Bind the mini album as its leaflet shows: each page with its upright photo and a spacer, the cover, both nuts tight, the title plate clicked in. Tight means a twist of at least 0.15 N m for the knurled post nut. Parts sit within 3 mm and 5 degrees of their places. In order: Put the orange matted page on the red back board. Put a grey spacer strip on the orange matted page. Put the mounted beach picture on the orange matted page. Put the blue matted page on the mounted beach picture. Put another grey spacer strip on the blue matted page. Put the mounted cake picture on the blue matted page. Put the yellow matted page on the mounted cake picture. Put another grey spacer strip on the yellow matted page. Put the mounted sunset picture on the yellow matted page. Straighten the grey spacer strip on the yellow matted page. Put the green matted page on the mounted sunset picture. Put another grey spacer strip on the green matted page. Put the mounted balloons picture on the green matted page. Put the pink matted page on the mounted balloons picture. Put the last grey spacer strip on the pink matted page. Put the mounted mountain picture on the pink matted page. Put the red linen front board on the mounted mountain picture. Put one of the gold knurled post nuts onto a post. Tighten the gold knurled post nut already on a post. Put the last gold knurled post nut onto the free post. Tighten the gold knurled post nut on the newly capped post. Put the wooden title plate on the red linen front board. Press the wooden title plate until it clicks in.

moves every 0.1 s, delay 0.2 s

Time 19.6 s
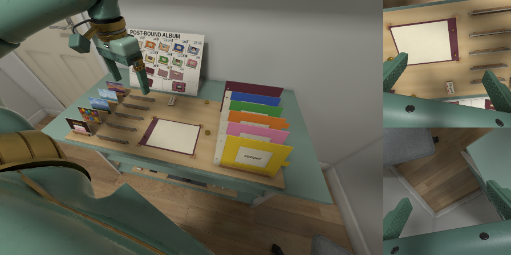C551 R633570270500600500417501556110e625532200 L455561339500600500417500556110e390528314 E534550

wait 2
R502500500501501498500
R505501501503502494500e500495493
R508502502505503491500e500493489
R510501503508503488500e500493485 L499499499
R512502505511502485500e500493482
R513501508515500483500e499490478
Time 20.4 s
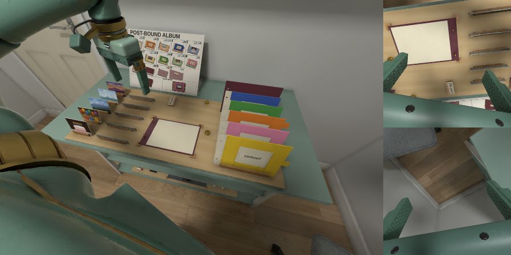C551 R637571271516598508420508560110e625530197 L455561339500600500417500556110e390528314 E534550

R512499510518497482500e498491475
R507496513520493482500e498494473
R499494515521488483500e498498473
R489493517521483484500e497500472
R478491517521479486500e495499472 Le500499499
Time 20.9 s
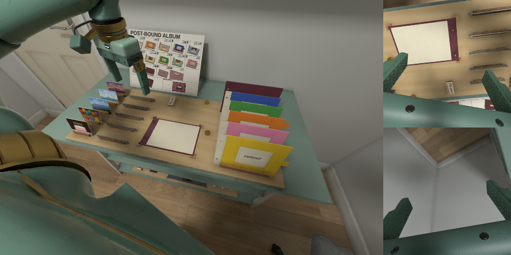C551 R641571277540583539418514556110e624526184 L455561339500600500417500556110e390528314 E534550

R466490514521477489500e494501472
R458491511519476492500e494505477
R455490509516477494500e495505481
R456491505513479496500e496507483
R461493502511482497500e496506487
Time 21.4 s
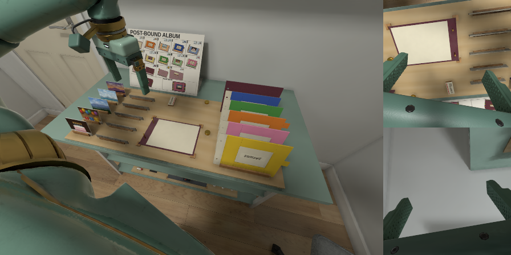C551 R621566285527554580404517522110e622527172 L455561339500600500417500555110e390527314 E534550

R472495500508487498500e497504491
R484497499504493499500
R494499499
hold
hold
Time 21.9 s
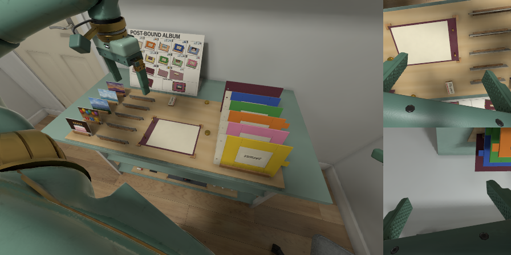C551 R611564285515545588402518508110e621529168 L455561339500600500417500555110e390527314 E534550

R500499500
R498496502501498499500
R496489506504495495500
R492480511507490490500
R486471515510486484500
R480462518513481479500
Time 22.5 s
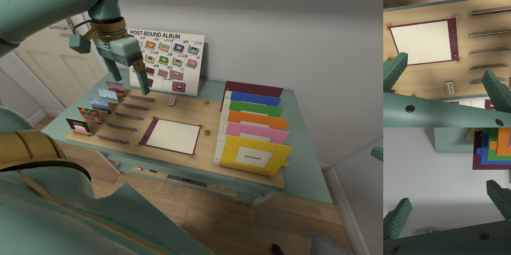C551 R610561287513541590403522504110e621528168 L455561339500600500417500555110e390527314 E534550

R472457518516477474500
R464453516519473469500
R455453510520470464500
R447456503521467459500
R442464496523465455500
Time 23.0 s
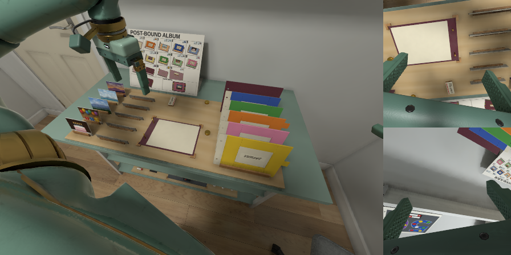C551 R595540296487516598428566480110e622524173 L455561339500600500417500555110e390527314 E534550

R441476488523463452500
R444489481523462450500e502493515
R451501475522462449500e501493516
R463514473520463449500e500491517
R475521473518464450500e500491517
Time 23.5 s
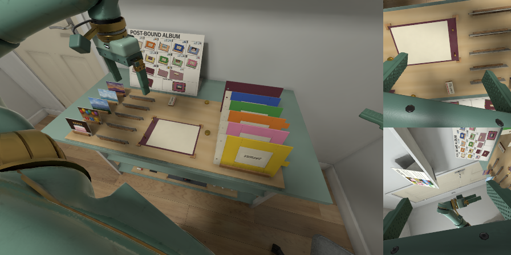C551 R566527291437514576517598496110e622518181 L455561339500600500417500555110e390527314 E534550

R488526476516466453500e500492516
R501527480513469456500e499492517
R511525483510472459500e498491515
R518520487507476462500e498492515
R521515491505479467500e498493515
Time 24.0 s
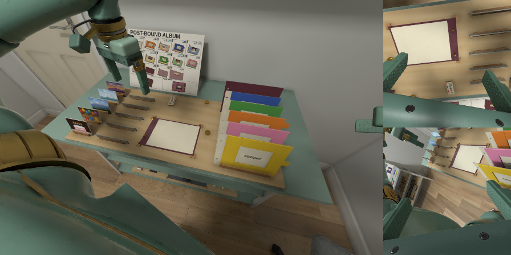C551 R559540278433562541573542554110e622514189 L455561339500600500417500555110e390527314 E534550

R522510494503483472500e498493512
R520507495502487477500e498495510
R517503497501491482500e498495508
R512502498500494487500e499497506
R507500499500496492500
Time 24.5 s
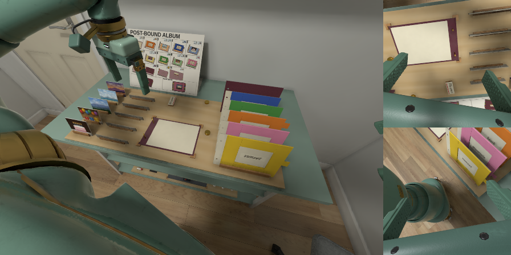C551 R570545275459586530565504576110e621511194 L455561339500600500417500555110e390527314 E534550

hold
hold
hold
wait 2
R500505500e505516506 L500505500e501510503
R501514501e510536512 L500513501e503523506
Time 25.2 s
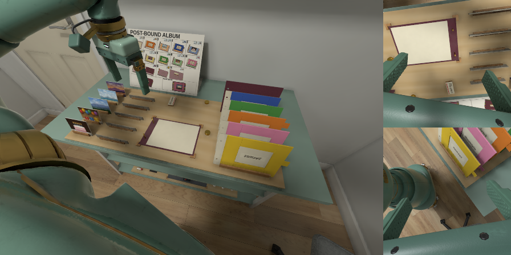C551 R572545275465589528562500578110e621510195 L455561339500600500417500555110e390527314 E534550

R502522502499500501500e512548515 L500522501e503533507
R501524501e511549515 L500523501e503535507
R499521499500500500500e509544514 L499520500e502531505
R498514498e506536512 L498514499e501521504
R498505498501500500500e502523509 L499505498501499500500e500510502
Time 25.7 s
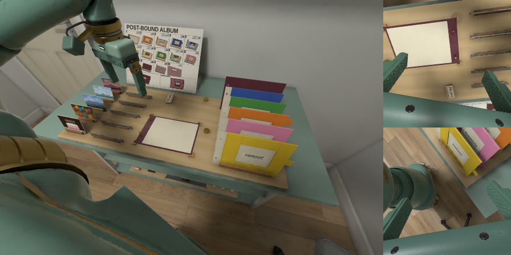C551 R569545272464589528562501578110e623523198 L453561336500600499417500556110e388533312 E534550

L499500498e501502500
Le501500500
hold
R500500500
hold
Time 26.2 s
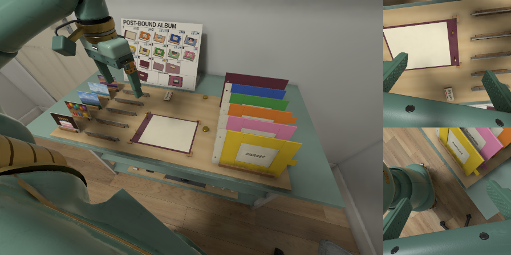C551 R568545270464589529563500578110e624526200 L452560334500600500417500555110e388533312 E534550

B502499505
B507497515
B512496525
B516494534
B519493542
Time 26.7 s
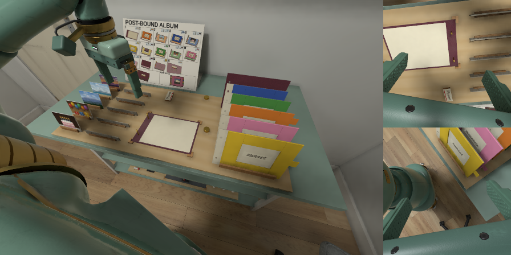C551 R568544270464589529563500578110e624526202 L452560334500600500417500555110e387533311 E534550

B522492549
B524491553
B526491556
B526491556
B525491554
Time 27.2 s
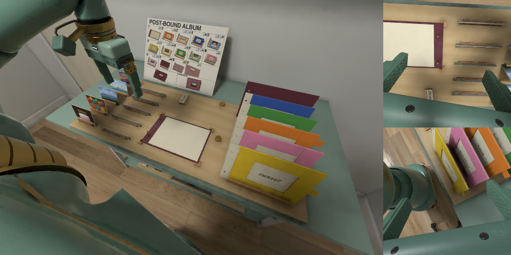C551 R568545270464589529562500578110e623526200 L452560334500600500417500555110e387533312 E534550

B523492550
B521493544
B517494536
B512495527
B508497517
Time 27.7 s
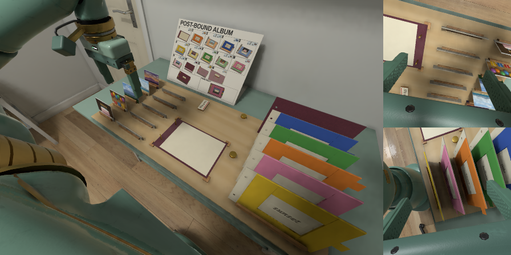C551 R568545270464589528562500578110e623526199 L452561334500600500417500555110e387533311 E534550

hold
hold
hold
hold
hold
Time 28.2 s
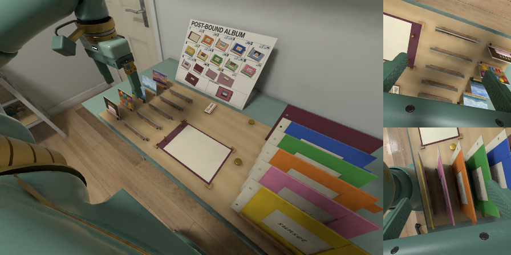C551 R568544270464589528562500578110e624526199 L452561334500600500417500555110e387533312 E534550

E497500
E481500
E459500
E443500
E448500
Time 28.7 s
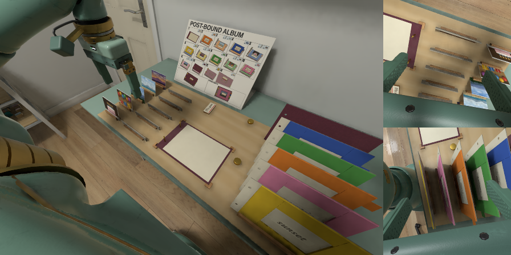C551 R565544274462589526557500582110e625526208 L445560331500600500413500550110e382533304 E530550

hold
hold
hold
hold
hold
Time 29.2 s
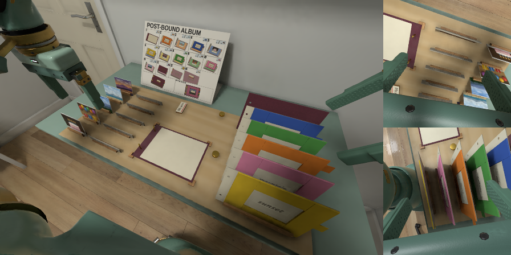C551 R556544286458589519542500591110e627526230 L428561320500600500406500534110e371533283 E520550

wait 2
L505501505501500498460
L511503511502500495460
L519507520503500490460
L526509529505500486460
L531510534507500484460
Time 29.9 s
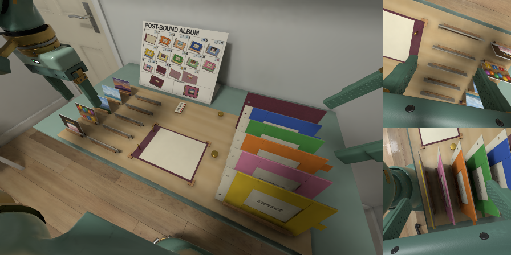C551 R556545286458589519542500591110e627526231 L431562323505600502406504533070e372533284 E520550

L533510536508500483490
L534510537508500482500
L534509536508500482500
L533509535507500483500
L530508533507500484500
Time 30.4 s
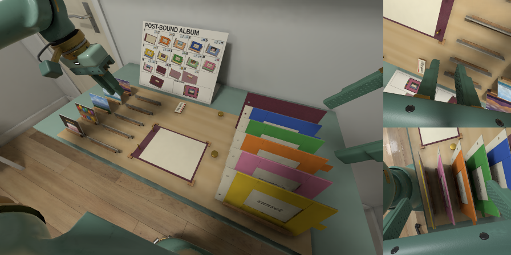C551 R556544286458589519542500591110e627526231 L448567341534593512411528535024e375535290 E520550

L523505525506499487500
L514503516504499491500
L507501507
hold
hold
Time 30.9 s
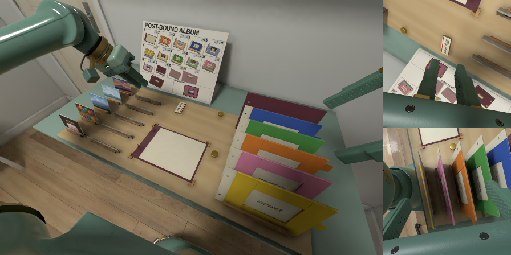C551 R556544286458589519542500591110e627526231 L461570354554582520419544538024e378538294 E520550

hold
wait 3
L499499499
hold
hold
hold
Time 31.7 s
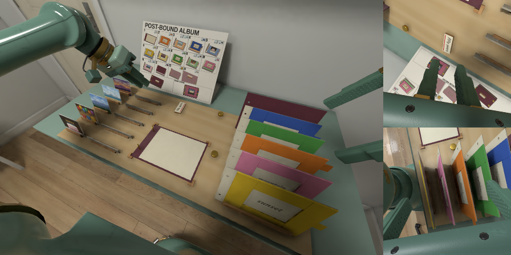C551 R556545286458589519542500591110e627526231 L460570354554582520419544538024e378538294 E520550

L500499500501500500500
L499499501502500500500
L498499504504499500500
L496498507506498501500
L494497510509498501500
L493495512512498502500
L492492515515497502500
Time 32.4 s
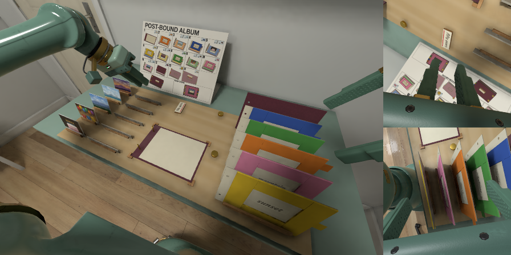C551 R556545286458589519542500591110e627526231 L459570357553580528418540540024e377538292 E520550

L491489516518498502500e493497490
L490486517521499502500e491496487
L490482516524499502500e491497486
L492477514526500502500
L494472511528503503500
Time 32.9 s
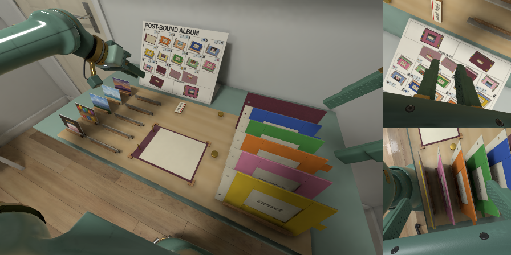C551 R556545286458589519542500591110e627526231 L455565365549569553415524547024e373537287 E520550

L498469507530506504500
L509470505533512508500
L527478506537521517500
L544490507540527524500
L552500505541530527500
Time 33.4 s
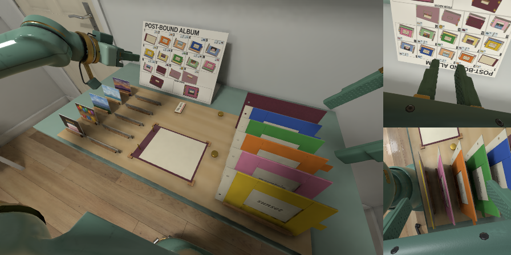C551 R556544286458589519542500591110e627526231 L456550370554537576423485562024e371537283 E520550

L555506497542530527500
L556509489544530526500
L556514481545530523500
L554519474545530520500
L551524467545528517500
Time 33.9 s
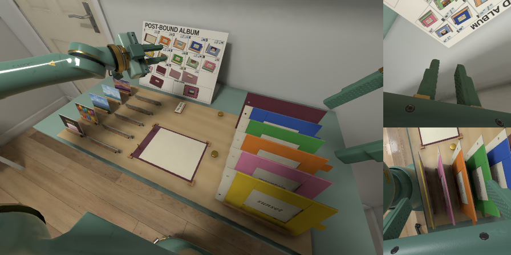C551 R556544286458589519542500591110e627526231 L484552368580513558481413546024e380542296 E520550

L547527463545527514500e521526517
L542529459543526511500
L537529457541525507500
L532531454539524504500
L526531454537523501500
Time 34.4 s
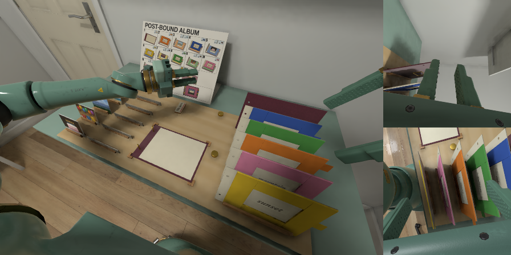C551 R556544286458589519542500591110e627526231 L510567346599502514508409460024e391555305 E520550

L521530456533521499500
L517528458530519497500
L513525460527517496500
L510523464523516495500
L507519468519514495500
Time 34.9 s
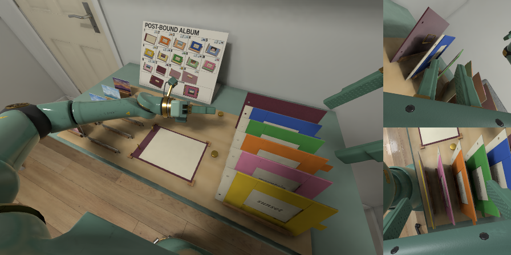C551 R556544286458589519542500591110e627526231 L520581325598500481484444419024e401568306 E520550

L505516473516511496500
L503513478513509496500
L502510484509507497500
L501506490506504498500
hold
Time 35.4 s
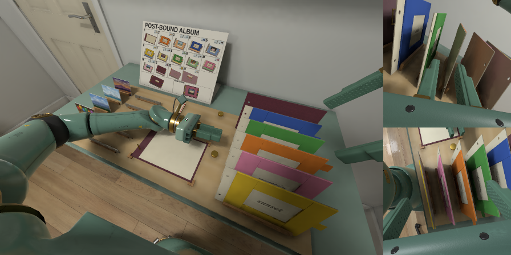C551 R556544286458589519542500591110e627526231 L523590311592500461462473411024e406574306 E520550

L500500498
hold
hold
L504499497500500500491
L510498493
L515498490
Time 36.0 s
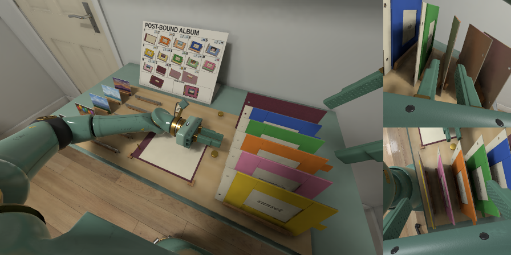C551 R556544286458589519542500591110e627526231 L523591309591500459460477411024e406575306 E520550

L518498489
L516498490
L512498492500501500500
L506499495
L502499499500500500500
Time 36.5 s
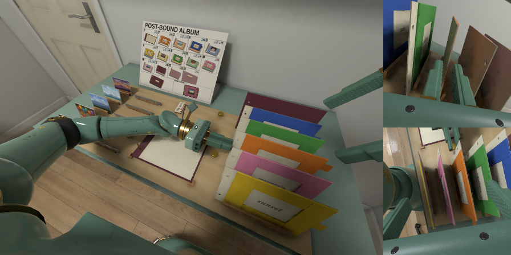C551 R556544286458589519542500591110e627526231 L531590304591500459460477411015e412577307 E520550

hold
L500499500500500500485
hold
hold
L499500499
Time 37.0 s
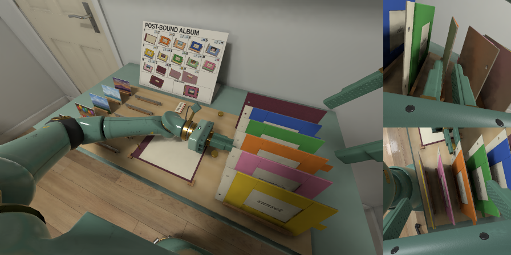C551 R556544286458589519542500591110e627526231 L532590303591500458459477412000e412577307 E520550

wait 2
L497493502
L492487506
L479482513499499500500e482483501
L466482519498499501500
L457487522496499503500
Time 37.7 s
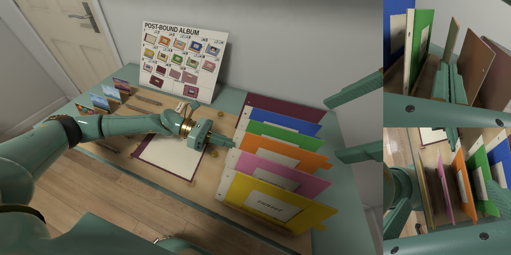C551 R556545286458589519542500591110e627526231 L528586306591500458460476412000e408573308 E520550

R498500500 L453493522493499505500
R493502502 L452496521491499505500
R485504505 L451497521491499505500
R471509511 L451498521491498506500
R460513516 L451498522491498506500
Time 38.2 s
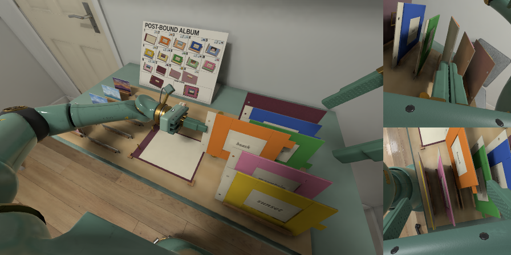C551 R553546287458589519542500591110e626526234 L504582318592503460464462415000e392563303 E520550

R454515518 L452499520490498507500e482481490
R453515518 L456499518489498508500
R452515518 L465499513487498509500
R452514519 L474500508485498509500
R452515519 L481501504484497510500
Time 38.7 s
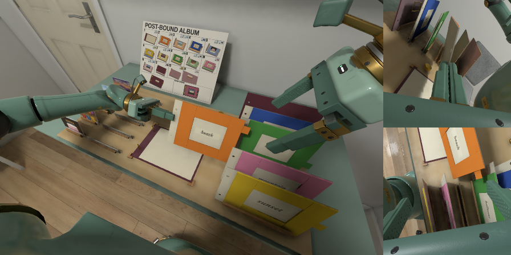C551 R530553296459589518542500591110e614527255 L481582328592509463475442422000e383554297 E520550

R452515519 L485501502485497510500
R452515519 L487501500485497510500
R452515519 L487502500485497510500
R452515519 L488503499485497510500
R452515519 L489504499485497510500
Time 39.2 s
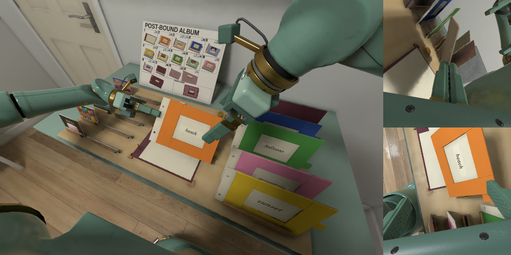C551 R505562307459589518541501591110e593529272 L472583330592517464492419441000e380550294 E520550

R452515519 L490505498485497510500
R452515519 L490507497485497510500
R452515519 L491508496485497511500
R452514519 L491509496485497510500
R453514518 L492510495486498510500
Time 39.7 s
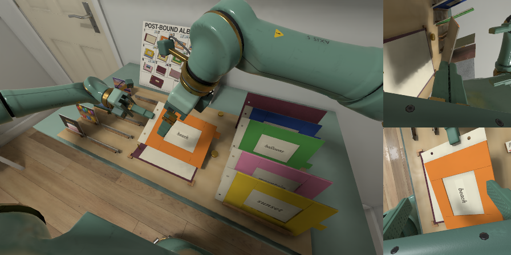C551 R482570316459589518541501591110e569532282 L467586329590524464510408463000e378548292 E520550

R456514517 L493511495486498509500
R467511514 L495509496489498507500
R479506509 L497506497493498505500
R490502504
L500500499
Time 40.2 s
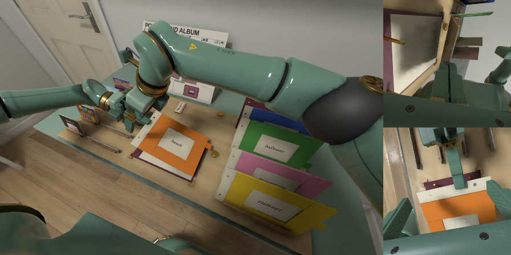C551 R460577325459589518541500591110e547534283 L464592327587530461527405487000e378548292 E520550

R500499501
R500499501500500500500
hold
R500499499
hold
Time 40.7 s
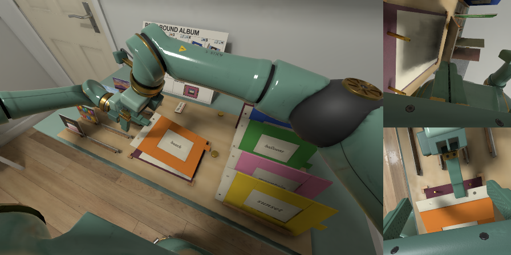C551 R459577326459589519541500591110e546535283 L463592327587531461528405488000e377548292 E520550

hold
L496503502499501499500
L492507504498502498500
L490510505499503500500
L490512505500503502500
L494513503503501507500
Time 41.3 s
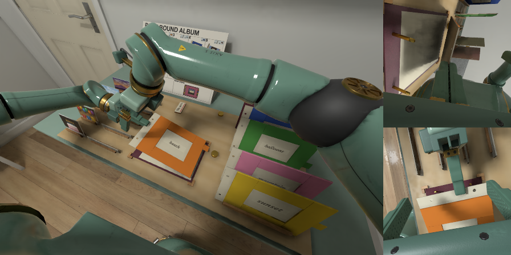C551 R459577325459589519541500591110e546535283 L461594328586529459526404489000e379550293 E520550

L497514501506500512500e499492501
L499514500507500515500
L500513500507500515507
L500510500505500512507
L499506500504500509507
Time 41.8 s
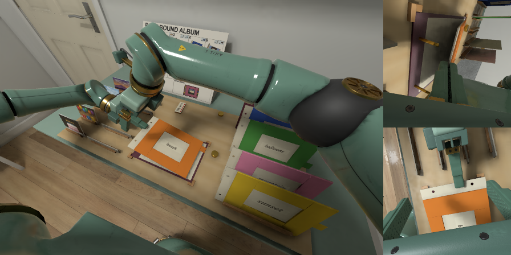C551 R459577325459589519541500591110e546534283 L459601330580545460541411481002e379548294 E520550

L499503499502500505507
L500501499501501502507
hold
hold
hold
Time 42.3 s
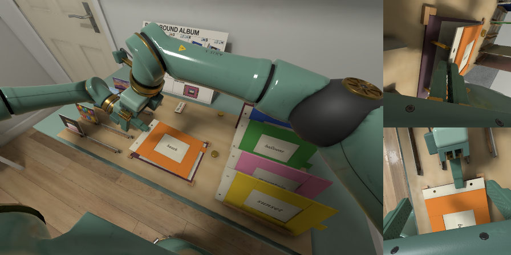C551 R459577325459589519541500591110e546534283 L459604330574555462550417476004e379547294 E520550

L500499499500500500500
L500500499500499500500
L500501499
L500502499
L500502499
L499502500
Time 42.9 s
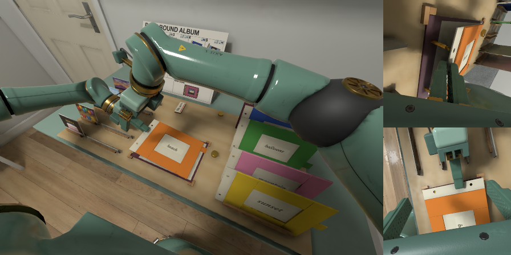C551 R459577325459589519541500591110e546534283 L459604329575555463550416477004e379547294 E520550

L499502500
L500502500
L501502499
L501503500500500501507
L500503499
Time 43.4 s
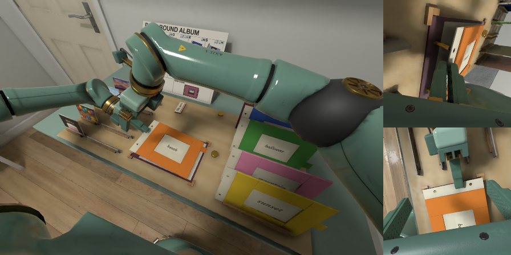C551 R459577325459589519541500591110e546534283 L459605330575555463550416477004e379548294 E520550

hold
L500501499
L500501500
L500501500
hold
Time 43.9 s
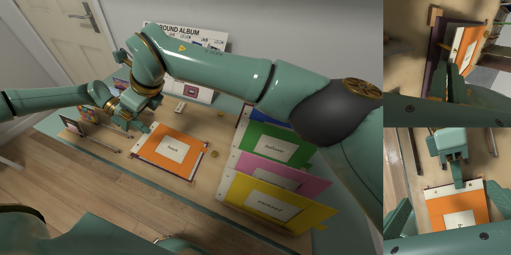C551 R459577325459589519541500591110e546534283 L459606330575555463550417477005e379548294 E520550

L500501499
hold
hold
hold
L500499499500500500510
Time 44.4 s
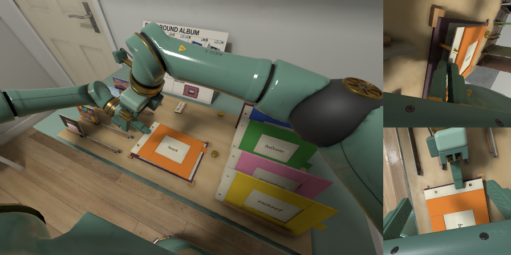C551 R459577325459589519541500591110e546534283 L459607329575555463550417477005e379548294 E520550

L500499500500500500504
L500500499502500503497
L501502499504500509500
L502503498506500514504
L503503499507500516500
L503502499506500512500
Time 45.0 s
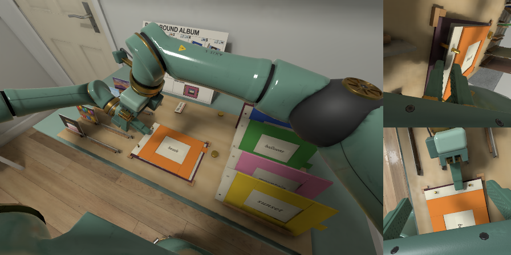C551 R459577325459589519541500591110e546534283 L459608329568565466559424473016e379547294 E520550

hold
L501500499500500501500
hold
L500499499500500500500
L498499501
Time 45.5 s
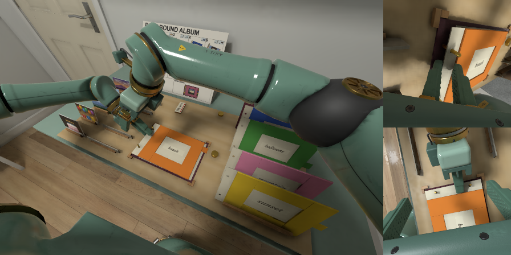C551 R459577325459589519541500591110e546534283 L459609329560574469568433469016e379546294 E520550

L494498503
L491497504
L490496503
L491494503501502501508
L491490503503506501500
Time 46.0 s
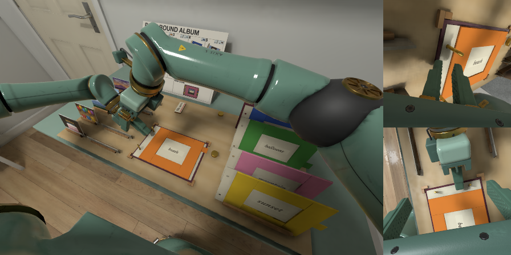C551 R459577325459589519541500591110e546534283 L457608330560574470567433469016e378545293 E520550

L490485503506511502500
L486481503510518504500
L483482502512524505500
L483487500513526505500
L484494499513527505500
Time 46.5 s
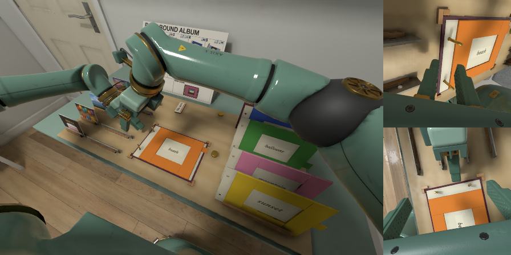C551 R459577325459589519541500591110e546534283 L449600333548581467559442445024e378542294 E520550

L484498498513527506500
L485500498514527506500
L486500498514527505500
L486500499514527505500
L485500500514527506500
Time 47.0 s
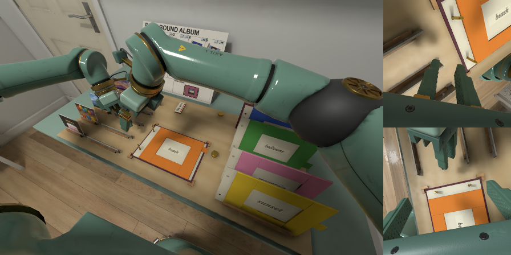C551 R459577325459589519541500591110e546534283 L442599332527591470531462413024e378540294 E520550

L486500500513527506500
L486500500513527505500
L487499500513526505500
L487499501513525505500
L489499501511521504500
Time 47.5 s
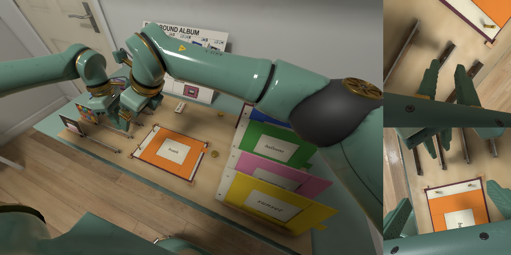C551 R459577325459589519541500591110e546534283 L433599333506599488481489402024e376539290 E520550

L493499500508515503500
L496499500505508502500
hold
hold
hold
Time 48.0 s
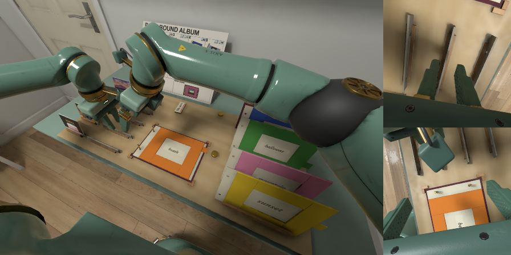C551 R459577325459589519541500591110e546534283 L430599333500600500459500409024e373538287 E520550

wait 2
L500505499500500500490
L499512499
L499518500
L498521500
L498520500
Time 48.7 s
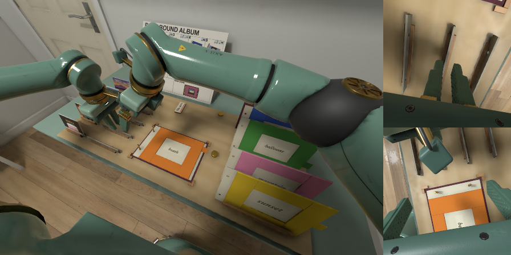C551 R459577325459589519541500591110e546534283 L430603333500600500459500409014e374539287 E520550

L499515500
L500507499
L500502499
hold
L500499500500500500486
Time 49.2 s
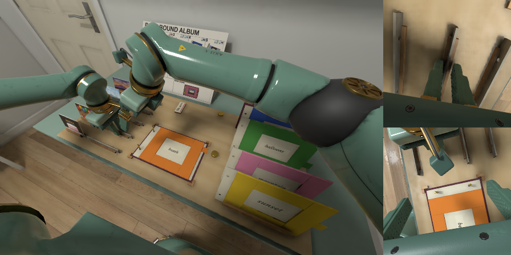C551 R459577325459589519541500591110e546534283 L429610333500600500459500409014e374541287 E520550

hold
hold
hold
hold
hold
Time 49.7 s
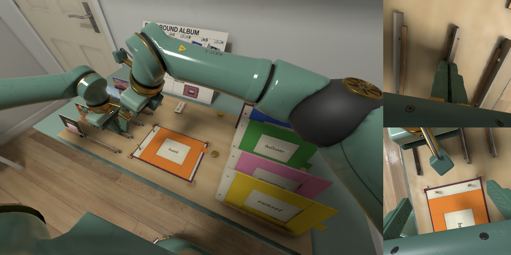C551 R459577325459589519541500591110e546534283 L429610334500600500459500409002e374541287 E520550

L500492499500500500507
L501484498499499500500
L506480497493492497500e503494505
L511481496487484495500e507493511
L515486496483480493507
L516491495481478492500
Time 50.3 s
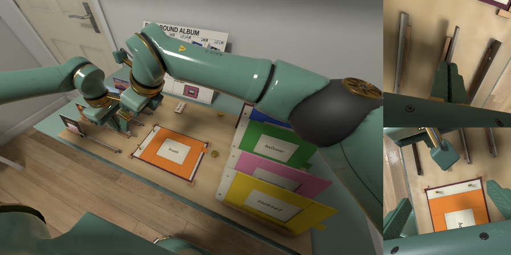C551 R459577326459589519541500591110e546535283 L432603332506599488473490404002e375539289 E520550

L517492495480477492500
L517493495481477492500
L518494496481477492500
L517495497481477492500
L517496498481477492500
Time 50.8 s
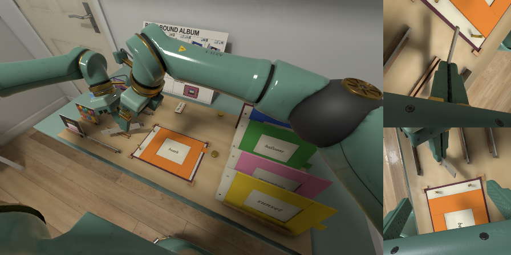C551 R459577326459589519541500591110e546535283 L440599330527589463506460409002e379540295 E520550

L518498498481477492500
L518500498481477492500
L517501499481477492500
L517502499481477492500
L517503500482477492500
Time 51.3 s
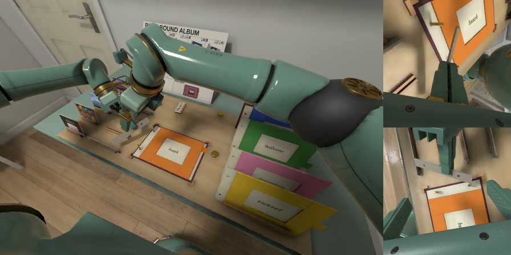C551 R459577326459589519541500591110e546535283 L451599329559565452534426442002e380544296 E520550

L517503501482477493500
L515504501483478493500
L511506500487483494500
L506506499492489496500
L503504499
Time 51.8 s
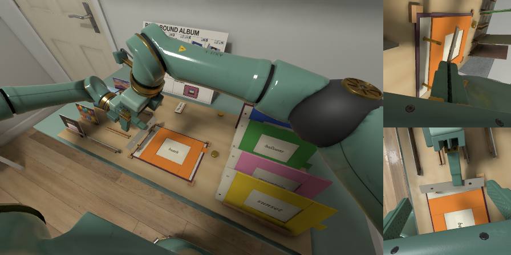C551 R459577326459589519541500591110e546535283 L458601330580544460539410478002e379548294 E520550

hold
hold
L500500499500500500500
hold
hold
hold
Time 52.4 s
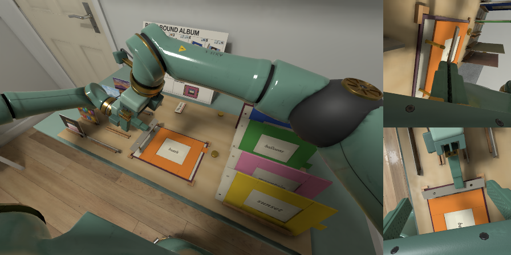C551 R459577326459589519541500591110e546535283 L459602330583542463538409483002e379549293 E520550

L500500499
L501502499498501501500
L501503498
L501503499499501501500
L499503499
L499502500
L499501500
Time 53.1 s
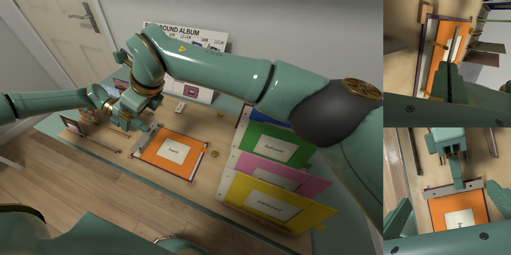C551 R459577326459589519541500591110e546535283 L459603329582542461539409484002e380549294 E520550

L499501500
L499501500
L500502500
L500502499
L500501499
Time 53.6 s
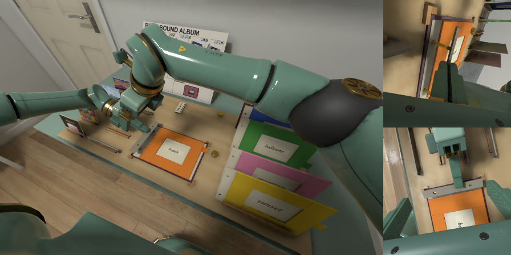C551 R459577326459589519541500591110e546535283 L459605330582542461539409484002e380550295 E520550

hold
hold
L501500499500500500510
L501500499500500500505
L500500500502500504497
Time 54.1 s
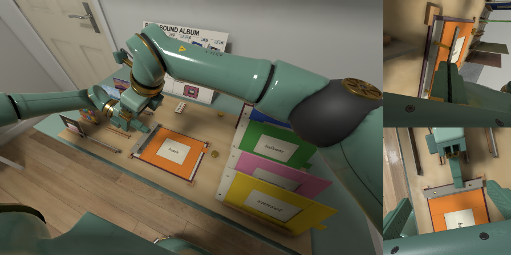C551 R459577326459589519541500591110e546535283 L459605330582542461539409484013e380550294 E520550

L500500501505500510500
L500500501507500515504
L500501500507500517500
L500502500506500514500
L500502499
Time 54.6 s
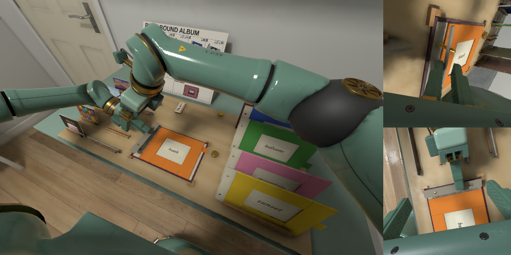C551 R459577326459589519541500591110e546535283 L459606330570563466558422476014e379547294 E520550

hold
L500501500
hold
L500501499
L500502499
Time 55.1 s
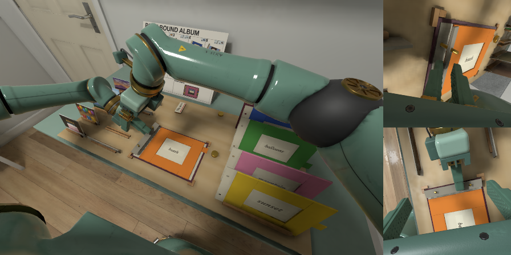C551 R459577326459589519541500591110e546535283 L459607330568565467560424474014e379546294 E520550

L500505499e501498502
L500505500
hold
L500500499
hold
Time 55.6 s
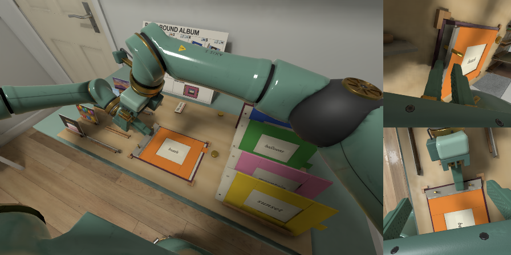C551 R459577325459589519541500591110e546534283 L459609330568565467560424474014e379546294 E520550

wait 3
L501499499
hold
hold
L496498501
L491498503
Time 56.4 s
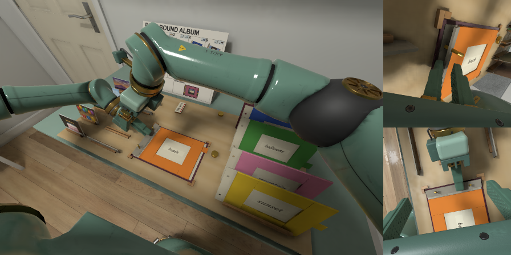C551 R459577325459589519541500591110e546534283 L459609330568565467560424474014e379546294 E520550

L489497504
L491495504
L492490504503499501500
L491484506506498503500
L484474512512496505500
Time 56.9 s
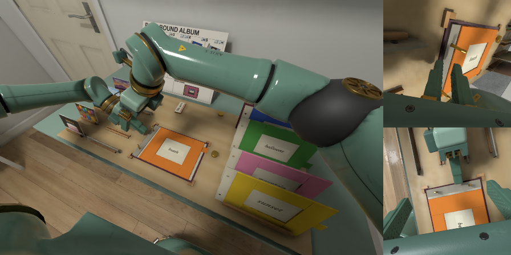C551 R459577325459589519541500591110e546534283 L454606332568566468561425474014e378545292 E520550

L477467519517495507540
L471469529521493509540
L468474537524492510540
L467478542525492510540
L466481544525492510540
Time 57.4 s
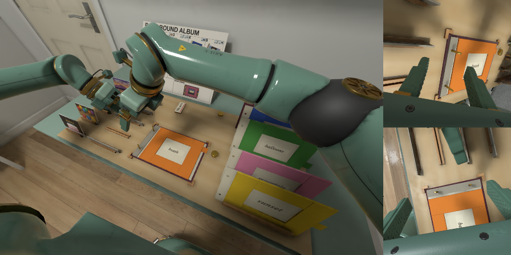C551 R459577325459589519541500591110e546535283 L442592345560580499573445459062e371539283 E520550

L465486546524492510518
L466491547524492509500
L466496548523493509500
L466500548522493509500
L466504545520493508500
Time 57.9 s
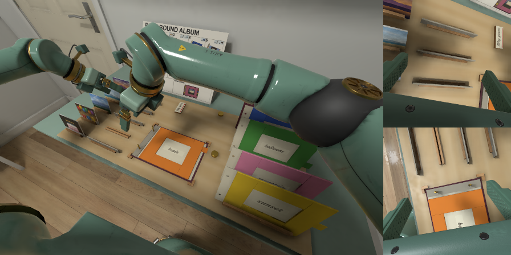C551 R459577325459589519541500591110e546534283 L422586372542579546586481453110e369538280 E520550

L466506539518494507500
L472507526513495506500
L480507514508497504500
L490505505
hold
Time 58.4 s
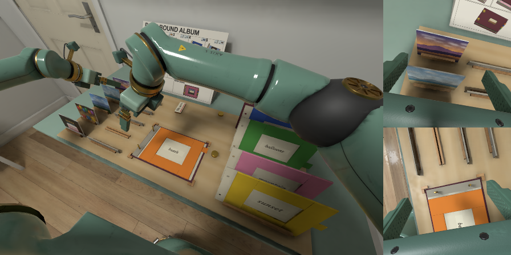C551 R459577325459589519541500591110e546534283 L409589387530569566591500458110e370539282 E520550

hold
hold
hold
L500508499
L500517499
L499524497
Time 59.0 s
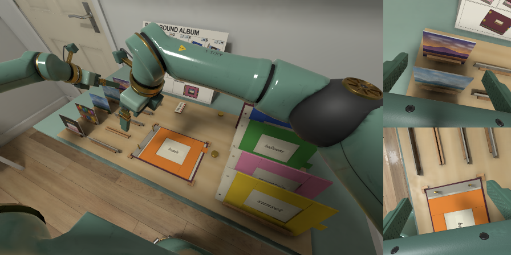C551 R459577325459589519541500591110e546534283 L408590387530568566591500459110e371540282 E520550

L498526495
L498523494501500500500
L498519495
L499511497
hold
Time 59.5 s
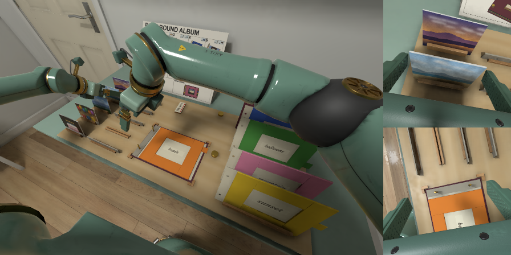C551 R459577325459589519541500591110e546534283 L408603385530568567591500459110e371541282 E520550

hold
L501499499500500500495
hold
L500499499500500500495
hold
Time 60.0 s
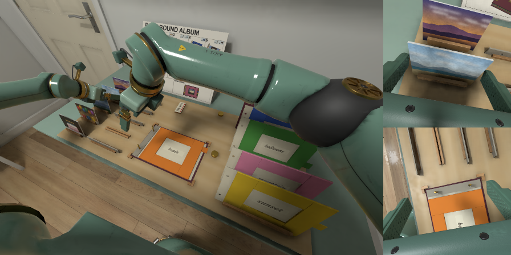C551 R459577325459589519541500591110e546534283 L408605385530568567591500459105e371542282 E520550

L500499499500500500495
hold
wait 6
R506497497 L500491501
R513493494 L502482503499500500500
R525487489 L509472502496500502500
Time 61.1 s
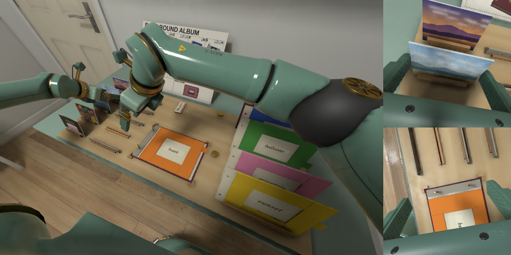C551 R460577325459589519541500591110e547534283 L407604385530568567591500459101e371541282 E520550

R534483484 L516469499492500503500
R540481482e544494497 L522477493488500505500
R541481481 L527489487484500507500e509495517
R541480481 L527495484482500508500
R542480481 L528495483482500508500
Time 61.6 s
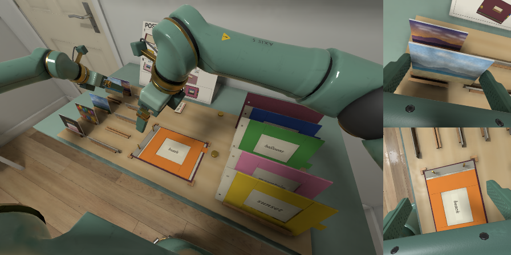C551 R477568317458589519542500591110e567531282 L416592383525580554591500459101e373540286 E520550

R543480481 L528498480482500508500
R542480481 L529499477482500507500
R542480480 L531500473482500507500
R542480480 L533501469482500508500
R541480481 L535503465482501508500e521491522
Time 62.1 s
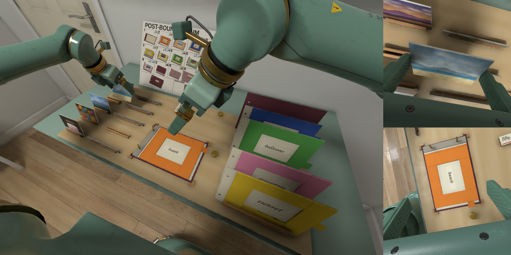C551 R501557306458589519542500591110e589526275 L432590370510597523591500459101e381537297 E520550

R537482483 L535505460481501508500
R528486487 L536506458481500507500
R518490491 L536506457482500507500
R509495496 L537507457482500507500
L538508458483500507500
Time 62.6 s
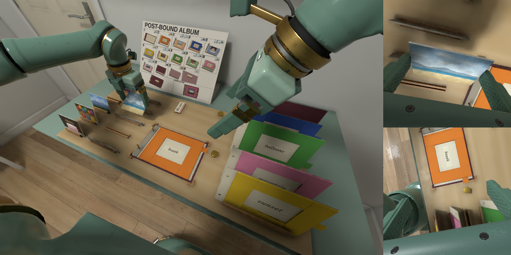C551 R516549299458589519542500591110e603523265 L450592349496600492591500459101e393534308 E520550

L539511460485501506500
L539513462487501505500
L540516465490500503500
L541518467492499502500
L540519469494500502500
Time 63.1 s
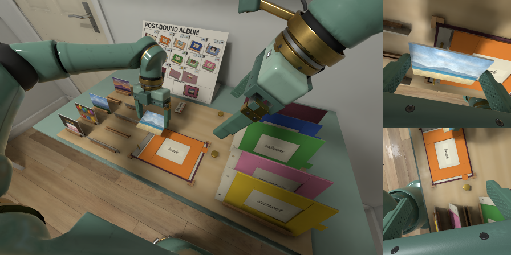C551 R516549299459589519541500591110e603522264 L470599329486594470591501459101e409537318 E520550

L538518472495500501500
L529514479496500501500
L518510486
L509505493
R499500499
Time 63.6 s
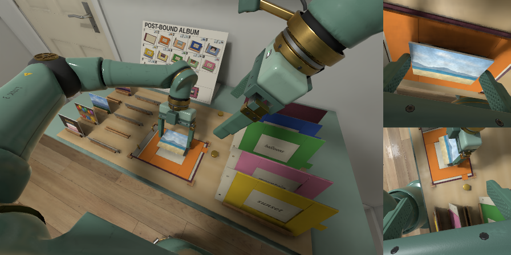C551 R516549299459589519541500591110e603522264 L485606318482591463591501458101e424544322 E520550

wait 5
R500499499 L500500500
hold
hold
hold
L496502495
L493504491
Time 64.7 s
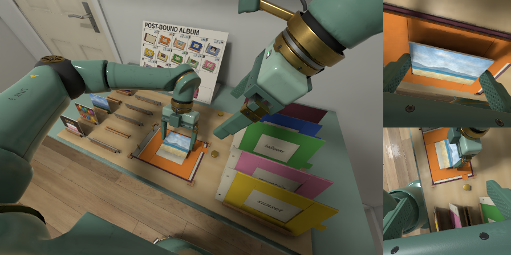C551 R516549299459589519541500591110e603522264 L485607318483592463591500458101e424545322 E520550

L492505490500500501500
L493505491
L496504494
L498503497
hold
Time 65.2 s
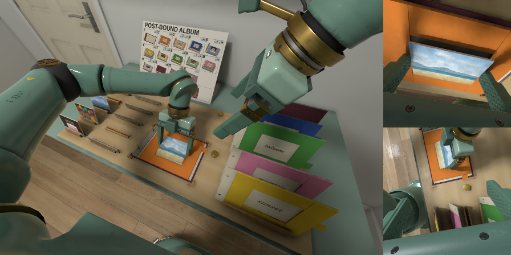C551 R516549299459589519541500591110e603522264 L482610314482591463591501458101e421547321 E520550

hold
hold
L500500500501500500510
hold
hold
L499499499
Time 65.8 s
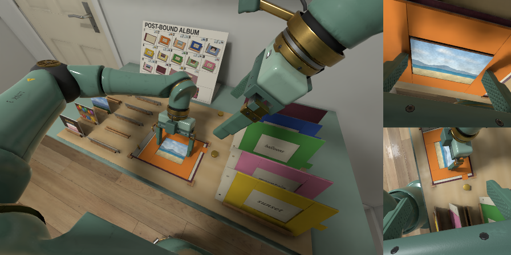C551 R516549299459589519541500591110e603522264 L482610314482592464591502458110e421547321 E520550

L500495500500500500460
L501489502501500499460
L503478506505500498460
L505467512510500496460
L506465513511501495462
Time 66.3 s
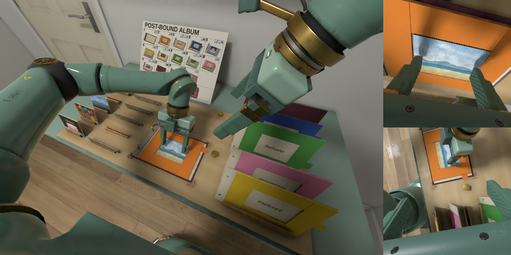C551 R516549299459589519541500591110e603522264 L483604316484594469591502459047e420544321 E520550

L505473511508500496500
L503484507505500498500
hold
hold
hold
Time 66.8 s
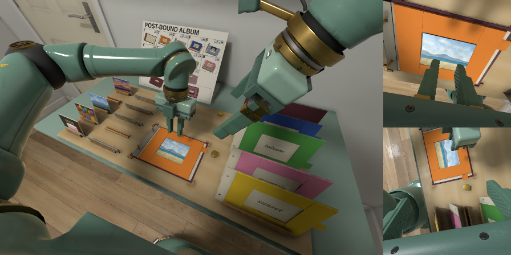C551 R516549299459589519541500591110e603522264 L485594320489597479591502458024e418537321 E520550

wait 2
L501500499499501499500
L504501497497504497500
L508502494493508494500
L512503491490513491500
L516504489488517487500e503508500
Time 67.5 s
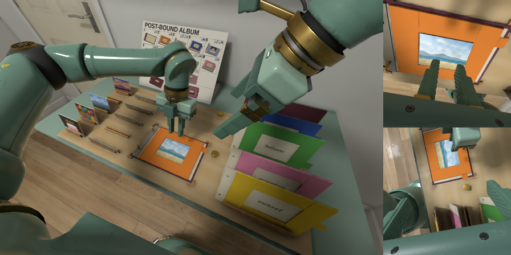C551 R516549299459589519541500591110e603522264 L487595318493596473587493451024e419538321 E520550

L520504487486519482500e504511500
L525502486484521476500e504514500
L529500486484522471500e504518500
L532498488486522466500e504520499
L534496490488520462500e504522498
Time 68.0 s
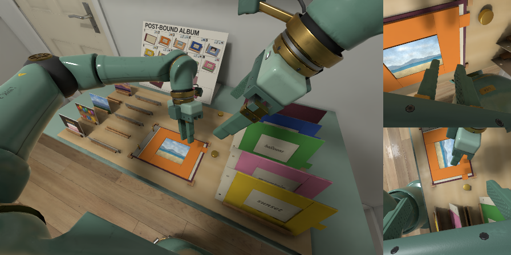C551 R516549299459589519541500591110e603523264 L498596312511585449557453433024e421545322 E520550

L536493495490516458500e505522497
L537491501493512455500e504523496
L536490507497507454500e503524495
L534489513501501455500e502525494
L531490520504496457500e503523494
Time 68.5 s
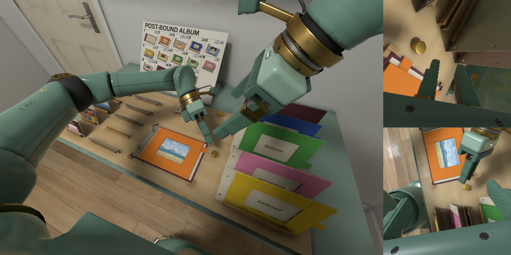C551 R516549299459589519541500591110e603523264 L519592311551548429480426436024e424557320 E520550

L526492525507492461500e503521494
L522495528509489465500e502520493
L517498529509487470500e502519493
L512500529509486476500e501517493
L508502527509486481500e500514494
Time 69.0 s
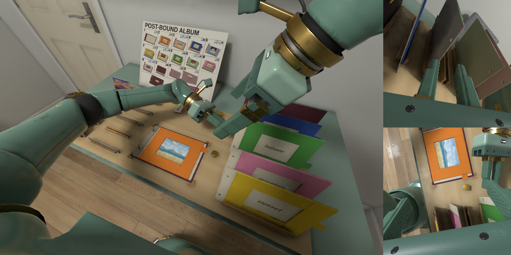C551 R516549299459589519541500591110e603523264 L531589323579515441452455425024e427567317 E520550

L506503522508488486500e500512495
L504503517506490491500e500509496
L502502510504494494500e500506497
L500500505502497497500
hold
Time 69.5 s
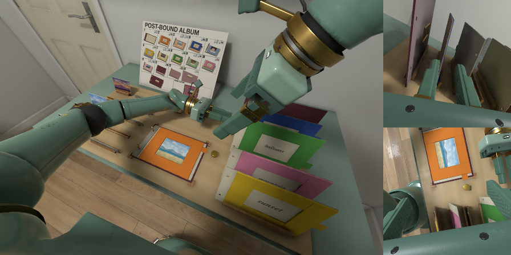C551 R516549299459589519541500591110e603522264 L534590334591500458459476412024e427572315 E520550

hold
L501500499500500500491
L505499497
L510499495
L516499493
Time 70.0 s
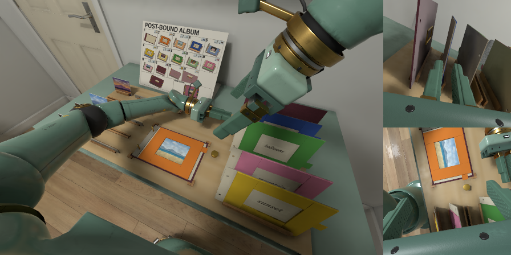C551 R516549299459589519541500591110e603522264 L536590334591500458460477412015e427573315 E520550

L519500492
L518500492500499500500
L513500494
L507499496
hold
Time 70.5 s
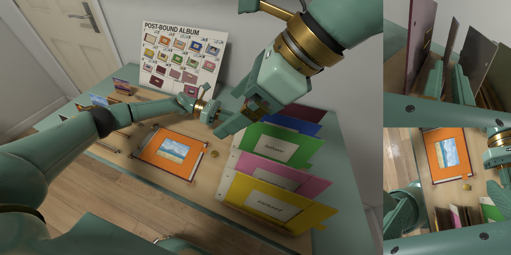C551 R516549299459589519541500591110e603522264 L544590330591500459460477411015e433574315 E520550

hold
L499499499500500500485
hold
hold
L500500500
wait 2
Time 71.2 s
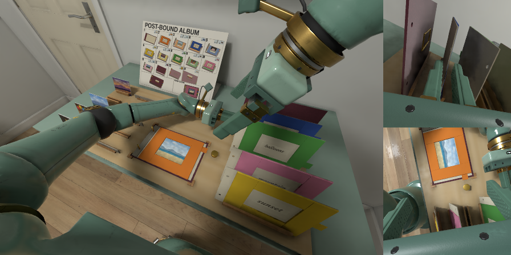C551 R516549299459589519541500591110e603522264 L544590330591500459460477411015e433574315 E520550

hold
hold
L497493502
L492486507
L479481514
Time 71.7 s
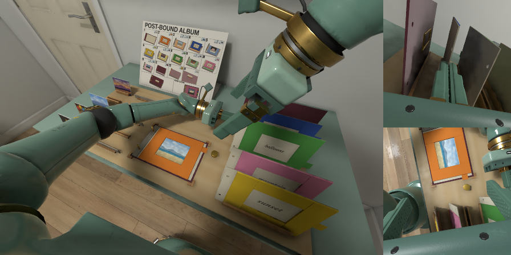C551 R516549299459589519541500591110e603522264 L544590330591500459460477411000e433574315 E520550

L466482519498499501500
L457487522495499503500
L453493521493499505500e472484500
L452496521492499506500e473484498
L451497521491498506500e475486497
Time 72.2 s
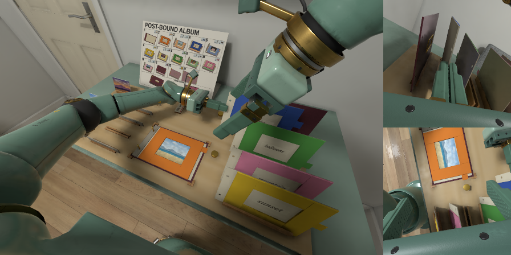C551 R516549299458589519541500591110e603523264 L526583340592502460462470412000e421567316 E520550

L451498521491498505500e478488497
L451498521491499505500
L452499518490499507500
R499499500 L454499514489498508500
R494502501 L462499506487497509500
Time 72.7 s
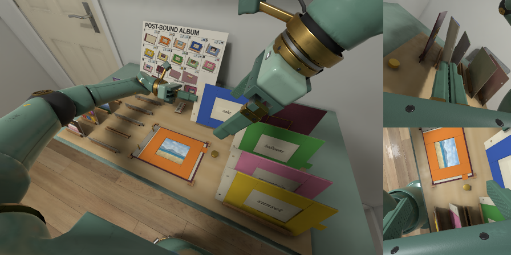C551 R516549299458589519541500591110e603523264 L498582353592507463471449419000e409560314 E520550

R487505504 L470500497485497510500
R476511510 L476501491485498510500
R467516515 L479501489485498510500
R461518517 L481501487485497510500
R459519518 L482501486485497510500
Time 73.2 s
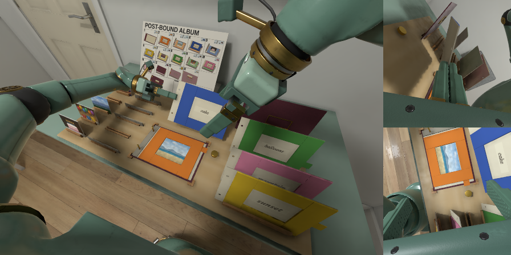C551 R507554304459589518541501591110e595524270 L484582351592514464485428433000e398555310 E520550

R458519517 L482501485485497510500
R458519517 L482503484485498510500
R458519518 L482504482485498510500
R457519518 L482506480485497510500
R457519518 L483508478485497510500e484490486
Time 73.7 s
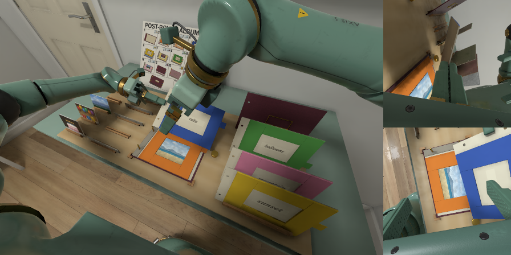C551 R485564313459589518541501591110e575528280 L475584343591523464504411455000e388550303 E520550

R458519518 L483510476485498510500
R460519518e457514504 L484511475485498510500
R463517516e459514502 L485512475486498509500
R472512512 L489508480490498507500
R482508508 L493505486493499505500
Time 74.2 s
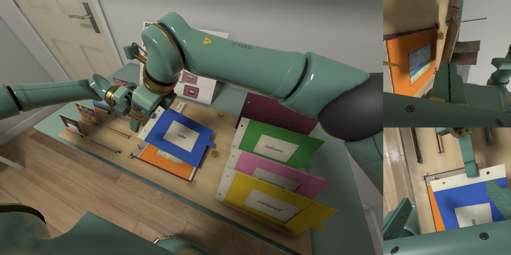C551 R462575324459589518541501591110e552534283 L465591330587530461525405483000e380547295 E520550

R492503504 L497502493
hold
hold
hold
hold
L495502501499501499500
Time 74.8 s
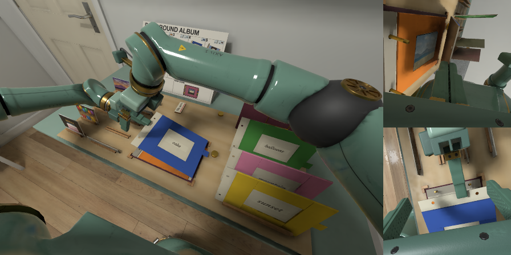C551 R459577325459589519541500591110e546535283 L464592327586531461528405487000e378546293 E520550

L490505503498501498500
L488509503499501499500
L489511503500501501500
L493513502503501507500
L497515500505501512500
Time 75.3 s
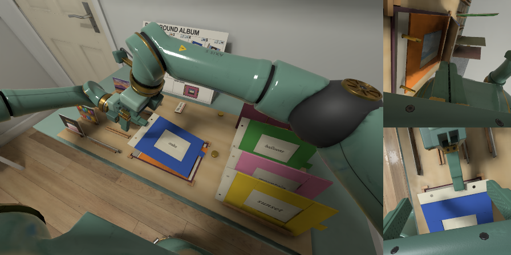C551 R459577325459589519541500591110e546535283 L459596329586531459528405488000e379547294 E520550

L499516500507500514500
L499515500507500514507
L499511500506500512507
L500507500504500509507
L500503500502500504507
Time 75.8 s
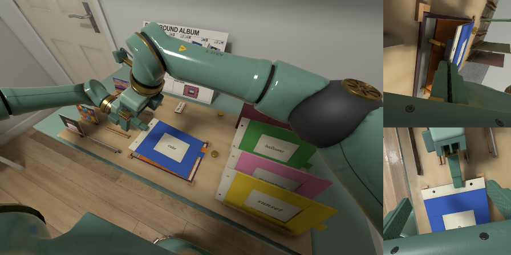C551 R459577325459589519541500591110e546535283 L458603329576553463548415478004e379546293 E520550

hold
L500500499501500500507
hold
hold
hold
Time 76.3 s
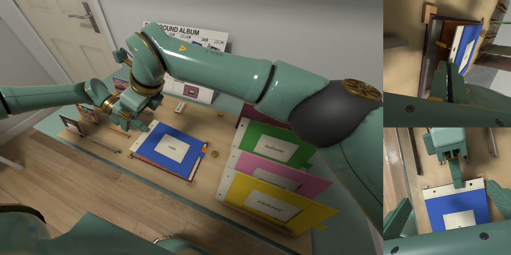C551 R459577325459589519541500591110e546535283 L458604329576554464549416477004e378546293 E520550

hold
L500500499
L500501499
L500502499
L500502499
L500502500
hold
L500502500500500501500
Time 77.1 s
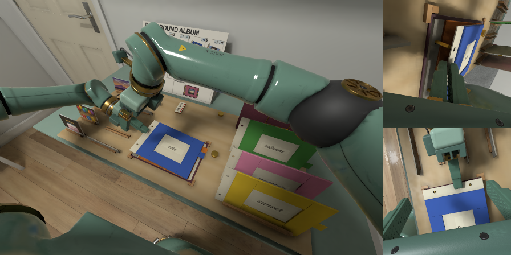C551 R459577325459589519541500591110e546535283 L458605329576554463549416477004e379546294 E520550

L500502500
L501502500
L501502500
L500502499
L500502498500500500507
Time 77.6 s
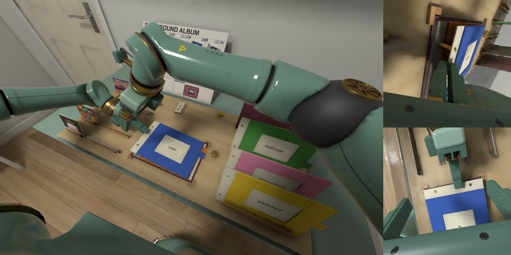C551 R459577325459589519541500591110e546535283 L459606329575555463550416477004e379546294 E520550

L500501499
L500501500
hold
hold
L500500499
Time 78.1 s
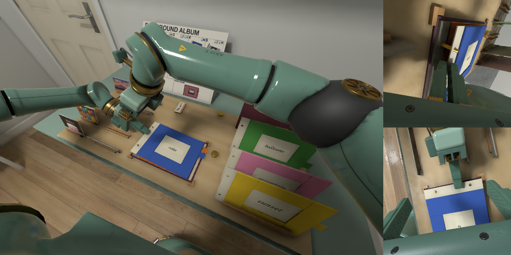C551 R459577325459589519541500591110e546535283 L459607329575554463549416477004e379547294 E520550

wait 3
L500500499500500500510
L500500499500500500505
L500500499502500504497
L501501499505500510500
L502503499507500514504
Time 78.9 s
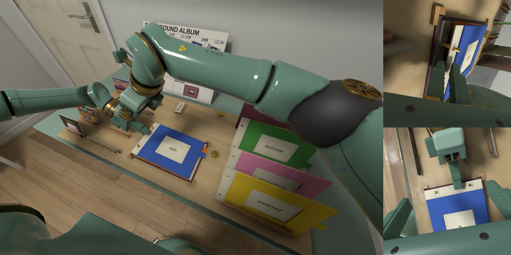C551 R459577325459589519541500591110e546535283 L458607329574556464551417477012e379546294 E520550

L502504500507500516500e501491503
L501503500505500513500
L501501500503500506500
hold
R499500499 L500499499
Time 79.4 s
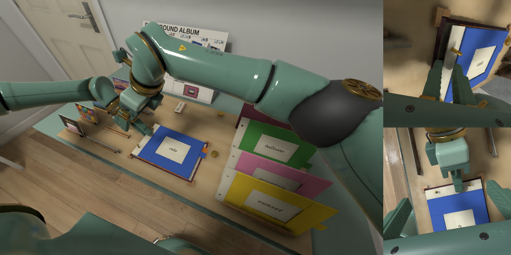C551 R459576325459589519541500591110e546535283 L459609329560574471568433469016e379543294 E520550

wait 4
L501499499
hold
hold
L497499500
L493498502
L491496503
L491495504500500500508
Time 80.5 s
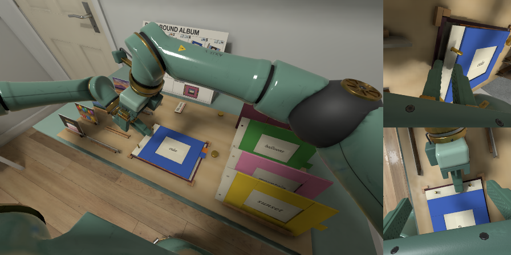C551 R459577325459589519541500591110e546535283 L458609329560574470567433469016e378543294 E520550

L491492503502504501500
L491488503504508502500
L489483504508515503500
L486480506511522504500
L485484508513526505500
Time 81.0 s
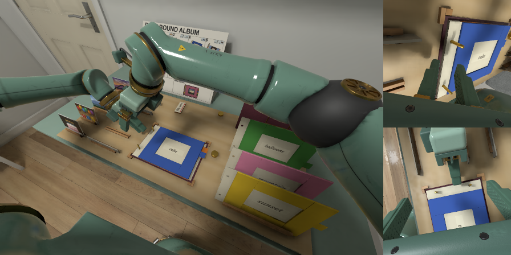C551 R459577325459589519541500591110e546535283 L451602332553578468563438453024e378541293 E520550

L487491510513526506500
L489497510514527506500
L490500510514527506500
L490501511514527506500e509492510
L490501512514527505500e507491507
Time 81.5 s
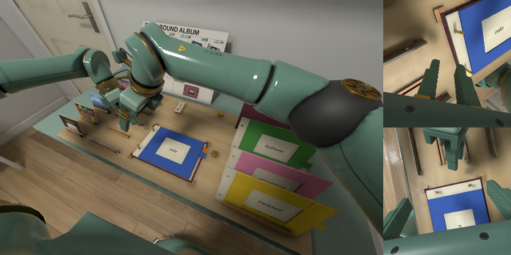C551 R459577325459589519541500591110e546535283 L445599337532589468538457418024e382538298 E520550

L490500512514527505500
L490500511514526506500
L491500512514526506500
L491500513514526505500
L491500512513526505500
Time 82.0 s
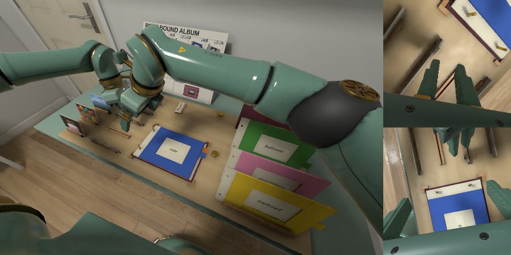C551 R459577326459589519541500591110e546535283 L440600344509598484491485402024e384536301 E520550

L492499511512524505500
L495499509510518504500
L497500506506511502500
L498500502503505501500
hold
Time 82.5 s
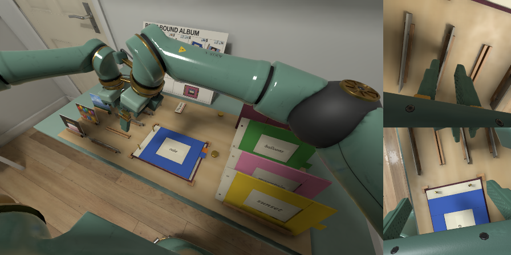C551 R459577326459589519541500591110e546535283 L437600349501600499460499408024e384535300 E520550

hold
L500499500500500500500
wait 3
L500504499500500500490
L500510499
L500517499
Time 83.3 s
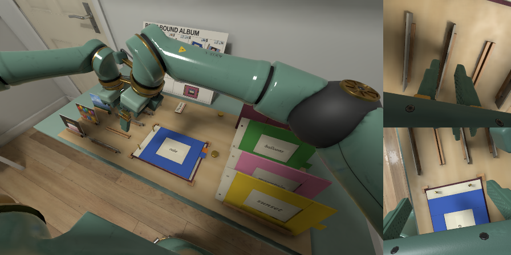C551 R459577326459589519541500591110e546535283 L436601350500600500459500409022e383535300 E520550

L500520499
L500518499
L500512500
L500506500
hold
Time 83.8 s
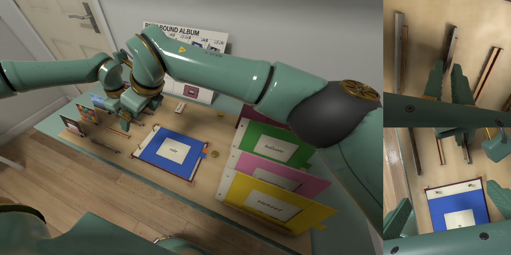C551 R459577326459589519541500591110e546535283 L436610350500600500459500409014e384538301 E520550

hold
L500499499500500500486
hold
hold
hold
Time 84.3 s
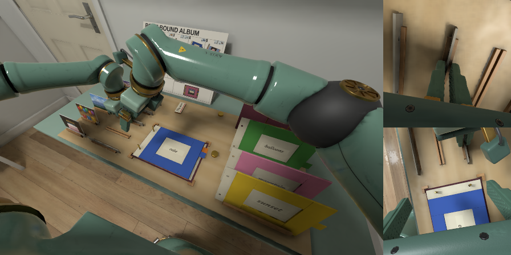C551 R459577325459589519541500591110e546535283 L436610350500600500459500409002e384538301 E520550

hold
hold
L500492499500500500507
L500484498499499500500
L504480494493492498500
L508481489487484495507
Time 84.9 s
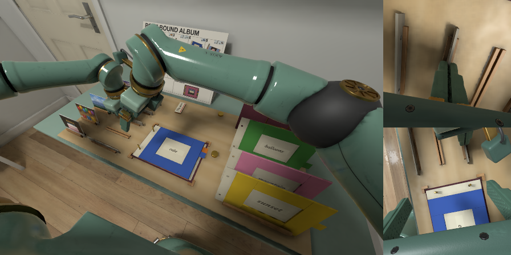C551 R459577326459589519541500591110e546535283 L437606349501600499461499408002e384537300 E520550

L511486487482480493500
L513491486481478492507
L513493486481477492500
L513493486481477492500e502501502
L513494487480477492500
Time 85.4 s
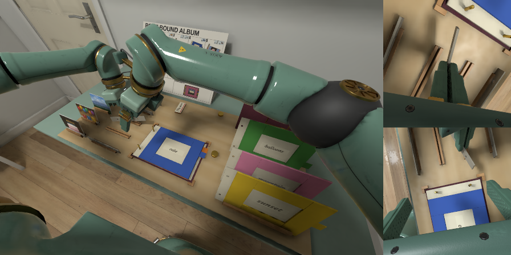C551 R459577326459589519541500591110e546535283 L442601343517595473492474404003e386537303 E520550

L513495488480477492500
L513497488481477492500
L513498488481477492500
L513500488481477492500
L513501489481477492500
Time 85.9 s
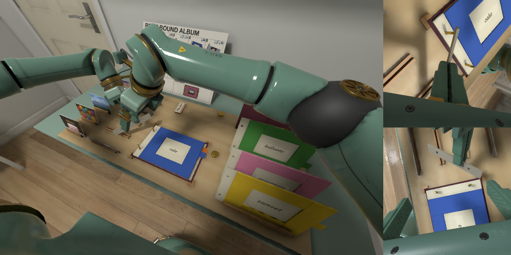C551 R459577326459589519541500591110e546535283 L450599336547575453526437427002e385540302 E520550

L513502490481477492500
L513502490481477492500
L512503491482477493500
L512504492483479493500
L509506494487484494500
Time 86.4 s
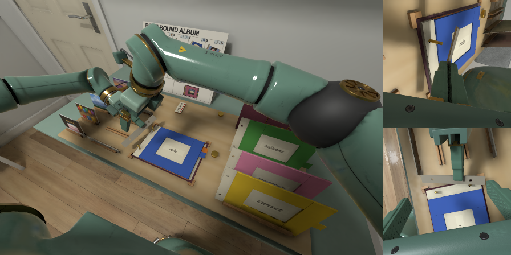C551 R459577326459589519541500591110e546535283 L457600331575550457539414468002e381545297 E520550

L506507497492489496500
hold
L501501499499499500500
L500500499
hold
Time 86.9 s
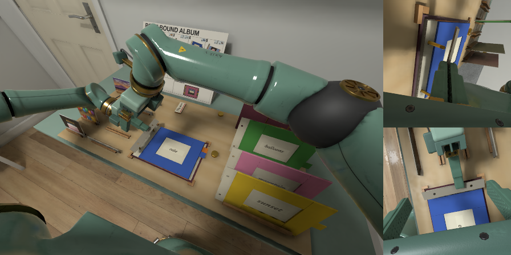C551 R459577326459589519541500591110e546535283 L459602330582542462539409483002e379547294 E520550

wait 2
L500501499
L500502500499501500500
L500503500
L500503499
L499502499
L499501500
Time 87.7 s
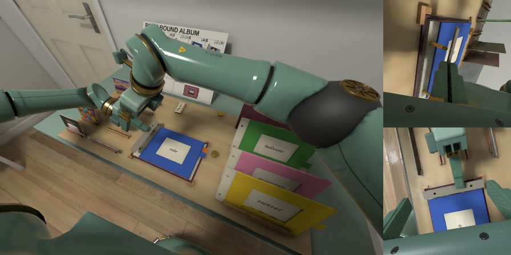C551 R459577325459589519541500591110e546535283 L459604330582542461538409483002e380548295 E520550

L499501500
L499502500
L499502500
L500502499
hold
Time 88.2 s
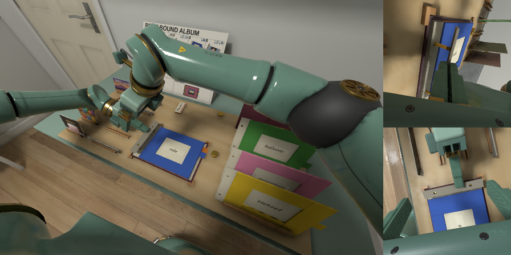C551 R459577326459589519541500591110e546535283 L459605330582542461538409483002e380548295 E520550

hold
hold
L500500499500500500510
L500500499500500500505
L500500500502500504497
L501500500505500511500
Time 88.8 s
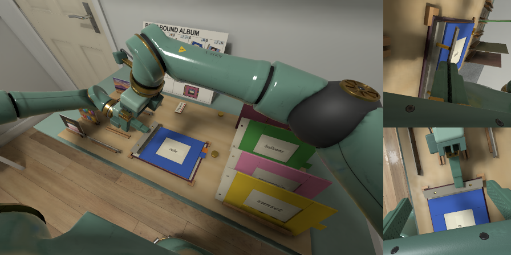C551 R459577326459589519541500591110e546535283 L459605330582542461538409483012e380548295 E520550

L501500501507500516505
L501501501507500517500
L500502500506499513500
L499502499
L500502498
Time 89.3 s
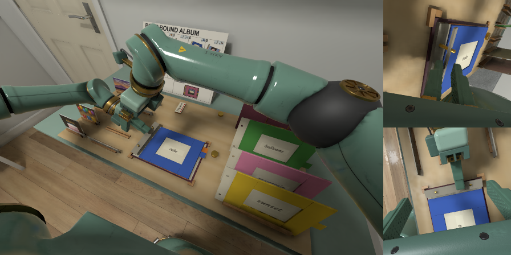C551 R459577326459589519541500591110e546535283 L459606330570563466558422475014e379545294 E520550

L500502500
hold
L500500499
L499502499
L498505500
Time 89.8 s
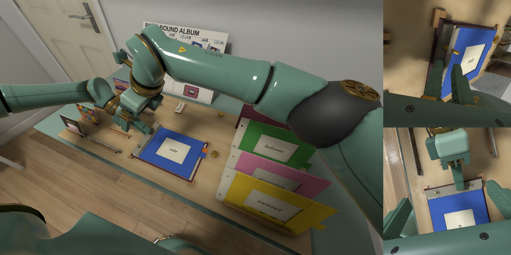C551 R459577325459589519541500591110e546535283 L459607330568565468560424474014e379545294 E520550

L498505501
hold
hold
hold
L497499501500501501500
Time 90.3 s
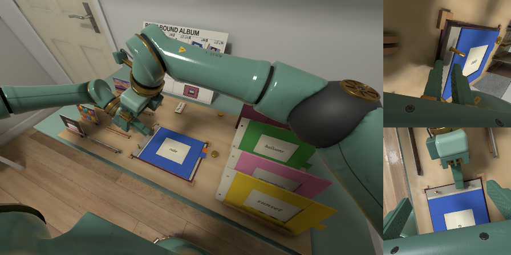C551 R459577326459589519541500591110e546535283 L458609330569565468560424474014e379545294 E520550

L493498502
L492497503
L491495503501499500500
L492490504503499501500
L490484505506498502500
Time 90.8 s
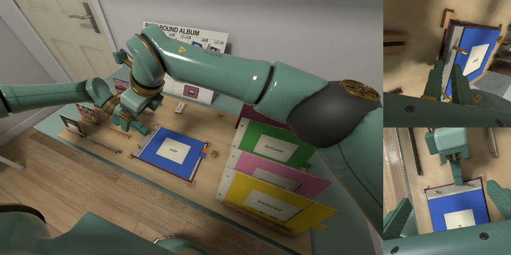C551 R459577326459589519541500591110e546535283 L455608332568566468560425473014e378545293 E520550

L483475507511496505500
L473468509517494507540
L462469508521493508540
L454475506524493510540e477492450
L449480504525492510540e479498446
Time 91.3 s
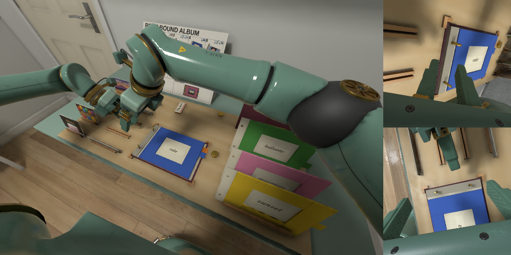C551 R459577326459589519541500591110e546535283 L443596336563577491569439462054e370539280 E520550

L448484503524492510540e484501444
L447488501524492510516e489501444
L445492500523492510500e494502446
L445497498521492509500e498502448
L445501498520493509500e501505450
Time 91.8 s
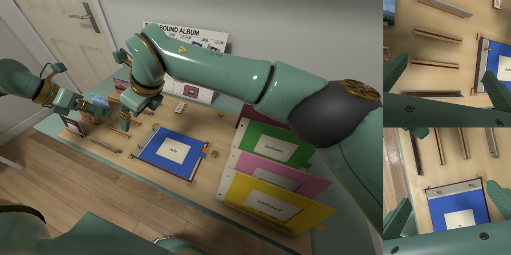C551 R459577325459589519541500591110e546535283 L412588338545580540585476453110e362538250 E520550

L447503499519494509500e504509459
L450505501517494508500
L463507504512495505500
L478506505507497503500
L490504504503499501500
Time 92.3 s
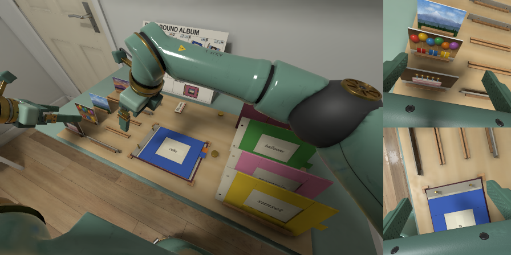C551 R459576325459589519541500591110e546535283 L389590339531570565591498458110e364542231 E520550

hold
hold
hold
hold
L500507499
L500515497
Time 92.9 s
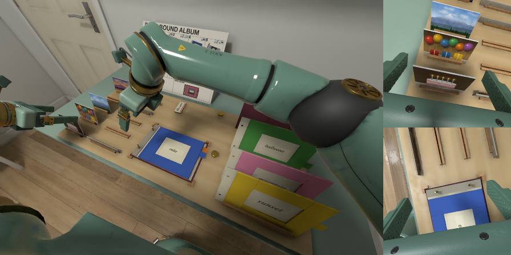C551 R459576325459589519541500591110e546535283 L387591340530568567591500459110e364543231 E520550

L499521496
L498524494
L498522494e501507497
L498518495e501508498
L499510497
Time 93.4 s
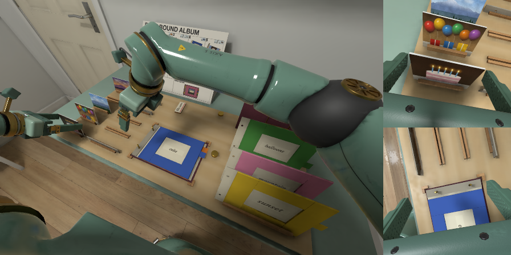C551 R459577325459589519541500591110e546535283 L386602338530568567591500459110e364546230 E520550

hold
hold
L500499500500500500495
hold
L500499500500500500495
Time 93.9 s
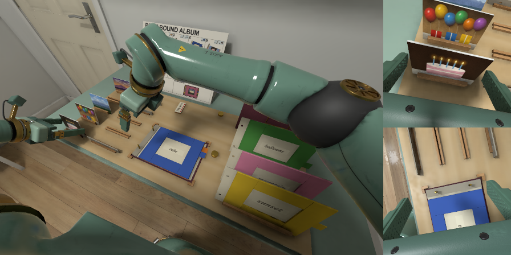C551 R459577325459589519541500591110e546535283 L386605338530568567591500459105e364547230 E520550

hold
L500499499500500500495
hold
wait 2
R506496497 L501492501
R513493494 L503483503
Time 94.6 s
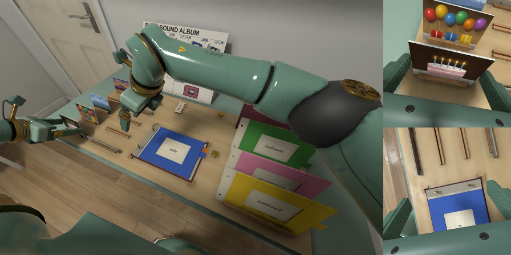C551 R459577325459589519541500591110e546535283 L386605338530568567591500459101e364547230 E520550

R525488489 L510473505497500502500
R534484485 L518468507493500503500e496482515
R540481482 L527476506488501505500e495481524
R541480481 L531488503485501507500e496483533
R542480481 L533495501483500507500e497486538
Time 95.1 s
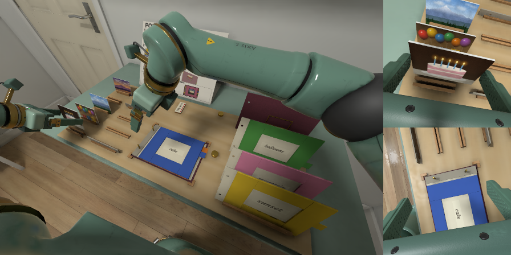C551 R472570319458589519542500591110e562532283 L393593340527576560591500459101e362540236 E520550

R542480481 L534496500483500507500e500490544
R542480481 L536497498483500507500e503494548
R542480481 L537498497483500508500e506498550
R542480480 L538499495482500508500
R542480481 L540501493482500507500
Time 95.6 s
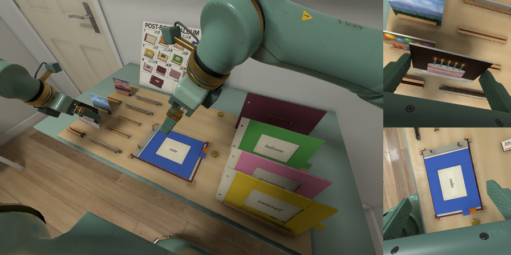C551 R497558308458589520542500591110e584526277 L412591339513594530591501459101e363535259 E520550

R541480482 L543502491483500507500
R538482482 L546504488483500507500
R529486486 L547505487482500507500e532508557
R518491491 L547506487482500507500e535506553
R508495496 L548506486483500507500e540505550
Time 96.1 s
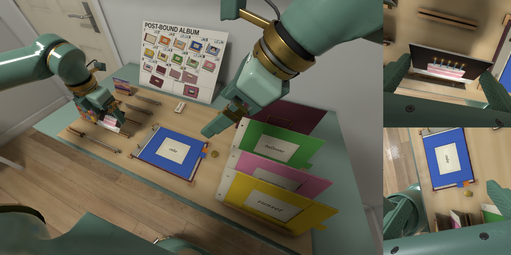C551 R514550300458589519542500591110e601523266 L433592334501600502591500459101e374539288 E520550

L549507485483500507500
L549508485485501506500
R500500499 L549510484487501505500
L549512484490500503500
L548515484492500502500
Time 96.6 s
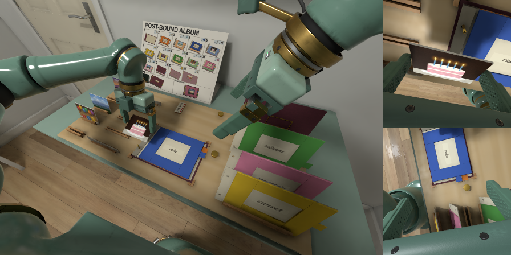C551 R516549299459589519541500591110e603523264 L461597325487595472591501458101e398543312 E520550

L546516484494500502500
L543516485495500502500
L533512488497499501500
L521508492498499500500
L510503497
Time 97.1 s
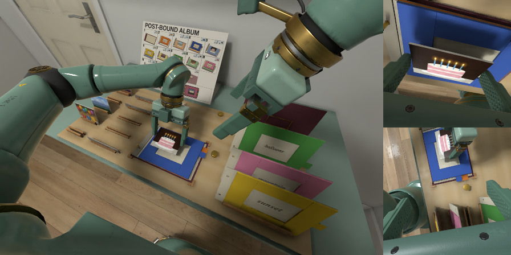C551 R516549299459589519541500591110e603523264 L482604318482591463591501459101e420551320 E520550

L503501499
hold
hold
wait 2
L498503496498500502500
L497506493496500503500
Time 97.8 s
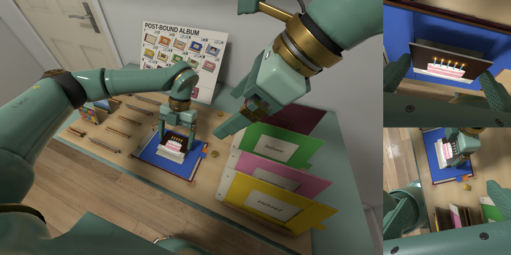C551 R516549299459589519541500591110e603523264 L484605318483591463591500459101e422552321 E520550

L497508492496500503500
L497508493497500503500
L498506495
L499503497
hold
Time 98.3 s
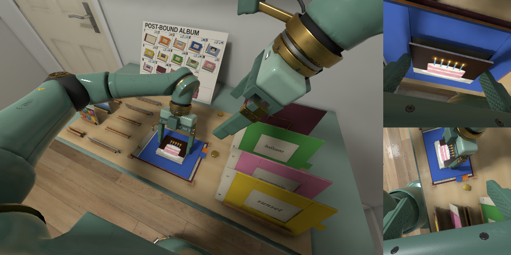C551 R516549299459589519541500591110e603523264 L483609315478588458591502459101e423554321 E520550

hold
L500500499500500500510
hold
hold
hold
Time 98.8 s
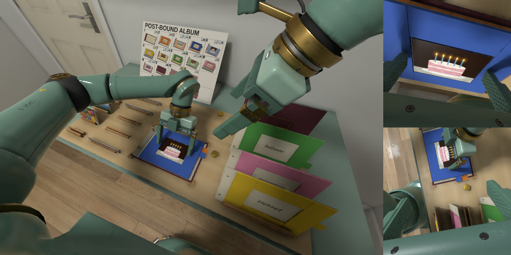C551 R516549299459589519541500591110e603523264 L483609314479588458591502459110e423554321 E520550

L499499500500500500460
L500492501501500500460
L502484503503500499460
L505472509507500497460
L506465514511500495462
L506468513510500496500
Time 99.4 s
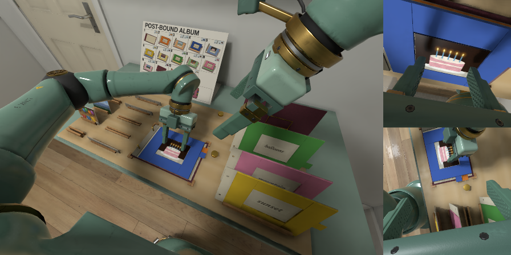C551 R516549299459589519541500591110e603523264 L484601317482592464591502459023e422550321 E520550

L504479508507500497500
L502490504
hold
L500499500
hold
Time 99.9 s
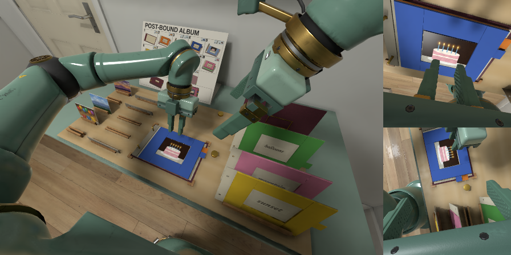C551 R516549299459589519541500591110e603523264 L485593320485595472591502459024e421544322 E520550

hold
L500500499500501499500
L501502496498504497500
L503507489494510493500
L506512482490518487500
L508516474487524481500e490518495
L511517466484528474500e487521493
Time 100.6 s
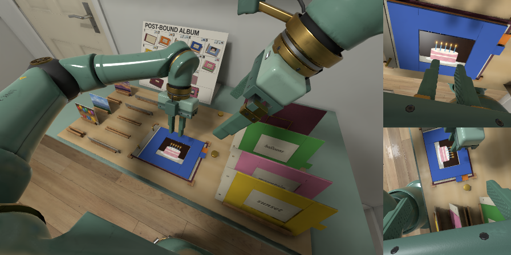C551 R516549299459589519541500591110e603523264 L487596316490594466584489446024e420548321 E520550

L515516459483530467500e484524490
L518511454483530459500e481526487
L520505451484527453500e478527484
L522497451486522448500e477527481
L523489456489515446500e476526478
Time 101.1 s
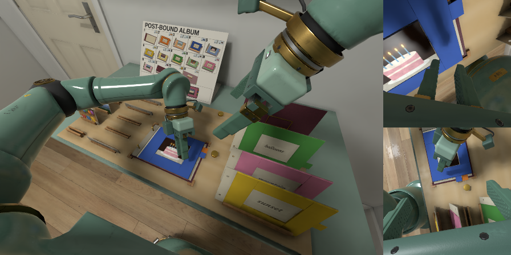C551 R516549299458589519541500591110e603523264 L494603297516578440530438427024e412560315 E520550

L522482464493507446500e475524476
L521479473497498448500e475521475
L519479484501491453500e475517475
L515482494504485460500e477514475
L511486502505482468500e479511477
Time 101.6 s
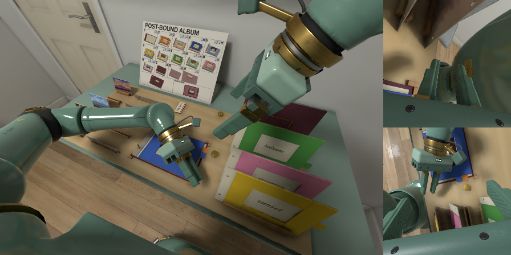C551 R516549299458589519541500591110e603523264 L505596277559531426453439436024e400571304 E520550

L508491507507481476500e482508479
L505495509507482483500e485505482
L503499508506485489500e488504486
L501501507505489493500e492503489
L500501505504493496500e495501493
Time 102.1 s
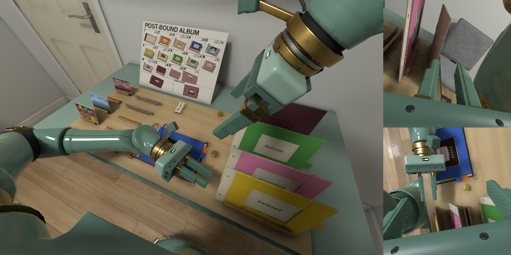C551 R516549299458589519541500591110e603523265 L510590280587502450453471417024e391575294 E520550

hold
L500500500500499500500
hold
hold
L505499497500500500491
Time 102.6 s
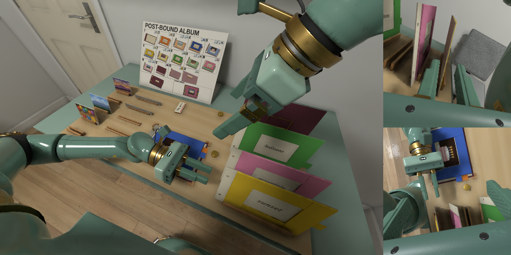C551 R516549299459589519541500591110e603523264 L511590281591500458460477412024e390576292 E520550

L510499495
L516499493
L519499491500499500500
L517499492
L512499494
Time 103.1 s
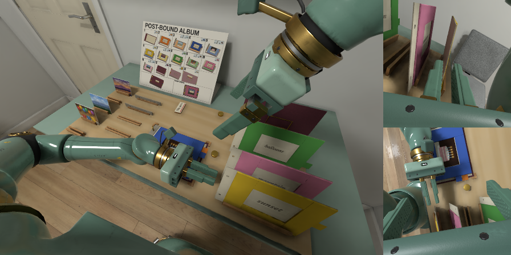C551 R516549299459589519541500591110e603523264 L518590278591500459460477411015e395579295 E520550

L506499496
hold
hold
L500500500500500500486
hold
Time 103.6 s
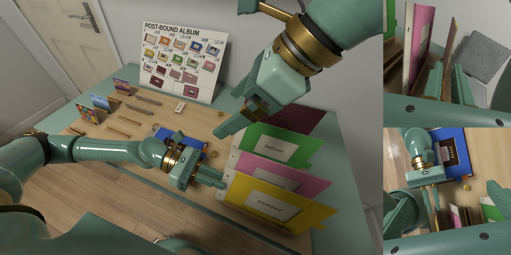C551 R516549299459589519541500591110e603523264 L520590277591500459460477411015e397580296 E520550

hold
hold
L500499499
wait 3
L497493502
L492486507
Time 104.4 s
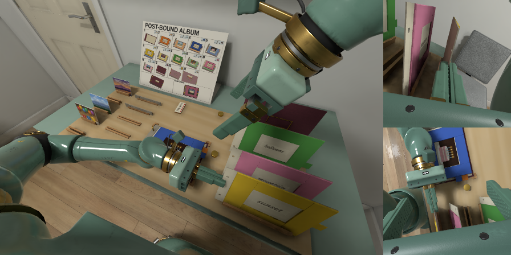C551 R516549299459589519541500591110e603523264 L520590277591500459460477411000e397580296 E520550

L479482514
L465483520
L456488521
L452494521
L451497521500501500500
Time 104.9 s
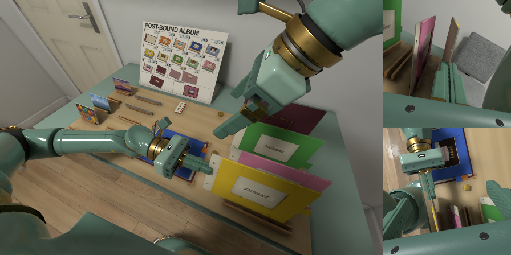C551 R516549299458589519541500591110e603523264 L507583285591500459460476411000e386570292 E520550

L451498521
L451498521
L451498521500500500500
L453498522498500502500
L457499522495499504500
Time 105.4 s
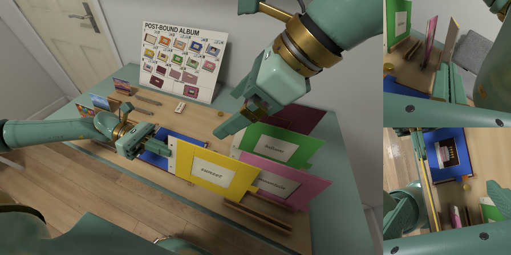C551 R516549299458589519541500591110e603523264 L478582298591501459461476411000e373554283 E520550

L469499520490498506500
L481499516486497509500
L490500514484497510500
R499500500 L493500512484497510500
R494502502 L495500511485497510500
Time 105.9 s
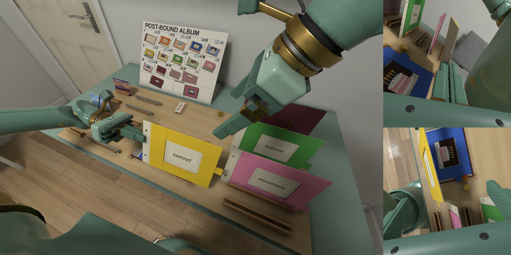C551 R516549299459589519541500591110e603523265 L466582308592506462469452418000e370546280 E520550

R488506505 L495500511485496511500
R477511510 L495500511485496511500
R467515514 L496500512485497510500
R460518517 L496501512485497510500
R458519518501500500500 L497503511485496510500
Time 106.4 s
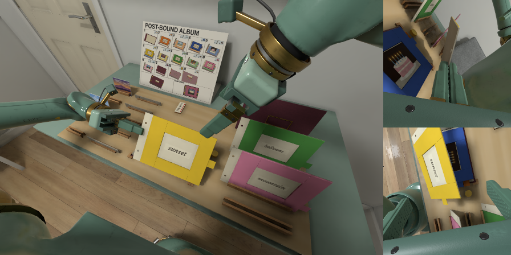C551 R505555305459589518541500591110e595524270 L464582314592515464486426434000e370545281 E520550

R458519518 L498504511485496510500
R458519518 L498504511485497510500
R458520518 L499505512485497510500
R458519518 L500506512485496510500e505505508
R458519518 L501508512484496510500e506506509
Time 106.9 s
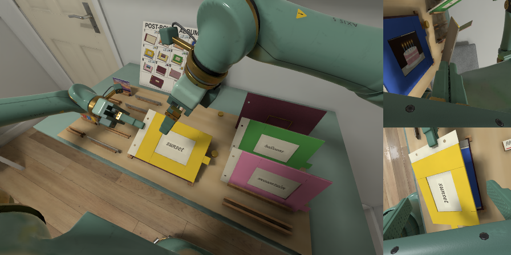C551 R483566315459589518541500591110e575528280 L463585320590523464505410457000e372548283 E520550

R459519518 L500509512485496510500e507507510
R460519517 L501510512485497510500
R462517516 L502509511486497510500
R471512512 L502507508490498508500
R482507508 L501504505494498505500
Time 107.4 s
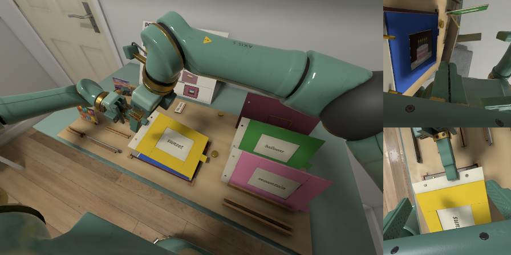C551 R464575323459589518541500591110e552533283 L463589326587529461524405481000e376552288 E520550

R492503504 L500501502497499502500
hold
hold
hold
hold
L496502501499501499500
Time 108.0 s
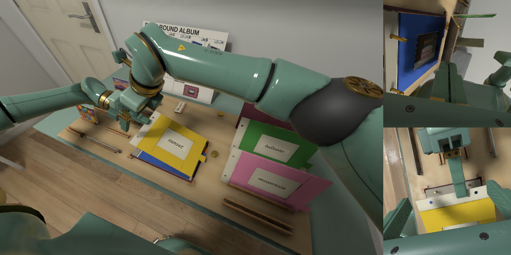C551 R459577325459589519541500591110e546534283 L464590327587531461528405487000e377553290 E520550

L492505503498502498500
L490509504499502499500
L490512504501502503500
L494515502503501508500
L498517501506500512500
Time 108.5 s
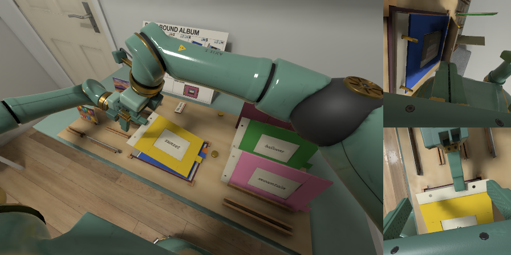C551 R459577325459589519541500591110e546534283 L459595329585532458529405487001e379555291 E520550

L499518500507500514500
L499516500507500515507
L499512500506500512507
L499507500504500508507
L499504500502500504507
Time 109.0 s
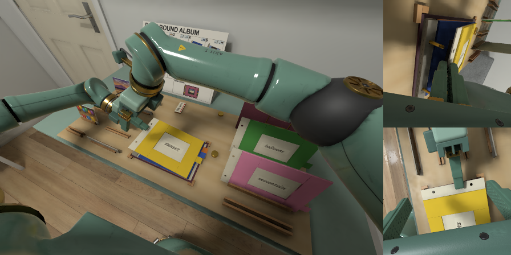C551 R459577325459589519541500591110e546534283 L459602330576552462547415478004e378554291 E520550

L500501500
L500499499500500500507
L500499499
hold
hold
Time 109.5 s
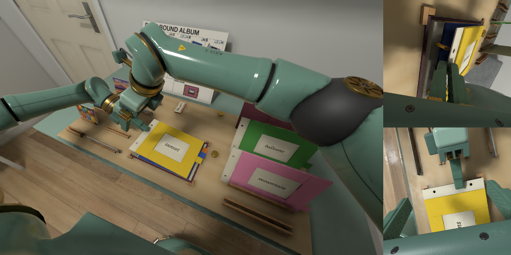C551 R459577325459589519541500591110e546534283 L459603329575555463550416477005e378553291 E520550

hold
L500501499
L500502499
L500503499
hold
L500501499
L500502499
hold
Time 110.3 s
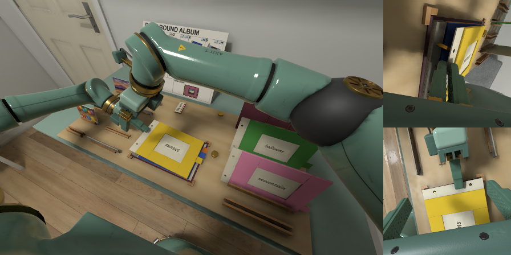C551 R459577325459589519541500591110e546534283 L459604329575555463550416477005e378554291 E520550

L501502500
L501503500
L500503500
L500502499
L500501499500499501507
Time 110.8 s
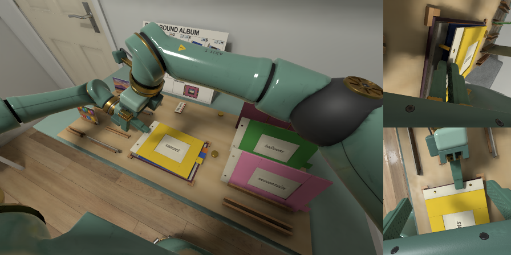C551 R459577325459589519541500591110e546534283 L459606329575555463550416477005e379555291 E520550

L500501499
L500501500
hold
L500500499
L500500499
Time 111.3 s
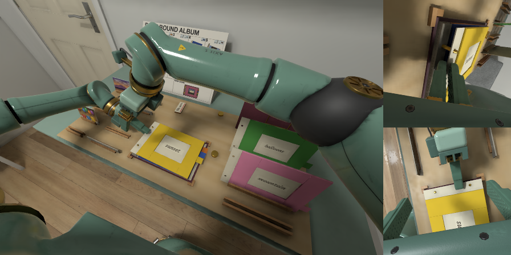C551 R459577325459589519541500591110e546534283 L459607329575555463550416477005e379555291 E520550

hold
hold
hold
L500500500500500500510
L500500500500500500504
L500500499501500501500
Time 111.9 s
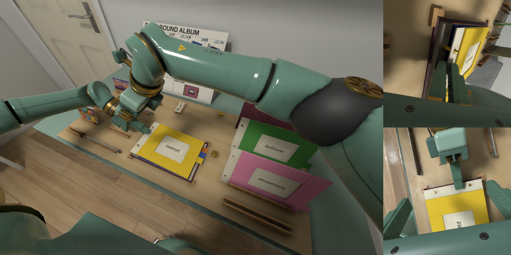C551 R459577325459589519541500591110e546534283 L459607329575555463550416478005e379555291 E520550

L500500499503500507500
L500501500506500512508
L500501500507500515500
L500500500506500515500
L500499500504500509500
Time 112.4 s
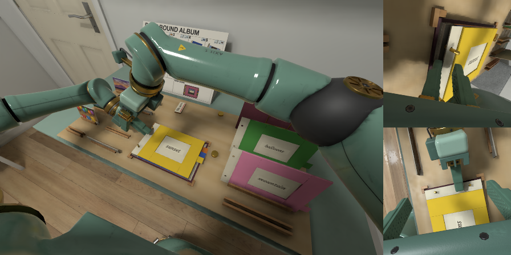C551 R459577325459589519541500591110e546534283 L459608329566568467562426472017e378553291 E520550

L501500499502500503500
hold
hold
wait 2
L497498501
L493497502
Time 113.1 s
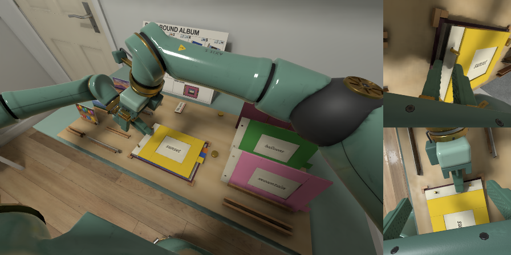C551 R459577325459589519541500591110e546534283 L459608329560574470568433469017e378552292 E520550

L491496503
L492495503500501500508
L492492503502504501500
L491488502504508502500
L487483501508515503500
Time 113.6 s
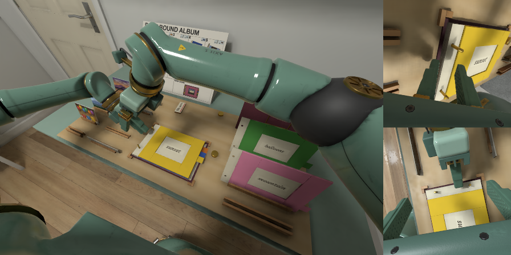C551 R459577325459589519541500591110e546534283 L454605331558575469567434465024e378550291 E520550

L482480500511522504500
L479485496513525505500
L479491492513526506500
L479497489513527506500
L479500487513528506500
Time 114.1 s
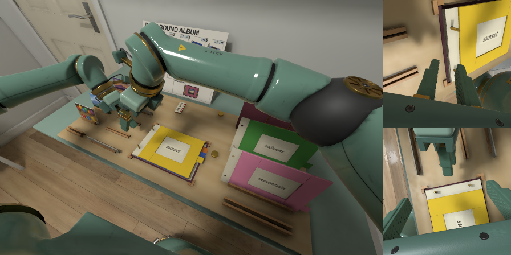C551 R459577325459589519541500591110e546534283 L446598330541585467552448432024e377546291 E520550

L479502487513528506500
L479501488514527505500
L479501488514527505500
L480501488513527506500
L480500488513526506500
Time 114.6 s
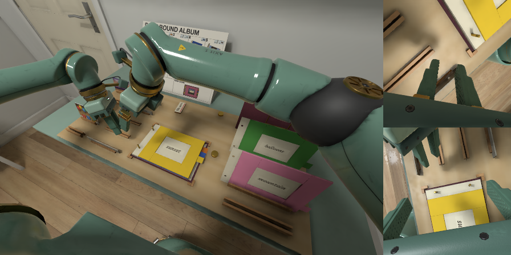C551 R459577325459589519541500591110e546534283 L434599324518595476513473405024e373542285 E520550

L480500489513526505500
L481500489513526505500
L483500490512524505500
L487499493509518504500
L492499495506511503500
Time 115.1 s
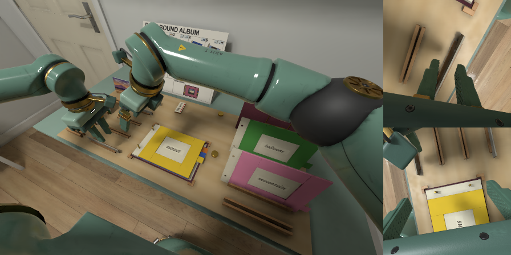C551 R459577325459589519541500591110e546534283 L423600318502600497465497406024e367536275 E520550

L496500497503505501500
hold
hold
L500499500499500500500
hold
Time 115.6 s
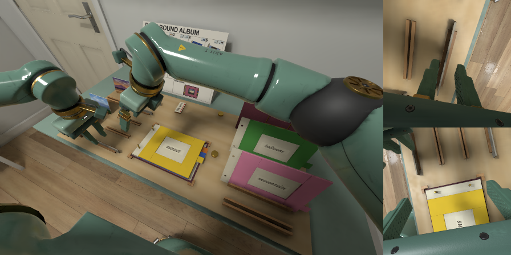C551 R459577325459589519541500591110e546534283 L422600317500600501459501409024e366533271 E520550

hold
hold
L501506499500500500490
L501512499
L501519499
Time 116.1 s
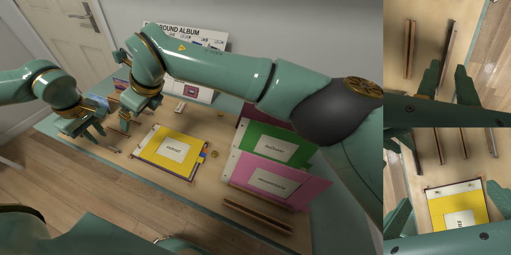C551 R459577325459589519541499591110e546534283 L422601317500600500459500409014e366534271 E520550

L500522499
L500520499
L501515499501500500500
L501508499
hold
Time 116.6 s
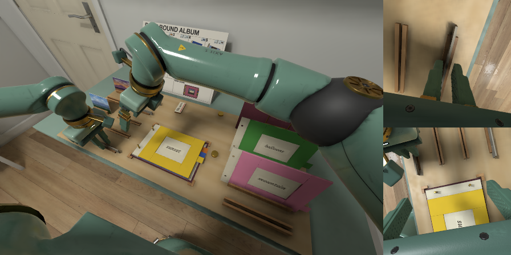C551 R459577325459589519541500591110e546534283 L422611317500600500459500409014e367536273 E520550

hold
L500499500500500500486
hold
hold
hold
hold
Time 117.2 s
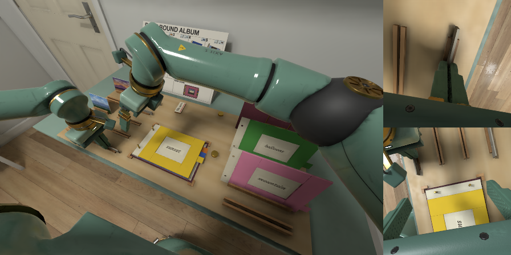C551 R459577325459589519541500591110e546534283 L422611317500600500459500409002e367536274 E520550

hold
L500492499500500500507
L501484499499499500500
L507480500493492498500
L514481502487484495500
L518486504483480493507
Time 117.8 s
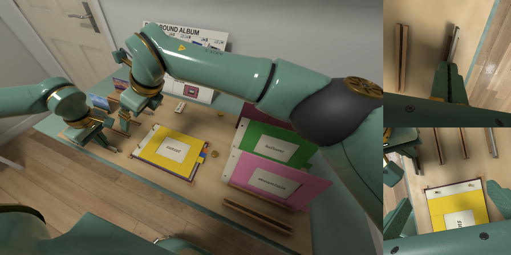C551 R459577325459589519541499591110e546534283 L423606318501600497463497407002e367536274 E520550

L520490505481478492500
L521492505481477492500
L522492505481477492500
L522493505481477492500e508506514
L521495505481477492500
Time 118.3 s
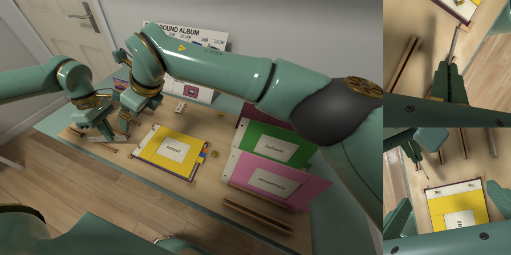C551 R459577325459589519541499591110e546534283 L434600320521592467499467406002e372542285 E520550

L521496507481477492500
L522498507481477492500
L522499509482476492500
L522501509482476492500
L522502509481477492500
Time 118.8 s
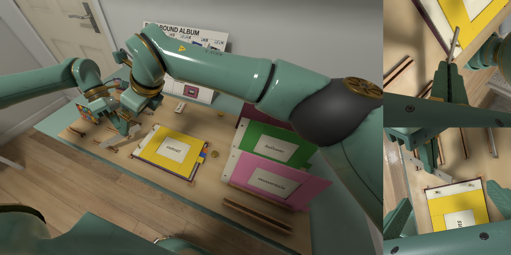C551 R459577325459589519541500591110e546534283 L444598323547575453526437427002e376547290 E520550

L522503510481477492500
L521503511482477492500
L519504509484478493500
L513506505488484495500
L507507502492489497500
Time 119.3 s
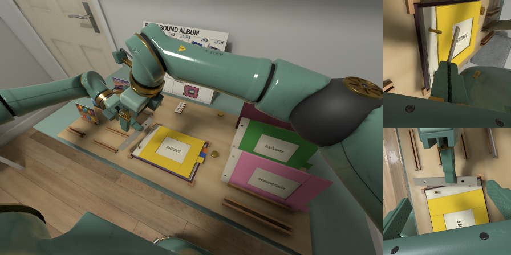C551 R459577325459589519541500591110e546534283 L457600329577548458539412472002e379552292 E520550

L503504500496494498500
L501501499
hold
hold
hold
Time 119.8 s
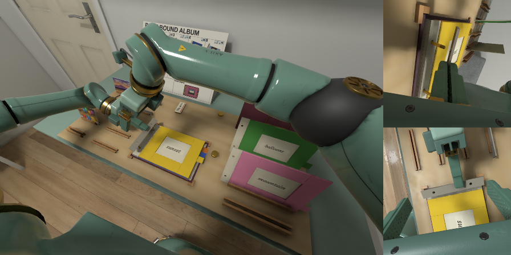C551 R459577325459589519541500591110e546534283 L459602330583542463538409483002e378554291 E520550

L501500499500501500500
L503502498500502500500
L503503498500502500500
L502503498
L500502499
L499502499
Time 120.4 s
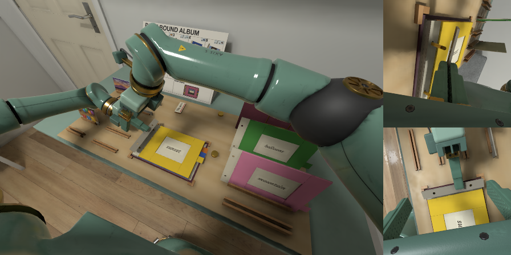C551 R459577325459589519541500591110e546534283 L460603329582542461538409482002e379555292 E520550

hold
L499501500
L499501500
L500502500
L500502499
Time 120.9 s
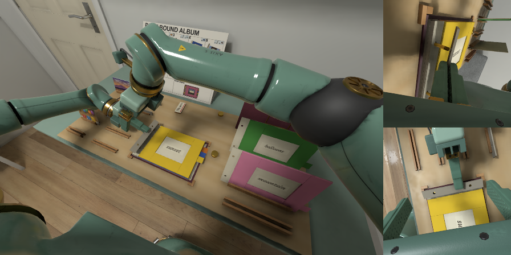C551 R459577325459589519541500591110e546534283 L459604329582542461538409482002e379555292 E520550

L500501499
hold
hold
L500500500500501500510
L500500500500501500505
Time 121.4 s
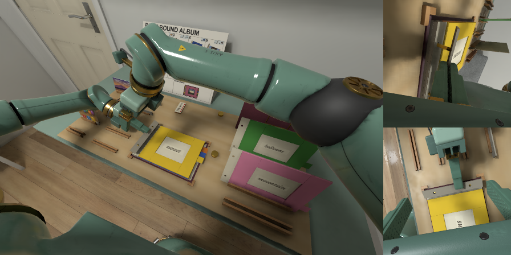C551 R459577325459589519541500591110e546534283 L459605329582542461538409482005e379555292 E520550

L500500500502500503497
L500499500505499510500
L499500500507500515505
L499501500507500517500
L499502501506500514500
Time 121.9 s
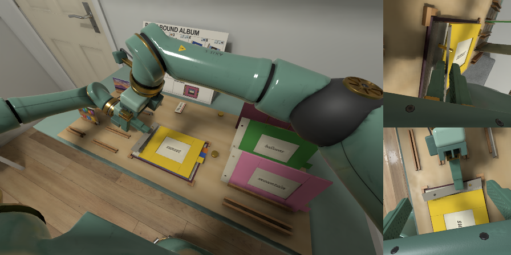C551 R459577326459589519541499591110e546534283 L459605330574557464551418475014e379553292 E520550

L499502500504500507500
L500501499501500502500
L500501499
L500501500
L499501500
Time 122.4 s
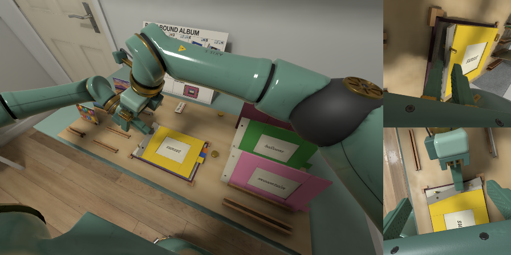C551 R459577325459589519541500591110e546534283 L459606330568566467559425472014e378551292 E520550

L498500499
L498501500
hold
L500501500
hold
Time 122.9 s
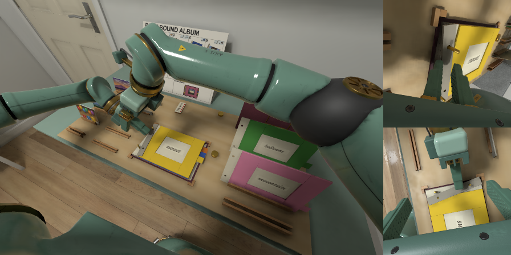C551 R459577325459589519541500591110e546534283 L458607330568565467559424472014e378551292 E520550

hold
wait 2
L497498501
L494498502
L492497503
L491495503
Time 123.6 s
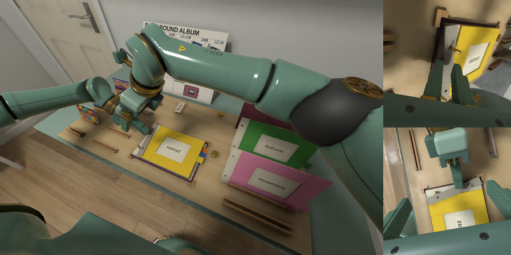C551 R459577325459589519541500591110e546534283 L457607330568565467559424472014e378551292 E520550

L491490504503499501500
L491484506506498503500
L486475512511496505500
L480469521516494507540
L476472533520493508540
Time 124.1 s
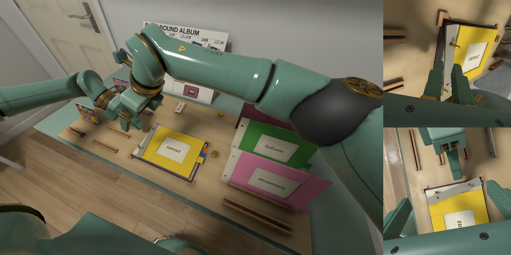C551 R459577325459589519541500591110e546534283 L450599335566572478564431466014e375547288 E520550

L476479543522493508540
L476485549522493508540
L476487551521492509540
L476490551521492509521
L477492552521493508500
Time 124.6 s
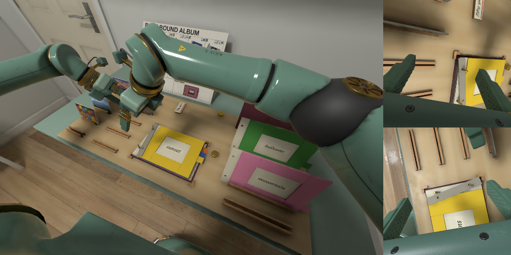C551 R459577325459589519541500591110e546534283 L438590360554583517578458454110e373542286 E520550

L478496553519493508500
L479498553518493507500e509503514
L480500553518494507500e511504516
L480501552517494507500e513508517
L478505548516494507500
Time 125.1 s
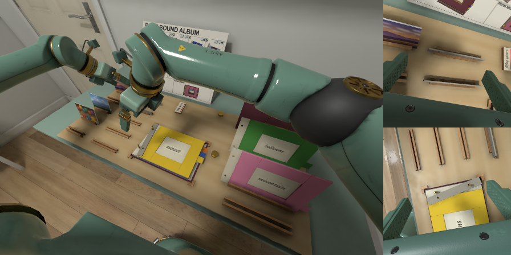C551 R459577325459589519541499591110e546534283 L428588385541578547587482453110e377544292 E520550

L475507542515494506500
L477508528511496505500
L483507514507497503500
L491504505
hold
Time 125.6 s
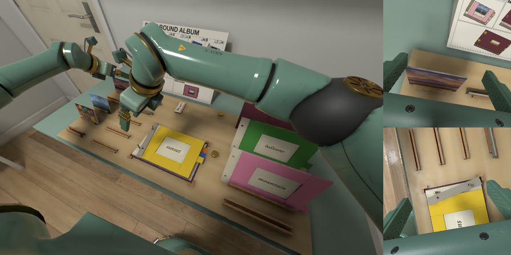C551 R459577325459589519541499591110e546534283 L417591404530569565591499458110e382548297 E520550

L500500500501500500500
hold
hold
L499507497
L498514495
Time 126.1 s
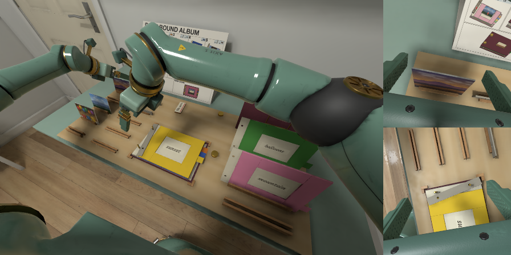C551 R459577325459589519541500591110e546534283 L416592404530568567591500459110e381548297 E520550

L497521494
L497524494
L498522495
L499517496
L499509497
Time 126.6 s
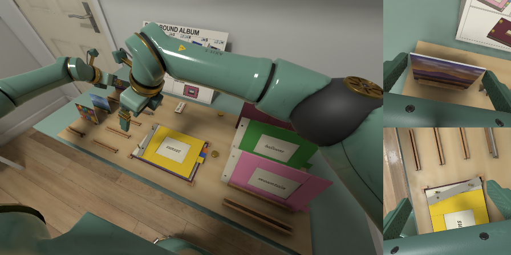C551 R459577325459589519541500591110e546534283 L415603402530568567591500459110e381551295 E520550

hold
L500500499
L500500499500500500495
hold
L500499499500500500495
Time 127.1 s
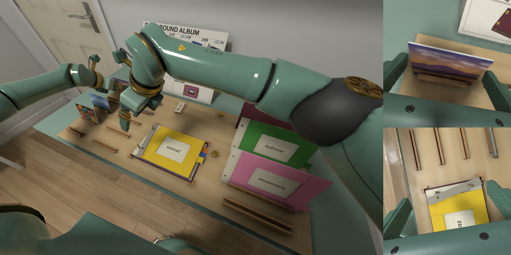C551 R459577325459589519541500591110e546534283 L415605401530568567591500459105e381552295 E520550

hold
L500499500500500501495
hold
L500499500500500500500
hold
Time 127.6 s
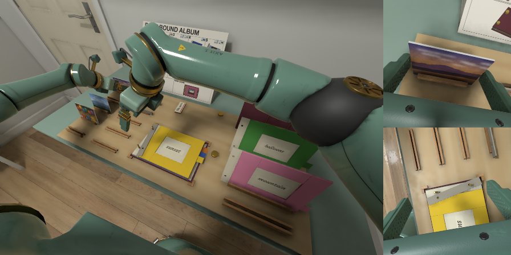C551 R459577325459589519541500591110e546534283 L415605401530569566591501459101e381552295 E520550

hold
hold
R506497497 L501491501
R513493494 L503482502499500500500
R524488489 L510472501496500502500
R533484484e539495499 L517469498492500503500
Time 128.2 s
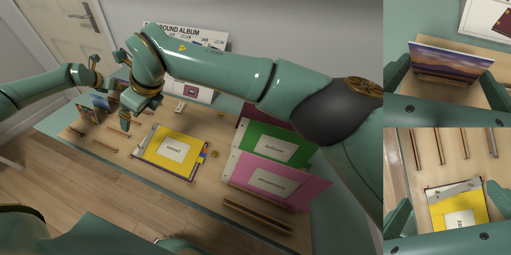C551 R461576325459589519541499591110e549533283 L415603401530569566591500459101e381551295 E520550

R540481482e543494497 L523477492487500505500
R542480481 L527489487483500507500
R542479481 L527496483482500508500
R542480481 L527497481482500508500
R542480480 L528497477482500508500
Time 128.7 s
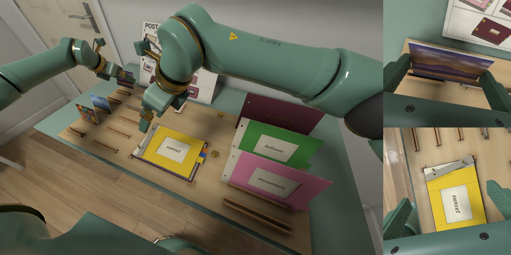C551 R481566315458589520542499591110e571530281 L427592397522585548591500459101e387546303 E520550

R542479480 L529498473481500508500
R542479481 L529500466481500508500
R541480481 L529502459481500508500
R540480481 L528503453482500507500
R537482482 L528504449483501507500
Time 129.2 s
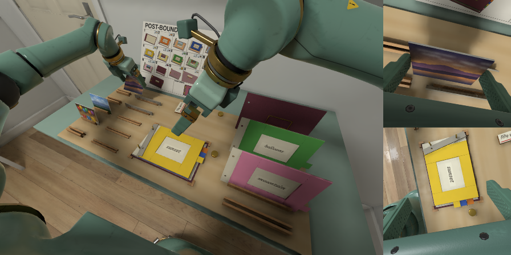C551 R503556305458589520542499591110e592525272 L441591381507598518591501459101e396542310 E520550

R528486486 L528505447483501507500
R518491491 L528505447483500506500
R509496496 L528506447483500506500
L528506448483500506500
L531507450485500506500
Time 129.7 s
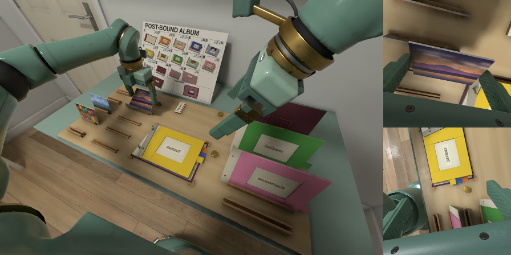C551 R516550299459589519541500591110e603523264 L455593354495599490591501459101e401540314 E520550

L533510452487501505500
L536512454489501504500
L537514457491500503500
L537514461493500502500
L536514464494500501500
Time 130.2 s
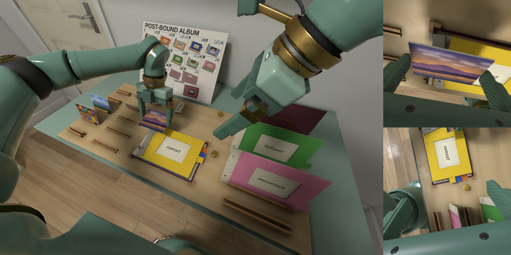C551 R516550299459589519541500591110e603522264 L470598332485594471591501458101e412545319 E520550

L528511472496500501500
L518508481497500500500
L509503491
hold
L500499499
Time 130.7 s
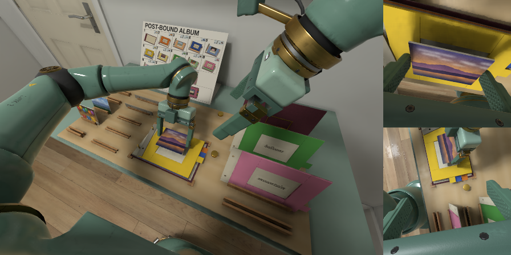C551 R516550299459589519541500591110e603522264 L484604318483591463591500458101e422551321 E520550

hold
hold
hold
L498504496501500501500
L496508492502500501500
L496509491
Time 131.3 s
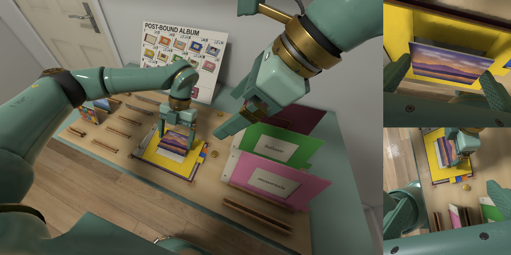C551 R516550299459589519541500591110e603522264 L484604317483591464591501458101e422551321 E520550

L497508493501500500500
L498506495
L499503497
hold
hold
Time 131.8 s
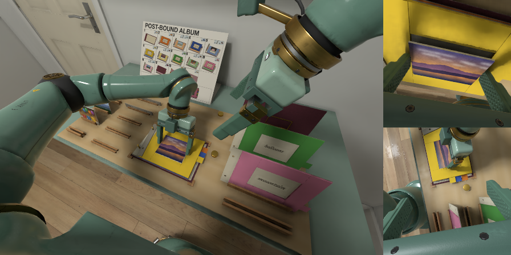C551 R516550299459589519541500591110e603523264 L482608314482592465591502458101e420554320 E520550

L500500499501500500510
hold
L499500500500500500500
hold
L500496500500500500460
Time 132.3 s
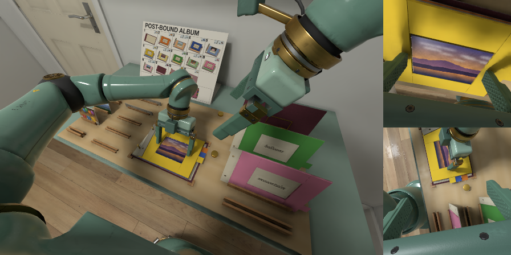C551 R516550299459589519541500591110e603522264 L482608314482592466591502458110e420554320 E520550

L501489501502500499460
L504478506505500498460
L506466512509500496460
L506465514511500495460
L505473511509500496487
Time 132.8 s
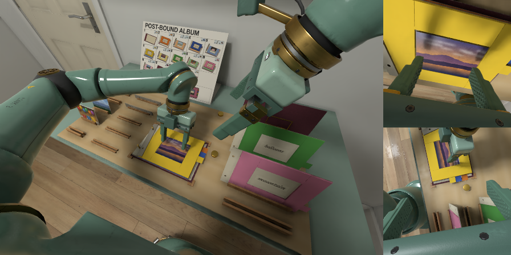C551 R516550299459589519541500591110e603523264 L484600317485595472591502458037e419549321 E520550

L503484507505500498500
R500499500
hold
hold
hold
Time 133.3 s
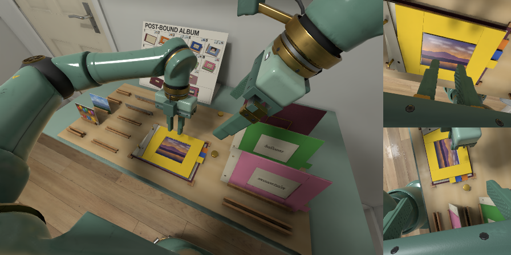C551 R516550300459589519541500591110e603522264 L485592320489597481591502458024e419544321 E520550

L492502501501499499506
L482505502503497497500
L468508505505494494500
L457512507506491492500
L452513508507490491500
L453513507507491491500
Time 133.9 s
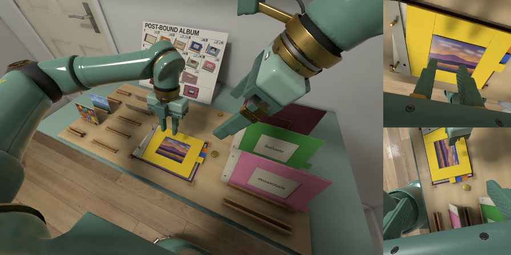C551 R516550300459589519541500591110e603522264 L476595322496599485593498464030e403547314 E520550

L464509506506493493500
L476506504504495496500
L489503502502498498500
hold
hold
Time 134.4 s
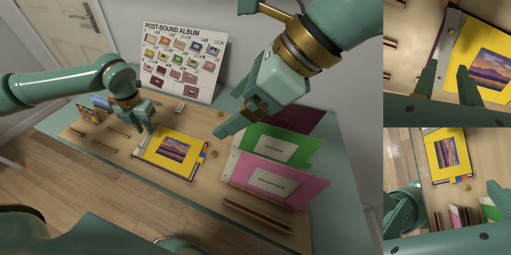C551 R516550300459589519541500591110e603522264 L457601325510599495596489476030e384547299 E520550

L500499499
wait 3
L501504499
L502509499501499501500
L502514499
L503516499
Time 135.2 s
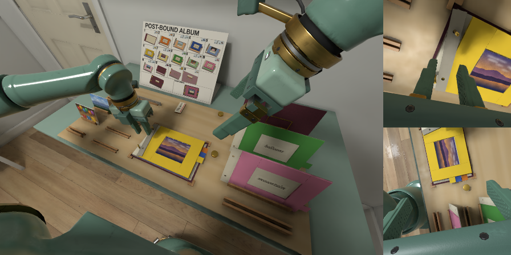C551 R516550300459589519541500591110e603522264 L457603325510599496597489476030e384548300 E520550

L502515498
L501511499
L500505499
hold
hold
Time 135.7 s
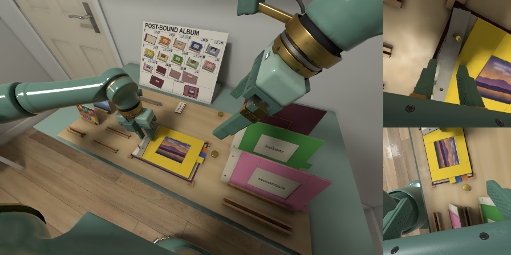C551 R516550300459589519541500591110e603522264 L458609325510599496597489477030e385551300 E520550

L500500500
L500501500
hold
L500501499
L500502499
hold
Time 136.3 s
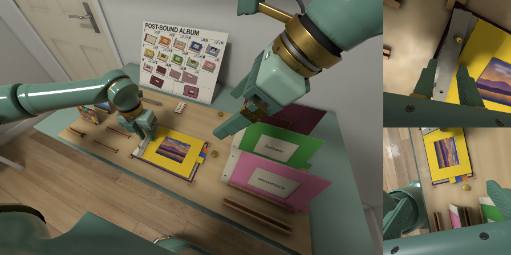C551 R516550300459589519541500591110e603522264 L458610325510599496597489477030e385551300 E520550

L500501499
L500501499
L500499500
hold
hold
L500500499
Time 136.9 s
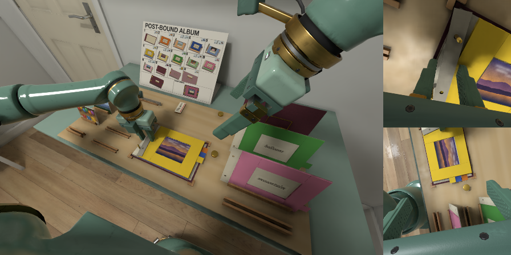C551 R516550300459589519541500591110e603522264 L458610325510599496597489477030e385551300 E520550

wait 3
L500500499500499500500
L500500499500499500495
hold
L500500500500500500495
hold
L500500500500500500495
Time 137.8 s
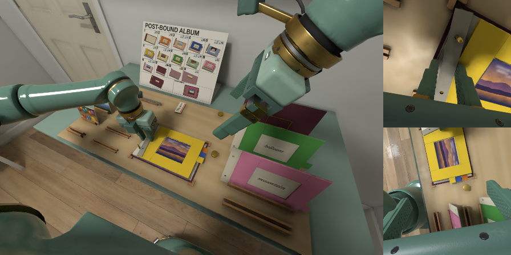C551 R516550300459589519541500591110e603522264 L458610325510599496597489477021e385551300 E520550

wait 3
L500499500
L500497500500500501500
L500495499501500502500
L500494499502500504500
L500494500502500505500
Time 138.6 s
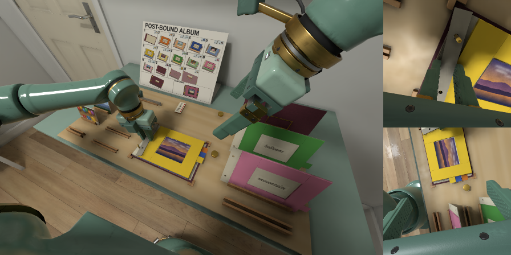C551 R516550300459589519541500591110e603522264 L458609325508600497597492477020e385551300 E520550

L501494500502500506500
L501494499502500505500
L500494499
L500494499500500501500
L500494500
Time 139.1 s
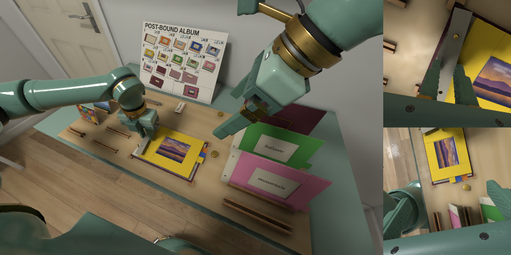C551 R516550300459589519541500591110e603522264 L458606325500600500597500477020e388550303 E520550

L500495500
hold
hold
hold
hold
L503496499501502500500
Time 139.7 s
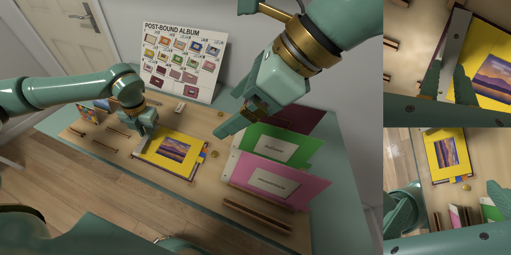C551 R516550300459589519541500591110e603522264 L459605325500600500597500477020e388549304 E520550

L508493499501504500500
L517494499500509500500
L523498499500513500500
L520500498500511500500
L514500498500507500500
L507499499500504500500
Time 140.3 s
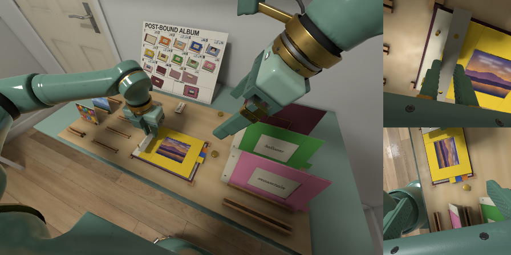C551 R516550300459589519541500591110e603522264 L466603324500600500593500462020e395549309 E520550

hold
hold
hold
hold
L492500500
L485501501501499499500
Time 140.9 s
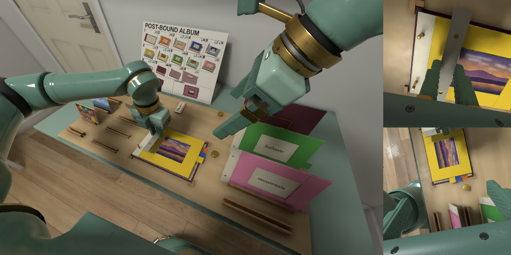C551 R516550300459589519541500591110e603522264 L468603324500600500591500459020e397550310 E520550

L478501501
L475501501
L479503502
L485504501500499500500
L492503500
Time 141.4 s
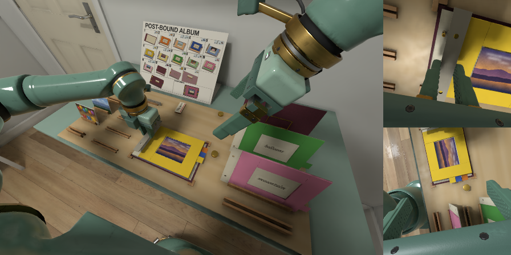C551 R516550300459589519541500591110e603522264 L458604325501600501592499460020e388548303 E520550

hold
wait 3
L500500500
L500501500
hold
L500501499
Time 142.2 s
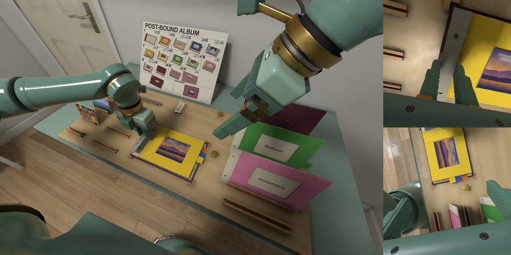C551 R516550300459589519541500591110e603522264 L456605325501600501592499460020e386548302 E520550

L501501499
L500501499
L499501500
L499501500
L500502499
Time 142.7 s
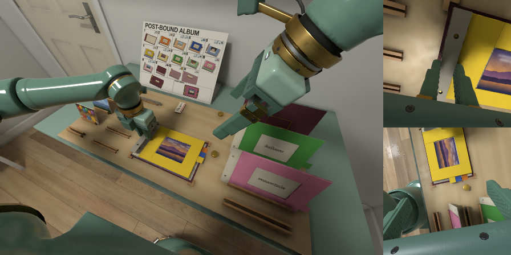C551 R516550300459589519541500591110e603522264 L456606325501600501592500461020e386548302 E520550

L500503499
L500502500
L500501500
L500501499
hold
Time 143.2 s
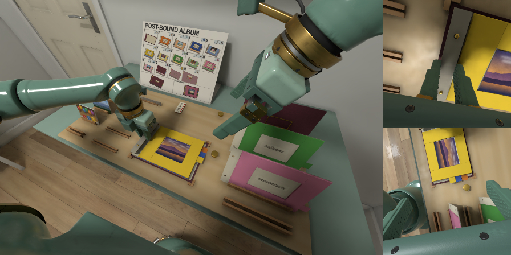C551 R516550300459589519541500591110e603522264 L456607325501600501592499461020e386549302 E520550

L500501500
L500502500
L500504500
L500504499
L500504499
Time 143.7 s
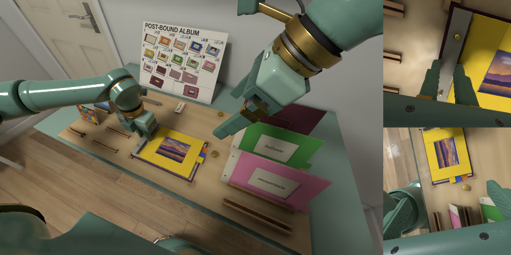C551 R516550300459589519541500591110e603522264 L456608325501600501592499461020e386549302 E520550

L500503499
hold
hold
hold
hold
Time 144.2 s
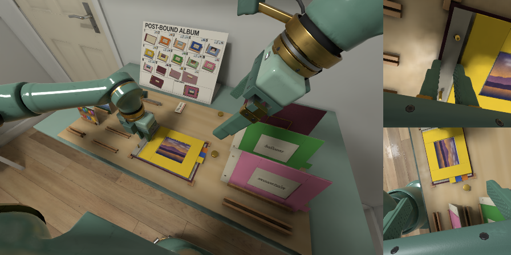C551 R516550300459589519541500591110e603522264 L456610325501600501592499460020e386550302 E520550

hold
L500499500500500499510
L500499500500500499508
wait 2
L500498499
L500493499
L500486500
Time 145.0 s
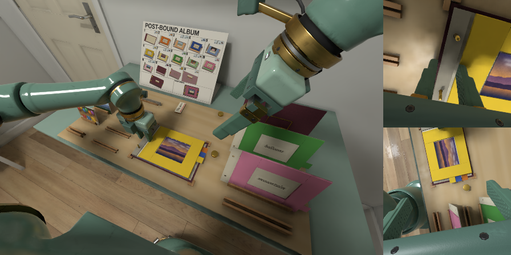C551 R516550300459589519541500591110e603522264 L456609325502600501592499460028e386550301 E520550

L500476500
L500470499
L500474499
L500483499
L500492500
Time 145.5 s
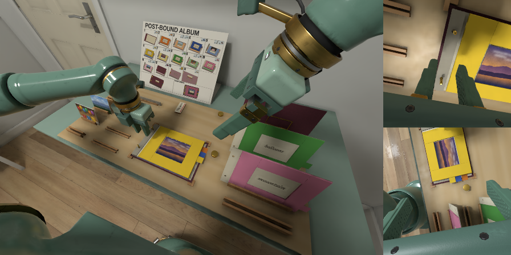C551 R516550300459589519541500591110e603522264 L456597325502600501592499460028e386546302 E520550

L500497500
hold
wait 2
L502500498499503500500
L506502495497507498500
L512505491493512495500
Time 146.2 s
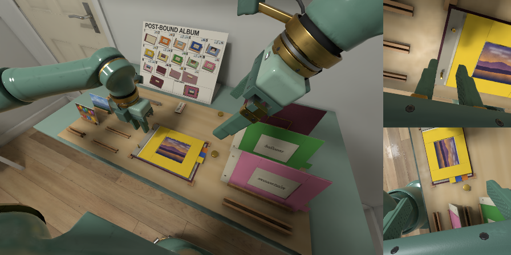C551 R516550300459589519541500591110e603522264 L457596325502600500591498459028e386545302 E520550

L518508486489518492500e506503505
L524508482487524489500e510504508
L530507478486528484500e511507508
L535505476484530479500e511511508
L540502475484531473500e514512509
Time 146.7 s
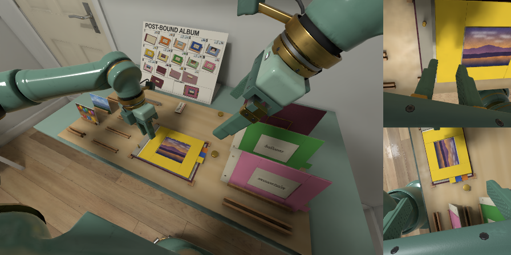C551 R516550300459589519541500591110e603522264 L467600317514596477569474432028e390548305 E520550

L545498476485530467500e515513509
L548493478487526462500e516514508
L550488483490521458500e516516507
L551485490493515456500e517517506
L550483499497509456500e518517506
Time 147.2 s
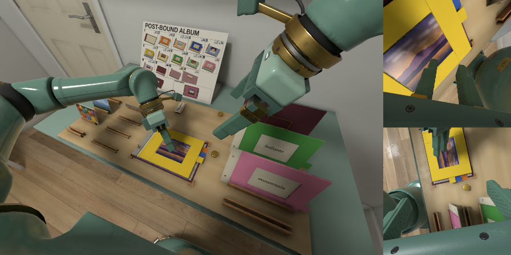C551 R516550300459589519541500591110e603522264 L488599306540571443507435424028e399555310 E520550

L548484507500502458500e517517504
L544486513502496461500e516518503
L540489519504491465500e516517502
L535493523506488471500e515515501
L529497524506487477500e513513500
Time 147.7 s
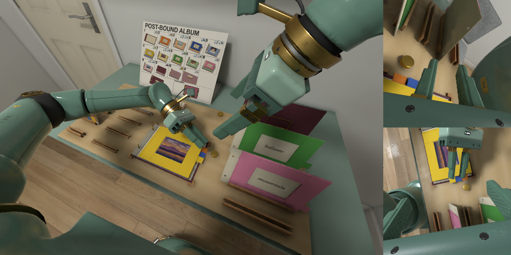C551 R516550299459589519541500591110e603522264 L515590309575522438452452426028e409563313 E520550

L523501522506487482500e511512500
L518503520506488487500e508510499
L513503516505490491500e506508499
L508502510503493495500e504505499
L504501504
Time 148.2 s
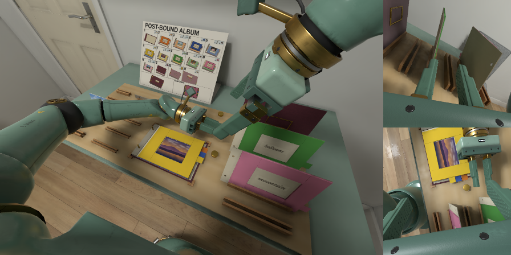C551 R516550300459589519541500591110e603522264 L527590320590502456458475413028e415569313 E520550

L501499501500499499500
hold
hold
L505500497500500500487
L510499494
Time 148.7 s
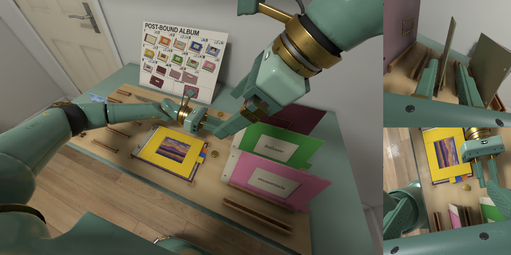C551 R516550300459589519541500591110e603522264 L528590321591500458460477412028e415569313 E520550

L516499492
L519498491501499500500
L518498492
L513499494
L507499497
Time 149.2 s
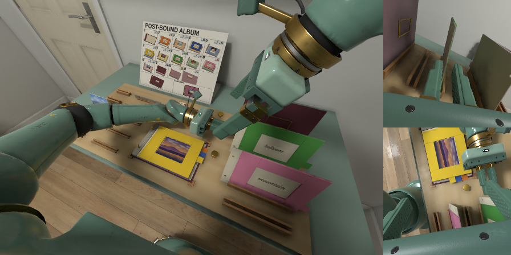C551 R516550300459589519541500591110e603522264 L536590318591500459460477411015e420571314 E520550

hold
L500499499
L500500499500500500485
hold
hold
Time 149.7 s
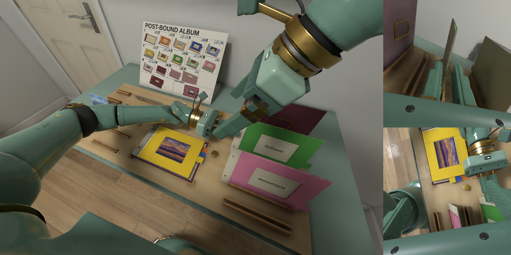C551 R516550300459589519541500591110e603522264 L538590317591500459460477411001e422572314 E520550

hold
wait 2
L497492502
L491485506
L478480513498499501500
L465480518496499503500e472478500
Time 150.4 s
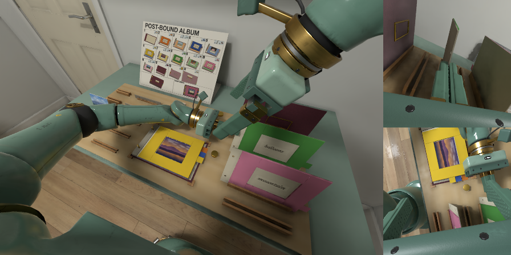C551 R516550300459589519541500591110e603522264 L537588317591500459460477411000e420570314 E520550

L457486517491498506500e467476497
L456492513487498508500
L456497509484497510500
R499500500 L457498508484497511500
R494502502 L457498509484497511500
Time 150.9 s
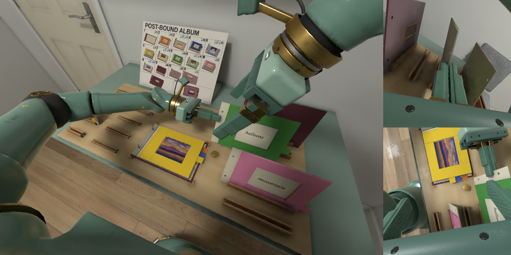C551 R516550300459589519541500591110e603522264 L516581326592505462468457416000e403559312 E520550

R487505505 L457498509484498510500
R476511510 L456498509484498510500
R467516514 L456499508484497511500
R461518516 L458499508485497511500e481483487
R459518518 L461500506484497510500e484485488
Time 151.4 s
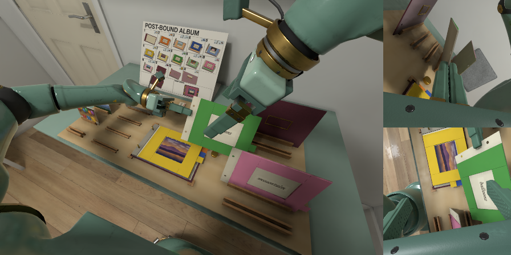C551 R507554304459589518541500591110e595524270 L493580331592513464484429431000e390550304 E520550

R458519518 L466501503484497510500
R458520518 L471504501484497511500
R458519518 L475505499484498511500
R458519518 L477506497485498511500
R458519518 L479508494485497511500
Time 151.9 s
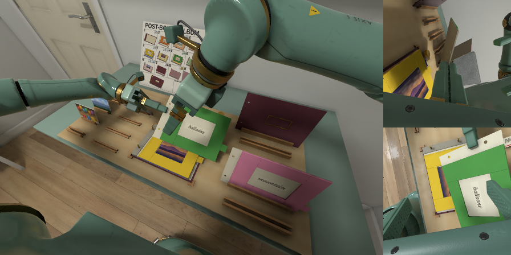C551 R487564313459589518541500591110e575528280 L477582333591521465502413451000e383545299 E520550

R458519518 L481509492485497510500
R460518517 L483511490484497510500
R463517516 L485512490485497510500
R472513512 L489510491489498508500
R481507508 L493506493493499505500
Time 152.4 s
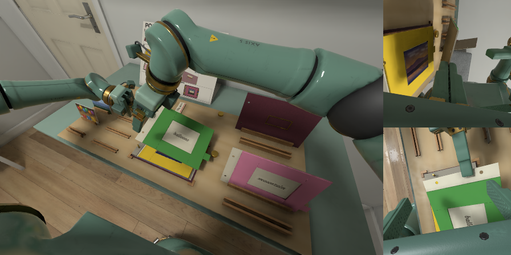C551 R464575323459589518541500591110e552533283 L466588329588530462524405481000e379543294 E520550

R492503504 L497503496
hold
hold
R500499499
hold
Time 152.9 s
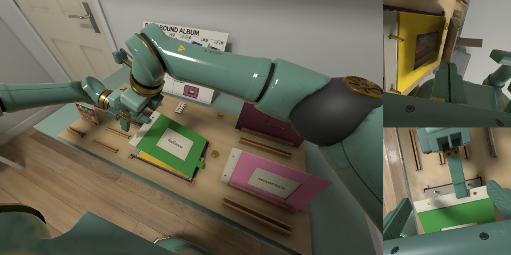C551 R459577326459589519541500591110e546534283 L464589328587531461529405487000e378543293 E520550

hold
hold
L495502502499501498500
L490506505498502497500
L489511506499502500500
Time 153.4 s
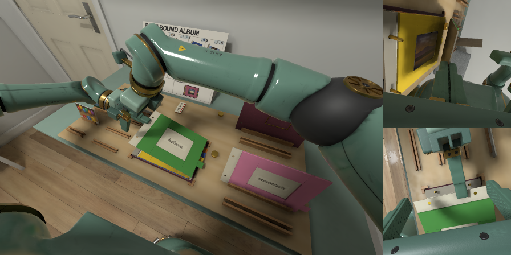C551 R459577325459589519541499591110e546534283 L462590328587529460527404488000e378544294 E520550

L492514504501502505500
L496516501504501510500
L498518501507500515500
L498519500509500518500
L499517500509500518507
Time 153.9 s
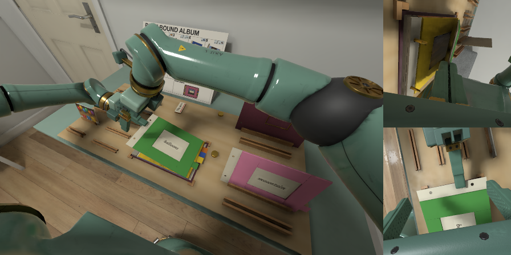C551 R459577325459589519541499591110e546534283 L459598330582541460538409483002e380544295 E520550

L499513500507500514507e500493501
L500508501505501510507
L500504501503501506507
L500502500502500503500
L499501499501500501507
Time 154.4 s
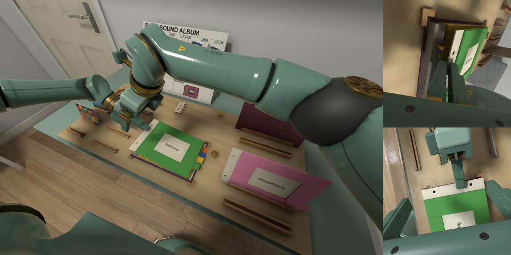C551 R459577325459589519541500591110e546534283 L459603330571561464555421474005e380542296 E520550

L500499499501500501507
hold
L500499500500500500500
hold
hold
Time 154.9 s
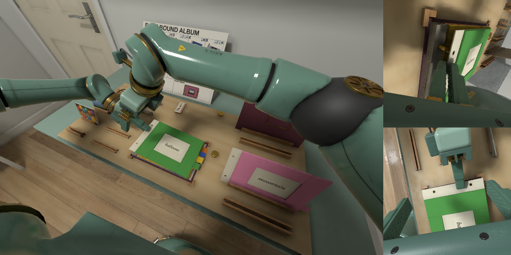C551 R459577325459589519541500591110e546534283 L459604330571561465556421474005e380542295 E520550

hold
L500501499500499500500
L499502499
L499502499500499500500
L499502499
L499502500
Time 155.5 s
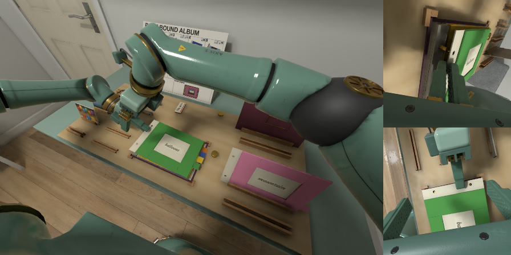C551 R459577325459589519541500591110e546534283 L459604330571561465555421475005e379542295 E520550

hold
L500502500
L501502499
L501503499
hold
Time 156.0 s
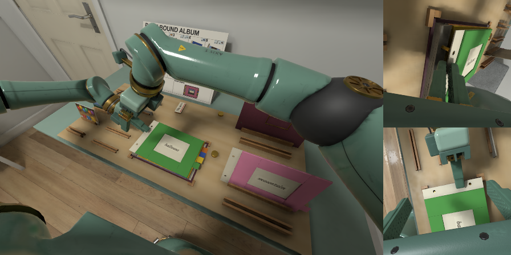C551 R459577325459589519541499591110e546534283 L459605330572561465555420475006e380542295 E520550

L500502499501500501507
hold
hold
L500499500
hold
hold
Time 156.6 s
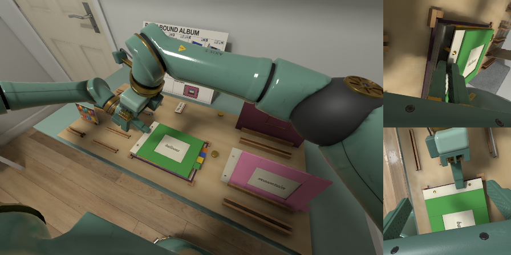C551 R459577325459589519541500591110e546534283 L459606330571561466556421475006e380542295 E520550

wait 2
L500500500500500500510
L500500500500500500504
L500500499501500502500
L500500499503500507500
L501500500505500510506
L502500500505500511500
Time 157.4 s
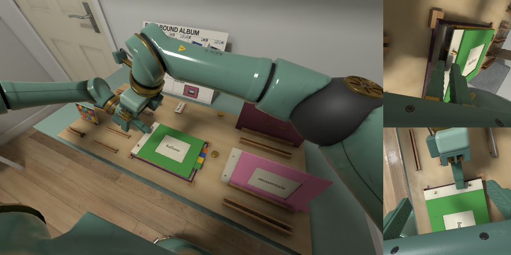C551 R459577325459589519541500591110e546534283 L459606330570563466558422474009e380542295 E520550

L501500499504500508500
L499501498502500504500
L499501499500500501500
L499501501
L499501501
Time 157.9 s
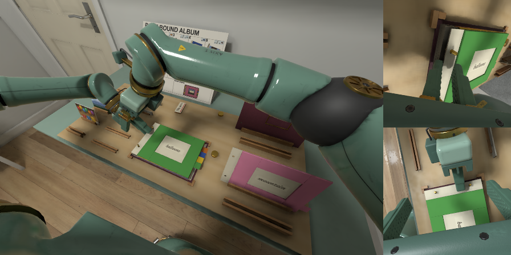C551 R459577325459589519541500591110e546534283 L458607330560574471568433469016e379540295 E520550

L499501499
L499500498
hold
hold
hold
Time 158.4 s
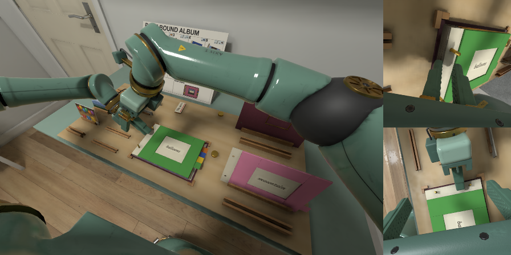C551 R459577325459589519541500591110e546534283 L458608330560574471568433470016e379540295 E520550

L498499501
L496498502
L494497503
L492495503500500500508
L492492503502503501500
L491488503505508502500
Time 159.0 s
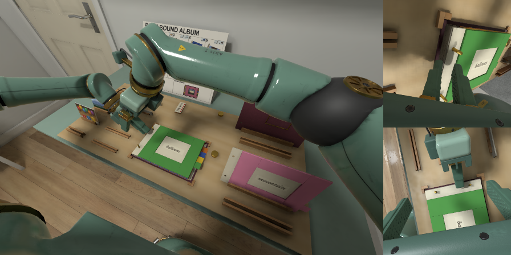C551 R459577325459589519541500591110e546534283 L455606332560574471568433470024e379540294 E520550

L489483506508516503500
L487481509511522504500
L489485513513525505500e511488513
L491492517513527506500
L493498520513527506500
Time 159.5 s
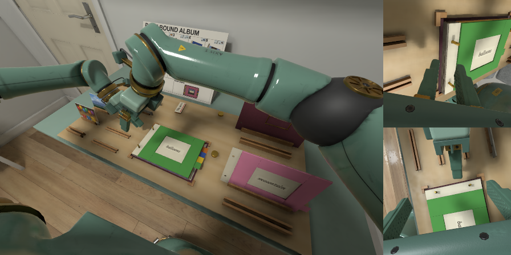C551 R459577325459589519541500591110e546534283 L450599335549581468559442445024e381537297 E520550

L495502521514527506500
L496503521514527506500
L496503521514527505500
L496502522514527505500
L496502523514527506500
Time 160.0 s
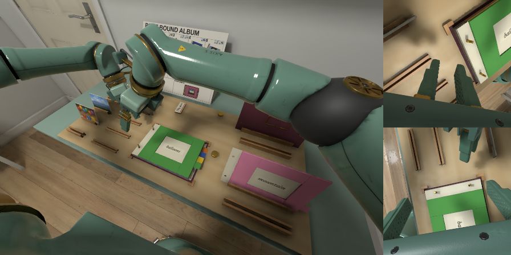C551 R459577325459589519541500591110e546534283 L446600347523593472523467409024e390533306 E520550

L496502523514527506500
L497502523514526505500
L497501523514525505500e509491505
L497501521513524505500e507493504
L498500516510518503500
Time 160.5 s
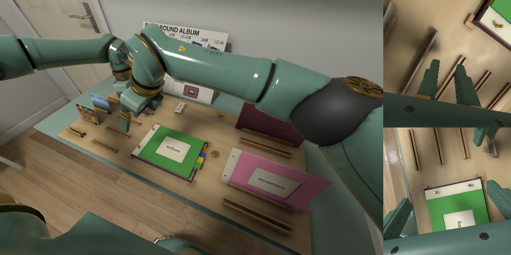C551 R459577325459589519541499591110e546534283 L445601359506599487482489402024e397529311 E520550

L499500510507511502500
L499499505504506501500
hold
hold
hold
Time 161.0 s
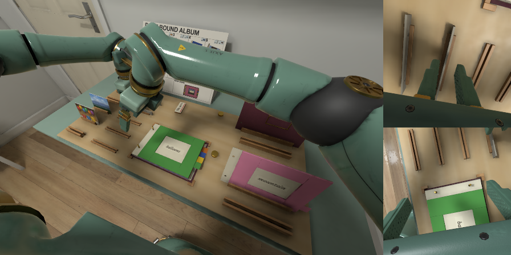C551 R459577325459589519541500591110e546534283 L444601365500600500458500409024e398528311 E520550

hold
L500504499500499500490
L499509500
L499515500500500500500
L499518500
L499516500
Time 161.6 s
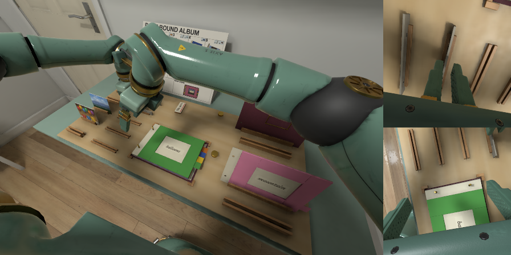C551 R459577325459589519541500591110e546534283 L443605365500600500459500409014e398530311 E520550

L499511500
L500505500
hold
hold
L500499499500500500487
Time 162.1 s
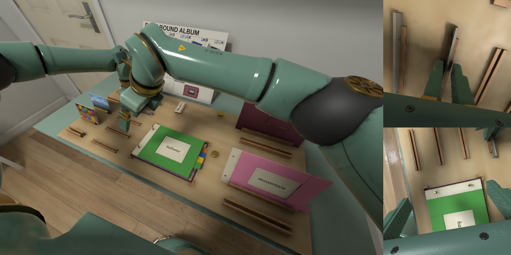C551 R459577325459589519541500591110e546534283 L443610366500600500459500409014e399532312 E520550

hold
hold
hold
hold
hold
L499492499500500500507
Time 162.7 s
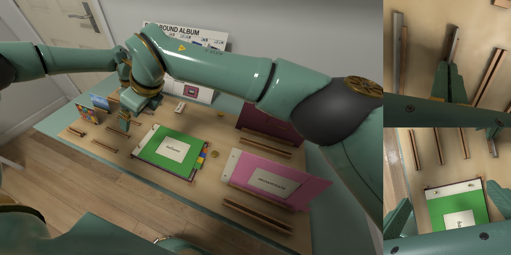C551 R459577325459589519541500591110e546534283 L443610366500600500459500409002e399532312 E520550

L500484498499499500500
L503480490493492498500
L506481483486485495507
L507486479482480493500
L508490477481477492500
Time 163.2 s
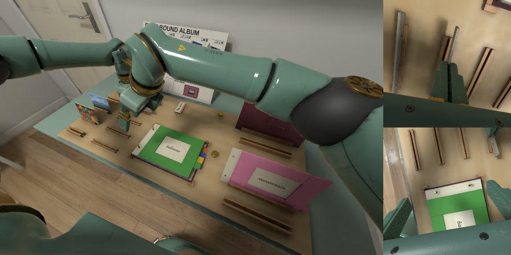C551 R459577325459589519541499591110e546534283 L444603362504599491469492405002e398530312 E520550

L509493476481477492500
L510494476480477492500
L509494477480477492500
L509495478480477492500
L509496478481477492500
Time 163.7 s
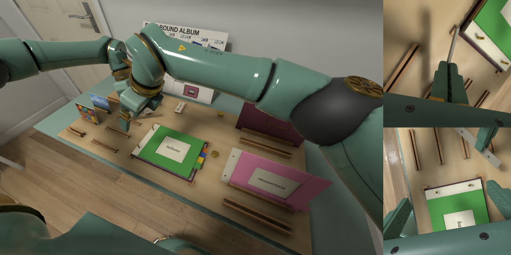C551 R459577325459589519541500591110e546534283 L449599350527589463507460409002e395533310 E520550

L509498478481477492500
L509500478481477492500
L509501479480477492500
L509501480480477492500e484508485
L509502481481477492500
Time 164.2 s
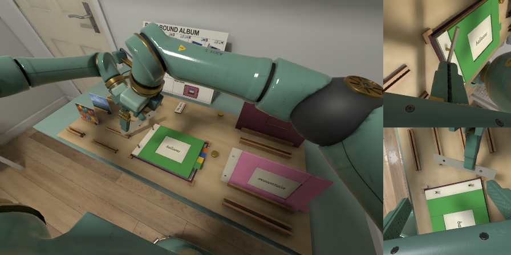C551 R459577325459589519541500591110e546534283 L454599338556567452533429438002e388540304 E520550

L509504482482478492500
L508505484483479493500
L506506489487484495500
L504506494492489497500
L503504497496495498500
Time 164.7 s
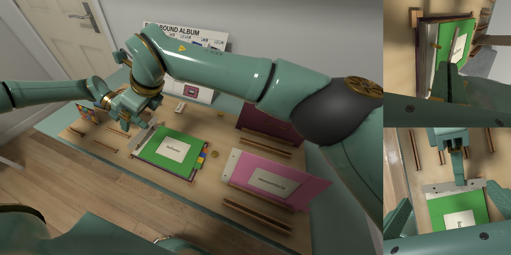C551 R459577325459589519541500591110e546534283 L459601330581544461539410480002e380544296 E520550

L501501499499498499500
L500500500
hold
hold
hold
L500501500500501500500
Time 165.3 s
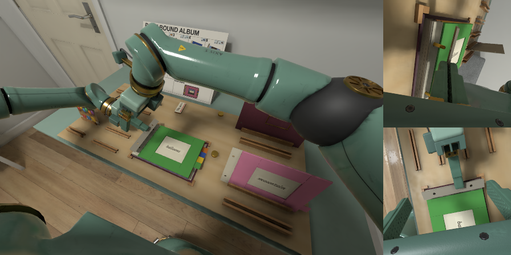C551 R459577325459589519541500591110e546534283 L459602330583542463538409483002e380544295 E520550

L500503500
L500504499499501501500
L500503499
L499502499500500500500
L499501500
L499501500
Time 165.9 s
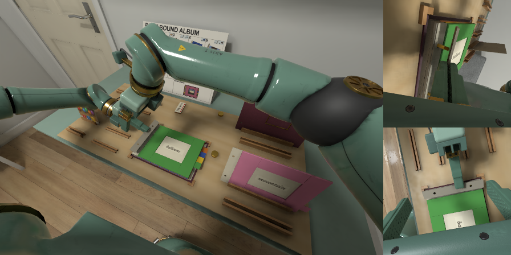C551 R459577325459589519541500591110e546534283 L459604330582542461539409483002e380545296 E520550

L499501500
L499502500
L500502500
L500502499
hold
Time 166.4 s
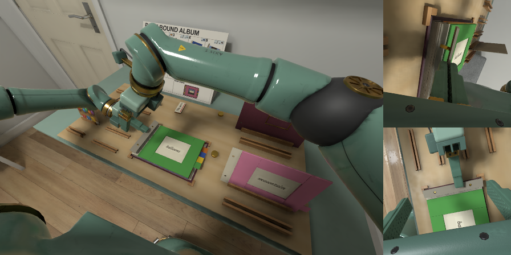C551 R459577325459589519541500591110e546534283 L459605330582542462538409483002e381546296 E520550

hold
hold
L500499500500500500510
L500499500500500500505
L499499500502500504500
L498499501505500511500
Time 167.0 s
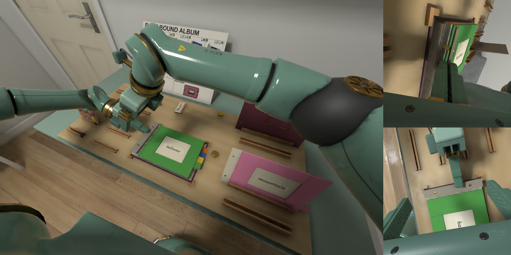C551 R459577325459589519541500591110e546534283 L459605330582542462539409483005e381546296 E520550

L497500501507500516509
L497501501507500517500
L499502500506500513500
L501503499
L501503499501500502500
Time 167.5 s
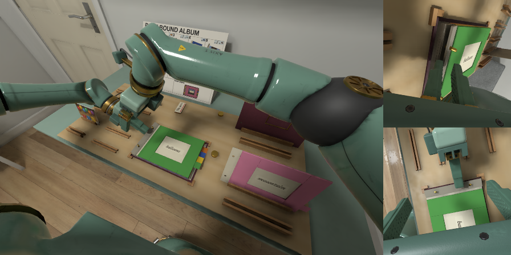C551 R459577325459589519541500591110e546534283 L457606330570563467557422475014e379542294 E520550

L500502500
L500501500
L499501499
hold
hold
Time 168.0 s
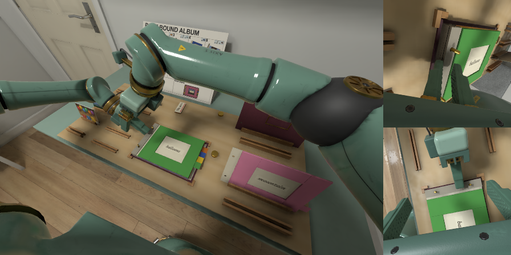C551 R459577325459589519541500591110e546534283 L458607330568566468560425473014e379542295 E520550

hold
L498499501
L495498502
L493497503
L492495503
L492489504503499501500
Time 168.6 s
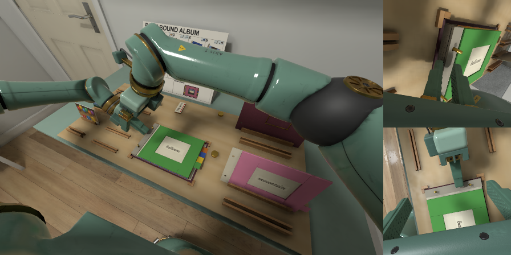C551 R459577325459589519541500591110e546534283 L456607331568566468560425473014e379542294 E520550

L490482506507498503500
L480473510513496505500
L469467514519493508540
L458470518525491510540
L451477519528491512540
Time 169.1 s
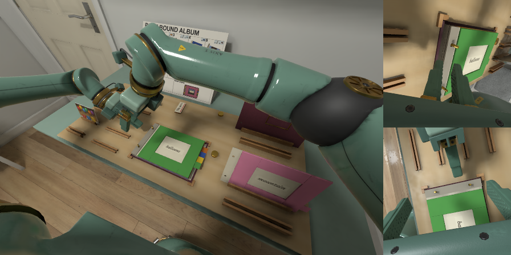C551 R459577325459589519541500591110e546534283 L446596336565575485567435464035e372539284 E520550

L447483520528491512540e483505454
L444488520528490512535e486508455
L442493520528491512500e490510456
L442497518527491511500e493509459
L444503517524492510500e496509465
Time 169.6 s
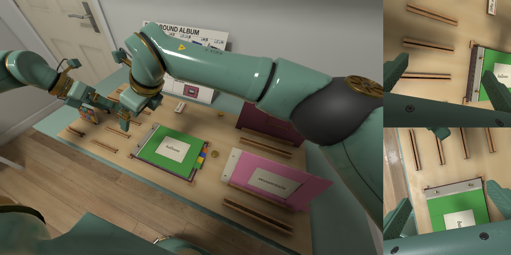C551 R459576325459589519541500591110e546534283 L421588346548581532583469453110e363541260 E520550

L447506516521493509500e498508472
L460509513515495507500e500508485
L475508510508496504500
L488505505503498502500
hold
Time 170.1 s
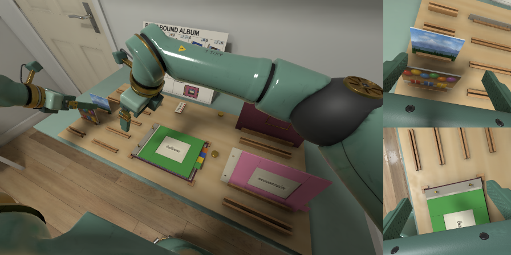C551 R459577325459589519541500591110e546534283 L396591355531569565591499458110e362545248 E520550

hold
hold
hold
hold
L500506498
L499514497
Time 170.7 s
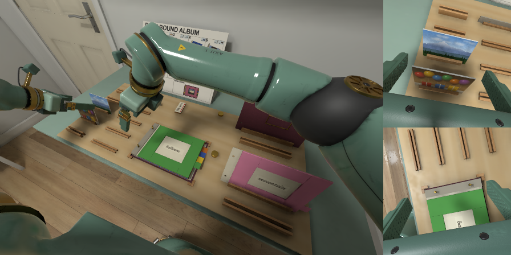C551 R459577325459589519541500591110e546534283 L394592356530569566591500459110e362545248 E520550

L497521496
L497524494
L498522494
L498517496501500500500
L499509498
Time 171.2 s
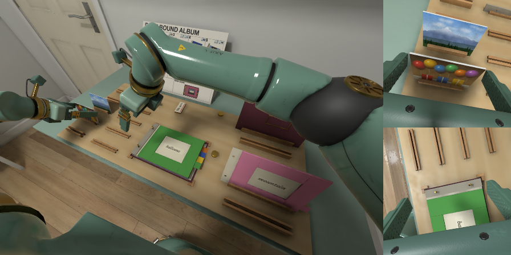C551 R459577325459589519541500591110e546534283 L393603354530569566591500459110e362546248 E520550

hold
hold
L500499499500500500495
hold
L500500499500500500495
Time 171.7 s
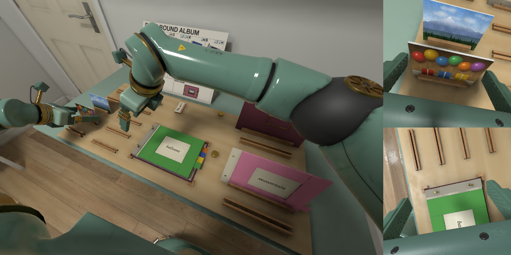C551 R459577325459589519541500591110e546534283 L393604353530568567591500459105e362546248 E520550

hold
L500500499500500500495
hold
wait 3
R505497497 L501492501e500502500
R513493494 L503484503499500500500e500501501
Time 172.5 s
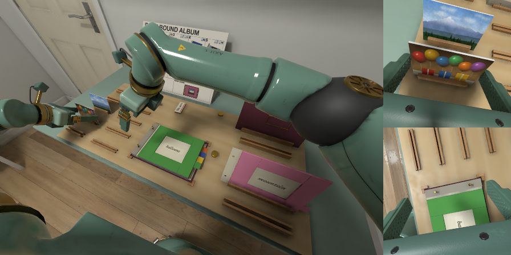C551 R459577325459589519541500591110e546534283 L393604353530568567591500459101e362546248 E520550

R525487489 L509472503496500501500
R534484485e538495500 L516468501493500503500
R540482483 L522476496488500506500
R541480482 L526488492485500507500
R542479481 L529494489483500507500
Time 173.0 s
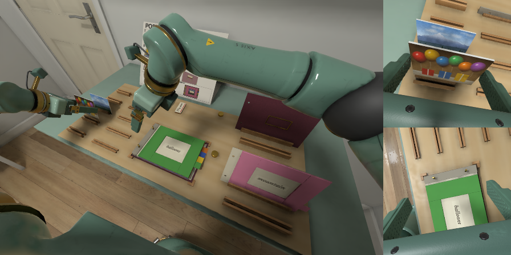C551 R475570319459589520542499591110e562531283 L400593353526578557591500459101e362543251 E520550

R542479480 L530496487483500507500
R542479481 L531497486482500507500
R542480480 L532498486482500507500
R542480481 L534500485482500507500
R542480481 L537501485483500508500
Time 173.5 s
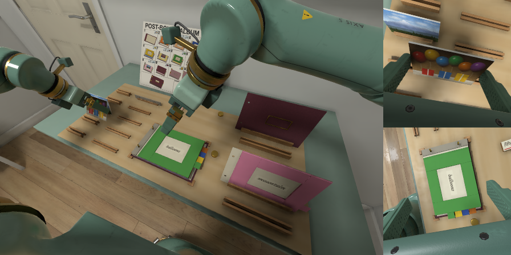C551 R494560310458589520542499591110e584526276 L414591347515593533591500459101e365538267 E520550

R540480481 L541502484483501508500
R538482483 L543504483482501507500
R529486487 L544505482482500507500e531495549
R518491491 L545505482482500507500e533494546
R508495495 L546505482483500507500e539495545
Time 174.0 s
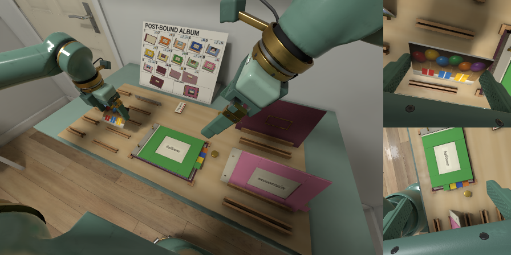C551 R514551301458589520542499591110e602522266 L435593338501600502591500459101e376537292 E520550

L547506481484500506500
L548507481485500506500
L548508481487500505500
L548510480490500504500
L548511480492500502500
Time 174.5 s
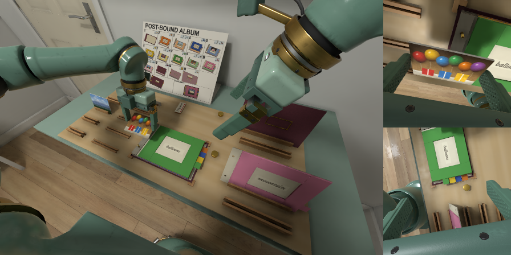C551 R516550300459589519541500591110e603522264 L462597327487595473591501459101e399537313 E520550

L547512481493500501500
L543512483495500501500
L533510487497500501500
L521506491498500500500
L510503495
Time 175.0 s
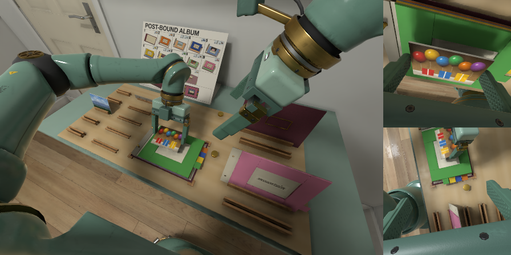C551 R516550300459589519541500591110e603522264 L482602319483592464591501459101e420543322 E520550

hold
hold
L499499500500500500500
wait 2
L500499500
hold
L500500499
L498504496
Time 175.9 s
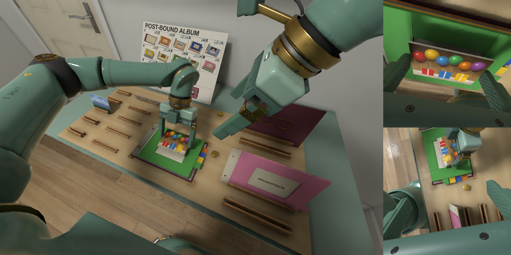C551 R516550300459589519541500591110e603522264 L484603318483591463591500459101e423544322 E520550

L496507492501501501500
L495509491
L496508492501501501500
L497506494
L498503497
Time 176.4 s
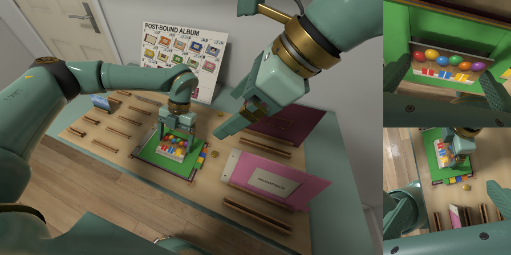C551 R516550300459589519541500591110e603522264 L483607314482592464590502457101e421546322 E520550

hold
hold
hold
L500500499500500500510
hold
hold
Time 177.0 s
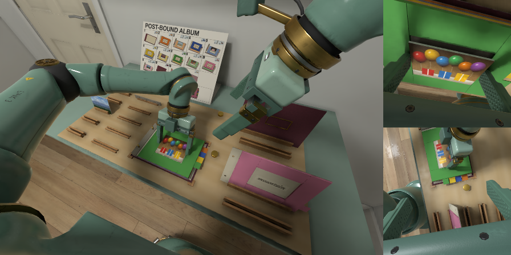C551 R516550300459589519541500591110e603522264 L482607314481592464590502457109e421546321 E520550

hold
L500495501501500500460
L501488502502500500460
L503478506505500498460
L506467512509500496500
L506465514511500495500
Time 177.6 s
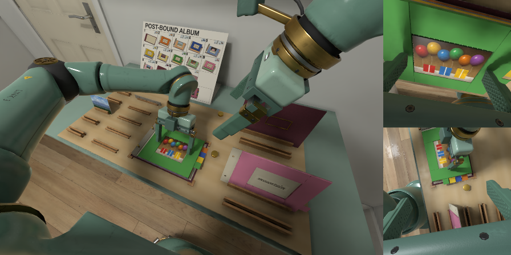C551 R516550300459589519541500591110e603522264 L483603315482593468591502458110e420543322 E520550

L505473510509500496460
L503484506505500498460
L501493503502500499462
hold
hold
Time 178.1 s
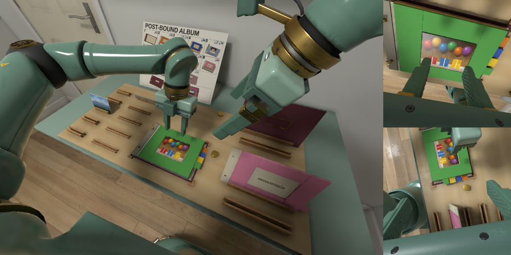C551 R516550300459589519541500591110e603522264 L485591320488597480591502458024e419536321 E520550

hold
L500500498499500500500
L501502496497503499500
L502504491495508496500
L504506485491513492500e496506499
L507508480488518488500e495508499
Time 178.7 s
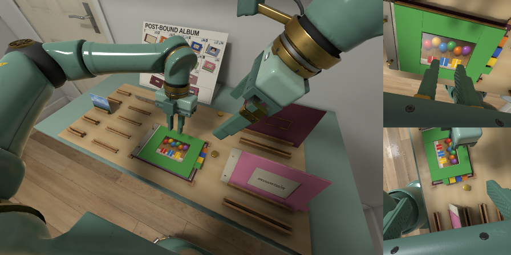C551 R516550300459589519541500591110e603522264 L485592318489597477588498453024e419538321 E520550

L510510474485522483500e494511498
R500499500 L512509468483525478500e492514497
L514506465482527473500e491516496
L516503462482526468500e490519495
L519498462482524462500e488519493
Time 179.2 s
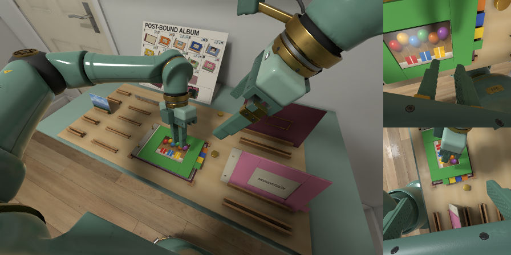C551 R516549300459589519541500591110e603522264 L491596304505587451555456429024e415543320 E520550

L521494464483521457500e487520492
L522489468486516454500e487520491
L523486474489509453500e486520490
L524483483493502453500e485519489
L523483491497496455500e486519489
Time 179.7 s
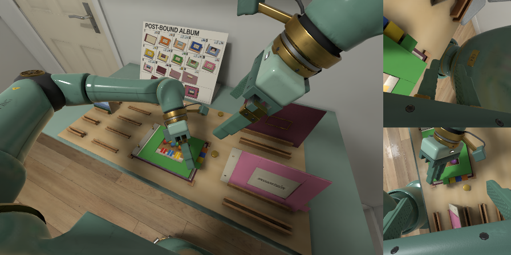C551 R516550300459589519541500591110e603522264 L502593286538551423480423439024e410554316 E520550

L521485499500491459500e486517488
L519489506503486465500e487516488
L516494511505483470500e487514488
L512499514507482476500e488513488
L509502516508482482500e489510489
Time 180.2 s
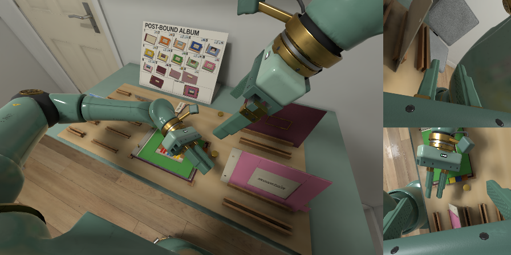C551 R516549300459589519541500591110e603522264 L513586286573511432444452432024e403562311 E520550

L506505516508484488500e491508490
L504507514507486492500e493507492
L502507511506489495500e494505494
L501506507505492497500e496504495
L500503504e497502497
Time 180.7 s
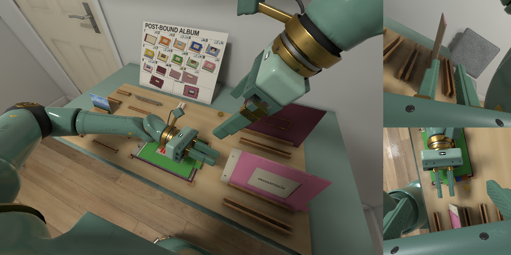C551 R516550300459589519541500591110e603522264 L516589293589500455457474414024e399566306 E520550

L500500501501498499500e499501499
hold
hold
hold
L504500497500500500491
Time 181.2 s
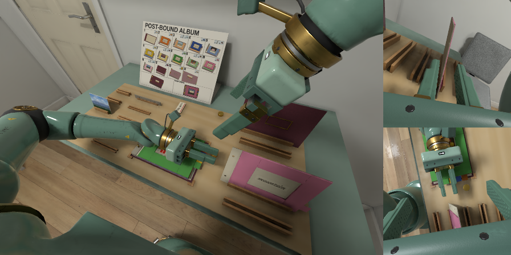C551 R516549300459589519541500591110e603522264 L517589295591500459460477411024e398566305 E520550

L510500495
L516500492
L519501491
L517501492
L513500494499500501500
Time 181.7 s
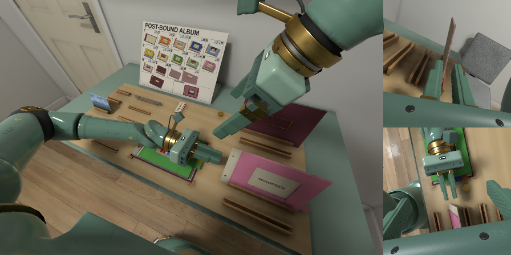C551 R516549300459589519541500591110e603522264 L522590292591500459460477411015e403569307 E520550

L507499497
L502499499500500500500
hold
L499500499500500500485
L500500499
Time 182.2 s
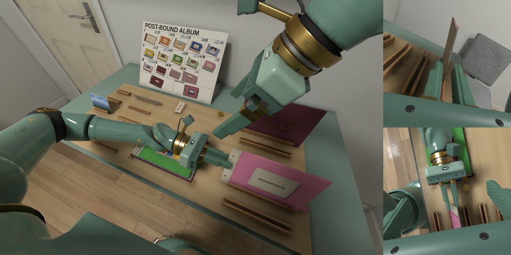C551 R516549300459589519541500591110e603522264 L526590290591500459460476412015e406570308 E520550

hold
hold
hold
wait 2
L497493502
L492485506
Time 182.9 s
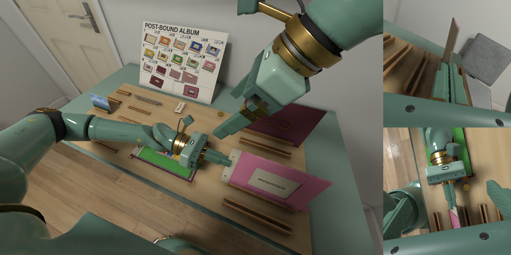C551 R516549300459589519541500591110e603522264 L526590290591500459460477411000e406570308 E520550

L480478514498500501500
L469477521496499503500
L465483522491498506500
L466491519487497508500
L468496518485497510500e478476490
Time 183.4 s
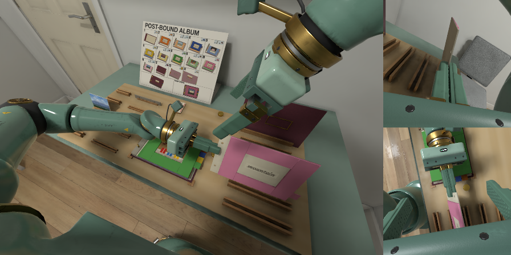C551 R516549300459589519541500591110e603522264 L515581298591502460462468413000e395560306 E520550

R499500500 L469497517484497510500e481476490
R494502502 L469498517484497510500
R487506505 L469499517484497511500
R477511510 L469499517484497511500
R467515514 L470498517484497510500
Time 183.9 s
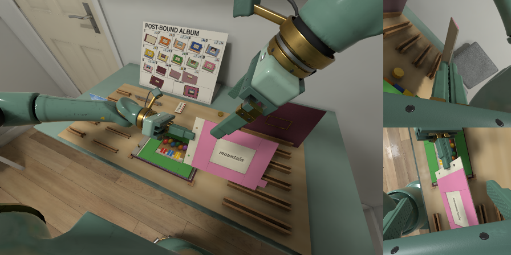C551 R512552302459589519541500591110e601522266 L496580309592511463478436426000e385549300 E520550

R461518516 L469498517484497510500
R458519517 L469498516484497511500
R458519518 L470499516485497511500
R458519518 L470500516485497510500
R458519518 L471502515484497510500
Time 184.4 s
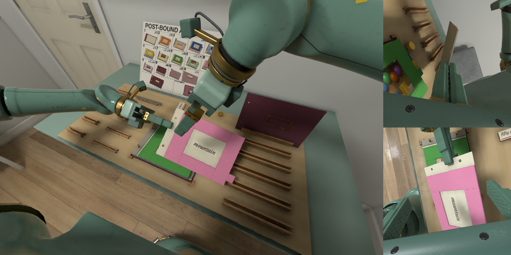C551 R492562311459589518541500591110e583525277 L480580318591519464497415447000e378543294 E520550

R458519518e459514513 L473504514484497511500
R458519518 L476506513484497511500
R458519518 L478509511485497510500e501496502
R460518517 L482512509485497510500
R463517515 L487514508486498510500
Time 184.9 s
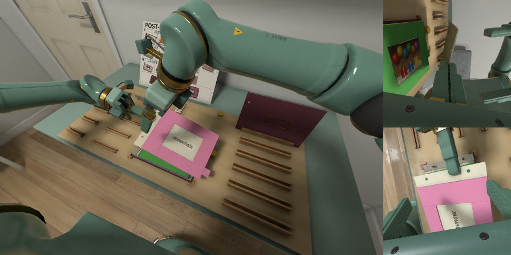C551 R472571320459589518541500591110e560531283 L468583325589526463516406471000e377541291 E520550

R472513512 L492513505489498508500
R482508508 L496509503493499505500
R491503504 L498504500
L500501500
L500500500500499500500
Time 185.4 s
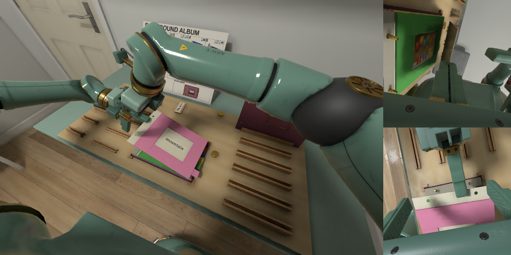C551 R459577325459589519541500591110e546534283 L464588327586531460528405487000e378541294 E520550

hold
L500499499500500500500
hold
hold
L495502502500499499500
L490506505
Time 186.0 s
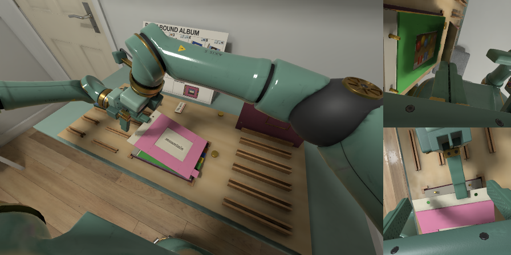C551 R459577325459589519541500591110e546534283 L464588328587531461528405488000e378541294 E520550

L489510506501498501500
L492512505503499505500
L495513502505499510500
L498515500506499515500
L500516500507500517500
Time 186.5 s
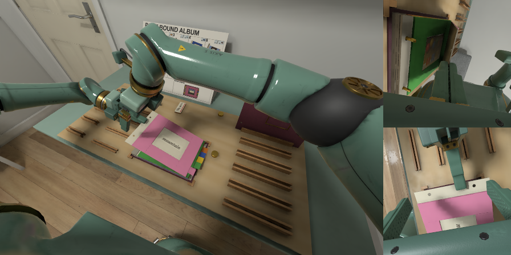C551 R459577325459589519541500591110e546534283 L460593330586535463532406486001e378542293 E520550

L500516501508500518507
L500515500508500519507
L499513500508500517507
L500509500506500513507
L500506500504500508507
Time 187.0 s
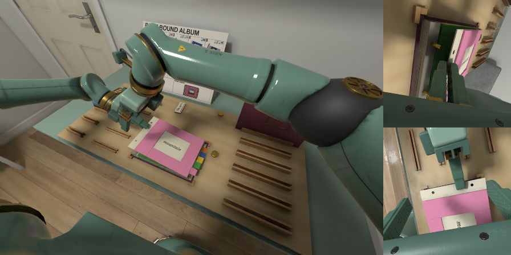C551 R459577326459589519541500591110e546534283 L459602330570566471560424474006e378540293 E520550

L500503500502500504507
hold
L500500499500500500507
hold
hold
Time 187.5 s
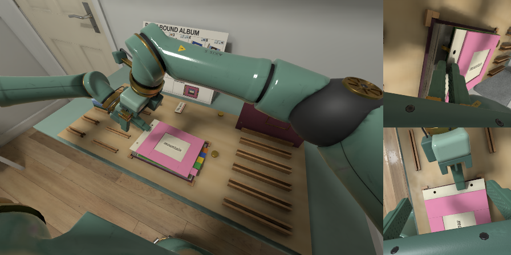C551 R459577325459589519541500591110e546534283 L459604330565572473566430471007e378539293 E520550

L501499500
hold
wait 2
L500501499500499501500
L499502499
L499503499
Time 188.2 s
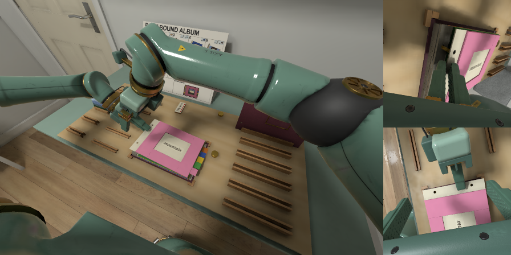C551 R459577325459589519541500591110e546534283 L459604330565571473566430472007e378539293 E520550

L500503499
L500502500
L499501500500500500500
L499501499
L500501499
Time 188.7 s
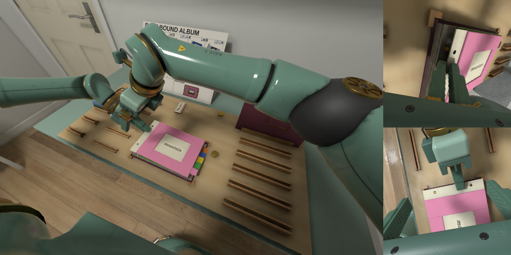C551 R459577325459589519541500591110e546534283 L459605330565571474566430472007e378539293 E520550

hold
hold
hold
L500500500500500500510
L500500500500500500503
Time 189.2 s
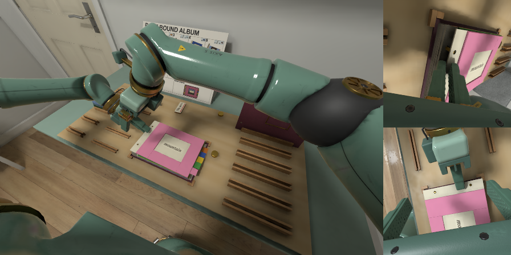C551 R459577325459589519541500591110e546534283 L459605330565571474566430472008e378540293 E520550

L500500500500500500497
L499501500501500501500
L499502500502500503500
L499502500502500503500
L499502500501500502500
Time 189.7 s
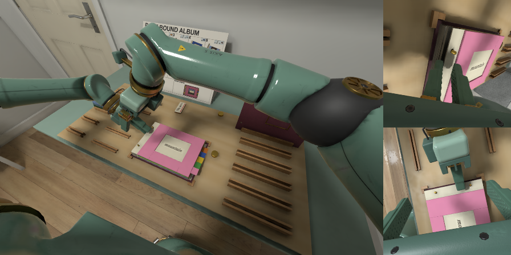C551 R459577325459589519541500591110e546534283 L458606331564573474567431472014e378540293 E520550

L499502499
L499501499500500501503
L500501500
hold
L500501499
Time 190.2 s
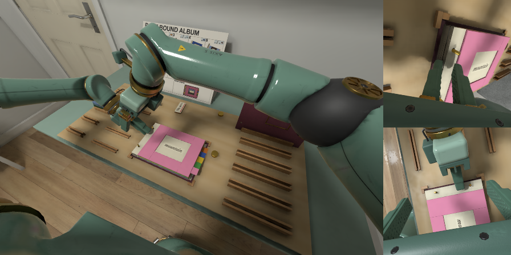C551 R459577325459589519541500591110e546534283 L458607331562574475568433471017e378539294 E520550

hold
hold
hold
L498499501
L496498502
L494496503
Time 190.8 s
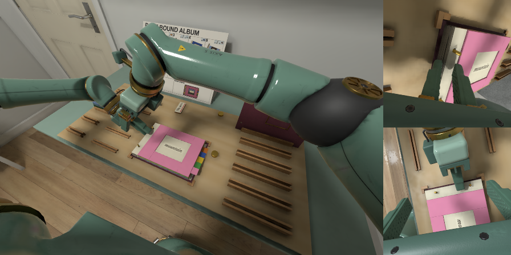C551 R459577325459589519541500591110e546534283 L457608331562574475568433471017e378540294 E520550

L493495503500500500507
L492492502502503501500
L492488503504508502500
L490483507508516503500e505490507
L488480512511523505500
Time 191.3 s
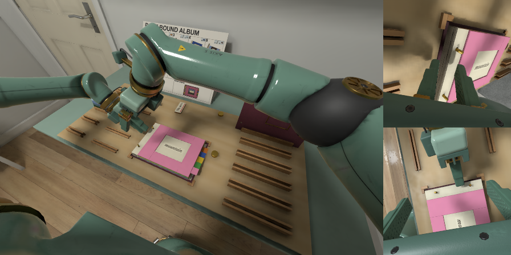C551 R459577325459589519541500591110e546534283 L454605332561575475568434468024e377539293 E520550

L491484519513526506500
L495492525513527506500
L498498530513528506500
L499501533514528507500
L500502533514528507500
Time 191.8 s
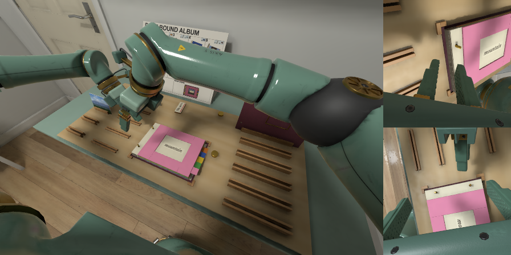C551 R459577325459589519541499591110e546534283 L449598342542585469550450429024e386533303 E520550

L501502534514527506500
L501502534514527506500
L501502535514527507500
L501501535514528507500
L501501535514528506500
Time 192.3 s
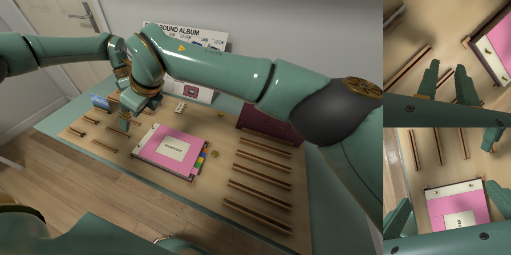C551 R459577325459589519541499591110e546534283 L450599362516596478507477403024e403529314 E520550

L501501535514527506500
L501501533514525505500
L501500525511519504500
L501500516507512503500
L500500508504506502500
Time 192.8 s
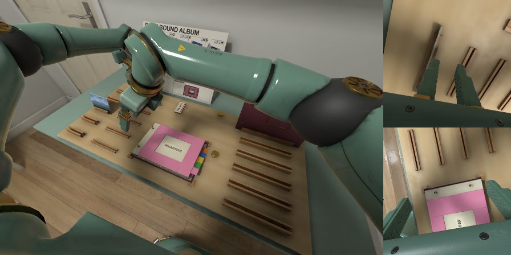C551 R459577325459589519541500591110e546534283 L450599379502600497464497407024e414528319 E520550

hold
hold
hold
hold
L500504499500500500490
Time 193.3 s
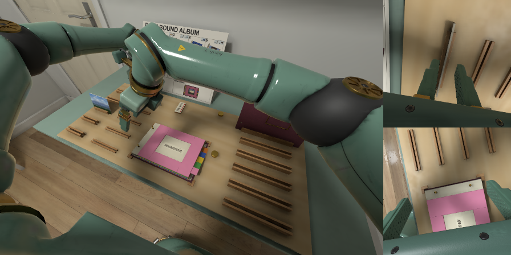C551 R459577325459589519541500591110e546534283 L450599381500600500459500409024e415528320 E520550

L500510499
L500517500
L501519500
L500518499
L500513499
hold
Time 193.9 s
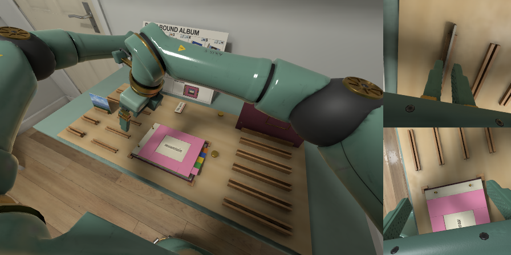C551 R459577325459589519541500591110e546534283 L451607381500600500459500409014e416533320 E520550

L500501500
hold
L500500499500500500486
hold
hold
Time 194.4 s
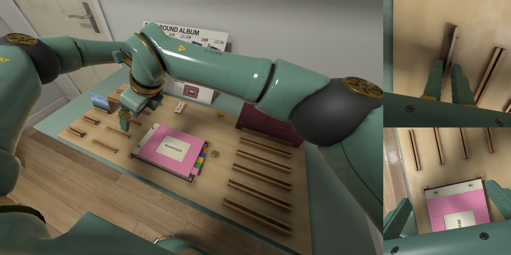C551 R459577325459589519541500591110e546534283 L451609382500600500459500409003e416534320 E520550

hold
hold
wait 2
L500491499500500500507
L500484497498499499500
L501480487493492497500
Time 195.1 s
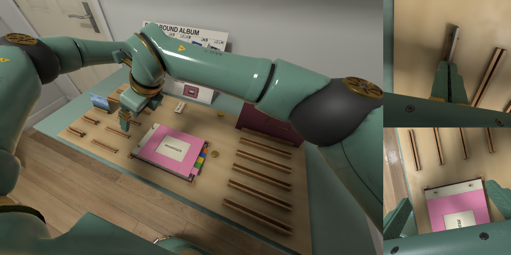C551 R459577325459589519541500591110e546534283 L451608381500600500459500409002e416533320 E520550

L502482477487484495507
L503486470483480494500e493495497
L505491467480478493500e493499497
L505493466480477492500e489502497
L505494467480477492500
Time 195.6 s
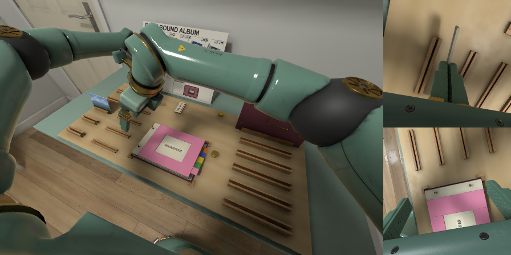C551 R459577326459589519541500591110e546534283 L452601370511597479484481403002e413530319 E520550

L505494467480477492500
L506496467480477492500
L506497468480476491500
L505498468480476491500
L504499469480476492500
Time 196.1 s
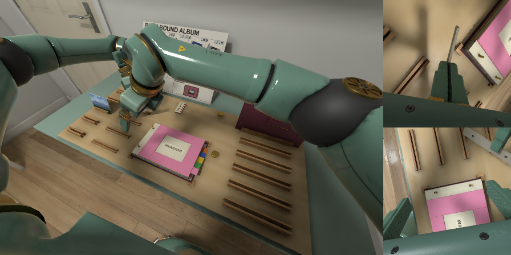C551 R459577326459589519541500591110e546534283 L455599353538582457519447417002e402534314 E520550

L505500469480477492500
L505501469480477492500
L504502469480477492500
L504503471481477492500
L504504475482478492500
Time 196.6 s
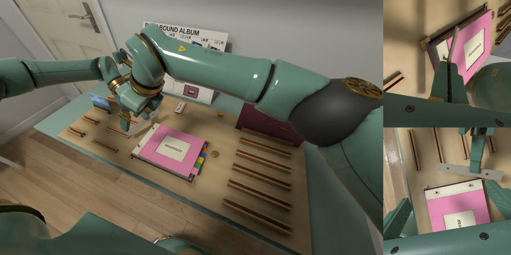C551 R459577326459589519541500591110e546534283 L457599339564561453537422449002e387541303 E520550

L504505484486483494500
L504506492491489496500
L503504497496495498500
L501502499499498500500
hold
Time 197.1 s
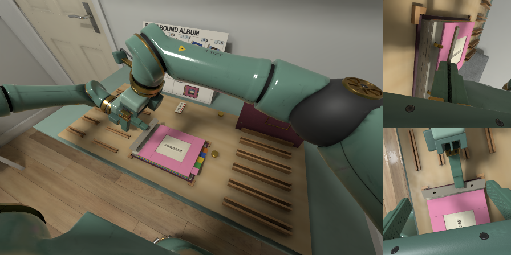C551 R459577326459589519541500591110e546534283 L459602330583542462538409483002e380544295 E520550

hold
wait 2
L499501499499501500500
L499503499
L500504499
L500503499500501500500
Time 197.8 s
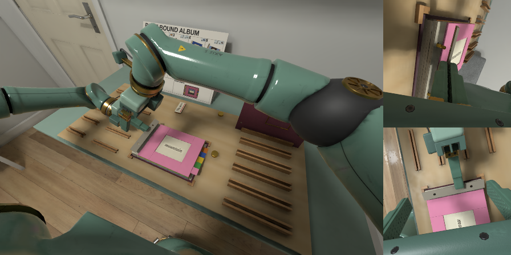C551 R459577326459589519541499591110e546534283 L459603330582542462539409483002e380545296 E520550

L499501500
L499501500
L499501500
L499501500
L500501500
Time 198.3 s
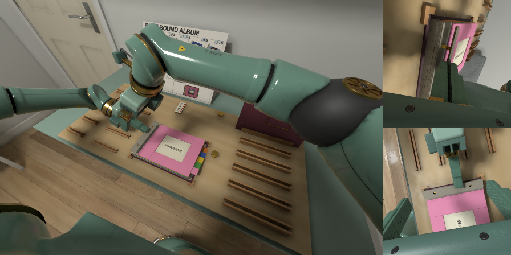C551 R459577326459589519541500591110e546534283 L459604330582542461538409483002e381545296 E520550

L500501499
hold
hold
hold
hold
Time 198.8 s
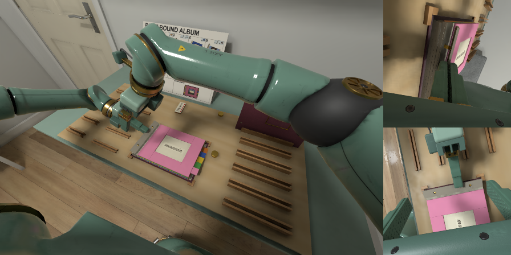C551 R459577326459589519541500591110e546534283 L458605330582542461538409483002e381545296 E520550

L500500499500500500510
L500500499500500500506
L500500500502500504500
L499498501504500510500
L498497501507500515507e496486497
L498498501508500517500
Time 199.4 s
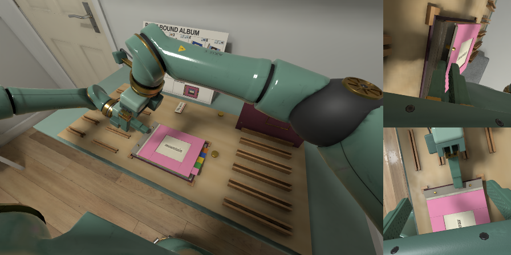C551 R459577326459589519541500591110e546534283 L458605330577551463547414479007e380544296 E520550

L499501501506499514500
L499506499
L499507499
L499505500500501500500
hold
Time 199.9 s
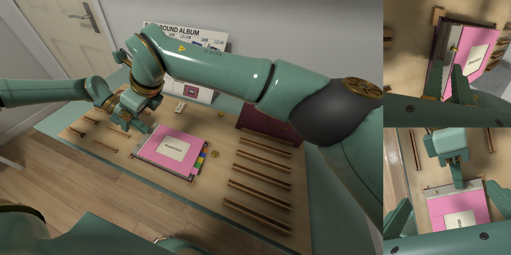C551 R459577325459589519541500591110e546534283 L457607330568565468560424474014e379540295 E520550

L500500499
L500500499
L500500499
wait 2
L498499500
L497498502
L494497503
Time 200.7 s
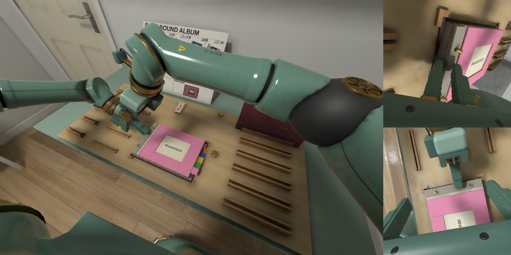C551 R459577325459589519541500591110e546534283 L457607330568565467560424473014e379541295 E520550

L493495503
L492491503502499501500
L491486505506498502500
L486477509511496504500
L479470514515495506540
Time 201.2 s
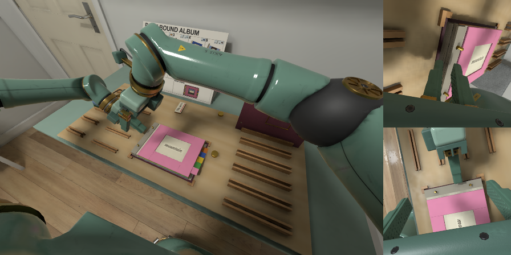C551 R459577325459589519541500591110e546534283 L453605332568567469561426472014e377540292 E520550

L470471521520493509540
L464476527523492510540
L460481531525491510540
L459485532525491510540
L458489533525492511516
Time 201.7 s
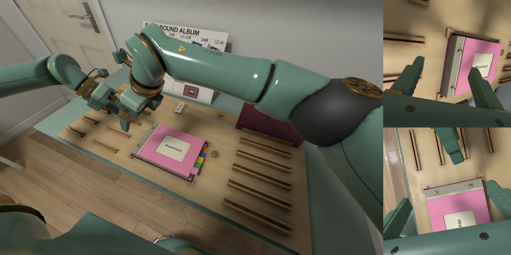C551 R459577325459589519541500591110e546534283 L437591345558581508575450457094e368539277 E520550

L457493534525492511500
L457498534524492510500
Re499500500 L457501533522492509500e496506486
L458505531520493508500
L461506527518494507500
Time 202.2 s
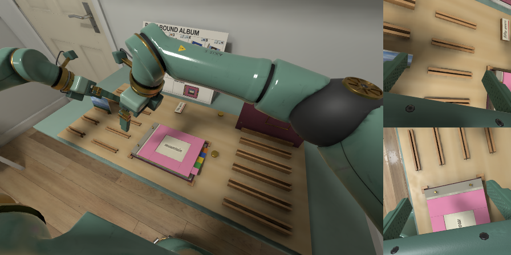C551 R459577326459589519541499591110e546534283 L415588363539577550588485454110e365541268 E520550

L470508518512496505500
L481507510506497503500
L491504504
hold
L499500499501500500500
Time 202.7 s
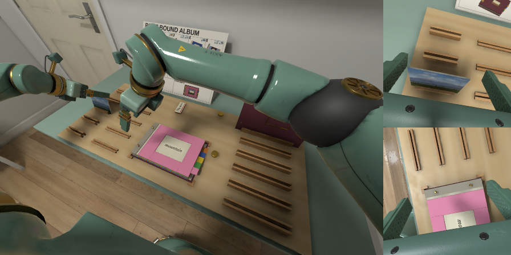C551 R459577326459589519541500591110e546535283 L402591372530569566591499459110e365542266 E520550

L500500499
hold
hold
hold
L499507498
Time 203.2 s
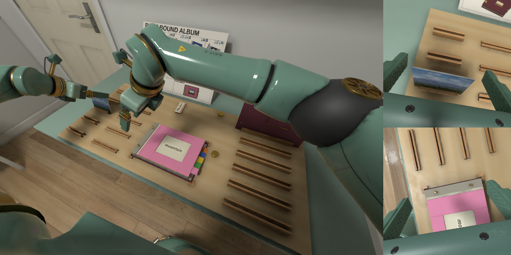C551 R459577326459589519541500591110e546535283 L401592372530568567591500459110e365542266 E520550

L498514496
L498520495
L497524494
L498522494
L498517495
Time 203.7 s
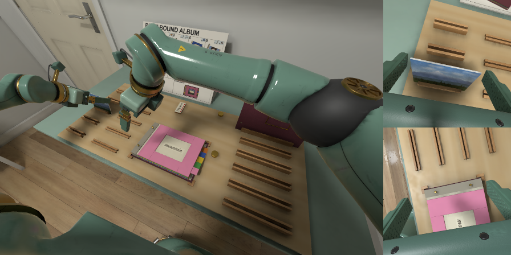C551 R459577326459589519541500591110e546535283 L400601370530568567591499459110e365542266 E520550

L499509497
hold
hold
L500499499500500501495
hold
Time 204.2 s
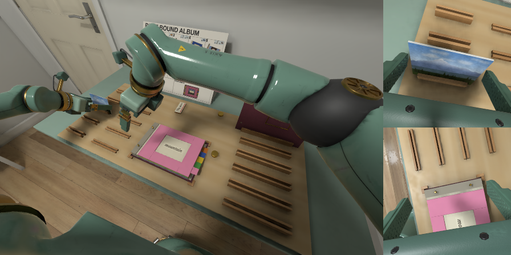C551 R459577326459589519541499591110e546535283 L400605369530568567591500459110e365542266 E520550

L500500500500500500500
hold
L501499500
hold
L500499499500500500495
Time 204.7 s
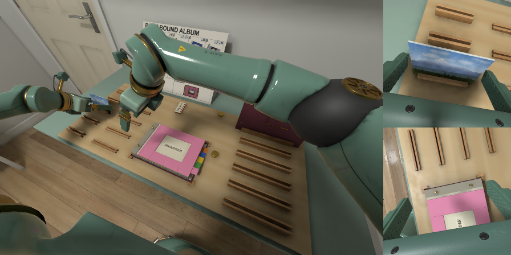C551 R459577326459589519541500591110e546535283 L400605369530568567591500459105e365542266 E520550

hold
L500500499500500500495
hold
hold
hold
R506497497 L501492501
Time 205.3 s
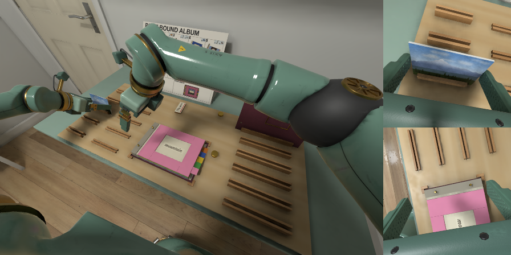C551 R459577326459589519541500591110e546535283 L400605369530568567591500459101e365542266 E520550

R513493494 L502484503499500500500
R524487489 L508472502496500502500e501501500
R534483484 L515468499493500503500
R540481482 L521476494489500505500
R542480481499500500500 L525488489485500507500
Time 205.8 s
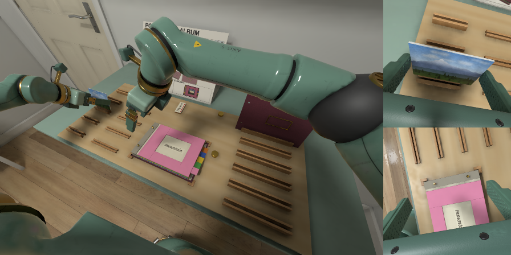C551 R468572321459589520541499591110e557532283 L403595370529572563591500459101e365542267 E520550

R542480481 L527495485483500507500
R542480481 L528497484482500507500
R542480481 L529497483482500507500
R542480481 L531498481482501508500
R542480481 L532500479483501508500
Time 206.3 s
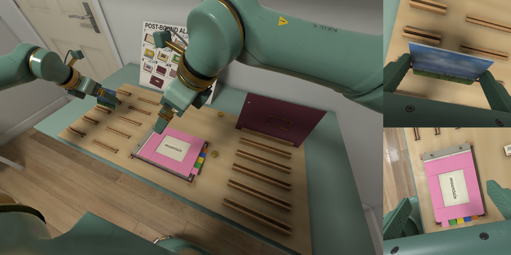C551 R492561310458589519542500591110e580527278 L418591361516592536591500459101e369538278 E520550

R542480481 L534501477483500507500
R540481481 L537502475482500507500e521489533
R537482483 L539503473482500507500e525487534
R529486487 L540504472482501507500
R519491491e514500489 L540505471482501507500
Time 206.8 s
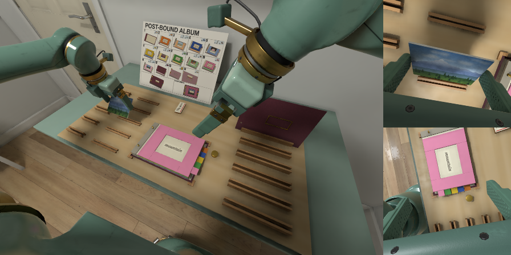C551 R513551301458589519542500591110e599523267 L436592348503600506591500459101e379533294 E520550

R508495496 L541506471483500507500
L542506471483500507500
L543506471485500506500
R500500499 L544507471487500505500
L545508472489500504500
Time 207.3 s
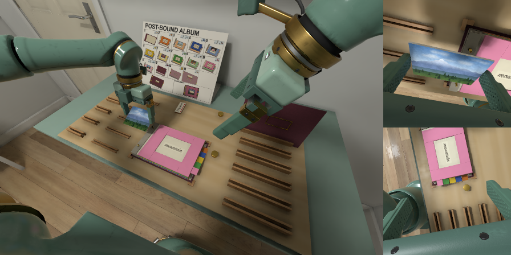C551 R516550300459589519541500591110e603522264 L458595333489597477591501459101e398531311 E520550

L545510473491500503500
L544511475493500502500
L541511477495500501500
L531508482496500500500
L520505489498500500500
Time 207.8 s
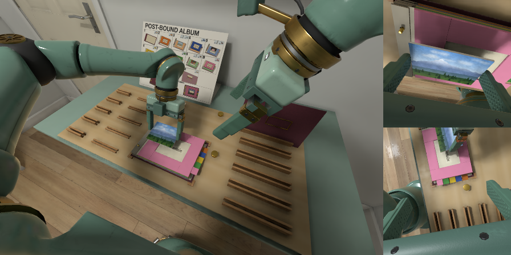C551 R516550300459589519541500591110e603522264 L479600321483592465591501458101e419535321 E520550

L509502495
L503500498
hold
hold
hold
hold
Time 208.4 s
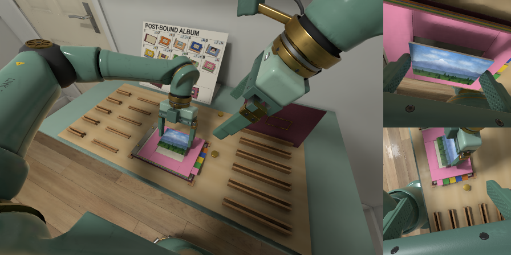C551 R516550300459589519541500591110e603523264 L484602318483591463591500458101e423537322 E520550

L498504496
L496508493501500501500
L496510492
L497508493501500501500
L498505495
L498503497
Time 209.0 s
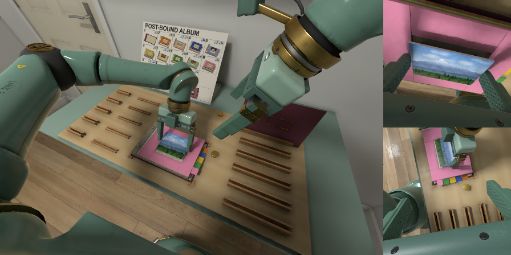C551 R516550300459589519541500591110e603523264 L483605315482592464591502459101e422539322 E520550

hold
hold
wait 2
L500500499500500500510
hold
hold
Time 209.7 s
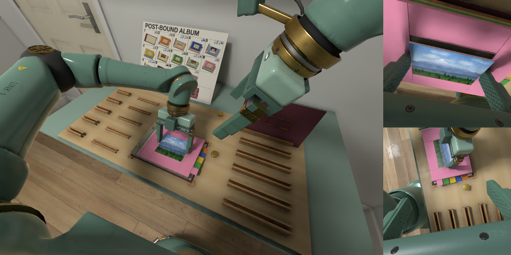C551 R516550300459589519541500591110e603523264 L482606314482592464591502458110e422540322 E520550

hold
L500498500500500500460
L501492501501500500460
L502484504503500499460
L504472509507500497460
L506464514511500495466
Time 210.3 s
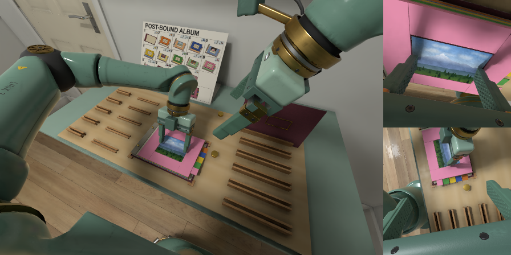C551 R516550300459589519541500591110e603523264 L483603315482592466591502459058e422538322 E520550

L506468513510500495500
L504479508507500497500
L502489504
hold
hold
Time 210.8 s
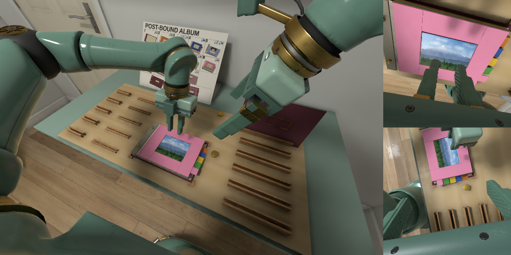C551 R516550300459589519541500591110e603523264 L485591320488597479591502459024e419530321 E520550

hold
L500500500500501500500
L503500499499503498500
L507500499497505496500
L512500498494508493500
L518501498491512490500
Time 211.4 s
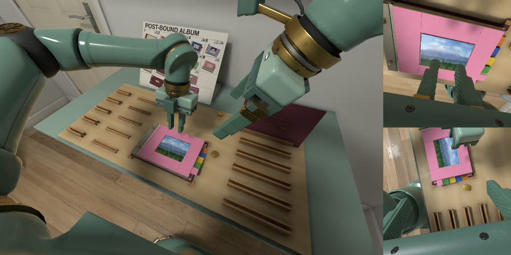C551 R516550300459589519541500591110e603523264 L487590320491597477589497454024e420531321 E520550

L524501498489516486500
L528500499488518482500
L532498499488520477500
L535497500488520473500
L538496502489520469500
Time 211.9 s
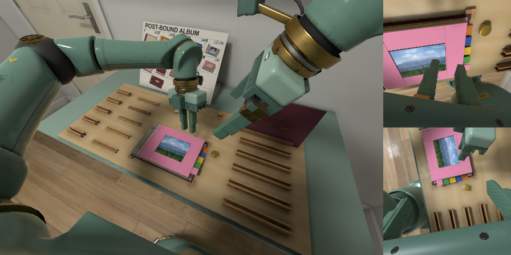C551 R516550300459589519542500591110e603523264 L500590320507591458568465435024e425537323 E520550

L540495504490519464500
L540493507493517460500e513525500
L539492512496513458500e513524499
L537492517499509457500e513527497
L533494520502505457500e512530495
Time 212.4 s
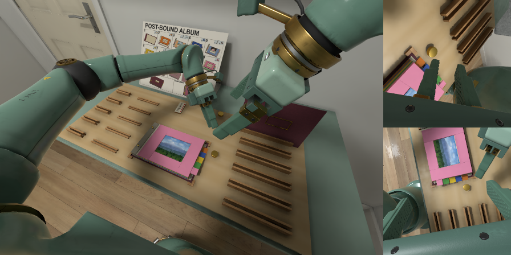C551 R516550300459589519541500591110e603522264 L523587323545561435499427431024e433549323 E520550

L528496523504501458500e511529494
L523498526506496461500e510527493
L519500528508492465500e509526492
L514503528509490470500e508524491
L509505527509489474500e507521492
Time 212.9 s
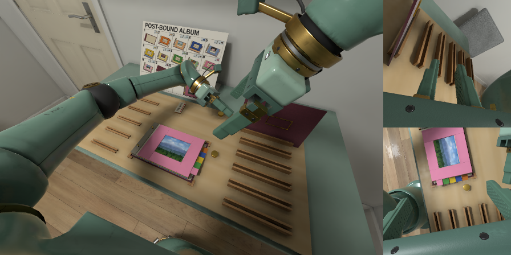C551 R516550300459589519541500591110e603522264 L536585335575526439457448426024e440563320 E520550

L506507525508488479500e506518492
L503507521507489484500e504515493
L501506515506491489500e503512495
L500505510504494493500e501508496
L500502506502496496500e501504498
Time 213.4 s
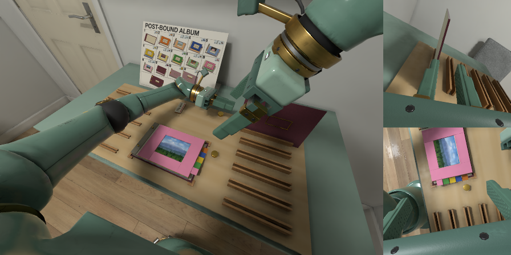C551 R516550300459589519541500591110e603522264 L539588347590503456458475413024e443572316 E520550

hold
hold
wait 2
L504500497500500500491
L510500495
L516501492
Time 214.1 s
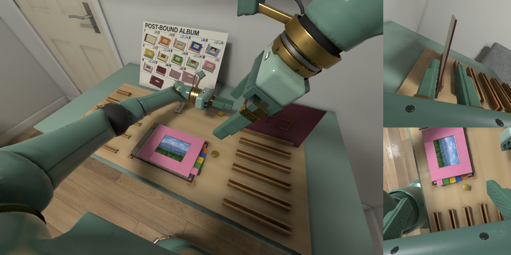C551 R516550300459589519541500591110e603523264 L540589348591500459460478411016e444573316 E520550

L519501492
L517501492
L512501494
L506500496
hold
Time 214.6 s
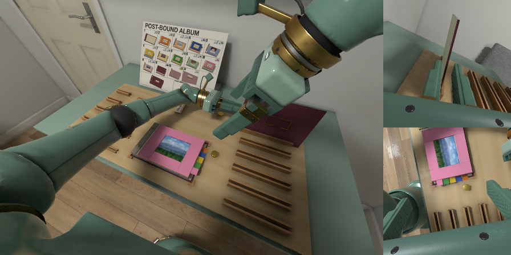C551 R516550300459589519541500591110e603522264 L547590345591500459460478411015e449574315 E520550

hold
L500500500500500500485
hold
hold
hold
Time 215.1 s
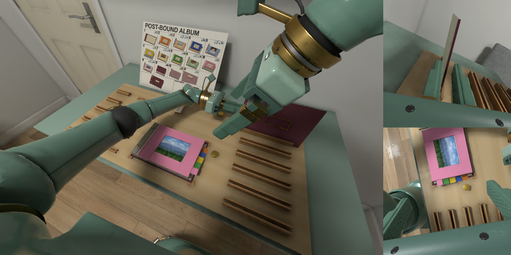C551 R516550300459589519541500591110e603522264 L548590344591500459460478411002e449574315 E520550

L499499499
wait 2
L497492503
L492484506
L480475512498500501500
L467473513496499502500
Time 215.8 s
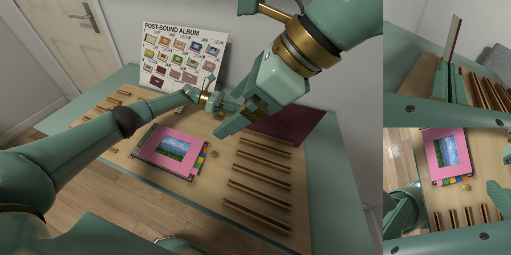C551 R516550300459589519541500591110e603522264 L547588345591500459460478411002e448572316 E520550

L459479506492498505500
L457489496487498508500
L457495491484498509500
R499500500 L458497489484497510500
R494502502 L459498488484497510500
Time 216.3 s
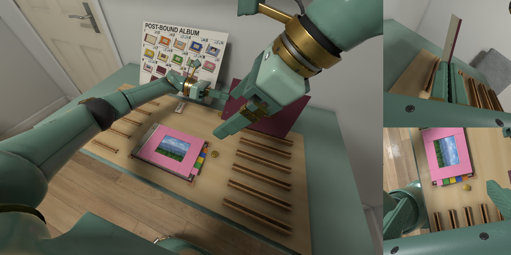C551 R516550300458589519541500591110e603523264 L527579347592505462467458416002e425569316 E520550

R487505505 L459498488484498510500e458486490
R477510510 L458498489484498510500
R467515514 L458498489484498510500
R460518516 L458498489484498510500
R458519517 L459498489484497510500
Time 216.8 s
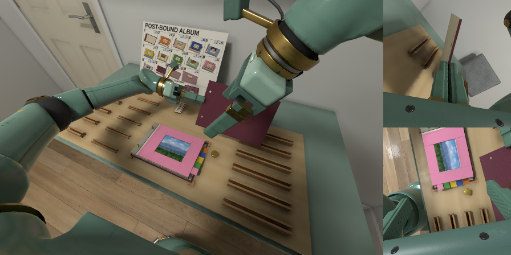C551 R507554304459589518541501591110e595524270 L505578342592513464483430430002e402562310 E520550

R458519518 L459498489484497510500
R458519518 L459499489484498510500
R458519518 L461502489484498511500
R458519518 L463505490484497511500
R458519518 L465506491484497510500
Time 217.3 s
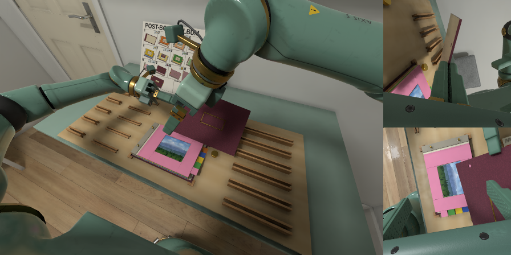C551 R487564313459589518541501591110e575528280 L485578337591521464500413451002e387554301 E520550

R459519518 L467509490484497510500
R460519517 L471513486484498511500
R463517515 L475514483485498510500
R472512512 L482512485489498507500
R482507508 L489509489493499505500
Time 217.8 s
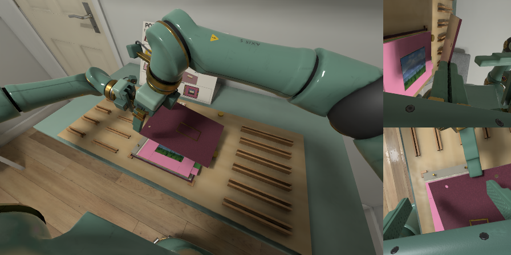C551 R464575323459589518541501591110e552533283 L467584330588529462523405481002e379549293 E520550

R491503504 L496504493496500502500
L499501497
hold
L500499500500500500500
hold
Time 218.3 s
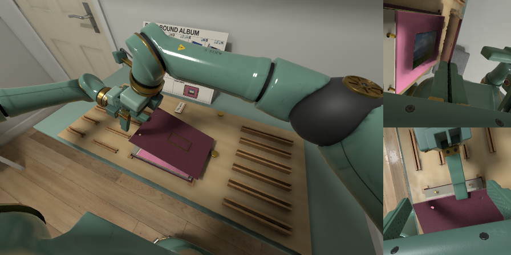C551 R459577326459589519541500591110e546534283 L464587327587530460528405487002e377548291 E520550

hold
R500500499
hold
L499500500500500499507
L494502501499500499500
L488505502499500499500
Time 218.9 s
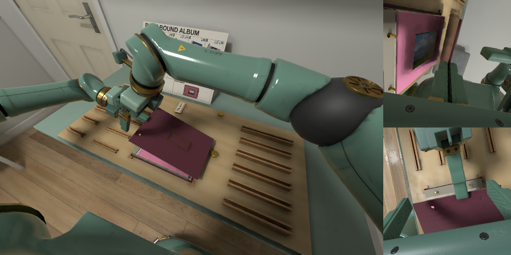C551 R459577325459589519541500591110e546534283 L463587328587531461528405487002e377548291 E520550

L484508503500501500507
L485511504501501503500
L491514502504501509500
L497516501506500514500
L499517500508500517507
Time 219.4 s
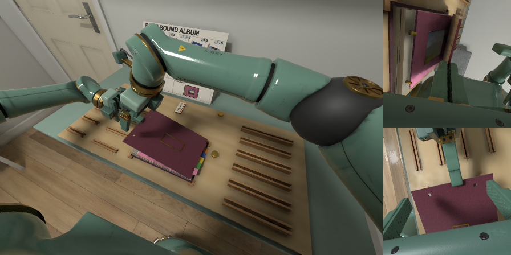C551 R459577325459589519541500591110e546534283 L457593329584538460534407485003e377548291 E520550

L499518500508500518507
L499517500508500518507
L499516500508500516507
L499511500506500512507
L499507500504500509507
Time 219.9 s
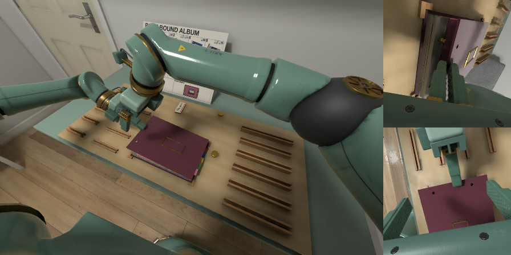C551 R459577326459589519541500591110e546534283 L457602330568566468560425473006e376547291 E520550

hold
hold
L500500500501500500500
hold
hold
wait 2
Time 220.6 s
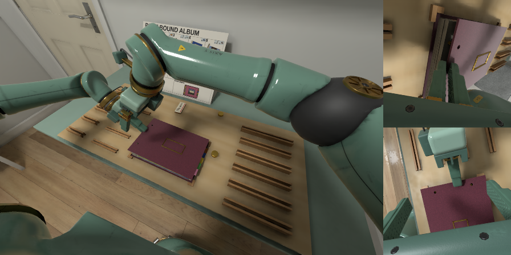C551 R459577325459589519541500591110e546534283 L456604330564570470564429471006e377546291 E520550

L499500499500501500500
L499501499
L500502499
Le501497502
L500501500
L500501500
L500502500
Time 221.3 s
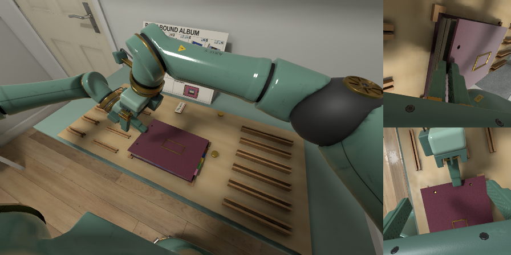C551 R459577326459589519541500591110e546534283 L456604330564570469563429470006e377546291 E520550

L500502500
L500502500
L500502500
L500502499
hold
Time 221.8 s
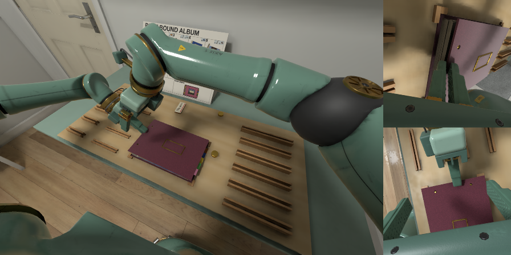C551 R459577326459589519541500591110e546534283 L456606330564570469563429470006e377546292 E520550

L500501499
hold
hold
hold
L500500500501500501510
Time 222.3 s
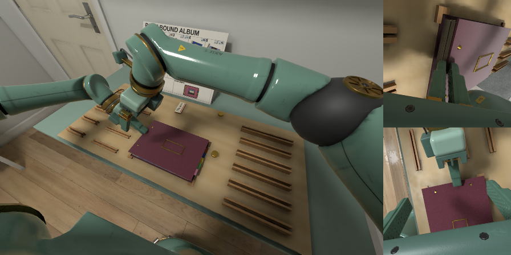C551 R459577325459589519541500591110e546534283 L456606330564570469564429470006e377546292 E520550

L500500500501500501504
hold
L502499499501500502500
L503499499501500503507
L503499498502500503500
L502499498501500503500
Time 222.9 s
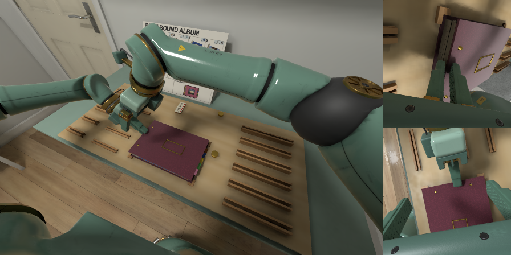C551 R459577325459589519541500591110e546534283 L457606330562572470565431470009e378546292 E520550

L501500498
L500501499
L500502500
hold
L500500499
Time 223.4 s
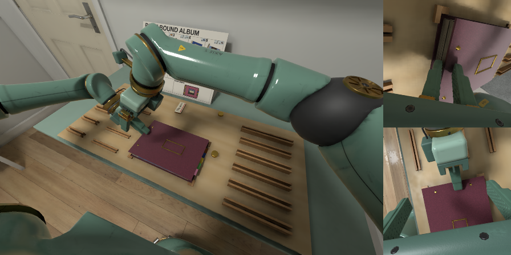C551 R459577325459589519541500591110e546534283 L457607329560574471568433469016e378546292 E520550

L500500498
hold
hold
hold
R508497497 L496499502
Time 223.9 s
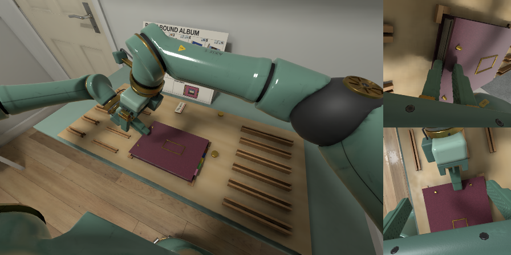C551 R459577325459589519541500591110e546534283 L457607329560574471568433469016e378546292 E520550

R517494494 L492498504
R530490489 L491496504
R540487485e544497499 L492494503501500500500
R547485483 L495490502502497503500
R549484482 L500485503503493506524
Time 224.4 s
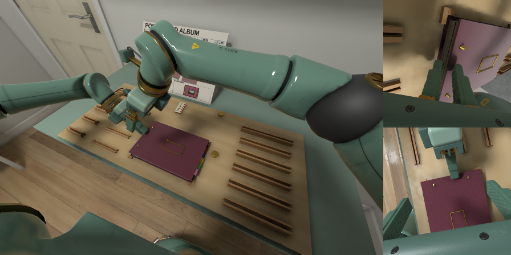C551 R468574322459589519542500591110e559532283 L454607331560574471567433469016e377546291 E520550

R549484481 L511478506503487511500
R549484481 L523475510504481515500
R550485482 L535482515503478516500
R549485482 L544492518502478514500
R549485482 L548498518500478512500
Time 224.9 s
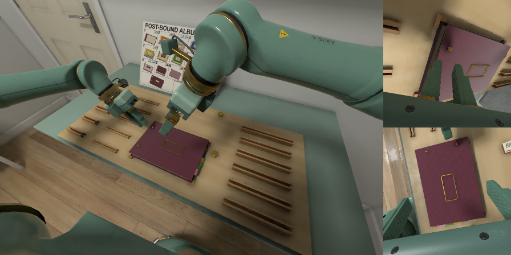C551 R496565312458589520542500591110e586529277 L462597336547588490586452485016e379543295 E520550

R549484482 L548500517499479511500e544500540
R549483481 L548500516498479511500
R549484481 L548500517498479511500
R549485482 L548501516497478511500
R549484482 L547501515497478510500
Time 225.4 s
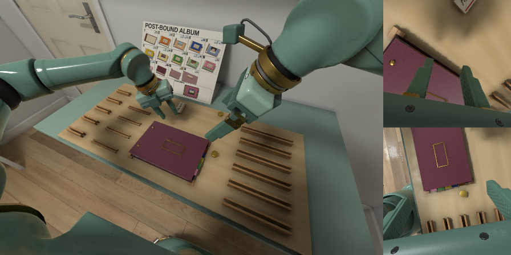C551 R522557302458589519542500591110e607527261 L487596345528596504594472521040e404543315 E520550

R549484481 L547503515496479510500
R549484481 L547505515496480509500
R548484483 L547508514496480508500
R545485484 L546510514496481507500
R534488487 L545512514496482505500
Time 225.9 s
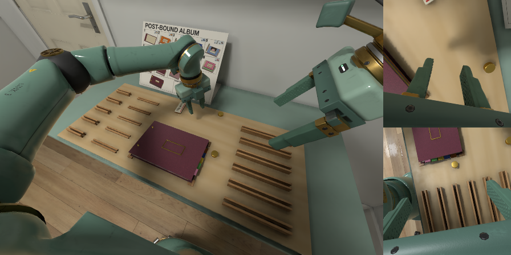C551 R547549293458589519542500591110e623526240 L512598353508600505582491557040e439542324 E520550

R522492491 L542513513496483504500
R511496496 L531511509497487503500
L520507506499491502500
L509504503
L502502501500499500500
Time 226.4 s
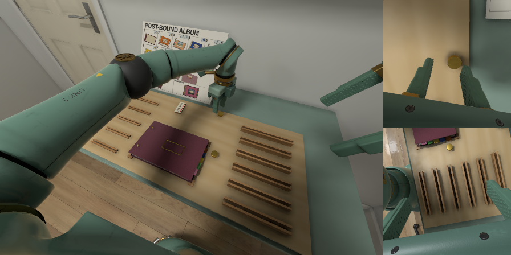C551 R558546289458589519542500591110e627525231 L531603359500600500564500577040e471543318 E520550

hold
hold
hold
L500504500
L501509500
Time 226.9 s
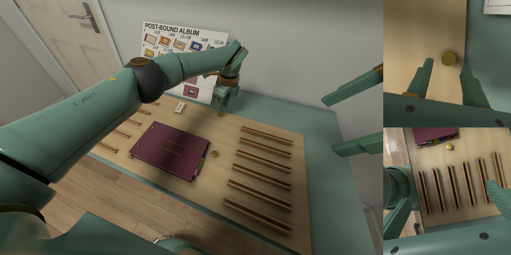C551 R558546289459589519542500591110e627525231 L532603359500600500564500577040e472544317 E520550

L501515500
L501518500
L500517500
L499512499
L499506499
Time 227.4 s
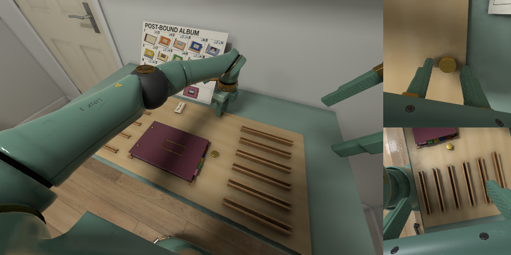C551 R558546289459589519542500591110e627525231 L532612360500600500564500577040e475548315 E520550

hold
hold
L500499500500500500472
hold
hold
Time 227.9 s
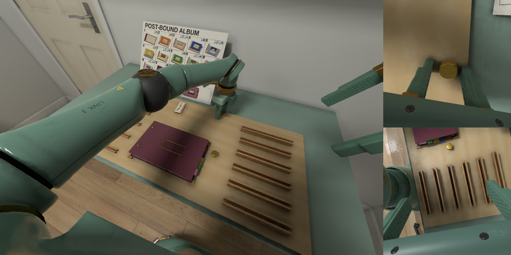C551 R558546289459589519542500591110e627525231 L532613360500600500564500577024e475549315 E520550

hold
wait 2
L500491500500497500500
L499482499500494500500
L491471497500487500500
L480466494500479500500
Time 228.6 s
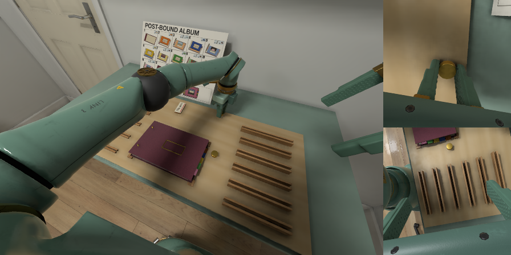C551 R558546289458589519542500591110e627525231 L532609359500600500560500580024e474547316 E520550

R499499499 L465475489500474499500
L453488485499472499500
L447496484498471500500
L447498483498471500500
L448499483499471500500
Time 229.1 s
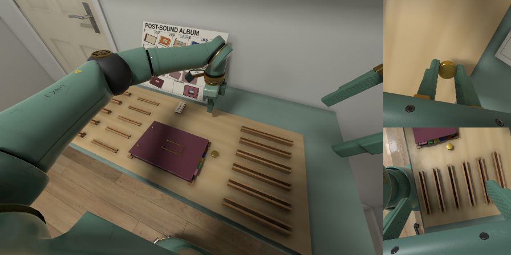C551 R558546289458589519541500591110e627525231 L513600354501600501519499598024e446543324 E520550

L447500483499471501500
L447500484498472501500
L447502484498473500500
L448502484499474500500
L451503484499476501500
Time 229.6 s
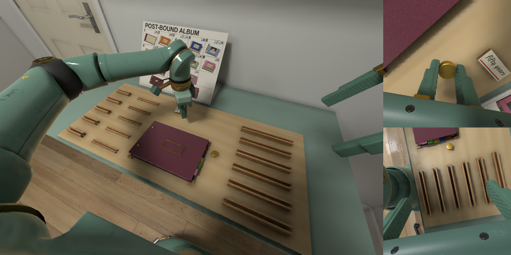C551 R558546289458589519541500591110e627525231 L483600345501600500464500593024e416546320 E520550

L462503488499481501500
L475502492499487500500
L488501496
hold
L499500500500500501500
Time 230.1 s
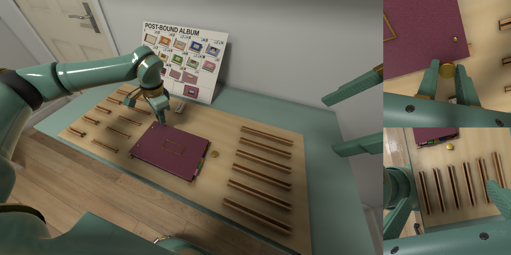C551 R558546289458589519542500591110e627525231 L469601341501600500442500581024e401547313 E520550

hold
hold
L500499499
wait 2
L497500497
L493501494
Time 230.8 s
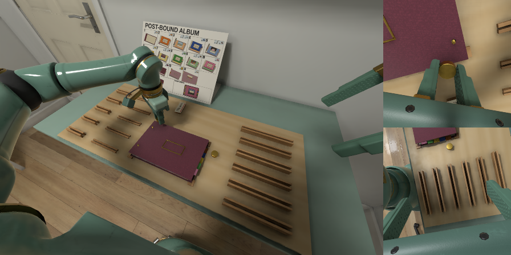C551 R558546289459589519542500591110e627525231 L469602341500600500442500581024e401547313 E520550

L487503491
L484503489
L486503490
L491501493
L495500496
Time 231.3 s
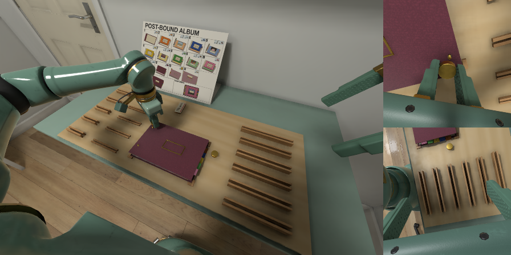C551 R558546289458589519541500591110e627525231 L463603337500600500442500581024e395548309 E520550

hold
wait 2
L500501500
L500502500
L500503500
L500502499
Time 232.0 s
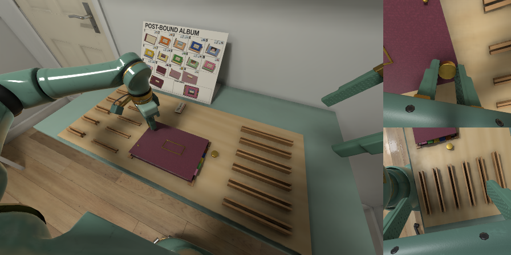C551 R558546289459589519542500591110e627525231 L461604336500600500442500581024e394548308 E520550

L500502499
L500502499
L500502500
L500503500
hold
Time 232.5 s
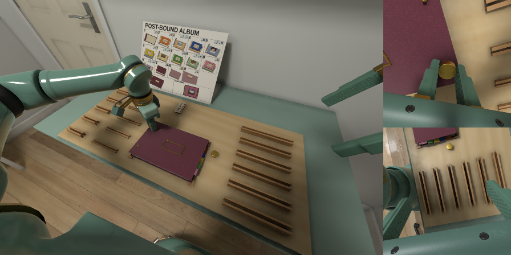C551 R558546289459589519542500591110e627525231 L461605336500600500442500581024e394548308 E520550

L500500500
hold
hold
hold
hold
hold
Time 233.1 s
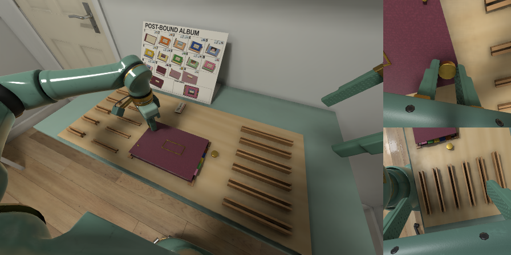C551 R558546289459589519542500591110e627525231 L461605336500600500442500581024e394548308 E520550

L500500500501523500500
L500500500501546500500
L500500500500556500500
L500499500500557500500
L500499500501557500500
L500499500501556500500
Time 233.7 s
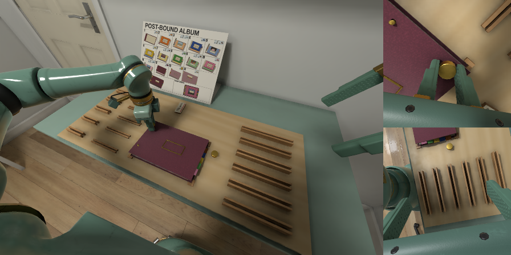C551 R558546289459589519542500591110e627525231 L461605336500600499513500599024e394546308 E520550

L500499499500556500500e502491502
L501499500500557500500
L501499500501557500500
L501500500501557500500
L501500499501556500500
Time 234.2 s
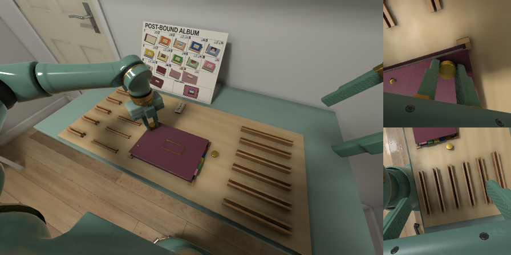C551 R558546289459589519542500591110e627525231 L462605336500600499596500529024e394542309 E520550

L501500500501556500500e501491501
L501500500501557500500
L501500500500557500500
L501500499500557500500
L501500499501557499500
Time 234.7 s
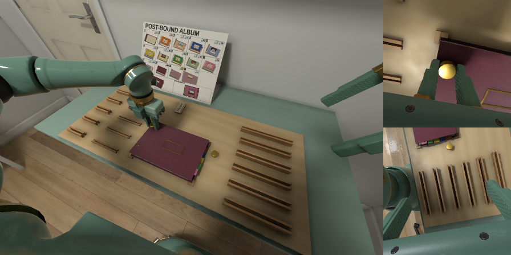C551 R558546289459589519542500591110e627525231 L462605336499600499580500440024e395538310 E520550

L500500499501557500500
L500500499501557500500
L500500500500557500500e501491501
L500500499500557500500
L500500499501557500500
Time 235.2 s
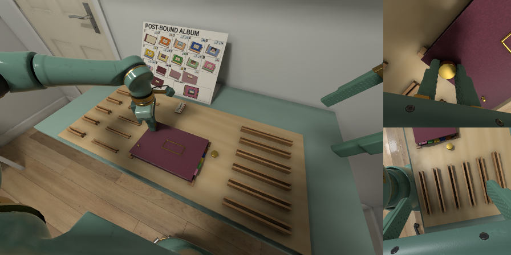C551 R558546289459589519542500591110e627525231 L462605336500600500477500403024e395534310 E520550

L500500499501557500500
L500500500501556500500
L500500500501556500500
L500500500501557500500e503492501
L500501499501553501500
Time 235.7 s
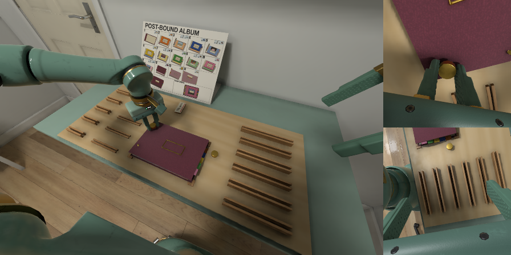C551 R558546289459589519542500591110e627525231 L462605336500600500404500470024e396531310 E520550

L500501500500534501500
hold
L499500500500502500500
hold
hold
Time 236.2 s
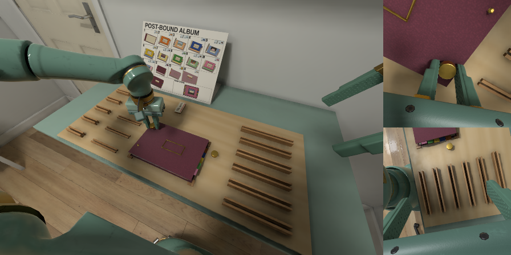C551 R558546289459589519542500591110e627525231 L462605336499600500401499511024e397529311 E520550

hold
L500501500500477500510
L500501500499454500500
L499500499499443500500
L499499500500443499500
L500499499500443499500
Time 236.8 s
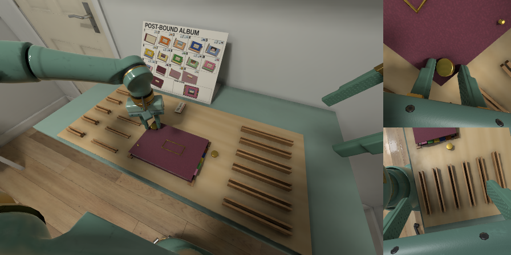C551 R558546289459589519542500591110e627525231 L462605336499600500409499459034e396531310 E520550

L500500499499443500500e500504500
L500500500499443500500
L500499500500443500500
L499500499500443500500
L499500500500443500500
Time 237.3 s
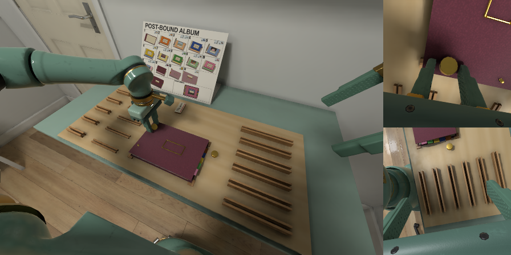C551 R558546289458589519542500591110e627525231 L462605336499600500480499402034e395535310 E520550

L500499500500443500500
L500499500500443500500
L499500499499444499500e499504499
L499500500500444499500
L499499500500443500500
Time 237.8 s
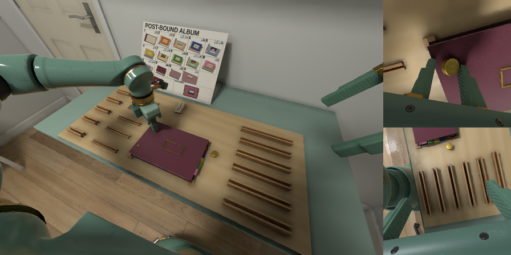C551 R558546289459589519542500591110e627525231 L462605336500600499581500442034e395538310 E520550

L500499500499443500500
L500500500499443500500
L500500500500443500500
L499500499500443500500
L499500499500443500500
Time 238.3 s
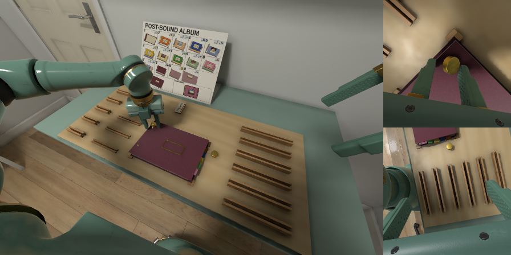C551 R558546289459589519542500591110e627525231 L462605336500600499595500532034e394542309 E520550

L499500499499443500500
L500499500499444500500e500505500
L500499500500444500500
L500499500500443500500
L500500499500443500500
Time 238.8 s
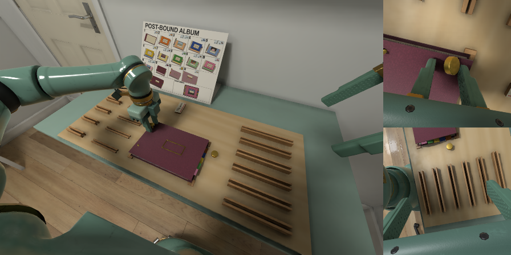C551 R558546289459589519542500591110e627525231 L462605336500600500520500598034e394545309 E520550

L499500499500447500500
L500500500500467499500
L500500500500487499500
L500500500500498500500
hold
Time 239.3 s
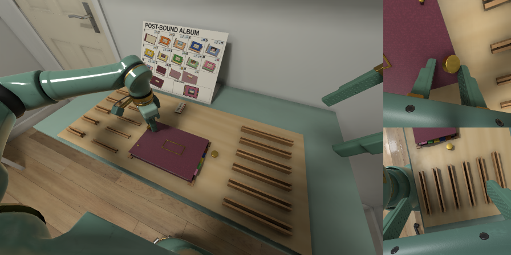C551 R558546289459589519542500591110e627525231 L462605336500600500442500581034e394549308 E520550

L500499499500505500478
L499499499500524500500
L500499499500544500500e500490501
L500499500500554500500
L500500500500557500500
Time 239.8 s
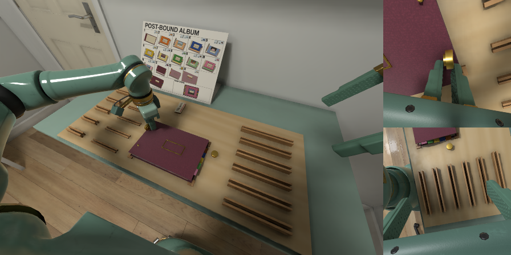C551 R558546289459589519542500591110e627525231 L462605336500600500471500596012e394547308 E520550

L500500499501557501500
L500499499501557500500
L501499499501557500500
L500500500500557500500
L500499500501557500500
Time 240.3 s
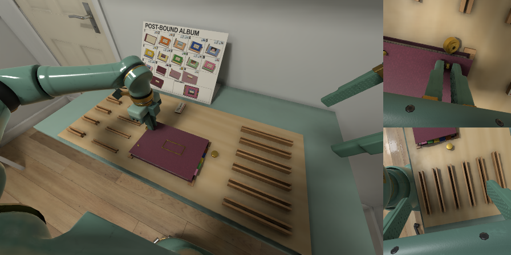C551 R558546289459589519542500591110e627525231 L462605336500600500561500580012e394544309 E520550

L500499500501557500500e502489502
L500499499501557501500
L501499499501556500500
L500500499500556500500
L499500499500557500500
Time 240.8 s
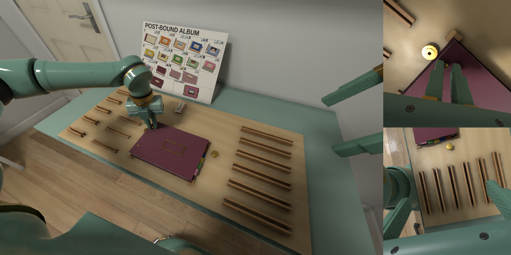C551 R558546289459589519542500591110e627525231 L462605336500600500597500477012e394539310 E520550

L500499500501557500500
L500499500501557500500
L500499500501557500500
L500500499501557500500e502491501
L501500499501557501500
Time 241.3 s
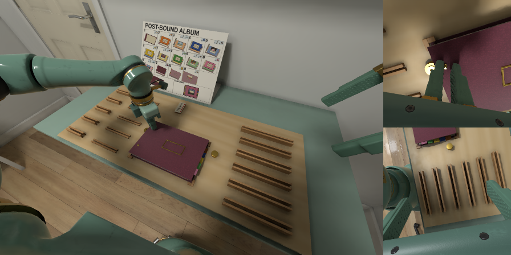C551 R558546289459589519542500591110e627525231 L462605336500600500529500404012e395536310 E520550

L501499500500557501500
L500499500500556500500
L500500499500556500500
L500500499501557500500
L500499500501557500500
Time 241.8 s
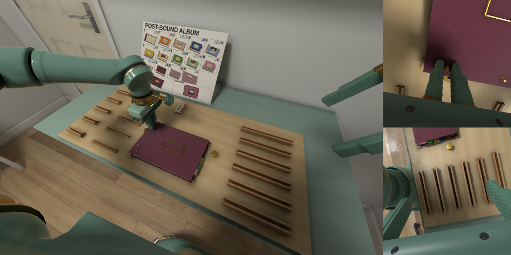C551 R558546289459589519542500591110e627525231 L462605336500600500432499427012e396532310 E520550

L500499500501557500500e501492500
L500500499501553500500
L500500499500534500500
hold
hold
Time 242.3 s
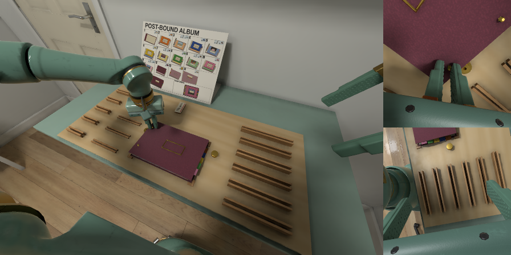C551 R558546289459589519542500591110e627525231 L462605336500600500400500507012e396529310 E520550

hold
L500492500500495500524
L499486500499490499500
L496487499494484496500
L494493499488479493500
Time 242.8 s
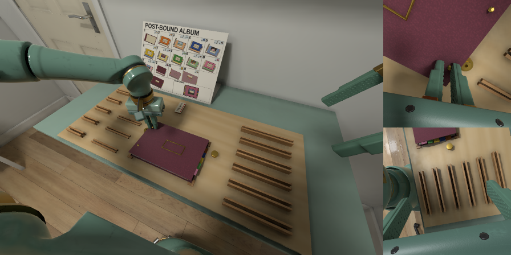C551 R558546289458589519542500591110e627525231 L461602336500600499400501504036e396529310 E520550

L492499499484477490500
L491502500482477488500
L490504500481477488500
L491504501481477488500
L491503501482476487500
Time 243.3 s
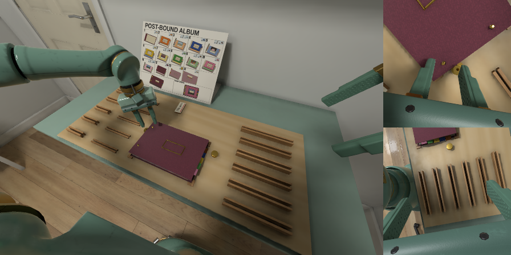C551 R558546289458589519542500591110e627525231 L458602336523594475408512462036e389534305 E520550

L491502501482476487500
L491502502481477487500
L491503503482477488500
L491502503483478488500
L491501503483479489500
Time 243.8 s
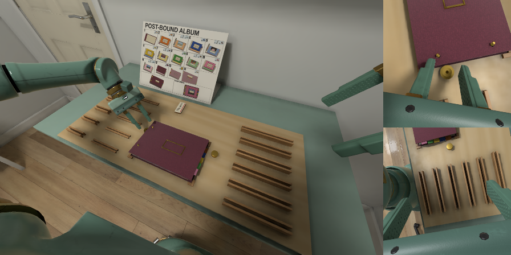C551 R558546289458589519542500591110e627525231 L454603337556574463437510423036e383540300 E520550

L494501503487484491500
L496501502492490494500
L498500500497495497500
hold
L500499499500500500500
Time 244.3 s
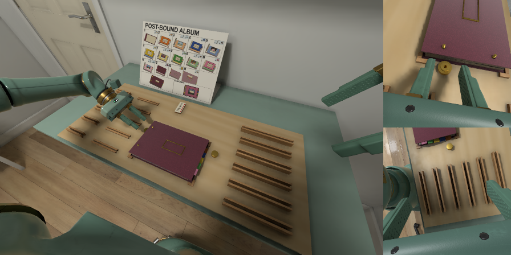C551 R558546289459589519542500591110e627525231 L451604338574558466458500409036e380544296 E520550

hold
hold
L503503499500500500496
L506507497
L509512495e503501503
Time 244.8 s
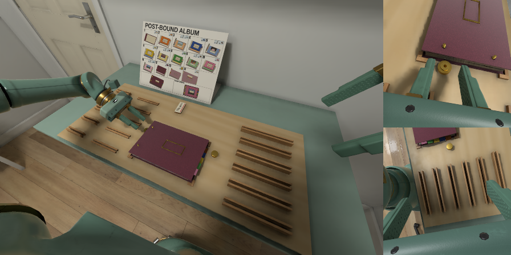C551 R558546289459589519542500591110e627525231 L452605338575557466459500409032e381544296 E520550

L510515495e505501505
L508512496
L505509497
hold
L500501500
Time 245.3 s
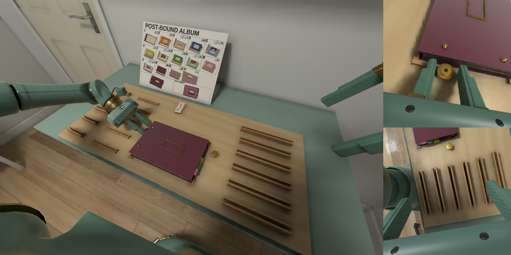C551 R558546289459589519541500591110e627525231 L456611336575557466459500409032e383545299 E520550

hold
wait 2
L500500500
L500501499
L500501499
L500501500
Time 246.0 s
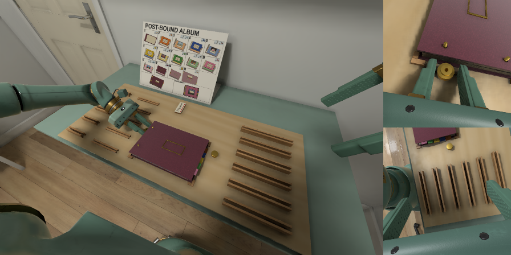C551 R558546289459589519542500591110e627525231 L456612336575557466459500409032e383546299 E520550

L500501500
L500502499
L500500500
hold
hold
hold
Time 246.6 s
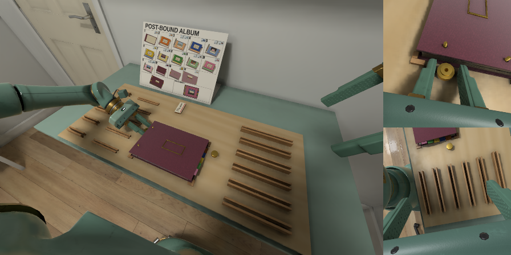C551 R558546289459589519542500591110e627525231 L456612337575557466459500409032e383546299 E520550

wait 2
L499499499
L499499498501500500495
hold
L500499499500500500495
hold
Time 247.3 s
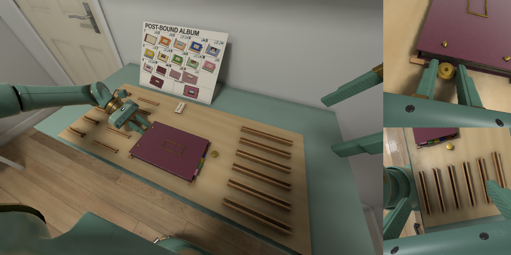C551 R558546289459589519542500591110e627525231 L456612336575558467459501409024e382546298 E520550

L500499500500500500495
hold
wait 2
L497493501501500502500
L495485502502500505500
L499476500505501512500
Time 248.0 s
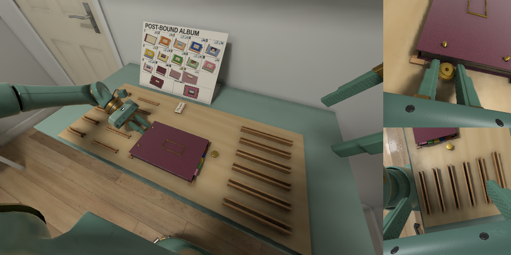C551 R558546289459589519542500591110e627525231 L456611336574558466459500409024e382545298 E520550

L504472498508500520500
L510478495511500525500
L512488493512500526500
L514494491512500526500
L514495491511500527500e519482520
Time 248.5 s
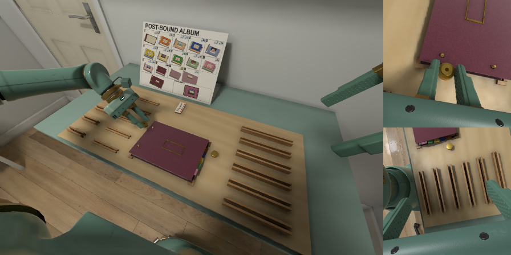C551 R558546289459589519541500591110e627525231 L457601335552582476458500409024e380537297 E520550

L514496491511500527500e526479525
L514498492511500527500
L513501491512500527500
L513503491512500527500
L513504491511500527500
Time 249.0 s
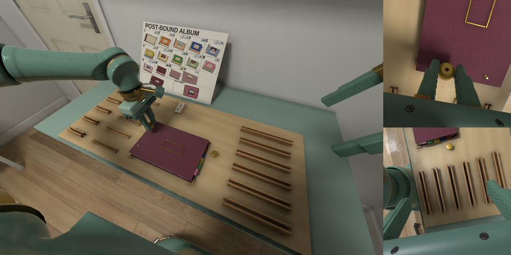C551 R558546289459589519542500591110e627525231 L463599331505600497459500409024e396527310 E520550

L513504491511500526500
L512504491511500525500
L510504492510500522500
L507507495507501516500
L503509498504501510500
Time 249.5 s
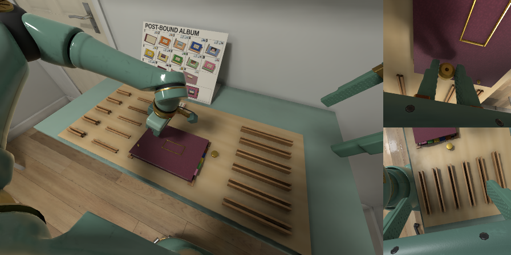C551 R558546289459589519542500591110e627525231 L470602327455587520459500409024e430520322 E520550

L500507499
hold
L500500499500500500500
L500499499
hold
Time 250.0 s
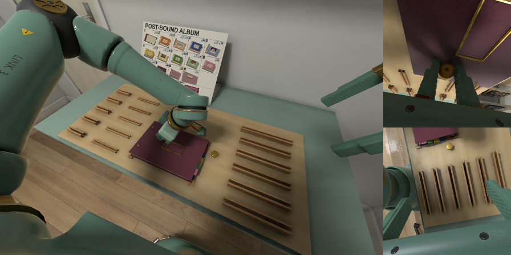C551 R558546289459589519542500591110e627525231 L471604326448582524458500409024e438521323 E520550

L499500500
L499502500
hold
L500499499
hold
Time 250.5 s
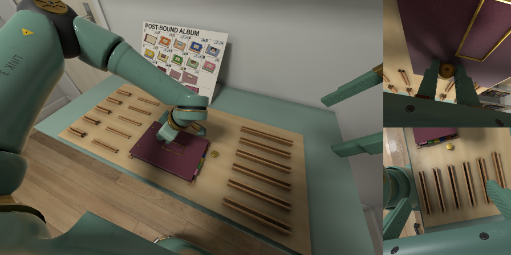C551 R558546289459589519542500591110e627525231 L470605327447582524458500409024e439521323 E520550

hold
hold
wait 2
L499500500
L499500500500499500510
hold
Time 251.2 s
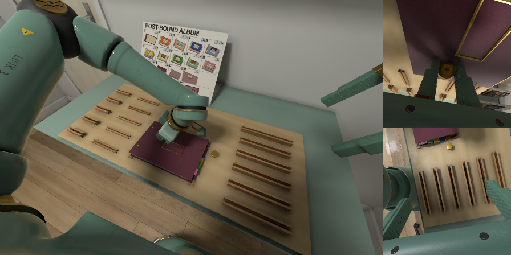C551 R558546289459589519542500591110e627525231 L470604326448582524459500409024e438521323 E520550

hold
hold
L500500499500500499500
L500499500498500496500
L500498500496500491500
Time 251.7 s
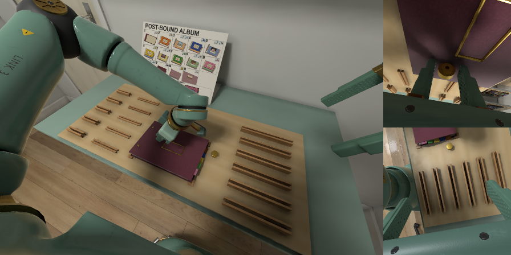C551 R558546289458589519542500591110e627525231 L470605326448583523459500409034e438521323 E520550

L499497500493500483500
L498496500490500475500
L498496501488500472500
L498497501488500471500
L498498501487500470500
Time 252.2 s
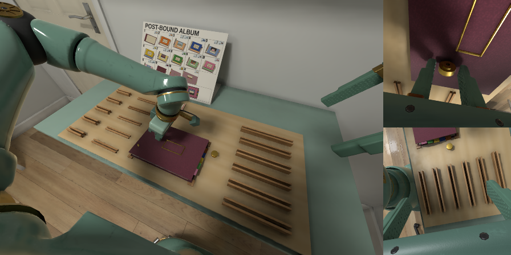C551 R558546289458589519541500591110e627525231 L470603327484598507459500409034e414525319 E520550

L498499501487500470500
L498500501487500471500
L498500500487500471500
L498501500487499470500
L498501500487499470500
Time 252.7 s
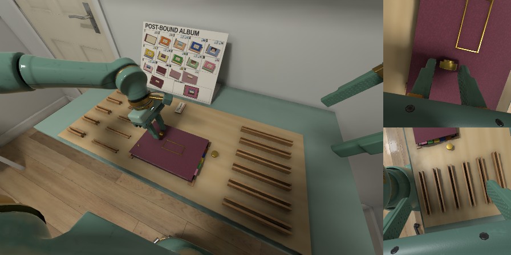C551 R558546289458589519542500591110e627525231 L470603326531594485458499409034e388537305 E520550

L499502500488500471500
L500502500489500473500
L500501501491499479500
L499501501494499486500
L500500499497500493500
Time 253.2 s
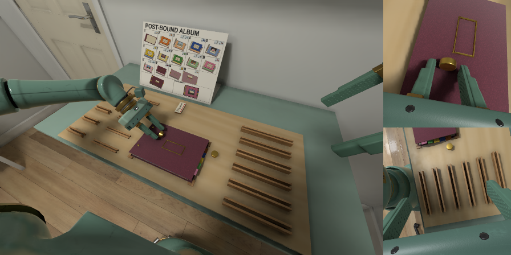C551 R558546289459589519542500591110e627525231 L470604327572561467459499409034e381545297 E520550

hold
hold
hold
L502500498
L504500497
L504500498
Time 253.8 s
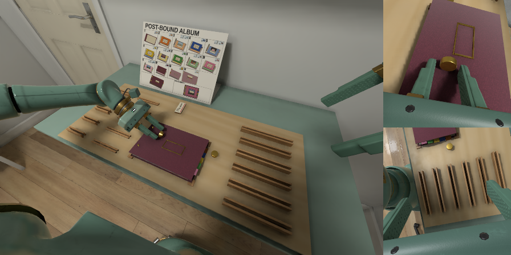C551 R558546289459589519542500591110e627525231 L471604326574558466459500409034e381546297 E520550

hold
hold
L499500499500500500495
hold
L500499499500500500495
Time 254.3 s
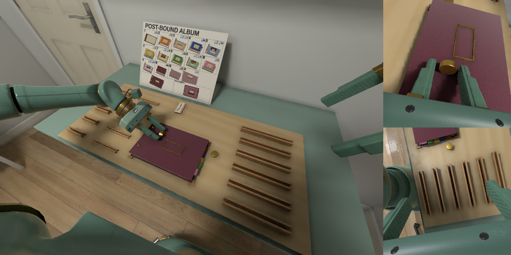C551 R558546289459589519542500591110e627525231 L472604326574558466459500409028e381546297 E520550

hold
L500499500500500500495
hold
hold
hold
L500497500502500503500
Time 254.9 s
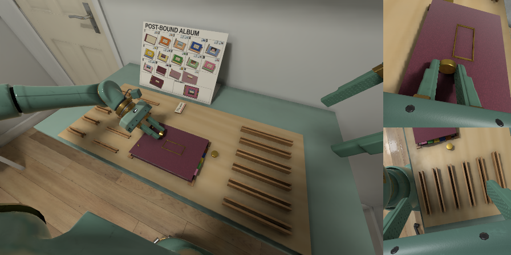C551 R558546289459589519542500591110e627525231 L472604326574558466459499409024e381546297 E520550

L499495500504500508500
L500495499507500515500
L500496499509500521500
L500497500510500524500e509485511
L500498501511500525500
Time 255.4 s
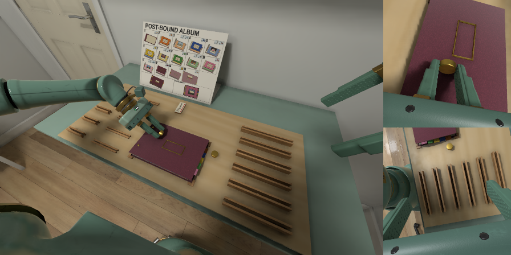C551 R558546289459589519542500591110e627525231 L471603326557578474459500409024e382542298 E520550

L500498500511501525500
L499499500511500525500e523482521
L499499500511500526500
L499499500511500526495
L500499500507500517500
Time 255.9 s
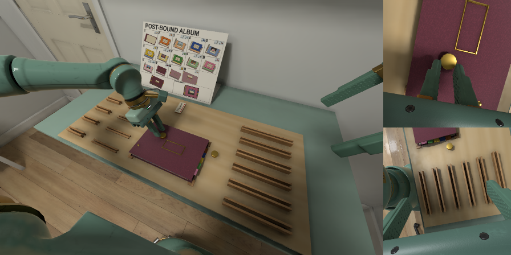C551 R558546289459589519542500591110e627525231 L470602326515599493459500409016e392533307 E520550

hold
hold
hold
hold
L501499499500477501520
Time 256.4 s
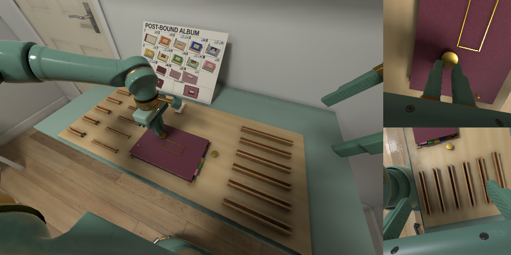C551 R558546289459589519542500591110e627525231 L470602327505600498459500409014e398530312 E520550

L502500498500454501500
L503500498499444502500
L503499498499443502500
L503500498499443502500
L502500497498443501500
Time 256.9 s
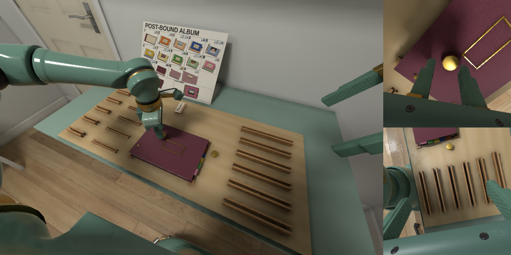C551 R558546289459589519542500591110e627525231 L471602326503600501532500405034e399533313 E520550

L502500497498443501500e504505503
L502500497498443501500
L502500498498443500500
L500500499499447500500
L499499500499467500500
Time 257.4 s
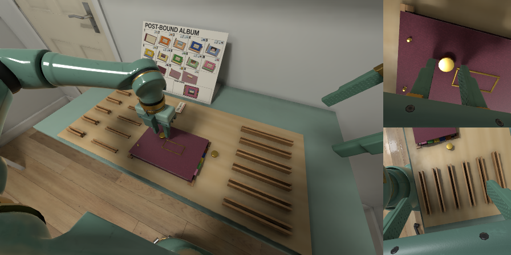C551 R558546289459589519542500591110e627525231 L472602325500600500599500490034e401536314 E520550

L500499499500488500500
L500500499500498500500
hold
hold
hold
L500499500500477500500
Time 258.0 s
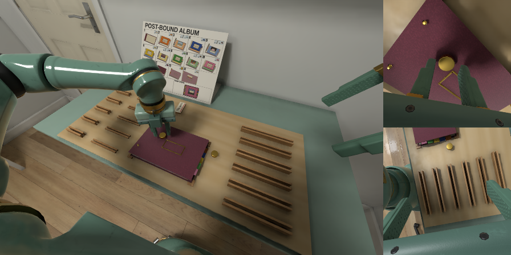C551 R558546289459589519542500591110e627525231 L472602325500600500600500510034e401538314 E520550

L500499500500453500500
L499500500499444500500e499507499
L499500499499444500500
L500499499499443500500
L500500499499443500500
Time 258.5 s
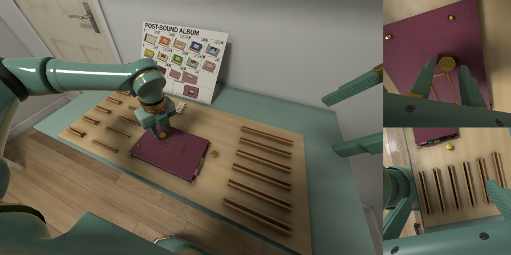C551 R558546289459589519542500591110e627525231 L472602325500600500567500575034e400541313 E520550

L500500500500443500500
L499500500500445500500
L499499500500454500500
L499500500499464500500e500504499
L500500499499469500500
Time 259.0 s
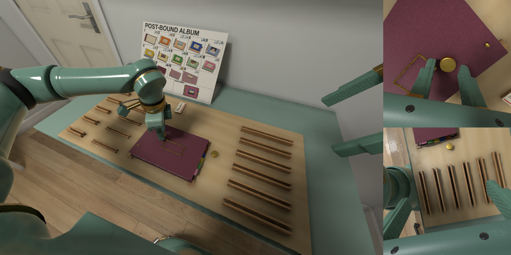C551 R558546289459589519542500591110e627525231 L472602325500600500474500597034e400547313 E520550

L500500499500474500500e501518498
L500500499500486500500
L499500500500496500500
hold
hold
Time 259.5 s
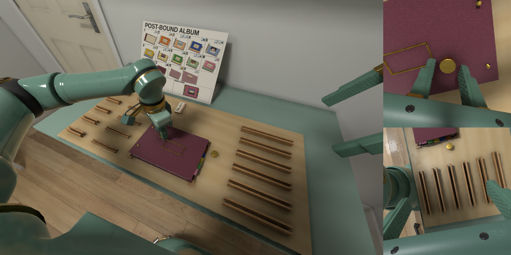C551 R558546289459589519542500591110e627525231 L472602325500600500442500581034e400552312 E520550

hold
L500504500500500500497
L500507500
L500509499e501509498
L500509499
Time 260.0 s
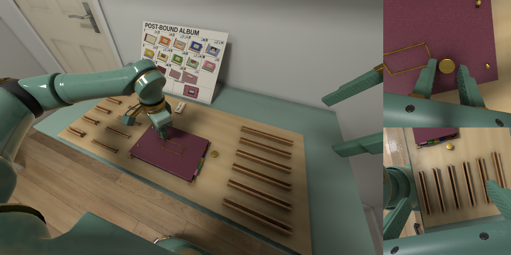C551 R558546289459589519542500591110e627525231 L472603325500600500442500581031e400552312 E520550

hold
L500501500
hold
L500500499500500500481
hold
hold
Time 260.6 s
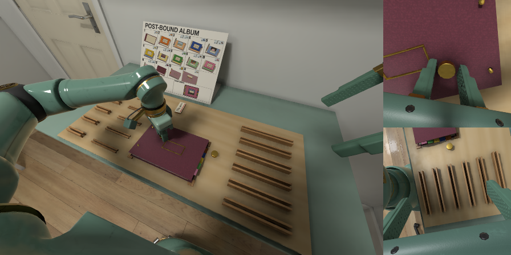C551 R558546289459589519542500591110e627525231 L473606325500600500442500581024e401555311 E520550

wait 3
L499494500
L498490503
L494491512
L490495521
L487498526
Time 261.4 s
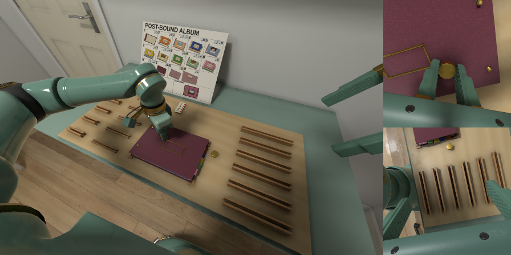C551 R558546289459589519542500591110e627525231 L472604326500600500442500581024e400553311 E520550

L487499526501500500500
L490499520
L493500514
L496500507
hold
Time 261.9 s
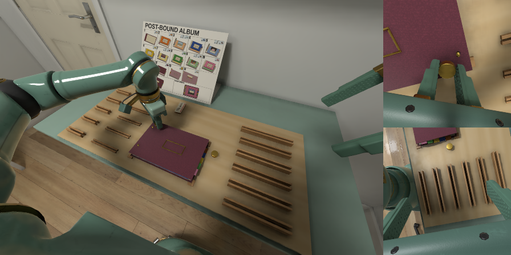C551 R558546289459589519542500591110e627525231 L466603339500600500442500581024e398551311 E520550

hold
hold
hold
L495500497
L491501494
L490501492
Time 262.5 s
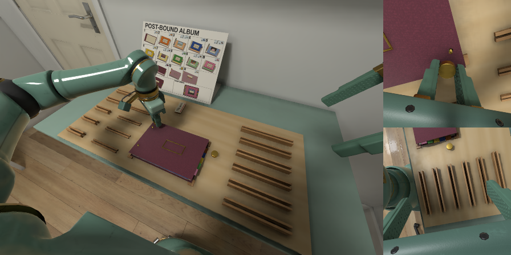C551 R558546289458589519542500591110e627525231 L465603338500600500442500581024e397551310 E520550

L491500492
L494500495
hold
hold
hold
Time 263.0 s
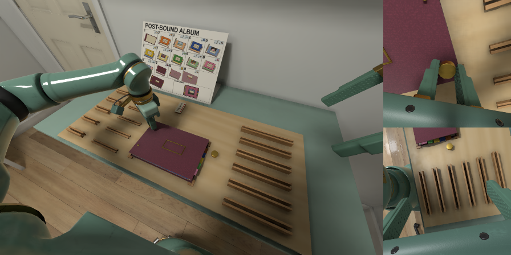C551 R558546289459589519542500591110e627525231 L462604336500600500442500581024e394551308 E520550

L500500500
L500501500
L500502500
L500502500
L500503499
L500504499
L500504500
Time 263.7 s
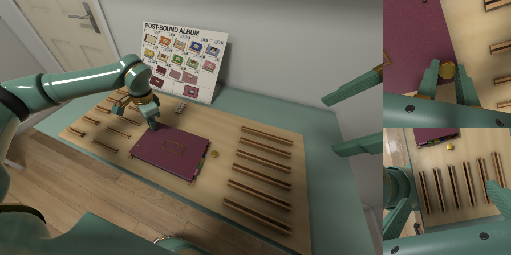C551 R558546289459589519542500591110e627525231 L462605336500600500442500581024e394552308 E520550

L500499500
hold
hold
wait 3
L500500500500523500500
L500500500501546500500
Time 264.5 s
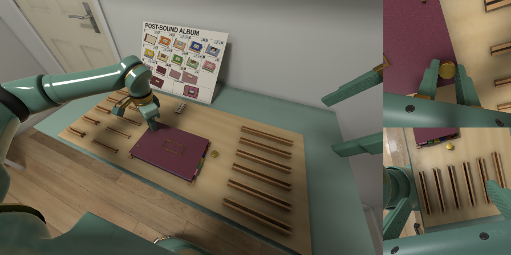C551 R558546289459589519542500591110e627525231 L462605336500600500442500581024e394552308 E520550

L500500500501556500500
L500500500501557500500
L501500500501557500500
L501500500501557500500
L501500500501557500500
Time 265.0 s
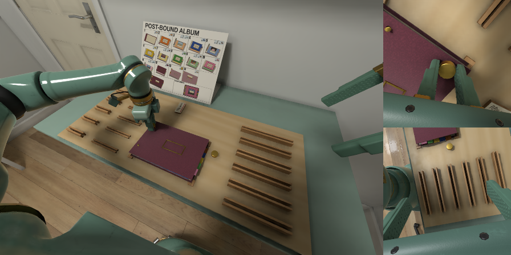C551 R558546289459589519542500591110e627525231 L461605336501600499523500597024e394548308 E520550

L501500500501557500500
L501500499502557500500e500490501
L501500499502557500500
L501500499501557499500
L501500499500557499500
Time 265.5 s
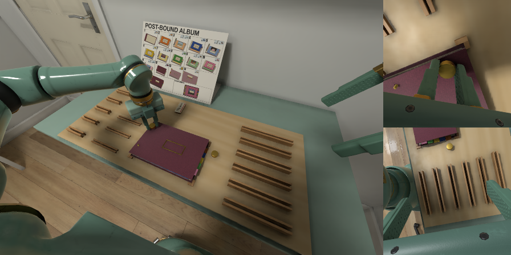C551 R558546289459589519542500591110e627525231 L461606337499600500598501519024e394544309 E520550

L501500499500557500500
L501500499501557500500
L501500499501557499500
L501500499500557500500
L501500499500557500500e502490502
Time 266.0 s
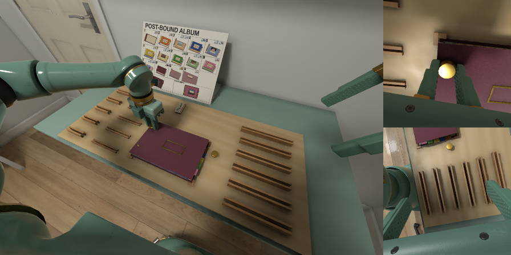C551 R558546289459589519542500591110e627525231 L462606336500600500565500424024e394541309 E520550

L501500499501557500500
L501500500501557500500
L501500500501557500500
L502500500501557499500
L502500500501557500500
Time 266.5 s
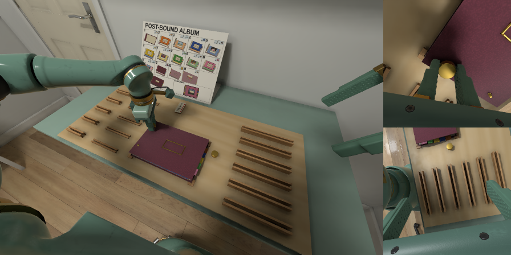C551 R558546289459589519542500591110e627525231 L461605336499600499467499406024e395536310 E520550

L502500500501557500500
L502500500501557499500
L502500500501557499500
L502500500501553499500e503492501
L503500500501534499500
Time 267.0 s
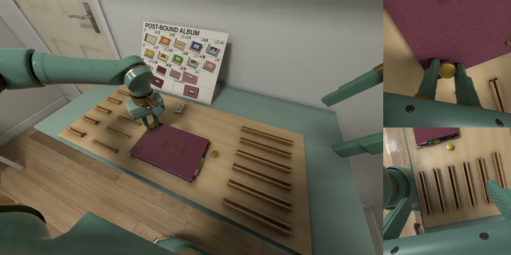C551 R558546289459589519542500591110e627525231 L461605336499600499404499471024e396533311 E520550

hold
hold
hold
L500499500500500500500
hold
hold
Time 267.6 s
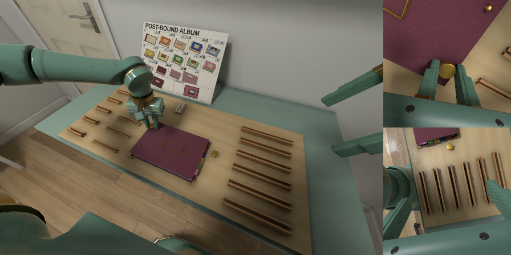C551 R558546289459589519542500591110e627525231 L461606336498600499401498511024e396531311 E520550

hold
L500499500500500500500
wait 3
L501500500500476499510
L502500500500453499500
L501500499500443499500
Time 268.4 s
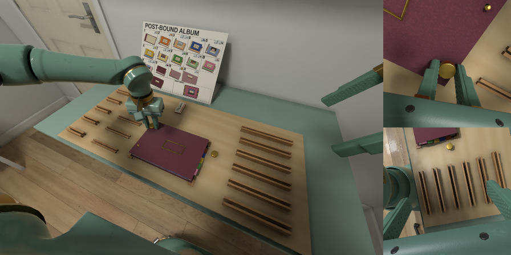C551 R558546289459589519542500591110e627525231 L461606336499600500400499499034e396532310 E520550

L500500499500443500500
L500500499499443500500
L500500500499443500500
L500499500500443500500
L499499499500443500500
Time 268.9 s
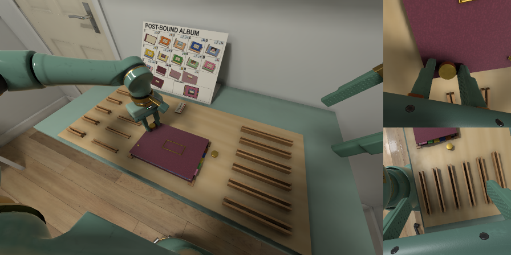C551 R558546289459589519542500591110e627525231 L462606336499600499451499413034e395536310 E520550

L499500499500443499500
L500500500499443499500e499504499
L500500500499444500500
L500499500500444500500
L499500499500443500500
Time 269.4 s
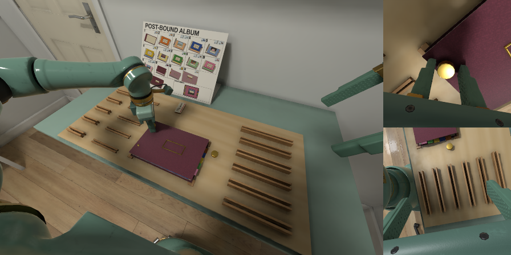C551 R558546289459589519542500591110e627525231 L462606336500600499551499414034e395539310 E520550

L499499499499443500500
L500499500499443500500
L500499500500443500500
L500500500500443500500
L499500500499443500500
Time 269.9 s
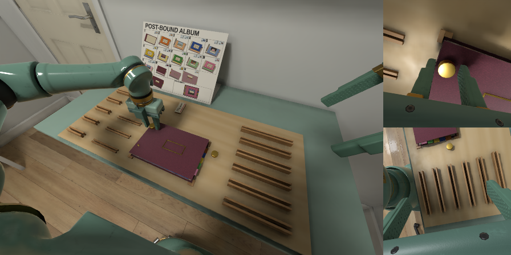C551 R558546289459589519542500591110e627525231 L462606336500600500600500501034e394544309 E520550

L499500500499443500500
L500499499500444500500e499505499
L500499499500444500500
L500499500500443500500
L500500500499443500500
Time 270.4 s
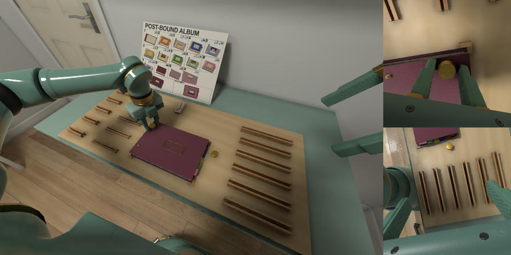C551 R558546289459589519542500591110e627525231 L462605336500600500549500587034e394547308 E520550

L500500500499443500500
L499500500500443500500
L499500499500447500500
L499500499500467500500
L500499500500488500500
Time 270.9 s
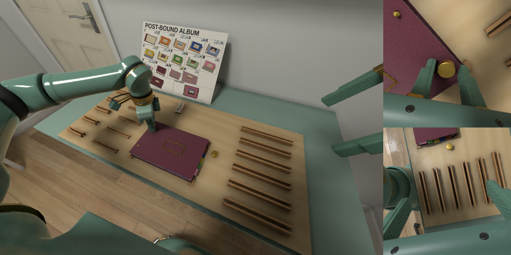C551 R558546289459589519542500591110e627525231 L462606336500600500451500587034e394552308 E520550

hold
hold
L500500499500524500478e499493501
L500500499500547500500
L500499500501556500500
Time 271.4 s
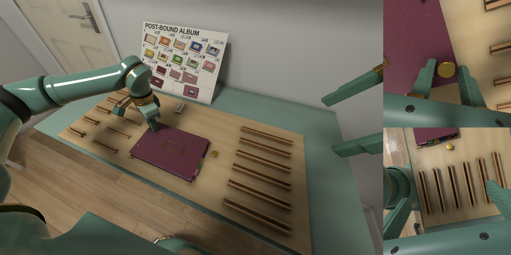C551 R558546289459589519542500591110e627525231 L462606336500600500452500588024e394552308 E520550

L500499500501557500500
L500499500501557500500
L500499500501557500500
L500499500501557500500
L500499500501557500500
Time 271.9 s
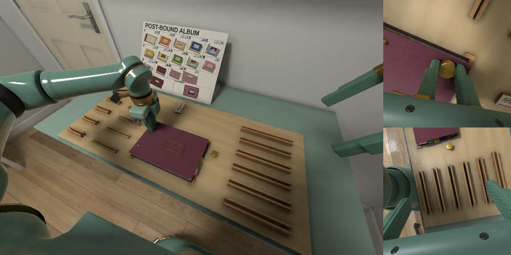C551 R558546289459589519542500591110e627525231 L461606336500600499552501586023e394547308 E520550

L500499500501557500500e500489501
L501499500501557500500
L501500500501556500500
L501500500501557499500
L501499500501557499500
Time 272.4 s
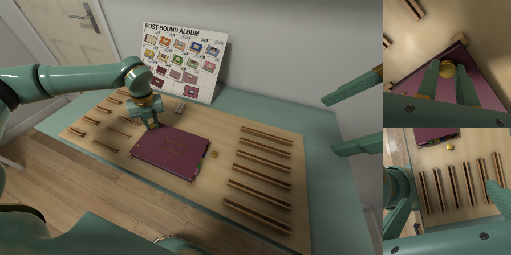C551 R558546289459589519542500591110e627525231 L462606337499600499600501508023e394543309 E520550

L501499499501557499500
L501500499501557499500
L501500499501557500500
L501500500501557500500
L501500500501557500500e502490502
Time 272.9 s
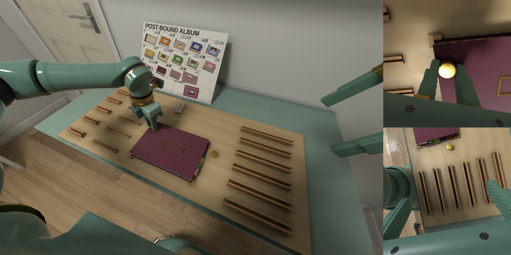C551 R558546289459589519542500591110e627525231 L461606336500600499548500412023e394540310 E520550

L501500499501557500500
L501500499501557500500
L502500499501557500500
L502500499501557499500
L502500499501557499500
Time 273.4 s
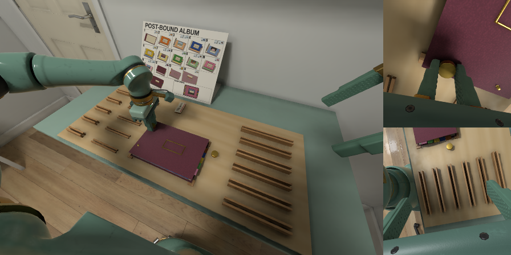C551 R558546289459589519542500591110e627525231 L461606336499600499448499414023e395535310 E520550

L502500499501557499500
L502500499501557499500
L502500499501553499500
L502500499501534499500
L502499499501513499500
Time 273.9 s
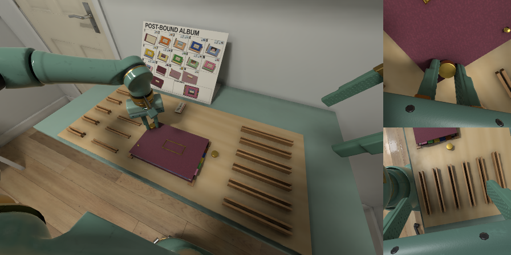C551 R558546289459589519542500591110e627525231 L461606336499600500400499500023e396532310 E520550

hold
hold
L500499499500500500500
hold
hold
hold
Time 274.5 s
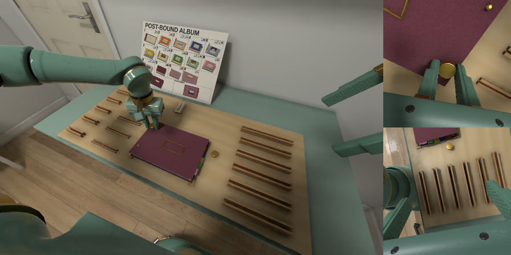C551 R558546289459589519542500591110e627525231 L461606336499600500401499512023e396532310 E520550

L502499499500476499510
L502499499499453499500
L502500499499443499500
L500500500499443500500
L499500500500443500500
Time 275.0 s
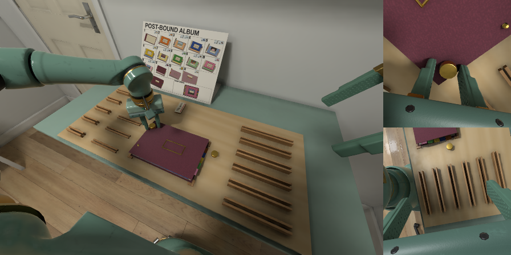C551 R558546289459589519542500591110e627525231 L462606336500600500414499449033e395534310 E520550

L499499500500443500500
L500500499500443499500
L500500500500443499500
L499500499499443500500
L499499500499443500500e498503499
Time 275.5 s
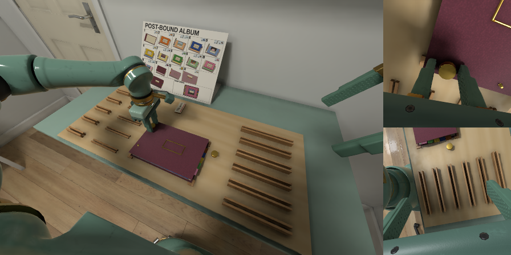C551 R558546289459589519542500591110e627525231 L462606336500600500501500400033e395539310 E520550

L499499500499443500500
L500499499500444500500
L500500499500444500500
L500500500500443500500
L499500500499443500500
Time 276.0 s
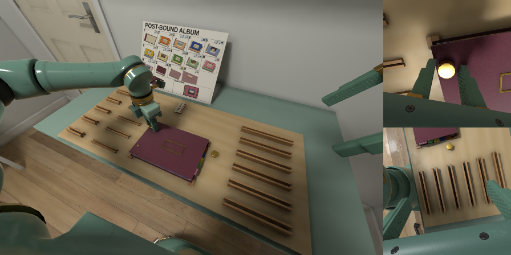C551 R558546289459589519542500591110e627525231 L462605336500600500587500450033e394541309 E520550

L499500500500443500500
L500499499500443500500
L500499499500443500500
L500500499500444499500
L499500500500444499500e499506498
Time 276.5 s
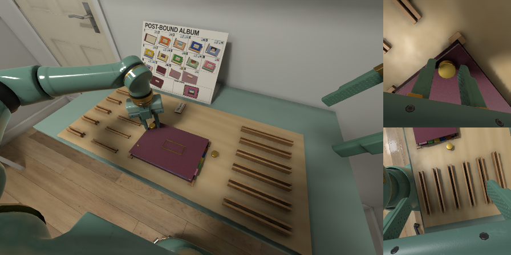C551 R558546289459589519542500591110e627525231 L462605336500600500591500542033e394546309 E520550

L499500500499443500500
L500499500499443500500
L500500499500443500500
L499500499500443500500
L499500500500443500500
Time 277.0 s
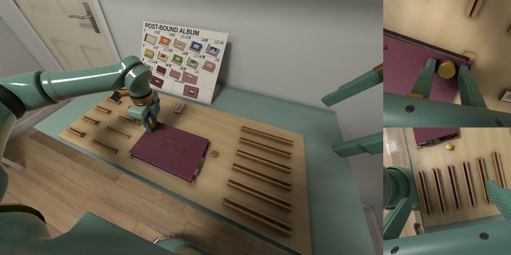C551 R558546289458589519542500591110e627525231 L461606336500600500510500600033e394550308 E520550

L500499500500447500500
L500499500500467500500
L500500499500488499500
hold
hold
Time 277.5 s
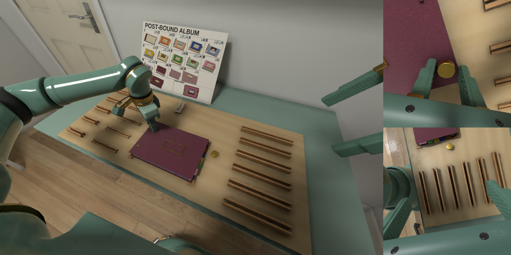C551 R558546289459589519542500591110e627525231 L461606336500600500442500581033e394554307 E520550

L500499500500524501479e500492502
L500499500500547501500
L500499500500556500500
L500499500500557500500
L500499500501557500500
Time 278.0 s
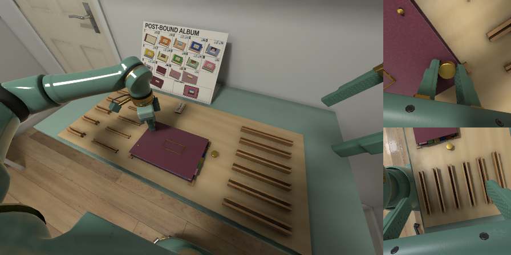C551 R558546289459589519542500591110e627525231 L461606336500600500502500600024e394551308 E520550

L500499500501557500500
L500499499501557500500
L501499499501557500500
L501499499501557500500
L501499499501557500500e500489502
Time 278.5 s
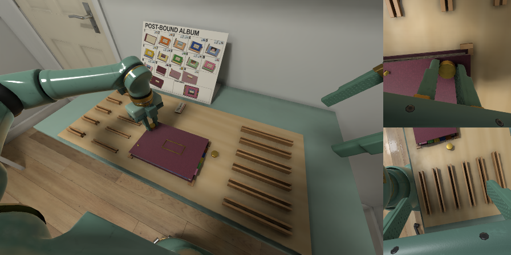C551 R558546289459589519542500591110e627525231 L461606336500600499582500557024e394547308 E520550

L500499500501557500500
L500499499501556500500
L500499499501556500500
L501499499501557500500
L501499500501557500500
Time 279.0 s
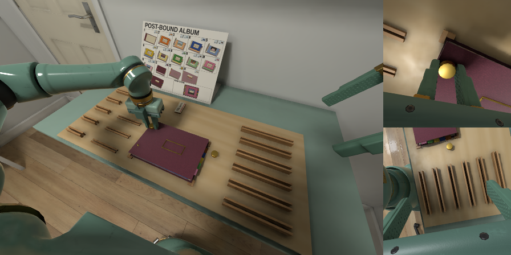C551 R558545289459589519542500591110e627525231 L461606336500600499591500458024e394542309 E520550

L501499500501557500500
L501499500501557500500
L501499500502557500500
L501499500502557500500e500490500
L501499500502557500500
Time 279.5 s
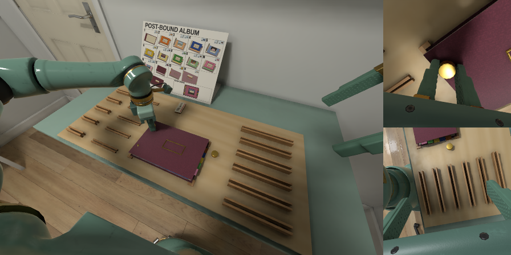C551 R558546289459589519542500591110e627525231 L461606336500600499509499400024e395539310 E520550

L501499500501557500500
L501499500501557500500
L501499500501557499500
L501499500501557499500
L502499500502557499500
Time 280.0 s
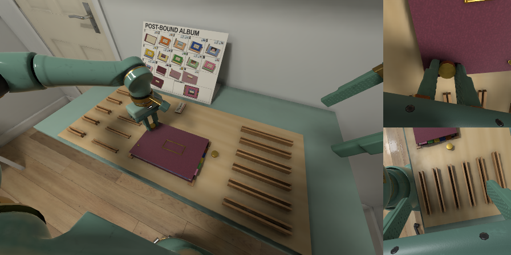C551 R558546289459589519542500591110e627525231 L461606336499600499412499452024e395535310 E520550

L502499500502553499500
L502499500501534499500
hold
L502499500500502499500
hold
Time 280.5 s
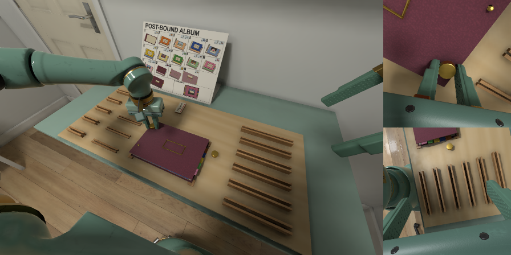C551 R558546289459589519542500591110e627525231 L461606336499600500401499511024e396533310 E520550

hold
L500499500500500500500
hold
hold
hold
L500499500500500500500
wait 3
L500499500500496500510
L501499500500476499509
L501499499500455499500
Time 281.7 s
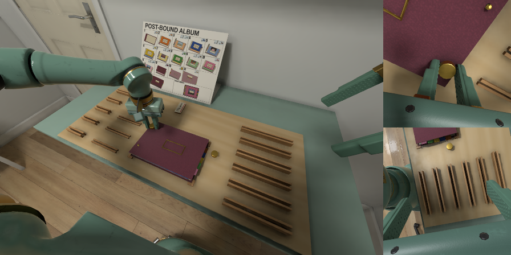C551 R558546289459589519542500591110e627525231 L461606336499600500401499511024e395533310 E520550

L500500499499445500500
L500499500499443500500
L500499500499443500500
L499500499500443499500
L499500499500443500500
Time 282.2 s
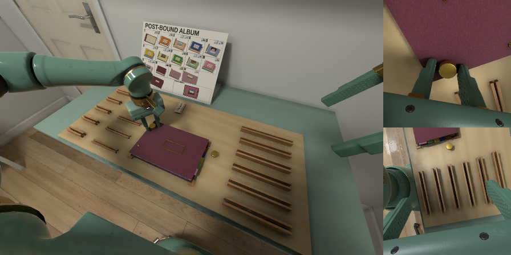C551 R558546289459589519542500591110e627525231 L461606336500600499433499425033e395537310 E520550

L499500499499443500500
L500500500499443500500
L500500500500443500500
L499499499500443500500e499503499
L499499499500443499500
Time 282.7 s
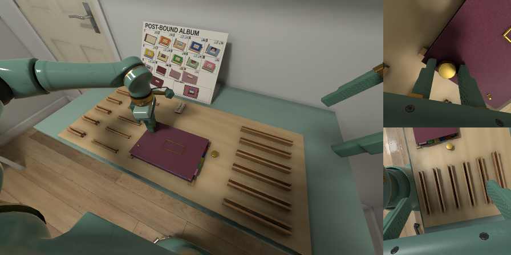C551 R558546289459589519542500591110e627525231 L461606336500600499532500405033e394541309 E520550

L500499499500444499500
L500500500499444500500
L500500500499443500500
L500500500500443500500
L499499500500443500500
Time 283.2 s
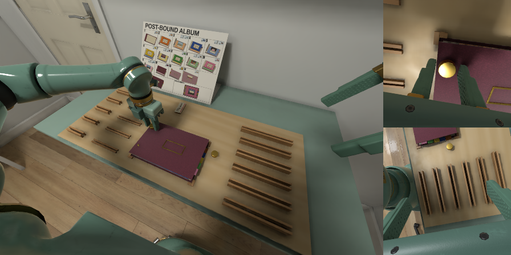C551 R558546289459589519542500591110e627525231 L461606336500600499595500470033e394544309 E520550

L499499499500443500500
L499500499500443500500
L500500499500444499500
L500500500499444499500
L499499500499443500500e501505500
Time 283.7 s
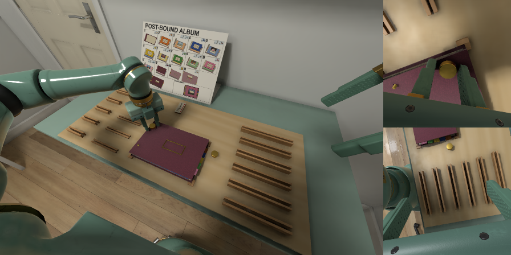C551 R558546289459589519542500591110e627525231 L461606336500600500566500575033e393549308 E520550

L500499500499443500500
L500499500500443500500
L499500499500443500500
L499500499500447500500
L500500500500467500500
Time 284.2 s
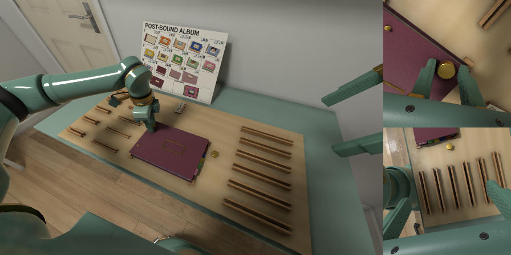C551 R558546289459589519542500591110e627525231 L461606336500600500468500595033e394553307 E520550

L500500500500488500500
hold
hold
L500499499500523500479
L500499499500547500500
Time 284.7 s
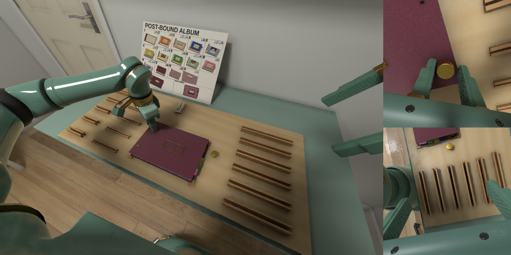C551 R558546289459589519542500591110e627525231 L461606336500600500442500581033e394554307 E520550

L500499500500557500500
L500499500500557500500
L500499500501557500500
L500499499501557500500
L501499499501556500500
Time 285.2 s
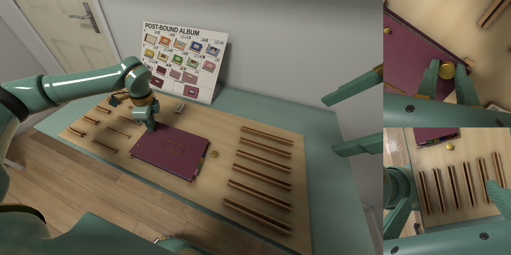C551 R558546289459589519542500591110e627525231 L461606336500600500533500594024e394550308 E520550

L501499499501557500500e500488502
L501499499501557500500
L500499499501557500500
L500499499501557500500
L500499499501557500500
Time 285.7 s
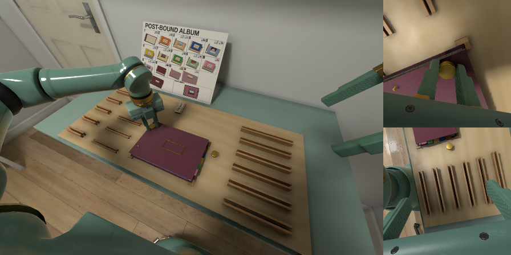C551 R558546289459589519542500591110e627525231 L461606336500600499596501529024e394545309 E520550

L500499500501557500500
L500499500501557500500
L500499500501556500500
L500499500501556500500
L499499500501557500500
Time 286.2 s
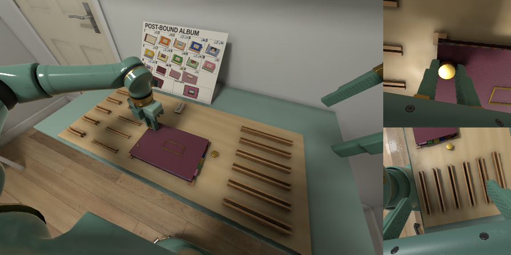C551 R558546289459589519542500591110e627525231 L461606336500600499565500424024e394542309 E520550

L499499500501557500500e501490501
L500499500501557500500
L500499500502557500500
L500499500502557500500
L500499500502557500500
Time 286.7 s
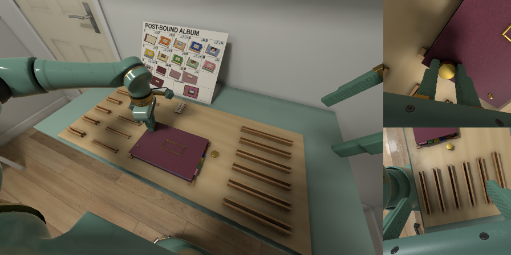C551 R558546289459589519542500591110e627525231 L461606336500600499477499403024e394538310 E520550

L500499500502557500500
L500499500502557500500
L501499500501557500500
L501499500501553500500
L501499500501533500500
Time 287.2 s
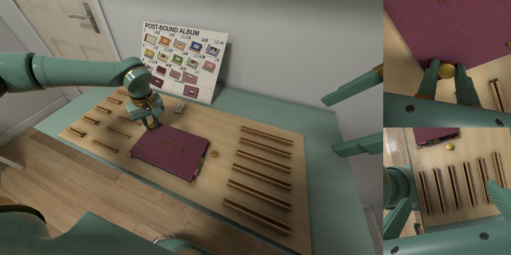C551 R558546289459589519542500591110e627525231 L461606336499600500404499471024e395535310 E520550

L501499500501513500500
hold
hold
L501499500500476499510e500499500
L501499500500453499509
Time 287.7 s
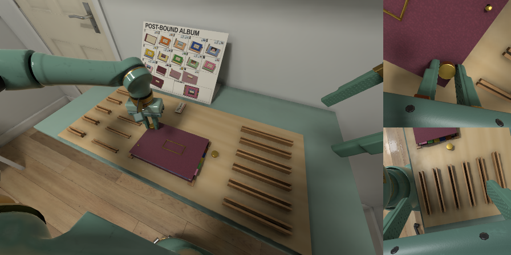C551 R558546289459589519542500591110e627525231 L461606336499600500401499512024e395534310 E520550

L500500500499443500500
L499500500499442500500
L499500500500443499500
L500499499500443499500
L499499499499443500500
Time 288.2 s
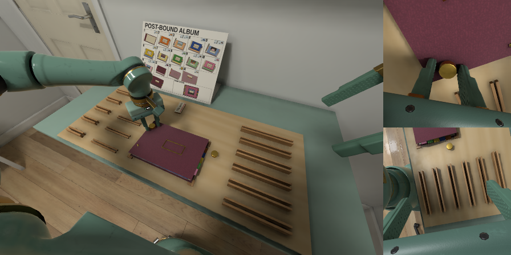C551 R558546289459589519542500591110e627525231 L461606336500600500434500425033e395536310 E520550

L499500499499443500500
L500500500500443500500
L500499500500443500500
L500499499500443499500
L499500499500444499500
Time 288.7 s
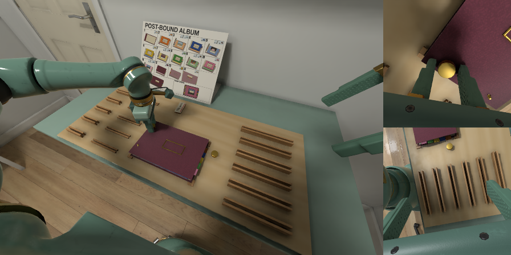C551 R558546289459589519542500591110e627525231 L461606336499600500522500402033e394540309 E520550

L499500499499444500500e499503499
L500500500499443500500
L500499500500443500500
L499500500500443500500
L499500500500443500500
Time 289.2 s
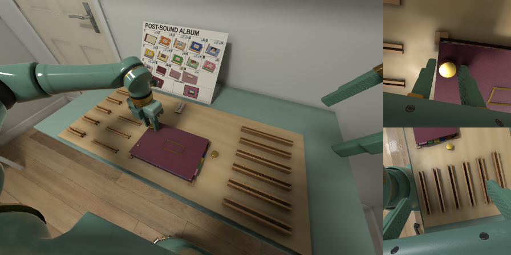C551 R558546289458589519542500591110e627525231 L461606336500600500598500480033e394544309 E520550

L500500499500443500500
L500499499500444499500
L500499500500444499500
L499500500499443500500
L500500499499443500500
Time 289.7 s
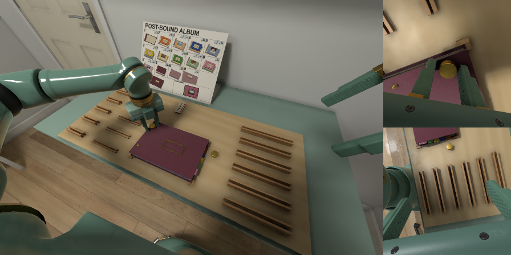C551 R558546289459589519542500591110e627525231 L461606336500600500567500575033e393548308 E520550

L500500499500443500500
L499499500500443500500
L499499500500443499500e501506499
L499500500500447499500
L500500499500467500500
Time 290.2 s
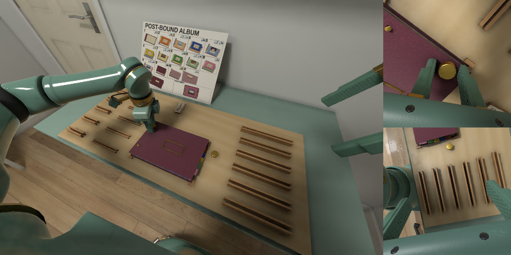C551 R558546289459589519542500591110e627525231 L461606336500600500468500595033e394553307 E520550

L500500499500488500500
hold
hold
L500499500500523500479
L500499500500547501500
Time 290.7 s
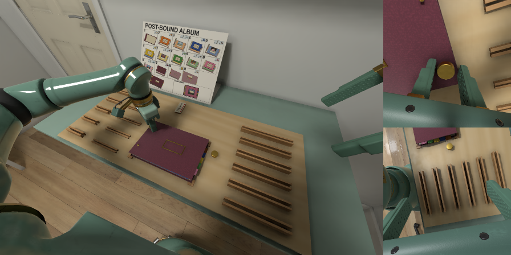C551 R558546289459589519542500591110e627525231 L461606336500600500442500581033e394554307 E520550

L500499500500557501500
L500499500500557500500
L500499499500557500500
L500499499501557501500
L500499499501557501500
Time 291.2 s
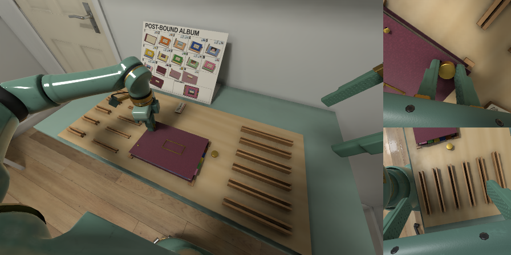C551 R558546289459589519542500591110e627525231 L461606336500600500533500594023e393550308 E520550

L500499499501557500500
L500499499500557500500e499489501
L501499499501556500500
L501499499501556500500
L500499499500557500500
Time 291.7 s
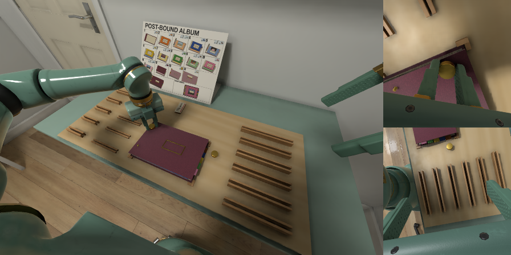C551 R558546289459589519542500591110e627525231 L461606336500600500598500519023e394545308 E520550

L500499499500557500500
L500499499501557500500
L500499499501557500500
L500499499501557501500
L500499499501557501500
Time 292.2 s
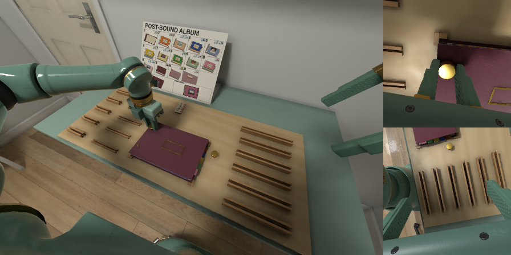C551 R558546289459589519542500591110e627525231 L461606336500600500565500424023e394542309 E520550

L499499500501555501500e500490501
L499499500501545500500
L500500500501535500500
L500499500502530500500
L500499500502527500500
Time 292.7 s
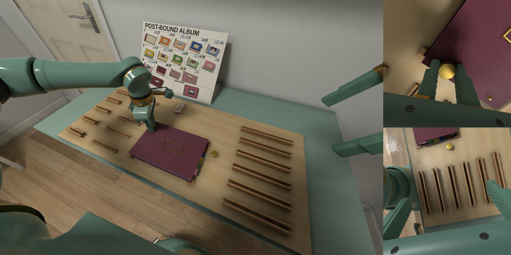C551 R558546289459589519542500591110e627525231 L461606336500600499483499401023e394538309 E520550

L500500500501520500500
L500500500501514500500
L500499500501511500500
L500499500501510500500
L500499500501509500500
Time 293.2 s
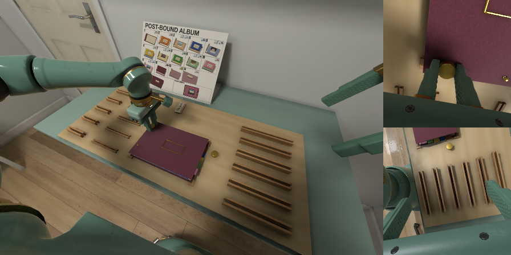C551 R558546289459589519542500591110e627525231 L461606336500600500452499412023e394537310 E520550

L500499500501509500500
L500499500501510500500
L500499500501510500500
L500499500501510500500
L500499500500510499500
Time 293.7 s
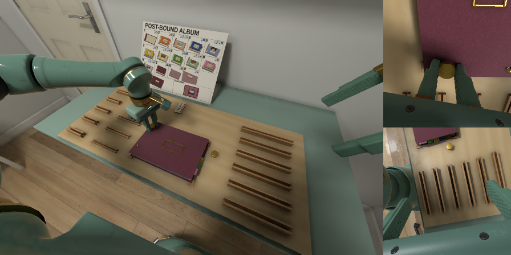C551 R558546289459589519542500591110e627525231 L461606336499600500436500423023e395537310 E520550

L500499500500509499500
L500499499500498500500
hold
hold
hold
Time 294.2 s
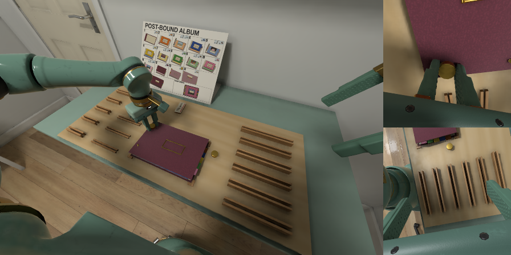C551 R558546289459589519542500591110e627525231 L461606336500600500432500427023e395537310 E520550

hold
L500499500500512500500
L500499500501525500500
L500499499501530500500
L500499500501529500500
L500499500500527500500
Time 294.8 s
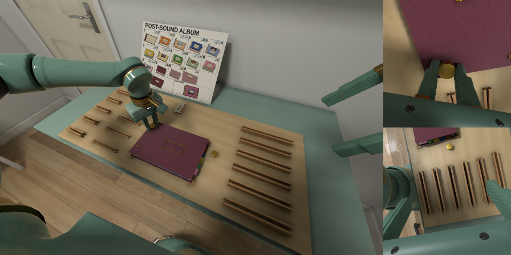C551 R558546289459589519542500591110e627525231 L461606336500600500415500448023e395536310 E520550

L500499500500524500500
L500499500500515500500
L501499499501506500500
hold
hold
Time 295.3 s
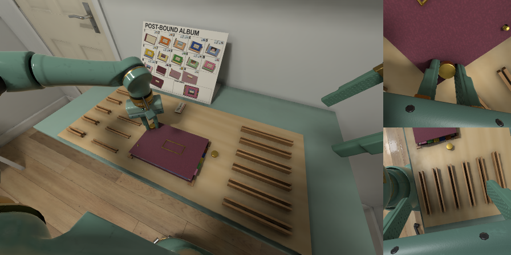C551 R558546289459589519542500591110e627525231 L461606336500600500403500478024e395535310 E520550

L500499499500501500510
hold
hold
L500500500
L500499500500499500500
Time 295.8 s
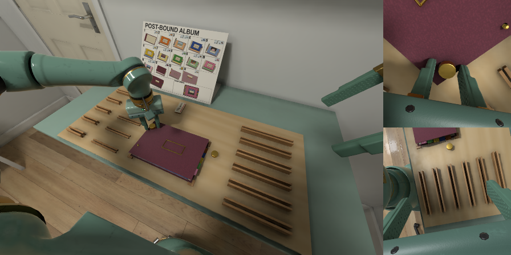C551 R558546289459589519542500591110e627525231 L461606336499600500402500479033e395535310 E520550

L500494499500494500500
L500487499500487500507
L502480499499476500500
L506476497499466499500
L513482494500461499500
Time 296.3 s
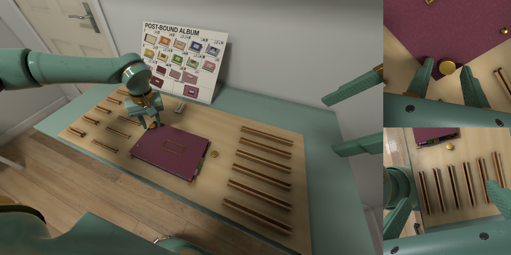C551 R558546289459589519542500591110e627525231 L462600336499600500411499454040e395534310 E520550

L519491491500459500500
L524498489499459500500
L525500488499459500500
L525500488499458500500
L525500488499458499500e519505510
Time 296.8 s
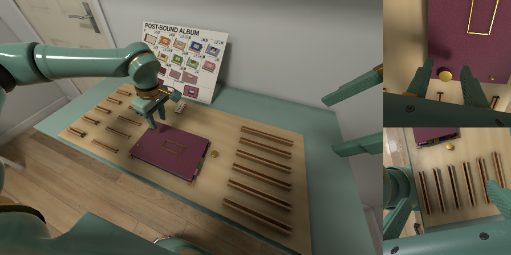C551 R558546289459589519542500591110e627525231 L471596331499600500459500409040e401535314 E520550

L525500488499458499500
L525500488500459500500
L526500488500459500500
L526500488499458499500
L525500488499458499500
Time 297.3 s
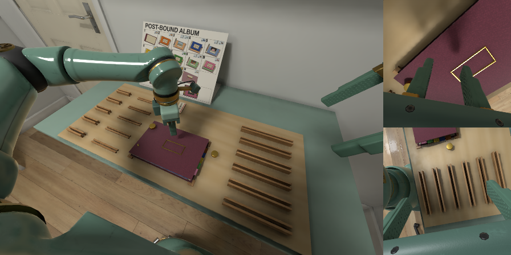C551 R558546289459589519542500591110e627525231 L485597325499600500534500406040e412539319 E520550

L525500488499459500500
L525500488500459500500
L526502488500458500500
L526503488499458500500
L526505487499459500500
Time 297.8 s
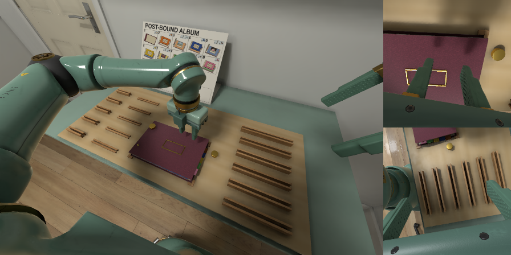C551 R558546289459589519542500591110e627525231 L500597318500600500593500464040e425545323 E520550

L527508487499459500500
L528509487500459500500
L527510487500460500500
L525509488500462500500
L519508491500470500500
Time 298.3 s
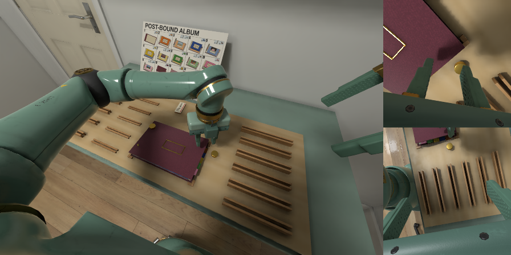C551 R558546289459589519542500591110e627525231 L514602312500600500593500537040e441554323 E520550

L513505494500481499500e512505498
L506502496500491499500e505499500
hold
hold
hold
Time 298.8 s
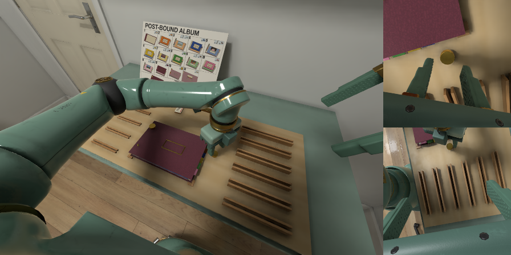C551 R558546289459589519542500591110e627525231 L519604309500600500581500558040e447557322 E520550

hold
L499504500
L499509500
L499516500
L499519500
L499517500
L499512500
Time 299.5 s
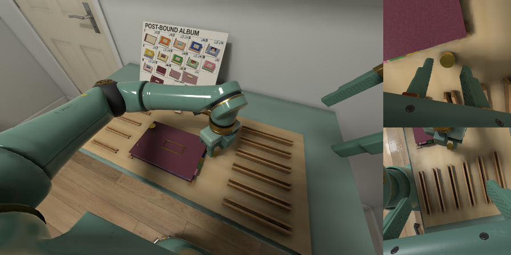C551 R558546289459589519542500591110e627525231 L519610310500600500581500558040e446561321 E520550

L500506500
hold
hold
L500500499500500500472
hold
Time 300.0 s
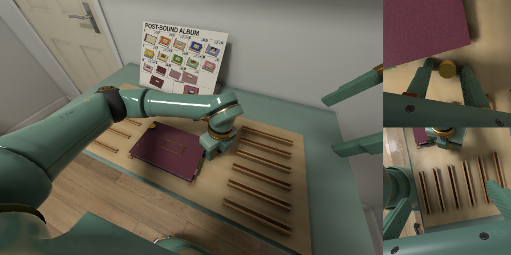C551 R558546289459589519542500591110e627525231 L519613310501600500581500558040e446562320 E520550

hold
hold
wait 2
L499491500500497500500
L498482500500493500500
L492472501500486500500
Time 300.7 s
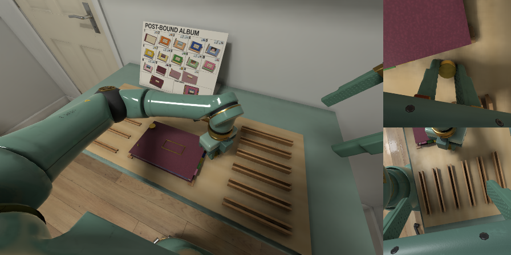C551 R558546289458589519542500591110e627525231 L519612310501600500580500560023e446562320 E520550

L482467502500478501500
L467475504499472501500
L455488505499469500500e456494500
L448496506499467500500
L447498507499467501500
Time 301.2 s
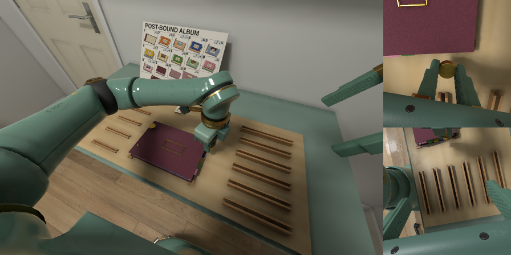C551 R558546289458589519542500591110e627525231 L506600312501600500550499587023e434557322 E520550

L447499507499467501500
L447500507500468501500
L446502507500468501500
L446504506500469501500
L448506506500471501500
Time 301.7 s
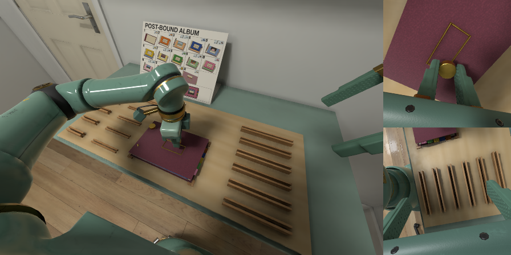C551 R558546289458589519541500591110e627525231 L479600316501600500492500600023e406558313 E520550

L452507506500473501500
L464505505499479501500
L476503503500487501500
L489501501500494501500
L496500500
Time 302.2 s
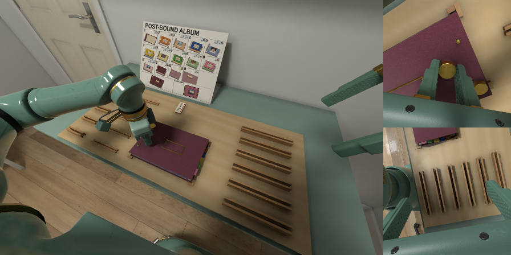C551 R558546289458589519542500591110e627525231 L459603318501600500453501588023e387557301 E520550

hold
hold
hold
L496500497
L491501494
L488502492
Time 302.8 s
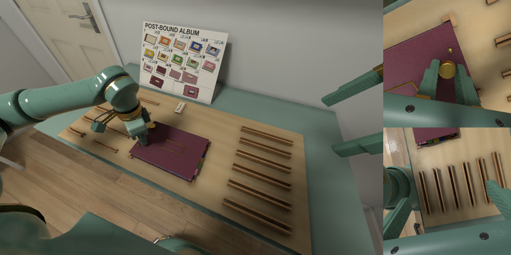C551 R558546289458589519542500591110e627525231 L456603318500600500450500587023e386556299 E520550

L489501493
L494500496
L498500498
hold
hold
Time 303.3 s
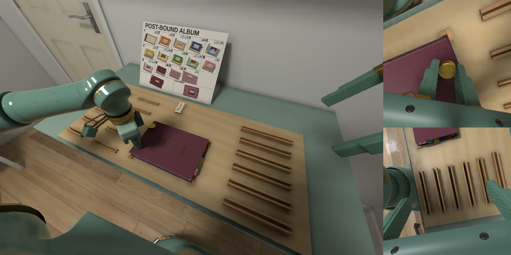C551 R558546289459589519542500591110e627525231 L452604316500600500450500587023e382555296 E520550

hold
L500500500
L500502500
L500503500
L500503499
L500502499
L500502499
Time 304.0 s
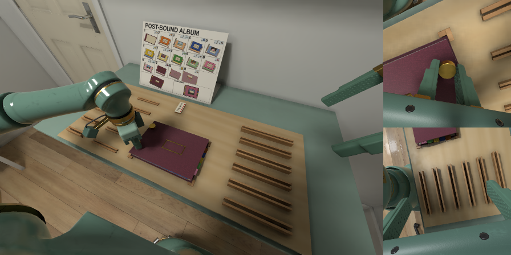C551 R558546289459589519542500591110e627525231 L452605316500600500450500587023e382555296 E520550

L500502500
L500502500
hold
L499503500
hold
L500500500
hold
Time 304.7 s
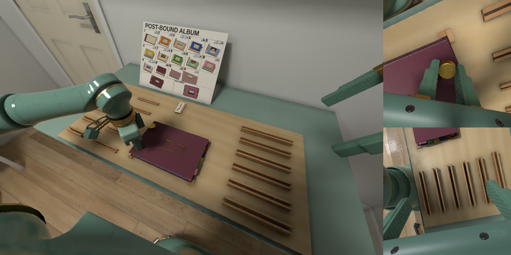C551 R558546289458589519542500591110e627525231 L452606316500600500450500587023e382555296 E520550

hold
hold
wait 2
L500500499500523500500
L500500499500547500500
L499500499500556500500
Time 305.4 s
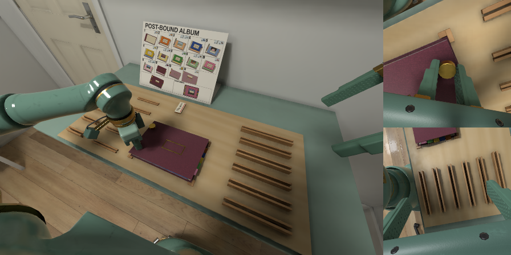C551 R558546289459589519542500591110e627525231 L452606316500600500461500592023e382555296 E520550

L499500500500556500500
L499500500500557500500
L499500500500557500500
L499500500501557501500
L499500500501557501500
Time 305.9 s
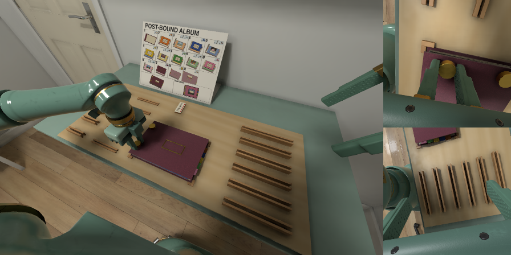C551 R558546289459589519542500591110e627525231 L452606316501600499560500580023e381552296 E520550

L500500500500557500500
L500500500500556500500
L500500500501556500500
L500500500501557500500e501491502
L500500500501557500500
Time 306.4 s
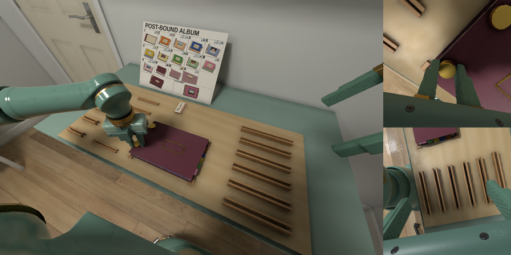C551 R558546289459589519542500591110e627525231 L452606316500600499597500478023e381549296 E520550

L500500500501557500500
L500500500501557501500
L500500500501557501500
L500500500501557500500
L501500500501557500500
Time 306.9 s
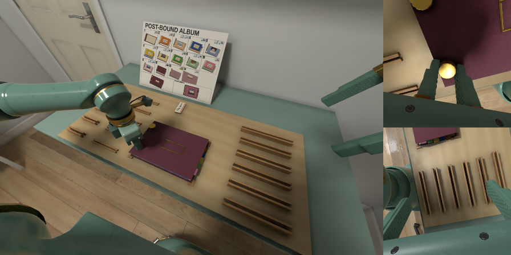C551 R558546289459589519542500591110e627525231 L452606316500600499529499404023e381546297 E520550

L501500500501557500500
L501500500501557500500
L501500499501557500500
L501500499501557500500
L501500499501557500500
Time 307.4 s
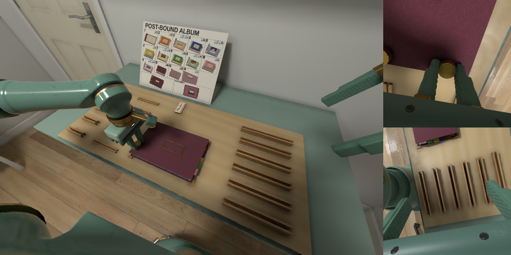C551 R558546289459589519542500591110e627525231 L452606316499600499432499427023e382544298 E520550

L501500499501557500500e498494500
L500500499501557499500
L500500499501553499500
L500500499500534500500
hold
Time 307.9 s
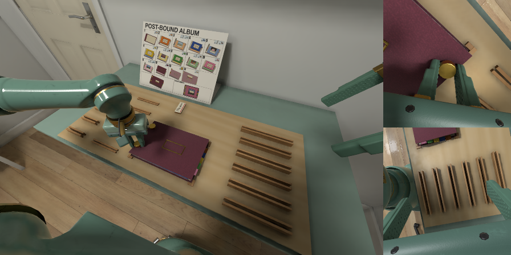C551 R558546289459589519542500591110e627525231 L452606316500600500401500517023e381542298 E520550

hold
hold
L500500499500477500510
L500500499500454499500
L500499499500444499500
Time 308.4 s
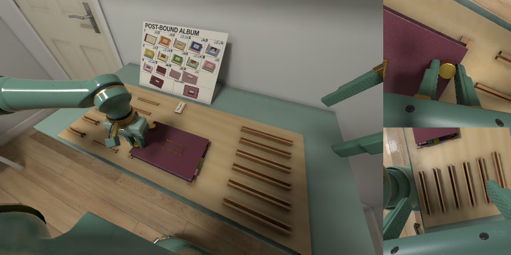C551 R558546289459589519542500591110e627525231 L452606316500600500400500509032e382542298 E520550

L499499500499443500500
L500500500499443500500
L500500500500443499500e499501499
L500499500500443499500
L499499500500443500500
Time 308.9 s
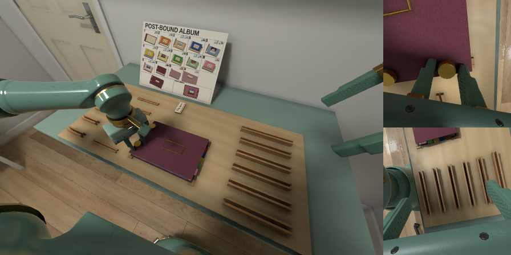C551 R558546289459589519542500591110e627525231 L452606316500600500450500413033e381544297 E520550

L500500499500443500500
L500500499500443500500
L500499500500443499500
L500499500500443499500
L499499500500443500500
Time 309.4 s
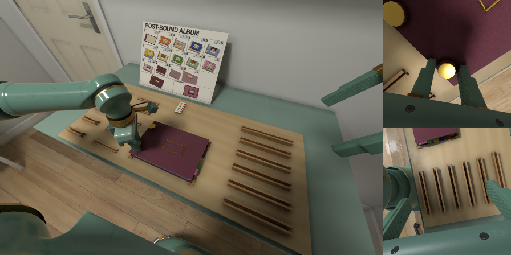C551 R558546289459589519542500591110e627525231 L452606316500600500551500414033e381546297 E520550

L499499499500444500500
L500500499500444500500
L500500499500443499500
L500500500500443499500e500502499
L500499500500443500500
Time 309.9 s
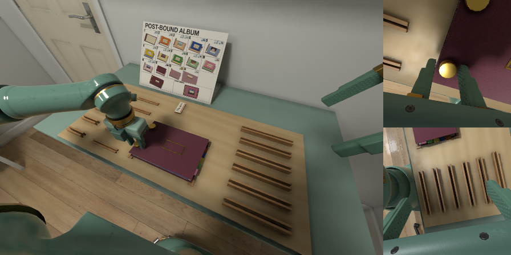C551 R558546289459589519542500591110e627525231 L452606316500600500600500501033e381549296 E520550

L500499500500443500500
L500500500500443499500
L499500500500444499500
L499499499499444500500
L500499499499443500500
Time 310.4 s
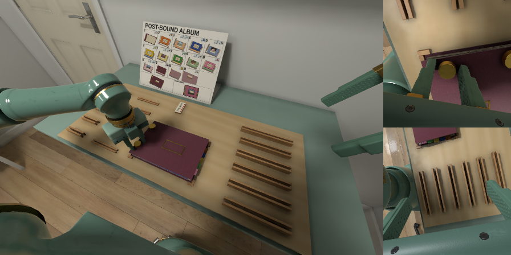C551 R558546289459589519542500591110e627525231 L452606316500600500550500587033e381552296 E520550

L500500500500443500500
L500500500500443500500
L500499500500447499500
L500499499500467500500
L500500499500488500500
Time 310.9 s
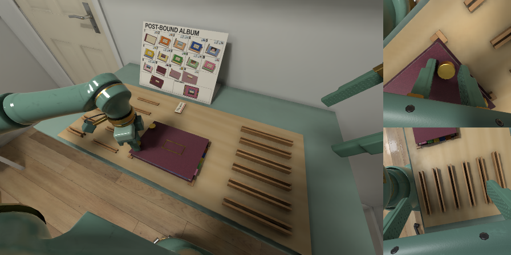C551 R558546289459589519542500591110e627525231 L452606316500600500454500589033e382555295 E520550

hold
hold
L500499500500523500479e498493501
L500499500500547500500
L500499499500557500500
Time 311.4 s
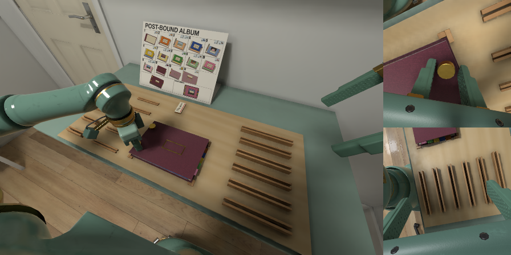C551 R558546289459589519542500591110e627525231 L452606316500600499471501596024e382555295 E520550

L500499500501557500500
L500499499501557501500
L500499499501557501500
L500499499500557500500
L500499499500556500500
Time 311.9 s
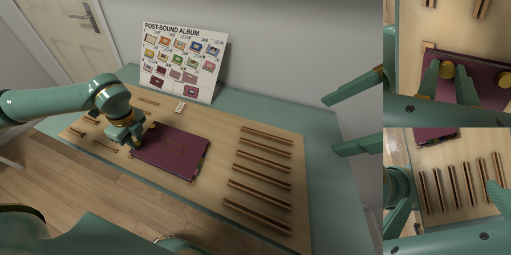C551 R558546289459589519542500591110e627525231 L452606316500600500561500579024e382552296 E520550

L500499499500556500500
L500499499501557500500
L500499500501557500500
L500499500501557500500
L500499500501557500500e501491502
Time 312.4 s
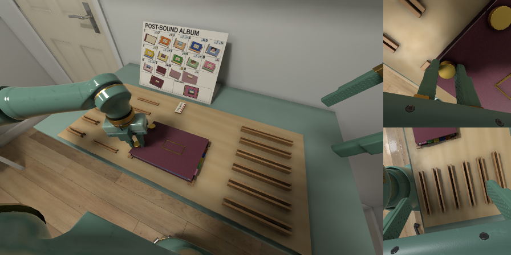C551 R558546289459589519542500591110e627525231 L452606316500600500599500488024e381549296 E520550

L499499500501557501500
L499499500501557501500
L499499500501557501500
L500499500501557501500
L500499500501556500500
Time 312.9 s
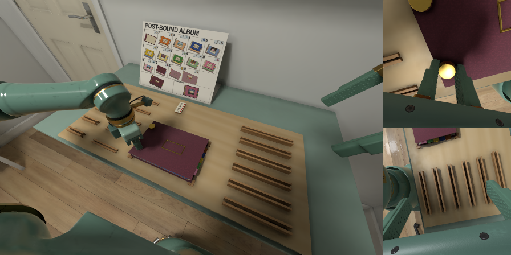C551 R558546289459589519542500591110e627525231 L452606316500600499538499408024e381546297 E520550

L500499500501556500500
L500500500501557500500
L500500500501557500500
L500500500501557500500
L500500500502557500500
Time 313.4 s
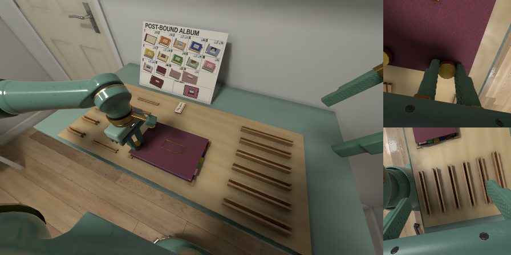C551 R558546289459589519542500591110e627525231 L452606316500600499432499427024e382544298 E520550

L500500500502557500500
L500500500501557500500e501493501
L501500500500553500500
L501500500500534500500
hold
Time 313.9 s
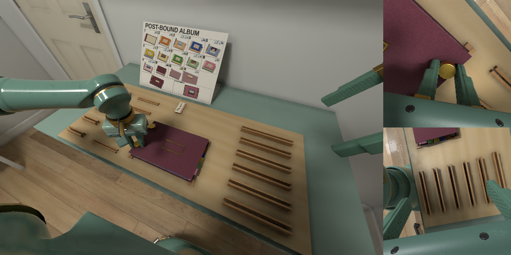C551 R558546289459589519542500591110e627525231 L452606316500600500401500517024e382542298 E520550

hold
L500500500500500500500
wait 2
L500499500500477500510
L500499500500453499500
L500500500500443499500
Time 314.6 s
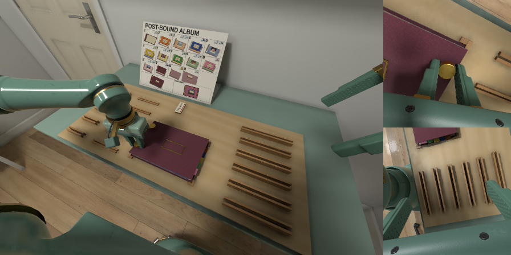C551 R558546289459589519542500591110e627525231 L452606316500600500400500510025e382542298 E520550

L500500499499443500500
L500500499499443500500
L500500500500443500500
L499499500500443500500
L500499499500444499500
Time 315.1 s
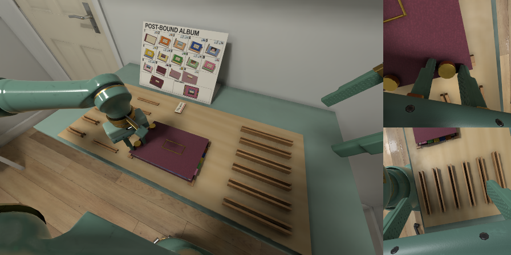C551 R558546289459589519542500591110e627525231 L452606316500600500434499425034e382544298 E520550

L500500499500444499500
L499500499500443500500
L499499500500443500500e500501500
L500499500500443500500
L500500500500443499500
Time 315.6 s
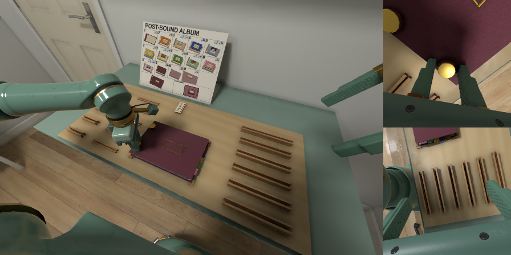C551 R558546289459589519542500591110e627525231 L452606316500600500541500409034e381546297 E520550

L500500500500443499500
L500499499500443500500
L500499499500443500500
L500500500500444500500
L499500500500444499500
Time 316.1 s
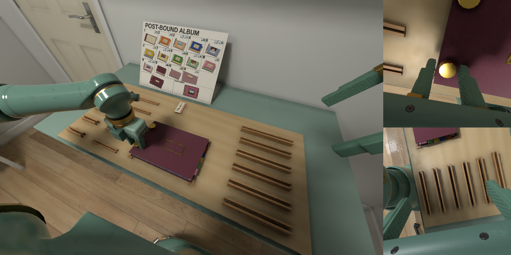C551 R558546289459589519542500591110e627525231 L452606316500600500598500480034e381549297 E520550

L500500500500443499500
L500499499500443500500
L500499500499443500500e501503500
L500500500499443499500
L500500499500443500500
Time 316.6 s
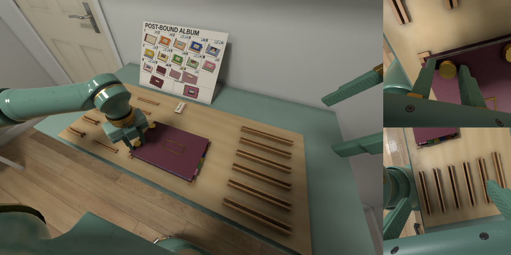C551 R558546289458589519542500591110e627525231 L452606316500600500558500581034e381552296 E520550

L500500499500444500500
L500499500500444500500
L499500500500447500500
L499500500500466500500
hold
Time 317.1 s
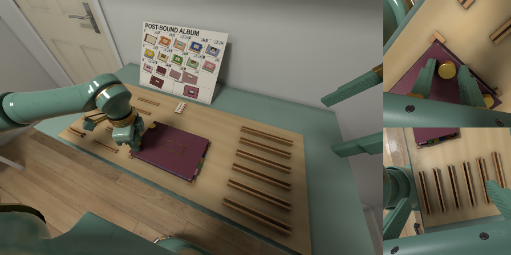C551 R558546289459589519542500591110e627525231 L452606316500600500460500592034e382555295 E520550

hold
hold
L500499499500523500478
L500499499500546500500
L500499500500556500500
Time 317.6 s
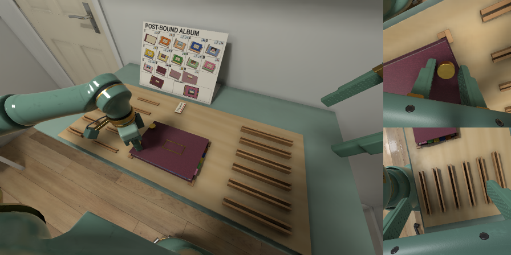C551 R558546289459589519542500591110e627525231 L452606316500600500462500592029e382555295 E520550

L500499500500557500500
L501499499501557500500
L501499499501557500500
L500499499500557500500
L500499500500557500500e499491502
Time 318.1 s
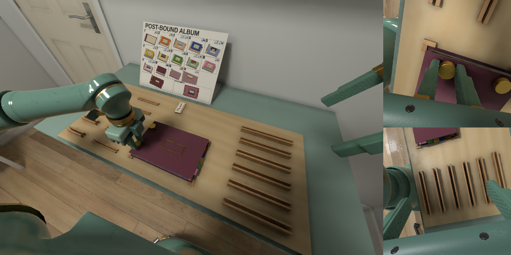C551 R558546289459589519542500591110e627525231 L452606316500600499551500586024e382552296 E520550

L500499499501557500500
L500499499501557500500
L500499499501557500500
L500499499500557500500
L499499499500557501500
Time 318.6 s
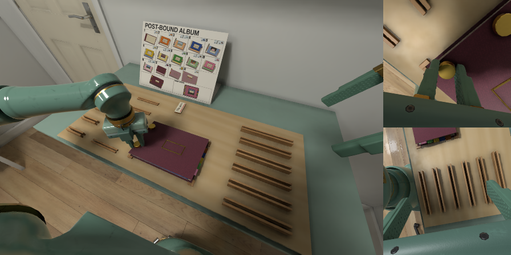C551 R558546289459589519542500591110e627525231 L452606316500600500599500487024e381548297 E520550

L499500499500557501500
L499500500501556501500
L499500500501556501500
L499500500501557501500
L499500500501557500500
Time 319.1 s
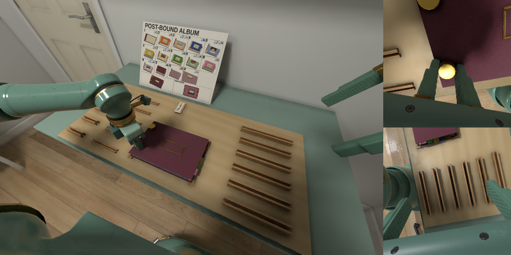C551 R558546289458589519542500591110e627525231 L452606316500600499548499412024e381547297 E520550

L499500500501557500500e500492501
L499500500501557500500
L499500501501557501500
L499500501502556500500
L499500501502556500500
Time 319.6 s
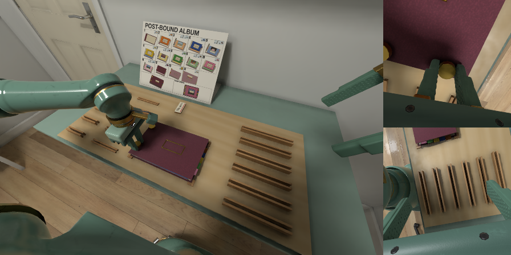C551 R558546289459589519542500591110e627525231 L452606315500600499448499415024e382544298 E520550

L500500500501557500500
L500500501501557500500
L501500501501553500500
L501499501501534500500
hold
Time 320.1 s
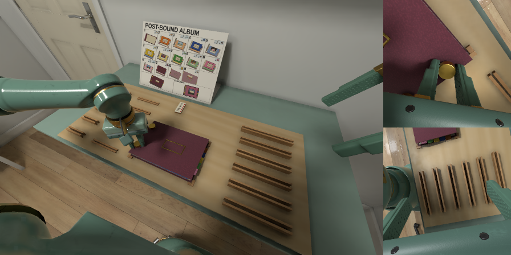C551 R558546289459589519542500591110e627525231 L452606316500600500400500501024e382542298 E520550

hold
hold
L500499500500477500510
L500499500500454500509
L500500500500443500500
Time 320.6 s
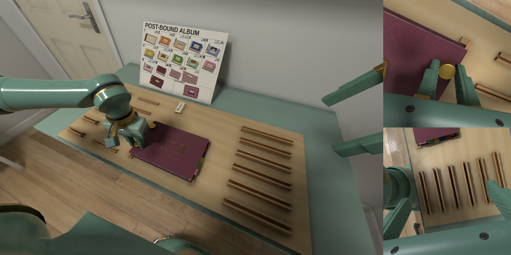C551 R558546289459589519542500591110e627525231 L452606316500600500400500510034e382542298 E520550

L500500500500443499500e500501499
L500500500500443499500
L500499499500443500500
L500500499500443500500
L499500500500443500500
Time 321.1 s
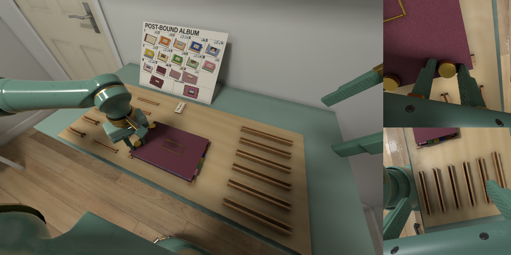C551 R558546289459589519542500591110e627525231 L452606316500600500434500425033e382544298 E520550

L499500500500443499500
L500499499500443499500
L500499499500443500500
L500500499500444500500
L500500500500444500500
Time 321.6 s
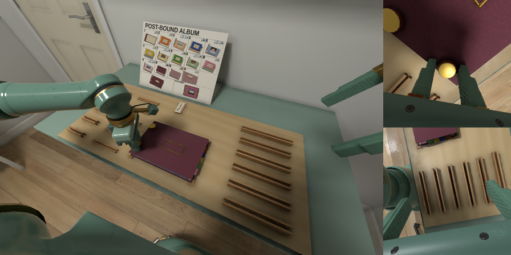C551 R558546289459589519542500591110e627525231 L452606316500600500532500405033e381547297 E520550

L499499500500443499500
L500499500500443499500e499501499
L500500499500443500500
L500500500500443500500
L500499500500443500500
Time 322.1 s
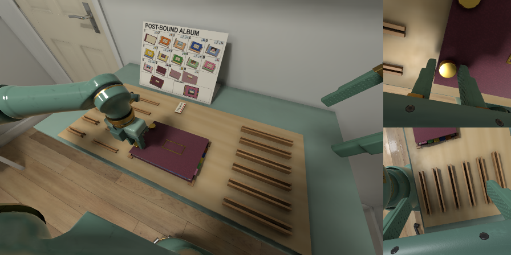C551 R558546289459589519542500591110e627525231 L452606316500600500600500490033e381548297 E520550

L499499499500444499500
L500500499500444499500
L500500500499443500500
L500500500499443500500
L500500500500443500500
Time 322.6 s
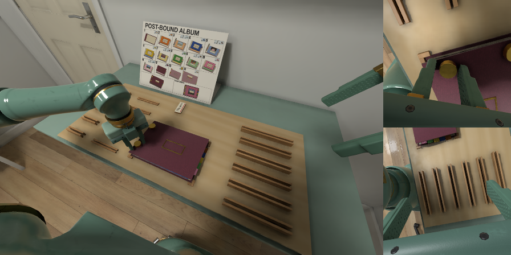C551 R558546289459589519542500591110e627525231 L452606316500600500558500581033e381551296 E520550

L499499499500443500500
L499499499500443500500
L500500500500447500500e499503499
L500500500500467500500
L500499500500488500500
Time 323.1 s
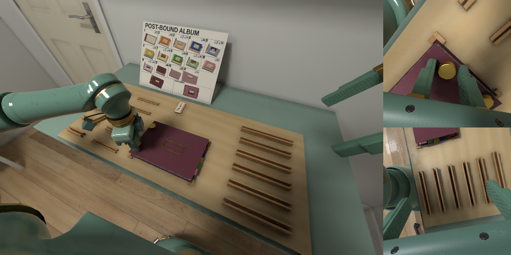C551 R558546289459589519542500591110e627525231 L452606316500600500460500592033e382555295 E520550

hold
hold
L500500499500524500479
L500500499500547500500
L500500500500556500500
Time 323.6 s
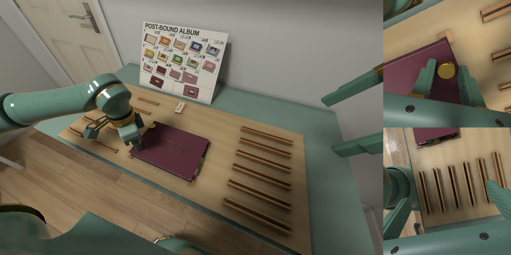C551 R558546289459589519542500591110e627525231 L452606316500600499462500592024e382554295 E520550

L500500499500556500500
L500500499500557500500
L500500499500557500500
L500500499500557500500
L500500499500557500500
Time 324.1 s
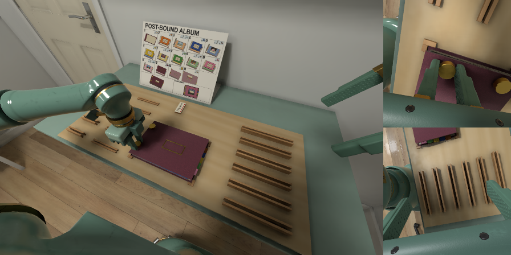C551 R558546289459589519542500591110e627525231 L452606316500600499552501586023e381551296 E520550

L500500499501557500500
L500500498501557500500
L500500498500557500500
L500500499500557500500
L500500499500557500500e500492502
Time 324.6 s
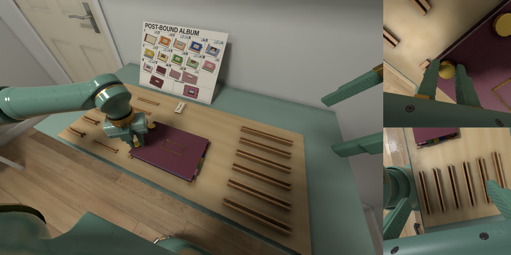C551 R558546289459589519542500591110e627525231 L452606316500600499599500487023e381549296 E520550

L499500499500557501500
L499500499501557501500
L499500499501556500500
L499500499501556500500
L499500500501557501500
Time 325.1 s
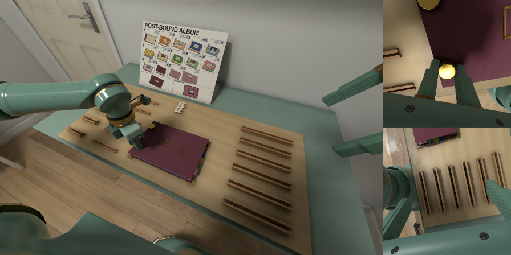C551 R558546289458589519542500591110e627525231 L452606315500600499548499412023e381546297 E520550

L499500500501557501500
L499500500501557501500
L499500500501557500500
L499500501501557500500
L500500501501557500500e500493501
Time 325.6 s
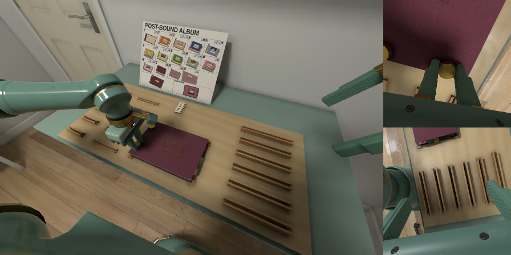C551 R558546289458589519542500591110e627525231 L452606315499600499439499420023e381544298 E520550

L500500501501557500500
L500500501501557500500
L500500501501553500500
L500500500501533499500
L501500500501512499500
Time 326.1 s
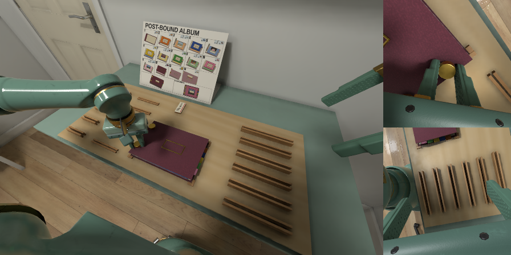C551 R558546289459589519542500591110e627525231 L452606316499600499400499502023e382542298 E520550

hold
hold
L501500500500477500510
L500500500500454500500
L500500500500444499500
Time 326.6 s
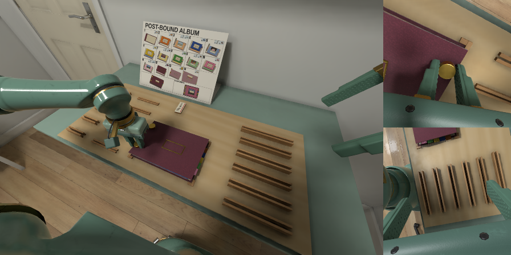C551 R558546289459589519542500591110e627525231 L452606316499600500400499509033e382542298 E520550

L499499500500443499500
L499499499500443499500
L500500499500443500500
L500500500499443500500
L500499500500443499500e500502499
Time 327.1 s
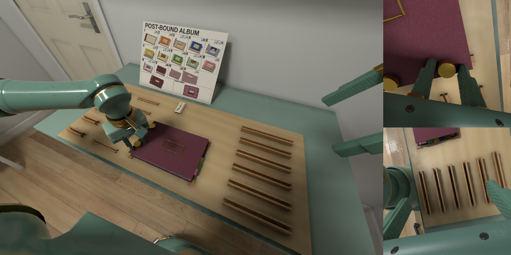C551 R558546289459589519542500591110e627525231 L452606315499600500442500419033e381544297 E520550

L500499499500443499500
L500500499500443500500
L499500500500443500500
L499500500500443500500
L500499499500443500500
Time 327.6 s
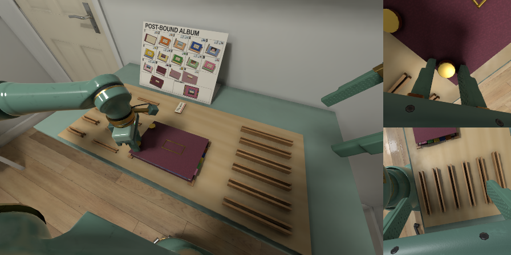C551 R558546289459589519542500591110e627525231 L452606316499600500532500405033e381547297 E520550

L500499499500444500500
L500500500500444499500e500501499
L500500500500443499500
L500499500500443500500
L500500499500443500500
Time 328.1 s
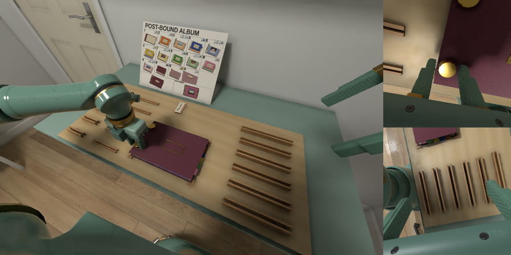C551 R558546289459589519542500591110e627525231 L452606316500600499600500490033e381548296 E520550

L499500500500443500500
L499500500500444500500
L500499500500444500500
L500499499500443499500
L500500499500443499500
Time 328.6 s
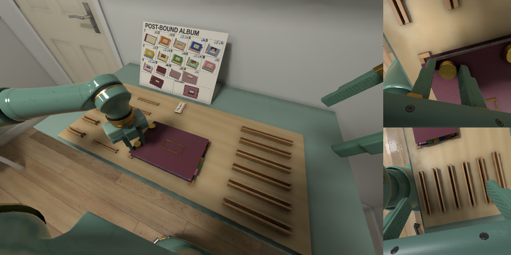C551 R558546289459589519542500591110e627525231 L452606316500600500558500581033e381551296 E520550

L499500500500443500500
L500500500500443500500
L500499499500447500500
L500499499500467500500e500501500
L500500500500488500500
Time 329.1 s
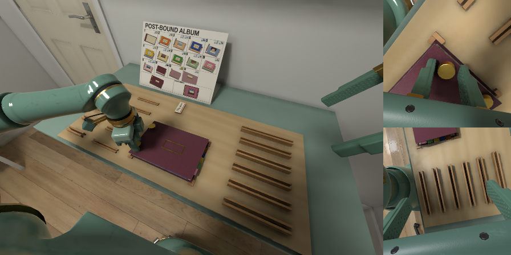C551 R558546289459589519542500591110e627525231 L452606316500600500460500592033e382555295 E520550

hold
hold
L500499499500523500479
L500499499500547500500
L500499500500557500500
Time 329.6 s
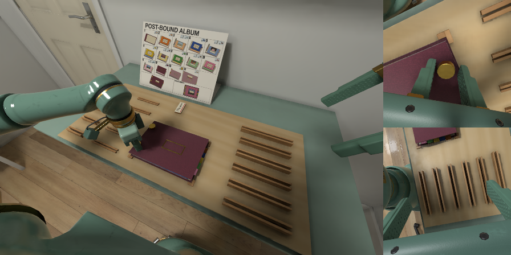C551 R558546289459589519542500591110e627525231 L452606316500600500454500589031e382554295 E520550

L500499500500557500500
L500499499500556500500
L500499499500557501500
L500499499500557501500
L500499499500557501500
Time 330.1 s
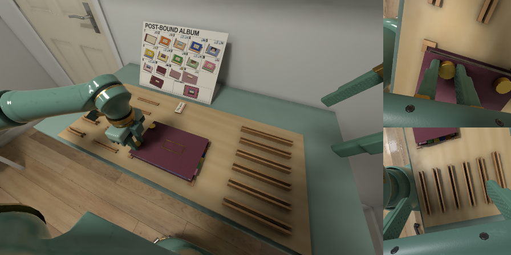C551 R558546289459589519542500591110e627525231 L452606316500600500561500580023e381551296 E520550

L500499499500557501500
L499499499500557501500
L499499499500557501500
L499499499500556501500
L499499499500556501500e500492502
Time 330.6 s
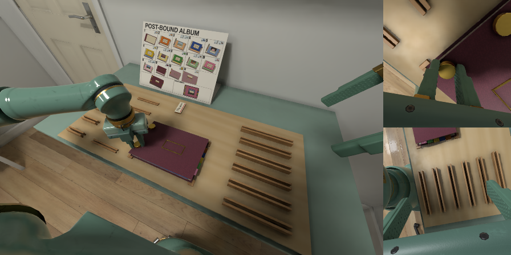C551 R558546289459589519542500591110e627525231 L452606316500600500599500487023e381549296 E520550

L499499499501557501500
L499499499501557501500
L499499499501555501500
L499499499501545501500
L499499500501535501500
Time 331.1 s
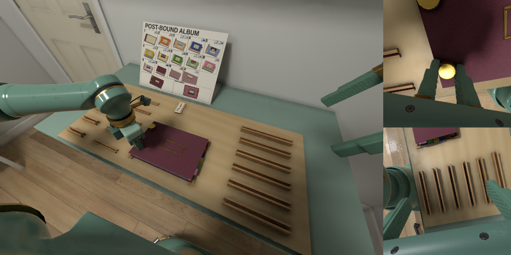C551 R558546289459589519542500591110e627525231 L452607316500600499548499412023e381546297 E520550

L498499500501529501500
L499499500501528500500
L499499500501528500500
L499499500501528500500
L499499500501528500500
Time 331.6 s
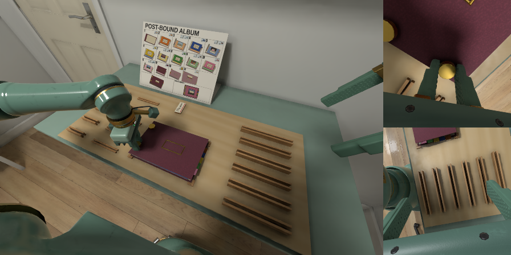C551 R558546289458589519542500591110e627525231 L452607316500600499488499401023e381545297 E520550

L499499500501528500500
L499499500501528500500
L499499500501528500500
L499499500501528500500
L500499500501529500500
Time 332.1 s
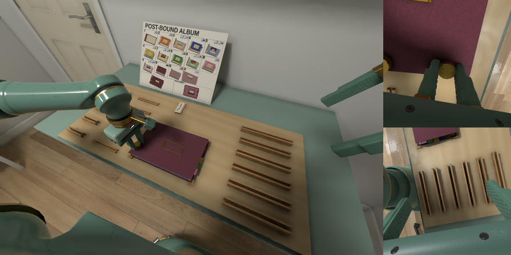C551 R558546289458589519542500591110e627525231 L452607316500600499436499423023e381544297 E520550

L500499501501529500500e499493501
L500499501501527500500
L500499501501520500500
L500499500501514500500
L500500500500499500500
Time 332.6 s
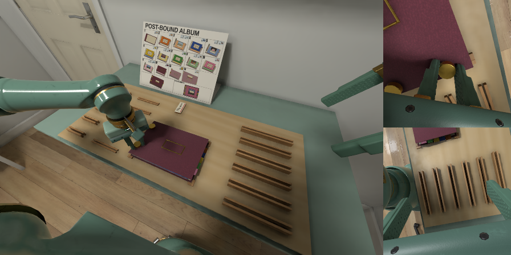C551 R558546289459589519542500591110e627525231 L452606316500600499408499461023e381542298 E520550

hold
hold
hold
hold
L500500500500512500500
L500500500500524500500
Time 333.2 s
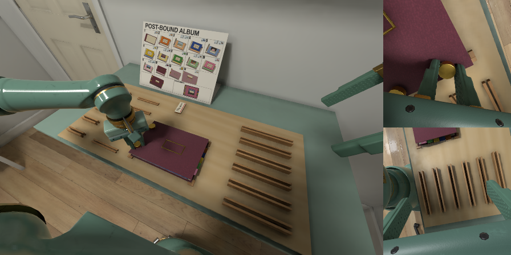C551 R558546289459589519542500591110e627525231 L452606316500600499408499461023e382542298 E520550

L500500500500530500500
L500500499500529500500
L500500499500527500500
L500500499500524500500
L500500499500516500500
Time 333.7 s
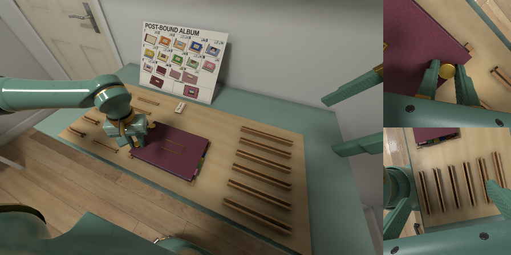C551 R558546289459589519542500591110e627525231 L452606316500600499400500501024e382542298 E520550

hold
hold
L501500500500501500510
hold
hold
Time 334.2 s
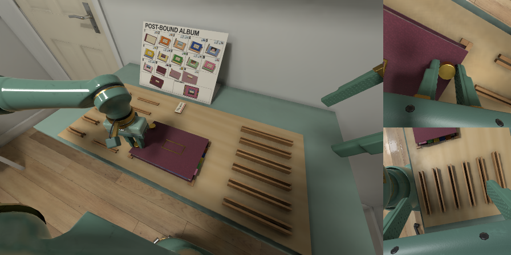C551 R558546289459589519542500591110e627525231 L452606316500600499402500519024e382542298 E520550

hold
L499498499500499500500
L499494499500494500500
L500488501500487500512
L503483505500475500500
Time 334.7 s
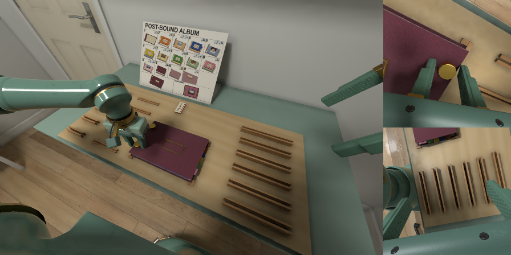C551 R558546289459589519542500591110e627525231 L452606315500600499401500516034e382541298 E520550

L506482510500465500500
L511488517500460499500
L515494524500458499500
L517498528500458500500
L518500529500458500500e522503519
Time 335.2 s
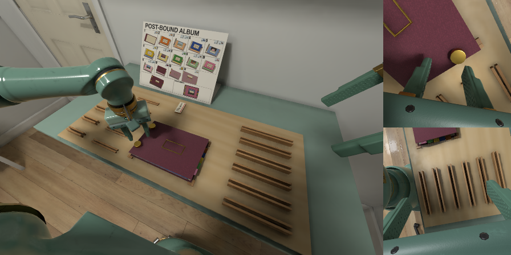C551 R558546289459589519542500591110e627525231 L457599324500600499414500449046e386541302 E520550

L518500529500458499500e521502517
L517499529500458499500e520504515
L517499529500458500500
L517500529500458500500
L518500529501458500500
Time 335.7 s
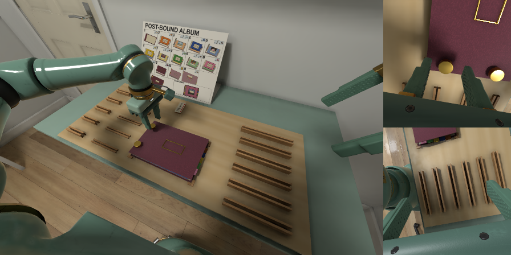C551 R558546289459589519542500591110e627525231 L466599338500600499468499405046e398543312 E520550

L517500529501458500500
L517501530501459500500
L518502530500459500500
L518503531500458500500
L518504531501458500500
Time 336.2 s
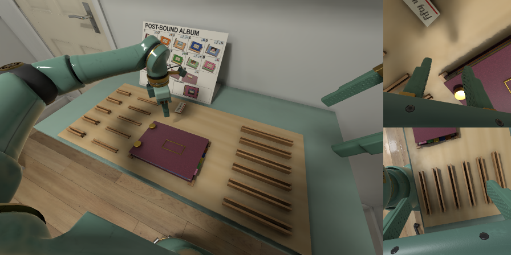C551 R558546289459589519542500591110e627525231 L477599355500600499550499413046e412547318 E520550

L518505531501459500500
L518506530501461500500
L514505523501470500500
L508503515501481500500
L503500507501491500500
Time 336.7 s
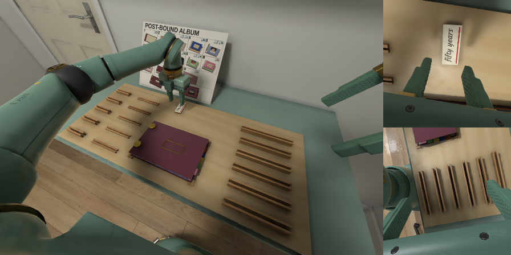C551 R558546289459589519542500591110e627525231 L485602369500600499591500459046e429550322 E520550

hold
hold
L500500500
hold
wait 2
L500504499
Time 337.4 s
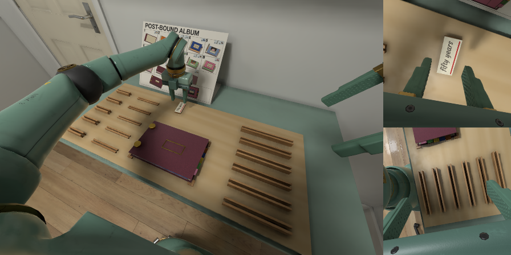C551 R558546289459589519542500591110e627525231 L486602371500600500594500466046e431550323 E520550

L501510499
L501518499
L501521499
L501519498
L500513499
L499507499
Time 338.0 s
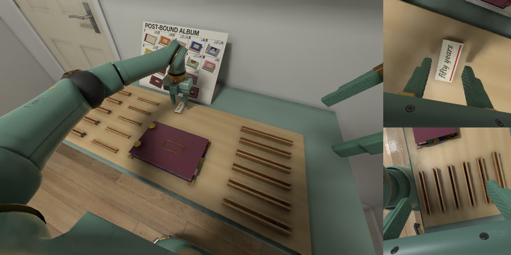C551 R558546289459589519542500591110e627525231 L487611371500600500594500466046e432554322 E520550

hold
hold
L500499500500499500472
hold
hold
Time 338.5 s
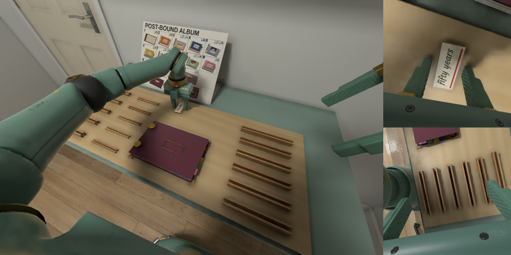C551 R558546289459589519542500591110e627525231 L487613371500600500594500467041e432556322 E520550

hold
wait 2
L500491499501504500500
L500481498501509500500e497493501
L499471489500519500500
L499469476500530500500
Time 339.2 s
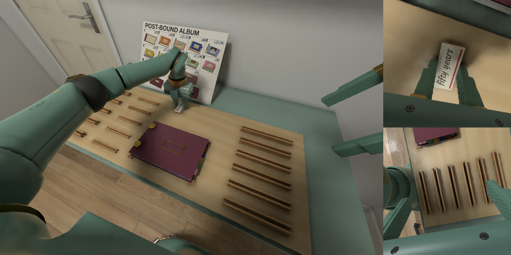C551 R558546289458589519542500591110e627525231 L487610371500600500593500463029e431554322 E520550

L498478462500537500500
L497491451499541501500
L497497445499543501500
L497499443499543500500
L497501442499543500500
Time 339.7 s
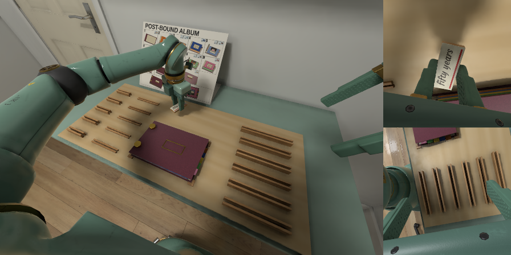C551 R558546289458589519541500591110e627525231 L486600353500600501555501417029e418549320 E520550

L497502443499542500500
L497504443499541500500
L497505446499538500500
L498505458499529500500
L498504472499519500500
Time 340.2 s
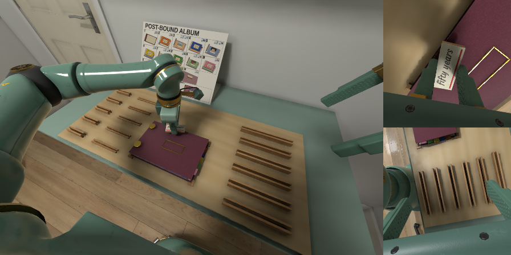C551 R558546289458589519541500591110e627525231 L483602322501600501476501403029e410547318 E520550

L499502485499510500500
hold
hold
hold
hold
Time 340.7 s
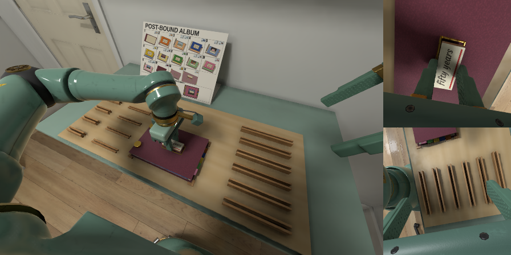C551 R558546289459589519542500591110e627525231 L483603314501600500459500409029e409548317 E520550

L500503500
L500506500
L499506500
L499505500
L500504500
L500503500
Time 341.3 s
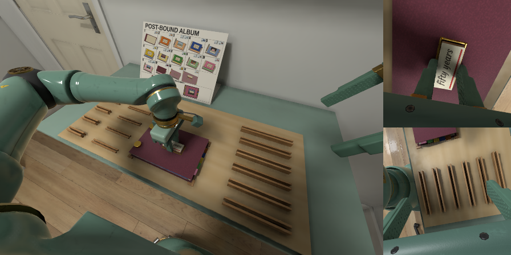C551 R558546289459589519542500591110e627525231 L482606314501600500459500409029e409549317 E520550

hold
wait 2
L500501500501500500510
L500500500501500500509
L500494500
L500487499
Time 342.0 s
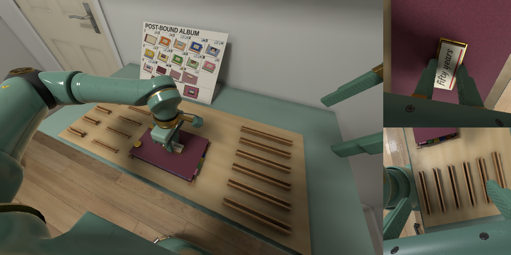C551 R558546289459589519542500591110e627525231 L483606314500600500459500409038e409549317 E520550

L500489499
L500495500
hold
hold
L500500499500500500471
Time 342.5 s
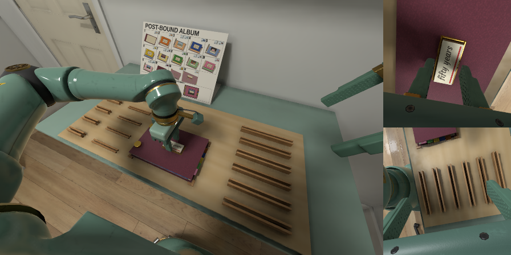C551 R558546289459589519542500591110e627525231 L483603314500600500459500409038e409547317 E520550

hold
hold
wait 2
L499501500
L499504500
L500505500
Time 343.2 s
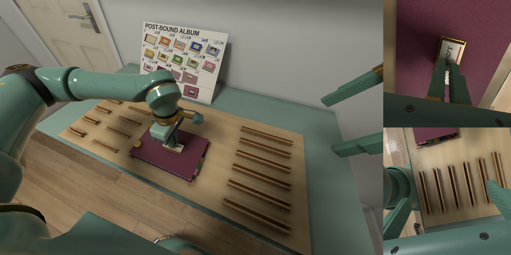C551 R558546289459589519542500591110e627525231 L483603314500600500459500409008e409547317 E520550

L500505499
L500506499
L499508499
L499509499
L499510500
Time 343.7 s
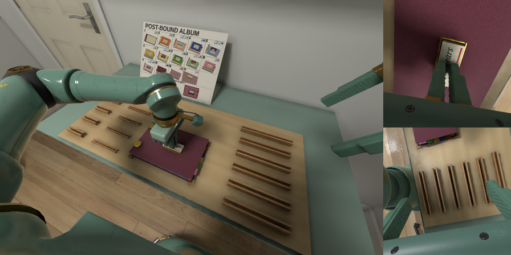C551 R558546289459589519542500591110e627526231 L483605315500600501459501409007e409548318 E520550

hold
L499509500
L499505500
L499500499
L499495499
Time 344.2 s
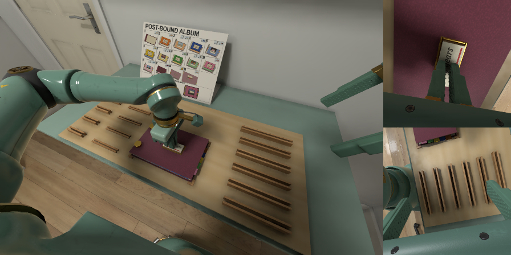C551 R558546289458589519542500591110e627526231 L483605315500600500459500409007e409548318 E520550

L499491499
L500492500
hold
hold
hold
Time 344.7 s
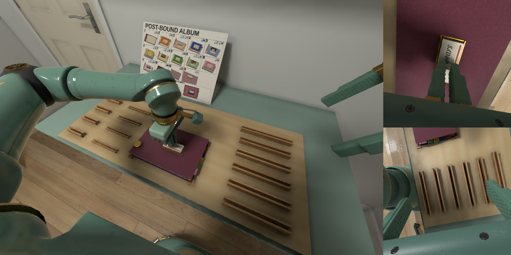C551 R558546289459589519542500591110e627525231 L482602314500600500459500409008e409547317 E520550

L500491499500500500540e500499501
L499482500500500500540e500495501
L494469501500500500540
L487459504500500500513
L476459507
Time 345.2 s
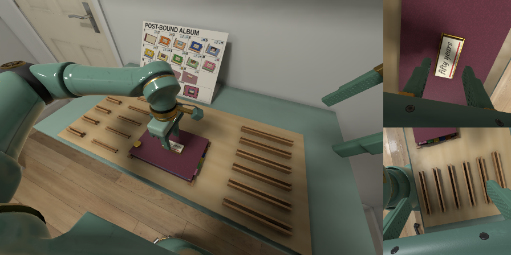C551 R558546289458589519542500591110e627525231 L481592315500600500459501409060e408543317 E520550

L465465510
L458471512
L455474513
L454476513500500501500
L457479512
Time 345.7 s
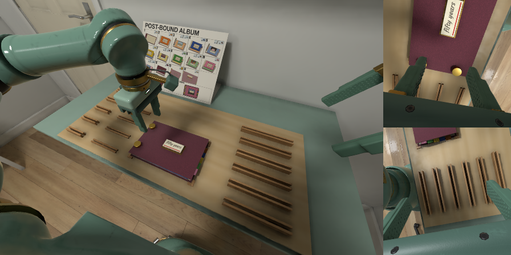C551 R558546289458589519541500591110e627525231 L461575321501600500459500409060e392534308 E520550

L467484509
L478489506
L489495504
hold
hold
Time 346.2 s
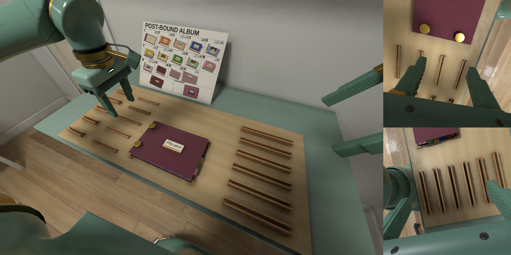C551 R558546289458589519542500591110e627525231 L449569324501600500459500409060e382531298 E520550

hold
L500499499
hold
hold
hold
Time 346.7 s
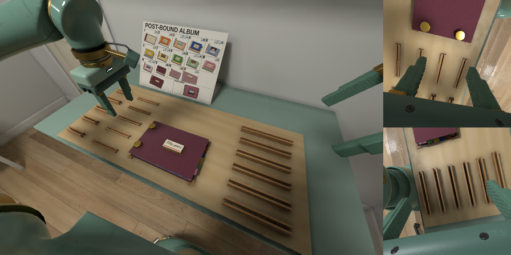C551 R558546289459589519542500591110e627525231 L449569324500600500459500409060e382531299 E520550

hold
hold
hold
hold
hold
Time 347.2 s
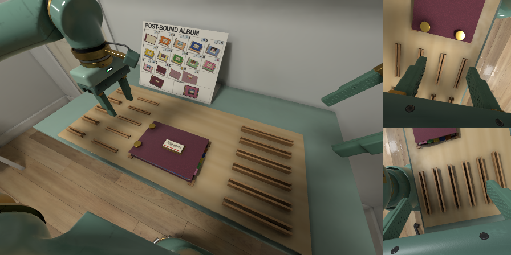C551 R558546289459589519542500591110e627525231 L449569324500600500459500409060e382531299 E520550

done
